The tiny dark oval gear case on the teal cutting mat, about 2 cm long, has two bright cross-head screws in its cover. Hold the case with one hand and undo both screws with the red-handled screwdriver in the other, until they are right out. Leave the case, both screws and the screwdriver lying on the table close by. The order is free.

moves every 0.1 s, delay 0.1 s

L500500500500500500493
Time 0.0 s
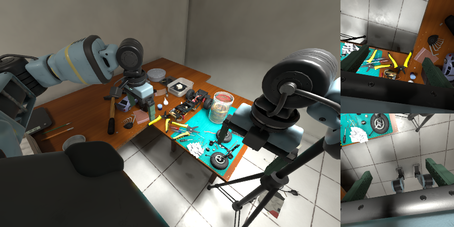C544 R546583291500600500572500430110e590536229 L472592344500600501428499569110e397548328

L506504503500505500500
L514511507500512500488
L520516510500516500500
L521516512500517500493
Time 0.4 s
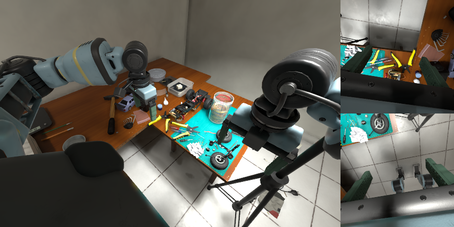C544 R546583291500600500572500430110e590536229 L476595346500600501436499577097e400550330

L521516512500517500500
L521516511500517500493
L522516511500517500500
L522515511500518500494
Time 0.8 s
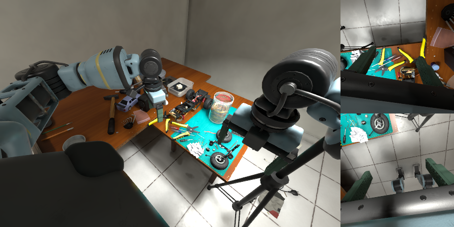C544 R546583291500600500572500430110e590536229 L485602351500600500458500591083e409554334

L521515511500517499500
L520516511500517499493
L520516511501517500500
L521516511501517500493e522505504
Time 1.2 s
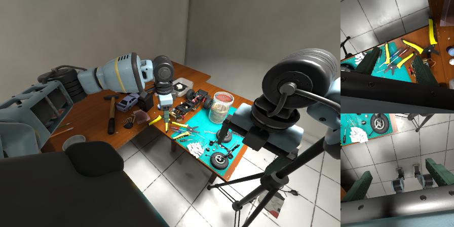C544 R546583291500600500572500430110e590536229 L495608356500600500484500599070e419559336

L521516511500517500500
L521515512500517499494
L521515512500517499500
L521516511500518500493
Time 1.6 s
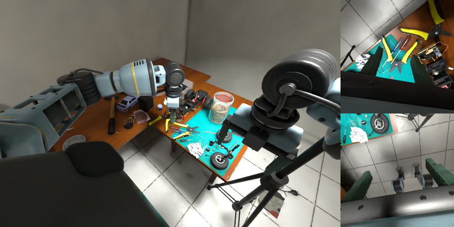C544 R546583291500600500572500430110e590536229 L504616361500600500510500600057e429562338

L522516511501518500500
L521515511501517500500
L515511508500512500500
L507505504
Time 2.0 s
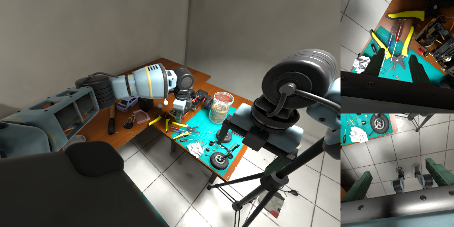C544 R546583291500600500572500430110e590536229 L513622366500600499535501594050e440565338

L501500501501501499500
hold
L500500500500500500500
hold
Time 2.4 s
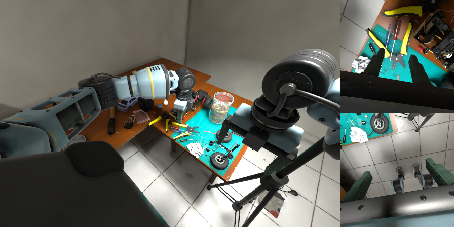C544 R546583291500600500572500430110e590536229 L514623366500600500537500593050e442565338

L500500500500500500481
L500509498
L502523496500500500471
L503532495
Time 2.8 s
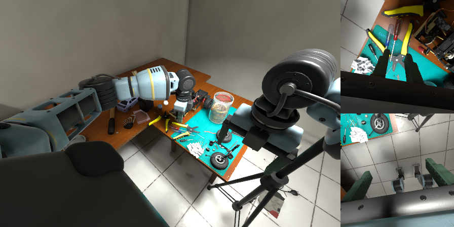C544 R546583291500600500572500430110e590536229 L514626366500600500537500593024e442566337

L503534495e505511497
L502525497
L501511499
hold
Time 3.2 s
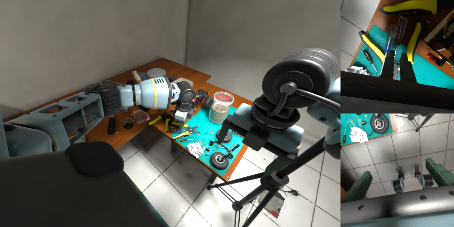C544 R546583291500600500572500430110e589536228 L515637364500600500537500593013e444570336

hold
L500500500
L500506500
L499512500
L499515500
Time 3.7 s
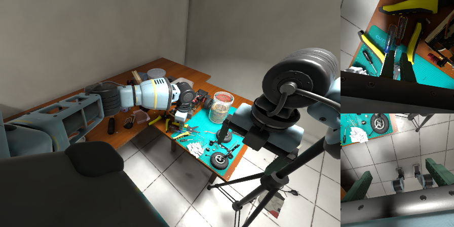C544 R546583291500600500572500430110e590536229 L515638364500600500537500593013e445571336

L499514500
L499508499
hold
L500500500
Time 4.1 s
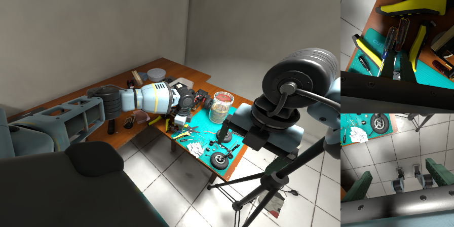C544 R546583291500600500572500430110e590536228 L515644364500600500537500593013e445573335

hold
hold
L500502500
L500504500
hold
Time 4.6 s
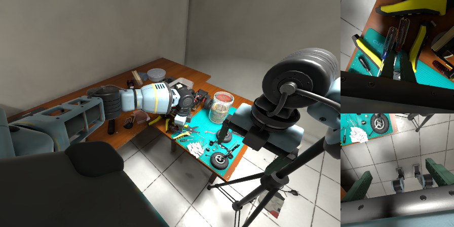C544 R546583291500600500572500430110e590536229 L515644364500600500537500593013e445573335

hold
L500502500
L500500500500501500487
L500499500
hold
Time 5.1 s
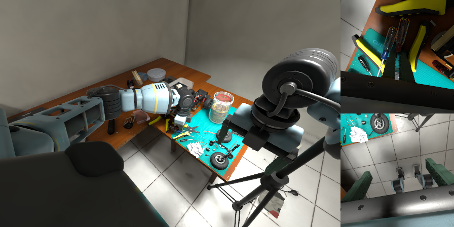C544 R546583291500600500572500430110e590536228 L515644364500600500538500592003e445573335

hold
L500499500
L500494500
L500489500
L500492500
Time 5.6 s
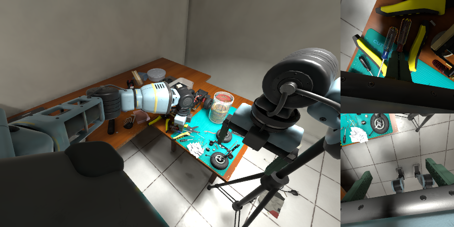C544 R546583291500600500572500430110e590536228 L515643364500600500538500592001e445573335

hold
L500500500
hold
R499500501500500500495 L500497500500499500500
R496501506502500502500 L500486501500497500500
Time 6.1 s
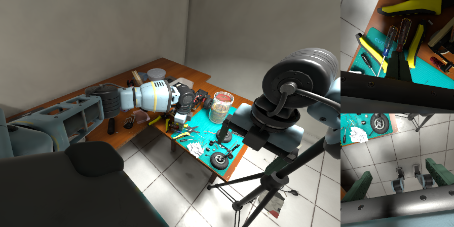C544 R546583291500600500572500430110e590536229 L515641364500600500538500592001e444572335

R494502511504500504490 L500476500500493500500
R492502512504500505500 L500476497500487501500
R492502513504500505495 L499482495500481501500
R492502513505500504500 L498486494500477501500
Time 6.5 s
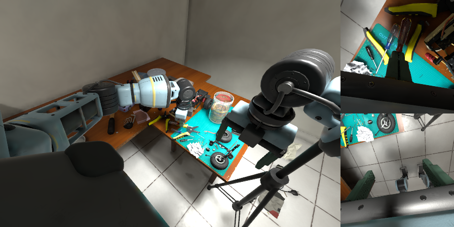C544 R544583295495600505572507431099e589538229 L515633364500600500528500596001e443570336

R492502513505500504495 L497487492500474502500e497494502
R492502513504500505500 L498487491500471503500
R492502513504500505495 L498487490499468504500
R492502513505500505500 L497487489498466506500
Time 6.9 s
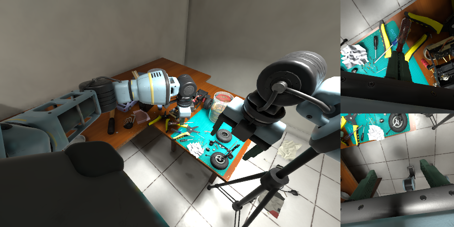C544 R540584301488599511571516431089e588540231 L514626360497600500489500599001e442568337

R492502513505500504495 L497487489497465507500
R492502513504500504500 L497487488496464507500
R492502513504500505494 L497488487494463508500e506497500
R492502513505500505500 L497489486491462508500e506497500
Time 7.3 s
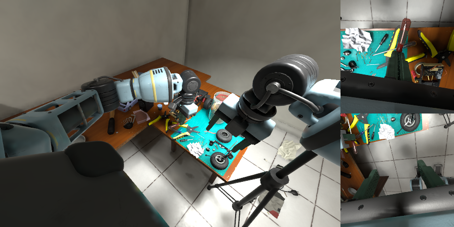C544 R537585307482597518570525433079e586543232 L512621355490599493440500580001e444568337

R492502513505500505495 L498488485489462508500
R491502513505500505500 L498489484487463507500
R492502513504500505495 L499490485486463505500
R492501513504500504500 L501490486484463503500
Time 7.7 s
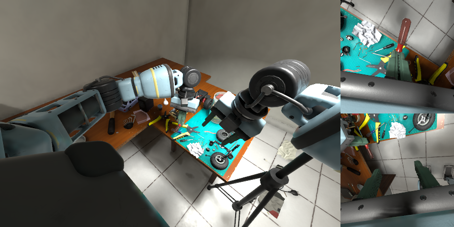C544 R533586312475594524567535435068e585546233 L512616349489595470407501536001e446568337

R492501513505500504495 L502490486483464502500
R492502513505500505500 L503490486482466499500e477506498
R492502513504500505494 L503491488483468497500
R492501513504500504500 L503492490484470495500
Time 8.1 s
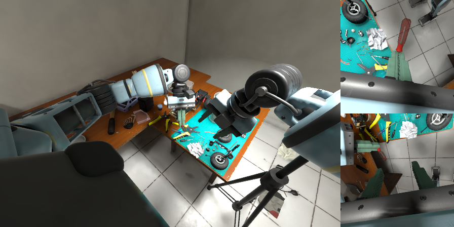C544 R530587318468590530565544437058e583549235 L512612343510584447402500482001e438571336

R492501513505500505495 L503493491485473493500
R492501513505500505500 L504493493486476492500
R493502513504500504495 L504494494488479492500
R492502512504500504500 L503496496490482493500
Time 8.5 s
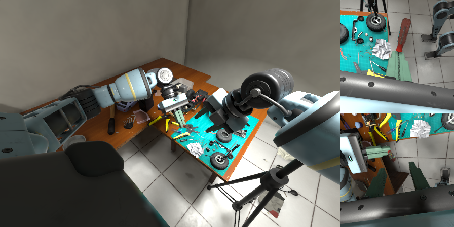C544 R526587324462585536561552441047e581552236 L514608339541568440417500444001e424574333

R493501512505500505500 L502497497493486494500
R496500507 L501498498496492496500
hold
hold
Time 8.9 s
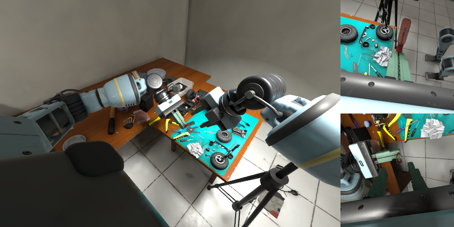C544 R524588329457581541558559444042e579555237 L515607337559558443431500428001e415576330

R500500500
R499501501
R497506503
R494512506
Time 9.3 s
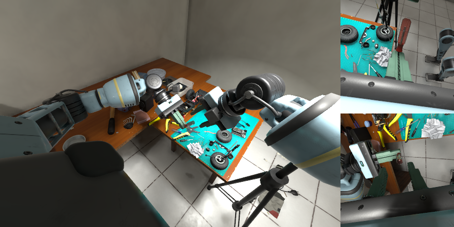C544 R523588329458581541558559444042e578555237 L515607337559557443431500428001e415576330

R492514507
R493513507
R493513507
R493513506
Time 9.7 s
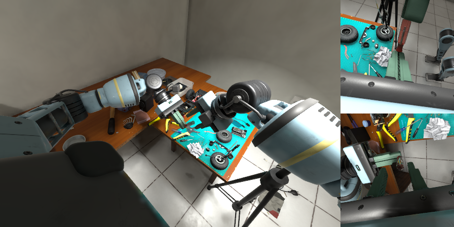C544 R520594332458581541558559444042e575558239 L515607337559557443431500428001e415576330

R495508504
hold
hold
hold
R500507501500500500488
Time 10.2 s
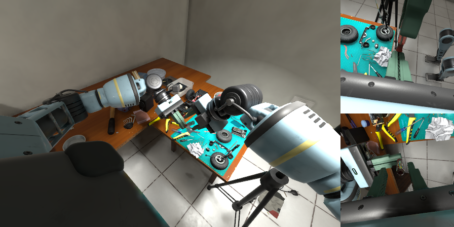C544 R519597333458581541558559444042e572559241 L515607337559557443431500428001e415576330

R499512502500500500460
R499509501500500500463
hold
R500500500
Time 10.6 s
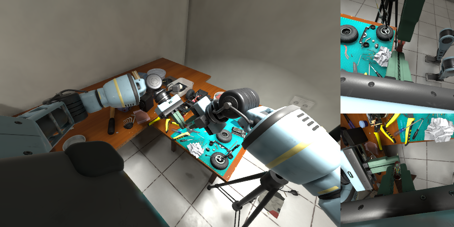C544 R519600334458581541558559444013e571561241 L515607337559557443431500428001e415576330

hold
hold
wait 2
L500500500500500500521
hold
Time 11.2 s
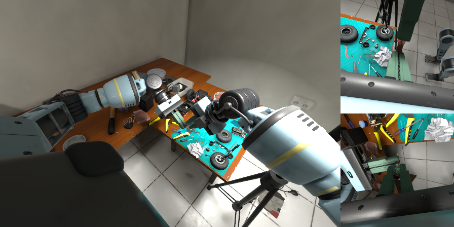C544 R519600334457581541558559444012e571561241 L515607337559557443431500428002e415576330

hold
hold
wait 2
R509483492 L496497503
R518467483 L495496506
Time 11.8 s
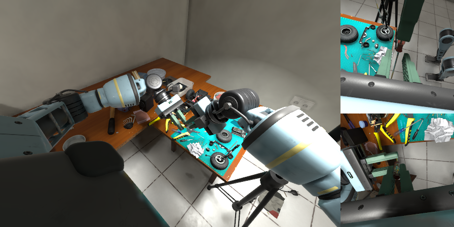C544 R519600334458581541558559444012e571561241 L515607337559557443431500428022e415576330

R523461478 L507510505
R521465479499500499500 L522528501
R520478483498500495500 L529537500e529518500
R517493485496501490500 L529535499e530516500
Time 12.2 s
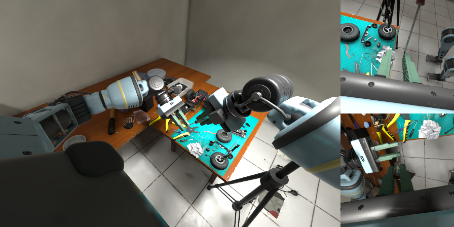C544 R527586326458581541558559444012e582554235 L518612339559557443431500428022e420579330

R514504487495501486500 L531533496
R513509490496501484500 L533531494
R513513491496502484500 L533529493501500500500
R513514490495502485500 L531527492
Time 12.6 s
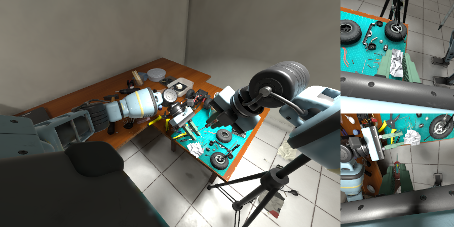C544 R533585320475590536567543440012e584547234 L532626337559557443431499428022e434586329

R512513490495502485500 L526522492
R512512491495501486500 L520516495
R507507494497501491500 L511508498
L503503499
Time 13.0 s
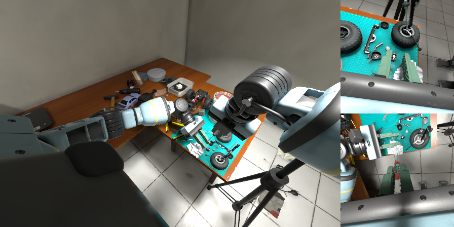C544 R539591316496595530573523436012e583543235 L543636334559557443430500428022e446590326

hold
hold
L503507497
L506513495
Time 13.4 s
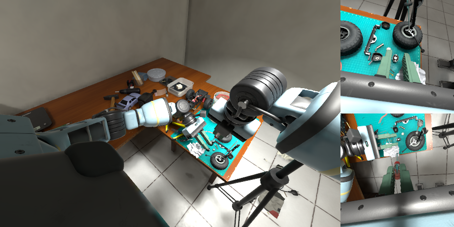C544 R539591315499596529573520435012e582543235 L544637334559557443431500428022e447591326

L505514495
L502512497
L501507499
hold
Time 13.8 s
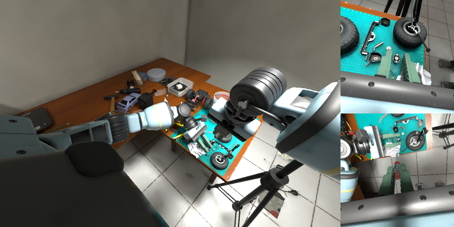C544 R539591315499596529573520435012e582543235 L546642332559557443431500428022e449593324

hold
hold
L499501500
L499499500500500501496
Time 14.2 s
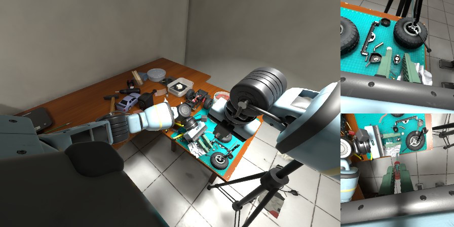C544 R539591315499596529573520435012e583543235 L546642332559557443431500428022e450593324

hold
hold
hold
L500500500500500500481
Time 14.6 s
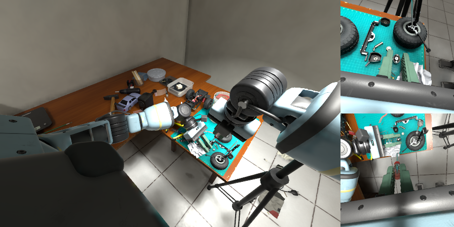C544 R539591315499596529573520435012e582543235 L546642332559557443431500428018e449593324

hold
hold
hold
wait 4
L500488500
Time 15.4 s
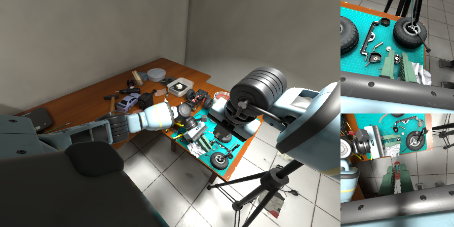C544 R539591315499596529573520435012e582543235 L546642332559557443431500428013e449593324

L500477500
L499472499e489489508
L497476497502500500500e486489508
L494484493509500500500
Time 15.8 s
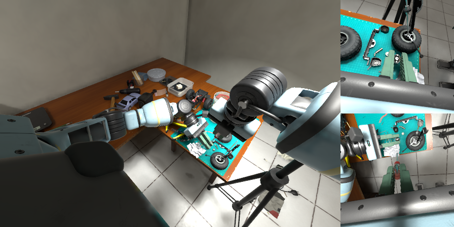C544 R539591315499596529573520435012e582543235 L546634332559558443431500428013e446590326

R501501500 L491492490515500500500
R501507501 L488498487518501500500
R502514503 L489500487517501500500
R502517504 L493500492510500500500
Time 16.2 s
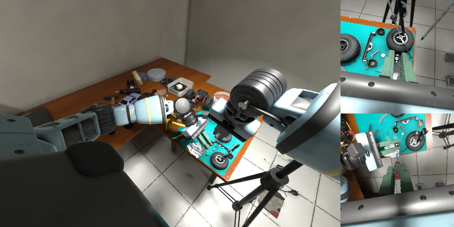C544 R540593315499596529573520435012e583543235 L542629328559568456431514429013e436586329

R502517504
R503516504
R502516504
R501510503
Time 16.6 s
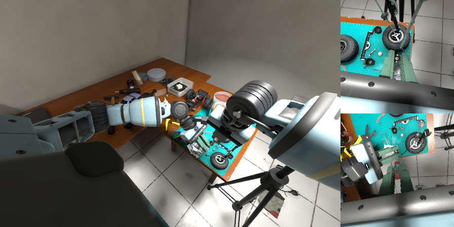C544 R541600317499596529573520435012e582547236 L540629326559571462431520431013e433585329

hold
hold
hold
R500500500500523507500
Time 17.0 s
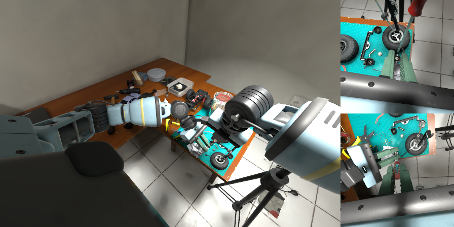C544 R541603318499596529573520435012e581549236 L540629326559571462431520431013e433585329

R500500500500546514500
R500501499499554516500 L500500500501500500500
R500501499499555516500
R500500500500555517500
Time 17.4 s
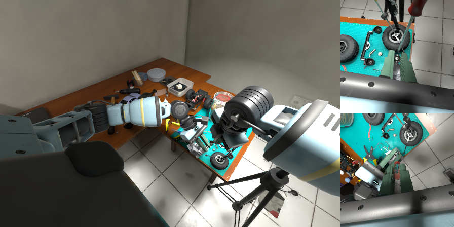C544 R541603317500596529515529405012e581551236 L540629326559572463431521431013e433585329

R500501500500555517500
R500501500500555517500
R499501500499555517500
R500500500499556516500
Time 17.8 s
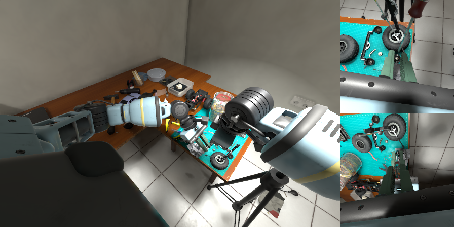C544 R541603317499596529434522428012e581556235 L540629326559572463431521431013e433585329

R500501500499556516500
R500501500500555517500
R500501500500555517500
R500500500500555516500
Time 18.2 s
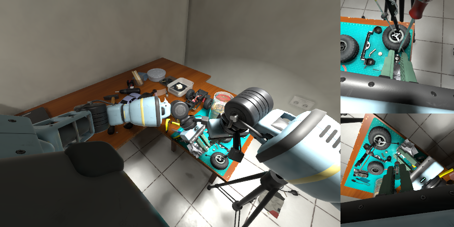C544 R541604317499596529400499502012e579561235 L540629326559572463431521431013e433585329

R499500500499555516500
R500501500499555517500
R500501500499556517500
R500501500500556517500
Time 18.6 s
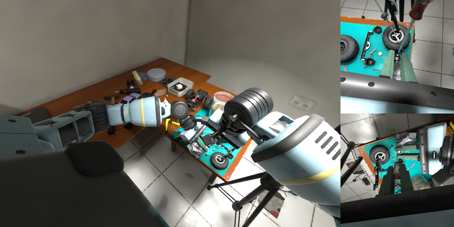C544 R541604317499596529437477574012e577566235 L540629326559572463431521431013e433585329

R499501501500551515500
R500500500500532509500
R500500500500511503500
R500500500500502501500
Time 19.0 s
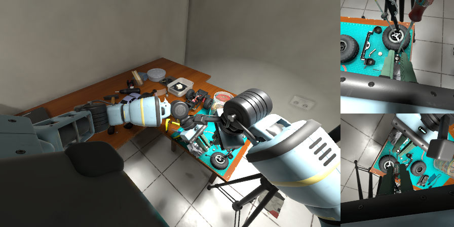C544 R541604317500596530494470595012e574572235 L540629326559572463431521431013e433585329

hold
hold
R500503500
R501505501
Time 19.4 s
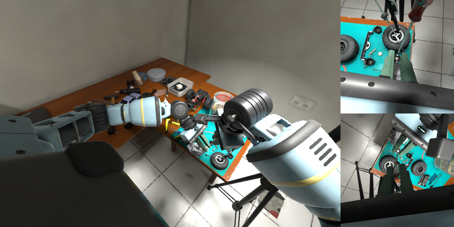C544 R541604317500596530495470595012e574572235 L540629326559572463431521431013e433585329

R501506502
R500505502500499500500
R499503501500493498500
R500502500500485495500 L500499499
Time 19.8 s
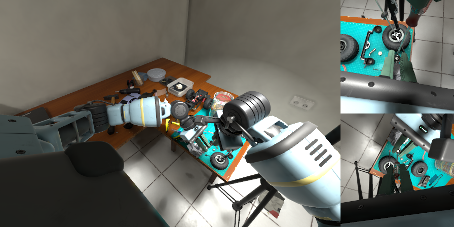C544 R541606318499596529493471595012e574572235 L540630326559572463431521431013e433585329

R500501500500469491500
R500502501501453486500
R500502501501445484500
R500502500501444483500
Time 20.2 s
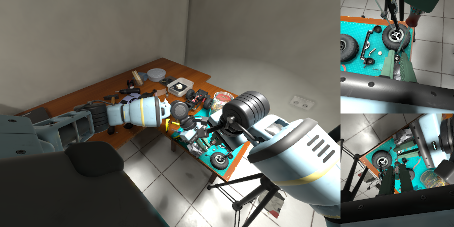C544 R541606318499596529441476577012e576569235 L540630326559572463431521431013e433585329

R500501500501444483500
R501501501501444483500
R501502501501443483500
R501502501501444483500
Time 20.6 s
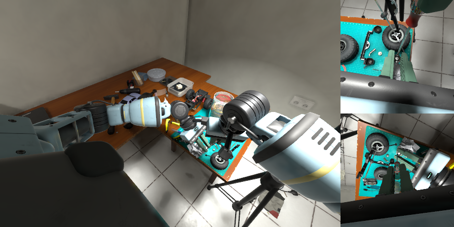C544 R541606318499596529400497506012e578563236 L540630326559572463431521431013e433585329

R500502500501444482500
R500502500501444482500
R501502501501444483500
R501502501501444483500
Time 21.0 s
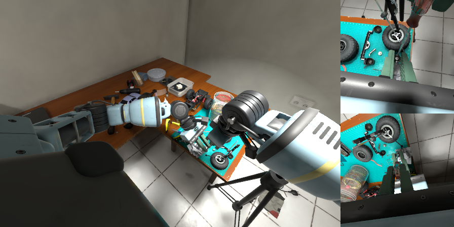C544 R540606318499596529431520430012e580557236 L540630326559572463431521431013e433585329

R501502501501444483500
R501502500501444483500
R501502500502444483500
R501502501502443483500
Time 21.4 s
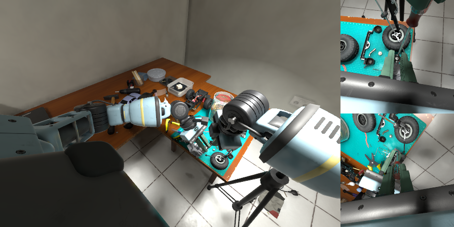C544 R541606318499596529511529405012e580553236 L540630326559572463431521431013e433585329

R501502501501443482500
R500502501501444482500
R500502500501444483500
R501502501501444483500
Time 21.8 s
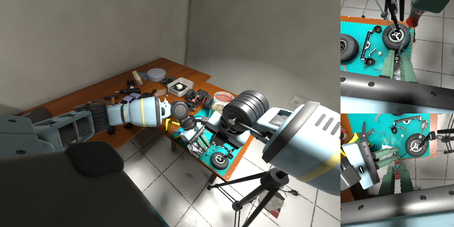C544 R541606318499596529584516448012e581549236 L540630326559572463431521431013e433585329

R501502501501444483500
R500502501501448484500
R500502500501467490500
R500502500501487496500
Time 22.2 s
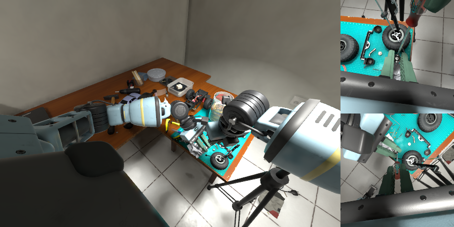C544 R541606318499596529597494522012e581546237 L540630326559572463431521431013e433585329

hold
hold
R500499500
R500496499500504501500
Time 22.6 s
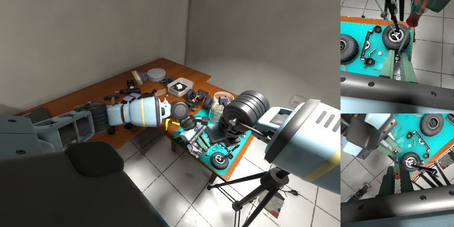C544 R541606318499596529596493527012e581546236 L540630326559572463431521431013e433585329

R500496500500524507500
R500498500500545514500
R500500500500555517500
R500500500499557517500
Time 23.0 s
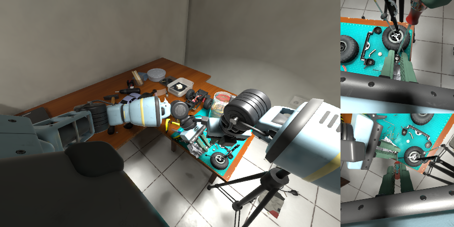C544 R541605318499596529598507481012e581547236 L540629326559572463431521431013e433585329

R500499500499557517500
R499499500500557517500
R500500500500557517500
R500500500499557517500
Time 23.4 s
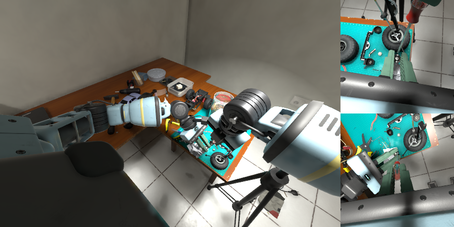C544 R541605318500596529546526415012e581550236 L540629326559572463431521431013e433585329

R500499500500557518500
R500500500500557517500
R501500500500557517500
R500500500499557517500
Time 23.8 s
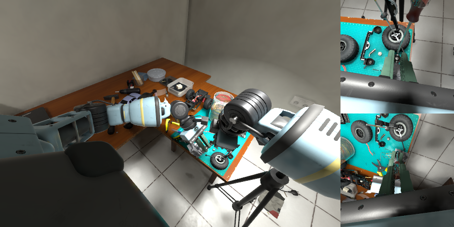C544 R541605318500596529459527413012e581554236 L540630326559572463431521431013e433585329

R500499500499557517500
R500499500500557517500
R500500500500557517500
R500500500500557518500
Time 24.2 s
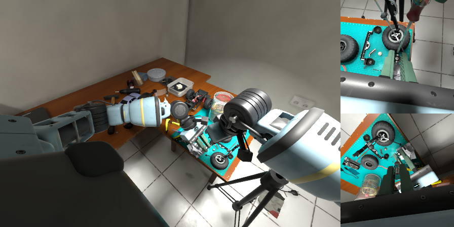C544 R541604318500596529403507476012e580558236 L540630326559572463431521431013e433585329

R500499500500557518500
R500500500499557517500
R500500500499557517500
R500500500499557517500
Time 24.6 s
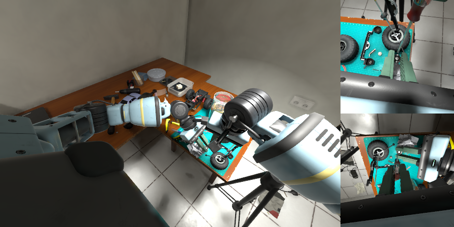C544 R541604318499596529420482557012e578564235 L540630326559572463431521431013e433585329

R500499499499557517500
R500499499499553516500
R499500500500533510500
hold
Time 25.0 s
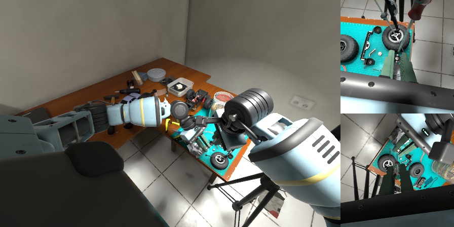C544 R541604317499596529490471595012e575570235 L540630326559572463431521431013e433585329

R500500500500502500500
hold
hold
R500502501
R500505502
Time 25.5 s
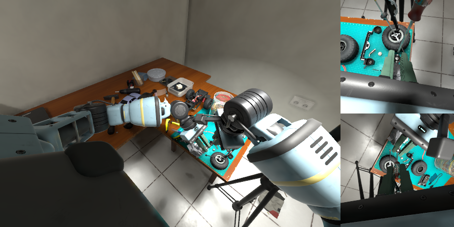C544 R541605317500596529495471596012e575571235 L540630326559572463431521431013e433585329

R500506502
R500505501500499500500
R500503501500494499500
R500502500500485496500
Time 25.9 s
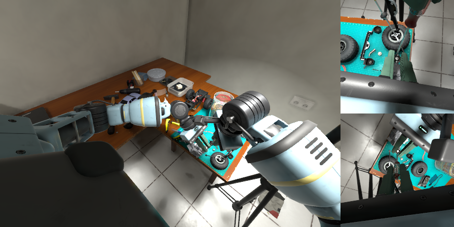C544 R541606318500596529493471595012e574571235 L540630326559572463431521431013e433585329

R500501500500468491500
R500501500500453486500
R500500500501446484500
R500501500501445483500
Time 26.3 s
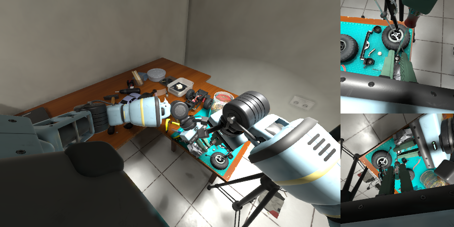C544 R541607318499596529441476577012e576568235 L540630326559572463431521431013e433585329

R499501500500445483500
R499501500500445483500
R500501500500444483500
R500501500500444484500
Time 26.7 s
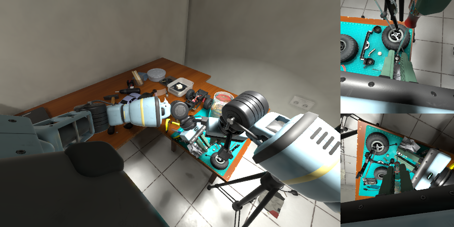C544 R541606318500596529400498506012e578562236 L540630326559572463431521431013e433585329

R500501500500444484500
R500501500501444483500
R500501500501444483500
R500501500500445483500
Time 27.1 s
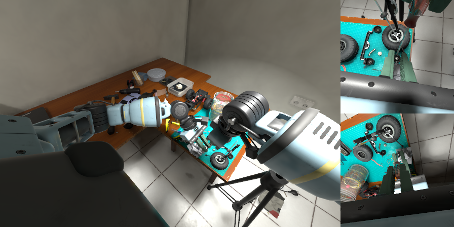C544 R541606318499596530432521430012e580557236 L540630326559572463431521431013e433585329

R500501500500445483500
R500501499500444483500
R500501499500444483500
R499501500500444483500
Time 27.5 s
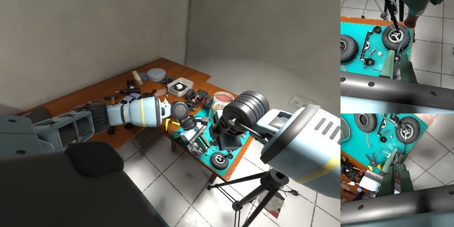C544 R541606318499595530512530405012e581552236 L540630326559572463431521431013e433585329

R499501500500445483500
R500501499500444483500
R500501499500444483500
R500501499500444483500
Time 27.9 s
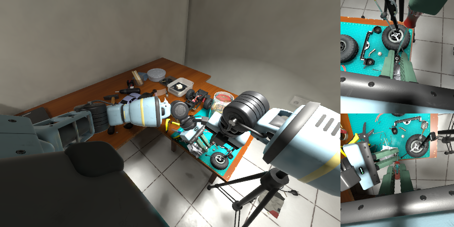C544 R541606318499595530584517448012e581549236 L540630326559572463431521431013e433585329

R500501500500444483500
R500501500500448484500
R500501499500468490500
R500501499499488496500
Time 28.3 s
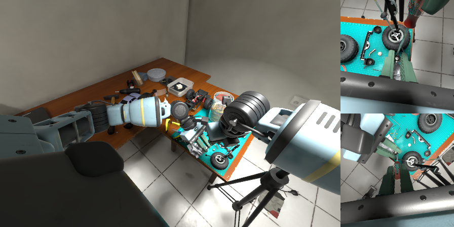C544 R541606318499595530597494522012e581546236 L540630326559572463431521431013e433585329

R500501500499498499500
hold
hold
R500498498
R499496498499505501500
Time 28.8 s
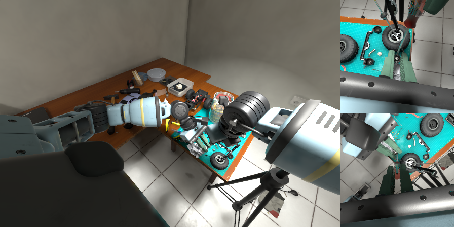C544 R541606318499595530596493527012e581546236 L540630326559572463431521431013e433585329

R499496498499525507500
R499498499499545514500
R500499500499555517500
R500499501499557517500
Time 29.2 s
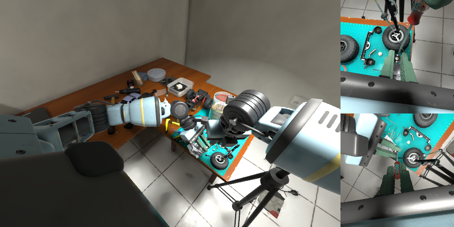C544 R541605317499596529600503492012e581546236 L540629326559572463431521431013e433585329

R500499501500556517500e500503500
R500499500500557517500
R500499500500557517500
R499500500500557517500
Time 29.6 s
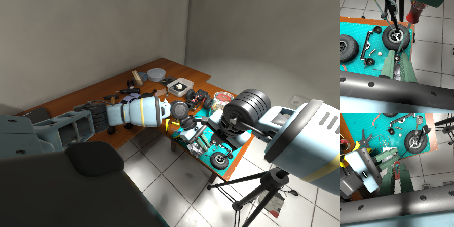C544 R541605318499596529556525421012e581548236 L540629326559572463431521431013e433585329

R500500500500557517500
R500500500499557518500
R501499500499557518500
R500500500500557517500
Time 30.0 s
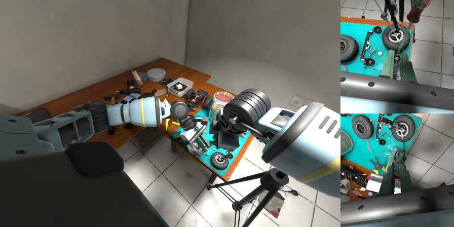C544 R541605318499596529470528409012e581552236 L540629326559572463431521431013e433585329

R500499500500557517500
R500499500499557517500
R501500500499557517500
R500500500500557517500
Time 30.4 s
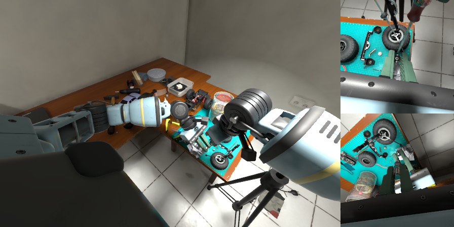C544 R541604318499596529407510466012e580556236 L540630326559572463431521431013e433585329

R500499500500557517500
R500500500499557517500
R500500500499557517500
R500500499500558517500
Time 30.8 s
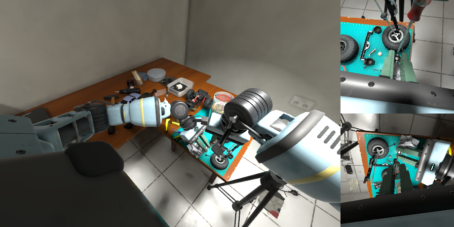C544 R541604318500596529414485548012e579562235 L540629326559572463431521431013e433585329

R500500499500557517500
R500499500499553516500
R500500500499533510500
R499500500500512504500
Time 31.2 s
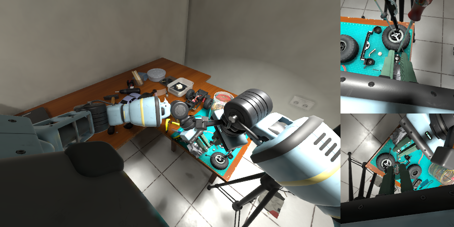C544 R541604317500596529484471594012e577568235 L540629326559572463431521431013e433585329

hold
hold
R500503501500500500500
R500505501
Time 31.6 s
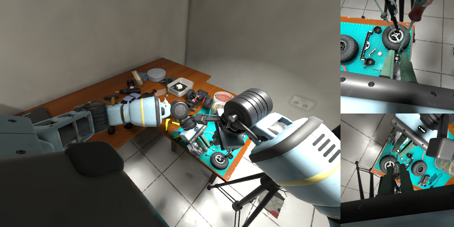C544 R541604317499596529495471596012e576568235 L540629326559572463431521431013e433585329

R500506501
R500505502500499500500
R500503501500494498500
R500502501501485495500
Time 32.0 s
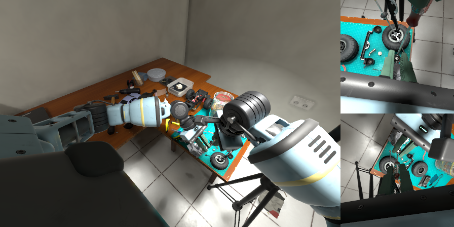C544 R541606318499596529494471596012e576569235 L540630326559572463431521431013e433585329

R500502501501468490500
R500501501501453486500
R500501501501446484500
R500501500501444483500
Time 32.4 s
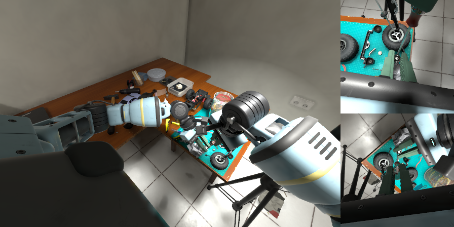C544 R541606318499596529450475583012e577566235 L540630326559572463431521431013e433585329

R500502500501443483500
R500502501501444483500
R501502501501444483500
R501502501501444483500
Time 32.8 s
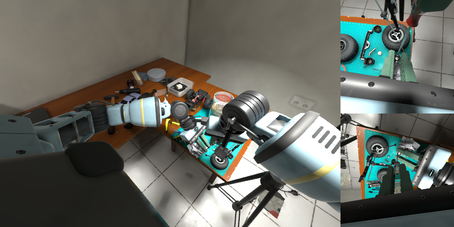C544 R541606318499596529401494516012e579560236 L540630326559572463431521431013e433585329

R501502500501444483500
R500502500501444483500
R500502501501445483500
R500502501501444483500
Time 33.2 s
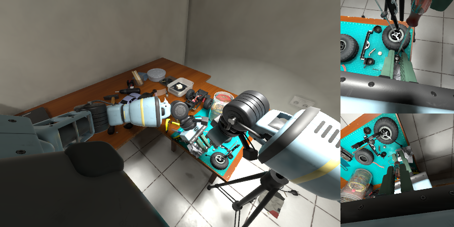C544 R541606318499596529424518438012e580555236 L540630326559572463431521431013e433585329

R500502501501444483500
R500502500501444483500
R500502500501444483500
R500502500501444483500
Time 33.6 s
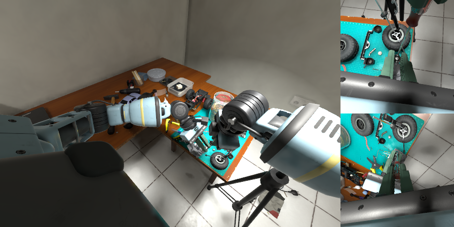C544 R540606318499596529501529404012e580551236 L540630326559572463431521431013e433585329

R501502501501444483500
R501502501501444483500
R500502500501444483500
R500502500501444483500
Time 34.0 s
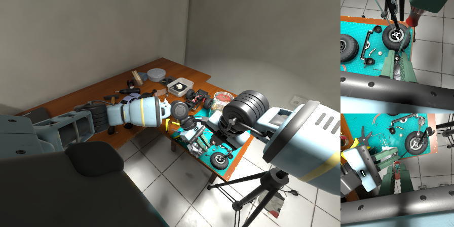C544 R541606318499596529577519439012e581548236 L540630326559572463431521431013e433585329

R500502501501443483500
R500502501501447484500
R500502501501467490500
hold
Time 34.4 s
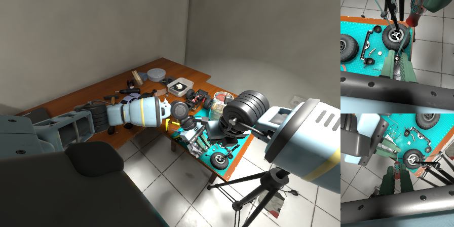C544 R541606318499596529599496516012e581545237 L540630326559572463431521431013e433585329

R500502501500498499500
hold
hold
R500499499
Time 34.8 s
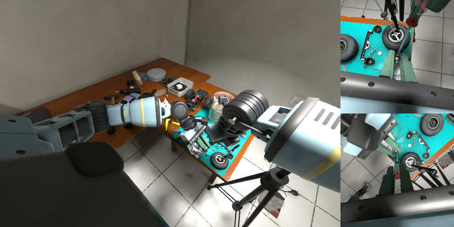C544 R541606318499596528596493527012e580545237 L540630326559572463431521431013e433585329

R500497498501504501500
R500497499501523507500
R500498500500543513500
R500500500499553516500
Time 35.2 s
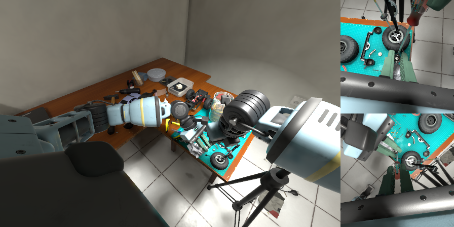C544 R541605318500596530599497512012e581545236 L540629326559572463431521431013e433585329

R500500500499556517500
R500500500500557518500
R499500500500557517500
R500500500500557517500e499504501
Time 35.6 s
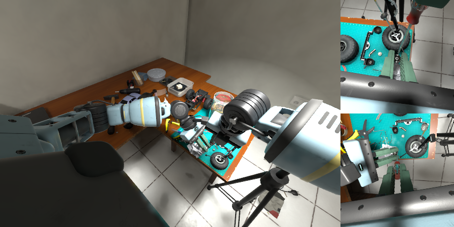C544 R541605318499596529574520436012e581548236 L540629326559572463431521431013e433585329

R500499501500557517500
R500499500500557518500
R500500500499557518500
R500500500499557517500
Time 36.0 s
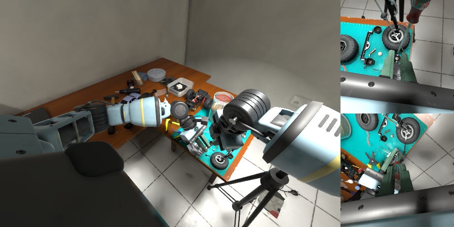C544 R541605318499596529494529405012e581551236 L540630326559572463431521431013e433585329

R500500500499557517500
R500500500500557517500
R501500500500558517500
R500500500500557517500
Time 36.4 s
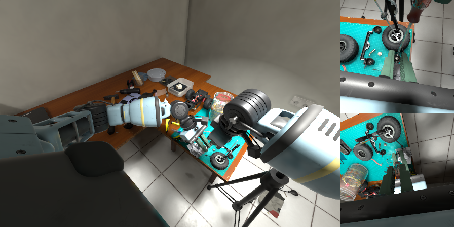C544 R541605318499596529418516445012e581555236 L540630326559572463431521431013e433585329

R500500500499557517500
R500500500499557517500
R500500500500557517500
R500500500500557517500
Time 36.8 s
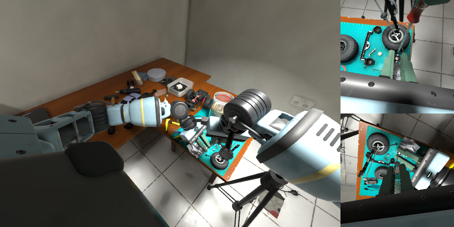C544 R541605318500596529404491527012e580560236 L540630326559572463431521431013e433585329

R500500500499557517500
R500500500499557517500
R500500500500554517500
R499501500500536511500
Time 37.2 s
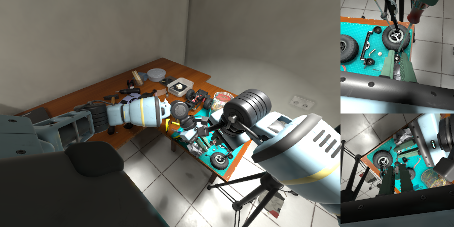C544 R541605318500596529462473589012e577565235 L540630326559572463431521431013e433585329

R499502500500514504500
R500503501
R501504502
R500503501500494498500
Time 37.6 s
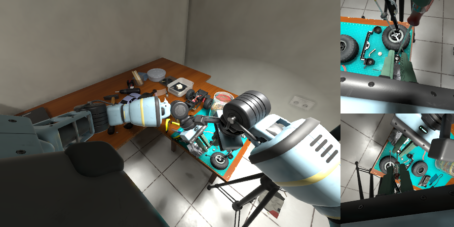C544 R541606318500596529495471596012e576568235 L540630326559572463431521431013e433585329

R500502501500486496500
R500502500500470491500
R500502500501454486500
R500502500501445483500
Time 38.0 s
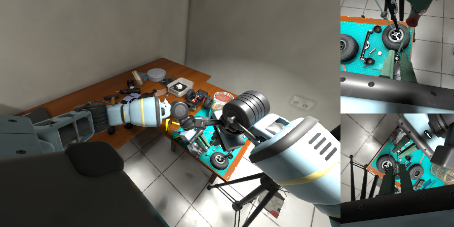C544 R541606318499596529471472592012e577567235 L540630326559572463431521431013e433585329

R501502501501444483500
R501502501501444483500
R501502501501443483500
R500502500501443482500
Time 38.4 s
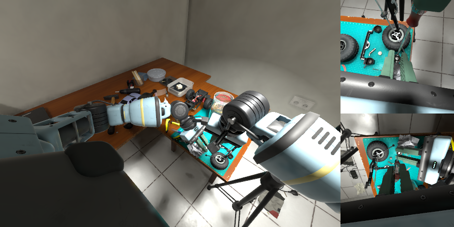C544 R541606318499596529409487539012e579561236 L540630326559572463431521431013e433585329

R500502500501444483500
R501502501501444483500
R501502501501444483500
R500502501501444483500
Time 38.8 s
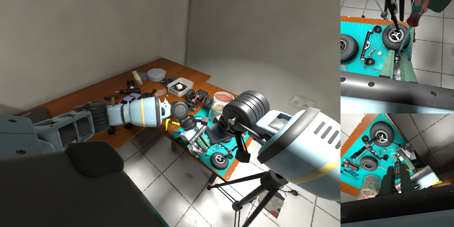C544 R541606318499596529410512457012e580556236 L540630326559572463431521431013e433585329

R500502500501444482500
R500502500501443482500
R501502501501443483500
R501502501501443483500
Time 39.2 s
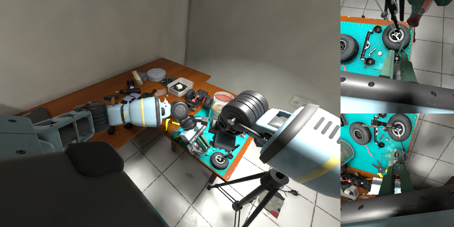C544 R540606318500596529477528407012e581552236 L540630326559572463431521431013e433585329

R500502501501444483500
R500502501501444483500
R500502501501443483500
R501502500501443483500
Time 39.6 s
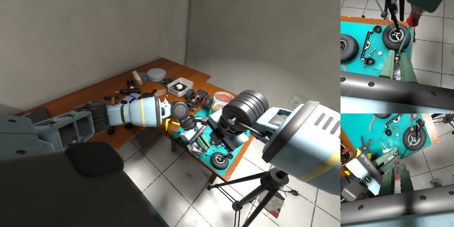C544 R541606318499596529560523423012e581548237 L540630326559572463431521431013e433585329

R500502500501444483500
R500502500501444483500
R500502501501446484500
R500502501501464489500
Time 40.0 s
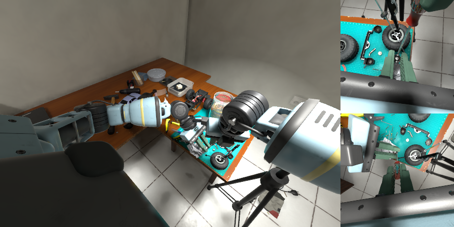C544 R541606318500596529600502495012e581546237 L540630326559572463431521431013e433585329

R500502501500486496500
R500502500500497499500
hold
hold
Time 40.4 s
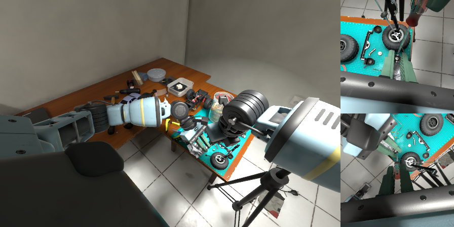C544 R541606318500596529596492526012e581545237 L540630326559572463431521431013e433585329

R500500500
R500497499500502501500
R500497499500520507500
R500498499500541513500
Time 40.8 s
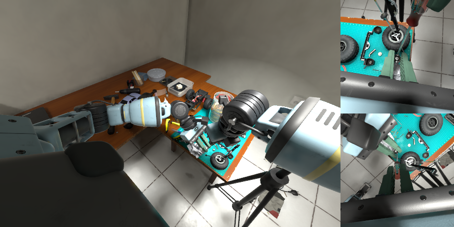C544 R541605318500596529597493525012e581544237 L540629326559572463431521431013e433585329

R500499500500553516500e500502500
R500499500500556517500
R500499500499557517500
R500500500499557517500
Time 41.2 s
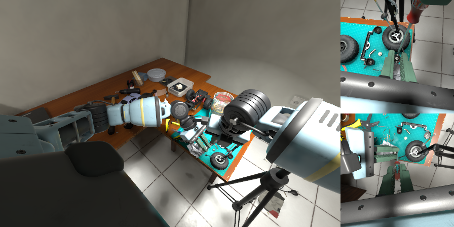C544 R541605318499596529588514455012e581546236 L540630326559572463431521431013e433585329

R499500501500557517500
R500500500500557517500
R500499500500557517500
R500499500500557517500
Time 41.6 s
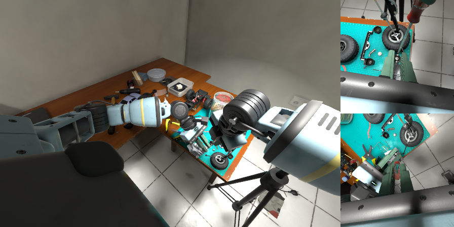C544 R541605318500596529518529406012e581549236 L540630326559572463431521431013e433585329

R500500500500557517500
R500500500500557518500
R500500500499557518500
R501499500499557517500
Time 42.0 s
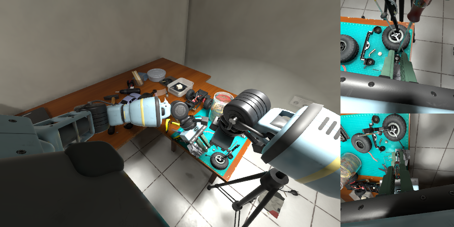C544 R541605317499596529434522428012e581553236 L540630326559572463431521431013e433585329

R500499500499557517500
R500499500500557517500
R500500500500557517500
R500500500500557517500
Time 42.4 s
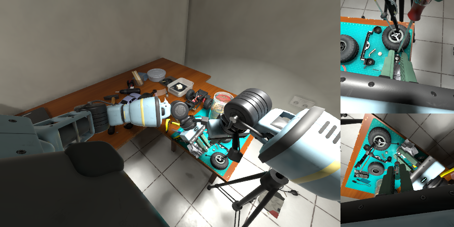C544 R541605318499596529400498504012e580558236 L540630326559572463431521431013e433585329

R499500499499557517500
R500499499499557517500
R500500500500557517500
R500500500500555517500
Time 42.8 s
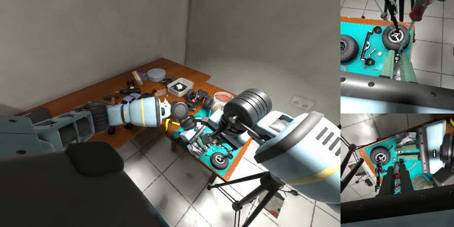C544 R541604317500596529441476577012e579563235 L540630326559572463431521431013e433585329

R500500500500538512500
hold
R500500500499503501500
hold
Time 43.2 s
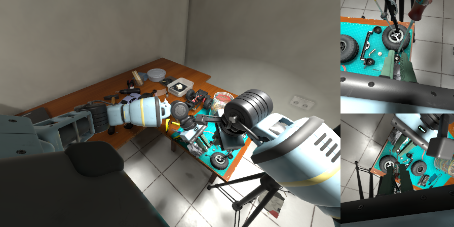C544 R541604317499595530495470595012e577567235 L540630326559572463431521431013e433585329

R500500500500500500500
hold
R500502501
R500504501
R500506501
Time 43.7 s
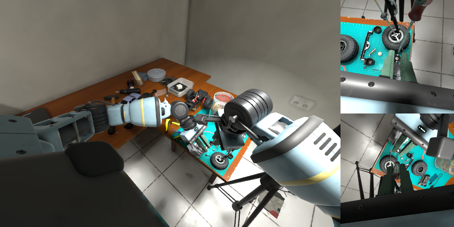C544 R541605317499596529495471596012e577567235 L540630326559572463431521431013e433585329

R500505502
R500503502500495498500
R500502501501487496500
R500502500501472492500
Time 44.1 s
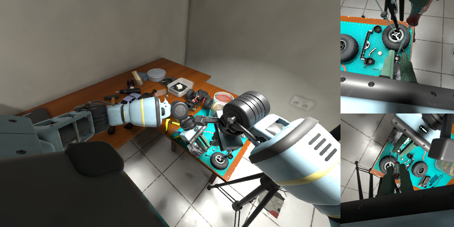C544 R541607318499596529492471596012e576567235 L540630326559572463431521431013e433585329

R500501500501455486500
R500501501501446483500
R500502501501444483500
R500502501501444484500
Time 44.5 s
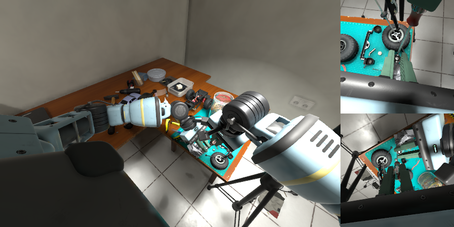C544 R541606318500596529436478573012e578563236 L540630326559572463431521431013e433585329

R500502501501444483500
R500501501501444483500
R500502500501444483500
R501502500501444483500
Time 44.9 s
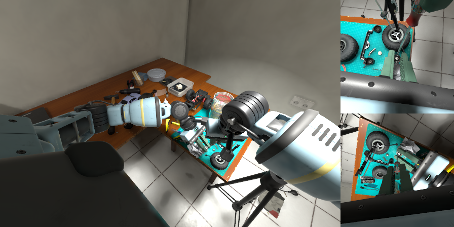C544 R541606318500596529400500500012e580558236 L540630326559572463431521431013e433585329

R501502501501444483500
R500502501500444483500
R500502500500444483500
R500502500501444483500
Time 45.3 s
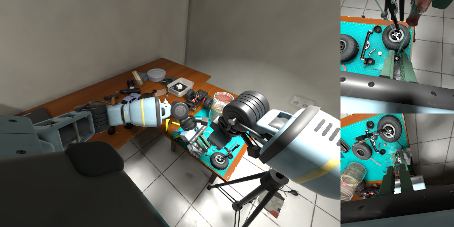C544 R541606318499596529436522426012e580554236 L540630326559572463431521431013e433585329

R500502500501444483500
R500502501501444483500
R500502501501444483500
R501502500501444483500
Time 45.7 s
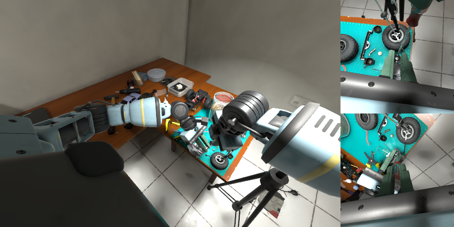C544 R541606318499596529518529406012e581550236 L540630326559572463431521431013e433585329

R501502500501444483500
R500502500501444483500
R500502501501444482500
R500502501501444482500e499491501
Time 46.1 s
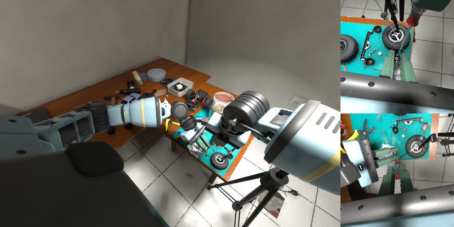C544 R541606318499596529587515453012e581547236 L540630326559572463431521431013e433585329

R501502501501446483500
R501502501501462489500
R500502501501485495500
hold
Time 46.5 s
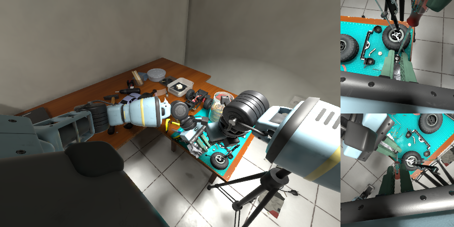C544 R541606318499596529597494524012e581544237 L540630326559572463431521431013e433585329

hold
R501499500500500500500
R501496499500503501500
R500497499500523507500
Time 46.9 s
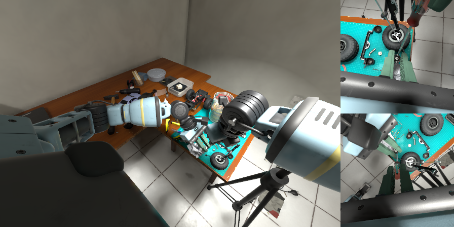C544 R541606318500596529596492526012e581543237 L540630326559572463431521431013e433585329

R500499500500544513500
R500500500500553516500
R500499500500556517500
R499500500500556517500
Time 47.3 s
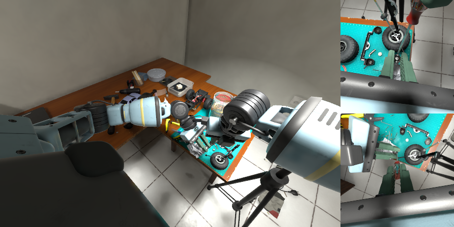C544 R541605317500596529596509473012e581545236 L540629326559572463431521431013e433585329

R500500500500557517500
R500500500500557518500
R500499501499557518500
R500500500499557517500
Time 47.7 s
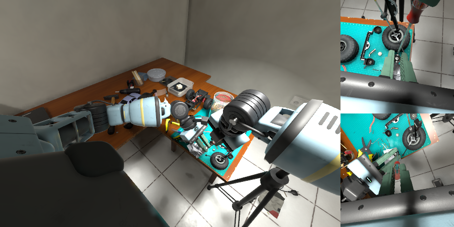C544 R541605318499596530538528412012e581548236 L540630326559572463431521431013e433585329

R500500500500557517500
R500500500500557517500
R500500500500557517500e499505500
R500500500499557517500
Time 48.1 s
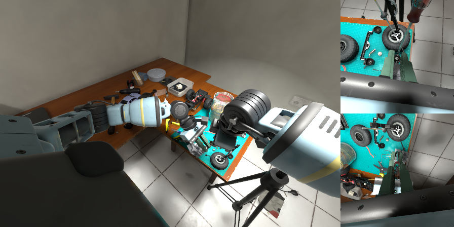C544 R541605318499596529451525417012e581551236 L540630326559572463431521431013e433585329

R500500500499557518500
R500500500500557517500
R500500500500557517500
R500499500500557517500
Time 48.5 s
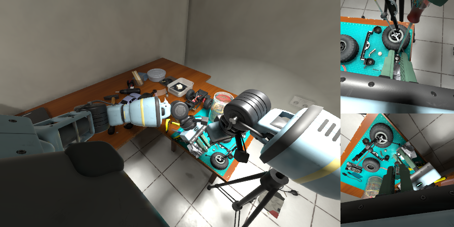C544 R541605318499596529401504485012e581555236 L540630326559572463431521431013e433585329

R500500500499557517500
R500500500499557517500
R500500500500557517500
R500500500500557517500
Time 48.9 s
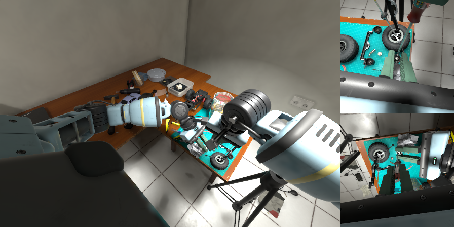C544 R541605318500596529426480564012e579560236 L540630326559572463431521431013e433585329

R500501500499554517500
R500501500499535511500
R500501500500514504500
R500503501
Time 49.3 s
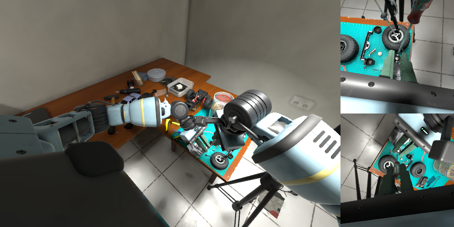C544 R541605318499596529492471595012e578565235 L540630326559572463431521431013e433585329

R500505502
R500504501500494498500
R500502500500486496500
R500501500501470491500
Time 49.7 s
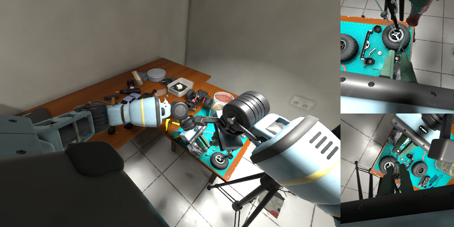C544 R541607318500596529492471595012e577566235 L540630326559572463431521431013e433585329

R500502501501453486500
R500502501501445483500
R500502501501444483500
R500502500501444483500
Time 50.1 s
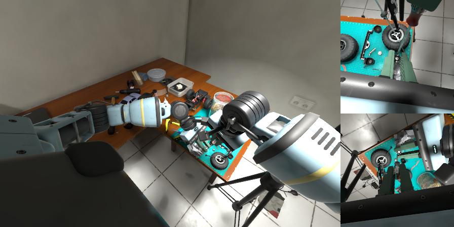C544 R541606318499596529434478572012e579562236 L540630326559572463431521431013e433585329

R500502500500444483500
R500502501500443483500
R500502501501443483500
R501502500501443483500
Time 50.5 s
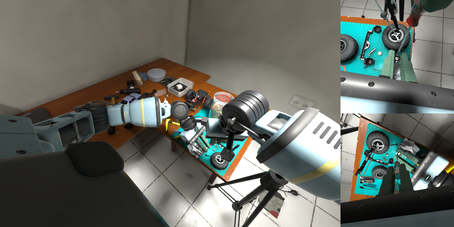C544 R541606318499596529400500498012e580556236 L540630326559572463431521431013e433585329

R501502500501444483500
R500502501501444483500
R500502501501443482500
R500502500501443482500
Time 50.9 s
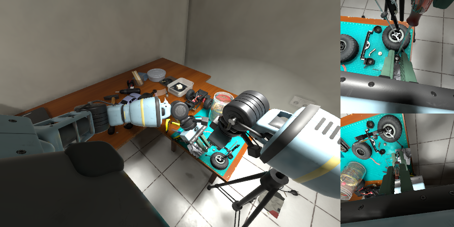C544 R541606318499596529437522425012e581552236 L540630326559572463431521431013e433585329

R501502500501443483500
R501502501501443483500
R500502501501444483500
R500502501501444483500
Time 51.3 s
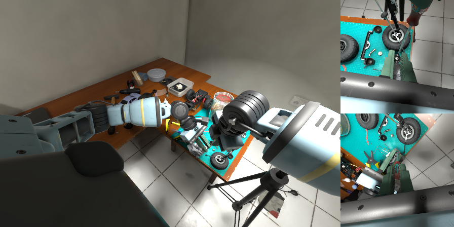C544 R541606318499596529520528406012e581549236 L540630326559572463431521431013e433585329

R500502500501443483500
R500502500501443483500
R500503501501443483500
R500503501501444483500e500492500
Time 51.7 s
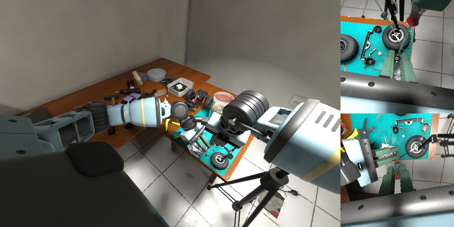C544 R541606318499596529588514455012e581546237 L540630326559572463431521431013e433585329

R500502501501446484500
R500502501501464489500
R500502501501486496500
hold
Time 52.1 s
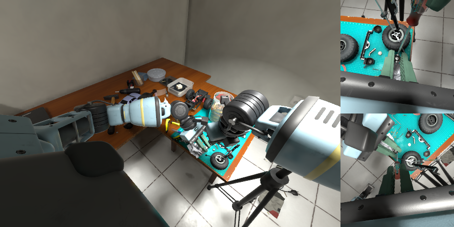C544 R541606318500596529597493524012e580543237 L540630326559572463431521431013e433585329

hold
R500499499
R500497499500503501500
R500497499500522507500
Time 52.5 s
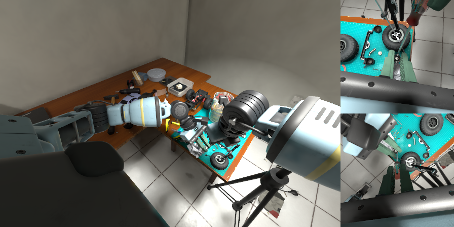C544 R541606318500596529596493526012e581543237 L540630326559572463431521431013e433585329

R500499500500543513500
R500500500500553516500
R500499500500556517500
R500499500499557517500
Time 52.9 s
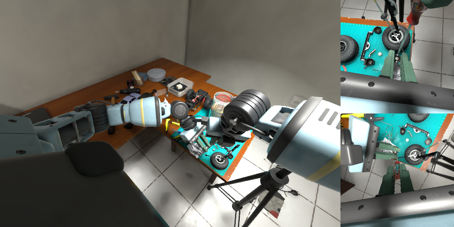C544 R541605317499596529596509473012e581544236 L540629326559572463431521431013e433585329

R500500500499557517500
R499500501500557517500
R500500500500557517500
R500500500500557517500
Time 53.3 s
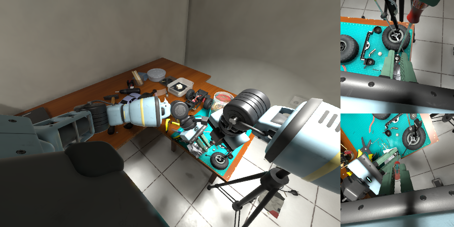C544 R541605318500596529527528408012e581548236 L540630326559572463431521431013e433585329

R500500500500557518500
R500500500500557518500
R501500500499557517500
R500499500499557517500e499505500
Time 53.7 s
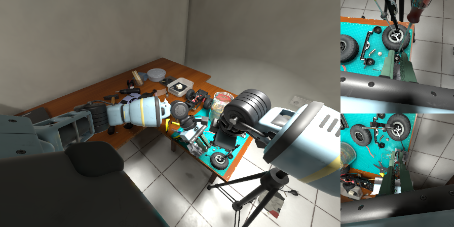C544 R541605318499596529451525417012e581551236 L540630326559572463431521431013e433585329

R500500500500557517500
R500500500500557517500
R500500500500557517500
R500500500499557517500
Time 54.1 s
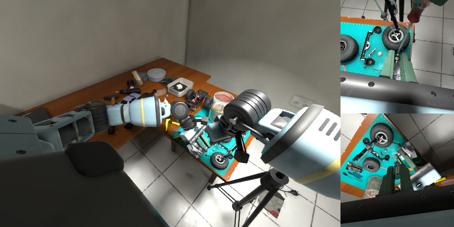C544 R541605318499596529401504484012e581554236 L540630326559572463431521431013e433585329

R500500500499557517500
R500500500500557518500
R500500500500557517500
R500500500499557517500
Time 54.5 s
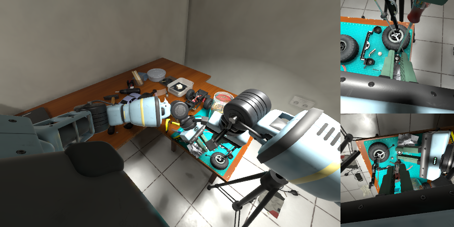C544 R541605318499596529426480564012e580559235 L540630326559572463431521431013e433585329

R499500500499555517500
R500501500500536511500
R500502500500513504500
R500503501
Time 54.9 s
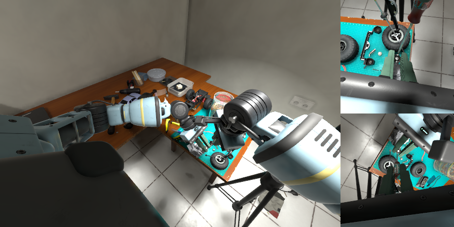C544 R541605317499596529493471595012e578564235 L540630326559572463431521431013e433585329

R500505502
R500504501500494498500
R500502500500486495500
R501501500501470490500
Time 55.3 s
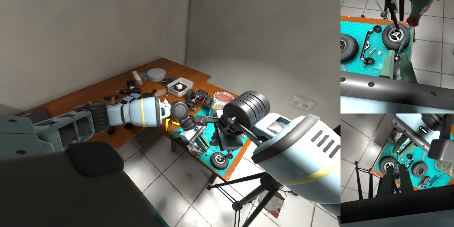C544 R541606318499596529491471595012e578564235 L540630326559572463431521431013e433585329

R501502500501454486500
R501502501501446484500
R501502501500444483500
R500502501501443482500
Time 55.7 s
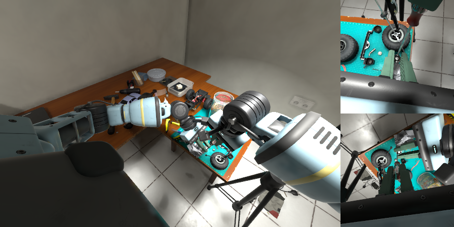C544 R541606318499596529427479565012e579559236 L540630326559572463431521431013e433585329

R500502500501444482500
R501502500501444483500
R501502501501443483500
R500502501501443483500
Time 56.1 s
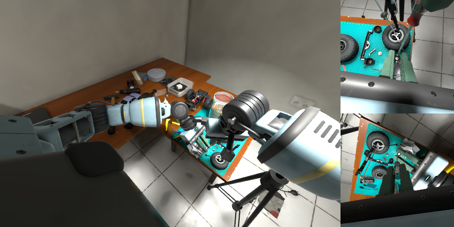C544 R541606318499596529400500498012e580556236 L540630326559572463431521431013e433585329

R500502501501444482500
R500502501501444483500
R501502501501443483500e501489500
R500502501501443483500
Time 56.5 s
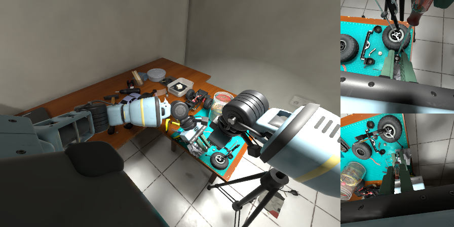C544 R541606318499596528437522425012e580551236 L540630326559572463431521431013e433585329

R500502500501444483500
R500503500501444483500
R500502500501443483500
R500502501501443483500
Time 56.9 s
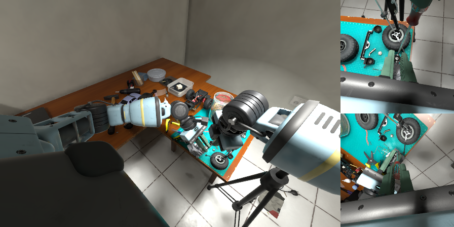C544 R541606318499596529520528406012e581548237 L540630326559572463431521431013e433585329

R500502501501443483500
R500502500501444483500
R500502500501444483500
R500502500501443483500
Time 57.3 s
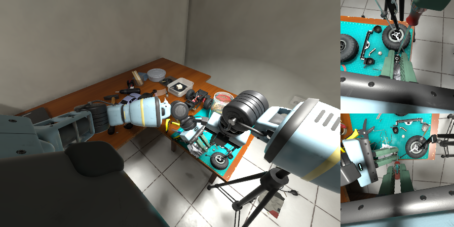C544 R541606318500596529588514455012e581545237 L540630326559572463431521431013e433585329

R500503501500446484500
R500503501500464489500
hold
hold
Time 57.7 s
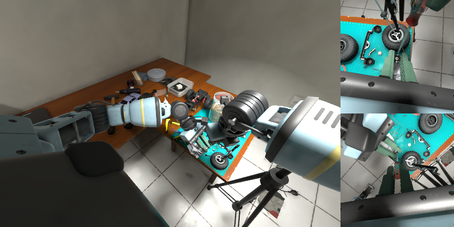C544 R541606318500596529597493524012e580543237 L540630326559572463431521431013e433585329

R501502500500499500500
hold
hold
R500500499
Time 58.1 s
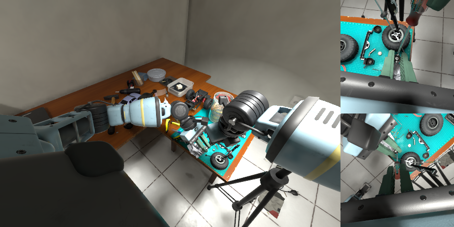C544 R541606318499596529596493526012e581543237 L540630326559572463431521431013e433585329

R500497498500503501500
R500497499500522507500
R500498500500543513500e500500501
R500500500500553516500
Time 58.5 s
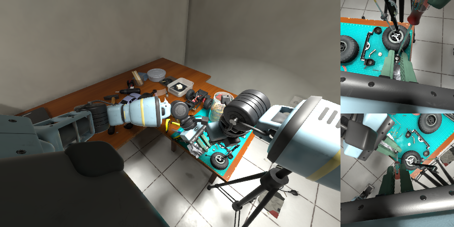C544 R541605317499596529599497513012e581543236 L540630326559572463431521431013e433585329

R500499500500554516500
R500499500499555517500
R499500500500556517500
R500501500500557517500
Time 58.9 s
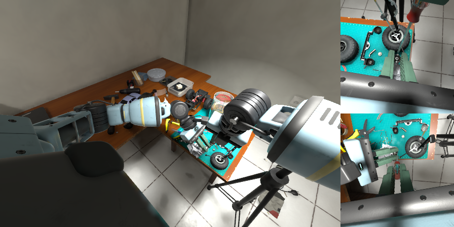C544 R541604317499596529576519438012e581544236 L540629326559572463431521431013e433585329

R500500500500557518500
R500500501500557518500
R500500501499557517500
R500500500499557517500
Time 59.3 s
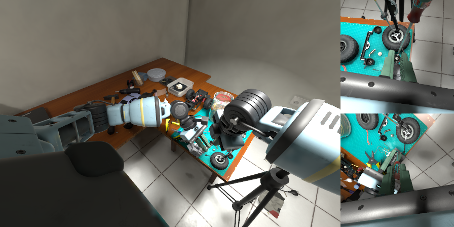C544 R541605318499596530496530405012e581548236 L540629326559572463431521431013e433585329

R500500500500557517500
R501500500500557517500
R500500500499557518500
R500500500499557517500e499505500
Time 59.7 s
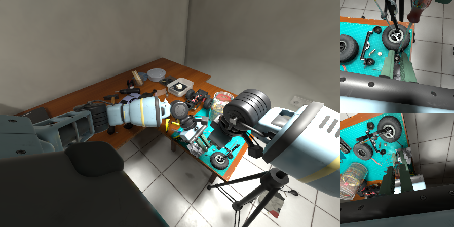C544 R541605318499596529420517443012e581551236 L540629326559572463431521431013e433585329

R500500500499558517500
R500499500500558517500
R500500499500557517500
R500500500500557517500
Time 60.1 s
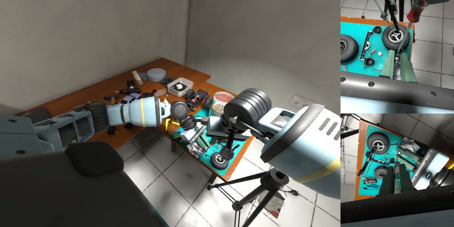C544 R541605318500596529404492525012e581554236 L540629326559572463431521431013e433585329

R500500500499557517500
R500500500499557517500
R500500500500555517500
R500501500500538512500
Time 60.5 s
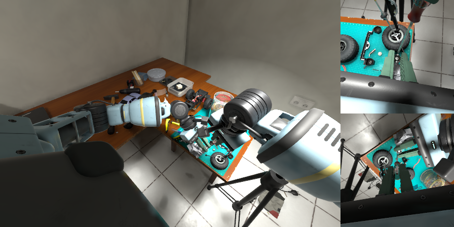C544 R541605317500596529460473588012e580559236 L540629326559572463431521431013e433585329

R500502500
R500503501500503501500
R500504501500500500500
R500503501500495498500
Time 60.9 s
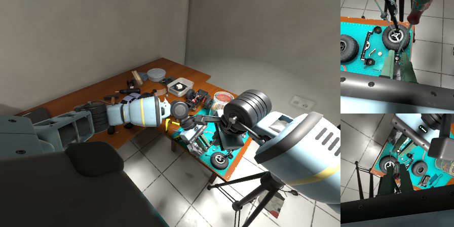C544 R541605318499596529495471596012e579562235 L540629326559572463431521431013e433585329

R500503501500487496500
R500502501500472491500
R500501500501455486500
R500502500501446484500
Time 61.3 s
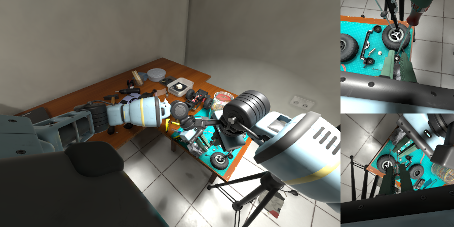C544 R541606318499596529473472592012e579561236 L540630326559572463431521431013e433585329

R501502500501444483500
R500502501501443483500
R500502501500443483500
R500502501501444483500
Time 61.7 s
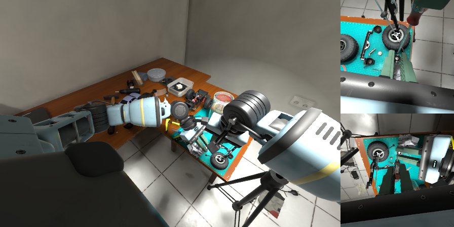C544 R541606318499596529409487540012e580556236 L540630326559572463431521431013e433585329

R500502500501444483500
R500502500501443482500
R500502500501443482500
R500502500501443483500
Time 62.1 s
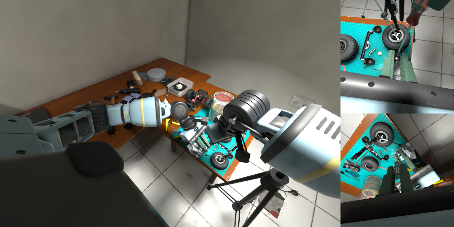C544 R541606318499596529409512459012e581552236 L540630326559572463431521431013e433585329

R500502501500444483500
R500502501500444483500e499489501
R500502500501443483500
R501503500501443483500
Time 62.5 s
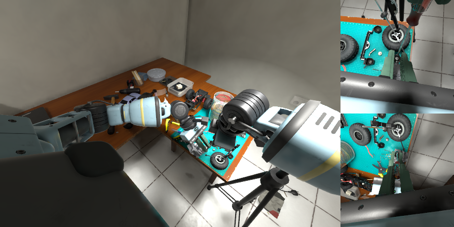C544 R541606318499596529474527407012e581548236 L540630326559572463431521431013e433585329

R500503500501443483500
R500503500501444482500
R500502500501443482500
R501502501501443483500
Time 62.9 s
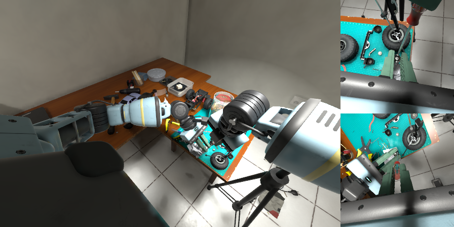C544 R540606318499596529558524422012e581545236 L540630326559572463431521431013e433585329

R501502501501444483500
R500502500501444483500
R500502500501445483500
R500502501501462488500
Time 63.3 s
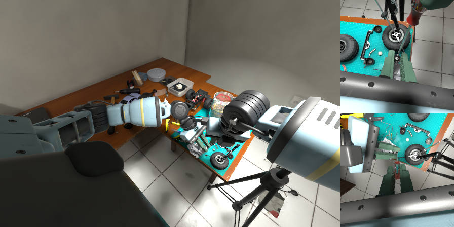C544 R541606318499596529600503493012e581543236 L540630326559572463431521431013e433585329

R500503501500484495500
R500503501500496499500
hold
R500502500
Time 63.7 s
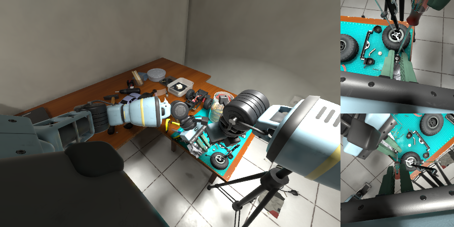C544 R541606318499596529596493526012e581543237 L540630326559572463431521431013e433585329

R500500499
R500497499501501500500
R500497499500518505500
R500498500500540512500e500499500
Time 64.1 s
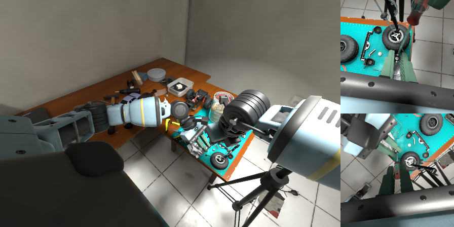C544 R541605317499596529596493526012e581542236 L540629326559572463431521431013e433585329

R500500500500551516500
R500500500500554516500
R500500500499555517500
R500499500499556517500
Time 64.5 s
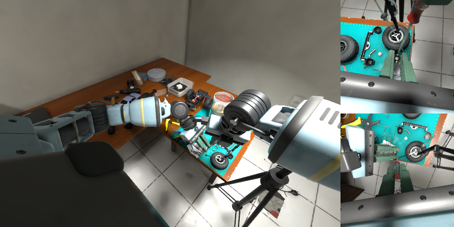C544 R541605317500596529590513458012e581543236 L540630326559572463431521431013e433585329

R500500500500556517500
R500500500500557517500
R500500501500557517500
R500500501500557518500
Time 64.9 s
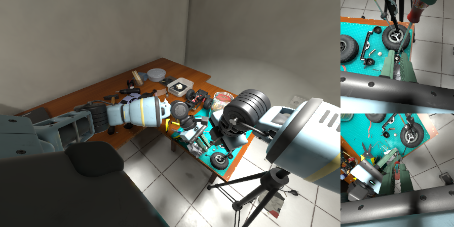C544 R541605317500596529523529407012e581546236 L540630326559572463431521431013e433585329

R500500500500557518500
R500500500499557517500e500504499
R500499500499557517500
R500499500499557517500
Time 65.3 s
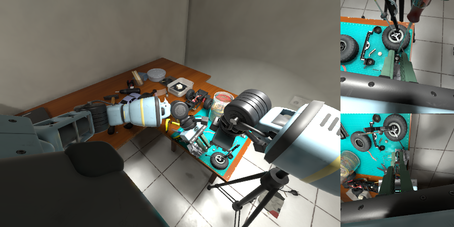C544 R541605318499596529438523425012e581549236 L540630326559572463431521431013e433585329

R500500500500558517500
R500500500500557517500
R500500500500557517500
R500500500499557518500
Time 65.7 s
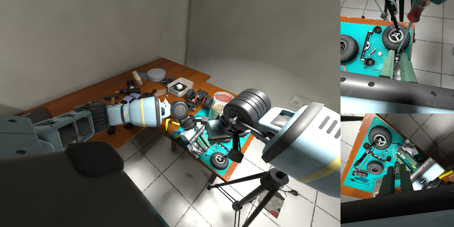C544 R541605318500596529400500499012e581552236 L540630326559572463431521431013e433585329

R500500500499557518500
R500500500499557517500
R500500499500557517500
R500500499500557517500
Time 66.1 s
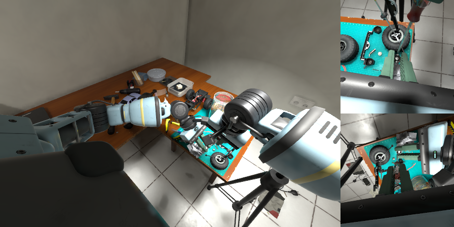C544 R541605318499596529437477575012e580557236 L540630326559572463431521431013e433585329

R500501500499542513500
R499502501499519506500
R500503501
R500504501
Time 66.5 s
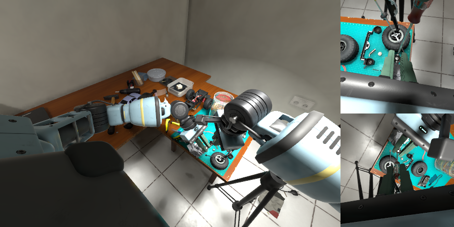C544 R541605317499596529495471596012e579561235 L540630326559572463431521431013e433585329

R500504501500496498500
R500503501500490496500
R501502500501475492500
R501502500501458488500
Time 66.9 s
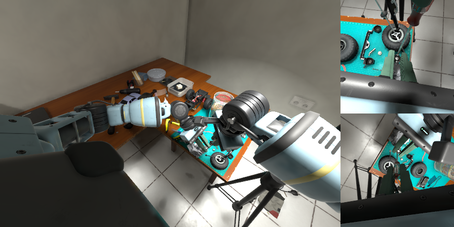C544 R541606318500596529488471595012e579561236 L540630326559572463431521431013e433585329

R501501501501447484500
R500502501501444483500
R500502501501444483500
R500502500501444483500e502486501
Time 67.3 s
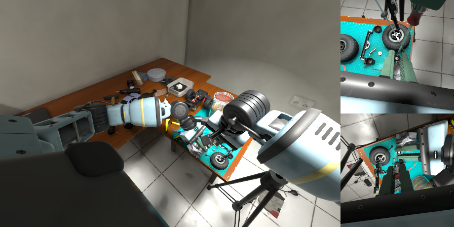C544 R541606318499596529424481562012e580557236 L540630326559572463431521431013e433585329

R500502501501443482500
R500502501501443482500
R501502501501443483500
R501502500501444483500
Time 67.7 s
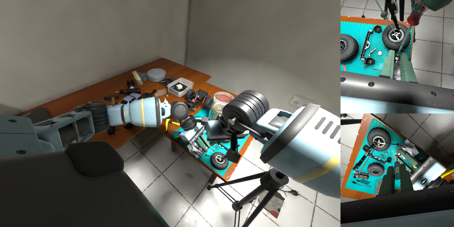C544 R541606318500596529402505483012e581552236 L540630326559572463431521431013e433585329

R500502500501444483500
R500502501501444483500
R500502501501443483500
R500502501501443483500
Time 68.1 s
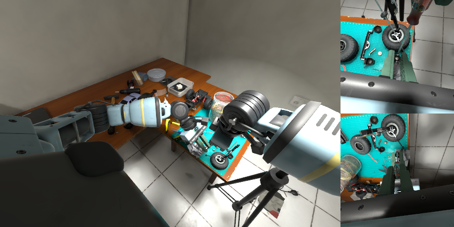C544 R541606318499596529450525417012e581549236 L540630326559572463431521431013e433585329

R500502500501443482500
R500502500501444483500
R500502500501444483500
R500502500501443483500
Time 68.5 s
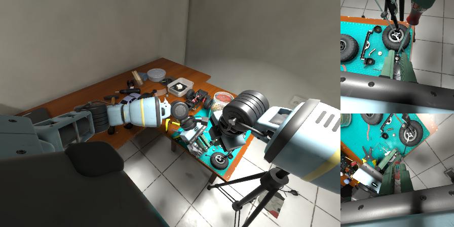C544 R541606318499596529535527410012e581546236 L540630326559572463431521431013e433585329

R500502501501443483500
R500502501501444483500
R500502500501443483500
R500502500501443482500e499493501
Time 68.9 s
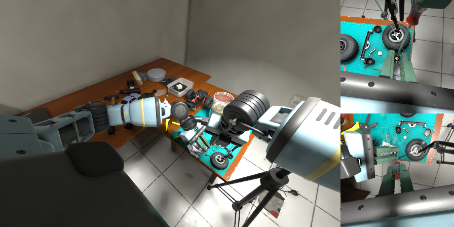C544 R541606318499596529594511468012e581544237 L540630326559572463431521431013e433585329

R500502500501458487500
R500502501500481494500
hold
hold
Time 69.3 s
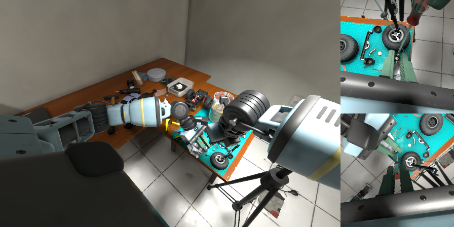C544 R541606318499596529596493525012e581542237 L540630326559572463431521431013e433585329

hold
R501500499
R501497498500503501500
R500497499500522507500
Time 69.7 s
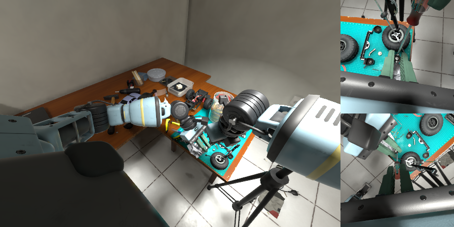C544 R541605318500596529596493526012e581541237 L540630326559572463431521431013e433585329

R499498500500542513500
R500500500500552516500
R500500500500554516500
R500500500499555517500
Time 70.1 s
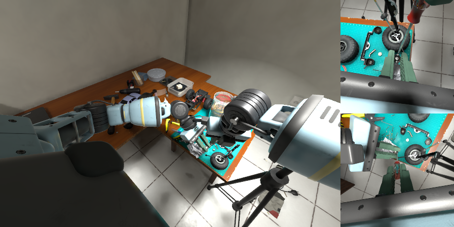C544 R541605317499596529596509474012e581542236 L540629326559572463431521431013e433585329

R499499500499556517500
R500500500500557517500
R500500500500557517500e500502500
R501500500500557517500
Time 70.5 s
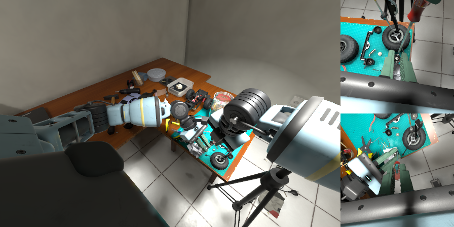C544 R541605317499596529540527412012e581545236 L540630326559572463431521431013e433585329

R500499501499557517500
R500500500499557518500
R500500500500557518500
R500500500500557517500
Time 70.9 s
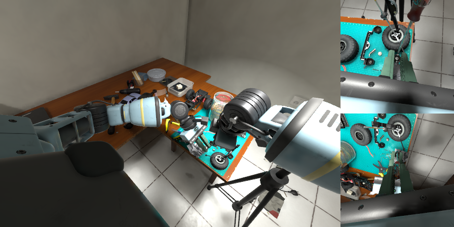C544 R541605317499596529453525415012e581547236 L540630326559572463431521431013e433585329

R500500500499557517500
R500500500499557517500
R500501500500557517500
R500500500500557517500
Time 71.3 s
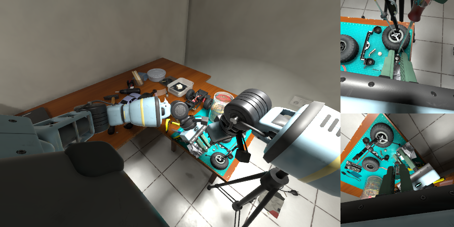C544 R541605317499596529402504482012e581551236 L540630326559572463431521431013e433585329

R500500500499557517500
R500499500499557517500
R500500500499557517500
R500500500500557517500
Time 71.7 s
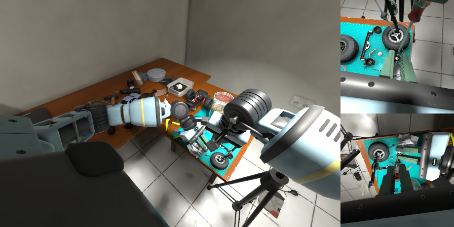C544 R541605317499596529424481562012e581555236 L540630326559572463431521431013e433585329

R500501500500556517500e499508499
R500501500500538512500
R500501500499515505500
R500503501
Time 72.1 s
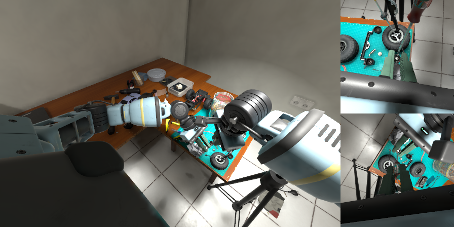C544 R541605317499596530492470595012e580559235 L540630326559572463431521431013e433585329

R500504502
R500504501501495498500
R500502500501488496500
R501502500501472491500
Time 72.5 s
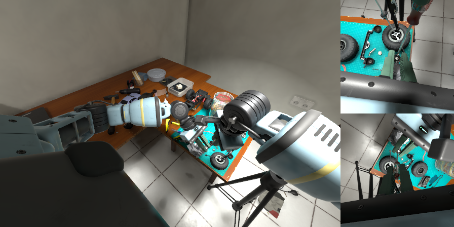C544 R541606318499596529492471595012e580559236 L540630326559572463431521431013e433585329

R500502501501455486500
R500502501501446483500
R500501501501444483500
R501501501501444483500
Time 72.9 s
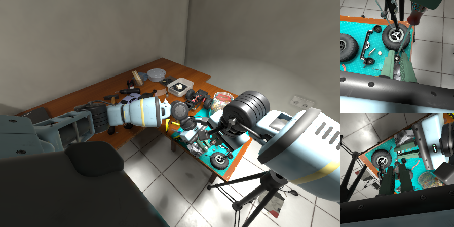C544 R541606318499596529436477573012e580556236 L540630326559572463431521431013e433585329

R501502501501444483500
R500502501501443483500
R500502500501444482500
R500502500501444482500
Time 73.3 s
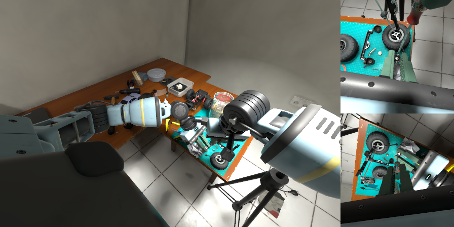C544 R541606318499596529400499500012e581552236 L540630326559572463431521431013e433585329

R500502501501444483500
R501502501501443483500
R500502501501443483500
R500502500501444483500
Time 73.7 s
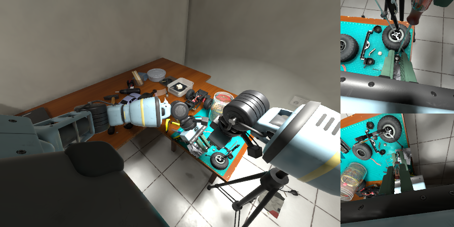C544 R541606318499596529436522426012e581549236 L540630326559572463431521431013e433585329

R500502500501444483500
R500502500501443483500e499491502
R500502500501443482500
R500502500501443482500
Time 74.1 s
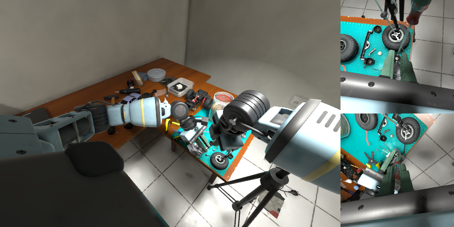C544 R541606318499596529518529406012e581545236 L540630326559572463431521431013e433585329

R500502501501443483500
R501502501500444483500
R500502500501444483500
R500502500501444483500
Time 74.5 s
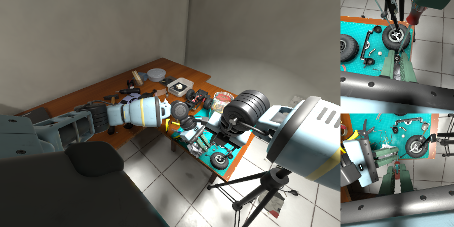C544 R541606318499596529587515453012e581543237 L540630326559572463431521431013e433585329

R501502500501445483500
R500503501500462488500
R500503500500484495500
R500502500
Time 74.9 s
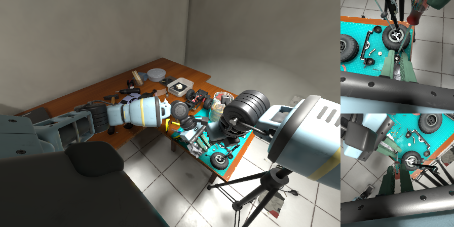C544 R541606318499596529597494523012e581542237 L540630326559572463431521431013e433585329

hold
hold
R500500500
R500497499500501500500
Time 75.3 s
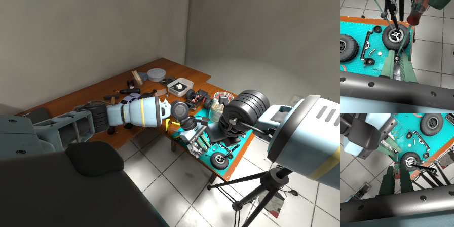C544 R541606318499596529596493526012e581542237 L540630326559572463431521431013e433585329

R500497499500518505500
R500498499500540512500e501499499
R500500500500551516500
R500500500500554517500
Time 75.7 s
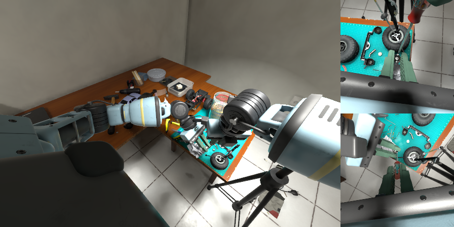C544 R541605317500596529599504488012e581541237 L540630326559572463431521431013e433585329

R500500500500555517500
R500500500499554516500
R500500501499554516500
R500499501500556517500
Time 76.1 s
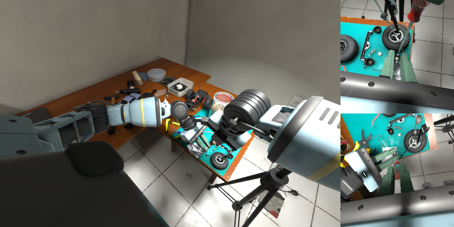C544 R541605317499596529555524420012e581543236 L540630326559572463431521431013e433585329

R500500500500557517500
R500500500500557517500
R500500500500557517500e500503501
R500500500499557518500
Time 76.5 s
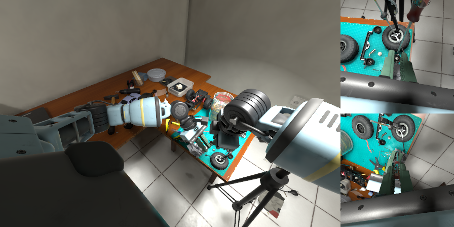C544 R541605318500596529470528409012e581546236 L540630326559572463431521431013e433585329

R500500500499557518500
R500499500500557517500
R500500500500557516500
R500500500499557517500
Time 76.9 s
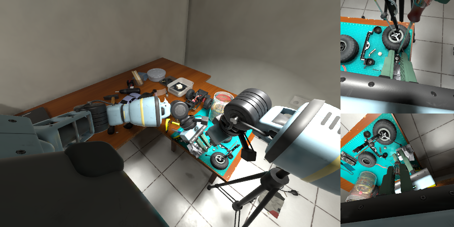C544 R541604317499596529407510465012e581548236 L540629326559572463431521431013e433585329

R500500500499557518500
R500500500500558517500
R501500500500558517500
R500500499499557517500
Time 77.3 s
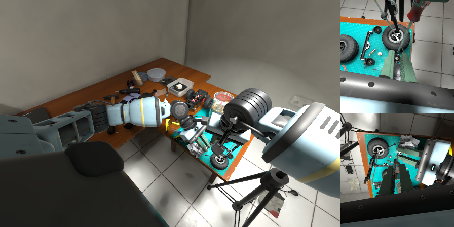C544 R541604317500596529414485549012e581552236 L540629326559572463431521431013e433585329

R500500499499557517500
R499500500500557517500
R500501500500544514500
R500502501500521507500
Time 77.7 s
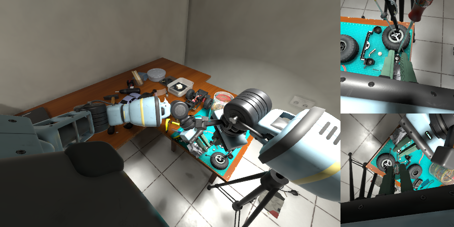C544 R541604317500596529484471594012e580557235 L540629326559572463431521431013e433585329

R500502501
R499504501
R500504501500497499500e499497501
R500503501500491497500
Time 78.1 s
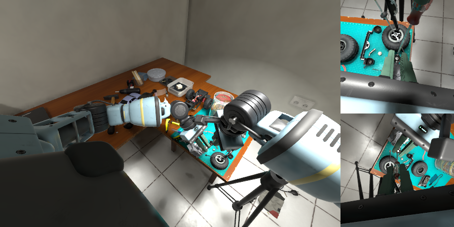C544 R541606318499596529494471595012e580559235 L540630326559572463431521431013e433585329

R501502500500477493500
R500502500500459487500
R501502501501448484500
R500502501501444483500
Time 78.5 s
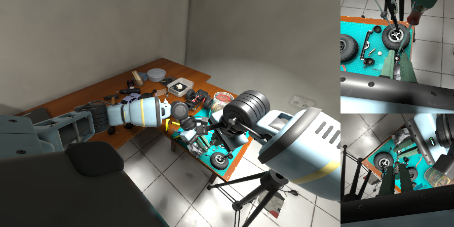C544 R541606318499596529450475583012e580556236 L540630326559572463431521431013e433585329

R501502500501444483500
R500502500501444483500
R500502500501443482500
R500502501501443482500
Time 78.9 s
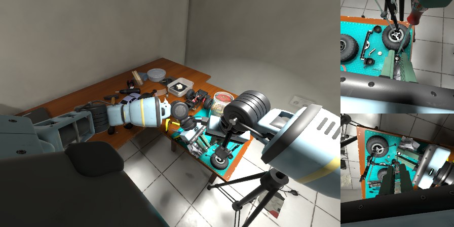C544 R541606318499596529402494517012e581552236 L540630326559572463431521431013e433585329

R501502501500444482500
R501502501501444483500
R501502500501443483500
R500502500501443482500e500490501
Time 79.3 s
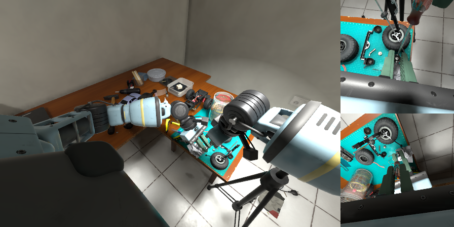C544 R541606318499596529423518438012e581549236 L540630326559572463431521431013e433585329

R500502501501444482500
R500502501501443483500
R501502501501443483500
R501502500501444483500
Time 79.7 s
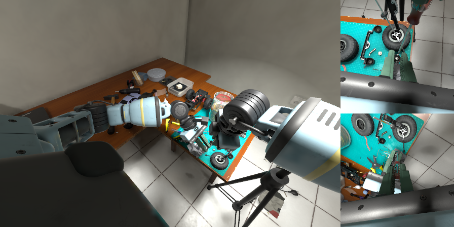C544 R541605318499596529501529404012e581545236 L540630326559572463431521431013e433585329

R500502500501444483500
R500503500501443482500
R500502501501443482500
R500502501501443483500
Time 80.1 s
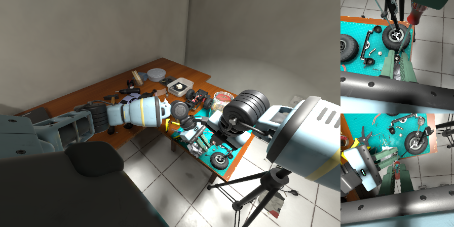C544 R540606318500596529577519439012e581543237 L540630326559572463431521431013e433585329

R501502501501443483500e499495501
R501502500501443483500
R500502500501456487500
R500503500500479493500
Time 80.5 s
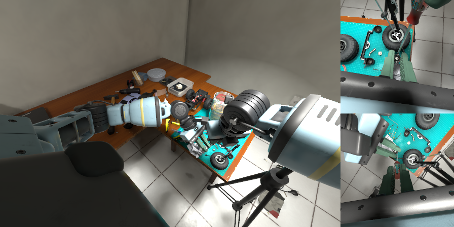C544 R541605318499596529599496516012e581541237 L540630326559572463431521431013e433585329

R500503501500494498500
hold
hold
R500499499
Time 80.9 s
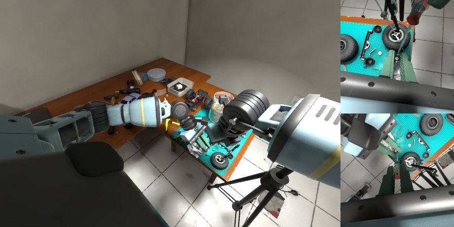C544 R541606318499596529596493526012e580541237 L540630326559572463431521431013e433585329

R500497498500503501500
R500497499500522507500
R500498500500543513500
R500499500500552516500
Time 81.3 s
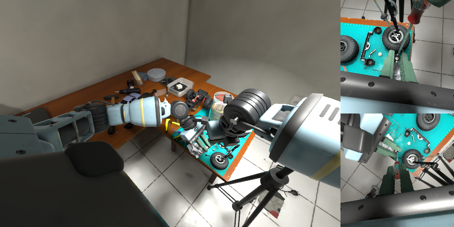C544 R541605317499596529600500503012e581541236 L540629326559572463431521431013e433585329

R500499500500554516500e500501500
R500499500499554516500
R500500500499554517500
R500500500500555517500
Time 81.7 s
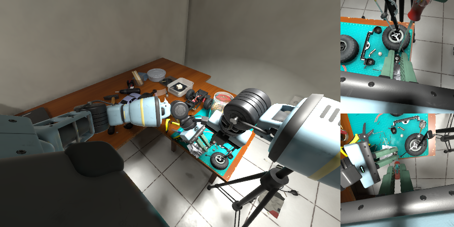C544 R541604317499596529569521431012e581542236 L540630326559572463431521431013e433585329

R500500500500555516500
R500499500500555516500
R500499500500556517500
R501500500500557517500
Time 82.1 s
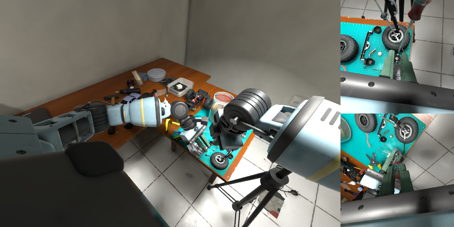C544 R541604317500596529489529405012e581544236 L540630326559572463431521431013e433585329

R500500500499557517500e500503500
R500499500499557518500
R500499500500557517500
R500500500500557517500
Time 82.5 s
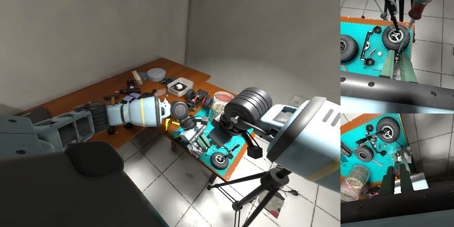C544 R541604317499596529416515448012e581546236 L540629326559572463431521431013e433585329

R500500500500557517500
R501500500499557517500
R501499500499557517500
R500500500500557517500
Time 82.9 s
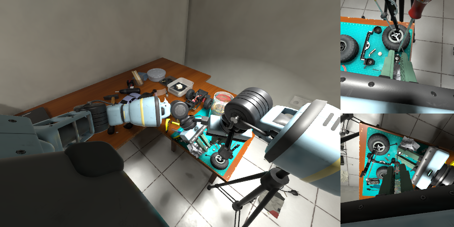C544 R541604317500596529405490531012e581549236 L540629326559572463431521431013e433585329

R499500500500557517500
R499500499500557518500
R500499499499557517500
R500499500499543513500
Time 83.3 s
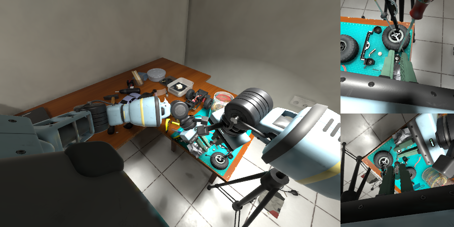C544 R541604317499596529466472590012e581554235 L540629326559572463431521431013e433585329

R500500500500520506500
hold
hold
hold
R500503501e499497501
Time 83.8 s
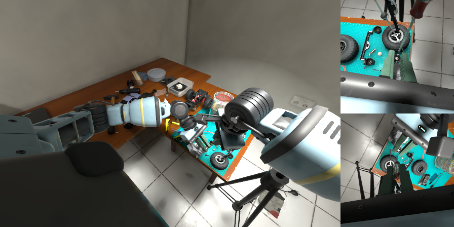C544 R541604317499596529495471595012e581556235 L540629326559572463431521431013e433585329

R500505502
R500505502
R500505501500499500500
R500503501500494498500
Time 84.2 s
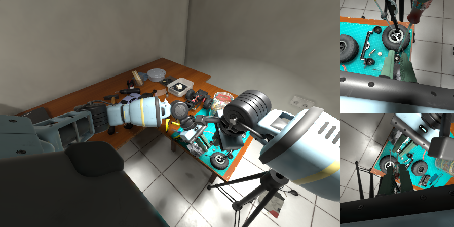C544 R541606318499596529495471595012e581556236 L540630326559572463431521431013e433585329

R500502501500485495500
R500502500500468490500
R500502500501453486500
R500502500501446484500
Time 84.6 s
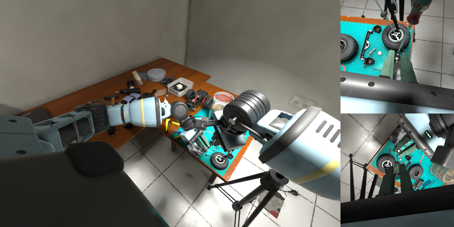C544 R541606318499596529469472591012e581555236 L540630326559572463431521431013e433585329

R500502501501444483500
R500502501500443482500
R500502500500443482500
R500502500501444483500
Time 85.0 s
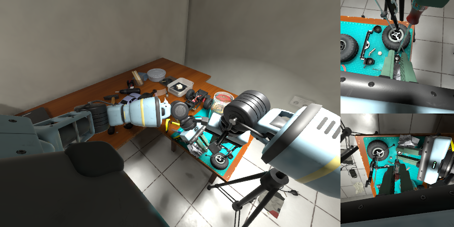C544 R541606318499596529408488537012e581551236 L540630326559572463431521431013e433585329

R500502500501444483500
R500502500500443483500
R500502500500444483500e499490502
R500503500501444483500
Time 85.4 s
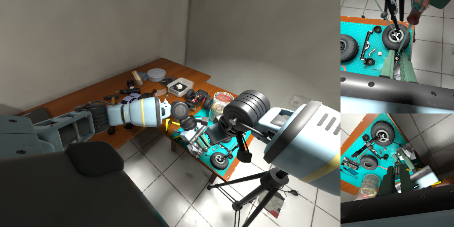C544 R541606318499596529412513455012e581548236 L540630326559572463431521431013e433585329

R500502500501444482500
R500502500500444482500
R500502500500444482500
R501503500501444483500
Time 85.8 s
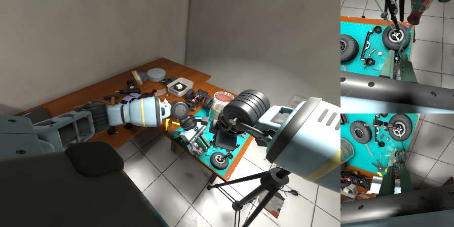C544 R540605318499596529479528407012e581544237 L540630326559572463431521431013e433585329

R501503500501443483500
R501503500500443482500
R500502501501444482500
R501502501501444483500e499493500
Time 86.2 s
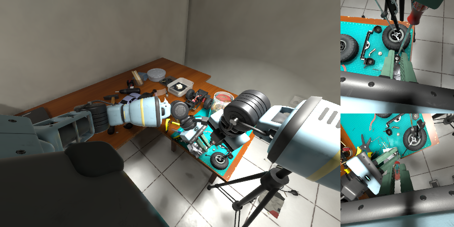C544 R540605318499596529562524425012e581543236 L540630326559572463431521431013e433585329

R501502500501444483500
R500502500501444482500
R500503500501447483500
R500503501501466489500
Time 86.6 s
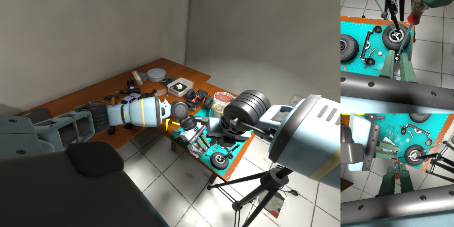C544 R541606318499596529600502497012e581541237 L540630326559572463431521431013e433585329

hold
R500502501500498499500
hold
hold
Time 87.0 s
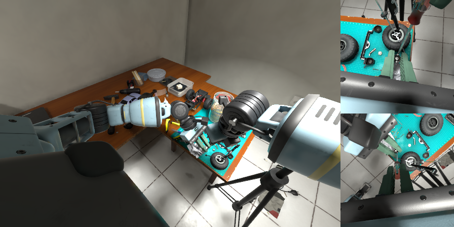C544 R541606318500596529596493526012e580540237 L540630326559572463431521431013e433585329

R501499499
R501497499501504501500
R500497499500523507500
R499498500500543513500
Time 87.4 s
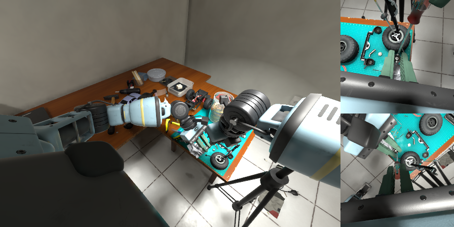C544 R541605317500596529597493524012e581540236 L540630326559572463431521431013e433585329

R499500500500552516500
R500500500499554516500
R501500500499554517500
R500499501500554517500e501500499
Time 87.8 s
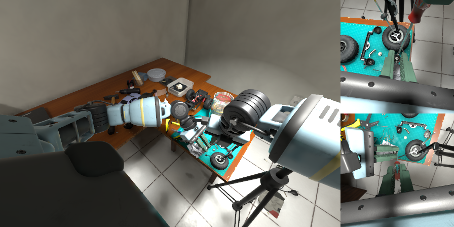C544 R541605317500596529588514454012e581541237 L540630326559572463431521431013e433585329

R500500500500554516500
R499500500500554516500
R499500500500555517500
R501500500499556517500
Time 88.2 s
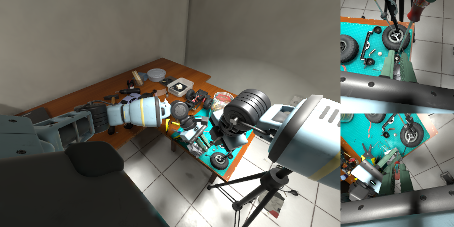C544 R541605317499596529522529407012e581542236 L540630326559572463431521431013e433585329

R501500500499557517500
R500500501500557517500
R500500500500557517500
R500499500500557517500
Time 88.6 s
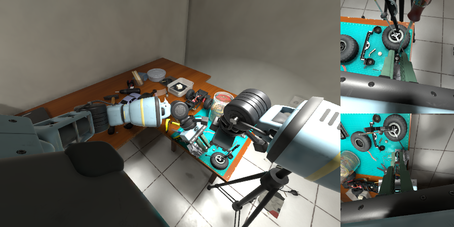C544 R541605318499596529438523425012e581545236 L540630326559572463431521431013e433585329

R500500500499557517500
R500500500499557518500
R500500500500557517500
R500500500500557517500e501505499
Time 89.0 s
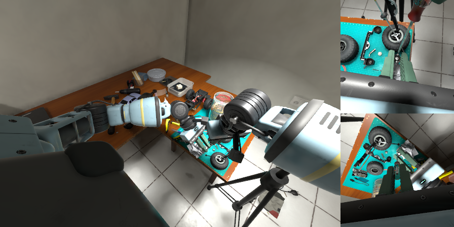C544 R541605317499596529400499499012e581549236 L540630326559572463431521431013e433585329

R500500499499557517500
R500500500499557517500
R500500500500557517500
R500500500500557517500
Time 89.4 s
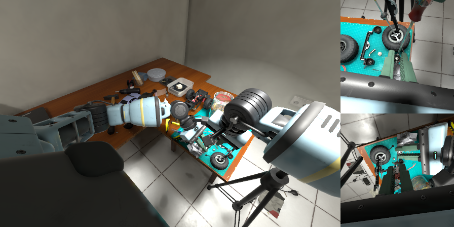C544 R541604317499596529437477574012e581551236 L540629326559572463431521431013e433585329

R500500500500543513500
R500502500499520506500
R500503501
R500504502
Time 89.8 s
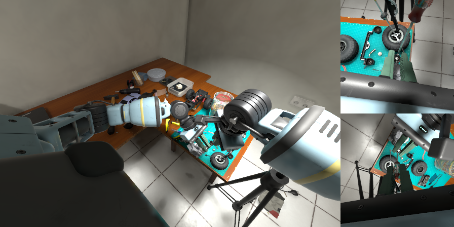C544 R541605317500596529495471596012e581555236 L540629326559572463431521431013e433585329

R500504501501495499500
R500503501501489497500
R500502501500475492500
R500501501501458487500
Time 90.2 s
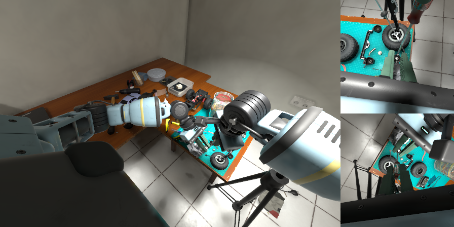C544 R541606318499596529488471595012e581555236 L540630326559572463431521431013e433585329

R500501500501447484500
R500502500501444483500e502489500
R500502501501444483500
R500502501501444483500
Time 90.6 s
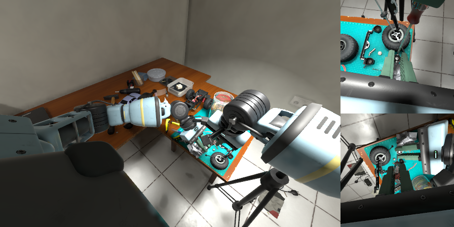C544 R541605318500596529424481562012e581551236 L540630326559572463431521431013e433585329

R500502500501444483500
R500502500501443483500
R500502501500443483500
R500502500500443483500
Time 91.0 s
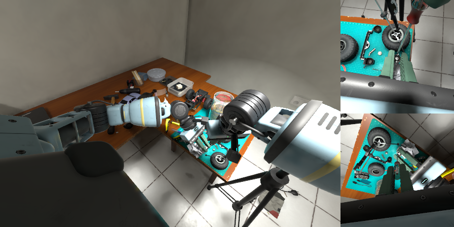C544 R541605318499596529401504484012e581548236 L540630326559572463431521431013e433585329

R500503500501444483500
R500503500501444483500e499492501
R500503500500443482500
R500502500500443482500
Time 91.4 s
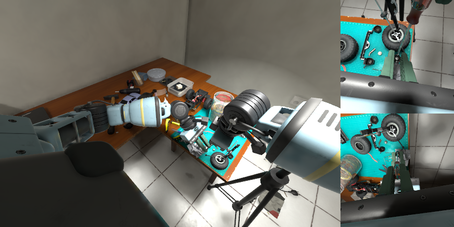C544 R541605318499596529450525417012e581545236 L540630326559572463431521431013e433585329

R500503500500444483500
R501503500501444483500
R501503500501443483500
R501502500501443483500
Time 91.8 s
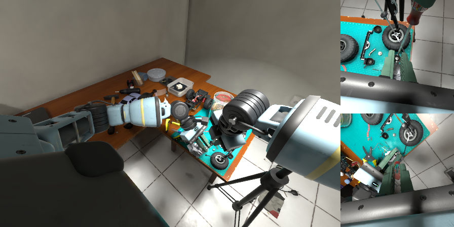C544 R540605318499596529535528410012e581543237 L540630326559572463431521431013e433585329

R501503500501444482500
R500503500501444482500
R501502500501444482500e498495502
R501502500500443482500
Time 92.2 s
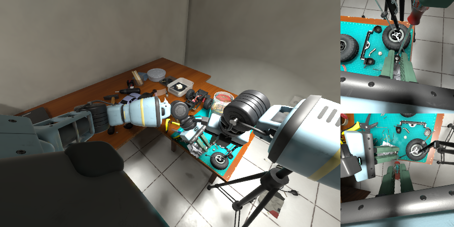C544 R540605318499596529594511468012e581541237 L540630326559572463431521431013e433585329

R501502501500458487500
R501503501501481494500
R501503501501495498500
hold
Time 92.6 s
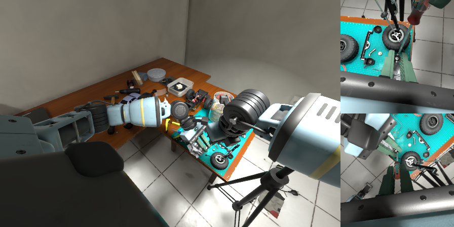C544 R541605318499596529596493525012e580540237 L540630326559572463431521431013e433585329

hold
R500500500
R500497499
R500497499500514504500
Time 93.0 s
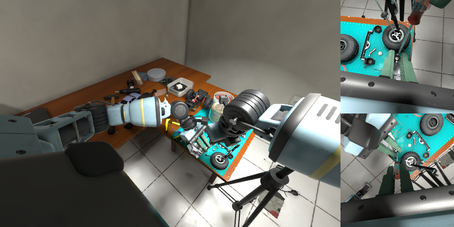C544 R541605317499596529596493526012e580540237 L540630326559572463431521431013e433585329

R500498500500536511500
R500499500500550515500
R500500500500553516500e500500500
R500500500499554517500
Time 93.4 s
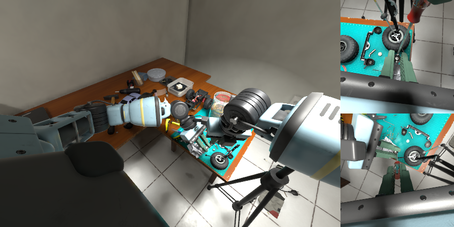C544 R541604317500596529598506481012e581540236 L540629326559572463431521431013e433585329

R500500500499554517500
R500501500500554516500
R500500500500554516500
R500499500500554517500
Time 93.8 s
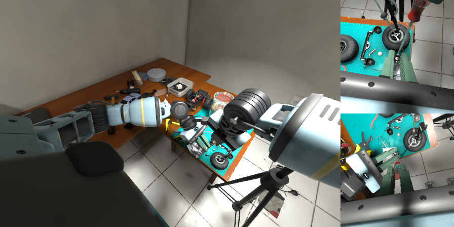C544 R541605317499596529550525417012e581541236 L540630326559572463431521431013e433585329

R500500500500555517500
R500500500499555516500
R500499500499555517500
R500500500500556517500e500502500
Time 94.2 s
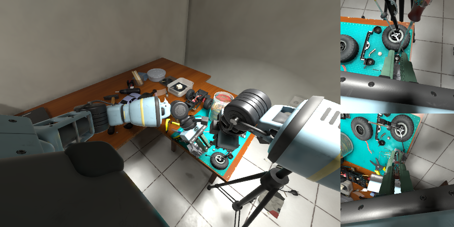C544 R541604317499596529467527410012e581544236 L540630326559572463431521431013e433585329

R500501500500557517500
R500500501499557517500
R501500500499557517500
R500499500500557517500
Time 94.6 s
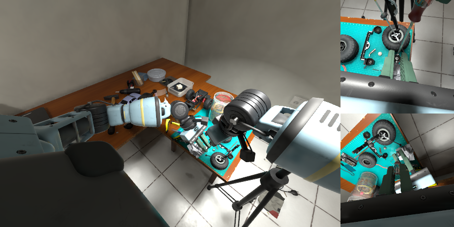C544 R541605318499596529406509468012e581546236 L540630326559572463431521431013e433585329

R500500499500557517500
R500500500499557517500
R500500500499557517500
R500500500500557517500
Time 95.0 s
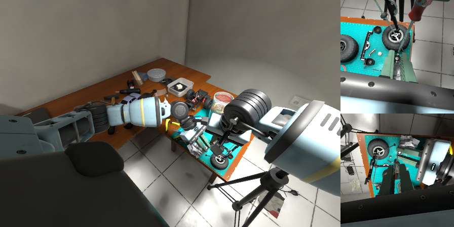C544 R541605317499596529415484550012e581549236 L540630326559572463431521431013e433585329

R500500500500557517500e501506499
R500500500499552516500
R500501500499531510500
R500502500500511503500
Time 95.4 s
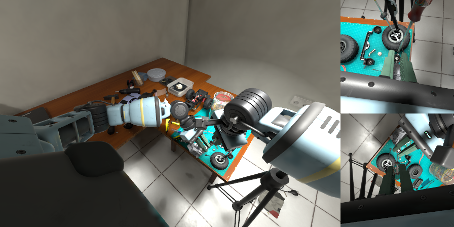C544 R541604317500596529485471595012e581552236 L540629326559572463431521431013e433585329

R500504501
R499504502500498500500
R500503501500493498500
R500502500501483495500
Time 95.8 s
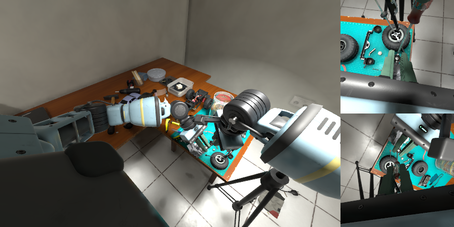C544 R541605318499596529494471596012e581553236 L540630326559572463431521431013e433585329

R500502501501466490500
R500502501501451486500
R500502501501445483500
R500502501501444483500
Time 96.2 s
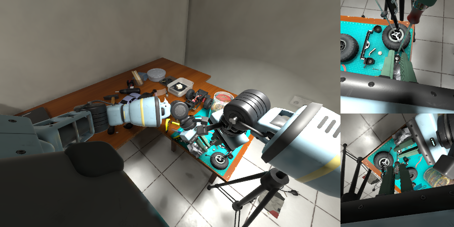C544 R541605318499596529448475582012e581551236 L540630326559572463431521431013e433585329

R500502501501443483500
R500502501501443483500e500490500
R500502500501443483500
R499502500501444483500
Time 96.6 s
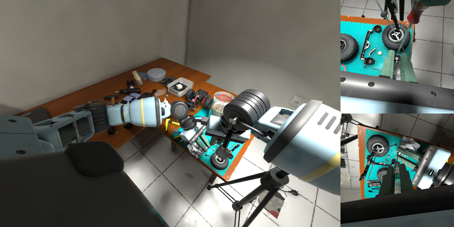C544 R541606318499596529401495514012e581548236 L540630326559572463431521431013e433585329

R499503501501444483500
R500502501501443483500
R500502500501443483500
R500502500501443483500
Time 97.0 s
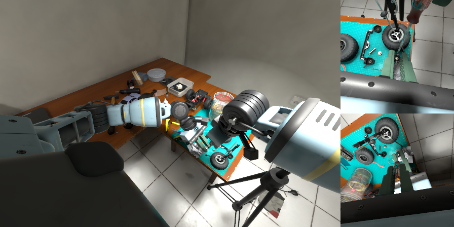C544 R541606318500596529425519437012e581545237 L540630326559572463431521431013e433585329

R500502500500443483500
R500502500500444483500
R499502500501444483500e499493501
R500502500500443483500
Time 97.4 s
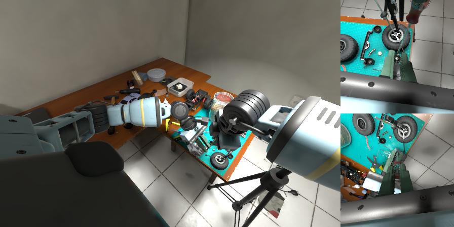C544 R541606318499596529502529404012e581543237 L540630326559572463431521431013e433585329

R500502500500443483500
R500503500501443483500
R500503500501443483500
R500503500500444483500
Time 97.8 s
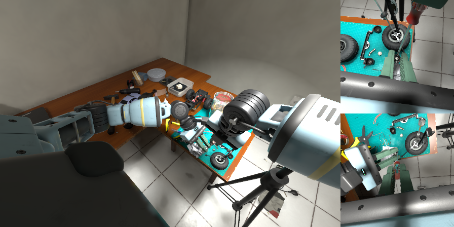C544 R540605318499596529579519441012e581541237 L540630326559572463431521431013e433585329

R501503500500444482500
R501503500500448484500
R501503500500469490500
R501503500500489496500
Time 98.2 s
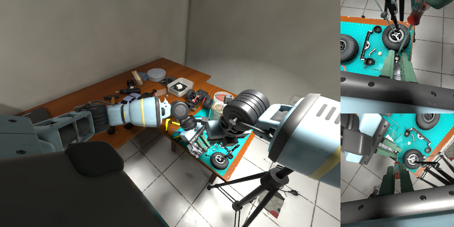C544 R541605318499596529598496517012e580540237 L540630326559572463431521431013e433585329

hold
hold
R501499499
R501497499500504501500e500494500
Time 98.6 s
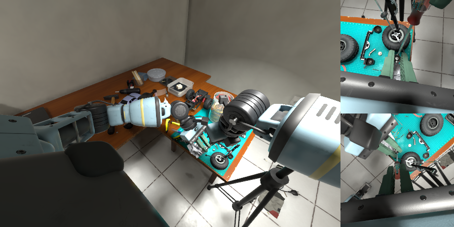C544 R540605318499596529596493526012e580540237 L540630326559572463431521431013e433585329

R500497499500523507500
R499499500500542513500
R500500500500552515500
R500500500499554516500
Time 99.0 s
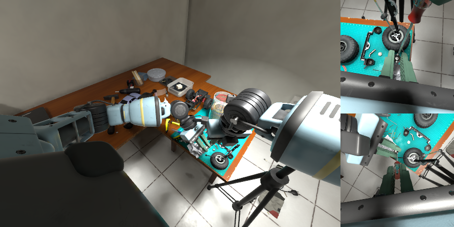C544 R540604317499596529600503494012e581539237 L540629326559572463431521431013e433585329

R500499500500554517500
R500499500500554517500
R500500500499555517500
R500500501499554516500
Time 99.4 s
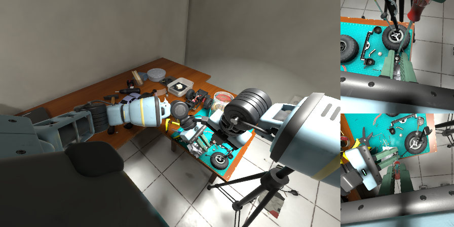C544 R541604317499596529561524424012e581540236 L540629326559572463431521431013e433585329

R500500501500554516500
R500500500500555516500
R500500499500555517500e500501501
R500500500500554516500
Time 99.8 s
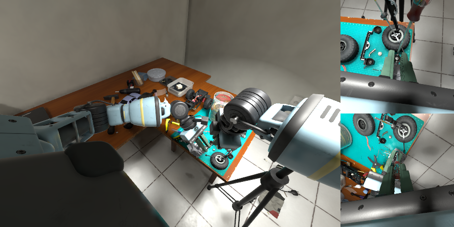C544 R541604317500596529479528406012e581543236 L540629326559572463431521431013e433585329

R501500500499555516500
R500500500499556517500
R500500500500556517500
R500500500500557517500
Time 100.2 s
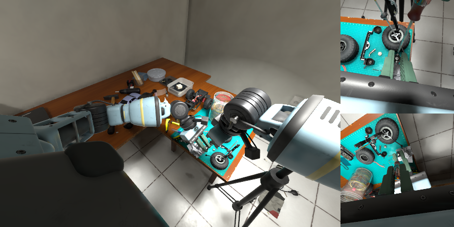C544 R541604317499596529412513454012e581544236 L540629326559572463431521431013e433585329

R500500500500557517500
R500500500500557517500
R500500500500557517500
R500500500499557518500
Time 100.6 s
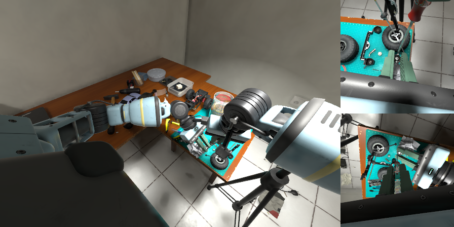C544 R541604317500596529408488537012e581547236 L540629326559572463431521431013e433585329

R500500500499558518500e500505499
R500500499499558517500
R500500499500546513500
R500501500500524507500
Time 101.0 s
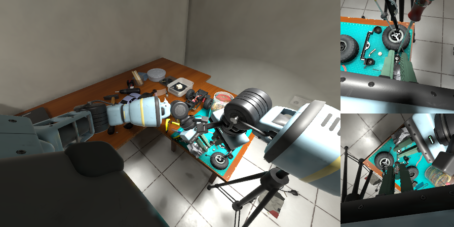C544 R541604317500596529473472592012e581550236 L540630326559572463431521431013e433585329

R501502501
R500504502
R499505501500497499500
R499503501500491498500
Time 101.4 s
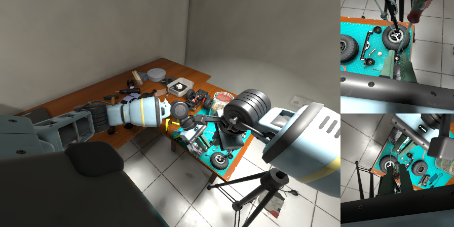C544 R541605318500596529495471596012e581552236 L540630326559572463431521431013e433585329

R500502500500478494500
R500502500501461488500
R499502500501449485500
R500502501500444483500
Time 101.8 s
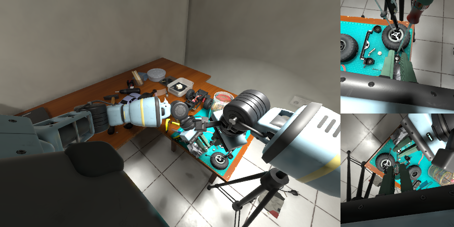C544 R541606318500596529462473588012e581551236 L540630326559572463431521431013e433585329

R500502501500443483500
R500502500501443483500
R499502500501443483500e500491500
R499502501500443483500
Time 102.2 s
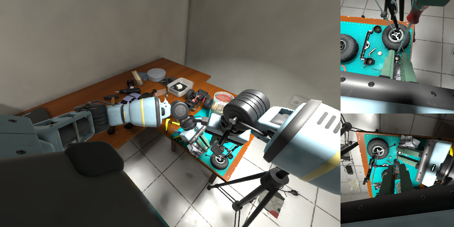C544 R541605318500596529405491529012e581548236 L540630326559572463431521431013e433585329

R499502501500443483500
R500503500501444484500
R500502500501443484500
R499502500501443483500
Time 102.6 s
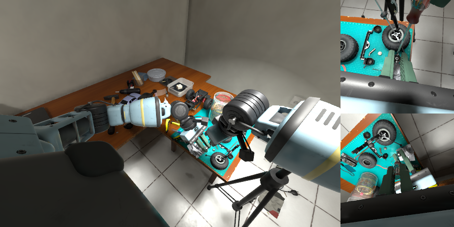C544 R541606318500596529416515449012e581545237 L540630326559572463431521431013e433585329

R499502500501443483500
R499502500500443483500
R499502500500444483500e498495502
R499503500500443483500
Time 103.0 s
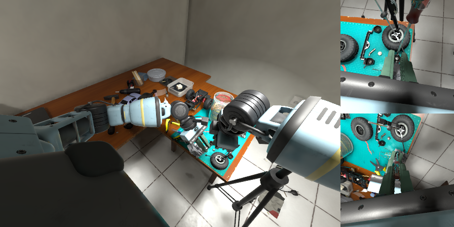C544 R541606318500596529487529405012e581543237 L540630326559572463431521431013e433585329

R500502500500443484500
R500502500500443484500
R500502500501443483500e499496501
R500503500501443483500
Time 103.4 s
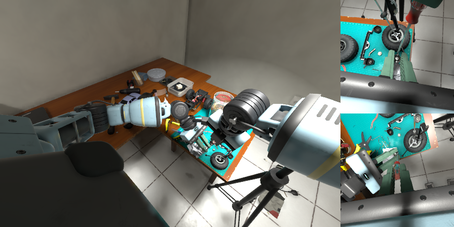C544 R541605318499596529568522430012e580541237 L540630326559572463431521431013e433585329

R500503500500443483500
R500503500500443483500
R500502500500454486500
R500502500500476492500
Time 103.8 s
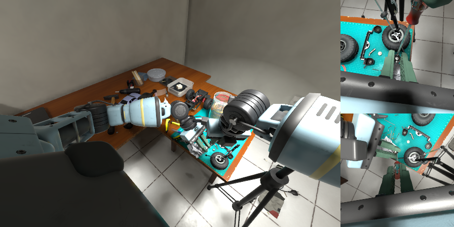C544 R541605318499596529600499506012e580539237 L540630326559572463431521431013e433585329

hold
hold
R501500499
R501497498500503501500
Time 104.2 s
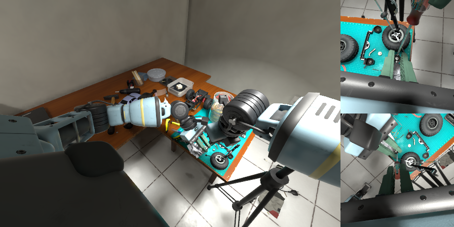C544 R540605318500596529596492526012e580539237 L540630326559572463431521431013e433585329

R500497498500522507500
R500498500500543513500e500498500
R500500500499552516500
R500499500500554516500
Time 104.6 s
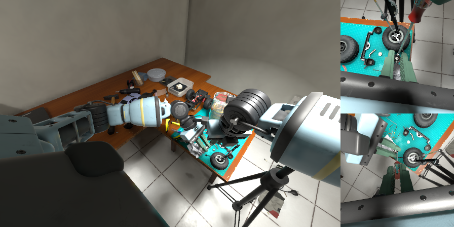C544 R541604317500596529600502493012e581539237 L540629326559572463431521431013e433585329

R500500500500554516500
R500500501500554517500
R500500501500555517500
R500500500499555517500
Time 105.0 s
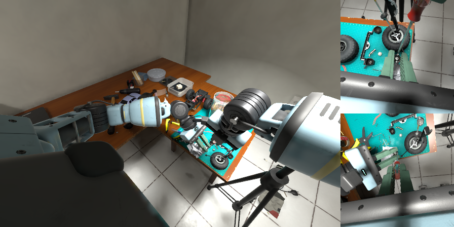C544 R541604317499596529561524424012e581540236 L540629326559572463431521431013e433585329

R500500500499554517500e500501500
R500500500500554516500
R500499500500554516500
R500500500500554516500
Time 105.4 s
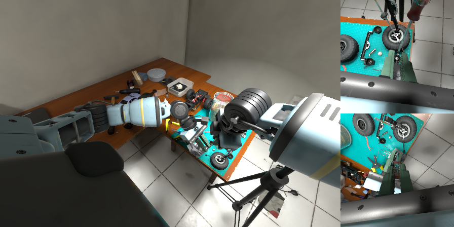C544 R541604317499596529479528406012e581541236 L540630326559572463431521431013e433585329

R500500500499555516500
R500500500499556517500
R500500500500556517500
R500500500500556517500
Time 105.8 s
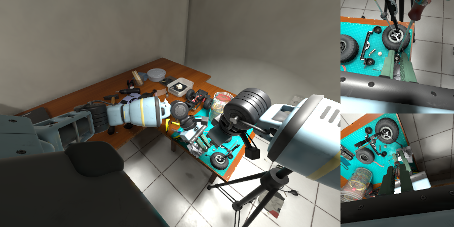C544 R541604317499596529412513454012e581543236 L540630326559572463431521431013e433585329

R500500500500555517500
R500500500499556517500
R500500499499557517500e500503500
R500500500499557517500
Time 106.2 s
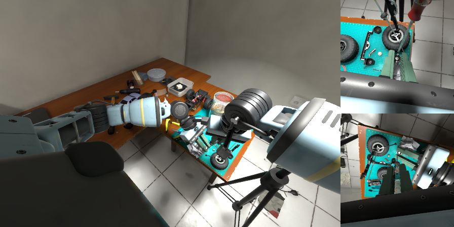C544 R541604317499596529407488535012e581547236 L540630326559572463431521431013e433585329

R500500500500557517500
R500500499499557517500
R500500499499548514500
R500501501500527508500
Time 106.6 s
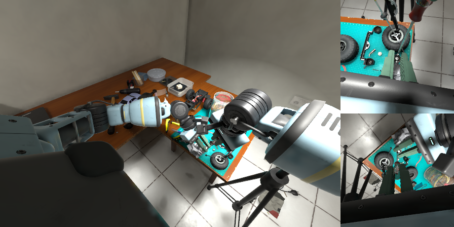C544 R541604317499596529471472591012e582549236 L540630326559572463431521431013e433585329

R500503501
R500504501
R500504501500497499500
R500503501500492497500
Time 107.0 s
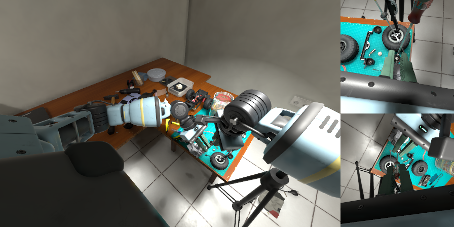C544 R541605317499596529495471595012e581551236 L540630326559572463431521431013e433585329

R500502501500481494500
R500501501500463489500
R500502501501449485500
R500502500501444483500e500490501
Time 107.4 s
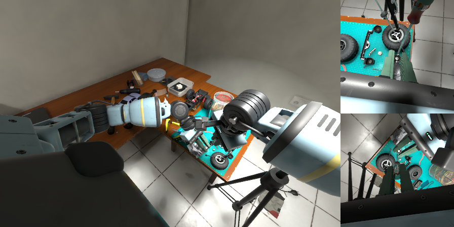C544 R541605318499596529464473589012e581550236 L540630326559572463431521431013e433585329

R500502500501443483500
R500502500501443483500
R500502501501444483500
R500502501501443482500
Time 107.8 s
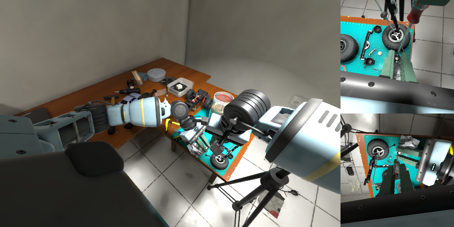C544 R541605318499596529405490531012e581546236 L540630326559572463431521431013e433585329

R499502500501443482500
R500502500501443483500
R500502500500443483500
R500502500500443483500e499493500
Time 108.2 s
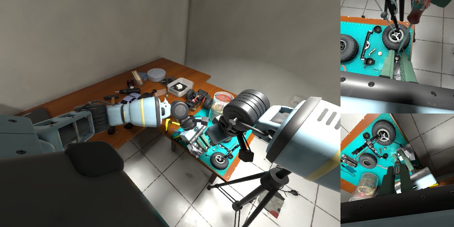C544 R541605318499596529414515450012e581544236 L540630326559572463431521431013e433585329

R500502500501444483500
R500502500501444483500
R500503500501443482500
R500503500501443482500
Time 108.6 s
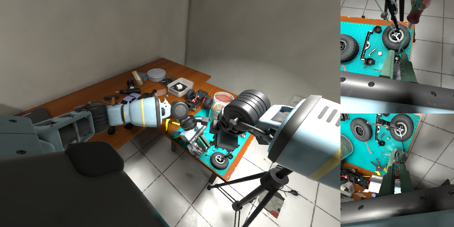C544 R541605318499596529485529405012e581542237 L540630326559572463431521431013e433585329

R500502500500444482500
R500502500500444482500
R501502500501443483500e499495501
R501503500501443483500
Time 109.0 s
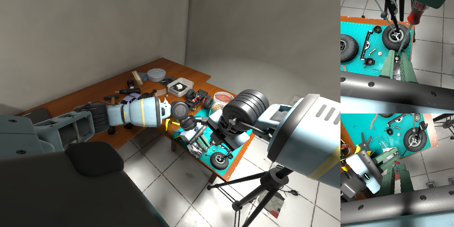C544 R540605318500596529566522428012e580541237 L540630326559572463431521431013e433585329

R501502500501443483500
R500503501501443482500
R500502501501452485500
R500502500500474491500
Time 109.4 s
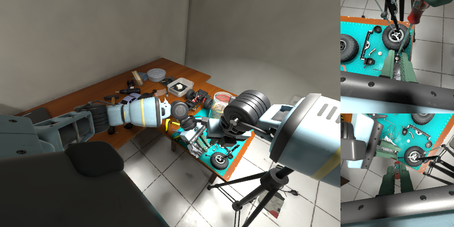C544 R541606318499596529600500504012e580539237 L540630326559572463431521431013e433585329

R501502500500492497500
hold
hold
R500499500
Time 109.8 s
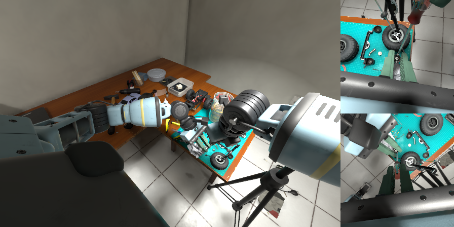C544 R541606318499596529596493526012e580539237 L540630326559572463431521431013e433585329

R500496499500503501500
R500497499500522507500
R500499499500543513500
R500500500500552515500e500499500
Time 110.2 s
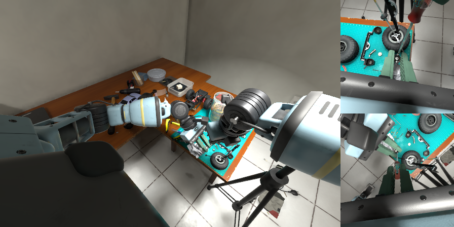C544 R541604317499596529599497513012e580539237 L540630326559572463431521431013e433585329

R500499501500554516500
R500499500500555517500
R500500500499555517500
R500500500499554517500
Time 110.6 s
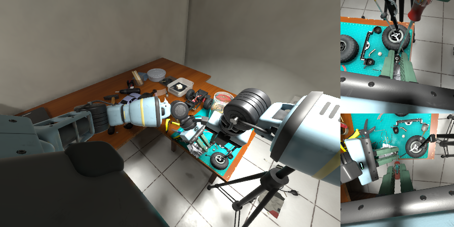C544 R541604317499596529576520438012e581539236 L540630326559572463431521431013e433585329

R499500501500554516500
R500500500500554516500
R500500500500554516500e500501500
R501500500500554516500
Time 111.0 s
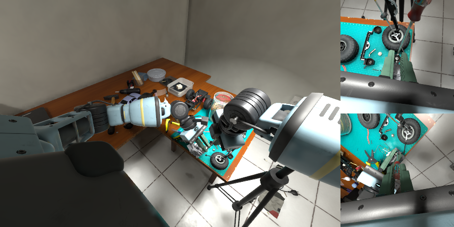C544 R540604317499596529501529404012e581541236 L540630326559572463431521431013e433585329

R500500500500555517500
R500500500499555517500
R500500500499554517500
R500500500500554516500
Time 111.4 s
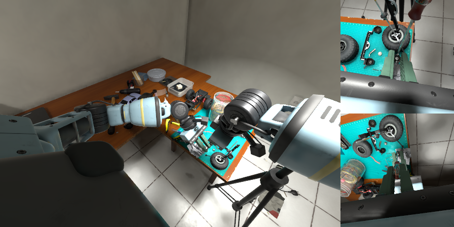C544 R541604317499596529425519437012e581542236 L540630326559572463431521431013e433585329

R500500500500554516500e501502500
R500500500499554516500
R500500500499554516500
R500499500500555517500
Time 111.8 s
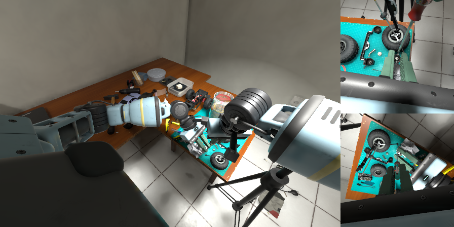C544 R541604317499596529401496512012e581543236 L540629326559572463431521431013e433585329

R500500499500556517500
R500501499499557517500
R500500500499557517500
R500500500500551515500
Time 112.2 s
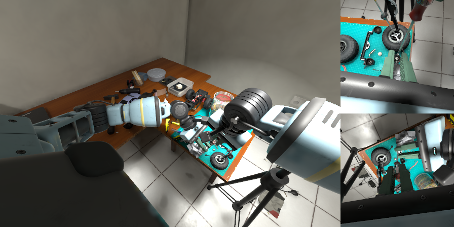C544 R541604317499596529447475581012e582547236 L540629326559572463431521431013e433585329

R500501500500531509500
R500502501
R500504502
R500505501500498500500
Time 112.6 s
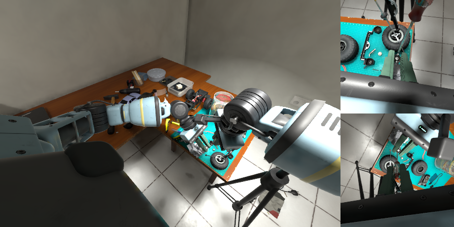C544 R541604317500596529495471596012e581549236 L540629326559572463431521431013e433585329

R500503500500493498500e500497500
R500502500500484495500
R500501501500467490500
R500502501500451485500
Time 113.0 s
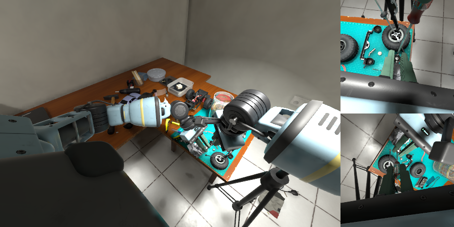C544 R541605318499596529483471594012e581548236 L540630326559572463431521431013e433585329

R500502500501445483500
R500502500501444483500
R500502500501443483500
R500502501500443483500e499492500
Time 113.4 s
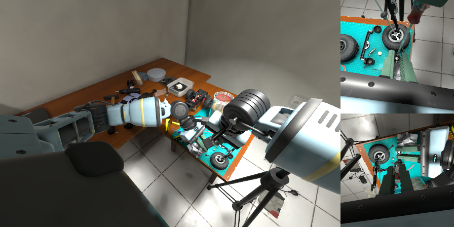C544 R541605318499596529417483554012e581546236 L540630326559572463431521431013e433585329

R500502500500443483500
R500502500501444483500
R500503500501444483500
R500502501501443482500
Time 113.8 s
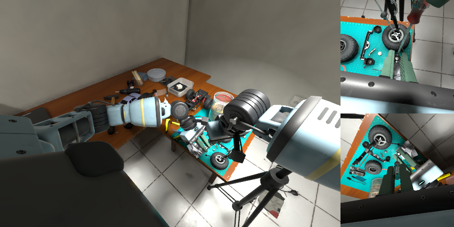C544 R541605318499596529404507473012e581543236 L540630326559572463431521431013e433585329

R500502500501443482500
R500502500501443483500
R500502500500444483500e499494500
R500502501500444483500
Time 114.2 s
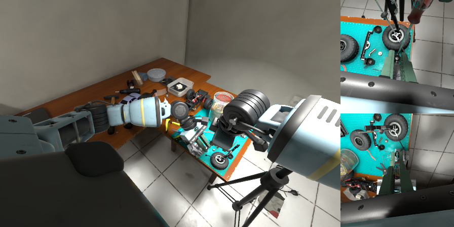C544 R541605318499596529460526412012e581542237 L540630326559572463431521431013e433585329

R500502501501443482500
R500502500501443483500
R501502500501444483500
R501502500501444483500
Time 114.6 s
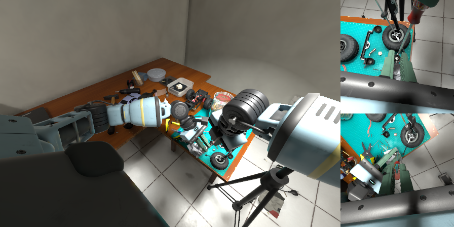C544 R540605318499596529545526415012e580540237 L540630326559572463431521431013e433585329

R501502500501443483500e499495501
R500502501501443483500
R500502501501443483500
R500502501501449484500
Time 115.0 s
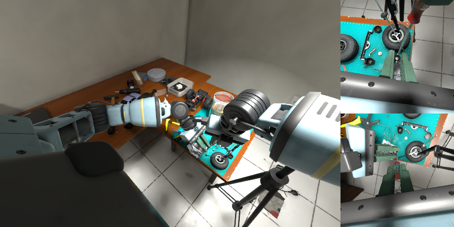C544 R541605318499596529597507479012e580538237 L540630326559572463431521431013e433585329

R500502500501469491500
hold
hold
R500502501500499500500
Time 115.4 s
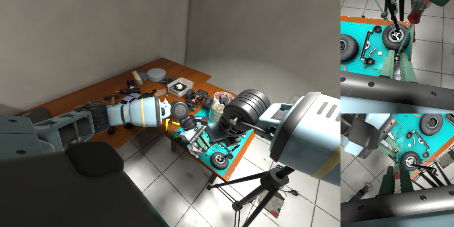C544 R541605317499596529596493526012e580538237 L540630326559572463431521431013e433585329

R500499500
R500497499501503501500
R500497499500522506500
R500498500500543513500
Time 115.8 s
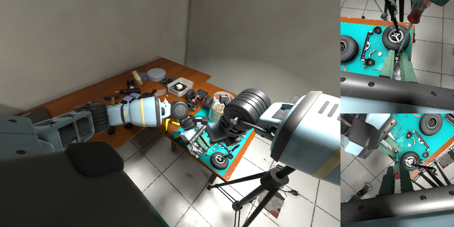C544 R541605317499596529597493524012e580538237 L540629326559572463431521431013e433585329

R499499500500553516500e500499500
R500500500499554517500
R500500500499554517500
R500500500500554516500
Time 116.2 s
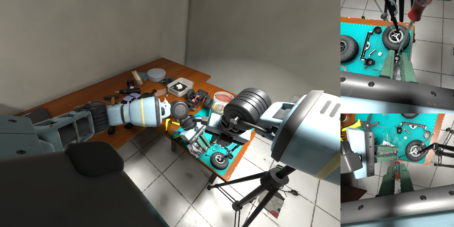C544 R541604317499596529588514455012e580538237 L540629326559572463431521431013e433585329

R500500500500554516500
R500500500500555516500
R500500500500554516500
R499500500500554517500e500500500
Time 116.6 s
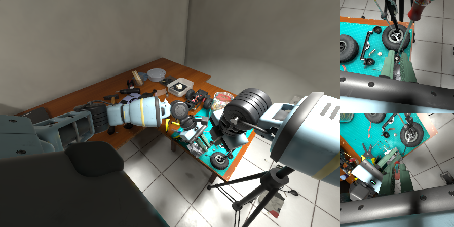C544 R541604317500596529522529407012e581539236 L540630326559572463431521431013e433585329

R500500500499554517500
R501499500499554517500
R500500500500555517500
R500500500500556516500
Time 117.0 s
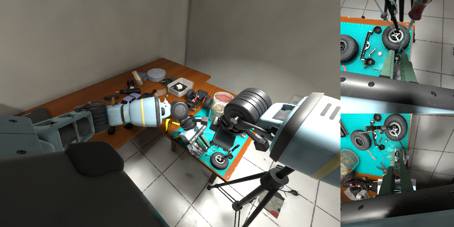C544 R541604317499596529441523423012e581541236 L540630326559572463431521431013e433585329

R500500500499557517500
R500500500499556517500
R501500500499555516500
R500500500500554516500
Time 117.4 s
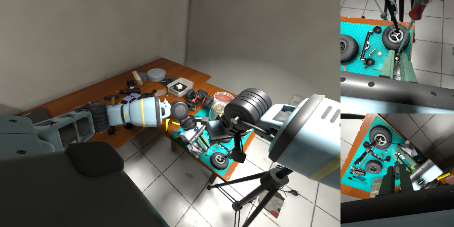C544 R541604317499596529400501494012e581543236 L540630326559572463431521431013e433585329

R500500500500554516500e501502499
R500500500500554516500
R500500500499555517500
R499500499499556517500
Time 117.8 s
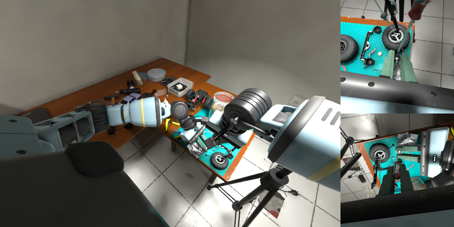C544 R541604317500596529430479568012e581544236 L540630326559572463431521431013e433585329

R500500500500551515500
R500501500500531509500
R500502501
R500503501
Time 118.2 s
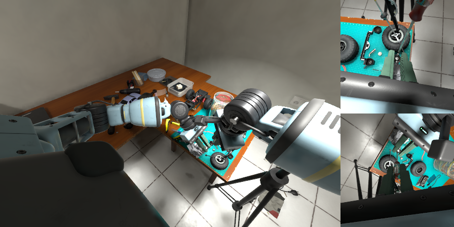C544 R541604317500596529493471595012e581547236 L540630326559572463431521431013e433585329

R500504501500498500500
R500503501500493498500
R500502501500484495500
R500502500501467490500
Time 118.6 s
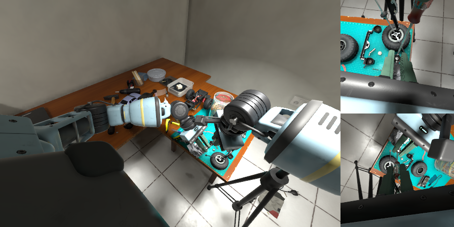C544 R541605318499596529490471595012e581548236 L540630326559572463431521431013e433585329

R500502500501452485500e500492501
R500502501501445483500
R500501501500443483500
R500501501501443483500
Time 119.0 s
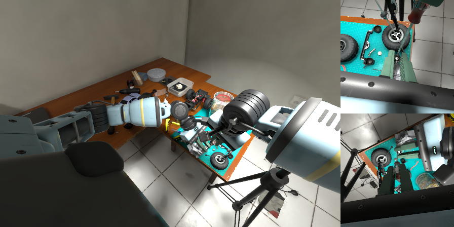C544 R541605318499596529431478569012e581545236 L540630326559572463431521431013e433585329

R500502500501443483500
R500502500501444483500
R500502501501444483500
R500502501501443483500e499493500
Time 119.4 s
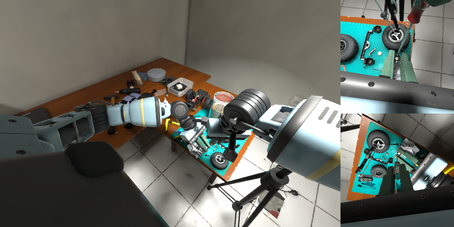C544 R541605318499596529400501494012e581543236 L540630326559572463431521431013e433585329

R500502501501443482500
R500502500501444482500
R500502500500443483500
R501502500500443483500
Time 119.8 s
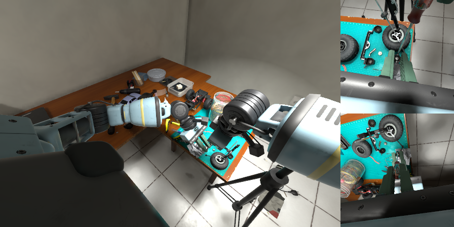C544 R541605318500596529441523423012e580541237 L540630326559572463431521431013e433585329

R500502500501444483500
R500502500501444483500
R500502501501443483500
R500502501501443483500e499494500
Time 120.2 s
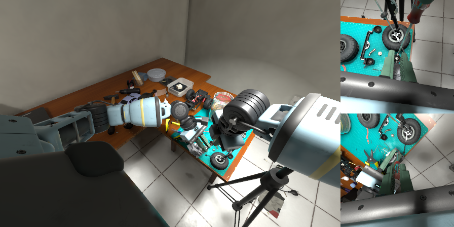C544 R541605318499596529524528407012e580540237 L540630326559572463431521431013e433585329

R500502500501444483500
R500502500501443483500
R500503500501443483500
R501502501501443483500
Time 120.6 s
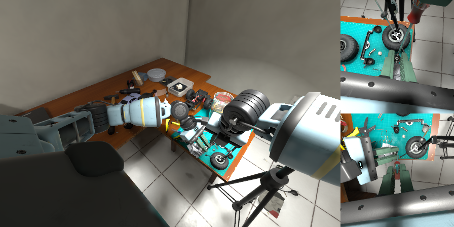C544 R541605318499596529590513459012e580538237 L540630326559572463431521431013e433585329

R500502501501449484500
R500502501500469490500
hold
hold
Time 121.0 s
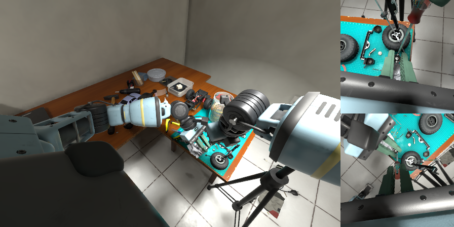C544 R541605318500596529597493525012e580538237 L540630326559572463431521431013e433585329

R500502500501499500500
R500499499
R500496499500503501500
R500497499500523507500
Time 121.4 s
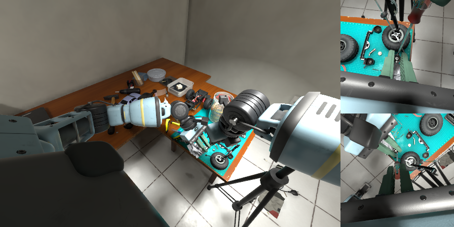C544 R541605317500596529596492527012e580538237 L540630326559572463431521431013e433585329

R500499500500543513500
R500500500500552516500e500499500
R500499500500554517500
R500499500499554516500
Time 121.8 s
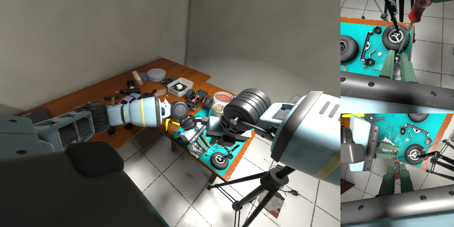C544 R541604317499596529596509474012e580538237 L540630326559572463431521431013e433585329

R500500500499554516500
R500500501500554516500
R500500500500554517500
R500500500500554517500
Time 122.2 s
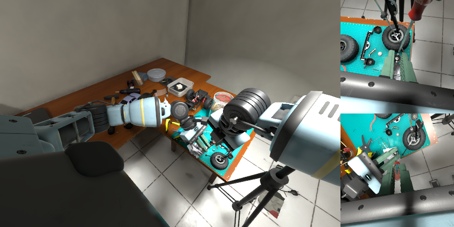C544 R541604317500596529542526413012e580539237 L540630326559572463431521431013e433585329

R500500500500554516500e501500499
R500500500499555516500
R500500500499555517500
R500500500500554517500
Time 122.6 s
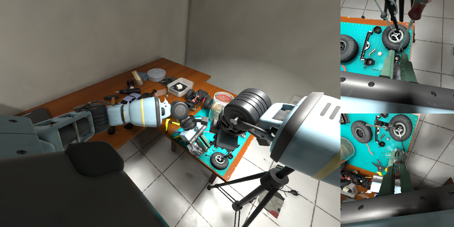C544 R541604317500596529459526413012e581539237 L540630326559572463431521431013e433585329

R501500500500554516500
R500500500499554516500
R500500501499555516500e499501501
R500500500500555516500
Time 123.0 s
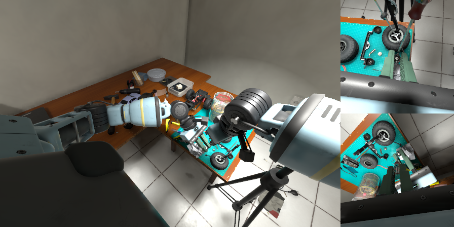C544 R541604317499596529404508471012e581542236 L540630326559572463431521431013e433585329

R500499500500554516500
R500499500500554517500
R500501500499555517500
R500501499499555516500
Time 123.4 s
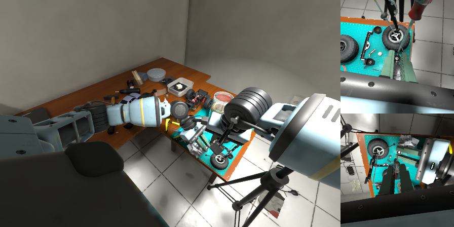C544 R541604317499596530415484550012e581543236 L540629326559572463431521431013e433585329

R500500499499554516500
R500500500500551516500e501503499
R500501501500534510500
R500501500500513504500
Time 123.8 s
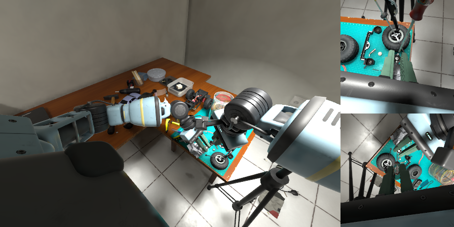C544 R541604317499596529483471594012e582545236 L540629326559572463431521431013e433585329

R500503501
R500504501
R500504501500495498500
R500502500500486495500
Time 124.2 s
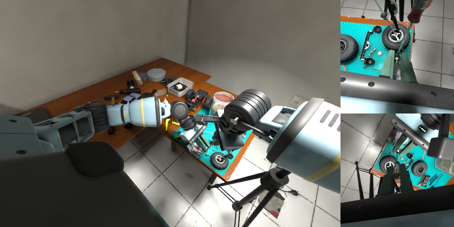C544 R541605318499596529495471595012e581546236 L540630326559572463431521431013e433585329

R500502500500470490500
R500502501500454486500
R500502501500446484500
R500502500501443483500
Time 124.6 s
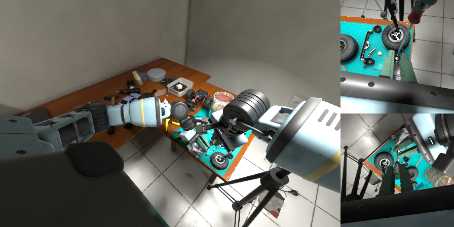C544 R541605318499596529452474584012e581545236 L540630326559572463431521431013e433585329

R500502500501443483500e500493500
R500502500501444483500
R500502501501444482500
R500502501501443482500
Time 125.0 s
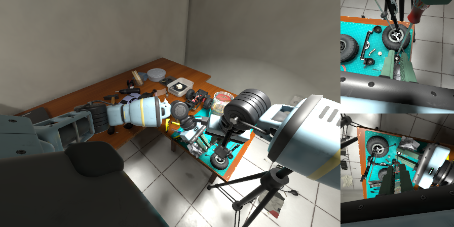C544 R541605318499596529402493519012e581542236 L540630326559572463431521431013e433585329

R500502501500443483500
R500502500501444483500
R500502500501444483500
R501502501501443483500e499494500
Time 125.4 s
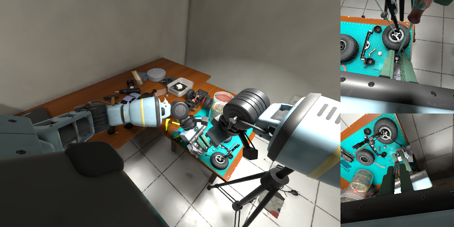C544 R540605318499596529422518440012e580541237 L540630326559572463431521431013e433585329

R500502501501443483500
R500502500501444483500
R500503500501443482500
R500502500501443483500
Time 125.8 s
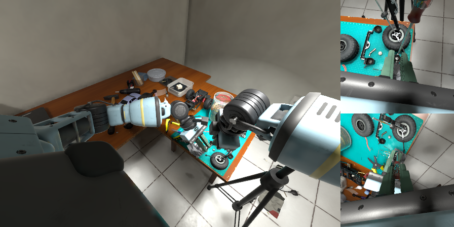C544 R540605318499596529498529404012e580539237 L540630326559572463431521431013e433585329

R500502500501444483500
R500502501501443483500
R500502501501443483500
R500502500501444483500e499496501
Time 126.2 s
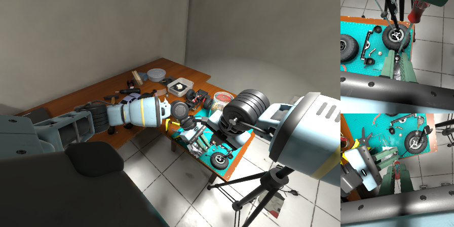C544 R540605318499596529576519438012e580539237 L540630326559572463431521431013e433585329

R500502500501443483500
R500502501501445484500
R500502501501464489500
hold
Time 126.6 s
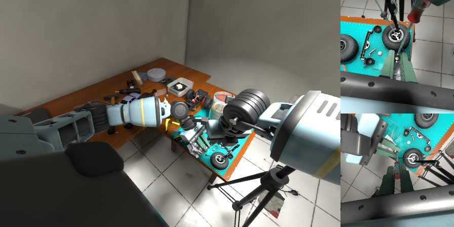C544 R541605317499596529599496515012e580537237 L540630326559572463431521431013e433585329

R500502501500497499500
hold
hold
R500500499
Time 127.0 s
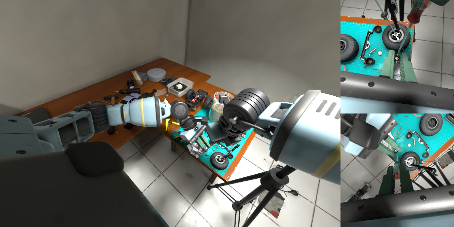C544 R541605318500596529596493526012e580537237 L540630326559572463431521431013e433585329

R500497498501504501500
R500497499500522507500
R500498500500542513500
R500500500500552516500e500499500
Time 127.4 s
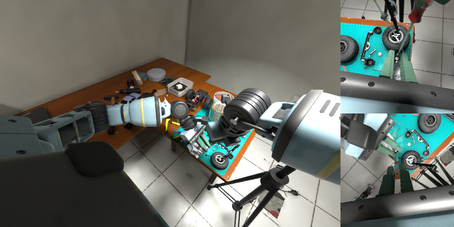C544 R541604317500596529599497512012e580537237 L540629326559572463431521431013e433585329

R500500500500554517500
R500499500499554517500
R500500500499555516500
R500500501500555516500
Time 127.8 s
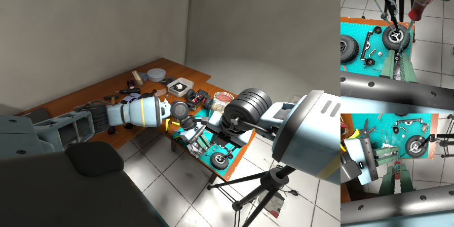C544 R541604317499596529576520438012e581537237 L540630326559572463431521431013e433585329

R500500500500554516500
R500500500500554517500
R500500500500554517500e500501501
R500500500499554516500
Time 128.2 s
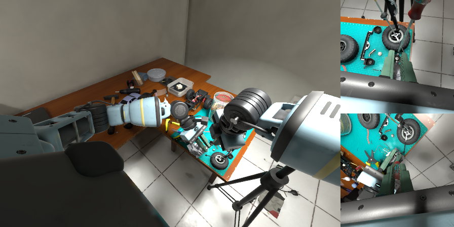C544 R541604317499596529501529404012e581539236 L540630326559572463431521431013e433585329

R500499500499555516500
R500500500500555517500
R500500500500554516500
R500500500500554516500
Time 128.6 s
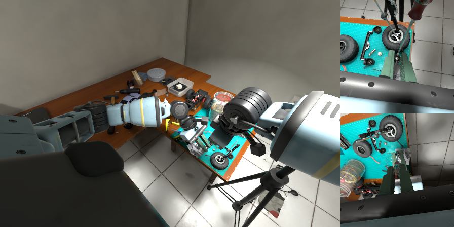C544 R541604317499596529425519437012e581539236 L540629326559572463431521431013e433585329

R500500500500554516500e500501500
R501500500500554517500
R500500500499555517500
R500500500499555517500
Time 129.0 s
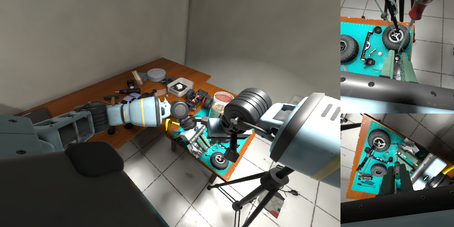C544 R541604317499595530401496512012e581541236 L540630326559572463431521431013e433585329

R500500500500554516500
R500500499499554516500e500502500
R500500500499554516500
R500500500500552515500
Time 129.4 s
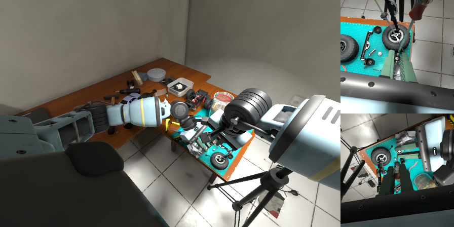C544 R541604317499596529445475580012e581543236 L540630326559572463431521431013e433585329

R499501500500534510500
R500501500500513504500
R500503501
R500505501
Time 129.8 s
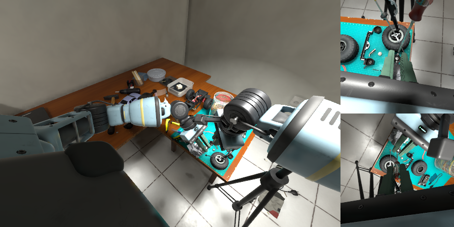C544 R541604317500596529495471595012e581544236 L540630326559572463431521431013e433585329

R500504501500494499500
R500502501500486496500
R500502500500470491500
R500502500501453486500
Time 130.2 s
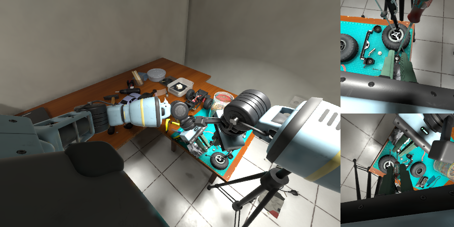C544 R541605318499596529485471595012e581545236 L540630326559572463431521431013e433585329

R500502500501445484500e500493500
R500502501500444483500
R499502501500444482500
R500502500501443483500
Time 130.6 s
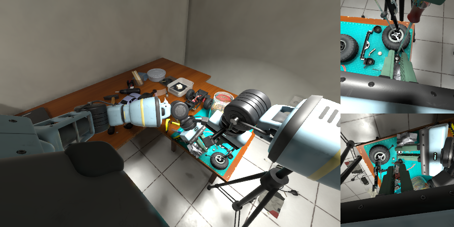C544 R541605318499596529420482557012e581542237 L540630326559572463431521431013e433585329

R500502500501443483500
R500502500501443483500
R500502500500443483500
R500502500500444483500e499495500
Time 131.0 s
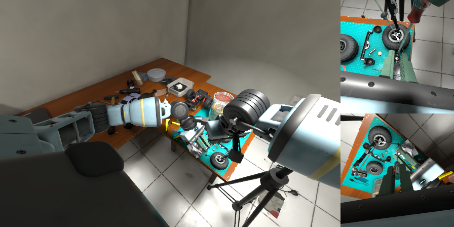C544 R541605318499596529403506477012e581541237 L540630326559572463431521431013e433585329

R500502500501444483500
R500502500501443483500
R500503500500443483500
R500503501500443482500
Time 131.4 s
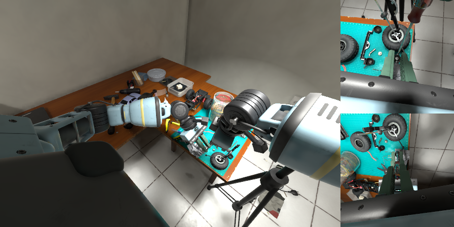C544 R541605318499596529456526414012e580539237 L540630326559572463431521431013e433585329

R500502500501443482500
R501502500501444483500e500496500
R501502500501444483500
R501502501501443483500
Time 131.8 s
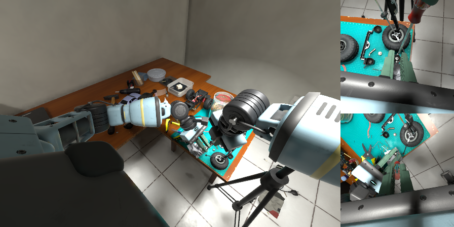C544 R540605318499596529541527413012e580538237 L540630326559572463431521431013e433585329

R501502501501443483500
R501502501501444483500
R500502500501444482500e498496501
R500502500501445483500
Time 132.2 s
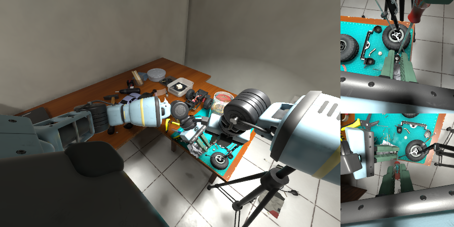C544 R541605317499596529596509474012e580538237 L540630326559572463431521431013e433585329

R500502501501464489500
R501503501500486496500
hold
R500502500
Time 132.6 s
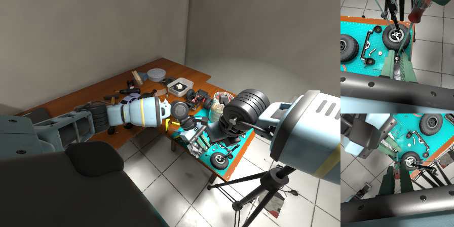C544 R541605318499596529596493526012e580537237 L540630326559572463431521431013e433585329

hold
R500499500
R500497499501502501500
R500497499501520506500
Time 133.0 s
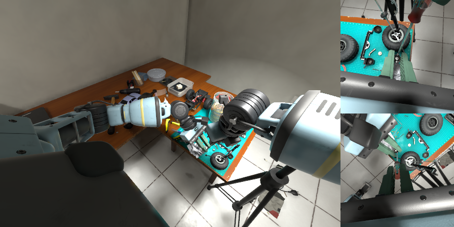C544 R541605317500596529596493526012e580537237 L540630326559572463431521431013e433585329

R500498499500541512500
R500498500499552516500
R500499500499554517500e500499500
R500499500500554517500
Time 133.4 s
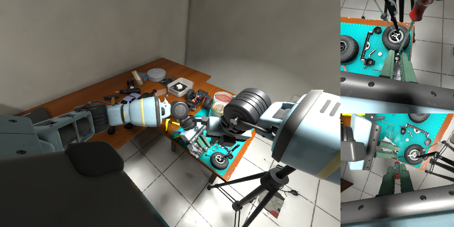C544 R540604317500596529597508476012e580537237 L540629326559572463431521431013e433585329

R500499501500554516500
R500499500499555516500
R500499500500555517500
R500499500500554516500
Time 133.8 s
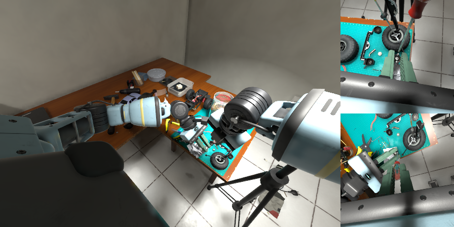C544 R541603317499596529544526414012e580537237 L540630326559572463431521431013e433585329

R500500500499554516500
R500500500499554517500e500499500
R500499500500554517500
R501499500500555516500
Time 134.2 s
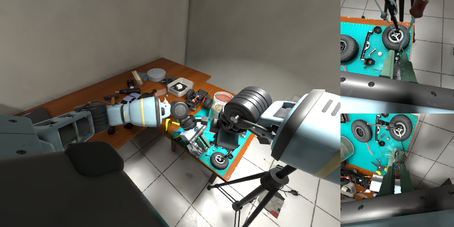C544 R541603317499596529461526412012e581537236 L540630326559572463431521431013e433585329

R500500499499555516500
R500499499499554516500
R500499500500554516500
R500499500500554516500
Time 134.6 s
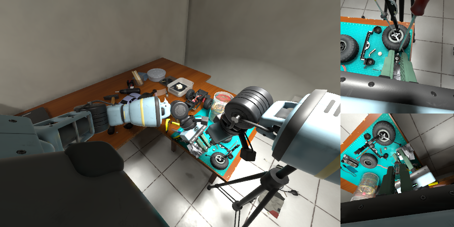C544 R541603317499596529405508470012e581538236 L540630326559572463431521431013e433585329

R500499500500555516500
R500499499500555516500
R500500499500554517500e501501500
R500500500499554517500
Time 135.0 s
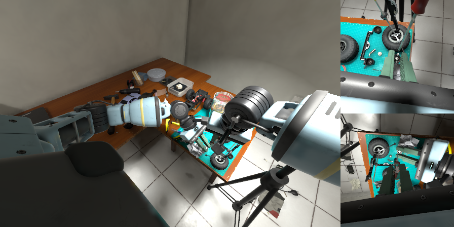C544 R541602317500596529414485549012e581540236 L540630326559572463431521431013e433585329

R500499500499554517500
R500499500500553516500
R501500499500536510500
R500500500499515504500
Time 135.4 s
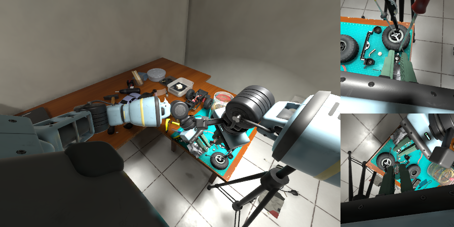C544 R541602317499596529481471594012e582541236 L540629326559572463431521431013e433585329

hold
hold
R500502500
R500505501
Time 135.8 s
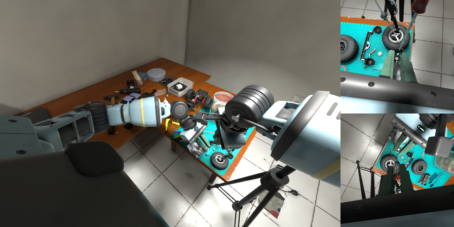C544 R541602317500596529495471596012e581541236 L540629326559572463431521431013e433585329

R500506502
R499504502
R499504501
R500505501501499500500
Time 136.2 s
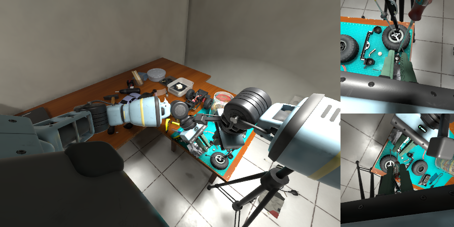C544 R541604317500596529495471596012e581542236 L540629326559572463431521431013e433585329

R501504501501494498500
R501502500500485496500
R500501500500469491500
R500502500501455486500e498494502
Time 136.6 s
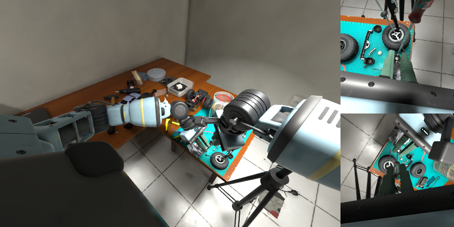C544 R541605317499596529484471594012e581543236 L540630326559572463431521431013e433585329

R500502500501449484500
R500502500501451485500
R500502501500468490500
hold
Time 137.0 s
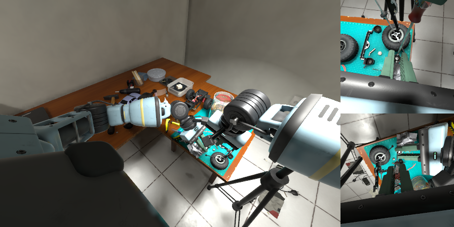C544 R541605317499596529422481560012e581541237 L540630326559572463431521431013e433585329

hold
hold
R500502500501476493500
R500502500501452486500
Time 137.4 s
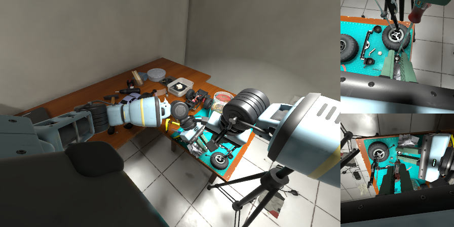C544 R541605318500596529416484552012e580540237 L540630326559572463431521431013e433585329

R500502500501444483500
R500503500500444483500e499496500
R500503500500443483500
R500502500500443483500
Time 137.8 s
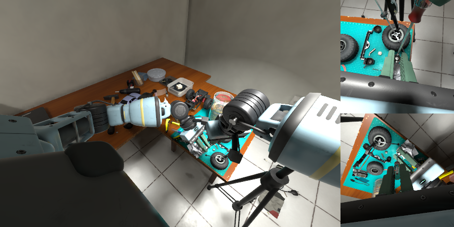C544 R540605318500596529402506479012e580539237 L540630326559572463431521431013e433585329

R500503500500442483500
R500503500500442483500
R500503500501443483500e500495499
R500502499501443483500
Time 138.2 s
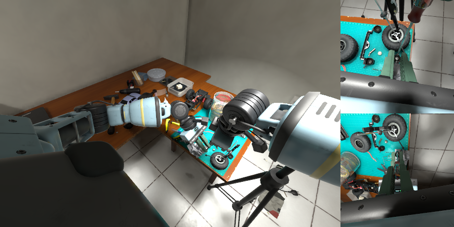C544 R540605318500596529456526414012e580539237 L540630326559572463431521431013e433585329

R500502499500443483500
R500503500500443483500
R500503500500443483500
R500503500500443483500
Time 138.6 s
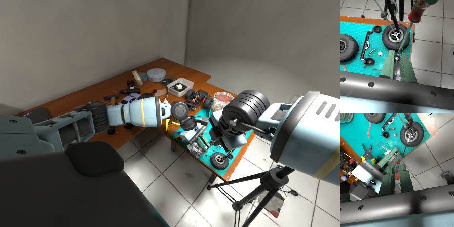C544 R540605317500596530541527413012e580537237 L540630326559572463431521431013e433585329

R500503500500443483500
R500503500500443483500
R500503500500443483500e499497500
R500503499500446484500
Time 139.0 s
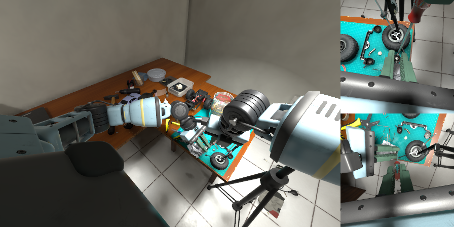C544 R540605317500596529597508476012e580537237 L540630326559572463431521431013e433585329

R500503500500466490500
R500503500
hold
hold
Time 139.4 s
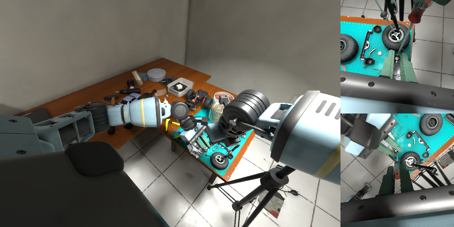C544 R541605317499596529596493526012e580536237 L540630326559572463431521431013e433585329

R500499499
R500496499500503501500
R500497499500522507500
R500498500500543513500
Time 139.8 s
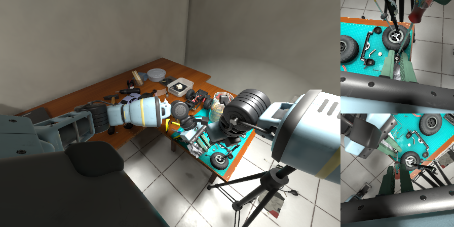C544 R540604317500596529597493524012e580535237 L540629326559572463431521431013e433585329

R501499500499552516500
R500499500499554517500
R500499500500555516500e500498500
R500499500500554516500
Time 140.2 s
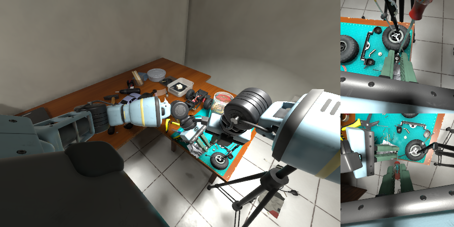C544 R541604317499596529588515455012e580536237 L540630326559572463431521431013e433585329

R500499500500554516500
R501499500500554517500
R500499500500554517500
R500499500499555517500e500498499
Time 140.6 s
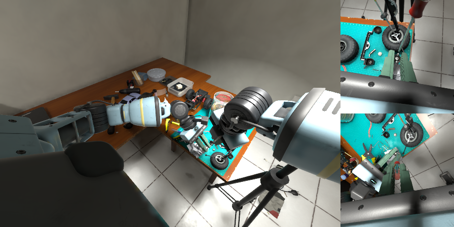C544 R541603317499596529522529407012e580536236 L540629326559572463431521431013e433585329

R500499500499554516500
R500499500500554516500
R500500500500554516500
R500499500500554516500
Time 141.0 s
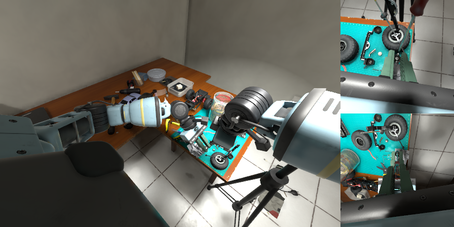C544 R541603317499596529441523423012e581536236 L540630326559572463431521431013e433585329

R500499500499555517500
R500499499499554517500
R501499499499555516500e500499500
R500499500500555516500
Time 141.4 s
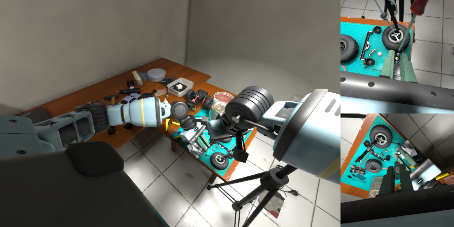C544 R541603317499596529400501492012e581538236 L540630326559572463431521431013e433585329

R499499500500554516500
R500500499499554517500
R500499499499554517500
R500499500500555516500e500500500
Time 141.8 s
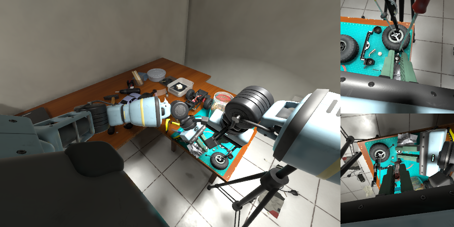C544 R541602317499596529428479567012e581538236 L540630326559572463431521431013e433585329

R500499500500552515500
R500500500499534510500
R500500499499513504500
R500500500
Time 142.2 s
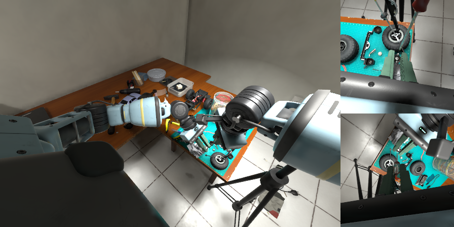C544 R541602317500596529493471595012e581539236 L540630326559572463431521431013e433585329

hold
hold
R497500503
R494500506
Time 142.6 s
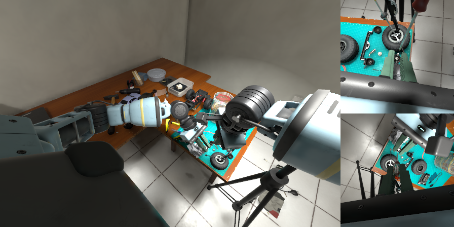C544 R541602317499596529495471596012e581539236 L540630326559572463431521431013e433585329

R493502507
R495503506
R498504504
hold
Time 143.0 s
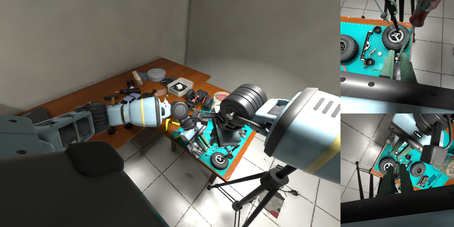C544 R539603319500596529495471596012e578540238 L540630326559572463431521431013e433585329

R500501500
hold
hold
R500503501
R500506502
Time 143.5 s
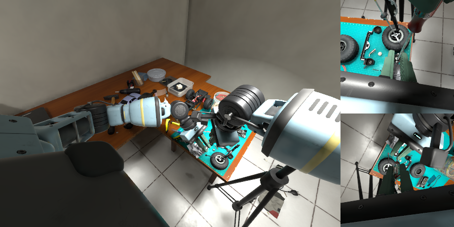C544 R538604320499596529495471596012e578540238 L540630326559572463431521431013e433585329

R500506502
R500505502
R500503501501494498500
R500503500501485495500
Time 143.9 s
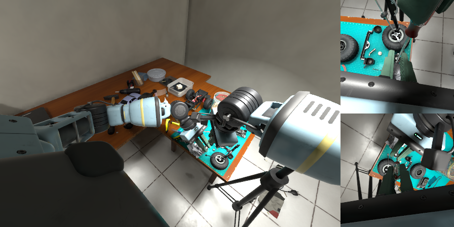C544 R538606320499596529495471596012e577542239 L540630326559572463431521431013e433585329

R500502500501468490500
R501502501501453486500
R501502501500446484500e499495500
R500502501501444483500
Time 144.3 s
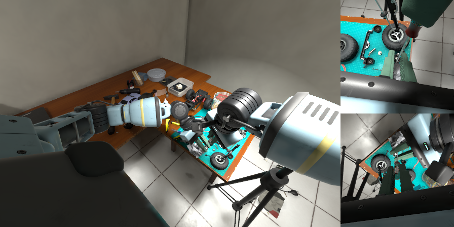C544 R538606320499596529450474583012e577541239 L540630326559572463431521431013e433585329

R500502501501444482500
R500502501501444482500
R500502500501444483500
R500502500501443483500
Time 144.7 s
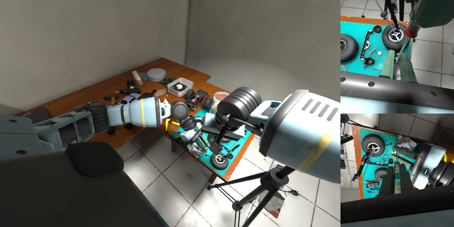C544 R538606321499596529402494517012e577540239 L540630326559572463431521431013e433585329

R500502500501443483500
R500502501501444483500e498495501
R500502501501444483500
R500502500501444482500
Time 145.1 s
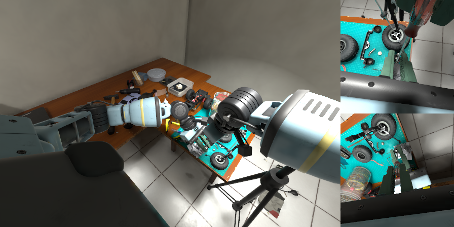C544 R538606320499596529423518438012e577538239 L540630326559572463431521431013e433585329

R500503500501444482500
R500503500500443483500
R500502501500444483500
R500503500501444483500
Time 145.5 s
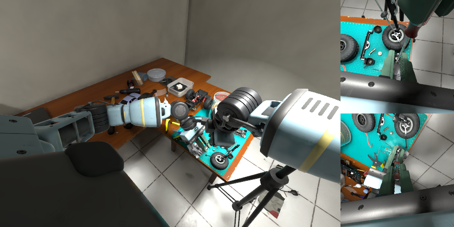C544 R538606320499596529501529404012e577538239 L540630326559572463431521431013e433585329

R500503500501443483500
R501503500501443483500
R500502500501444482500e498498502
R500502501501444482500
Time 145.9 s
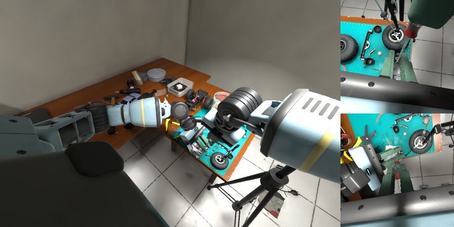C544 R538606320499596529577519439012e577538239 L540630326559572463431521431013e433586329

R500502501501444483500
R501502501501447484500
R501503500501467490500e499498501
R500503500501488496500
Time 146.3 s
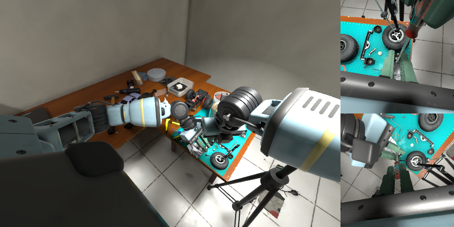C544 R538605320499596529599496516012e576537239 L540630326559572463431521431013e433585329

hold
R500502501
hold
R500499500
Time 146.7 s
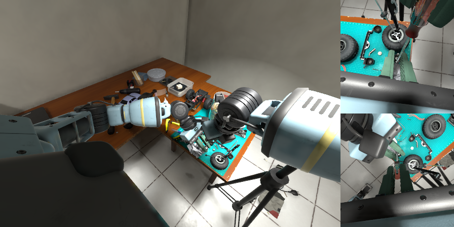C544 R538606320499596529596493526012e576536239 L540630326559572463431521431013e433585329

R500496499501503501500
R500496499500522507500
R500498500500543513500
R500500500499553516500
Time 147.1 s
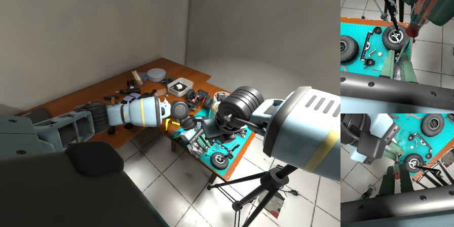C544 R538604320499596529599497513012e577536239 L540629326559572463431521431013e433585329

R500500500499554516500
R500499500500554516500
R499499500500554516500
R500500500500554517500e500498500
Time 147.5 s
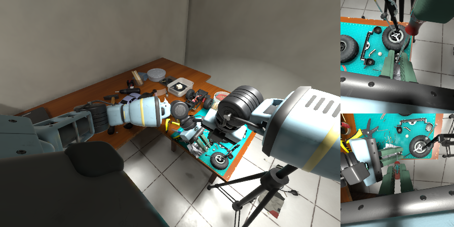C544 R538604320500596529576519438012e577537239 L540629326559572463431521431013e433585329

R500500501500554517500
R500499500499554516500
R500499500499554516500
R500500500500555516500
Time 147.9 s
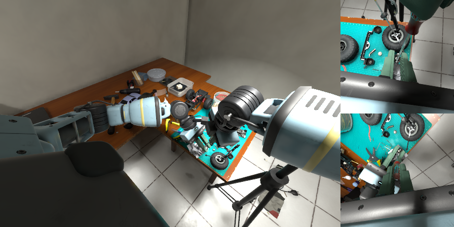C544 R538604320499596529501529404012e577536239 L540630326559572463431521431013e433585329

R500500500500555517500
R500499500500554517500
R501499500500554516500e500498500
R500500500499554516500
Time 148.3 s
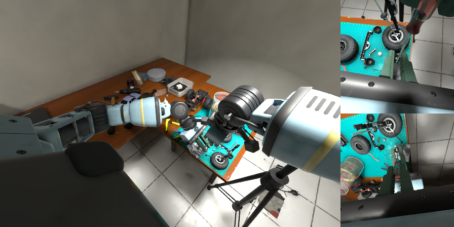C544 R538604320499596529425519437012e577537239 L540630326559572463431521431013e433585329

R500500500499554517500
R500500500500555517500
R500500499500555516500
R500500499499554516500
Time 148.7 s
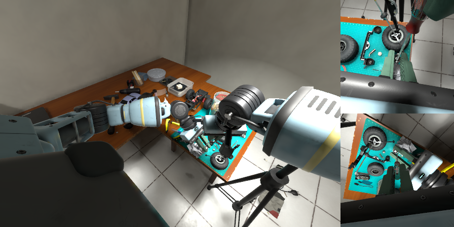C544 R538604320499596529401495512012e577538239 L540630326559572463431521431013e433585329

R501500500499554516500e500498499
R501500500500555516500
R500499500500555516500
R499499499499552516500
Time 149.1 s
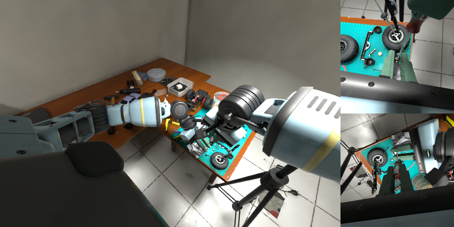C544 R538604320500596529445475580012e577538239 L540630326559572463431521431013e433585329

R500500499499533511500
R500500500500513504500
hold
hold
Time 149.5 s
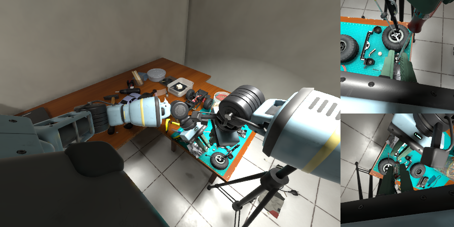C544 R538604320499596529495471596012e578539239 L540630326559572463431521431013e433585329

R500502501
R500505501
R500506502
R500505502500499500500
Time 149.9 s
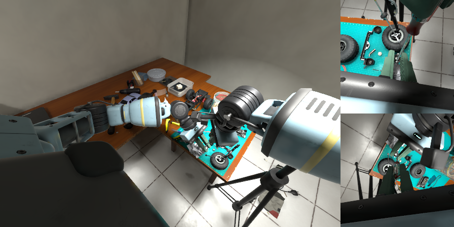C544 R538605320500596529495471596012e577539239 L540630326559572463431521431013e433585329

R500503501500494498500
R500503500501485495500
R500502500501468490500
R500502501501452486500
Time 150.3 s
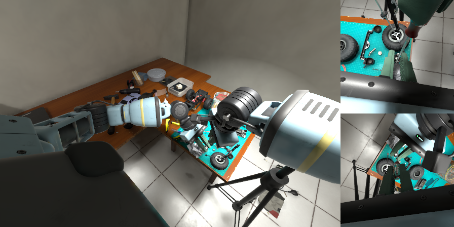C544 R538606320499596529484471594012e577540239 L540630326559572463431521431013e433585329

R500502501501445483500
R500502501501444483500
R500502501501444483500e498495501
R500502501501444483500
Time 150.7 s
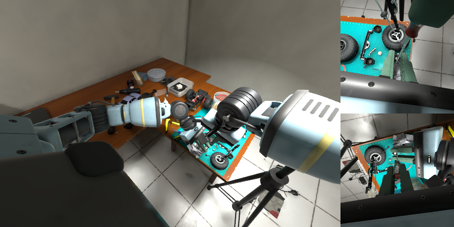C544 R538606320499596529418483555012e577539239 L540630326559572463431521431013e433585329

R500502500501443483500
R500502500501443483500
R500502501501444483500
R499502501501444482500
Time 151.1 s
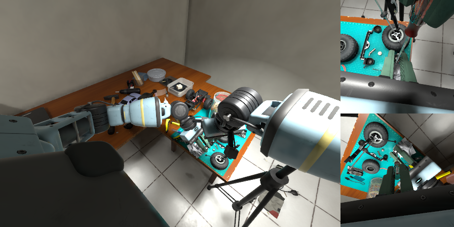C544 R538606320499596529403506475012e577538239 L540630326559572463431521431013e433586329

R500502500501443482500
R500502500501443483500
R501503500501444483500e500497500
R500503501501444483500
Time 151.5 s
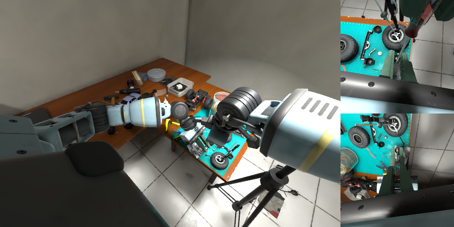C544 R538606320499596529458526413012e577538239 L540630326559572463431521431013e433586329

R500502501501443483500
R500502500501443483500
R500502500501443482500
R500502500501444482500
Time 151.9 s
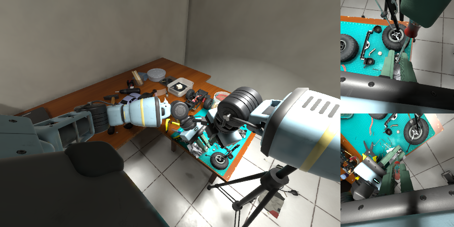C544 R538605320499596529543527414012e577537239 L540630326559572463431521431013e433585329

R500502501501444483500
R501502501501444483500e499499501
R501502501501443483500
R500502500501447484500
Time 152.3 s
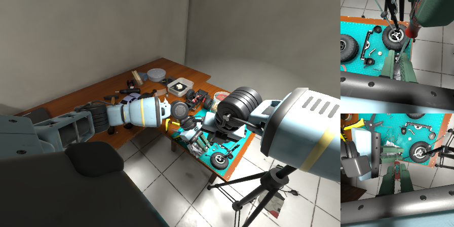C544 R538605320499596529597508476012e576537239 L540630326559572463431521431013e433585329

R500502500501467490500
R500502501501487496500
R500502501
hold
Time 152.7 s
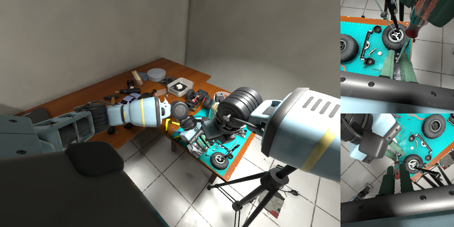C544 R538605320499596529596493526012e577537239 L540630326559572463431521431013e433585329

hold
R500499500
R500497499500504501500
R500497499500523506500
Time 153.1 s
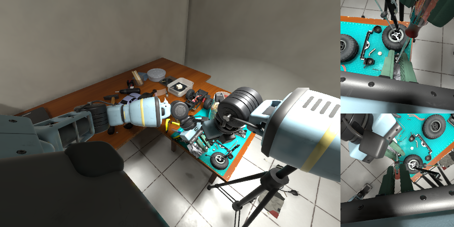C544 R538605320499596529596493526012e577537239 L540630326559572463431521431013e433585329

R499498500500543513500e500496499
R500499500500552516500
R500500500500554516500
R500501500499554516500
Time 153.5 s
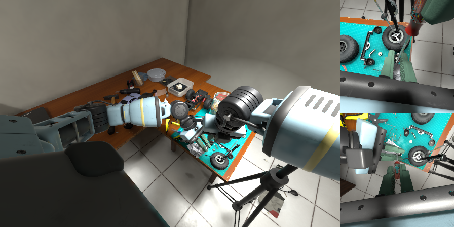C544 R538604320499596529596509474012e577536239 L540630326559572463431521431013e433585329

R499500501499554517500
R500499500500554517500
R500499500500554516500
R500500500500555516500e499498501
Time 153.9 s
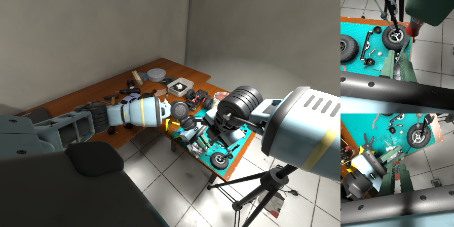C544 R538605320499596529542527413012e577537239 L540630326559572463431521431013e433585329

R500500500500555516500
R501500500500554516500
R501500500500554517500
R500500500499555517500
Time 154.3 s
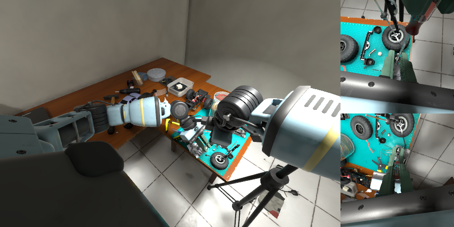C544 R538604320500596529460527413012e577536239 L540629326559572463431521431013e433585329

R500500500499554517500e499499501
R500500500500554516500
R500500500500554516500
R500500500500554516500
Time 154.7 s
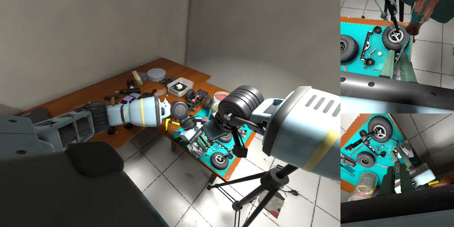C544 R538604320499596529404508472012e577536239 L540629326559572463431521431013e433585329

R500500500499555516500
R500500500499555517500
R500500500500554517500
R500500499500554516500e501499499
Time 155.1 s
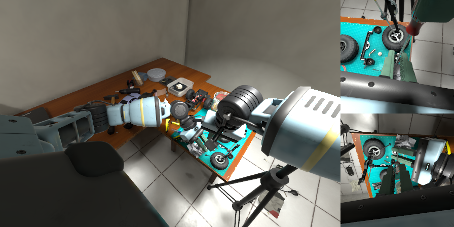C544 R538604320499596529415484551012e577537239 L540629326559572463431521431013e433585329

R500500499499554516500
R500500500499552516500
R500501501500534510500
R500502501500513504500
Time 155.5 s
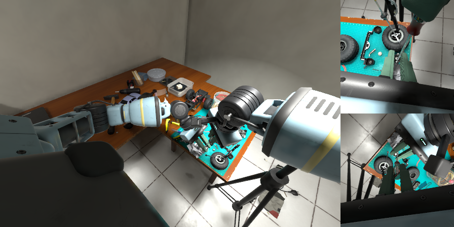C544 R538604320499596529483471594012e577538239 L540629326559572463431521431013e433585329

R500503501
R500504501
R500504501500494498500
R500503501501486495500
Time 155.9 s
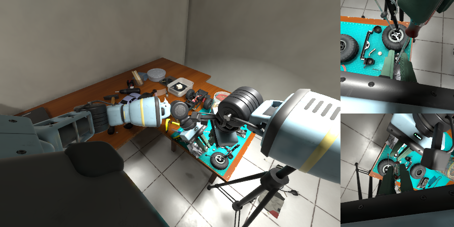C544 R538605320499596529495471596012e577539239 L540630326559572463431521431013e433585329

R500502500501470490500
R500502500501454486500e499496500
R501502501501445483500
R500502501501443483500
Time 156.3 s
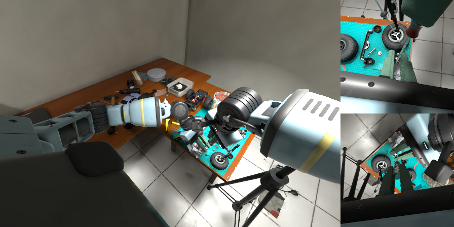C544 R538606320499596529453474584012e577538239 L540630326559572463431521431013e433586329

R500502501500444483500
R500502501501444483500
R500502501501443483500
R500502500501443483500
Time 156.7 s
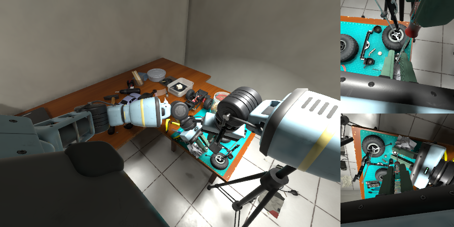C544 R538606320499596529402493519012e576538239 L540630326559572463431521431013e433586329

R500502501501444483500e499497500
R500502501501444483500
R500502501501443483500
R500503500501443483500
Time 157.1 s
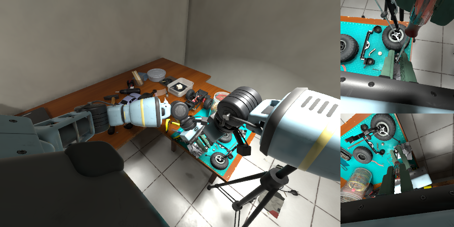C544 R538606321499596528422517440012e576537240 L540630326559572463431521431013e433586329

R500502500501443483500
R500502500501443483500
R500502501501443483500e500499500
R500503501501443483500
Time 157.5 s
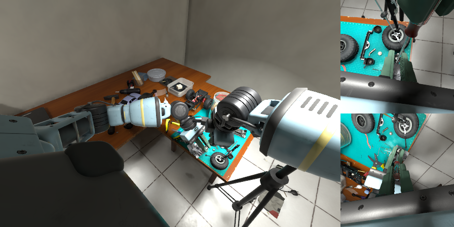C544 R538606320499596529498529404012e576537239 L540630326559572463431521431013e433586329

R500502500501444483500
R500502500501444483500
R500502500501443483500e500497499
R500502501501443483500
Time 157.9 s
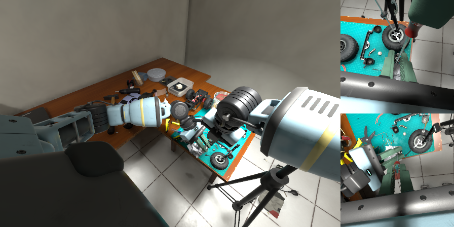C544 R538605320500596529576519437012e576537239 L540630326559572463431521431013e433585329

R500502501501443483500
R500503500501446484500
R500503500501464489500
R500502500500486496500
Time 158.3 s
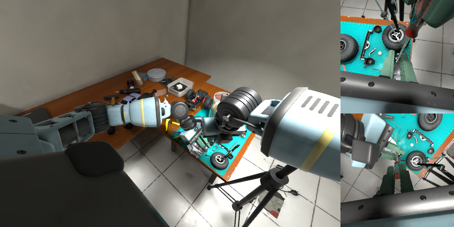C544 R538606320499596529599496514012e576536239 L540630326559572463431521431013e433585329

R500502501500497499500
hold
hold
R500500500
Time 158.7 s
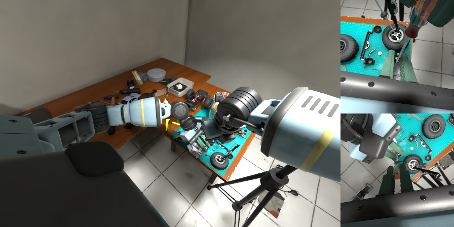C544 R538606320499596529596493526012e576536239 L540630326559572463431521431013e433586329

R500497499500502500500
R500497499500520506500
R499498500500541513500
R500499500500552516500e500498500
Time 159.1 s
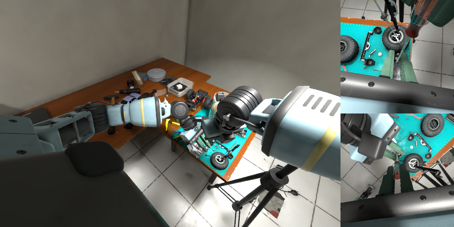C544 R538605320500596529599496514012e576536239 L540629326559572463431521431013e433585329

R500500500500554516500
R500500500500554516500
R500500500500554517500
R500500500500554517500
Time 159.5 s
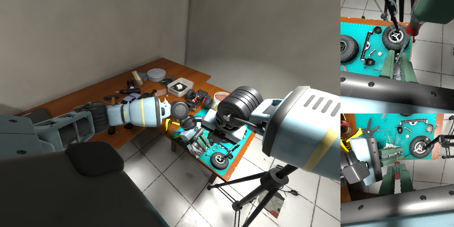C544 R538605320500596529577519440012e577536239 L540630326559572463431521431013e433585329

R500500500499554517500e499498501
R500500500499554516500
R500499501500554516500
R500500500500555516500
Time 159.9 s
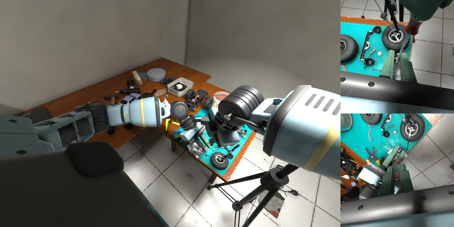C544 R538604320499596529503529404012e576535239 L540630326559572463431521431013e433585329

R500500500499555517500
R500500500499555517500
R501500500500554516500
R501500500500554516500
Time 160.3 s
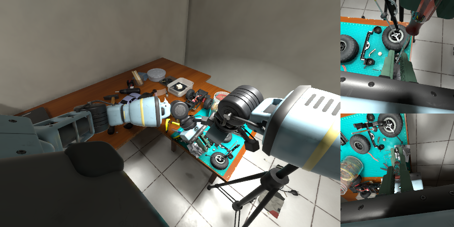C544 R538604320499596529426519435012e577536239 L540629326559572463431521431013e433585329

R500500500500554516500
R500500500499555516500e499498500
R500500500499555517500
R500499500500554516500
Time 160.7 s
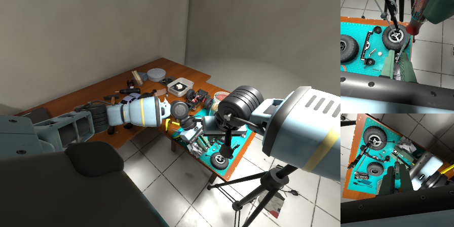C544 R538604320499596529401496511012e577536239 L540629326559572463431521431013e433585329

R500500499500554516500
R500500499500554516500
R500500500499554517500e500500500
R500500500499553516500
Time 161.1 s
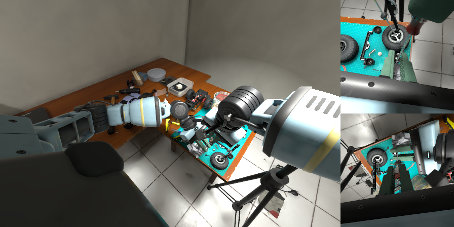C544 R538604320500596530443476578012e577537239 L540629326559572463431521431013e433585329

R500501500500536511500
R500502500500515504500
R500503501
R500504502
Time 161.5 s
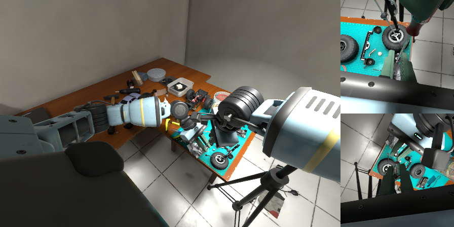C544 R538605320500596529495471595012e577537239 L540629326559572463431521431013e433585329

R500504501500495499500
R500503501500487496500
R500502501501471491500
R500502501501455487500
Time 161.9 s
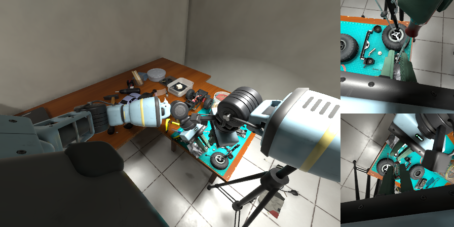C544 R538605320499596529486472595012e576537239 L540630326559572463431521431013e433585329

R500502500501446484500
R500502500501444483500e499496500
R500502500501443483500
R500502501501443483500
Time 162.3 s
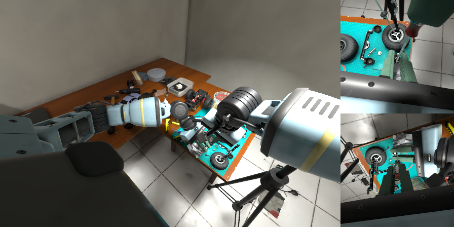C544 R538605320499596529421482559012e576537239 L540630326559572463431521431013e433585329

R500503501500443483500
R500502501500443483500
R500502500501443483500
R500502500501444483500
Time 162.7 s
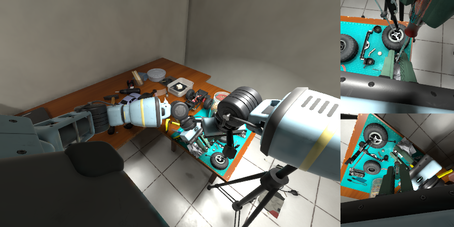C544 R538605321499596529402506479012e576537239 L540630326559572463431521431013e433586329

R500502500501444483500e499498501
R500503501501443483500
R500502501501443483500
R500502500501443482500
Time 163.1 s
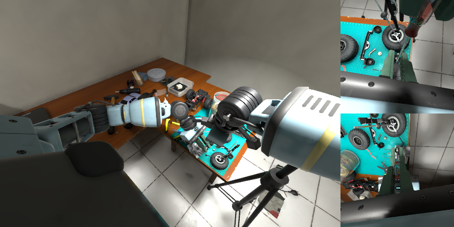C544 R538605320499596529454525415012e576536239 L540630326559572463431521431013e433585329

R500502500501443482500
R500503500501444483500
R501503501500444483500e498499501
R501503501501443483500
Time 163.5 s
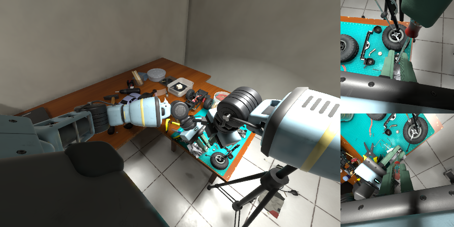C544 R538605320499596529539527412012e576537239 L540630326559572463431521431013e433585329

R500502501501443482500
R500503500501444482500
R500502501501444483500
R501502501501445484500
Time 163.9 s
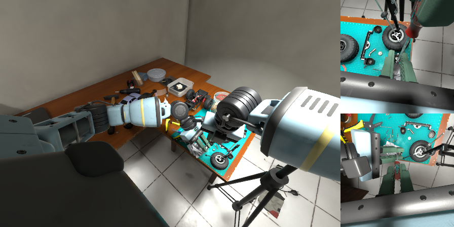C544 R538605320500596529596509472012e576536239 L540630326559572463431521431013e433585329

R501502501501462489500e500498500
R500502501501484495500
hold
hold
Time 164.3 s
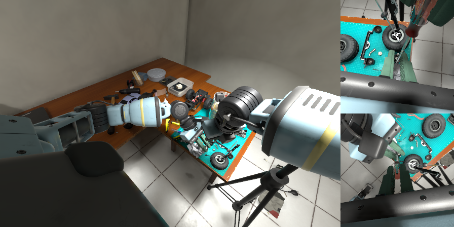C544 R538605320499596528596493526012e576535239 L540630326559572463431521431013e433585329

R500499500
R500497499501503501500
R500497499500522507500
R500498500500542513500
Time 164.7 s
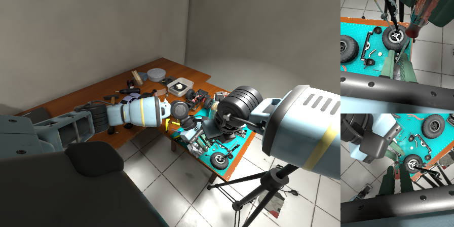C544 R538604320500596529597493524012e576535239 L540629326559572463431521431013e433585329

R500499500500552516500
R500500500500554516500
R500500500499554516500
R499499500499555517500
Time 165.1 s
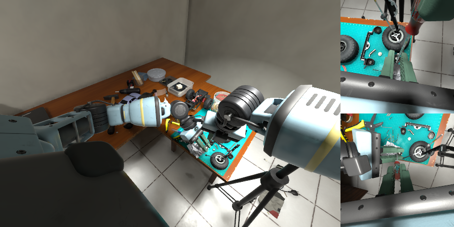C544 R538604320500596529588514455012e577535239 L540629326559572463431521431013e433585329

R499499500500555517500e499496500
R500500500500554516500
R500500500500554516500
R501500500500554517500
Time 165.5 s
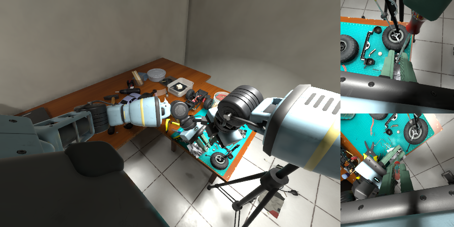C544 R538604320499596529522529407012e576535239 L540630326559572463431521431013e433585329

R501499500500555517500
R500499500499555517500
R500500500499554516500
R500500500500554516500e499498501
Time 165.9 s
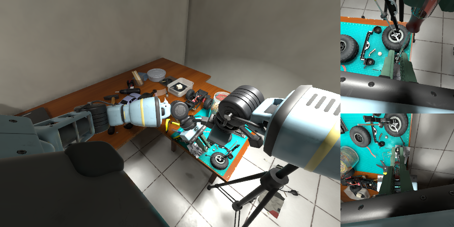C544 R538604320499596529441523423012e577535239 L540630326559572463431521431013e433585329

R500500500500554516500
R500499500500554517500
R500499500499555517500
R500500499499554516500
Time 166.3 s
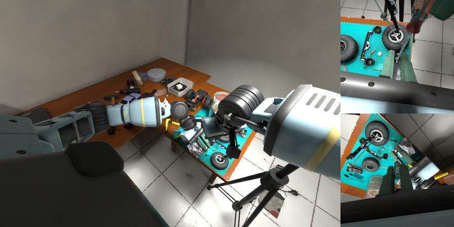C544 R538604320499596530400502492012e577535239 L540630326559572463431521431013e433585329

R500500499499554516500e499496500
R500500500500554516500
R500499500500555516500
R500500500499555516500
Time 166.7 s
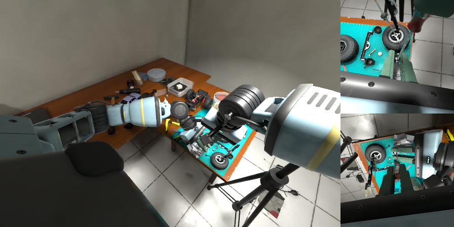C544 R538604320499596529428479567012e577534239 L540630326559572463431521431013e433585329

R500499500499552516500
R500500500500534511500
hold
hold
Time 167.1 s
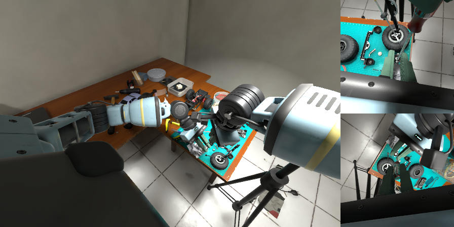C544 R538603320499596529493471595012e577535239 L540630326559572463431521431013e433585329

R500500500500500500500
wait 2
R500502500
R499504501
R499505502
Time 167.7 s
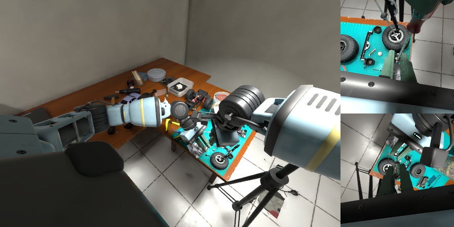C544 R538604320499596529495471596012e577535239 L540630326559572463431521431013e433585329

R500505502
R500504501500495498500
R500503500500486495500
R501502500501470490500
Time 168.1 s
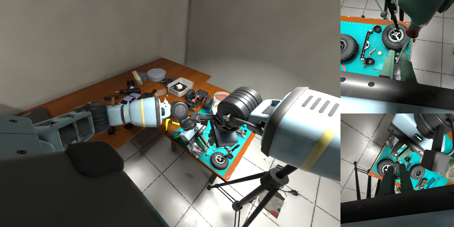C544 R538605320499596529489471595012e576536239 L540630326559572463431521431013e433585329

R501502500501454486500
R501502501500446484500
R500502501500444483500e498498501
R500502501501444483500
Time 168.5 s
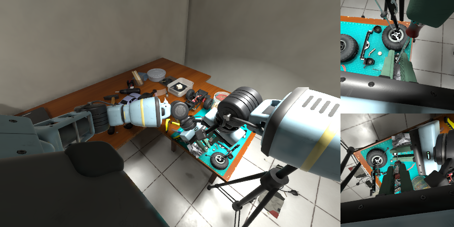C544 R538605320499596529427480565012e576537239 L540630326559572463431521431013e433585329

R500502500501444483500
R500502501501443483500
R500502501501443483500
R500502501501444483500
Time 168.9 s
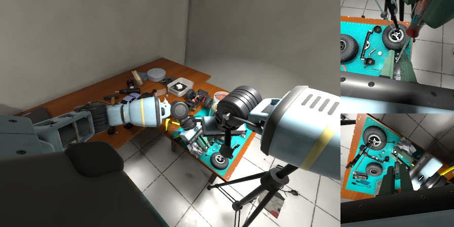C544 R538605320499596528401503487012e576536240 L540630326559572463431521431013e433585329

R500502500501444483500e499497500
R500502500501443483500
R500502501501443483500
R500503501501444484500
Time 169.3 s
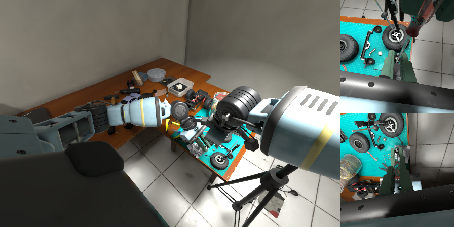C544 R538605320500596529447524419012e576535240 L540630326559572463431521431013e433585329

R500503501501444484500
R500502500501443483500
R500502500501443483500e500499500
R500502500501444484500
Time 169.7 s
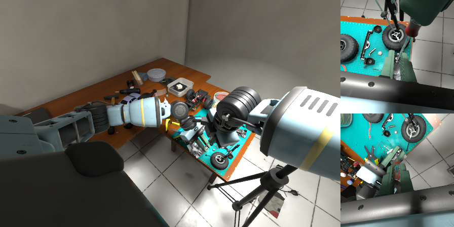C544 R538605320500596529531527409012e576536240 L540630326559572463431521431013e433585329

R500502500501444484500
R500503500501443483500
R500502501501443483500
R500502501500444483500e499499500
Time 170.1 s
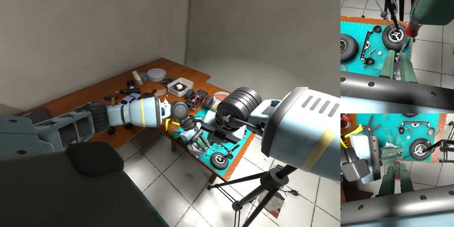C544 R538605320500596529593511464012e576536239 L540630326559572463431521431013e433585329

R500502500500446484500
R500502500501464489500
hold
R500503501500497499500
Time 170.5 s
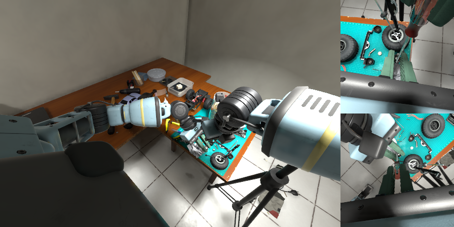C544 R538605320500596529596493526012e576535239 L540630326559572463431521431013e433585329

hold
R500503500
R500502500
R500500499
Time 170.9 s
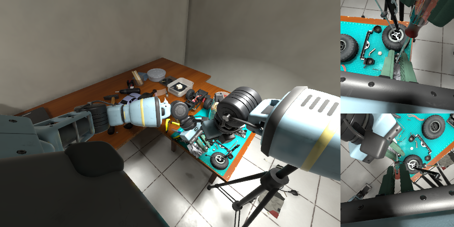C544 R538605320500596529596492526012e576535239 L540630326559572463431521431013e433585329

R500497498500502501500
R500497499500520507500
R500498500500542513500
R500500500500552516500
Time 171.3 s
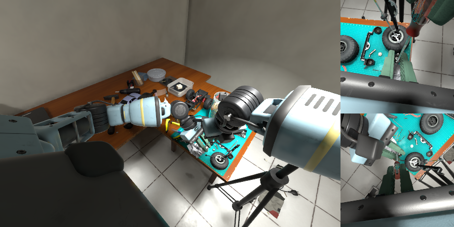C544 R538604320499596529600499505012e577535239 L540629326559572463431521431013e433585329

R500500500500554516500e499496500
R500500500499554516500
R499499500499554517500
R500500500500554517500
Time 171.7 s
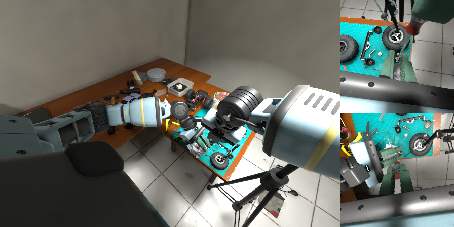C544 R538604320499596529570521432012e576534239 L540630326559572463431521431013e433585329

R501500500500555516500
R500500500499555516500
R500500501500554516500
R500500501500554517500e499498501
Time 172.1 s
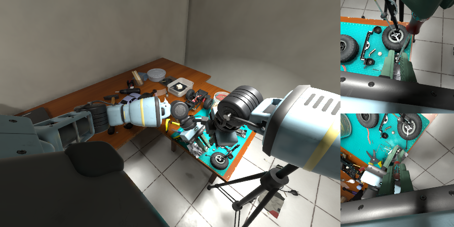C544 R538604320500596529492529405012e576535239 L540630326559572463431521431013e433585329

R500500500500554517500
R500499500500555516500
R501499500499555516500
R500500500499554517500
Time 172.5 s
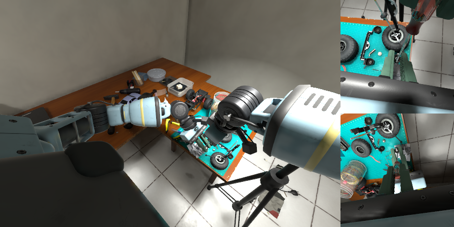C544 R538604320500596529420517443012e576534239 L540630326559572463431521431013e433585329

R500500500500554516500
R500500500500554516500
R500500500500554516500e499496500
R501500499499555517500
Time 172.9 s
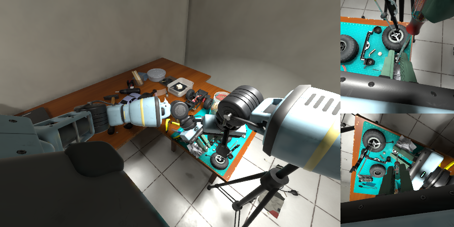C544 R538604320499596529402493520012e576535239 L540630326559572463431521431013e433585329

R500500499499554517500
R500500500500554516500
R500500500500555516500
R500500500499553516500
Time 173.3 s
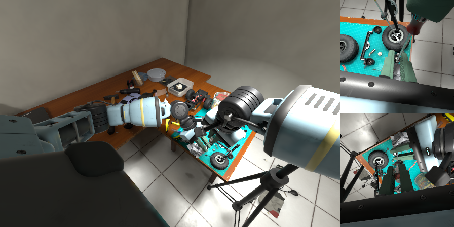C544 R538604320499596530452474584012e576534239 L540630326559572463431521431013e433585329

R500501500499536511500
R500502500500515504500
R500503501
R500504501
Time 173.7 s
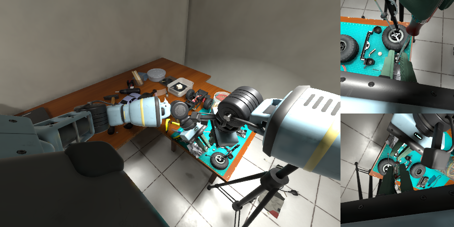C544 R538605320500596529495471595012e576535239 L540630326559572463431521431013e433585329

R500504501500494499500
R500503501500487497500
R500502501500472492500e498498501
R499502500501455486500
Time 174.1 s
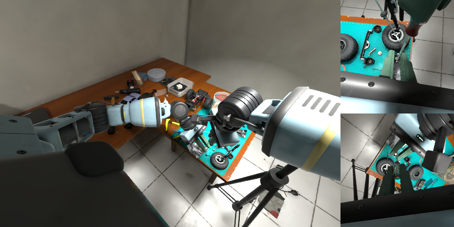C544 R538605320499596529481472594012e576536239 L540630326559572463431521431013e433585329

R499502500501446483500
R500502500501443483500
R500502501500443484500
R500502501500443483500
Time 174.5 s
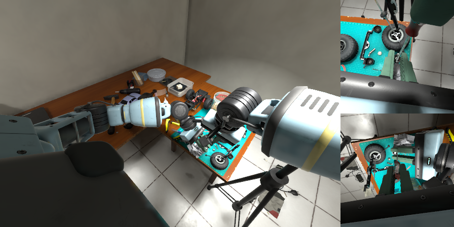C544 R538605320500596529415484550012e576535239 L540630326559572463431521431013e433586329

R500502500501443483500
R500502500501443483500e500499500
R500503500500444483500
R499503500500443483500
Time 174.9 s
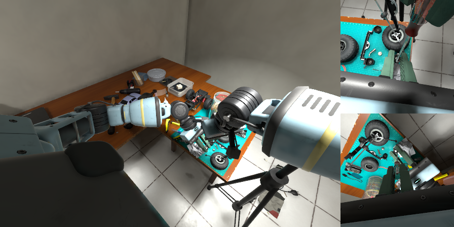C544 R538605320499596529405509469012e576535239 L540630326559572463431521431013e433586329

R500503500500443483500
R500503500500443483500
R500503500501444483500
R500503500501444483500e499498501
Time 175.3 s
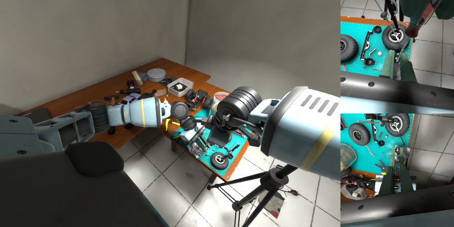C544 R538605320499596529464527411012e576536239 L540630326559572463431521431013e433586329

R501502500500443483500
R500502500500443482500
R500502500501443483500
R501503500501444483500
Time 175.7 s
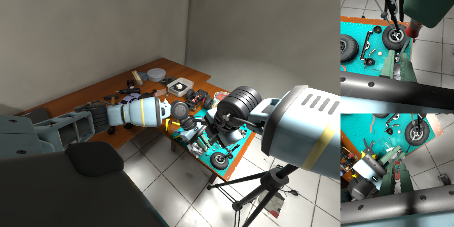C544 R538605320499596529549525416012e576535239 L540630326559572463431521431013e433585329

R501503501501443483500
R501503501501443483500e499499501
R500502501501444483500
R500502500501445483500
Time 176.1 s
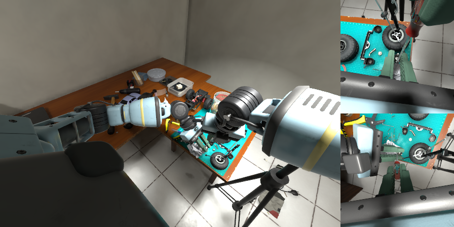C544 R538605320499596529598507482012e576535239 L540630326559572463431521431013e433585329

R500502501501462488500
R500503501501484495500
hold
hold
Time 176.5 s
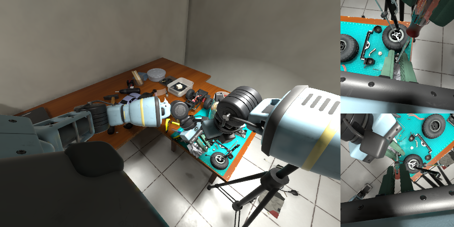C544 R538605320500596529596493526012e576535239 L540630326559572463431521431013e433585329

R500499500
R500496499501503501500
R500497499500522507500
R500499500500543513500
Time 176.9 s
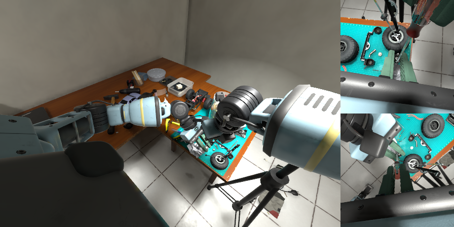C544 R538604320500596529598494520012e576534239 L540629326559572463431521431013e433585329

R500500500500552516500
R500499500500554517500e499498501
R500499500499554517500
R500500500499554516500
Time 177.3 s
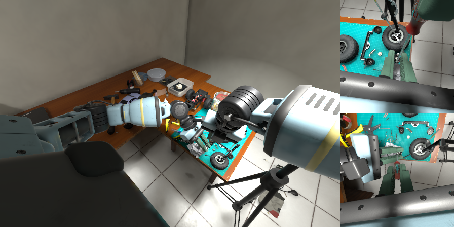C544 R538604320499596529582517446012e577535239 L540630326559572463431521431013e433586329

R500501500500554516500
R500500501500555516500
R500499500500555517500e500498500
R500500500500554517500
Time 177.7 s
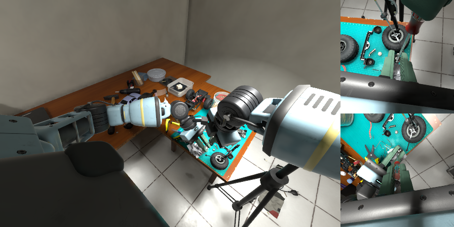C544 R538604320500596529511529405012e576535239 L540630326559572463431521431013e433585329

R501500500500554516500
R500500500499554516500
R500500500499554517500e499496500
R500500500500555517500
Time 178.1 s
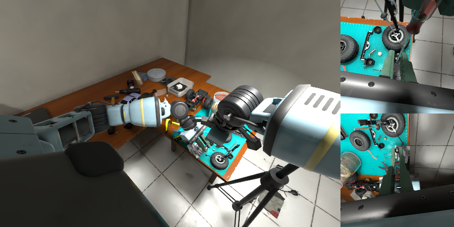C544 R538604320499596529433521429012e576534239 L540630326559572463431521431013e433585329

R500499500500555516500
R500500500499555516500
R500500500499554516500
R500500500500554516500
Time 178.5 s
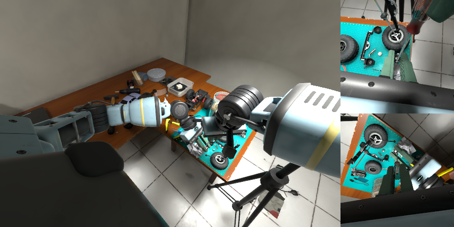C544 R538604320500596529400499502012e576533239 L540629326559572463431521431013e433585329

R501500500500554516500
R501500500500555517500
R500500500500555517500
R499500499499554517500
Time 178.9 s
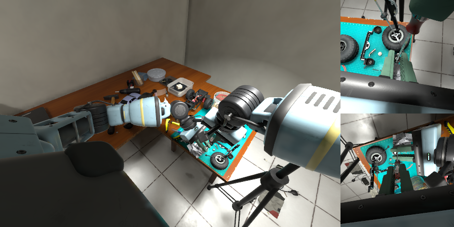C544 R538604320499596529437477574012e576533239 L540629326559572463431521431013e433585329

R500500499499552516500e500497499
R500501500500534510500
R499502501500513503500
R500504501
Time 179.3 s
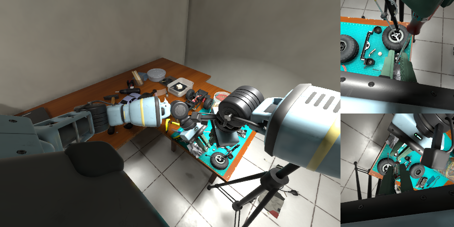C544 R538604320499596529494471595012e576533239 L540630326559572463431521431013e433585329

R501504501500499500500
R501503501500494499500
R500502501500487496500
R500502501500470490500
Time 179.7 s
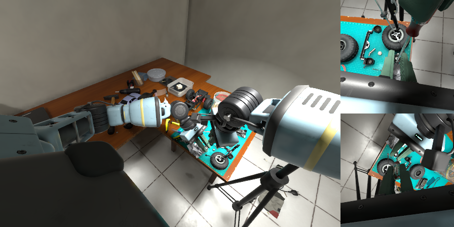C544 R538605320499596529489471595012e576534239 L540630326559572463431521431013e433585329

R500502501501453486500
R501502501501445484500
R501502500501444483500e500499500
R500502500501443483500
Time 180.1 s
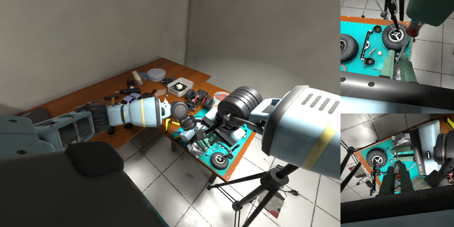C544 R538605320499596529427480565012e576535239 L540630326559572463431521431013e433585329

R500502501501443483500
R500502501501444483500
R500502501501444483500
R500502501501443483500e499498500
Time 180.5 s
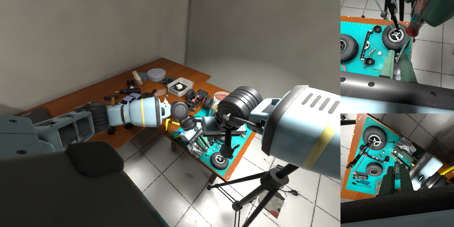C544 R538605320499596529401503488012e576535239 L540630326559572463431521431013e433585329

R500502501501443483500
R500502500501443483500
R500502500501443483500
R500502500501443483500
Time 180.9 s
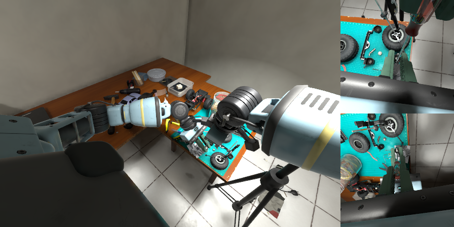C544 R538605320499596529446524419012e576534240 L540630326559572463431521431013e433586329

R500502500501443483500
R500502501501443483500
R500502501501444483500e499500501
R500503500501444483500
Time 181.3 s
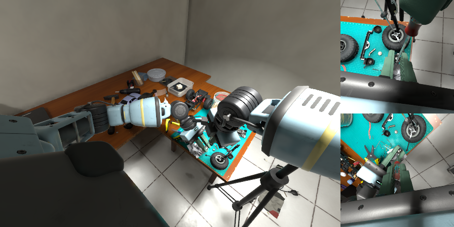C544 R538605320499596529531528409012e576535239 L540630326559572463431521431013e433585329

R500502500501443483500
R500502500501443483500
R500502501501443483500
R500503501501443483500e498500502
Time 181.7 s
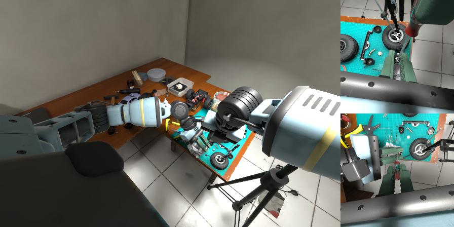C544 R538605320499596529593512464012e576535239 L540630326559572463431521431013e433585329

R500503501501446483500
R500502500501464489500
R500502500500485495500
hold
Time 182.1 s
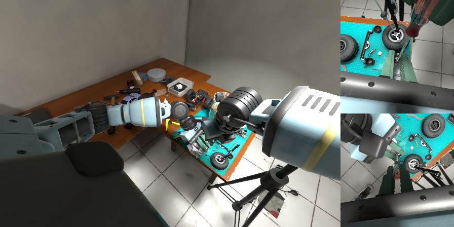C544 R538605320499596529596493525012e576535239 L540630326559572463431521431013e433586329

hold
R500499500
R500497499500504501500
R500497499500523507500
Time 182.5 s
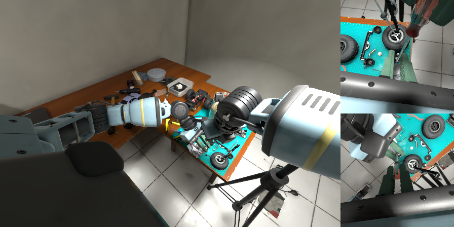C544 R538605320500596529596492526012e576535239 L540630326559572463431521431013e433585329

R500498500500542513500
R500499500500552516500
R500500500500554517500e500497500
R500500500500554517500
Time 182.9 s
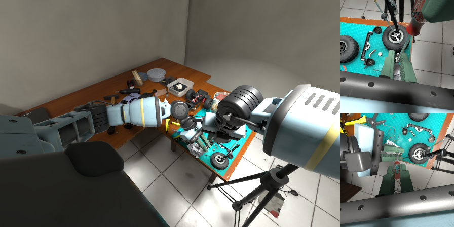C544 R538604320499596529593512464012e576534239 L540629326559572463431521431013e433585329

R500499500500554516500
R500500500499554516500
R500500500499555517500
R500500500500555517500
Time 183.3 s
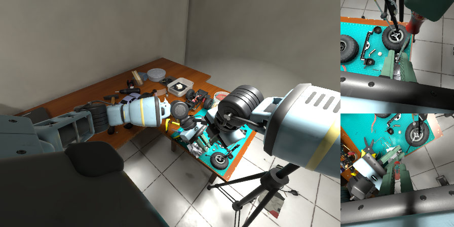C544 R538604320499596529533528410012e576534239 L540629326559572463431521431013e433585329

R500500500500554516500
R500500500499554516500e497497502
R500500501499554516500
R500499501500555516500
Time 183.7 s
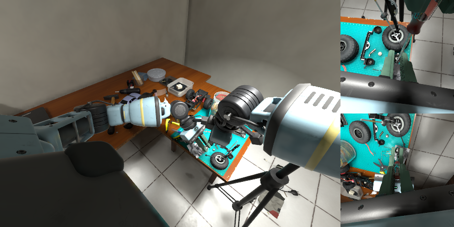C544 R538604320499596529450525417012e576534239 L540629326559572463431521431013e433585329

R500500500500555516500
R501500500500554516500
R501500500500554517500
R500500499500554517500
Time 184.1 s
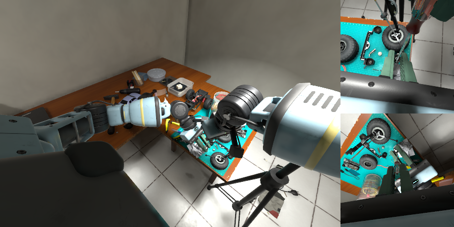C544 R538604320500596529402505482012e576533239 L540630326559572463431521431013e433585329

R500500499499555517500e499496500
R500500500499555516500
R500500500500554516500
R500500500500554516500
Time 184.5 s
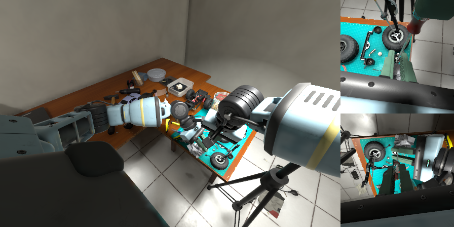C544 R538604320499596529421482559012e576532239 L540630326559572463431521431013e433585329

R501500500499554516500
R500500500499552516500
R499501500500534510500
R500501500500513504500
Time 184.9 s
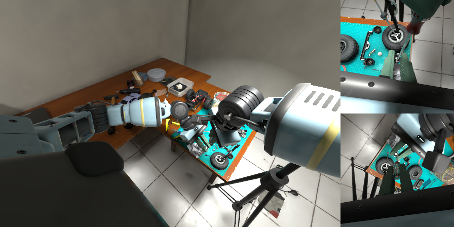C544 R538604320499596529489471595012e576533239 L540630326559572463431521431013e433585329

R500503501
R500504502
R500504501500494498500
R500503500500486496500
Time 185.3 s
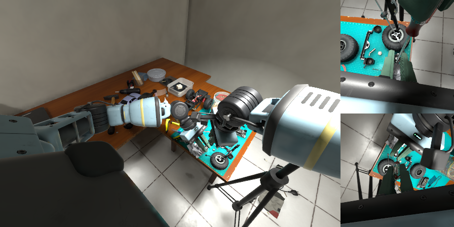C544 R538605320499596529494471596012e575533239 L540630326559572463431521431013e433585329

R500502500501470491500
R500502500501454486500e499499501
R500502501501445483500
R500502501501443483500
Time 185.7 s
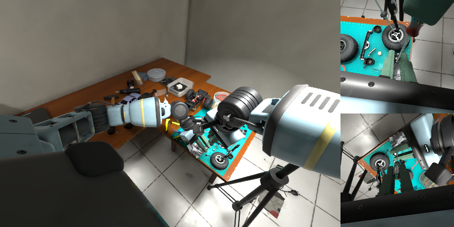C544 R538605320499596529443476579012e575533239 L540630326559572463431521431013e433586329

R500502501501443483500
R500502501501444483500
R500502501501443483500
R500502501501443483500e499500501
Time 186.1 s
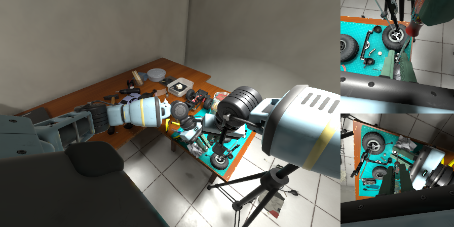C544 R538605320499596529400497508012e576534239 L540630326559572463431521431013e433585329

R500502500501444483500
R500502500501443483500
R500502500501443483500
R500502501501444483500
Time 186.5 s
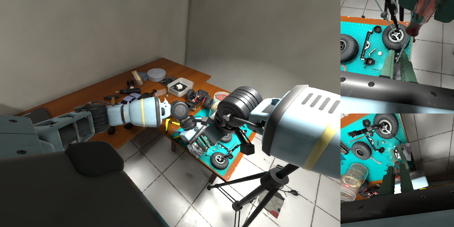C544 R538605320499596529429520432012e576534239 L540630326559572463431521431013e433585329

R500502501501443483500e499500501
R500502500501443483500
R500502500501443483500
R500502500501444483500
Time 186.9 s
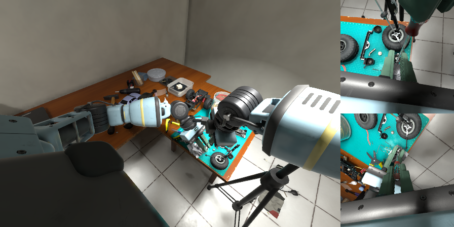C544 R538605320499596529509529405012e576534239 L540630326559572463431521431013e433585329

R500502501501444483500
R500502501501443483500e499498500
R500502501501443483500
R500502500501443482500
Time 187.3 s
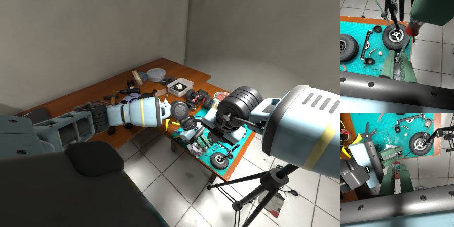C544 R538605320499596529582517446012e576534239 L540630326559572463431521431013e433586329

R500503500501443483500
R500503500501446484500
R500502501501465489500
R500502501500486495500
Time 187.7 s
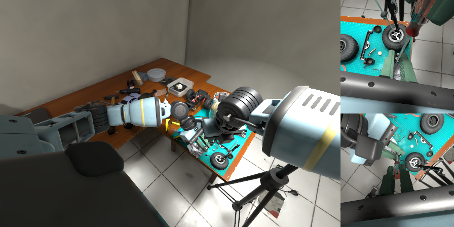C544 R538605320499596529598495520012e576535239 L540630326559572463431521431013e433586329

R500502501500496499500
hold
hold
R500499499
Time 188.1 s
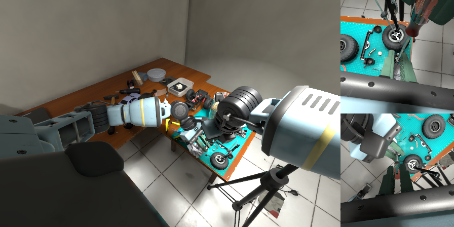C544 R538605320499596529596493526012e576535239 L540630326559572463431521431013e433586329

R500496498501504501500
R500497499500523507500
R499499500500543513500e499496500
R499500500500552516500
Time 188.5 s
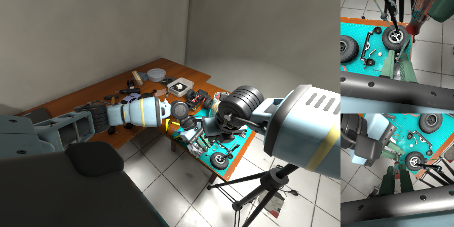C544 R538604320499596529600500503012e577534239 L540629326559572463431521431013e433585329

R500499500499553516500
R500500500499554517500
R499500500500554516500
R500500500500554516500
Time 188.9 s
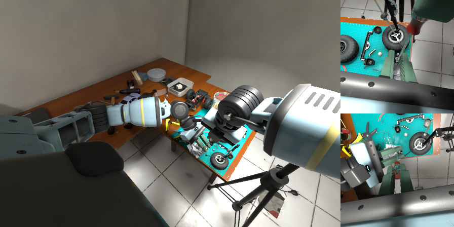C544 R538604320499596529569522431012e576534239 L540630326559572463431521431013e433585329

R500499501500555517500e499496500
R501500501500555517500
R500500500499554516500
R500500499499554516500
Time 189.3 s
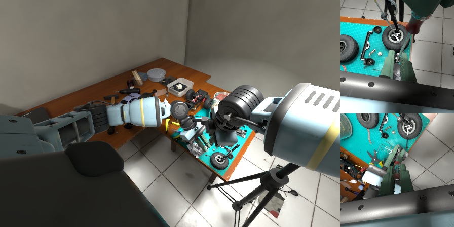C544 R538604320499596529490529405012e576533239 L540630326559572463431521431013e433585329

R500500500500554516500
R501500500500554516500
R501500500500555517500
R500500500500555517500e499498501
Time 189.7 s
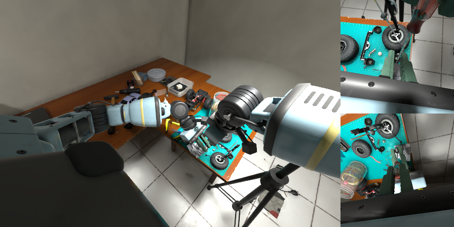C544 R538604320500596529419517444012e576533239 L540630326559572463431521431013e433585329

R500500500499554517500
R500500500499554516500
R501500500500555516500
R500500500500554516500e499496500
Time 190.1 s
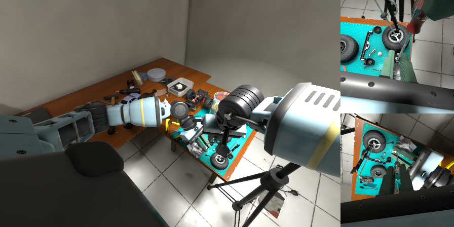C544 R538604320499596529403493522012e576533239 L540630326559572463431521431013e433585329

R500500500500554516500
R500499500499555516500
R500500499499554517500
R500500500500552516500
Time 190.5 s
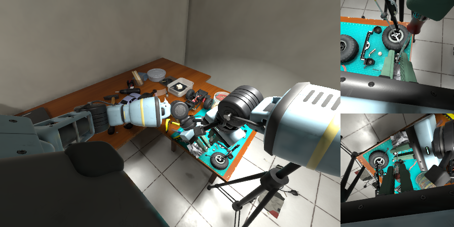C544 R538604320500596529454474585012e575532239 L540630326559572463431521431013e433585329

R500501500500534510500
R500501500500513504500
R500503501
R500505501
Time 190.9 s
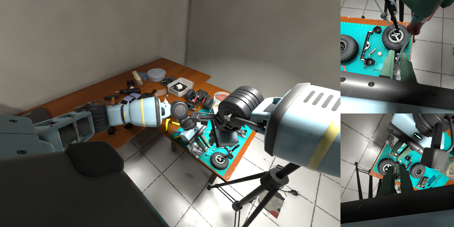C544 R538604320499596529495471595012e576532239 L540630326559572463431521431013e433585329

R500504501500494498500
R500502501500486496500e498498501
R500502501500470491500
R500502501501454486500
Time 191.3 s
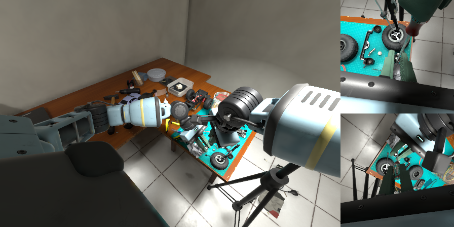C544 R538605320499596529479472594012e575532239 L540630326559572463431521431013e433586329

R500502500501445483500
R500502500501443483500
R500502501501444483500
R500502501500444483500
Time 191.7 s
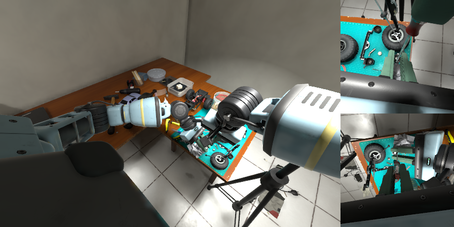C544 R538605320499596529414485548012e575533239 L540630326559572463431521431013e433586329

R500502501500443483500e499500500
R500503500501443483500
R500503500501443483500
R500503500501443483500
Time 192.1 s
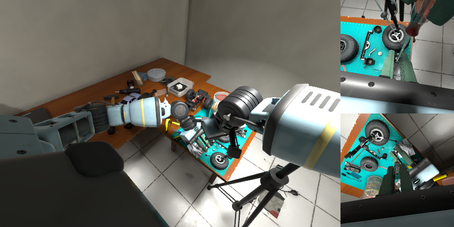C544 R538605320499596529406509467012e575533239 L540630326559572463431521431013e433586329

R500502501501443483500
R500502501501444483500e499501501
R500502501501443482500
R500503500501443482500
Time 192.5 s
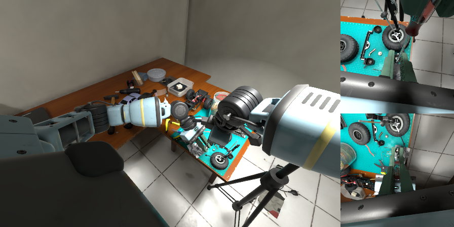C544 R538605320499596529466527410012e576534239 L540630326559572463431521431013e433586329

R500503500501444483500
R500502500501444483500
R500502501501443483500e499500501
R500502501501443483500
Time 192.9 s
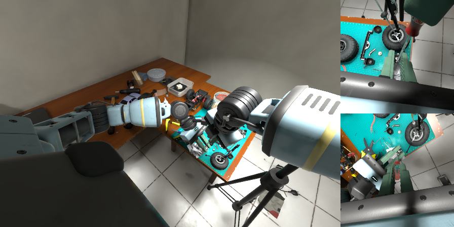C544 R538605320499596529550525417012e576534239 L540630326559572463431521431013e433586329

R500502501501443483500
R500502500501443483500
R500502500501443483500
R500502501501446484500e499500501
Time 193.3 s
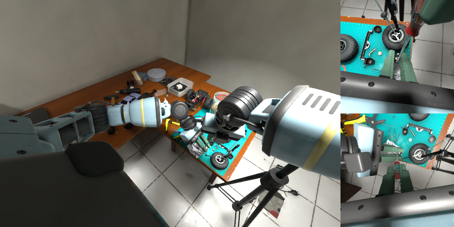C544 R538605320499596529599506484012e576535239 L540630326559572463431521431013e433586329

R500502501501464489500
hold
hold
R500502501500499500500
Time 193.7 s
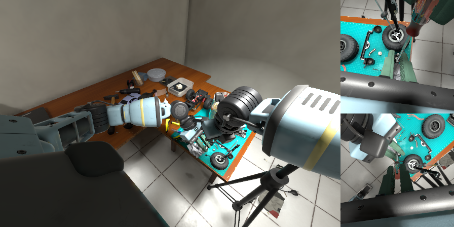C544 R538605320500596529596493526012e576534239 L540630326559572463431521431013e433586329

hold
hold
R500499499
R500497499501503501500
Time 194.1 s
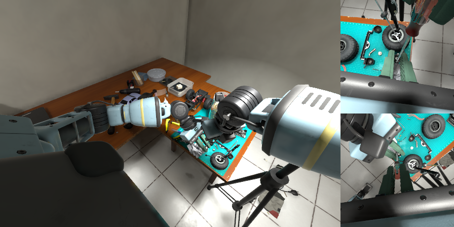C544 R538605320499596528596493526012e576534239 L540630326559572463431521431013e433585329

R500497499501522507500
R499498500500543513500
R499499500499552516500
R499500500499554516500
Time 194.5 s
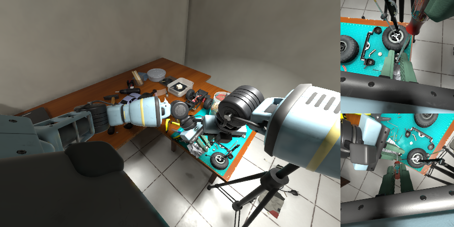C544 R538604320499596529598506484012e576534239 L540629326559572463431521431013e433585329

R500500500500555516500e499497500
R500500500500555517500
R500500500500554517500
R501500500499554517500
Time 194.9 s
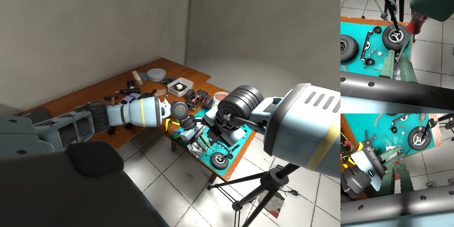C544 R538604320499596529551526418012e576533239 L540630326559572463431521431013e433585329

R500500501499554516500e498496500
R500500500500554516500
R500500500500554516500
R501500500500555516500
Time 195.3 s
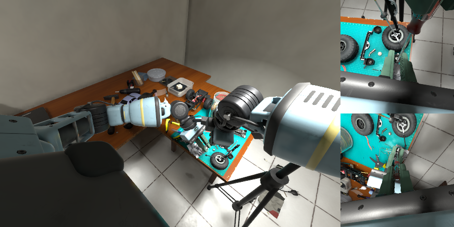C544 R538604320499596529470528409012e576532239 L540630326559572463431521431013e433585329

R500500500499555516500
R500500500500554517500
R501500500500554517500e500497500
R501500500500554516500
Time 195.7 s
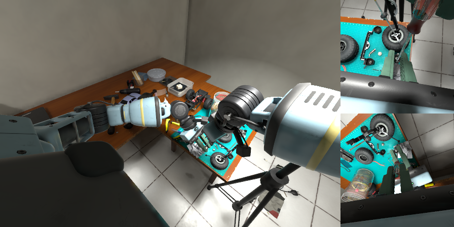C544 R538604320499596529408511462012e576533239 L540630326559572463431521431013e433585329

R500499500499554516500
R500499500499555517500
R500500500500555517500
R500500500500555516500
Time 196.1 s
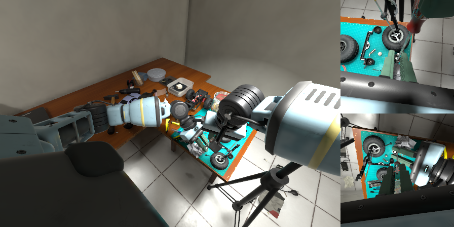C544 R538604320499596529410486542012e575531239 L540629326559572463431521431013e433585329

R500500500499554516500e497495501
R500500499499554516500
R500500500500552516500
R500501500500534510500
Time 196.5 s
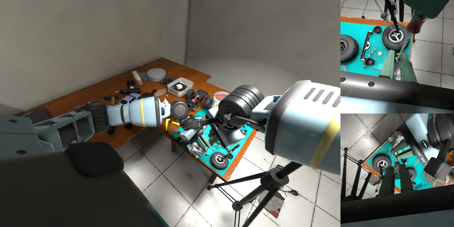C544 R538604320500596529473472592012e575530239 L540629326559572463431521431013e433585329

R500502500500513504500
R499503501
R500504501
R500504501500494498500
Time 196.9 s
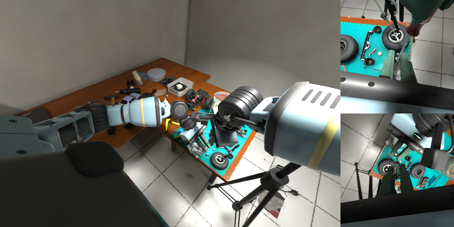C544 R538605320499596529495471595012e575530239 L540630326559572463431521431013e433585329

R500503501500486496500
R500502501500470491500
R500502500500454486500
R500502500501445483500
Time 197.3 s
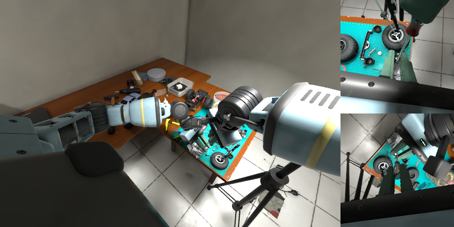C544 R538605320499596529462473589012e575531240 L540630326559572463431521431013e433585329

R500502500501443483500e500500500
R500502501501443483500
R500502501501443483500
R500503501500444483500
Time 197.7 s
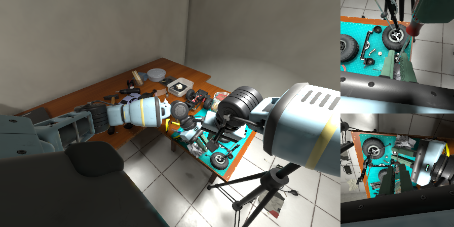C544 R538605320499596529405491529012e575531240 L540630326559572463431521431013e433586329

R500502501501444483500
R500502500501443483500
R500502500501443483500e500500500
R500502501501443483500
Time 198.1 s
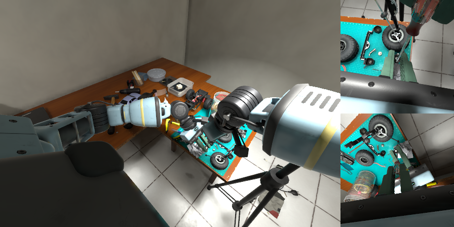C544 R538605320499596529416515448012e575533239 L540630326559572463431521431013e433586329

R500502501501444483500
R500503501501444483500
R500503500501443483500
R500502500501443483500
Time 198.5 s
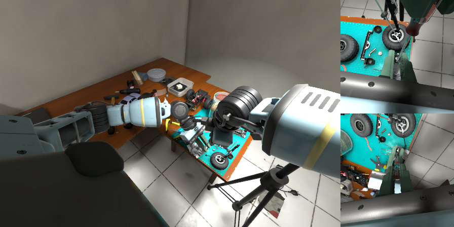C544 R538605320499596529487528405012e575533239 L540630326559572463431521431013e433586329

R500502500501443483500e499499501
R500502501501443483500
R500502501501443483500
R500503501501443483500
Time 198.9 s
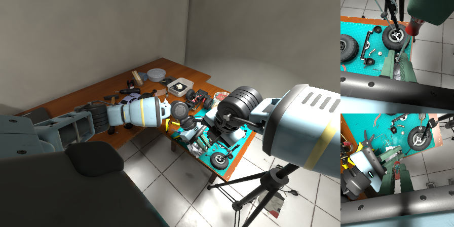C544 R538605320499596529568522430012e576533239 L540630326559572463431521431013e433586329

R500503501501443483500
R500502500501444483500
R500502500501446484500e500499500
R500502500501464489500
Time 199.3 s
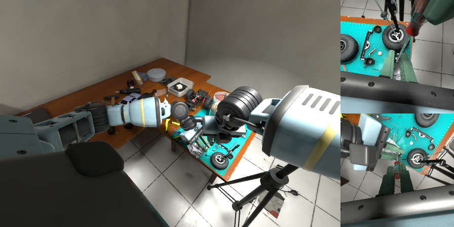C544 R538605320499596529600499505012e576534239 L540630326559572463431521431013e433586329

R500502501500486496500
R500502501500497499500
hold
hold
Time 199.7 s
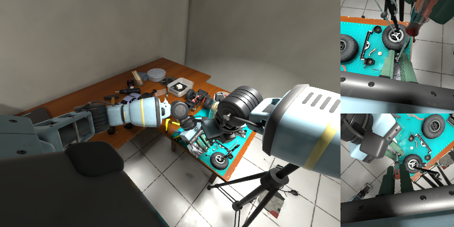C544 R538605320500596529596493526012e576534239 L540630326559572463431521431013e433586329

R500500500
R500497499500502501500
R500497499500520506500
R500498499500541512500
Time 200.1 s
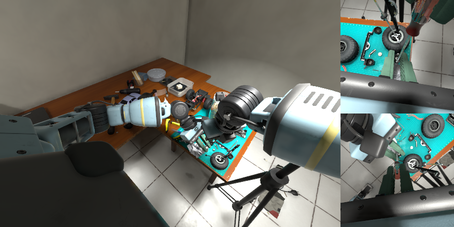C544 R538604320499596529598494521012e576533239 L540629326559572463431521431013e433585329

R499500500500552516500
R500500500500554517500
R500500500500554516500
R500499500500554516500e498495501
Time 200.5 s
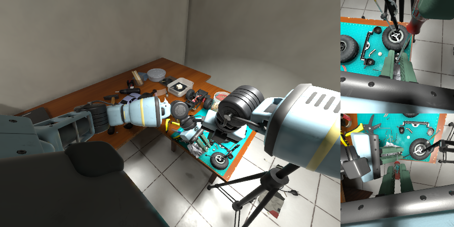C544 R538604320499596529584517448012e576533239 L540630326559572463431521431013e433585329

R499500501500554517500
R500500500499555517500
R500500500499555517500
R500499501500554516500
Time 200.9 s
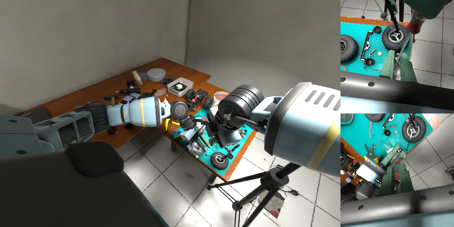C544 R538604320499596529513529405012e576532239 L540629326559572463431521431013e433585329

R500500501500554516500
R501500500500555516500
R501500500500555516500e498496501
R501500500500554516500
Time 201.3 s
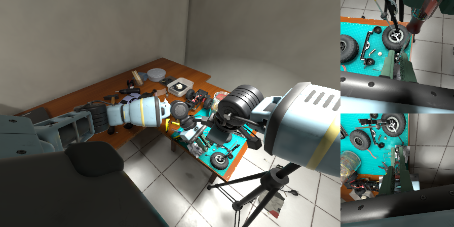C544 R538604320500596529434522428012e576532239 L540629326559572463431521431013e433585329

R500500500500554517500
R500500499499554517500
R500500499499554517500e498496501
R500500500500554516500
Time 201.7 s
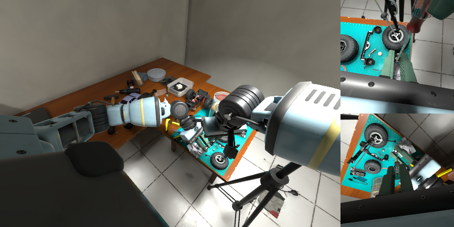C544 R538604320499596529400499500012e575531239 L540629326559572463431521431013e433585329

R500500500500554516500
R500500500499554516500
R500500500499555517500
R500500500500555516500
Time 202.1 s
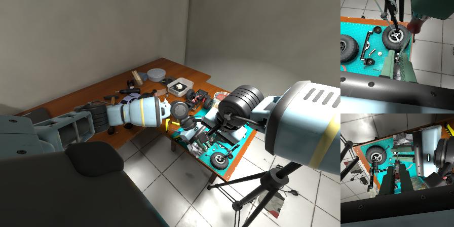C544 R538604320499596529434478572012e575530239 L540630326559572463431521431013e433585329

R500500499500553516500
R500500500500536511500
R500501500499514504500
R500503501499503501500
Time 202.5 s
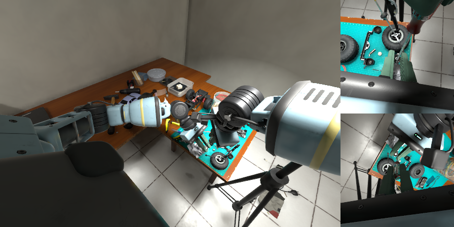C544 R538604320500596529494471595012e575530239 L540630326559572463431521431013e433585329

R500505501500500500500
R500504501501495498500
R500503501500487496500e499500500
R500502501500471491500
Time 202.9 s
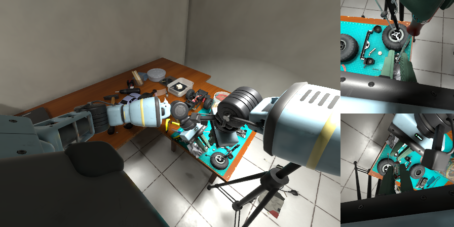C544 R538605320499596529489471595012e574530240 L540630326559572463431521431013e433586329

R500502501501455486500
R500502500501446484500
R501502501501443483500e500502501
R500502501501443483500
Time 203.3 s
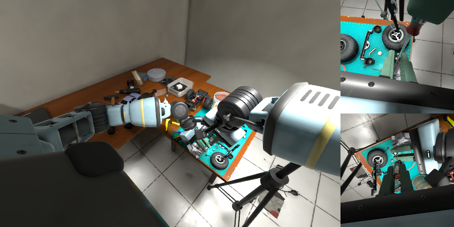C544 R538605320499596529428479567012e575531240 L540630326559572463431521431013e433586329

R500502501501444483500
R500502500501444483500
R500502501501443483500
R500502501501443483500
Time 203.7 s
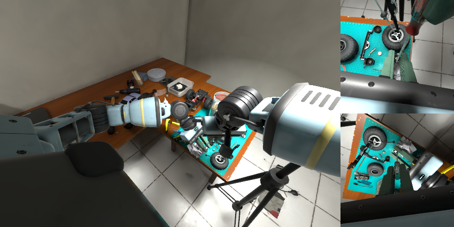C544 R538605320500596529401503490012e575532239 L540630326559572463431521431013e433586329

R500502501501443483500e499500501
R500502500501443483500
R499502500501443483500
R500503500500443483500
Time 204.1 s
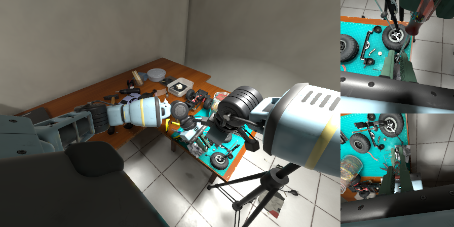C544 R538605320499596529445524420012e575532239 L540630326559572463431521431013e433586329

R500502500500444483500
R500502500501443483500
R500502500501443483500e500500500
R500503500500443483500
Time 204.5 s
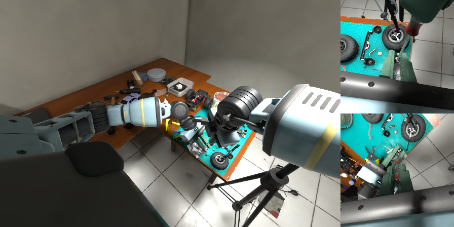C544 R538605320499596529529528408012e576533239 L540630326559572463431521431013e433586329

R500503500500443483500
R500503500501444483500
R500502500501444483500
R500502501501443483500e499500501
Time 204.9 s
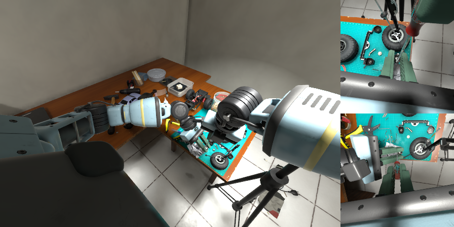C544 R538605320499596529592512462012e576534239 L540630326559572463431521431013e433586329

R500502501501444483500
R500502501501462488500
R500502500500484495500
hold
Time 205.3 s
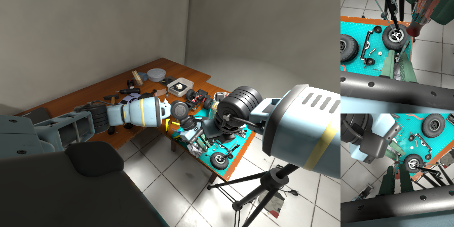C544 R538605320499596529596493525012e576534239 L540630326559572463431521431013e433586329

hold
R500500500
R500497499501504501500
R500496499500523507500
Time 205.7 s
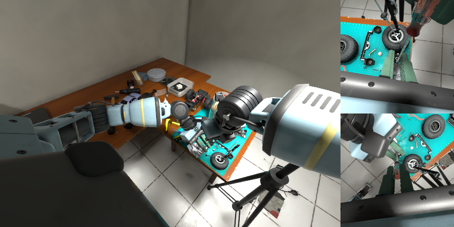C544 R538604320500596529596493526012e576534239 L540630326559572463431521431013e433586329

R500498499500543513500
R500500500500552516500
R500500500500554516500e499497500
R500499500499554517500
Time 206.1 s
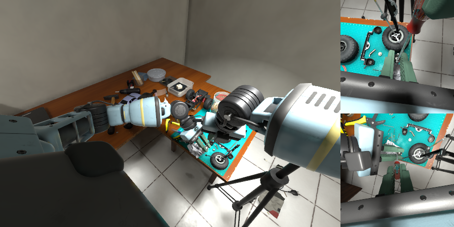C544 R538604320500596529593512464012e576533239 L540630326559572463431521431013e433585329

R499499500500554517500
R500500500500554516500
R500500500500554516500e499496500
R500499500499555517500
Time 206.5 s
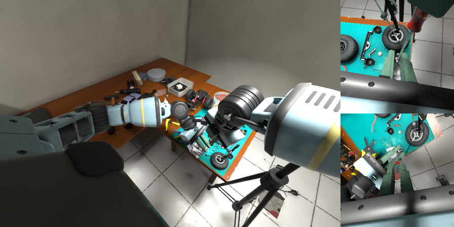C544 R538604320500596529532528410012e576533239 L540630326559572463431521431013e433586329

R500499500499555517500
R500499501500554516500
R500500501500554516500
R501499500500554516500e499496500
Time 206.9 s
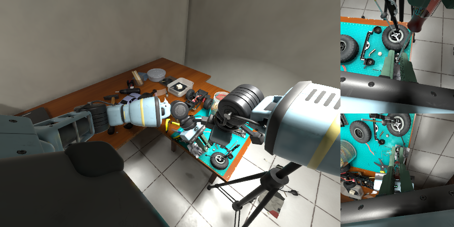C544 R538603320499596529450525417012e576532239 L540630326559572463431521431013e433585329

R501499499500554516500
R500499500500555517500
R500501500499555517500
R500500500499554516500e498496500
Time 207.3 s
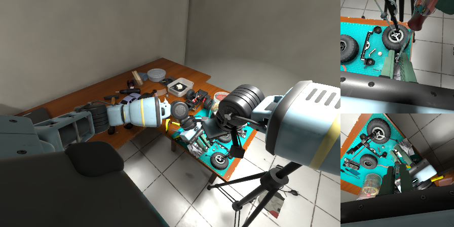C544 R538603320499596530402505482012e576531239 L540630326559572463431521431013e433586329

R500500499500554516500
R500500499500554516500
R501500500499555517500
R500499500499555517500e498495500
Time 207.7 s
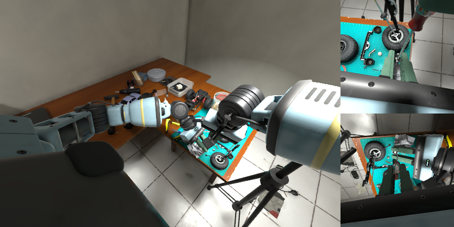C544 R538603320499596529421482559012e575529239 L540630326559572463431521431013e433586329

R500499499500554516500
R500499499500552515500
R500500500500534510500
R500500500500513504500
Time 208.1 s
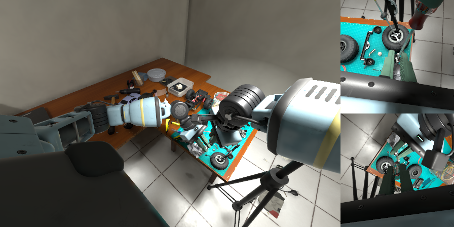C544 R538603319500596529490471595012e574527239 L540630326559572463431521431013e433585329

hold
hold
R500502501
R500505502
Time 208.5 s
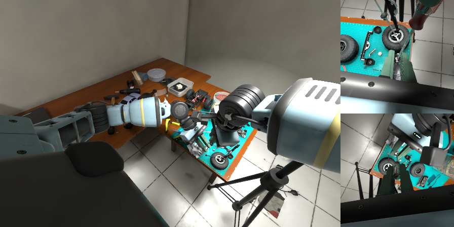C544 R538603319500596530495471595012e574527239 L540630326559572463431521431013e433585329

R499506502
R499505502500499500500
R500503501500494498500
R500503500500485496500
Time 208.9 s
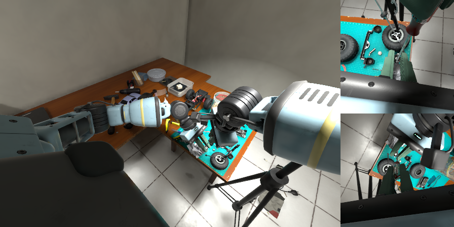C544 R538605320500596529493471595012e574529240 L540630326559572463431521431013e433586329

R500502500500468491500
R500502500500452486500e500503501
R500502501501445483500
R500502501501444483500
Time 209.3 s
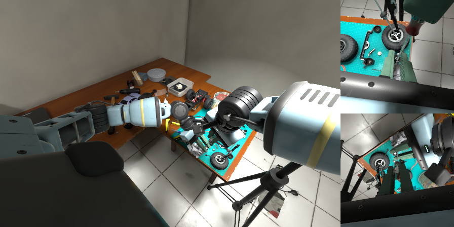C544 R538605320499596529441476577012e574530240 L540630326559572463431521431013e433586329

R500502501500444483500
R500502501500444483500
R500502500501443483500e501502500
R500502500501443483500
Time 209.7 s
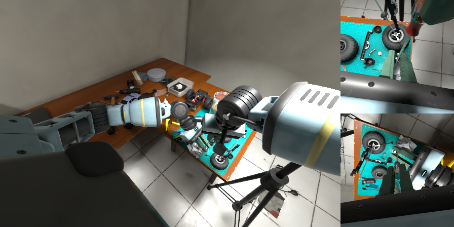C544 R538605320500596529400498507012e574531240 L540630326559572463431521431013e433586329

R500502500501443483500
R500503501500444483500
R500503501500444483500e499503501
R500502500501444483500
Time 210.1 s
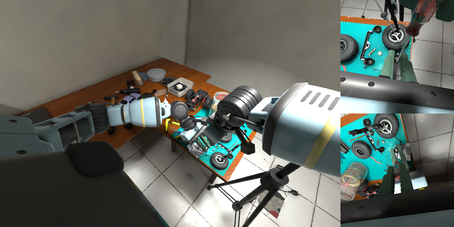C544 R538605320499596529431520431012e575532240 L540630326559572463431521431013e433586329

R500502500501443483500
R500502500500443483500
R501502501501444483500e500502501
R500503500501444483500
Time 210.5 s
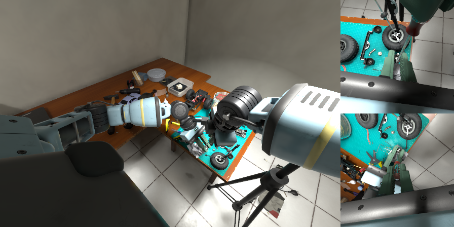C544 R538605320499596529511529405012e575533240 L540630326559572463431521431013e433586329

R501502500501443483500
R501502501501443483500
R501502501501444483500e500500500
R500502501501444483500
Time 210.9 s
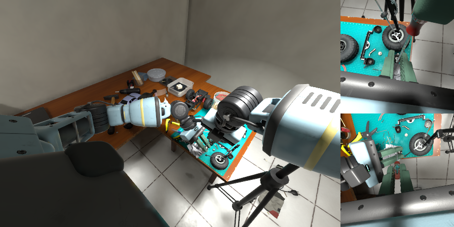C544 R538605320499596529584516448012e576533239 L540630326559572463431521431013e433585329

R500502501501444483500
R500502501501447484500
R500502501501466490500
hold
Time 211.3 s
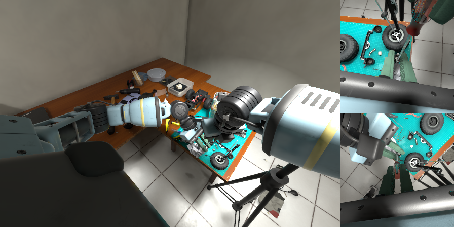C544 R538605320500596529597494522012e576534239 L540630326559572463431521431013e433585329

hold
hold
R500499500
R500497499501503501500
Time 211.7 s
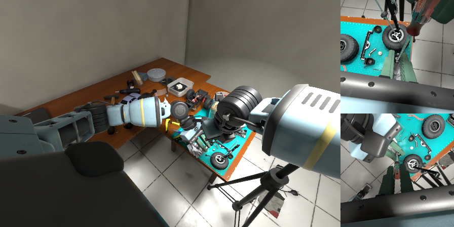C544 R538605320500596529596492526012e576534239 L540630326559572463431521431013e433585329

R500497499500522507500e501495498
R500498500500543513500
R500499500499552516500
R500500500499554517500
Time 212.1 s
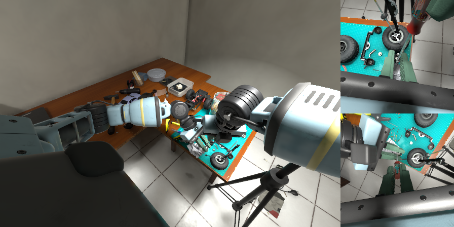C544 R538604320500596529598505484012e576532239 L540630326559572463431521431013e433585329

R500500500500555517500
R500500500500554516500e499496500
R500500500500554516500
R500500500500554516500
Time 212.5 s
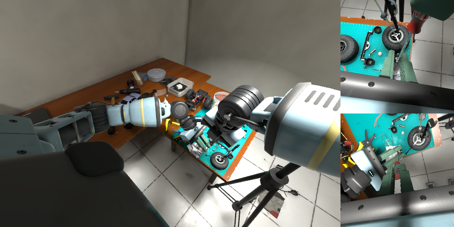C544 R538604320499596529552525418012e576532239 L540630326559572463431521431013e433586329

R500500500499554517500
R501499501499554517500
R501499500500555516500e498495501
R500500500500554516500
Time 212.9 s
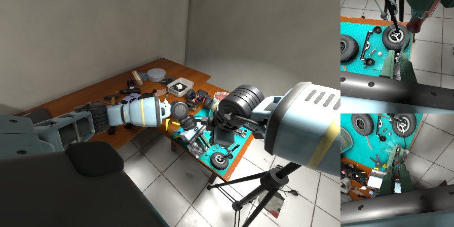C544 R538604320499596529469527409012e576532239 L540630326559572463431521431013e433585329

R500500500500554516500
R500500500499555517500
R500500500499555517500
R500500500500554516500
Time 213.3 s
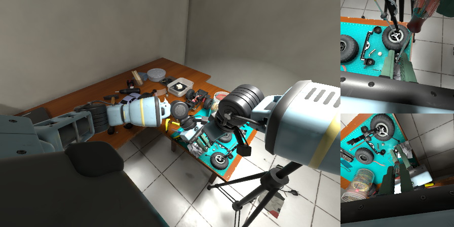C544 R538603320499596529408510463012e575530239 L540629326559572463431521431013e433585329

R500500500500554516500e498494500
R500500500500554516500
R500500500499554516500
R500501499499555517500
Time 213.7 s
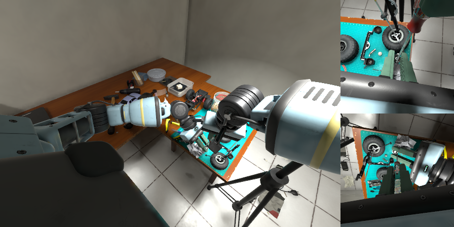C544 R538604320500596529410487541012e575529239 L540630326559572463431521431013e433585329

R500500500500555517500
R500499500500555516500e497493500
R500500499499551515500
R500501500499533510500
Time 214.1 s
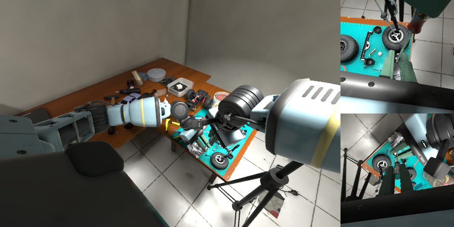C544 R538604320500596529474472592012e574528239 L540630326559572463431521431013e433586329

R500502501500513504500
R500503501
R500504501
R500503501500494499500
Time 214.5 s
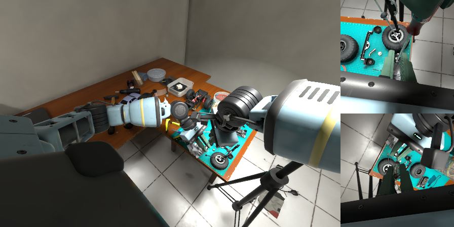C544 R538605320500596529495471595012e573527240 L540630326559572463431521431013e433586329

R500502501500486496500
R500502500500470491500
R500502500501454486500
R500502500501445484500
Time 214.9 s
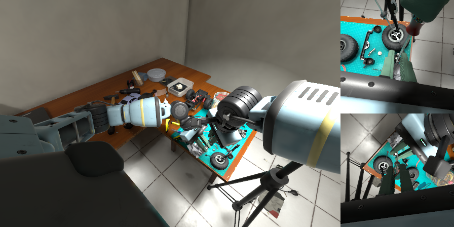C544 R538605320499596529462473588012e573528240 L540630326559572463431521431013e433586329

R500502501500443483500e500502500
R500502501500443483500
R500502501501444483500
R500502500501444483500
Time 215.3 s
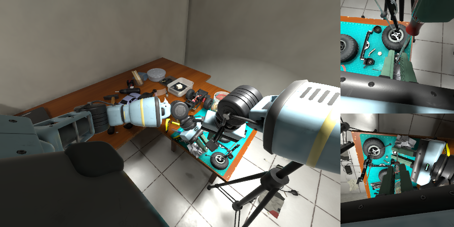C544 R538604320499596529405491529012e574529240 L540630326559572463431521431013e433585329

R500502500501443483500
R500502500500443483500
R500502500500443483500e500502500
R500503501501443483500
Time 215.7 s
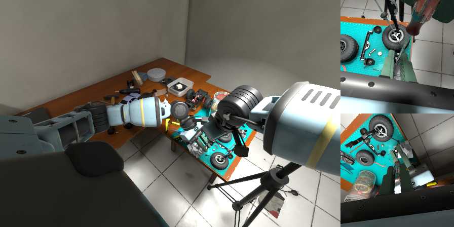C544 R538604320499596529416515449012e575531240 L540630326559572463431521431013e433585329

R500503501501443483500
R500503500500443483500
R500502500501444483500e500502501
R500502500501444483500
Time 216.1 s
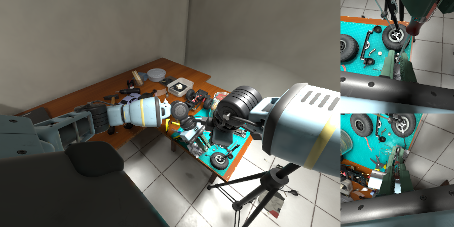C544 R538605320499596529487528405012e575532240 L540630326559572463431521431013e433586329

R500502500501443483500
R500502501500443483500
R500502501500443483500e500500499
R500502500501443483500
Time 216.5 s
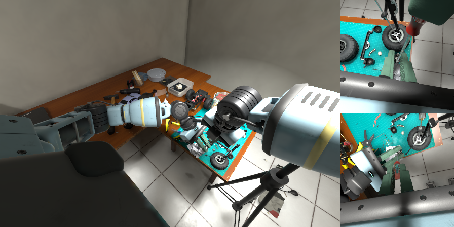C544 R538605320500596528568521430012e575533240 L540630326559572463431521431013e433586329

R500502500501443483500
R501502501501444483500
R500502501501446484500
R500502501501464490500
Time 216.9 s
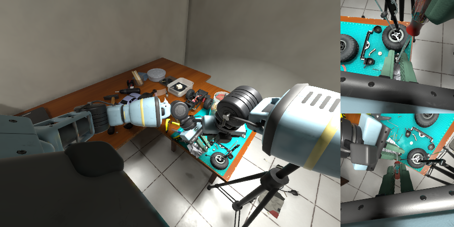C544 R538604320500596529600499505012e575533239 L540630326559572463431521431013e433585329

R500502500500485496500
hold
hold
R500499500
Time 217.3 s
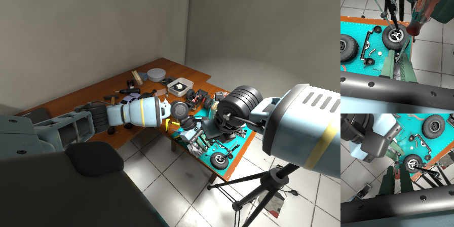C544 R538604320500596529596493526012e576534239 L540630326559572463431521431013e433585329

R500497499501504501500
R500497499501523507500e500495500
R500498499500543513500
R499499500499552516500
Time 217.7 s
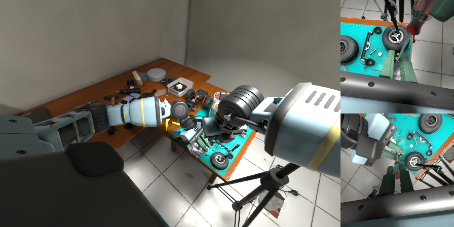C544 R538603320500596530600499503012e576532239 L540629326559572463431521431013e433585329

R500500500499554517500
R500500500500554517500e499498501
R500500500500554516500
R500500500500554516500
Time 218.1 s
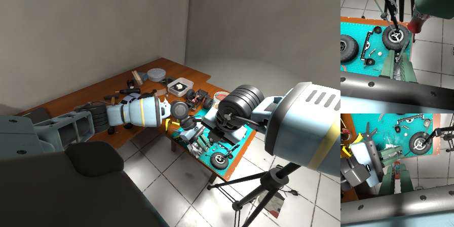C544 R538604320499596529569522431012e576532239 L540630326559572463431521431013e433586329

R501500500500554516500
R501499501499555517500e498497501
R500499501499555517500
R500500500500554516500
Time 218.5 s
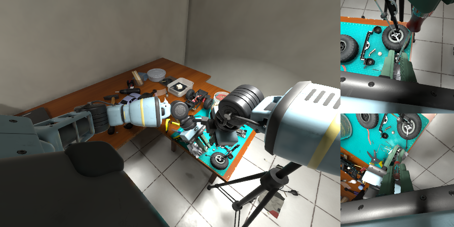C544 R538603320499596529490529405012e575531239 L540630326559572463431521431013e433586329

R500501500500554516500
R501500500500554516500
R500500500500554516500e498494500
R500500500500555516500
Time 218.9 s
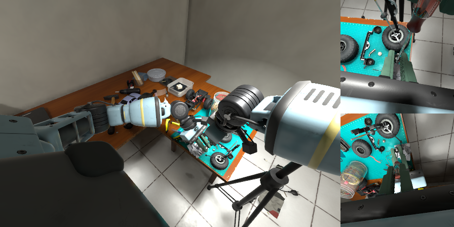C544 R538604320500596529419517444012e575531239 L540630326559572463431521431013e433585329

R500499500499555517500
R500500499499554517500
R500500499500554516500
R500500500500554516500
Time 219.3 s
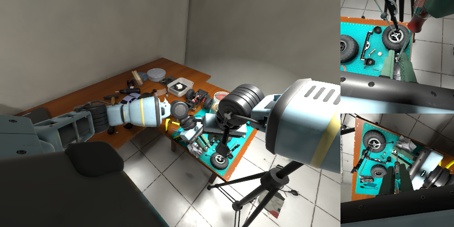C544 R538603320499596529403493522012e574529239 L540629326559572463431521431013e433585329

R500500500500554517500e497494501
R500500500499555517500
R500500500499555516500
R500501500500552515500
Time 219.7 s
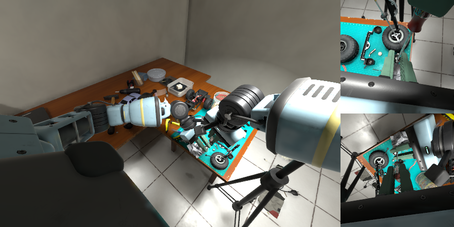C544 R538603320499596529454474585012e574527239 L540630326559572463431521431013e433585329

R500500500500534510500
R500501500
R500503501500502501500
R500505501
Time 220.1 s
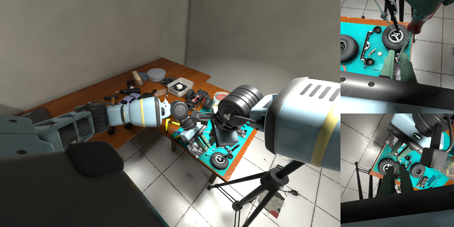C544 R538604320500596529495471596012e573526240 L540630326559572463431521431013e433585329

R500503501500494498500
R501502501500486496500
R501502501500470491500
R500502500501454486500
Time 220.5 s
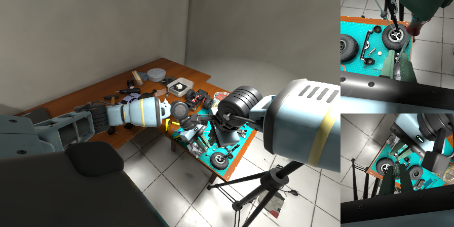C544 R538605320499596529479472594012e573527240 L540630326559572463431521431013e433586329

R500502500501446483500
R500502501501443483500e501503500
R500502501500443483500
R500502501501444483500
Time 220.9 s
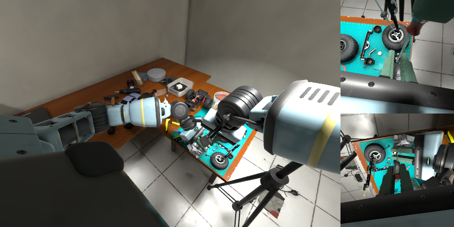C544 R538604320499596529414485548012e574528240 L540630326559572463431521431013e433585329

R500502501501443483500
R500502501501443483500
R500502501501443483500e500501500
R500502500501443483500
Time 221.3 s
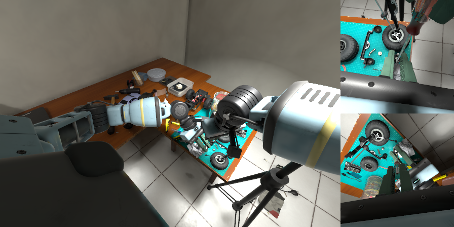C544 R538604320499596529406509467012e574530240 L540630326559572463431521431013e433585329

R500502500501444483500
R500503500501444483500
R500502501501443483500
R500502501501443483500
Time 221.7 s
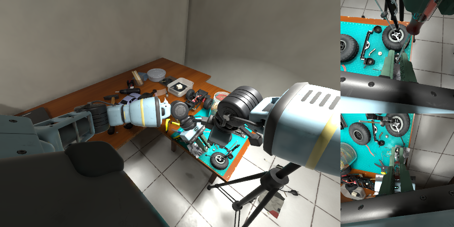C544 R538605320499596529466527410012e575531239 L540630326559572463431521431013e433586329

R500502501501443483500e499500501
R500502500501443483500
R500502500501444483500
R500502500501444483500
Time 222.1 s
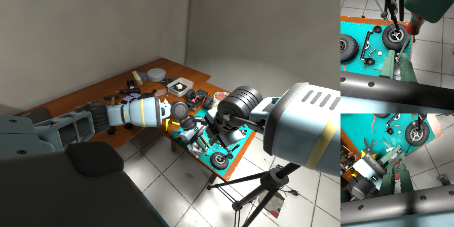C544 R538605320499596529551525418012e575532239 L540630326559572463431521431013e433586329

R500502501500443483500
R500502501500443483500
R500502500501443483500e500502501
R500502500501446484500
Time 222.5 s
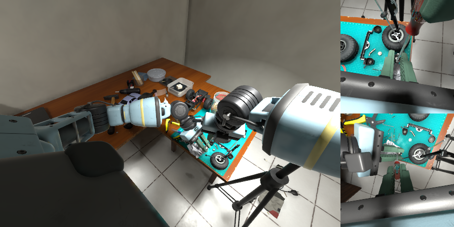C544 R538605320499596529599505484012e575533239 L540630326559572463431521431013e433586329

R500502500501464489500
R500503501500486496500
hold
hold
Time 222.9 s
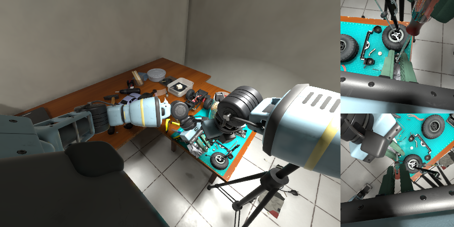C544 R538605320499596529596493526012e576533239 L540630326559572463431521431013e433586329

R500499499
R500496498501503501500
R500497499500522507500
R499499500500543513500e498496501
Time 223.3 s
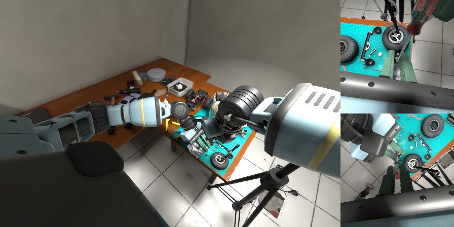C544 R538604320500596529598494520012e576533239 L540629326559572463431521431013e433586329

R499500500500552516500
R500499500500554516500
R501499500499554517500
R500499501499554517500
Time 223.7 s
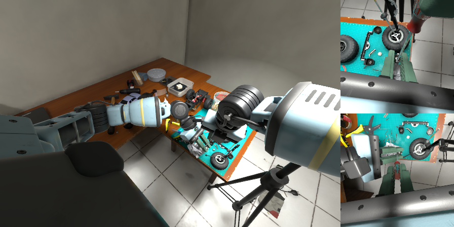C544 R538603320500596529582517446012e576532239 L540629326559572463431521431013e433585329

R500500500500555516500e499497500
R499500500500555516500
R500500500500554517500
R501500500500554517500e500496499
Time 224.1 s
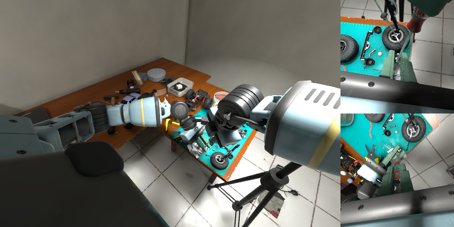C544 R538603320500596529511529405012e575531239 L540629326559572463431521431013e433585329

R501500500499554516500
R499500500499554516500
R500500500500555516500
R501500500500555516500
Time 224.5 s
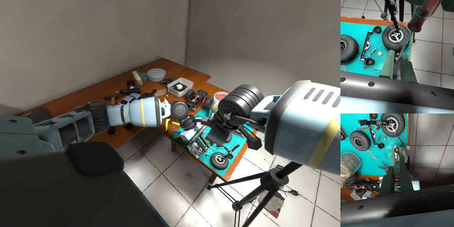C544 R538604320499596529433521429012e575530239 L540630326559572463431521431013e433585329

R500500500500554517500e499496500
R500500500500554517500
R500499500499554516500
R500500500499555516500
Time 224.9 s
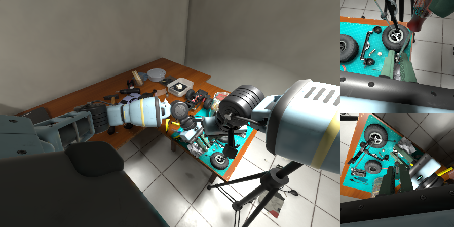C544 R538603320499596529400499502012e575529239 L540630326559572463431521431013e433586329

R500500500500555516500e497493500
R500500500500555516500
R500500500500554516500
R500500500500554517500
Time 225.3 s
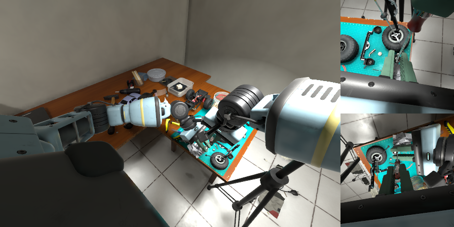C544 R538603320500596529436477574012e573527239 L540630326559572463431521431013e433586329

R500500499500552516500
R500501499499534510500
R500502500499513504500
R500503501
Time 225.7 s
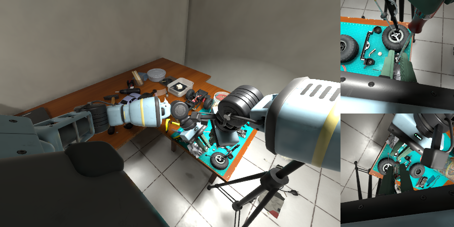C544 R538604320500596529494471596012e573525240 L540630326559572463431521431013e433586329

R500504502500499500500
R500503501500494498500
R501502501501486496500
R501502500501470491500
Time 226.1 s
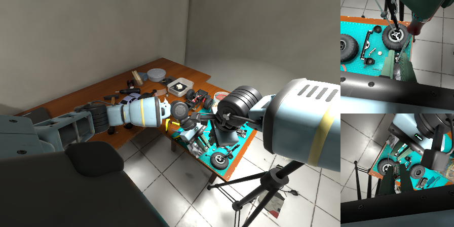C544 R538605320499596529489472595012e572527240 L540630326559572463431521431013e433586329

R500502501501454486500e501503500
R500502501501446483500
R500501501501443483500
R500501501501443483500
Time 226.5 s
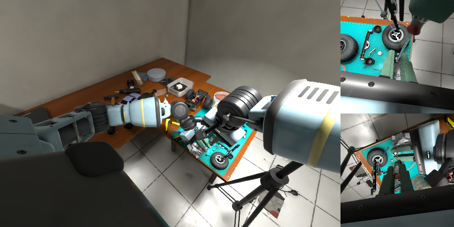C544 R538605320500596529427480565012e573528240 L540630326559572463431521431013e433586329

R500502501501443483500e501503500
R500502501501443483500
R500502501501443483500
R500502501500444483500
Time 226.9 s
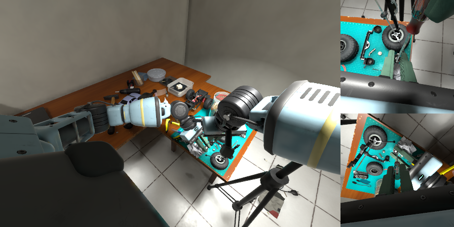C544 R538604320500596529401503487012e574529240 L540630326559572463431521431013e433586329

R499502501500444483500
R499502500501443483500e500502501
R500502500501443484500
R500502500500443484500
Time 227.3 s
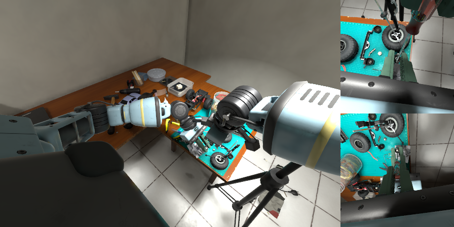C544 R538604320500596529447525419012e574530240 L540630326559572463431521431013e433586329

R499502500500444483500
R499503500501443483500
R500502500501443483500e500502501
R500502500500443483500
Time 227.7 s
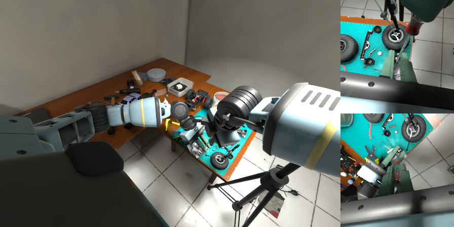C544 R538604320499596529531528409012e575532239 L540630326559572463431521431013e433586329

R500502500500443483500
R500503500500444483500
R501503500501444483500e501502500
R500502500501443483500
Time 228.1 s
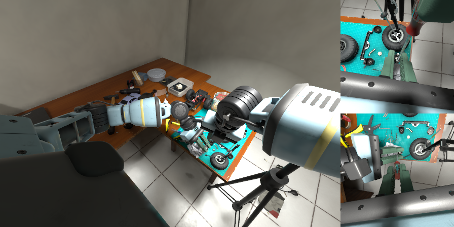C544 R538605320499596529593511464012e575533239 L540630326559572463431521431013e433586329

R500502500500446484500
R500502501500465489500
R500502501500486496500
hold
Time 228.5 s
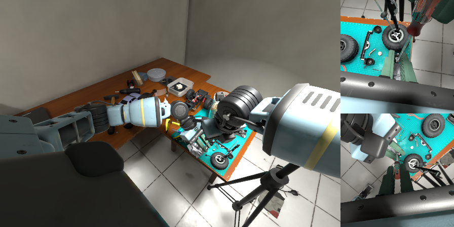C544 R538604320500596529597493525012e576533239 L540630326559572463431521431013e433586329

R500503500501499500500
hold
hold
R500499500
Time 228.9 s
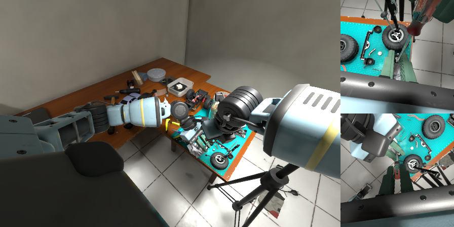C544 R538604320499596529596493526012e576533239 L540630326559572463431521431013e433586329

R500496499500504501500
R500497499500523507500e499494500
R500499500500543513500
R500499501500552516500
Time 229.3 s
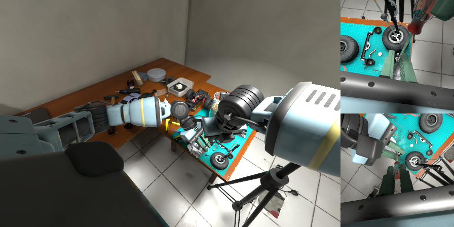C544 R538603320500596529600500503012e576532239 L540629326559572463431521431013e433585329

R500499500499554516500
R500500500499554516500
R499500500500554517500
R500500500500554517500e500496499
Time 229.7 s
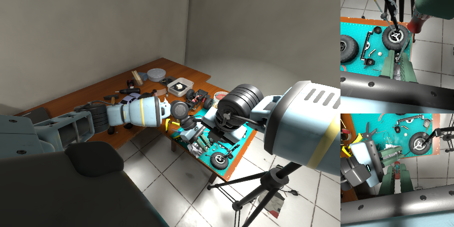C544 R538603320500596529569521431012e575531239 L540629326559572463431521431013e433585329

R501500500500554516500
R500499501500555516500
R500500500500555517500
R501500500500554517500
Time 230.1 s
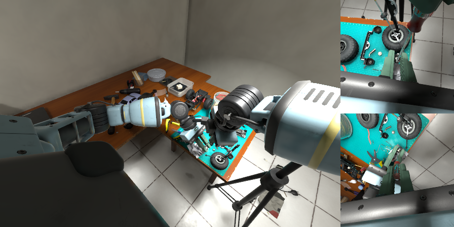C544 R538603320499596529490529405012e575530239 L540630326559572463431521431013e433586329

R501500500499554516500e497495501
R500500500499555516500
R499499500500556517500
R500500500500556517500
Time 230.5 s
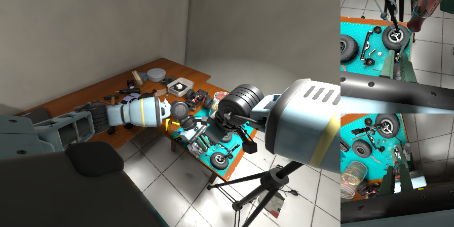C544 R538603320500596529418516445012e574529239 L540630326559572463431521431013e433586329

R501500500499556517500
R500500500499555517500
R500500500500555516500e497495501
R500500500500554516500
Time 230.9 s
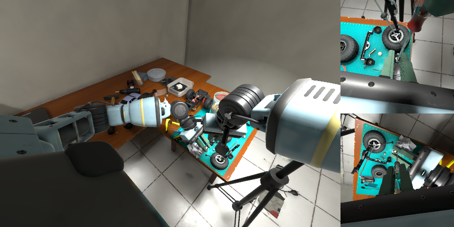C544 R538603320499596529403492525012e574528239 L540630326559572463431521431013e433585329

R500500500500554516500
R500500499499555517500e496493501
R499500499499556517500
R500500500500551515500
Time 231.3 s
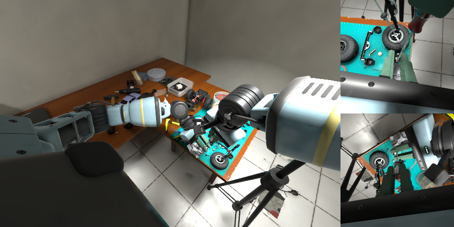C544 R538603320499596529457473586012e573525239 L540629326559572463431521431013e432585329

R500501500500531509500
R500502500
R500504501
R500505502500499500500
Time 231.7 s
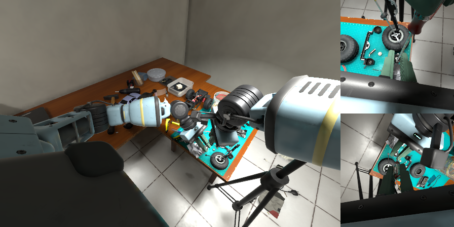C544 R538604320500596529495471596012e572524240 L540629326559572463431521431013e433585329

R501503501500493498500
R501502501500483495500
R500502501501466490500
R500502501501452485500
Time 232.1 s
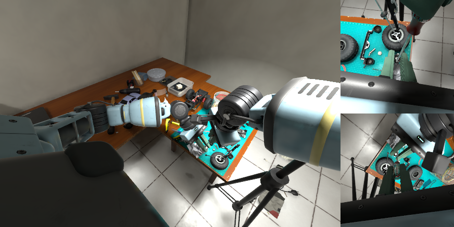C544 R538604320499596529476472593012e572525240 L540630326559572463431521431013e433585329

R500501501501445483500
R500501501501443483500e501504501
R500502501501443483500
R500502501501444483500
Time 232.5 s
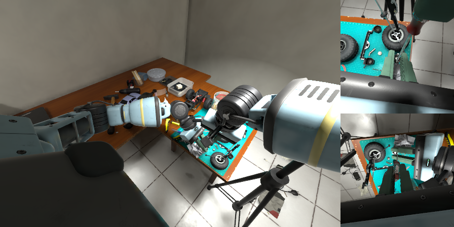C544 R538604320500596529411486544012e573527240 L540630326559572463431521431013e433585329

R500502501501443484500
R500502501501443484500
R500502501501443483500e500501500
R500502501501443483500
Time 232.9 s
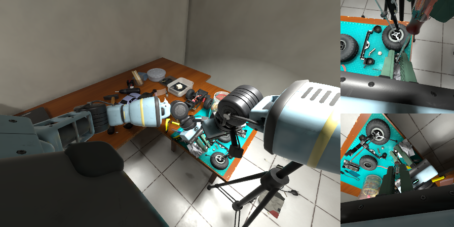C544 R538604320499596529408510463012e574529240 L540630326559572463431521431013e432585329

R500502500501444483500
R500503500501444483500
R500502501500443483500
R500502501500443483500
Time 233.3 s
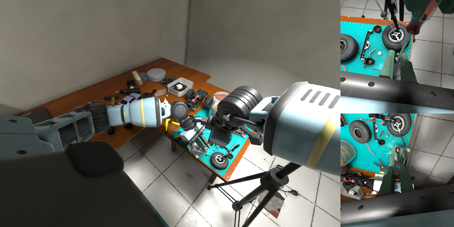C544 R538604320499596529470528409012e575530240 L540630326559572463431521431013e433586329

R500502500501443483500e500502501
R500502500501443483500
R500502500501443483500
R500502500501443483500
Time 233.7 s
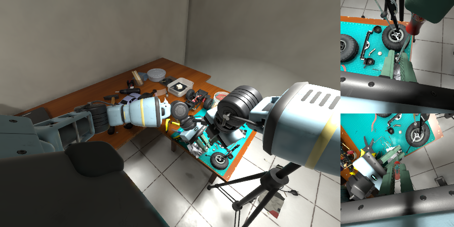C544 R538604320499596529554525420012e575531240 L540630326559572463431521431013e433586329

R500502500501443483500
R500502501500444483500e499500500
R500502501500444483500
R500502501501448485500
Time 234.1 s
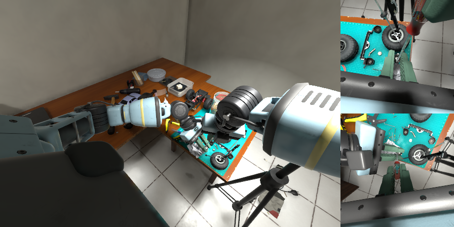C544 R538604320500596529599504489012e575532239 L540630326559572463431521431013e433586329

R500502500501469491500
R500502500500489497500
R500502501
R500502501500499500500
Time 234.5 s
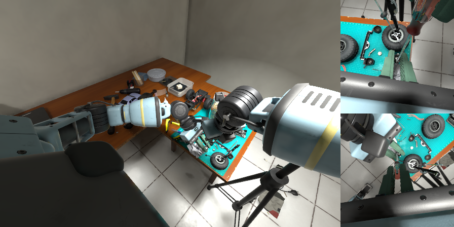C544 R538604320499596529596493526012e575533239 L540630326559572463431521431013e433586329

hold
hold
R500499499
R500496499501505502500
R500497499500525508500
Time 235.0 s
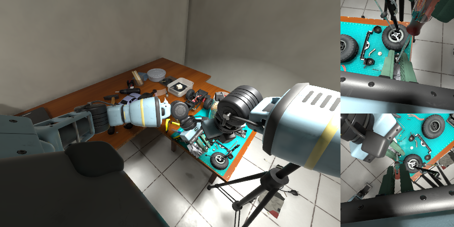C544 R538604320500596529596492526012e575533239 L540630326559572463431521431013e433586329

R500499500500544513500
R499500500500552515500e498497501
R500499500500554516500
R500499500500554517500
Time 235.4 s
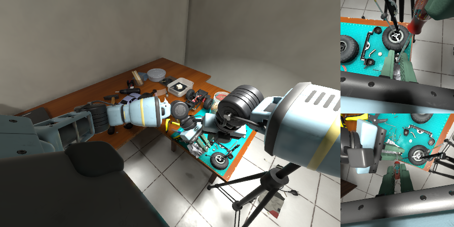C544 R538604320500596529596509472012e576532239 L540630326559572463431521431013e433585329

R500500500499555517500e498495500
R500500500499555517500
R500499501500554516500
R501500500500554516500
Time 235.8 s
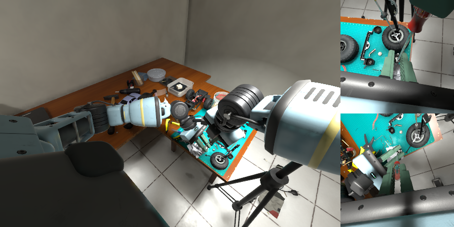C544 R538603320499596529540527412012e575530239 L540630326559572463431521431013e433586329

R500500500500554516500
R500500500500555517500
R500500500500555517500
R501500500499555517500e498495500
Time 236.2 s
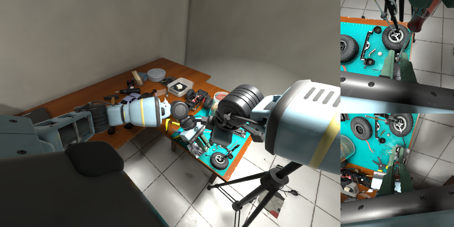C544 R538603320499596529457526414012e575530239 L540630326559572463431521431013e433586329

R500500500499556517500
R500499500500556516500
R500500500500555516500
R500500500500554517500
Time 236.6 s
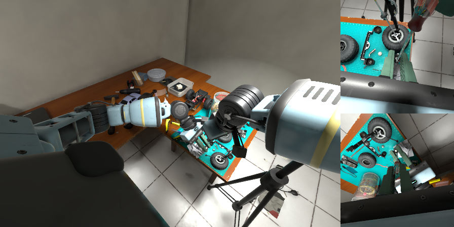C544 R538604320500596529403507476012e574528239 L540630326559572463431521431013e433586329

R500500500499555517500e496495502
R500500500499555516500
R500500500500554516500
R500500500500554516500
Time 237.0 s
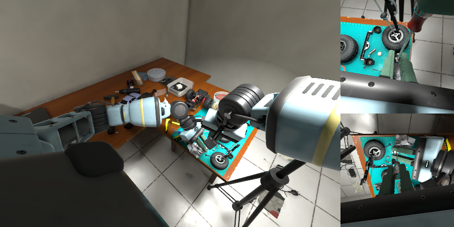C544 R538603320499596529418483554012e573525239 L540629326559572463431521431013e433585329

R501500499499556517500
R500500500499550515500
R500501500500529509500
R500502500
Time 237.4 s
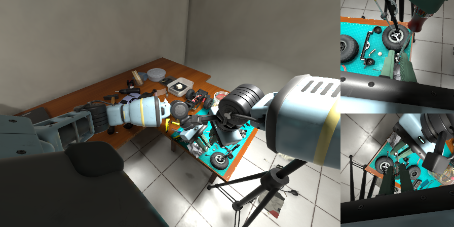C544 R538603320500596529486471595012e572524239 L540629326559572463431521431013e433585329

R500504501
R500505501500498499500
R500503501500492497500
R500502500500482495500
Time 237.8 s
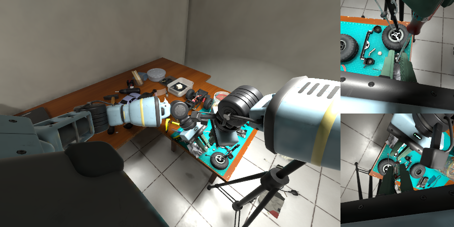C544 R538604320499596529494471595012e572524240 L540630326559572463431521431013e433585329

R500502501500465490500e500502500
R500502501501450485500
R500502501501444483500
R500503500500444483500
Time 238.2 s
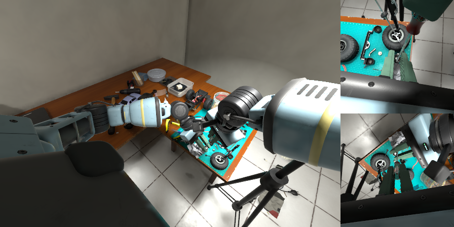C544 R538605320499596529447475581012e572526240 L540631326559572463431521431013e433586329

R500502501500444483500
R500502501501443483500
R500502500501443483500
R500502500501443483500e502504500
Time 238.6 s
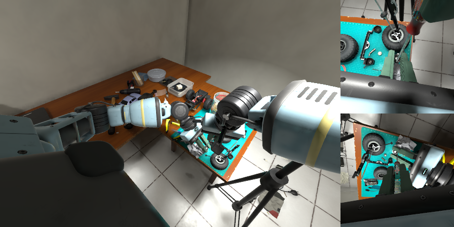C544 R538605320500596529401496513012e573529240 L540631326559572463431521431013e433586329

R500502501501443483500
R500502501501444483500
R500502501501443483500
R500502501501443483500e499502502
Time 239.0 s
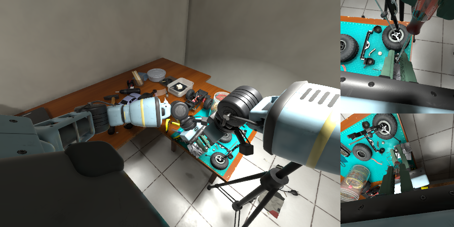C544 R538605320499596529426519435012e574530240 L540630326559572463431521431013e433586329

R500502500501443483500
R500502500501443483500
R500502501501443483500
R500502501501443483500
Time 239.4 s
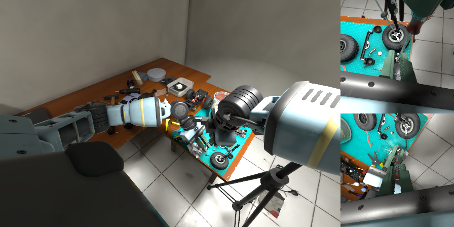C544 R538604320499596529505529404012e575531239 L540630326559572463431521431013e433586329

R500502501501443483500e500501500
R500502500501443483500
R500502500501443483500
R500503501501444483500
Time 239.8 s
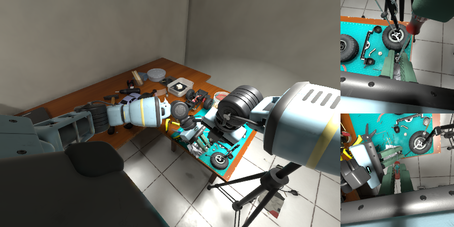C544 R538604320499596529580518443012e575531239 L540630326559572463431521431013e433586329

R500502501501444483500
R500502501501450485500
R500502501501471491500e499500501
R500502501500490497500
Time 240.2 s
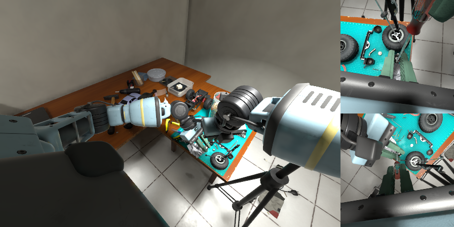C544 R538604320500596529598495518012e576533239 L540630326559572463431521431013e433586329

hold
hold
R500499499
R500497499501503501500
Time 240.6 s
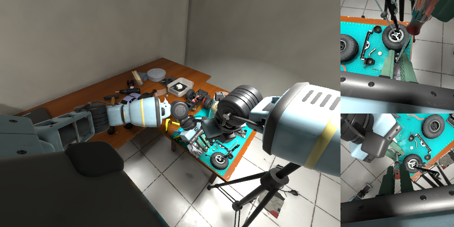C544 R538604320500596528596493526012e575532239 L540630326559572463431521431013e433586329

R499497499501522507500
R500498500500543513500
R500499500499552516500
R499500500499554517500e498495500
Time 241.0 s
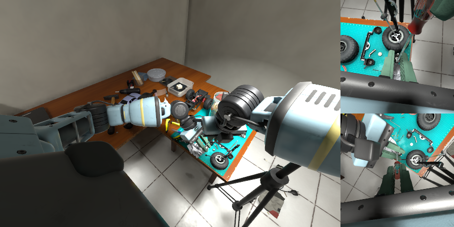C544 R538603320500596529600502493012e576532239 L540629326559572463431521431013e433585329

R500500500500554516500
R500499501500554516500
R500500500500554517500
R500500500500555517500
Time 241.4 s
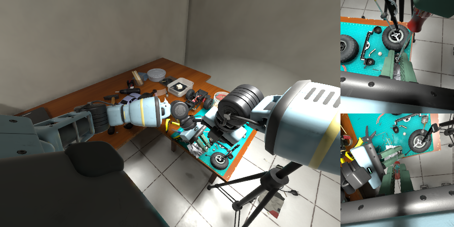C544 R538603320500596529561523424012e575530239 L540630326559572463431521431013e433586329

R500500500499555516500
R500500500499554516500
R501500500500554516500e498496501
R501500500500554516500
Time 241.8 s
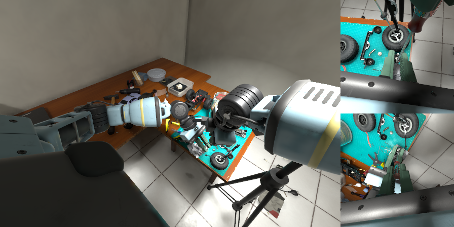C544 R538603320499596529480528406012e575530239 L540630326559572463431521431013e433586329

R500499500500555517500
R500500500500555517500e498494500
R500500500500554516500
R499500500499554516500
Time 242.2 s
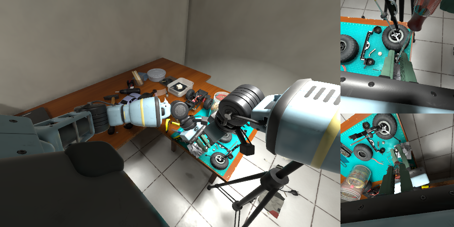C544 R538603320499596529412514454012e574528239 L540630326559572463431521431013e433586329

R500500500499554516500
R501500500500555517500
R501500500500555517500
R500500499499556517500
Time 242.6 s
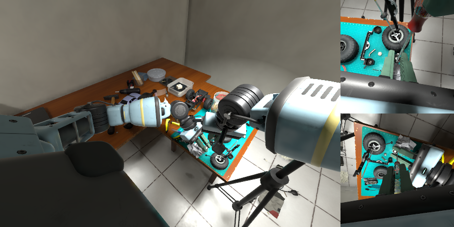C544 R538603320499596529406490532012e573526239 L540630326559572463431521431013e433586329

R500500500499557517500e494492502
R500500500500557517500
R500500500500551515500
R500501500499531509500
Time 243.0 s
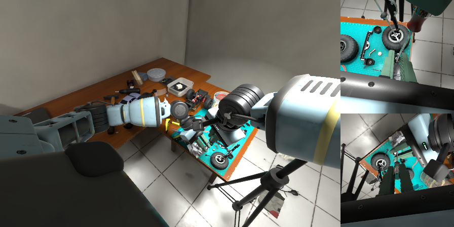C544 R538603320499596529467472590012e572523239 L540629326559572463431521431013e433585329

hold
R499504501
R500505501501499500500
R500503501501493498500
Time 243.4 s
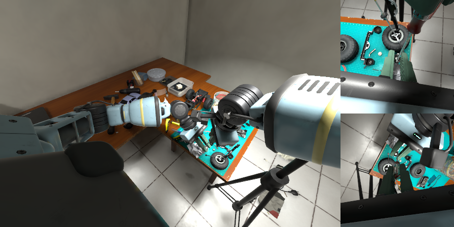C544 R538604320500596529495471596012e571523240 L540629326559572463431521431013e433585329

R501502501500483495500
R500502501500466490500
R500502501501452485500
R500502500501445483500
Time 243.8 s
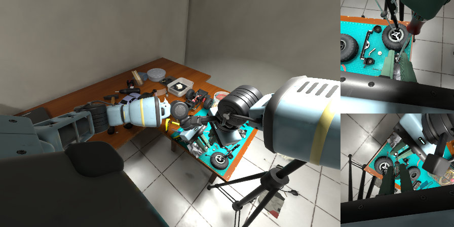C544 R538604320499596529467473590012e572524240 L540630326559572463431521431013e433585329

R500502500501443483500e503504499
R500502501500443483500
R500502501500444483500
R500503501501443484500
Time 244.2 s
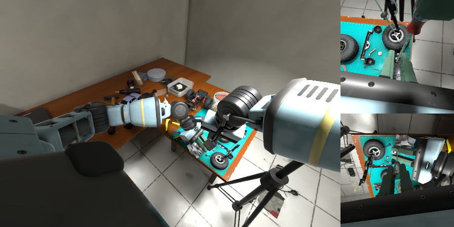C544 R538604320500596529407489535012e572527240 L540630326559572463431521431013e433586329

R501502500501443484500
R500502500501443483500e502504500
R499502501501443483500
R499502501500443483500
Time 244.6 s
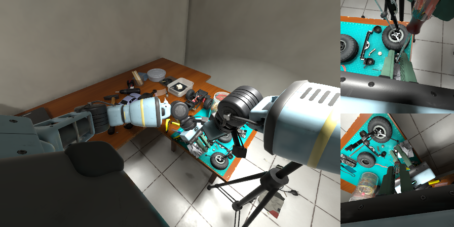C544 R538604320499596529412513454012e574529240 L540630326559572463431521431013e433586329

R500502501501443483500
R500502500501443483500e501502500
R500502500501443483500
R500502501501443483500
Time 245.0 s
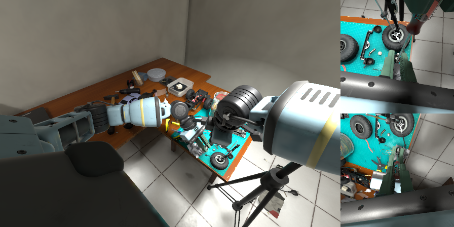C544 R538604320499596529481528406012e574530240 L540630326559572463431521431013e433586329

R500502501500444483500
R500502501500444483500e500503500
R500502500501443483500
R500503500501443483500
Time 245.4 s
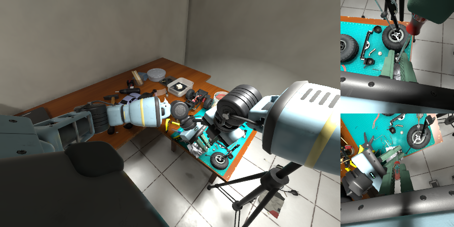C544 R538604320500596529563522426012e574531240 L540630326559572463431521431013e433585329

R500503500501443483500e500502501
R501502501500443483500
R501502500500449485500
R500502500501469491500
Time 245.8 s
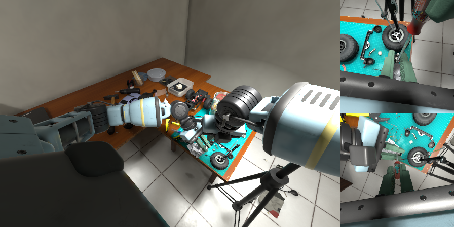C544 R538604320500596529600500499012e575532240 L540630326559572463431521431013e433586329

hold
R500502501
R500502501500499500500
hold
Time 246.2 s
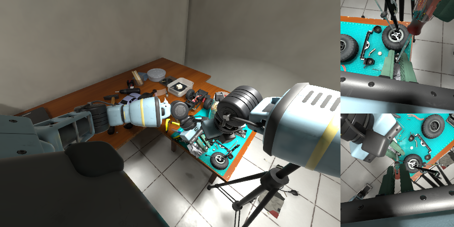C544 R538604320500596529596492526012e575532239 L540630326559572463431521431013e433586329

hold
R500499500
R500496499500503501500
R500497499500522507500
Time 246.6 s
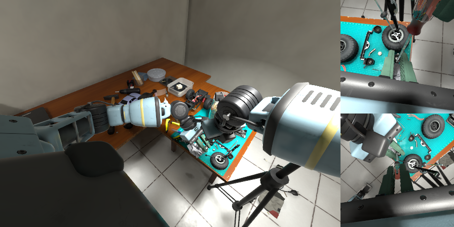C544 R538604320500596529596492526012e575532239 L540630326559572463431521431013e433586329

R500498500500543513500
R500500500500552516500e499496500
R500500500500554516500
R500499500500554516500
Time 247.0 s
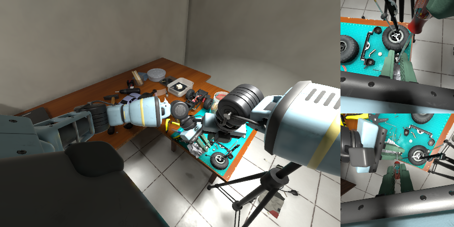C544 R538603320499596529596509474012e575531239 L540630326559572463431521431013e433586329

R500500500500554517500
R500500501500555517500
R500500500499555517500e498497501
R500500500499554516500
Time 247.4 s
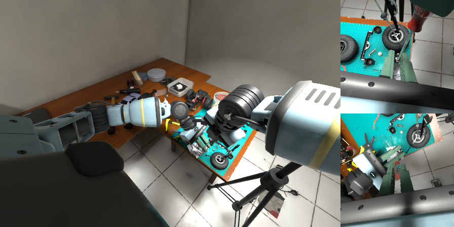C544 R538603320499596529542527413012e575531239 L540630326559572463431521431013e433586329

R501500500500554516500
R500499500500555516500
R500499500500555516500e498495500
R500500500500555517500
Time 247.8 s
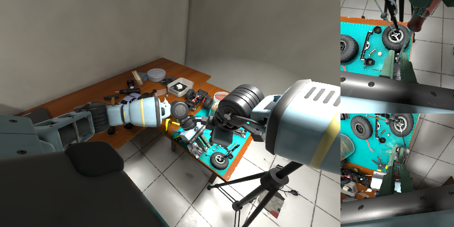C544 R538603320499596529459526413012e575529239 L540630326559572463431521431013e433586329

R500501500500555517500e499495499
R501501500499556517500
R500499500499556517500
R500499500500555516500
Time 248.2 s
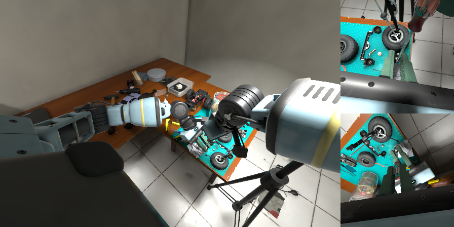C544 R538603320499596529404507474012e574527239 L540630326559572463431521431013e433586329

R500500500500555516500e496492500
R500501500499557517500
R500500500499558518500
R500500499500557517500
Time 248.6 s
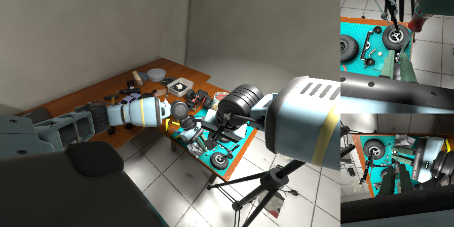C544 R538603320500596529417483554012e572525240 L540630326559572463431521431013e433586329

R500499500500557517500
R500500500500548515500e496493501
R500501500500527508500
R500502501
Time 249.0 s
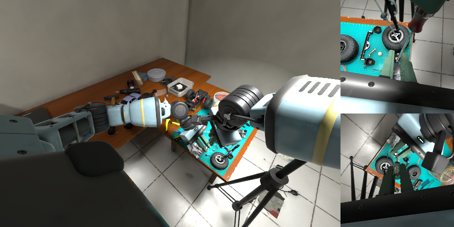C544 R538604320499596529487471595012e571523240 L540630326559572463431521431013e433586329

R500505501
R500504501500497499500
R500503501500492498500
R500502500500480494500
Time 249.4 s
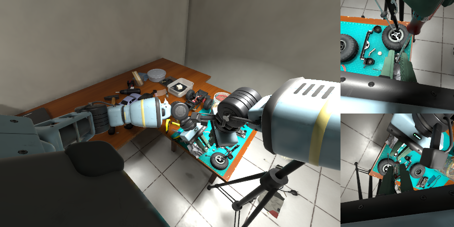C544 R538605320500596529493471595012e571524240 L540631326559572463431521431013e433586329

R500502500500463489500
R500502501500450485500
R500502501500444483500
R500502500501443483500
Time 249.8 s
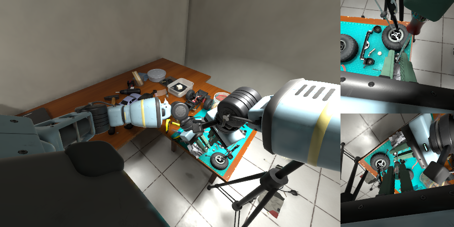C544 R538605320499596529445476580012e572526240 L540631326559572463431521431013e433586329

R500502500501443483500e502503500
R500502500501443483500
R500502501500443483500
R501501501501443483500
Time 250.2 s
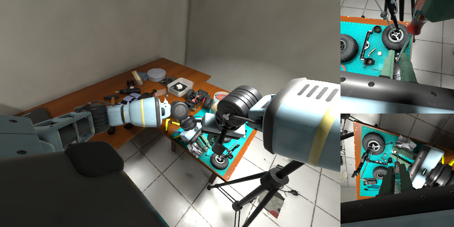C544 R538604320500596529401496510012e573526240 L540630326559572463431521431013e433586329

R500502500501443483500
R500503500501444483500
R500503501500444483500e500503500
R500502501500443483500
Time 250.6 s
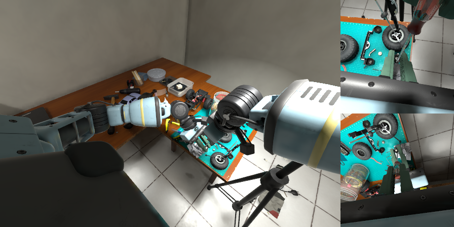C544 R538604320499596529428520434012e574529240 L540630326559572463431521431013e433586329

R500502501501443483500
R500503500501443483500
R500503500501443483500
R500502501501444483500e501501499
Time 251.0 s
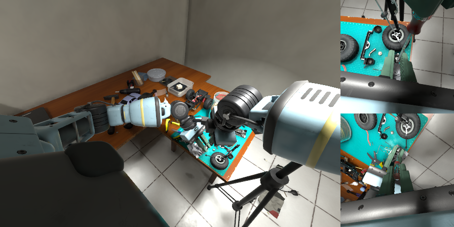C544 R538604320499596529507529404012e574530240 L540630326559572463431521431013e433586329

R500502501501443483500
R500502501501443483500
R500502501501443483500
R500502501501443483500e501501499
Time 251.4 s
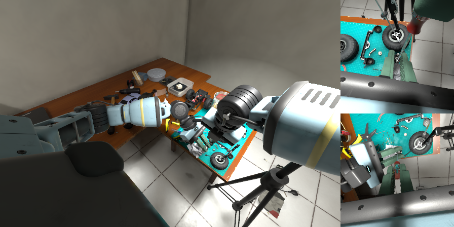C544 R538604320500596529581517444012e575531239 L540630326559572463431521431013e433586329

R500502501501443484500
R500502500501452486500
R500503500501473492500
hold
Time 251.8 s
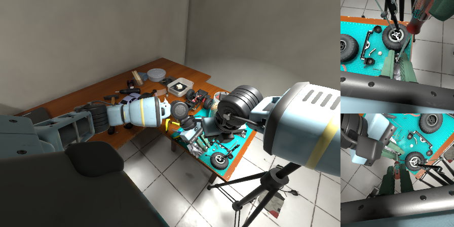C544 R538604320500596529598494519012e575532239 L540630326559572463431521431013e433586329

hold
R500499500
R500496499500503501500
R499496499500522507500
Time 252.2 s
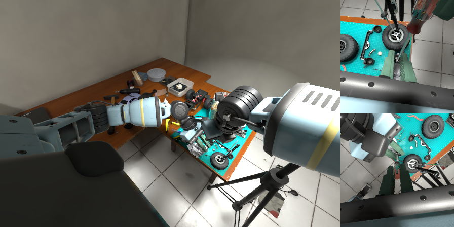C544 R538604320500596529596492526012e575532239 L540630326559572463431521431013e433586329

R500498500500543513500
R500499500500552516500e499496500
R500499500500554517500
R500499500499554517500
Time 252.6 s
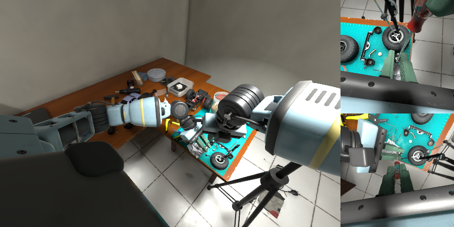C544 R538603320500596529596508474012e575531239 L540630326559572463431521431013e433586329

R500500500499554517500
R500499500500555516500e498494500
R500499500500555516500
R500499500500554516500
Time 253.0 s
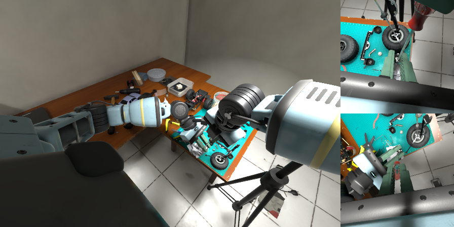C544 R538603320499596529542527413012e575529239 L540630326559572463431521431013e433586329

R500500500500554517500
R500499500500554517500
R501499499499555517500e498494500
R501499499499555516500
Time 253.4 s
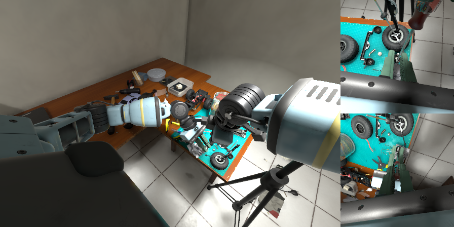C544 R538602320499596530459527413012e575528239 L540630326559572463431521431013e433586329

R500499500500556516500
R500500500500556517500
R500500500500555517500
R500499500499555517500e497494500
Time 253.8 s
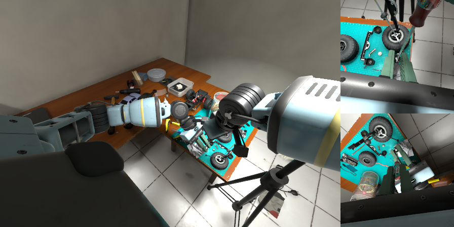C544 R538602319499596529404508474012e574526239 L540630326559572463431521431013e433586329

R499499499499556517500
R500499499500557517500
R500500499500557517500e495491500 Le500500501
R501499500499557517500
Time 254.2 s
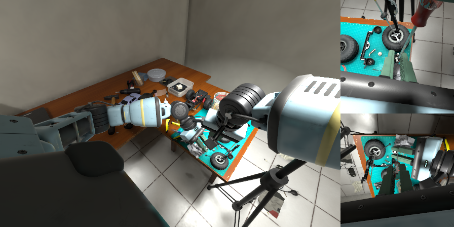C544 R538602319499596529418483554012e573524239 L540630326559572463431521431013e433586329

R500499500499557517500
R500499500500548515500
R500500500500526508500
hold
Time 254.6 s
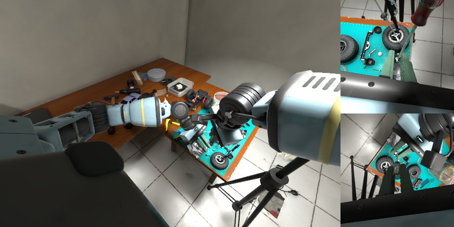C544 R538602319499596529487471595012e571520239 L540630326559572463431521431013e433585329

R500500500500501500500
hold
hold
R500503500
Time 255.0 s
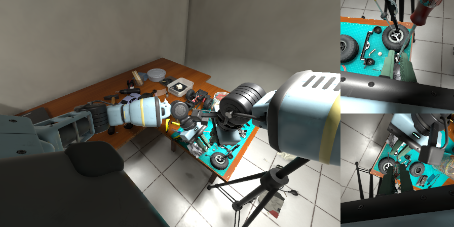C544 R538602319500596529495471595012e571520239 L540630326559572463431521431013e433585329

R499505501
R499505502
R500504502
R500504501
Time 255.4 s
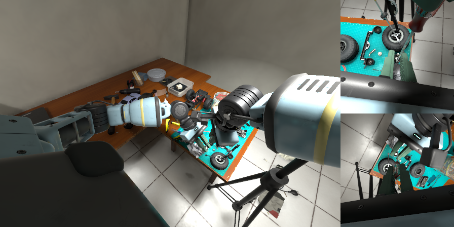C544 R538604320500596529495471595012e570521240 L540630326559572463431521431013e433585329

R500504501500499500500e502506502
R500503501500494498500e505511500
R501502501500485496500
R501502501500469491500
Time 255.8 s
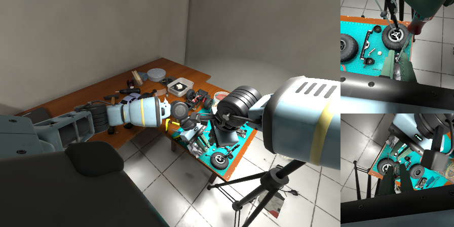C544 R538604320500596529488471595012e571524240 L540630326559572463431521431013e433586329

R500503500500455487500
R500502500501449485500
R500502500501451485500
R500502500501469491500
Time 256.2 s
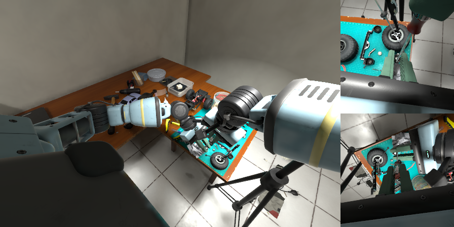C544 R538604320499596529428479566012e573527240 L540630326559572463431521431013e433585329

R500503501500488497500
hold
hold
R500502500501476493500
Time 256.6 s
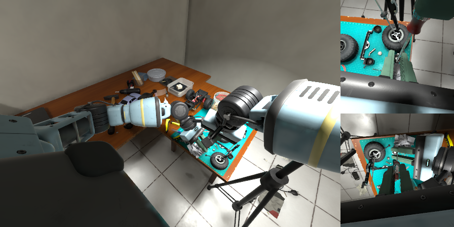C544 R538604320499596529416484552012e573528240 L540630326559572463431521431013e433585329

R500502499501453486500e502503500
R499503500500444483500
R499503500500443483500
R500502500500443483500e500503501
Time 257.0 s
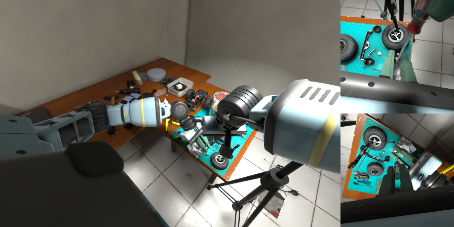C544 R538604320500596529401503489012e574528240 L540630326559572463431521431013e433585329

R500503500500443483500
R499503500500443483500
R499503500500443483500
R500503500500443483500
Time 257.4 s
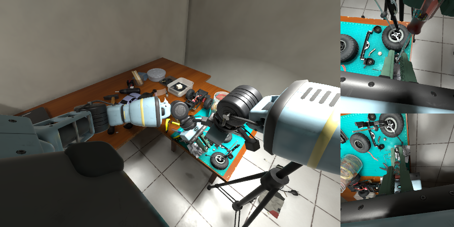C544 R538604320500596529455526414012e574530240 L540630326559572463431521431013e433585329

R500503500500442483500e500501500
R500503500500442483500
R499502499500443483500
R500503499500443483500
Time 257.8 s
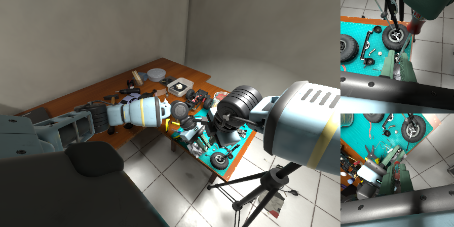C544 R538604320500596529531528409012e575530239 L540630326559572463431521431013e433585329

R500503500500443483500
R500503500500443483500
R500503500500443483500e500501500
R500503500500443483500
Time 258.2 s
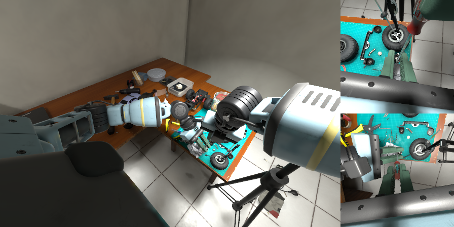C544 R538604320500596530593511465012e575532239 L540630326559572463431521431013e433585329

R500502500500446484500
R500503500500466490500
hold
hold
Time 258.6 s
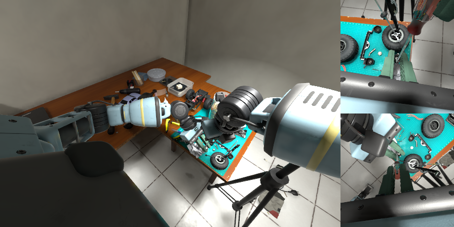C544 R538604320500596530596493525012e576532239 L540630326559572463431521431013e433585329

R500502500500499500500
hold
hold
R500499499
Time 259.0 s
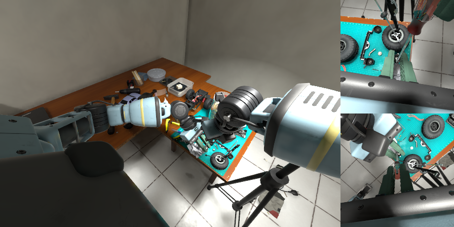C544 R538604320500596530596492526012e576532239 L540630326559572463431521431013e433585329

R500494497 L501499501498500500500
R500487495 L504500506493500500500
R499480494500501501500 L508501510487500500500
R496474494500508507500 L510501512485500500500
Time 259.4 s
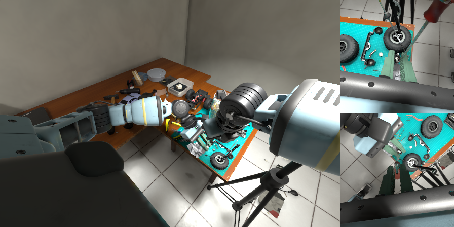C544 R538600318500595530596492526012e577530238 L542629328559569457431516430013e434586329

R493468494501516514500 L510503511485500500500
R492467494501520517500e512487488 L508507509488499500500
R492469495500520517500 L505513506492499500500
R491472496499520517500 L503517503
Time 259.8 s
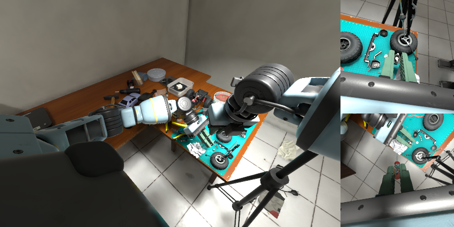C544 R535587316488594533599512502012e581525234 L545631332559559444431501428013e444589327

R492476497499520518500 L501520501499500500500
R492479498498519518500 L500518500
R491482499497519518500 L500514500
R491486500497518518500 L500510500
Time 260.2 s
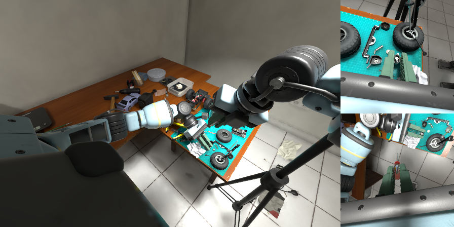C544 R531576315473589536589537473012e585523229 L546639332559557443431500428013e448592325

R492489501496518518500 L499508500
R492491502495518518500
R492492502495516517500
R495496501497510511500
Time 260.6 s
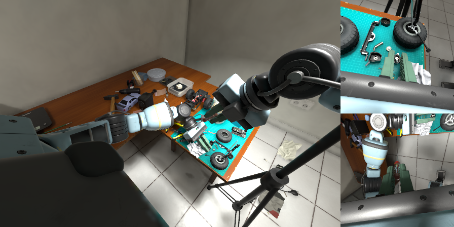C544 R527572315460583540565556449012e588525227 L546642332559557443431500428013e449593324

hold
R500500500
hold
L500500500500500500510
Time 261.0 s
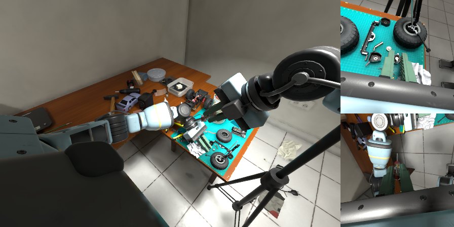C544 R527571315457581541558559444012e589526227 L546642332559557443431500428013e449593324

L500500500500500500507
hold
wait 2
L499496501
L498492502e497494504
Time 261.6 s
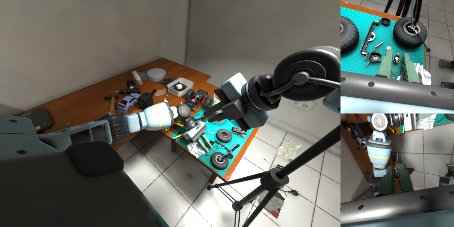C544 R527571315457581541558559444012e589526227 L546641332559557443431500428020e449593324

L498492503
L497496503
L498499502
hold
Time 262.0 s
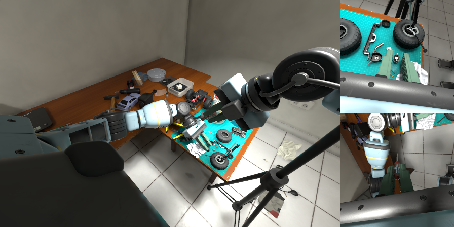C544 R527571315457581541558559444012e589526227 L545639333559557443431500428020e448591325

hold
hold
L500500500500500500480
hold
hold
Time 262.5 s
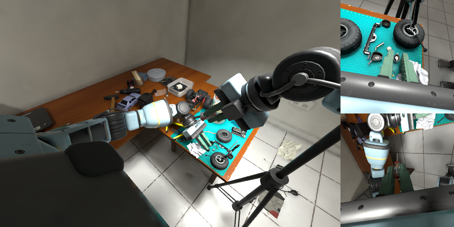C544 R527571315457581541558559444012e589526227 L545639334559557443431500428009e448591325

hold
L500499500
L500497500
L500494500
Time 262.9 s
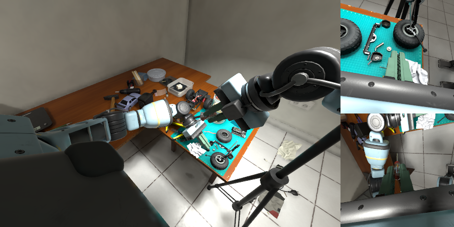C544 R527571315457581541558559444012e589526227 L545639334559557443431500428003e448591325

L500491500
L500493500
L500497500
L500499500
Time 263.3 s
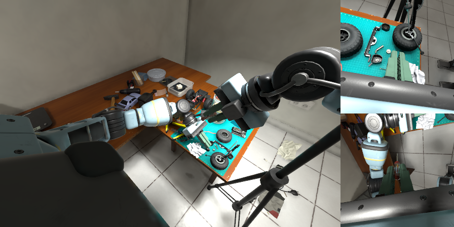C544 R527571315457581541558559444012e589526227 L545636334559557443431500428003e447590326

hold
hold
L501500509505501505500
L503501518510501511500
L503500522512500513500
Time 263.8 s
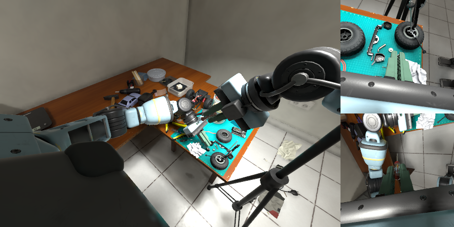C544 R527571315457581541558559444012e589526227 L545636336556563446430500428003e448589327

L503501521513500513500
L502501521513500513500
L502502519512500513500
L501507515509500509500
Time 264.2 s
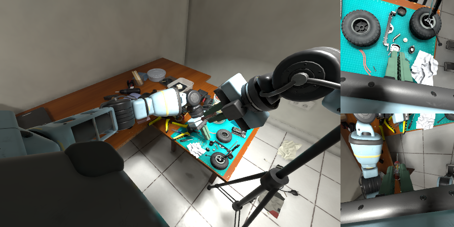C544 R527571315457581541558559444012e589526227 L546636345542582460431500428003e456582330

L501511510505500505500
L501513505
L501511501501500500510
hold
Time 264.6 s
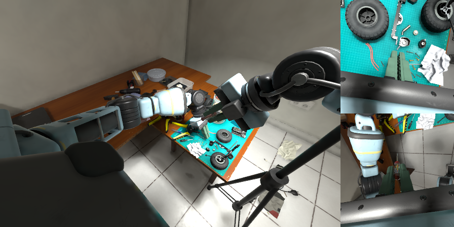C544 R527571315457581541558559444012e589526227 L547641349536587465431500428003e462580329

L500502500
L500500500
hold
hold
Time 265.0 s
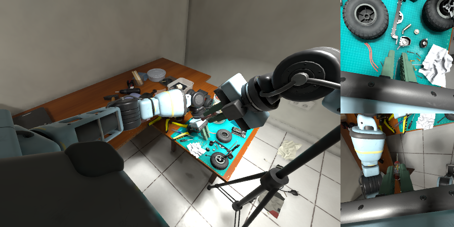C544 R527571315457581541558559444012e589526227 L547642349536587466431500428013e462580329

hold
hold
L500489498
L500479496499500499500e491491507
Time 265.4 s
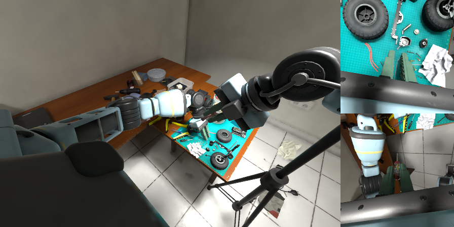C544 R527571315457581541558559444012e589526227 L547641349536587465431500428013e461580329

L500482490495500495500
L500492484491500492500
L501498480489500489500
L502499478488500488500
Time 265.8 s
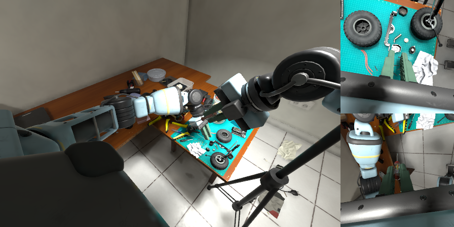C544 R527571315457581541558559444012e589526227 L547635344543580458431500428013e456580330

L501501477488500488500
L501501479489500488500
L500503482491500490500
L500505485493500493500
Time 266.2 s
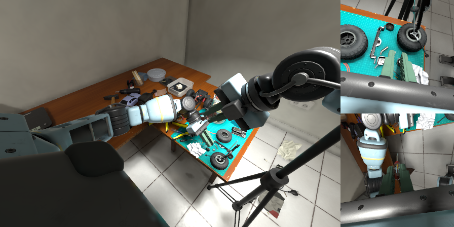C544 R527571315457581541558559444012e589526227 L547635334556563446430500428013e450587327

L500508491496500496500
L500510497
L500507500
hold
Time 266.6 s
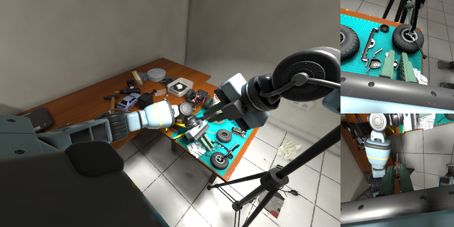C544 R527571315457581541558559444012e589526227 L547639331559557443430500428013e449592325

hold
hold
L500500500500500500487
hold
hold
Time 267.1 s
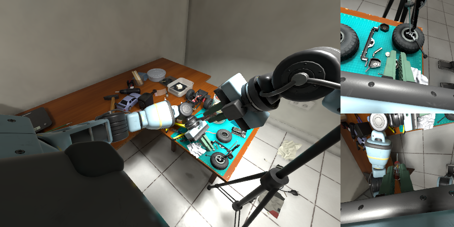C544 R527571315457581541558559444012e589526227 L547639331559557443430500428003e449592325

hold
L500499500
L500496500
L500493500
L500492500
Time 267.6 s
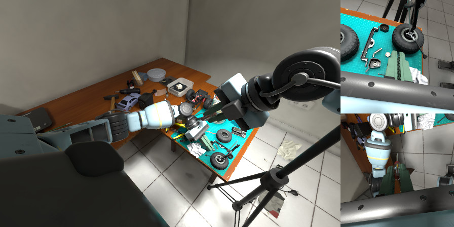C544 R527571315457581541558559444012e589526227 L547638331559557443430500428003e449592325

L500493501
hold
L500499500
hold
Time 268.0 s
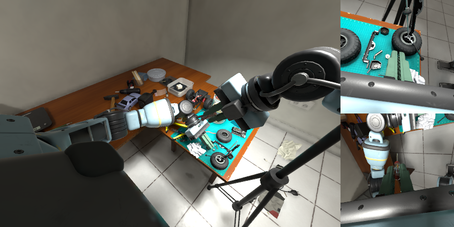C544 R527571315457581541558559444012e589526227 L547636331559557443430500428003e448591325

hold
L500501500
L500504500
L500506500
L500506500
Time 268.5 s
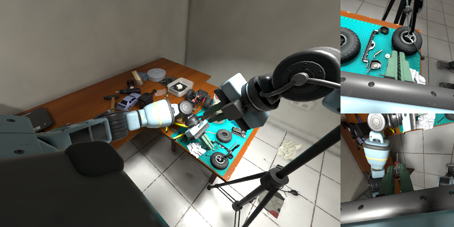C544 R527571315457581541558559444012e589526227 L547637331559557443430500428003e448591325

L500505500
L500503500
L500502500
hold
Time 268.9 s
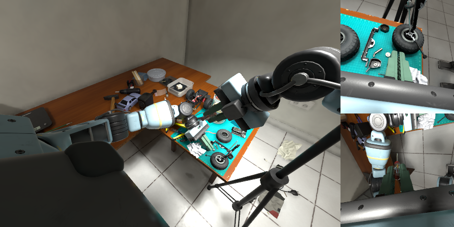C544 R527571315457581541558559444012e589526227 L547638331559557443430500428003e449592325

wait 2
L500499500
L500498500
L500497500
L500496500
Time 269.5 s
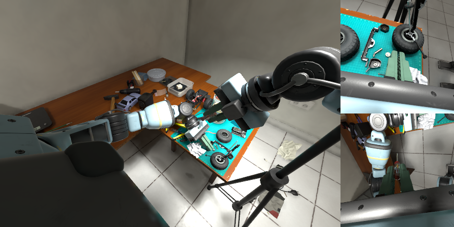C544 R527571315457581541558559444012e589526227 L547638331559557443430500428003e449592325

L500495500
L500496500
hold
hold
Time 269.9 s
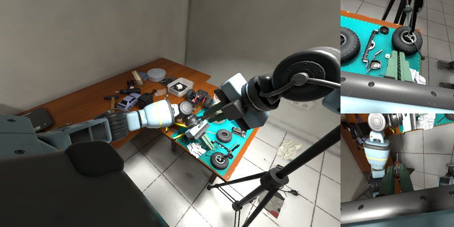C544 R527571315457581541558559444012e589526227 L547637331559557443430500428003e449591325

hold
L500503500
L500505500
L500506500
L500504500
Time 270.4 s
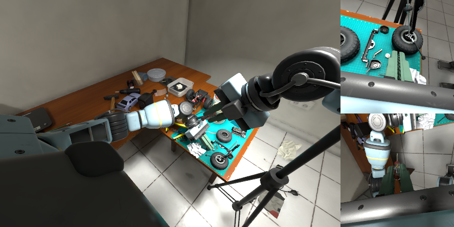C544 R527571315457581541558559444012e589526227 L547638331559557443430500428003e449592325

L500503500
L500501500500500500519
hold
L500500500
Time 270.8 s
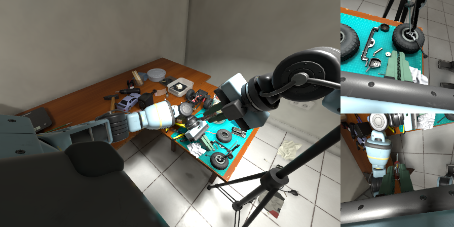C544 R527571315457581541558559444012e589526227 L547639331559557443430500428004e449592324

hold
hold
hold
R506509500498501494500 L498501501
R512519500496502488500e490487506 L496501503
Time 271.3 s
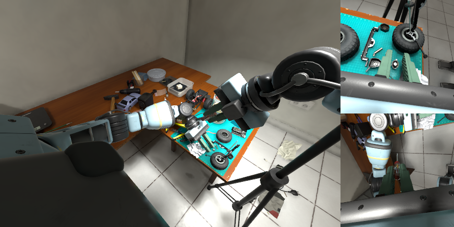C544 R527571315457581541558559444012e589526227 L547639331559557443430500428022e449592324

R514522500495502485500e487486508 L496502504
R514520500496501485500 L497503504
R514521500496501485500
R515521500495502485500
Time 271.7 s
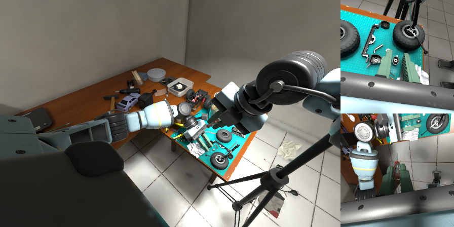C544 R532580315475590536567543440012e585522229 L546640333559557443430500428022e449592324

R515520500495502484500
R513519500496501486500
R508512500498501491500
hold
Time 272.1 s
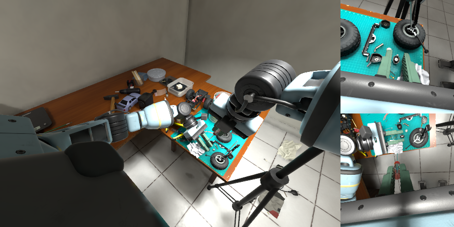C544 R538588315497595530573523436012e579520234 L546640333559557443430500428022e449592324

hold
hold
L500503500
L501505499e500498501
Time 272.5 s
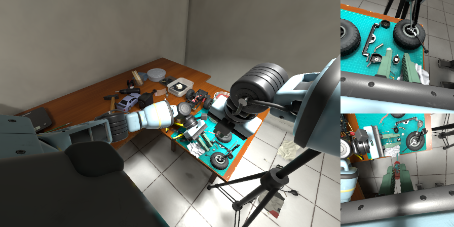C544 R539589315500596529574520435012e578519234 L546640333559557443430500428022e449592324

L501504499e500498500
L500503501
hold
hold
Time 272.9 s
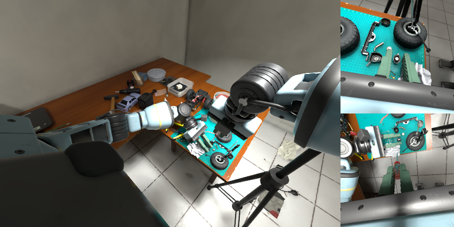C544 R539589315500596529574520435012e578519234 L546642333559557443430500428022e449592324

hold
L500500499500500500496
hold
L500500500500500500482
hold
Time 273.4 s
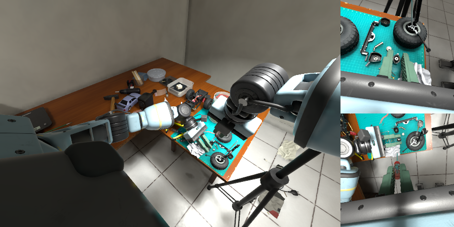C544 R539590315500596529574520435012e578519234 L546642332559557443430500428018e449592324

hold
hold
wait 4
L500489500
R500501500500504501500 L500477500
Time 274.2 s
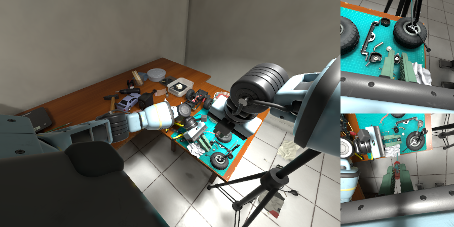C544 R539590315500596529574520435012e578519234 L546641332559557443430500428013e449592324

R501504501500523507500 L499473499501500500500
R501509501499544514500e496498502 L497475497502500500500
R501512502499553516500e496498501 L494483493508500500500
R501511502500555516500 L491492489515500500500
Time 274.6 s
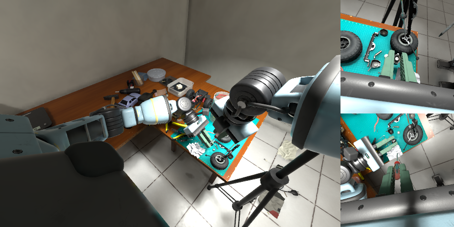C544 R539592315499596529536527411012e577519235 L545630331559559445431502428013e445589327

R502511501500555516500 L488498487518500500500
R502512502500555517500 L489500487517500500500
R502512502500556517500e496499502 L493500492510500500500
R501511502500556517500e494496502 L498500497
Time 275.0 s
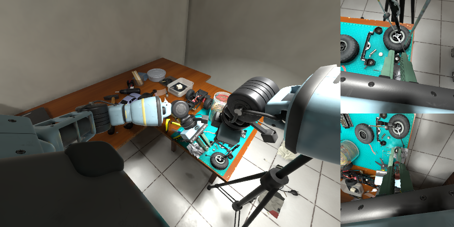C544 R540598316499596529452525416012e576520236 L541630326559571462431520431013e434585329

R501511502500555516500
R501511501499555516500 L500500500
R501506500500555517500
R501502500500556517500
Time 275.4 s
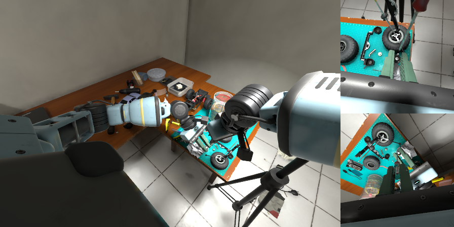C544 R541602317500596529402505481012e573519237 L540629326559571462431521431013e433585329

R501500500500556517500
R500500500499555516500e491490501
R500500499499555516500
R500500500500555516500
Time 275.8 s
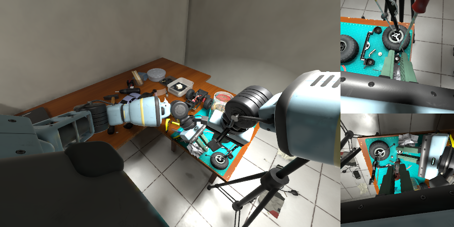C544 R541602317500596529422482560012e570516238 L540629326559571462431521431013e433585329

R500500500500552516500
R500500500500549515500 L500500500501500500500
R500500500500534510500e499499500
R499500500500514504500
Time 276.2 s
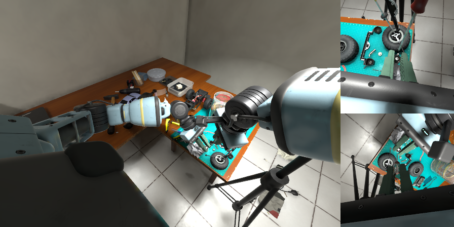C544 R541602317500596529488471595012e567512238 L540629326559571463431521431013e433585329

R500500500
R500500500500500500500
hold
R500501499500485496500e512512499
R500501500500466490500e520522498
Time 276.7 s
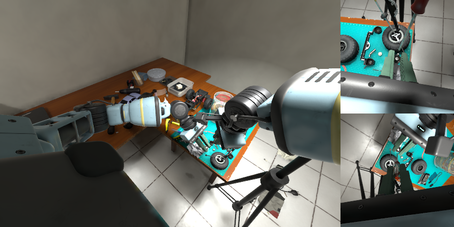C544 R541602317500596529495471595012e567513238 L540629326559571463431521431013e432585329

R501501501500455487500
R500501501500452486500
R499501501501452485500
R500501501501452485500
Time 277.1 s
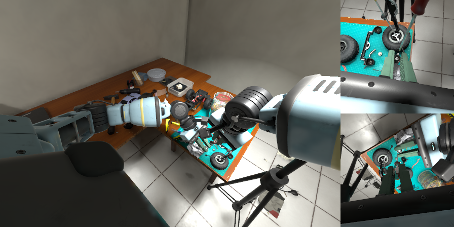C544 R541603317499596529437477574012e574521238 L540630326559572463431521431013e433585329

R500502500500452486500
R500502500500452486500
R500501501501452486500
R499501501501453486500e502504500
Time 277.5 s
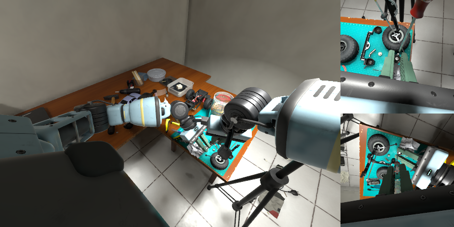C544 R541604317500596529401496512012e575524238 L540630326559572463431521431013e433585329

R500502501500466490500
R500502500500485495500
R500502501
R500504501
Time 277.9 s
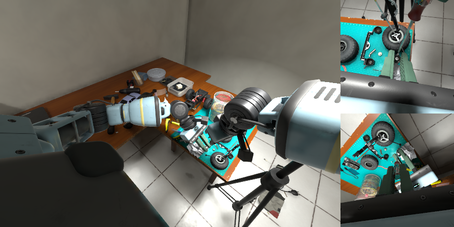C544 R541604317499596529407510465012e576525237 L540629326559571463431521431013e432585329

R500504501500504501500
R500503501500510503500
R500502500500522507500
R500503500500536511500
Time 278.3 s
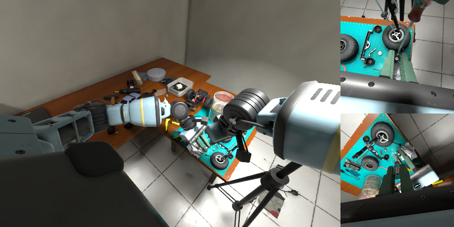C544 R540604318499596529405508470012e575526238 L540630326559572463431521431013e432585329

R500503500500544513500e497495500
R500502501500547514500
R500502501500547514500
R500503500500547514500
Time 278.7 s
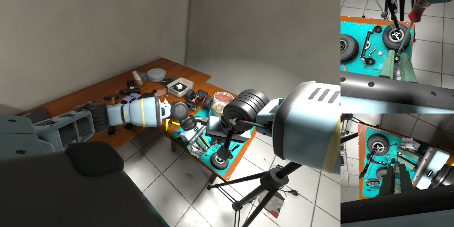C544 R541605318499596529405491529012e575525238 L540630326559572463431521431013e433585329

R500502500500547514500e496494502
R500502500500546514500
R500502501500546514500
R500502501500546513500
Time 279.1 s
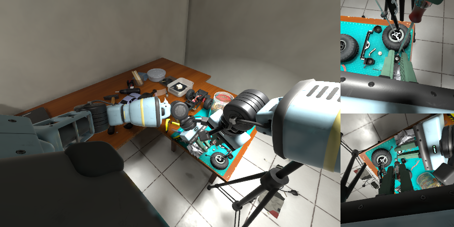C544 R541605317499596529448475582012e573522238 L540630326559572463431521431013e433585329

R500502501500533509500
R501502500500515504500
hold
hold
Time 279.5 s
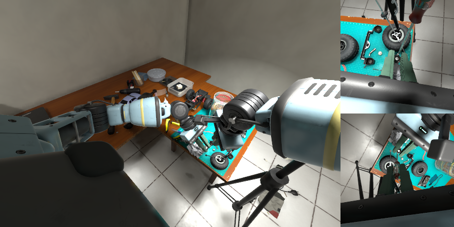C544 R540605318499596529494471596012e572521239 L540630326559572463431521431013e433585329

R500502500501479493500
R500503500501456486500
R501503500501447484500
R501503501500447484500
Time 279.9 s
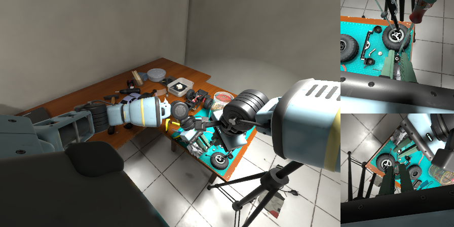C544 R540605317500596529462473588012e573522238 L540630326559572463431521431013e433585329

R500502500500447484500
R500502500501446484500
R500503500501446484500
R500503500501446484500e501504501
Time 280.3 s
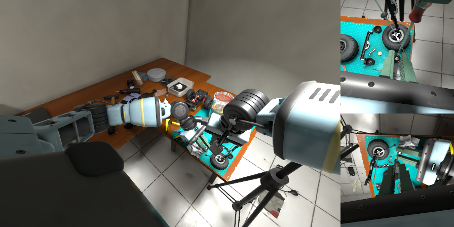C544 R541605317499596529406490532012e575525238 L540630326559572463431521431013e433585329

R499503500500446484500
R499503500500446484500
R499503500500446484500
R499503500500446484500
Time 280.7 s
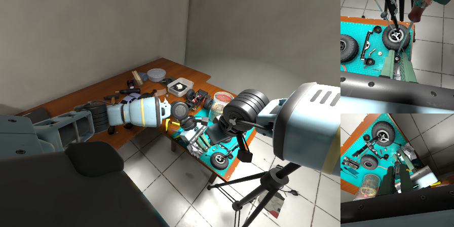C544 R541605318500596529412514455012e576527238 L540630326559572463431521431013e433585329

R499503500500446484500e501504500
R499503500500446484500
R499503499500446484500
R500503499500446484500
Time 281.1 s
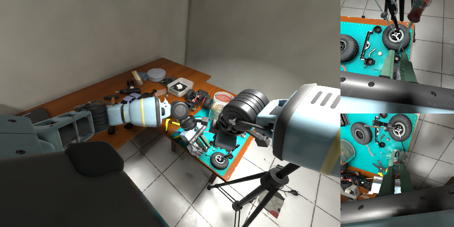C544 R540605318500596530477529407012e577528238 L540630326559572463431521431013e433585329

R500503499500446485500e501504501
R500503500499446484500
R500503500500447484500
R500503499500447484500
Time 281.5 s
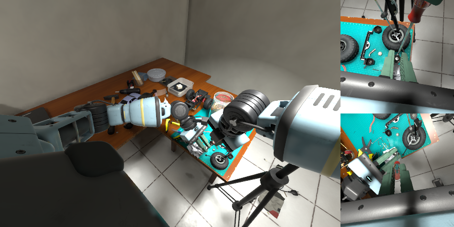C544 R540605317500596529557524422012e577529238 L540630326559572463431521431013e433585329

R500503499500446484500
R500503500500446484500e499503502
R500503500500446484500
R500503500500450485500
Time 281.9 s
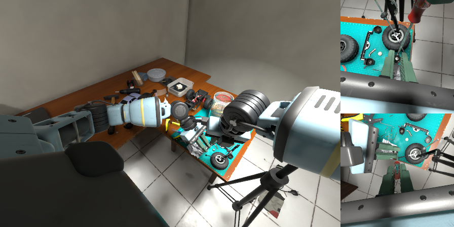C544 R540605317499595530599504488012e578531237 L540630326559572463431521431013e433585329

R499503499500469490500
R499503499499488496500
hold
hold
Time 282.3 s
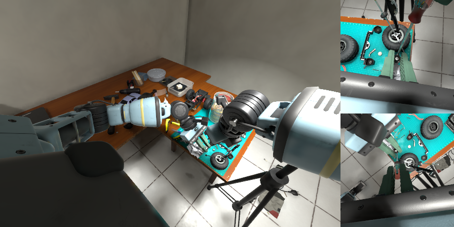C544 R540605317500595530593489535012e578531237 L540630326559572463431521431013e433585329

R500501499
R500497498
R500494497
R500492497
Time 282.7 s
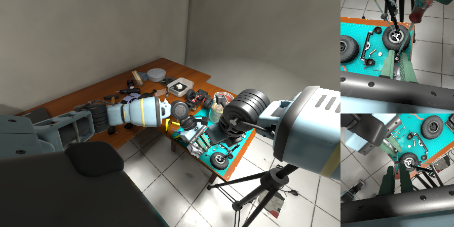C544 R540604317500596529593489536012e578531237 L541629326559571463431521431013e433585329

R500494498
hold
hold
hold
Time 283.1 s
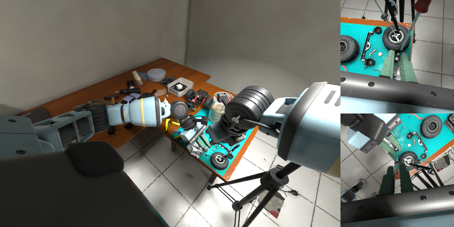C544 R540602316500596529593490536012e579530236 L540629326559571463431521431013e433585329

R500491497
R499482495501502501500e503487495 L500501501499500500500
R495474495501510507500e506484491 L504500505493500501500
R491470496501518514500 L509500510487500500500
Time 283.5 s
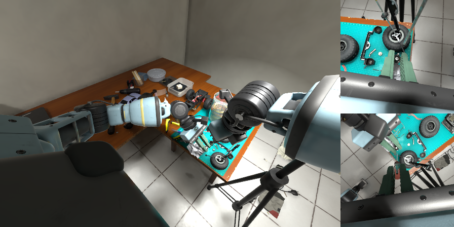C544 R540597315499595530594491532012e580527235 L540630327559571461431520431013e433585329

R490469497501521518500 L511500512484500500500
R490469497500522518500 L510501512485500499500
R489472498499522518500 L508506509488500499500
R489476499499521518500 L506513506492500500500
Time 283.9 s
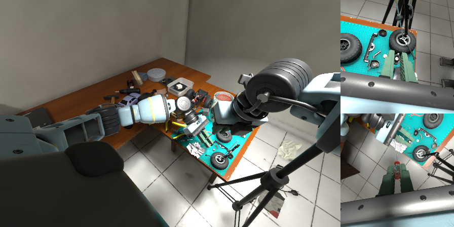C544 R536583313485593533599516501012e584522231 L545630331559560446431504428013e442588328

R490480500498521519500 L503518503
R490483501497521519500 L501519501
R489486502496521519500e504500497 L500518501
R489489503495520519500e503500497 L500514500
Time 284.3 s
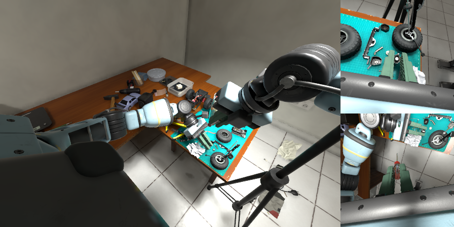C544 R531575314470588538585542469012e587522227 L546637332559557443430500428013e448591326

R490491504494519519500 L500510500
R491493504494518518500 L500508500
R495496502496511511500
R498498501499504504500
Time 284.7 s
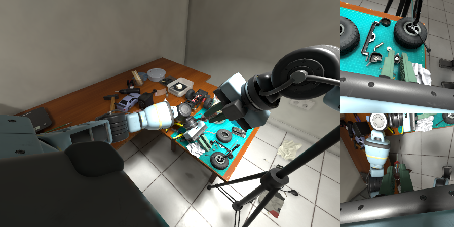C544 R527571315458581540560558445012e588523226 L546641332559558443430500428013e449592324

hold
hold
L500500500500500500510
L500500500500500500507
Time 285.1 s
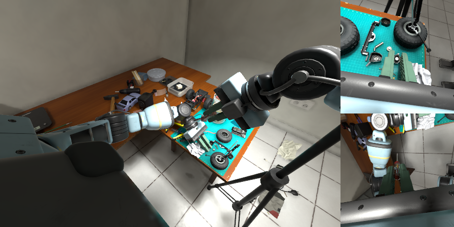C544 R527571315457581541558559444012e589523226 L546641332559558443430500428013e449592324

hold
hold
hold
L500496499e498496502
L501492498e498495503
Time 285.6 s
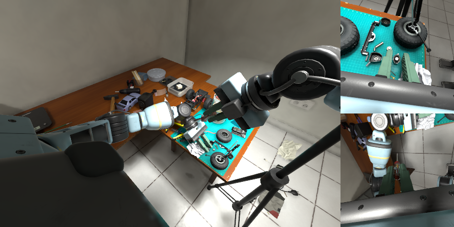C544 R527571315458581541558559444012e589523226 L546641332559558443430500428020e449592324

L503493498e499497502
L503496497e500499501
L502498498
hold
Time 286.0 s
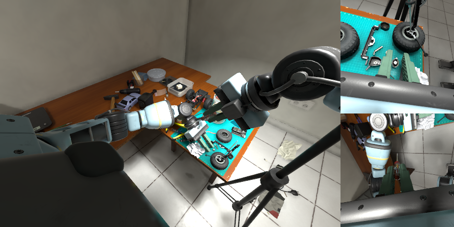C544 R527571315458581541558559444012e589523226 L547639331559558443430500428020e449591325

hold
hold
L500500500499500500480
hold
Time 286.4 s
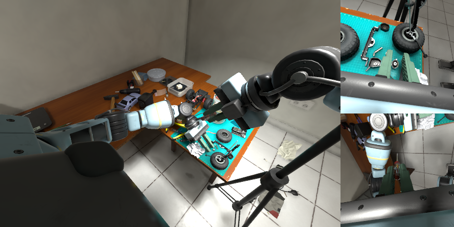C544 R527571315458581541558559444012e589523226 L547639331559558443430500428018e449591325

hold
hold
L500498500
L500496500
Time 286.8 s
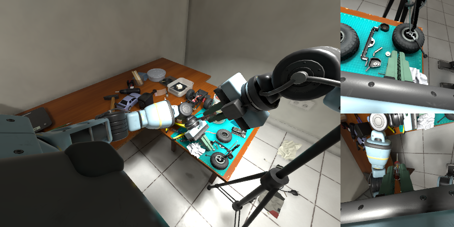C544 R527571315458581541558559444012e589523226 L547639331559557443430500428003e449591325

L500494500
L500492500
L500493500
hold
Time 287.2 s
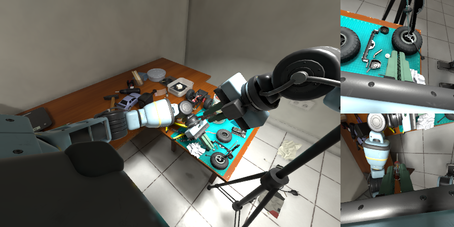C544 R527571315458581541558559444012e589523226 L547636331559557443431500428003e448590326

hold
L500500500
hold
L499500507503500503500
L497501519508500508500
L495500528512500512500
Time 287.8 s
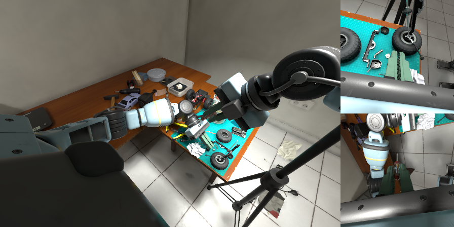C544 R527571315458581541558559444012e589523226 L547636332558559444430500428003e448589326

L495500530513500513500
L495501529513500513500
L495502527513500513500
L495504522510500511500
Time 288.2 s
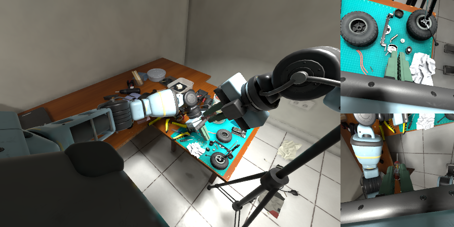C544 R527571315458581541558559444012e589523226 L545636345545578456431500428003e454582330

L497509516506500507500
L499512509503500503500
L499512504
L499509501500500500510
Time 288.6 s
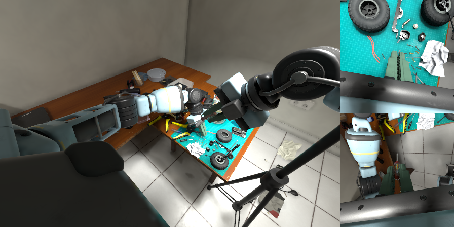C544 R527571315458581541558559444012e589523226 L543639352536587465431500428003e459579330

hold
hold
hold
L500500500
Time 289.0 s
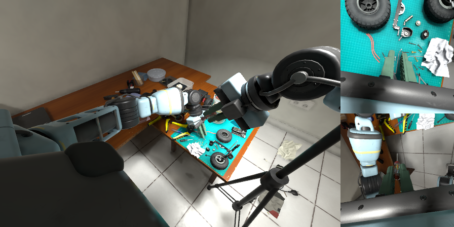C544 R527571315458581541558559444012e589523226 L543642352536587465431500428013e460580330

hold
hold
hold
L494480498e485491508
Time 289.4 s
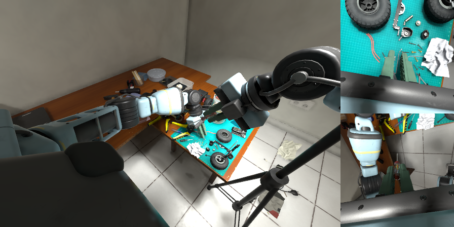C544 R527571315458581541558559444012e589523226 L543642352536587465431500428013e460580330

L487463495499500498506e470486513
L477463492494500494500
L470471487489500490505
R500501500 L463474485488500487500
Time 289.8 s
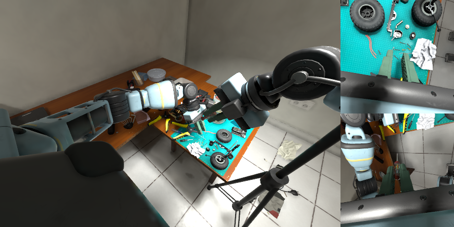C544 R527571315458581541558559444012e589523226 L538630350539584462431500428019e449576334

R500502501 L459473484488500487505
R501509506 L460474484487500487500
R501517513 L466474484487500488500
R501520516 L478470483491500491500
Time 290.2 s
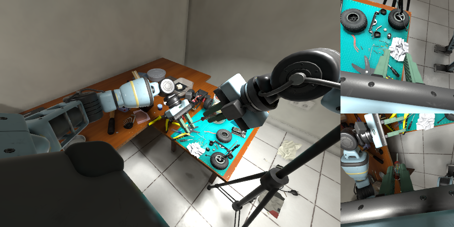C544 R527573316458581541558559444012e588525227 L521619344554567449431501428029e425577332

R501518515 L489467483495501495500
R502511508 L496478489
R501504503 L499493496
hold
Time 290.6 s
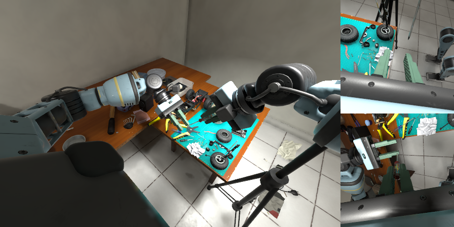C544 R528580322457581541558559444012e586530231 L515607337559558443431500428029e415574331

hold
R494512507
R488525514
R486531517
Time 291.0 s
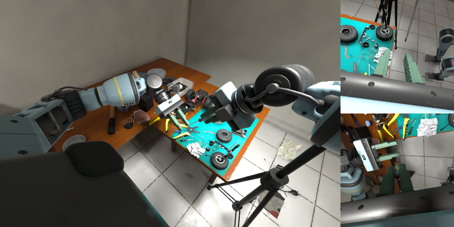C544 R527582323458581541558559444012e585531233 L515607337559558443430500428029e415574331

R487529517
R488525515
R490522513
R492517510
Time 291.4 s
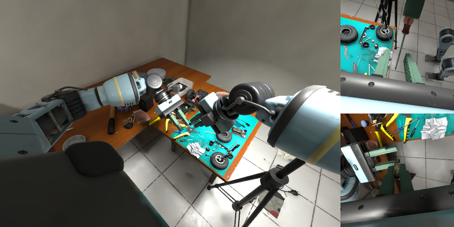C544 R521595330457581540558559444012e577540239 L515607337559558443430500428029e415574331

R494512507
R497507504
hold
hold
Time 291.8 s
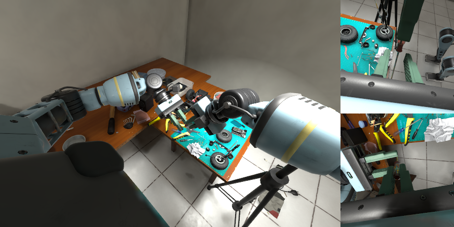C544 R518600334458581541558559444012e573544242 L515607337559558443430500428029e415574331

hold
L500500500500500500471
hold
hold
hold
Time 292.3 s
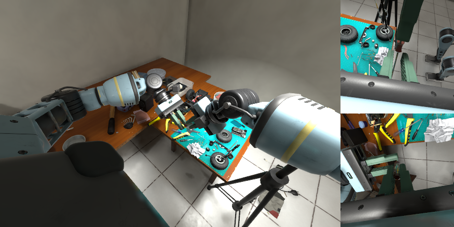C544 R518600334458581541558559444012e573544242 L515607337559558443430500428009e415574331

hold
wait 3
R500500500500500500530
hold
hold
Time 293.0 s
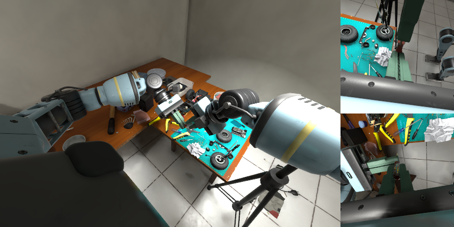C544 R518600334458581541558559444016e573544242 L515607337559558443430500428001e415574331

hold
hold
hold
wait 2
R509484492500500500505e512485492
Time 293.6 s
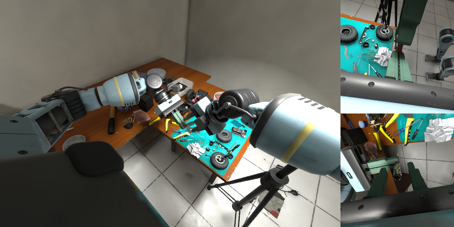C544 R518600334458581541558559444042e573544242 L515607337559558443430500428001e415574331

R517467483500500500511
R517461477
R510464473500500500509
R504466469 L499501502502505502500
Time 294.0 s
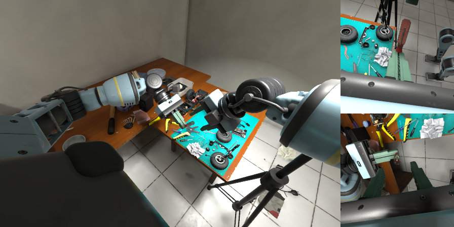C544 R524587326458581541558559444060e580535236 L515607337559558443430500428001e415574331

R499468466500500500509 L498502503506511505500
R495469464 L498504504509516507500e525494509
R494470464499500500509 L497506505511520508500e529493510
R494471464e511474477 L496506506513523508500e532494509
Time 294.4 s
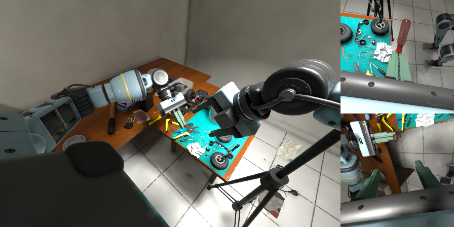C544 R523573311458581542558559444078e589524226 L514608339543567440418501442001e421573333

R494473466e509477478 L496507508514526507500e534493508
R496482479e505487487 L497507510516529506500
Re502497496 L497509511517531505500
L497510513518533502500
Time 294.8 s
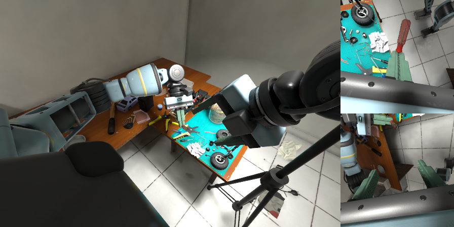C544 R521564300458581541558559444080e593515218 L512611342512583446402501480001e436570336

L498510514517534500500
L499510515517536498500
L500511515515537495500
L501511515513538493500
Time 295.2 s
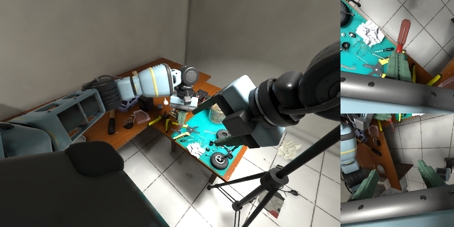C544 R521564300458581541558559444080e593515218 L512616349490595469405500532001e445567337

L501511515511538493500
L503512515509538492500e496496502
L503512514507537492500
L503512513505536492500
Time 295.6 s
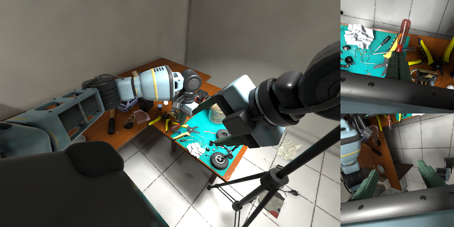C544 R521564300458581541558559444080e593515218 L512621355489599491438500579001e445566337

L503513511503536493500
L503513510502534494500
L503513510501532495500
L503514509500530496500
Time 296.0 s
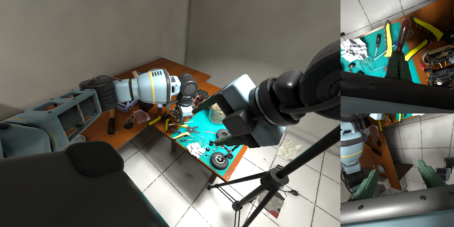C544 R521564300458581541558559444080e593515218 L514626360497600499486500599001e442567337

L502514508500528497500
L502513507500525498500
L502515506500522499500
L501522503500516500500e505504498
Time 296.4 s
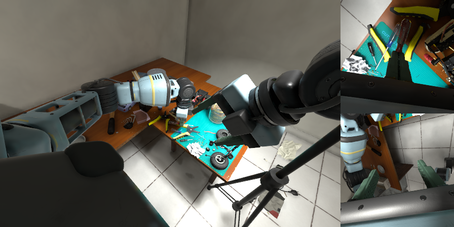C544 R521564300458581541558559444080e593515218 L515632364500600500526500597001e443569337

L499527501500509500500
L500521500500504500500
L500513500
L500507500
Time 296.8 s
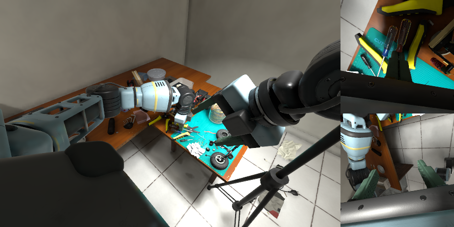C544 R521564300458581541558559444080e593515218 L515642364500600499538501592001e445572335

L500505500
hold
L500501500
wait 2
L500501500500500500511
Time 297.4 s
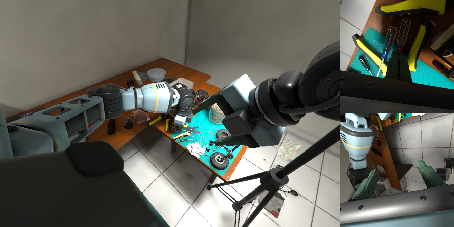C544 R521564300458581541558559444080e593515218 L515644364500600499538500593001e445573335

hold
hold
hold
L500494500
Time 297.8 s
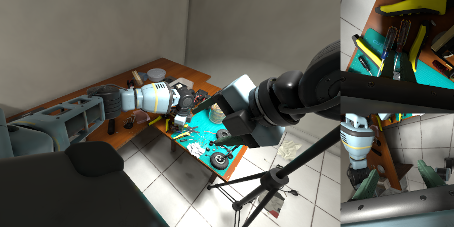C544 R521564300458581541558559444080e593515218 L515644364500600499538501593012e445573335

L500485500
L500473501501500500514
L499462500
L495456498500500500522
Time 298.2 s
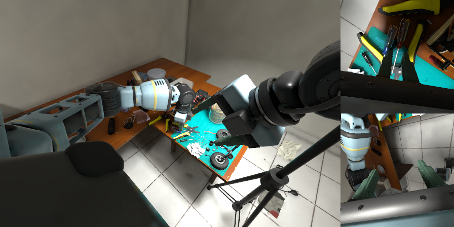C544 R521564300458581541558559444080e593515218 L515638364500600500538500593026e444570336

L487457495e481480506
L480459493499500500529
L475461491
L480471493
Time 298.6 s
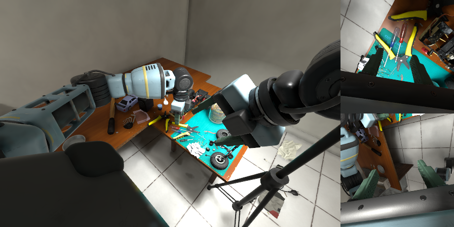C544 R521564300458581541558559444080e593515218 L510619362500600500538500593062e436562338

L490487497
hold
R500500500
hold
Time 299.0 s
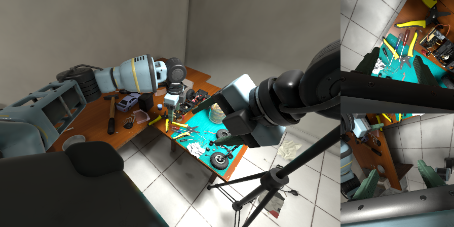C544 R521564300458581541558559444080e593515218 L504611360500600500538500593070e430559338

hold
hold
hold
hold
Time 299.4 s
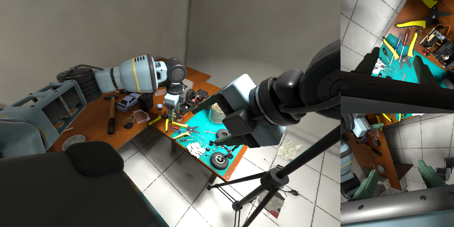C544 R521563300458581541558559444080e593515218 L504611360500600500538500593070e430559338

hold
hold
hold
hold
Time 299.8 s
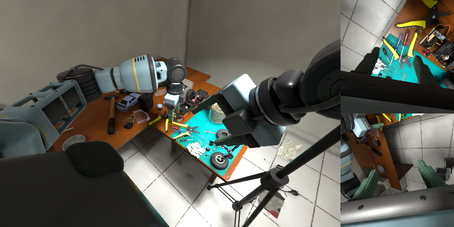C544 R521563300458581541558559444080e593515218 L504611361500600500538500593070e430559338

done
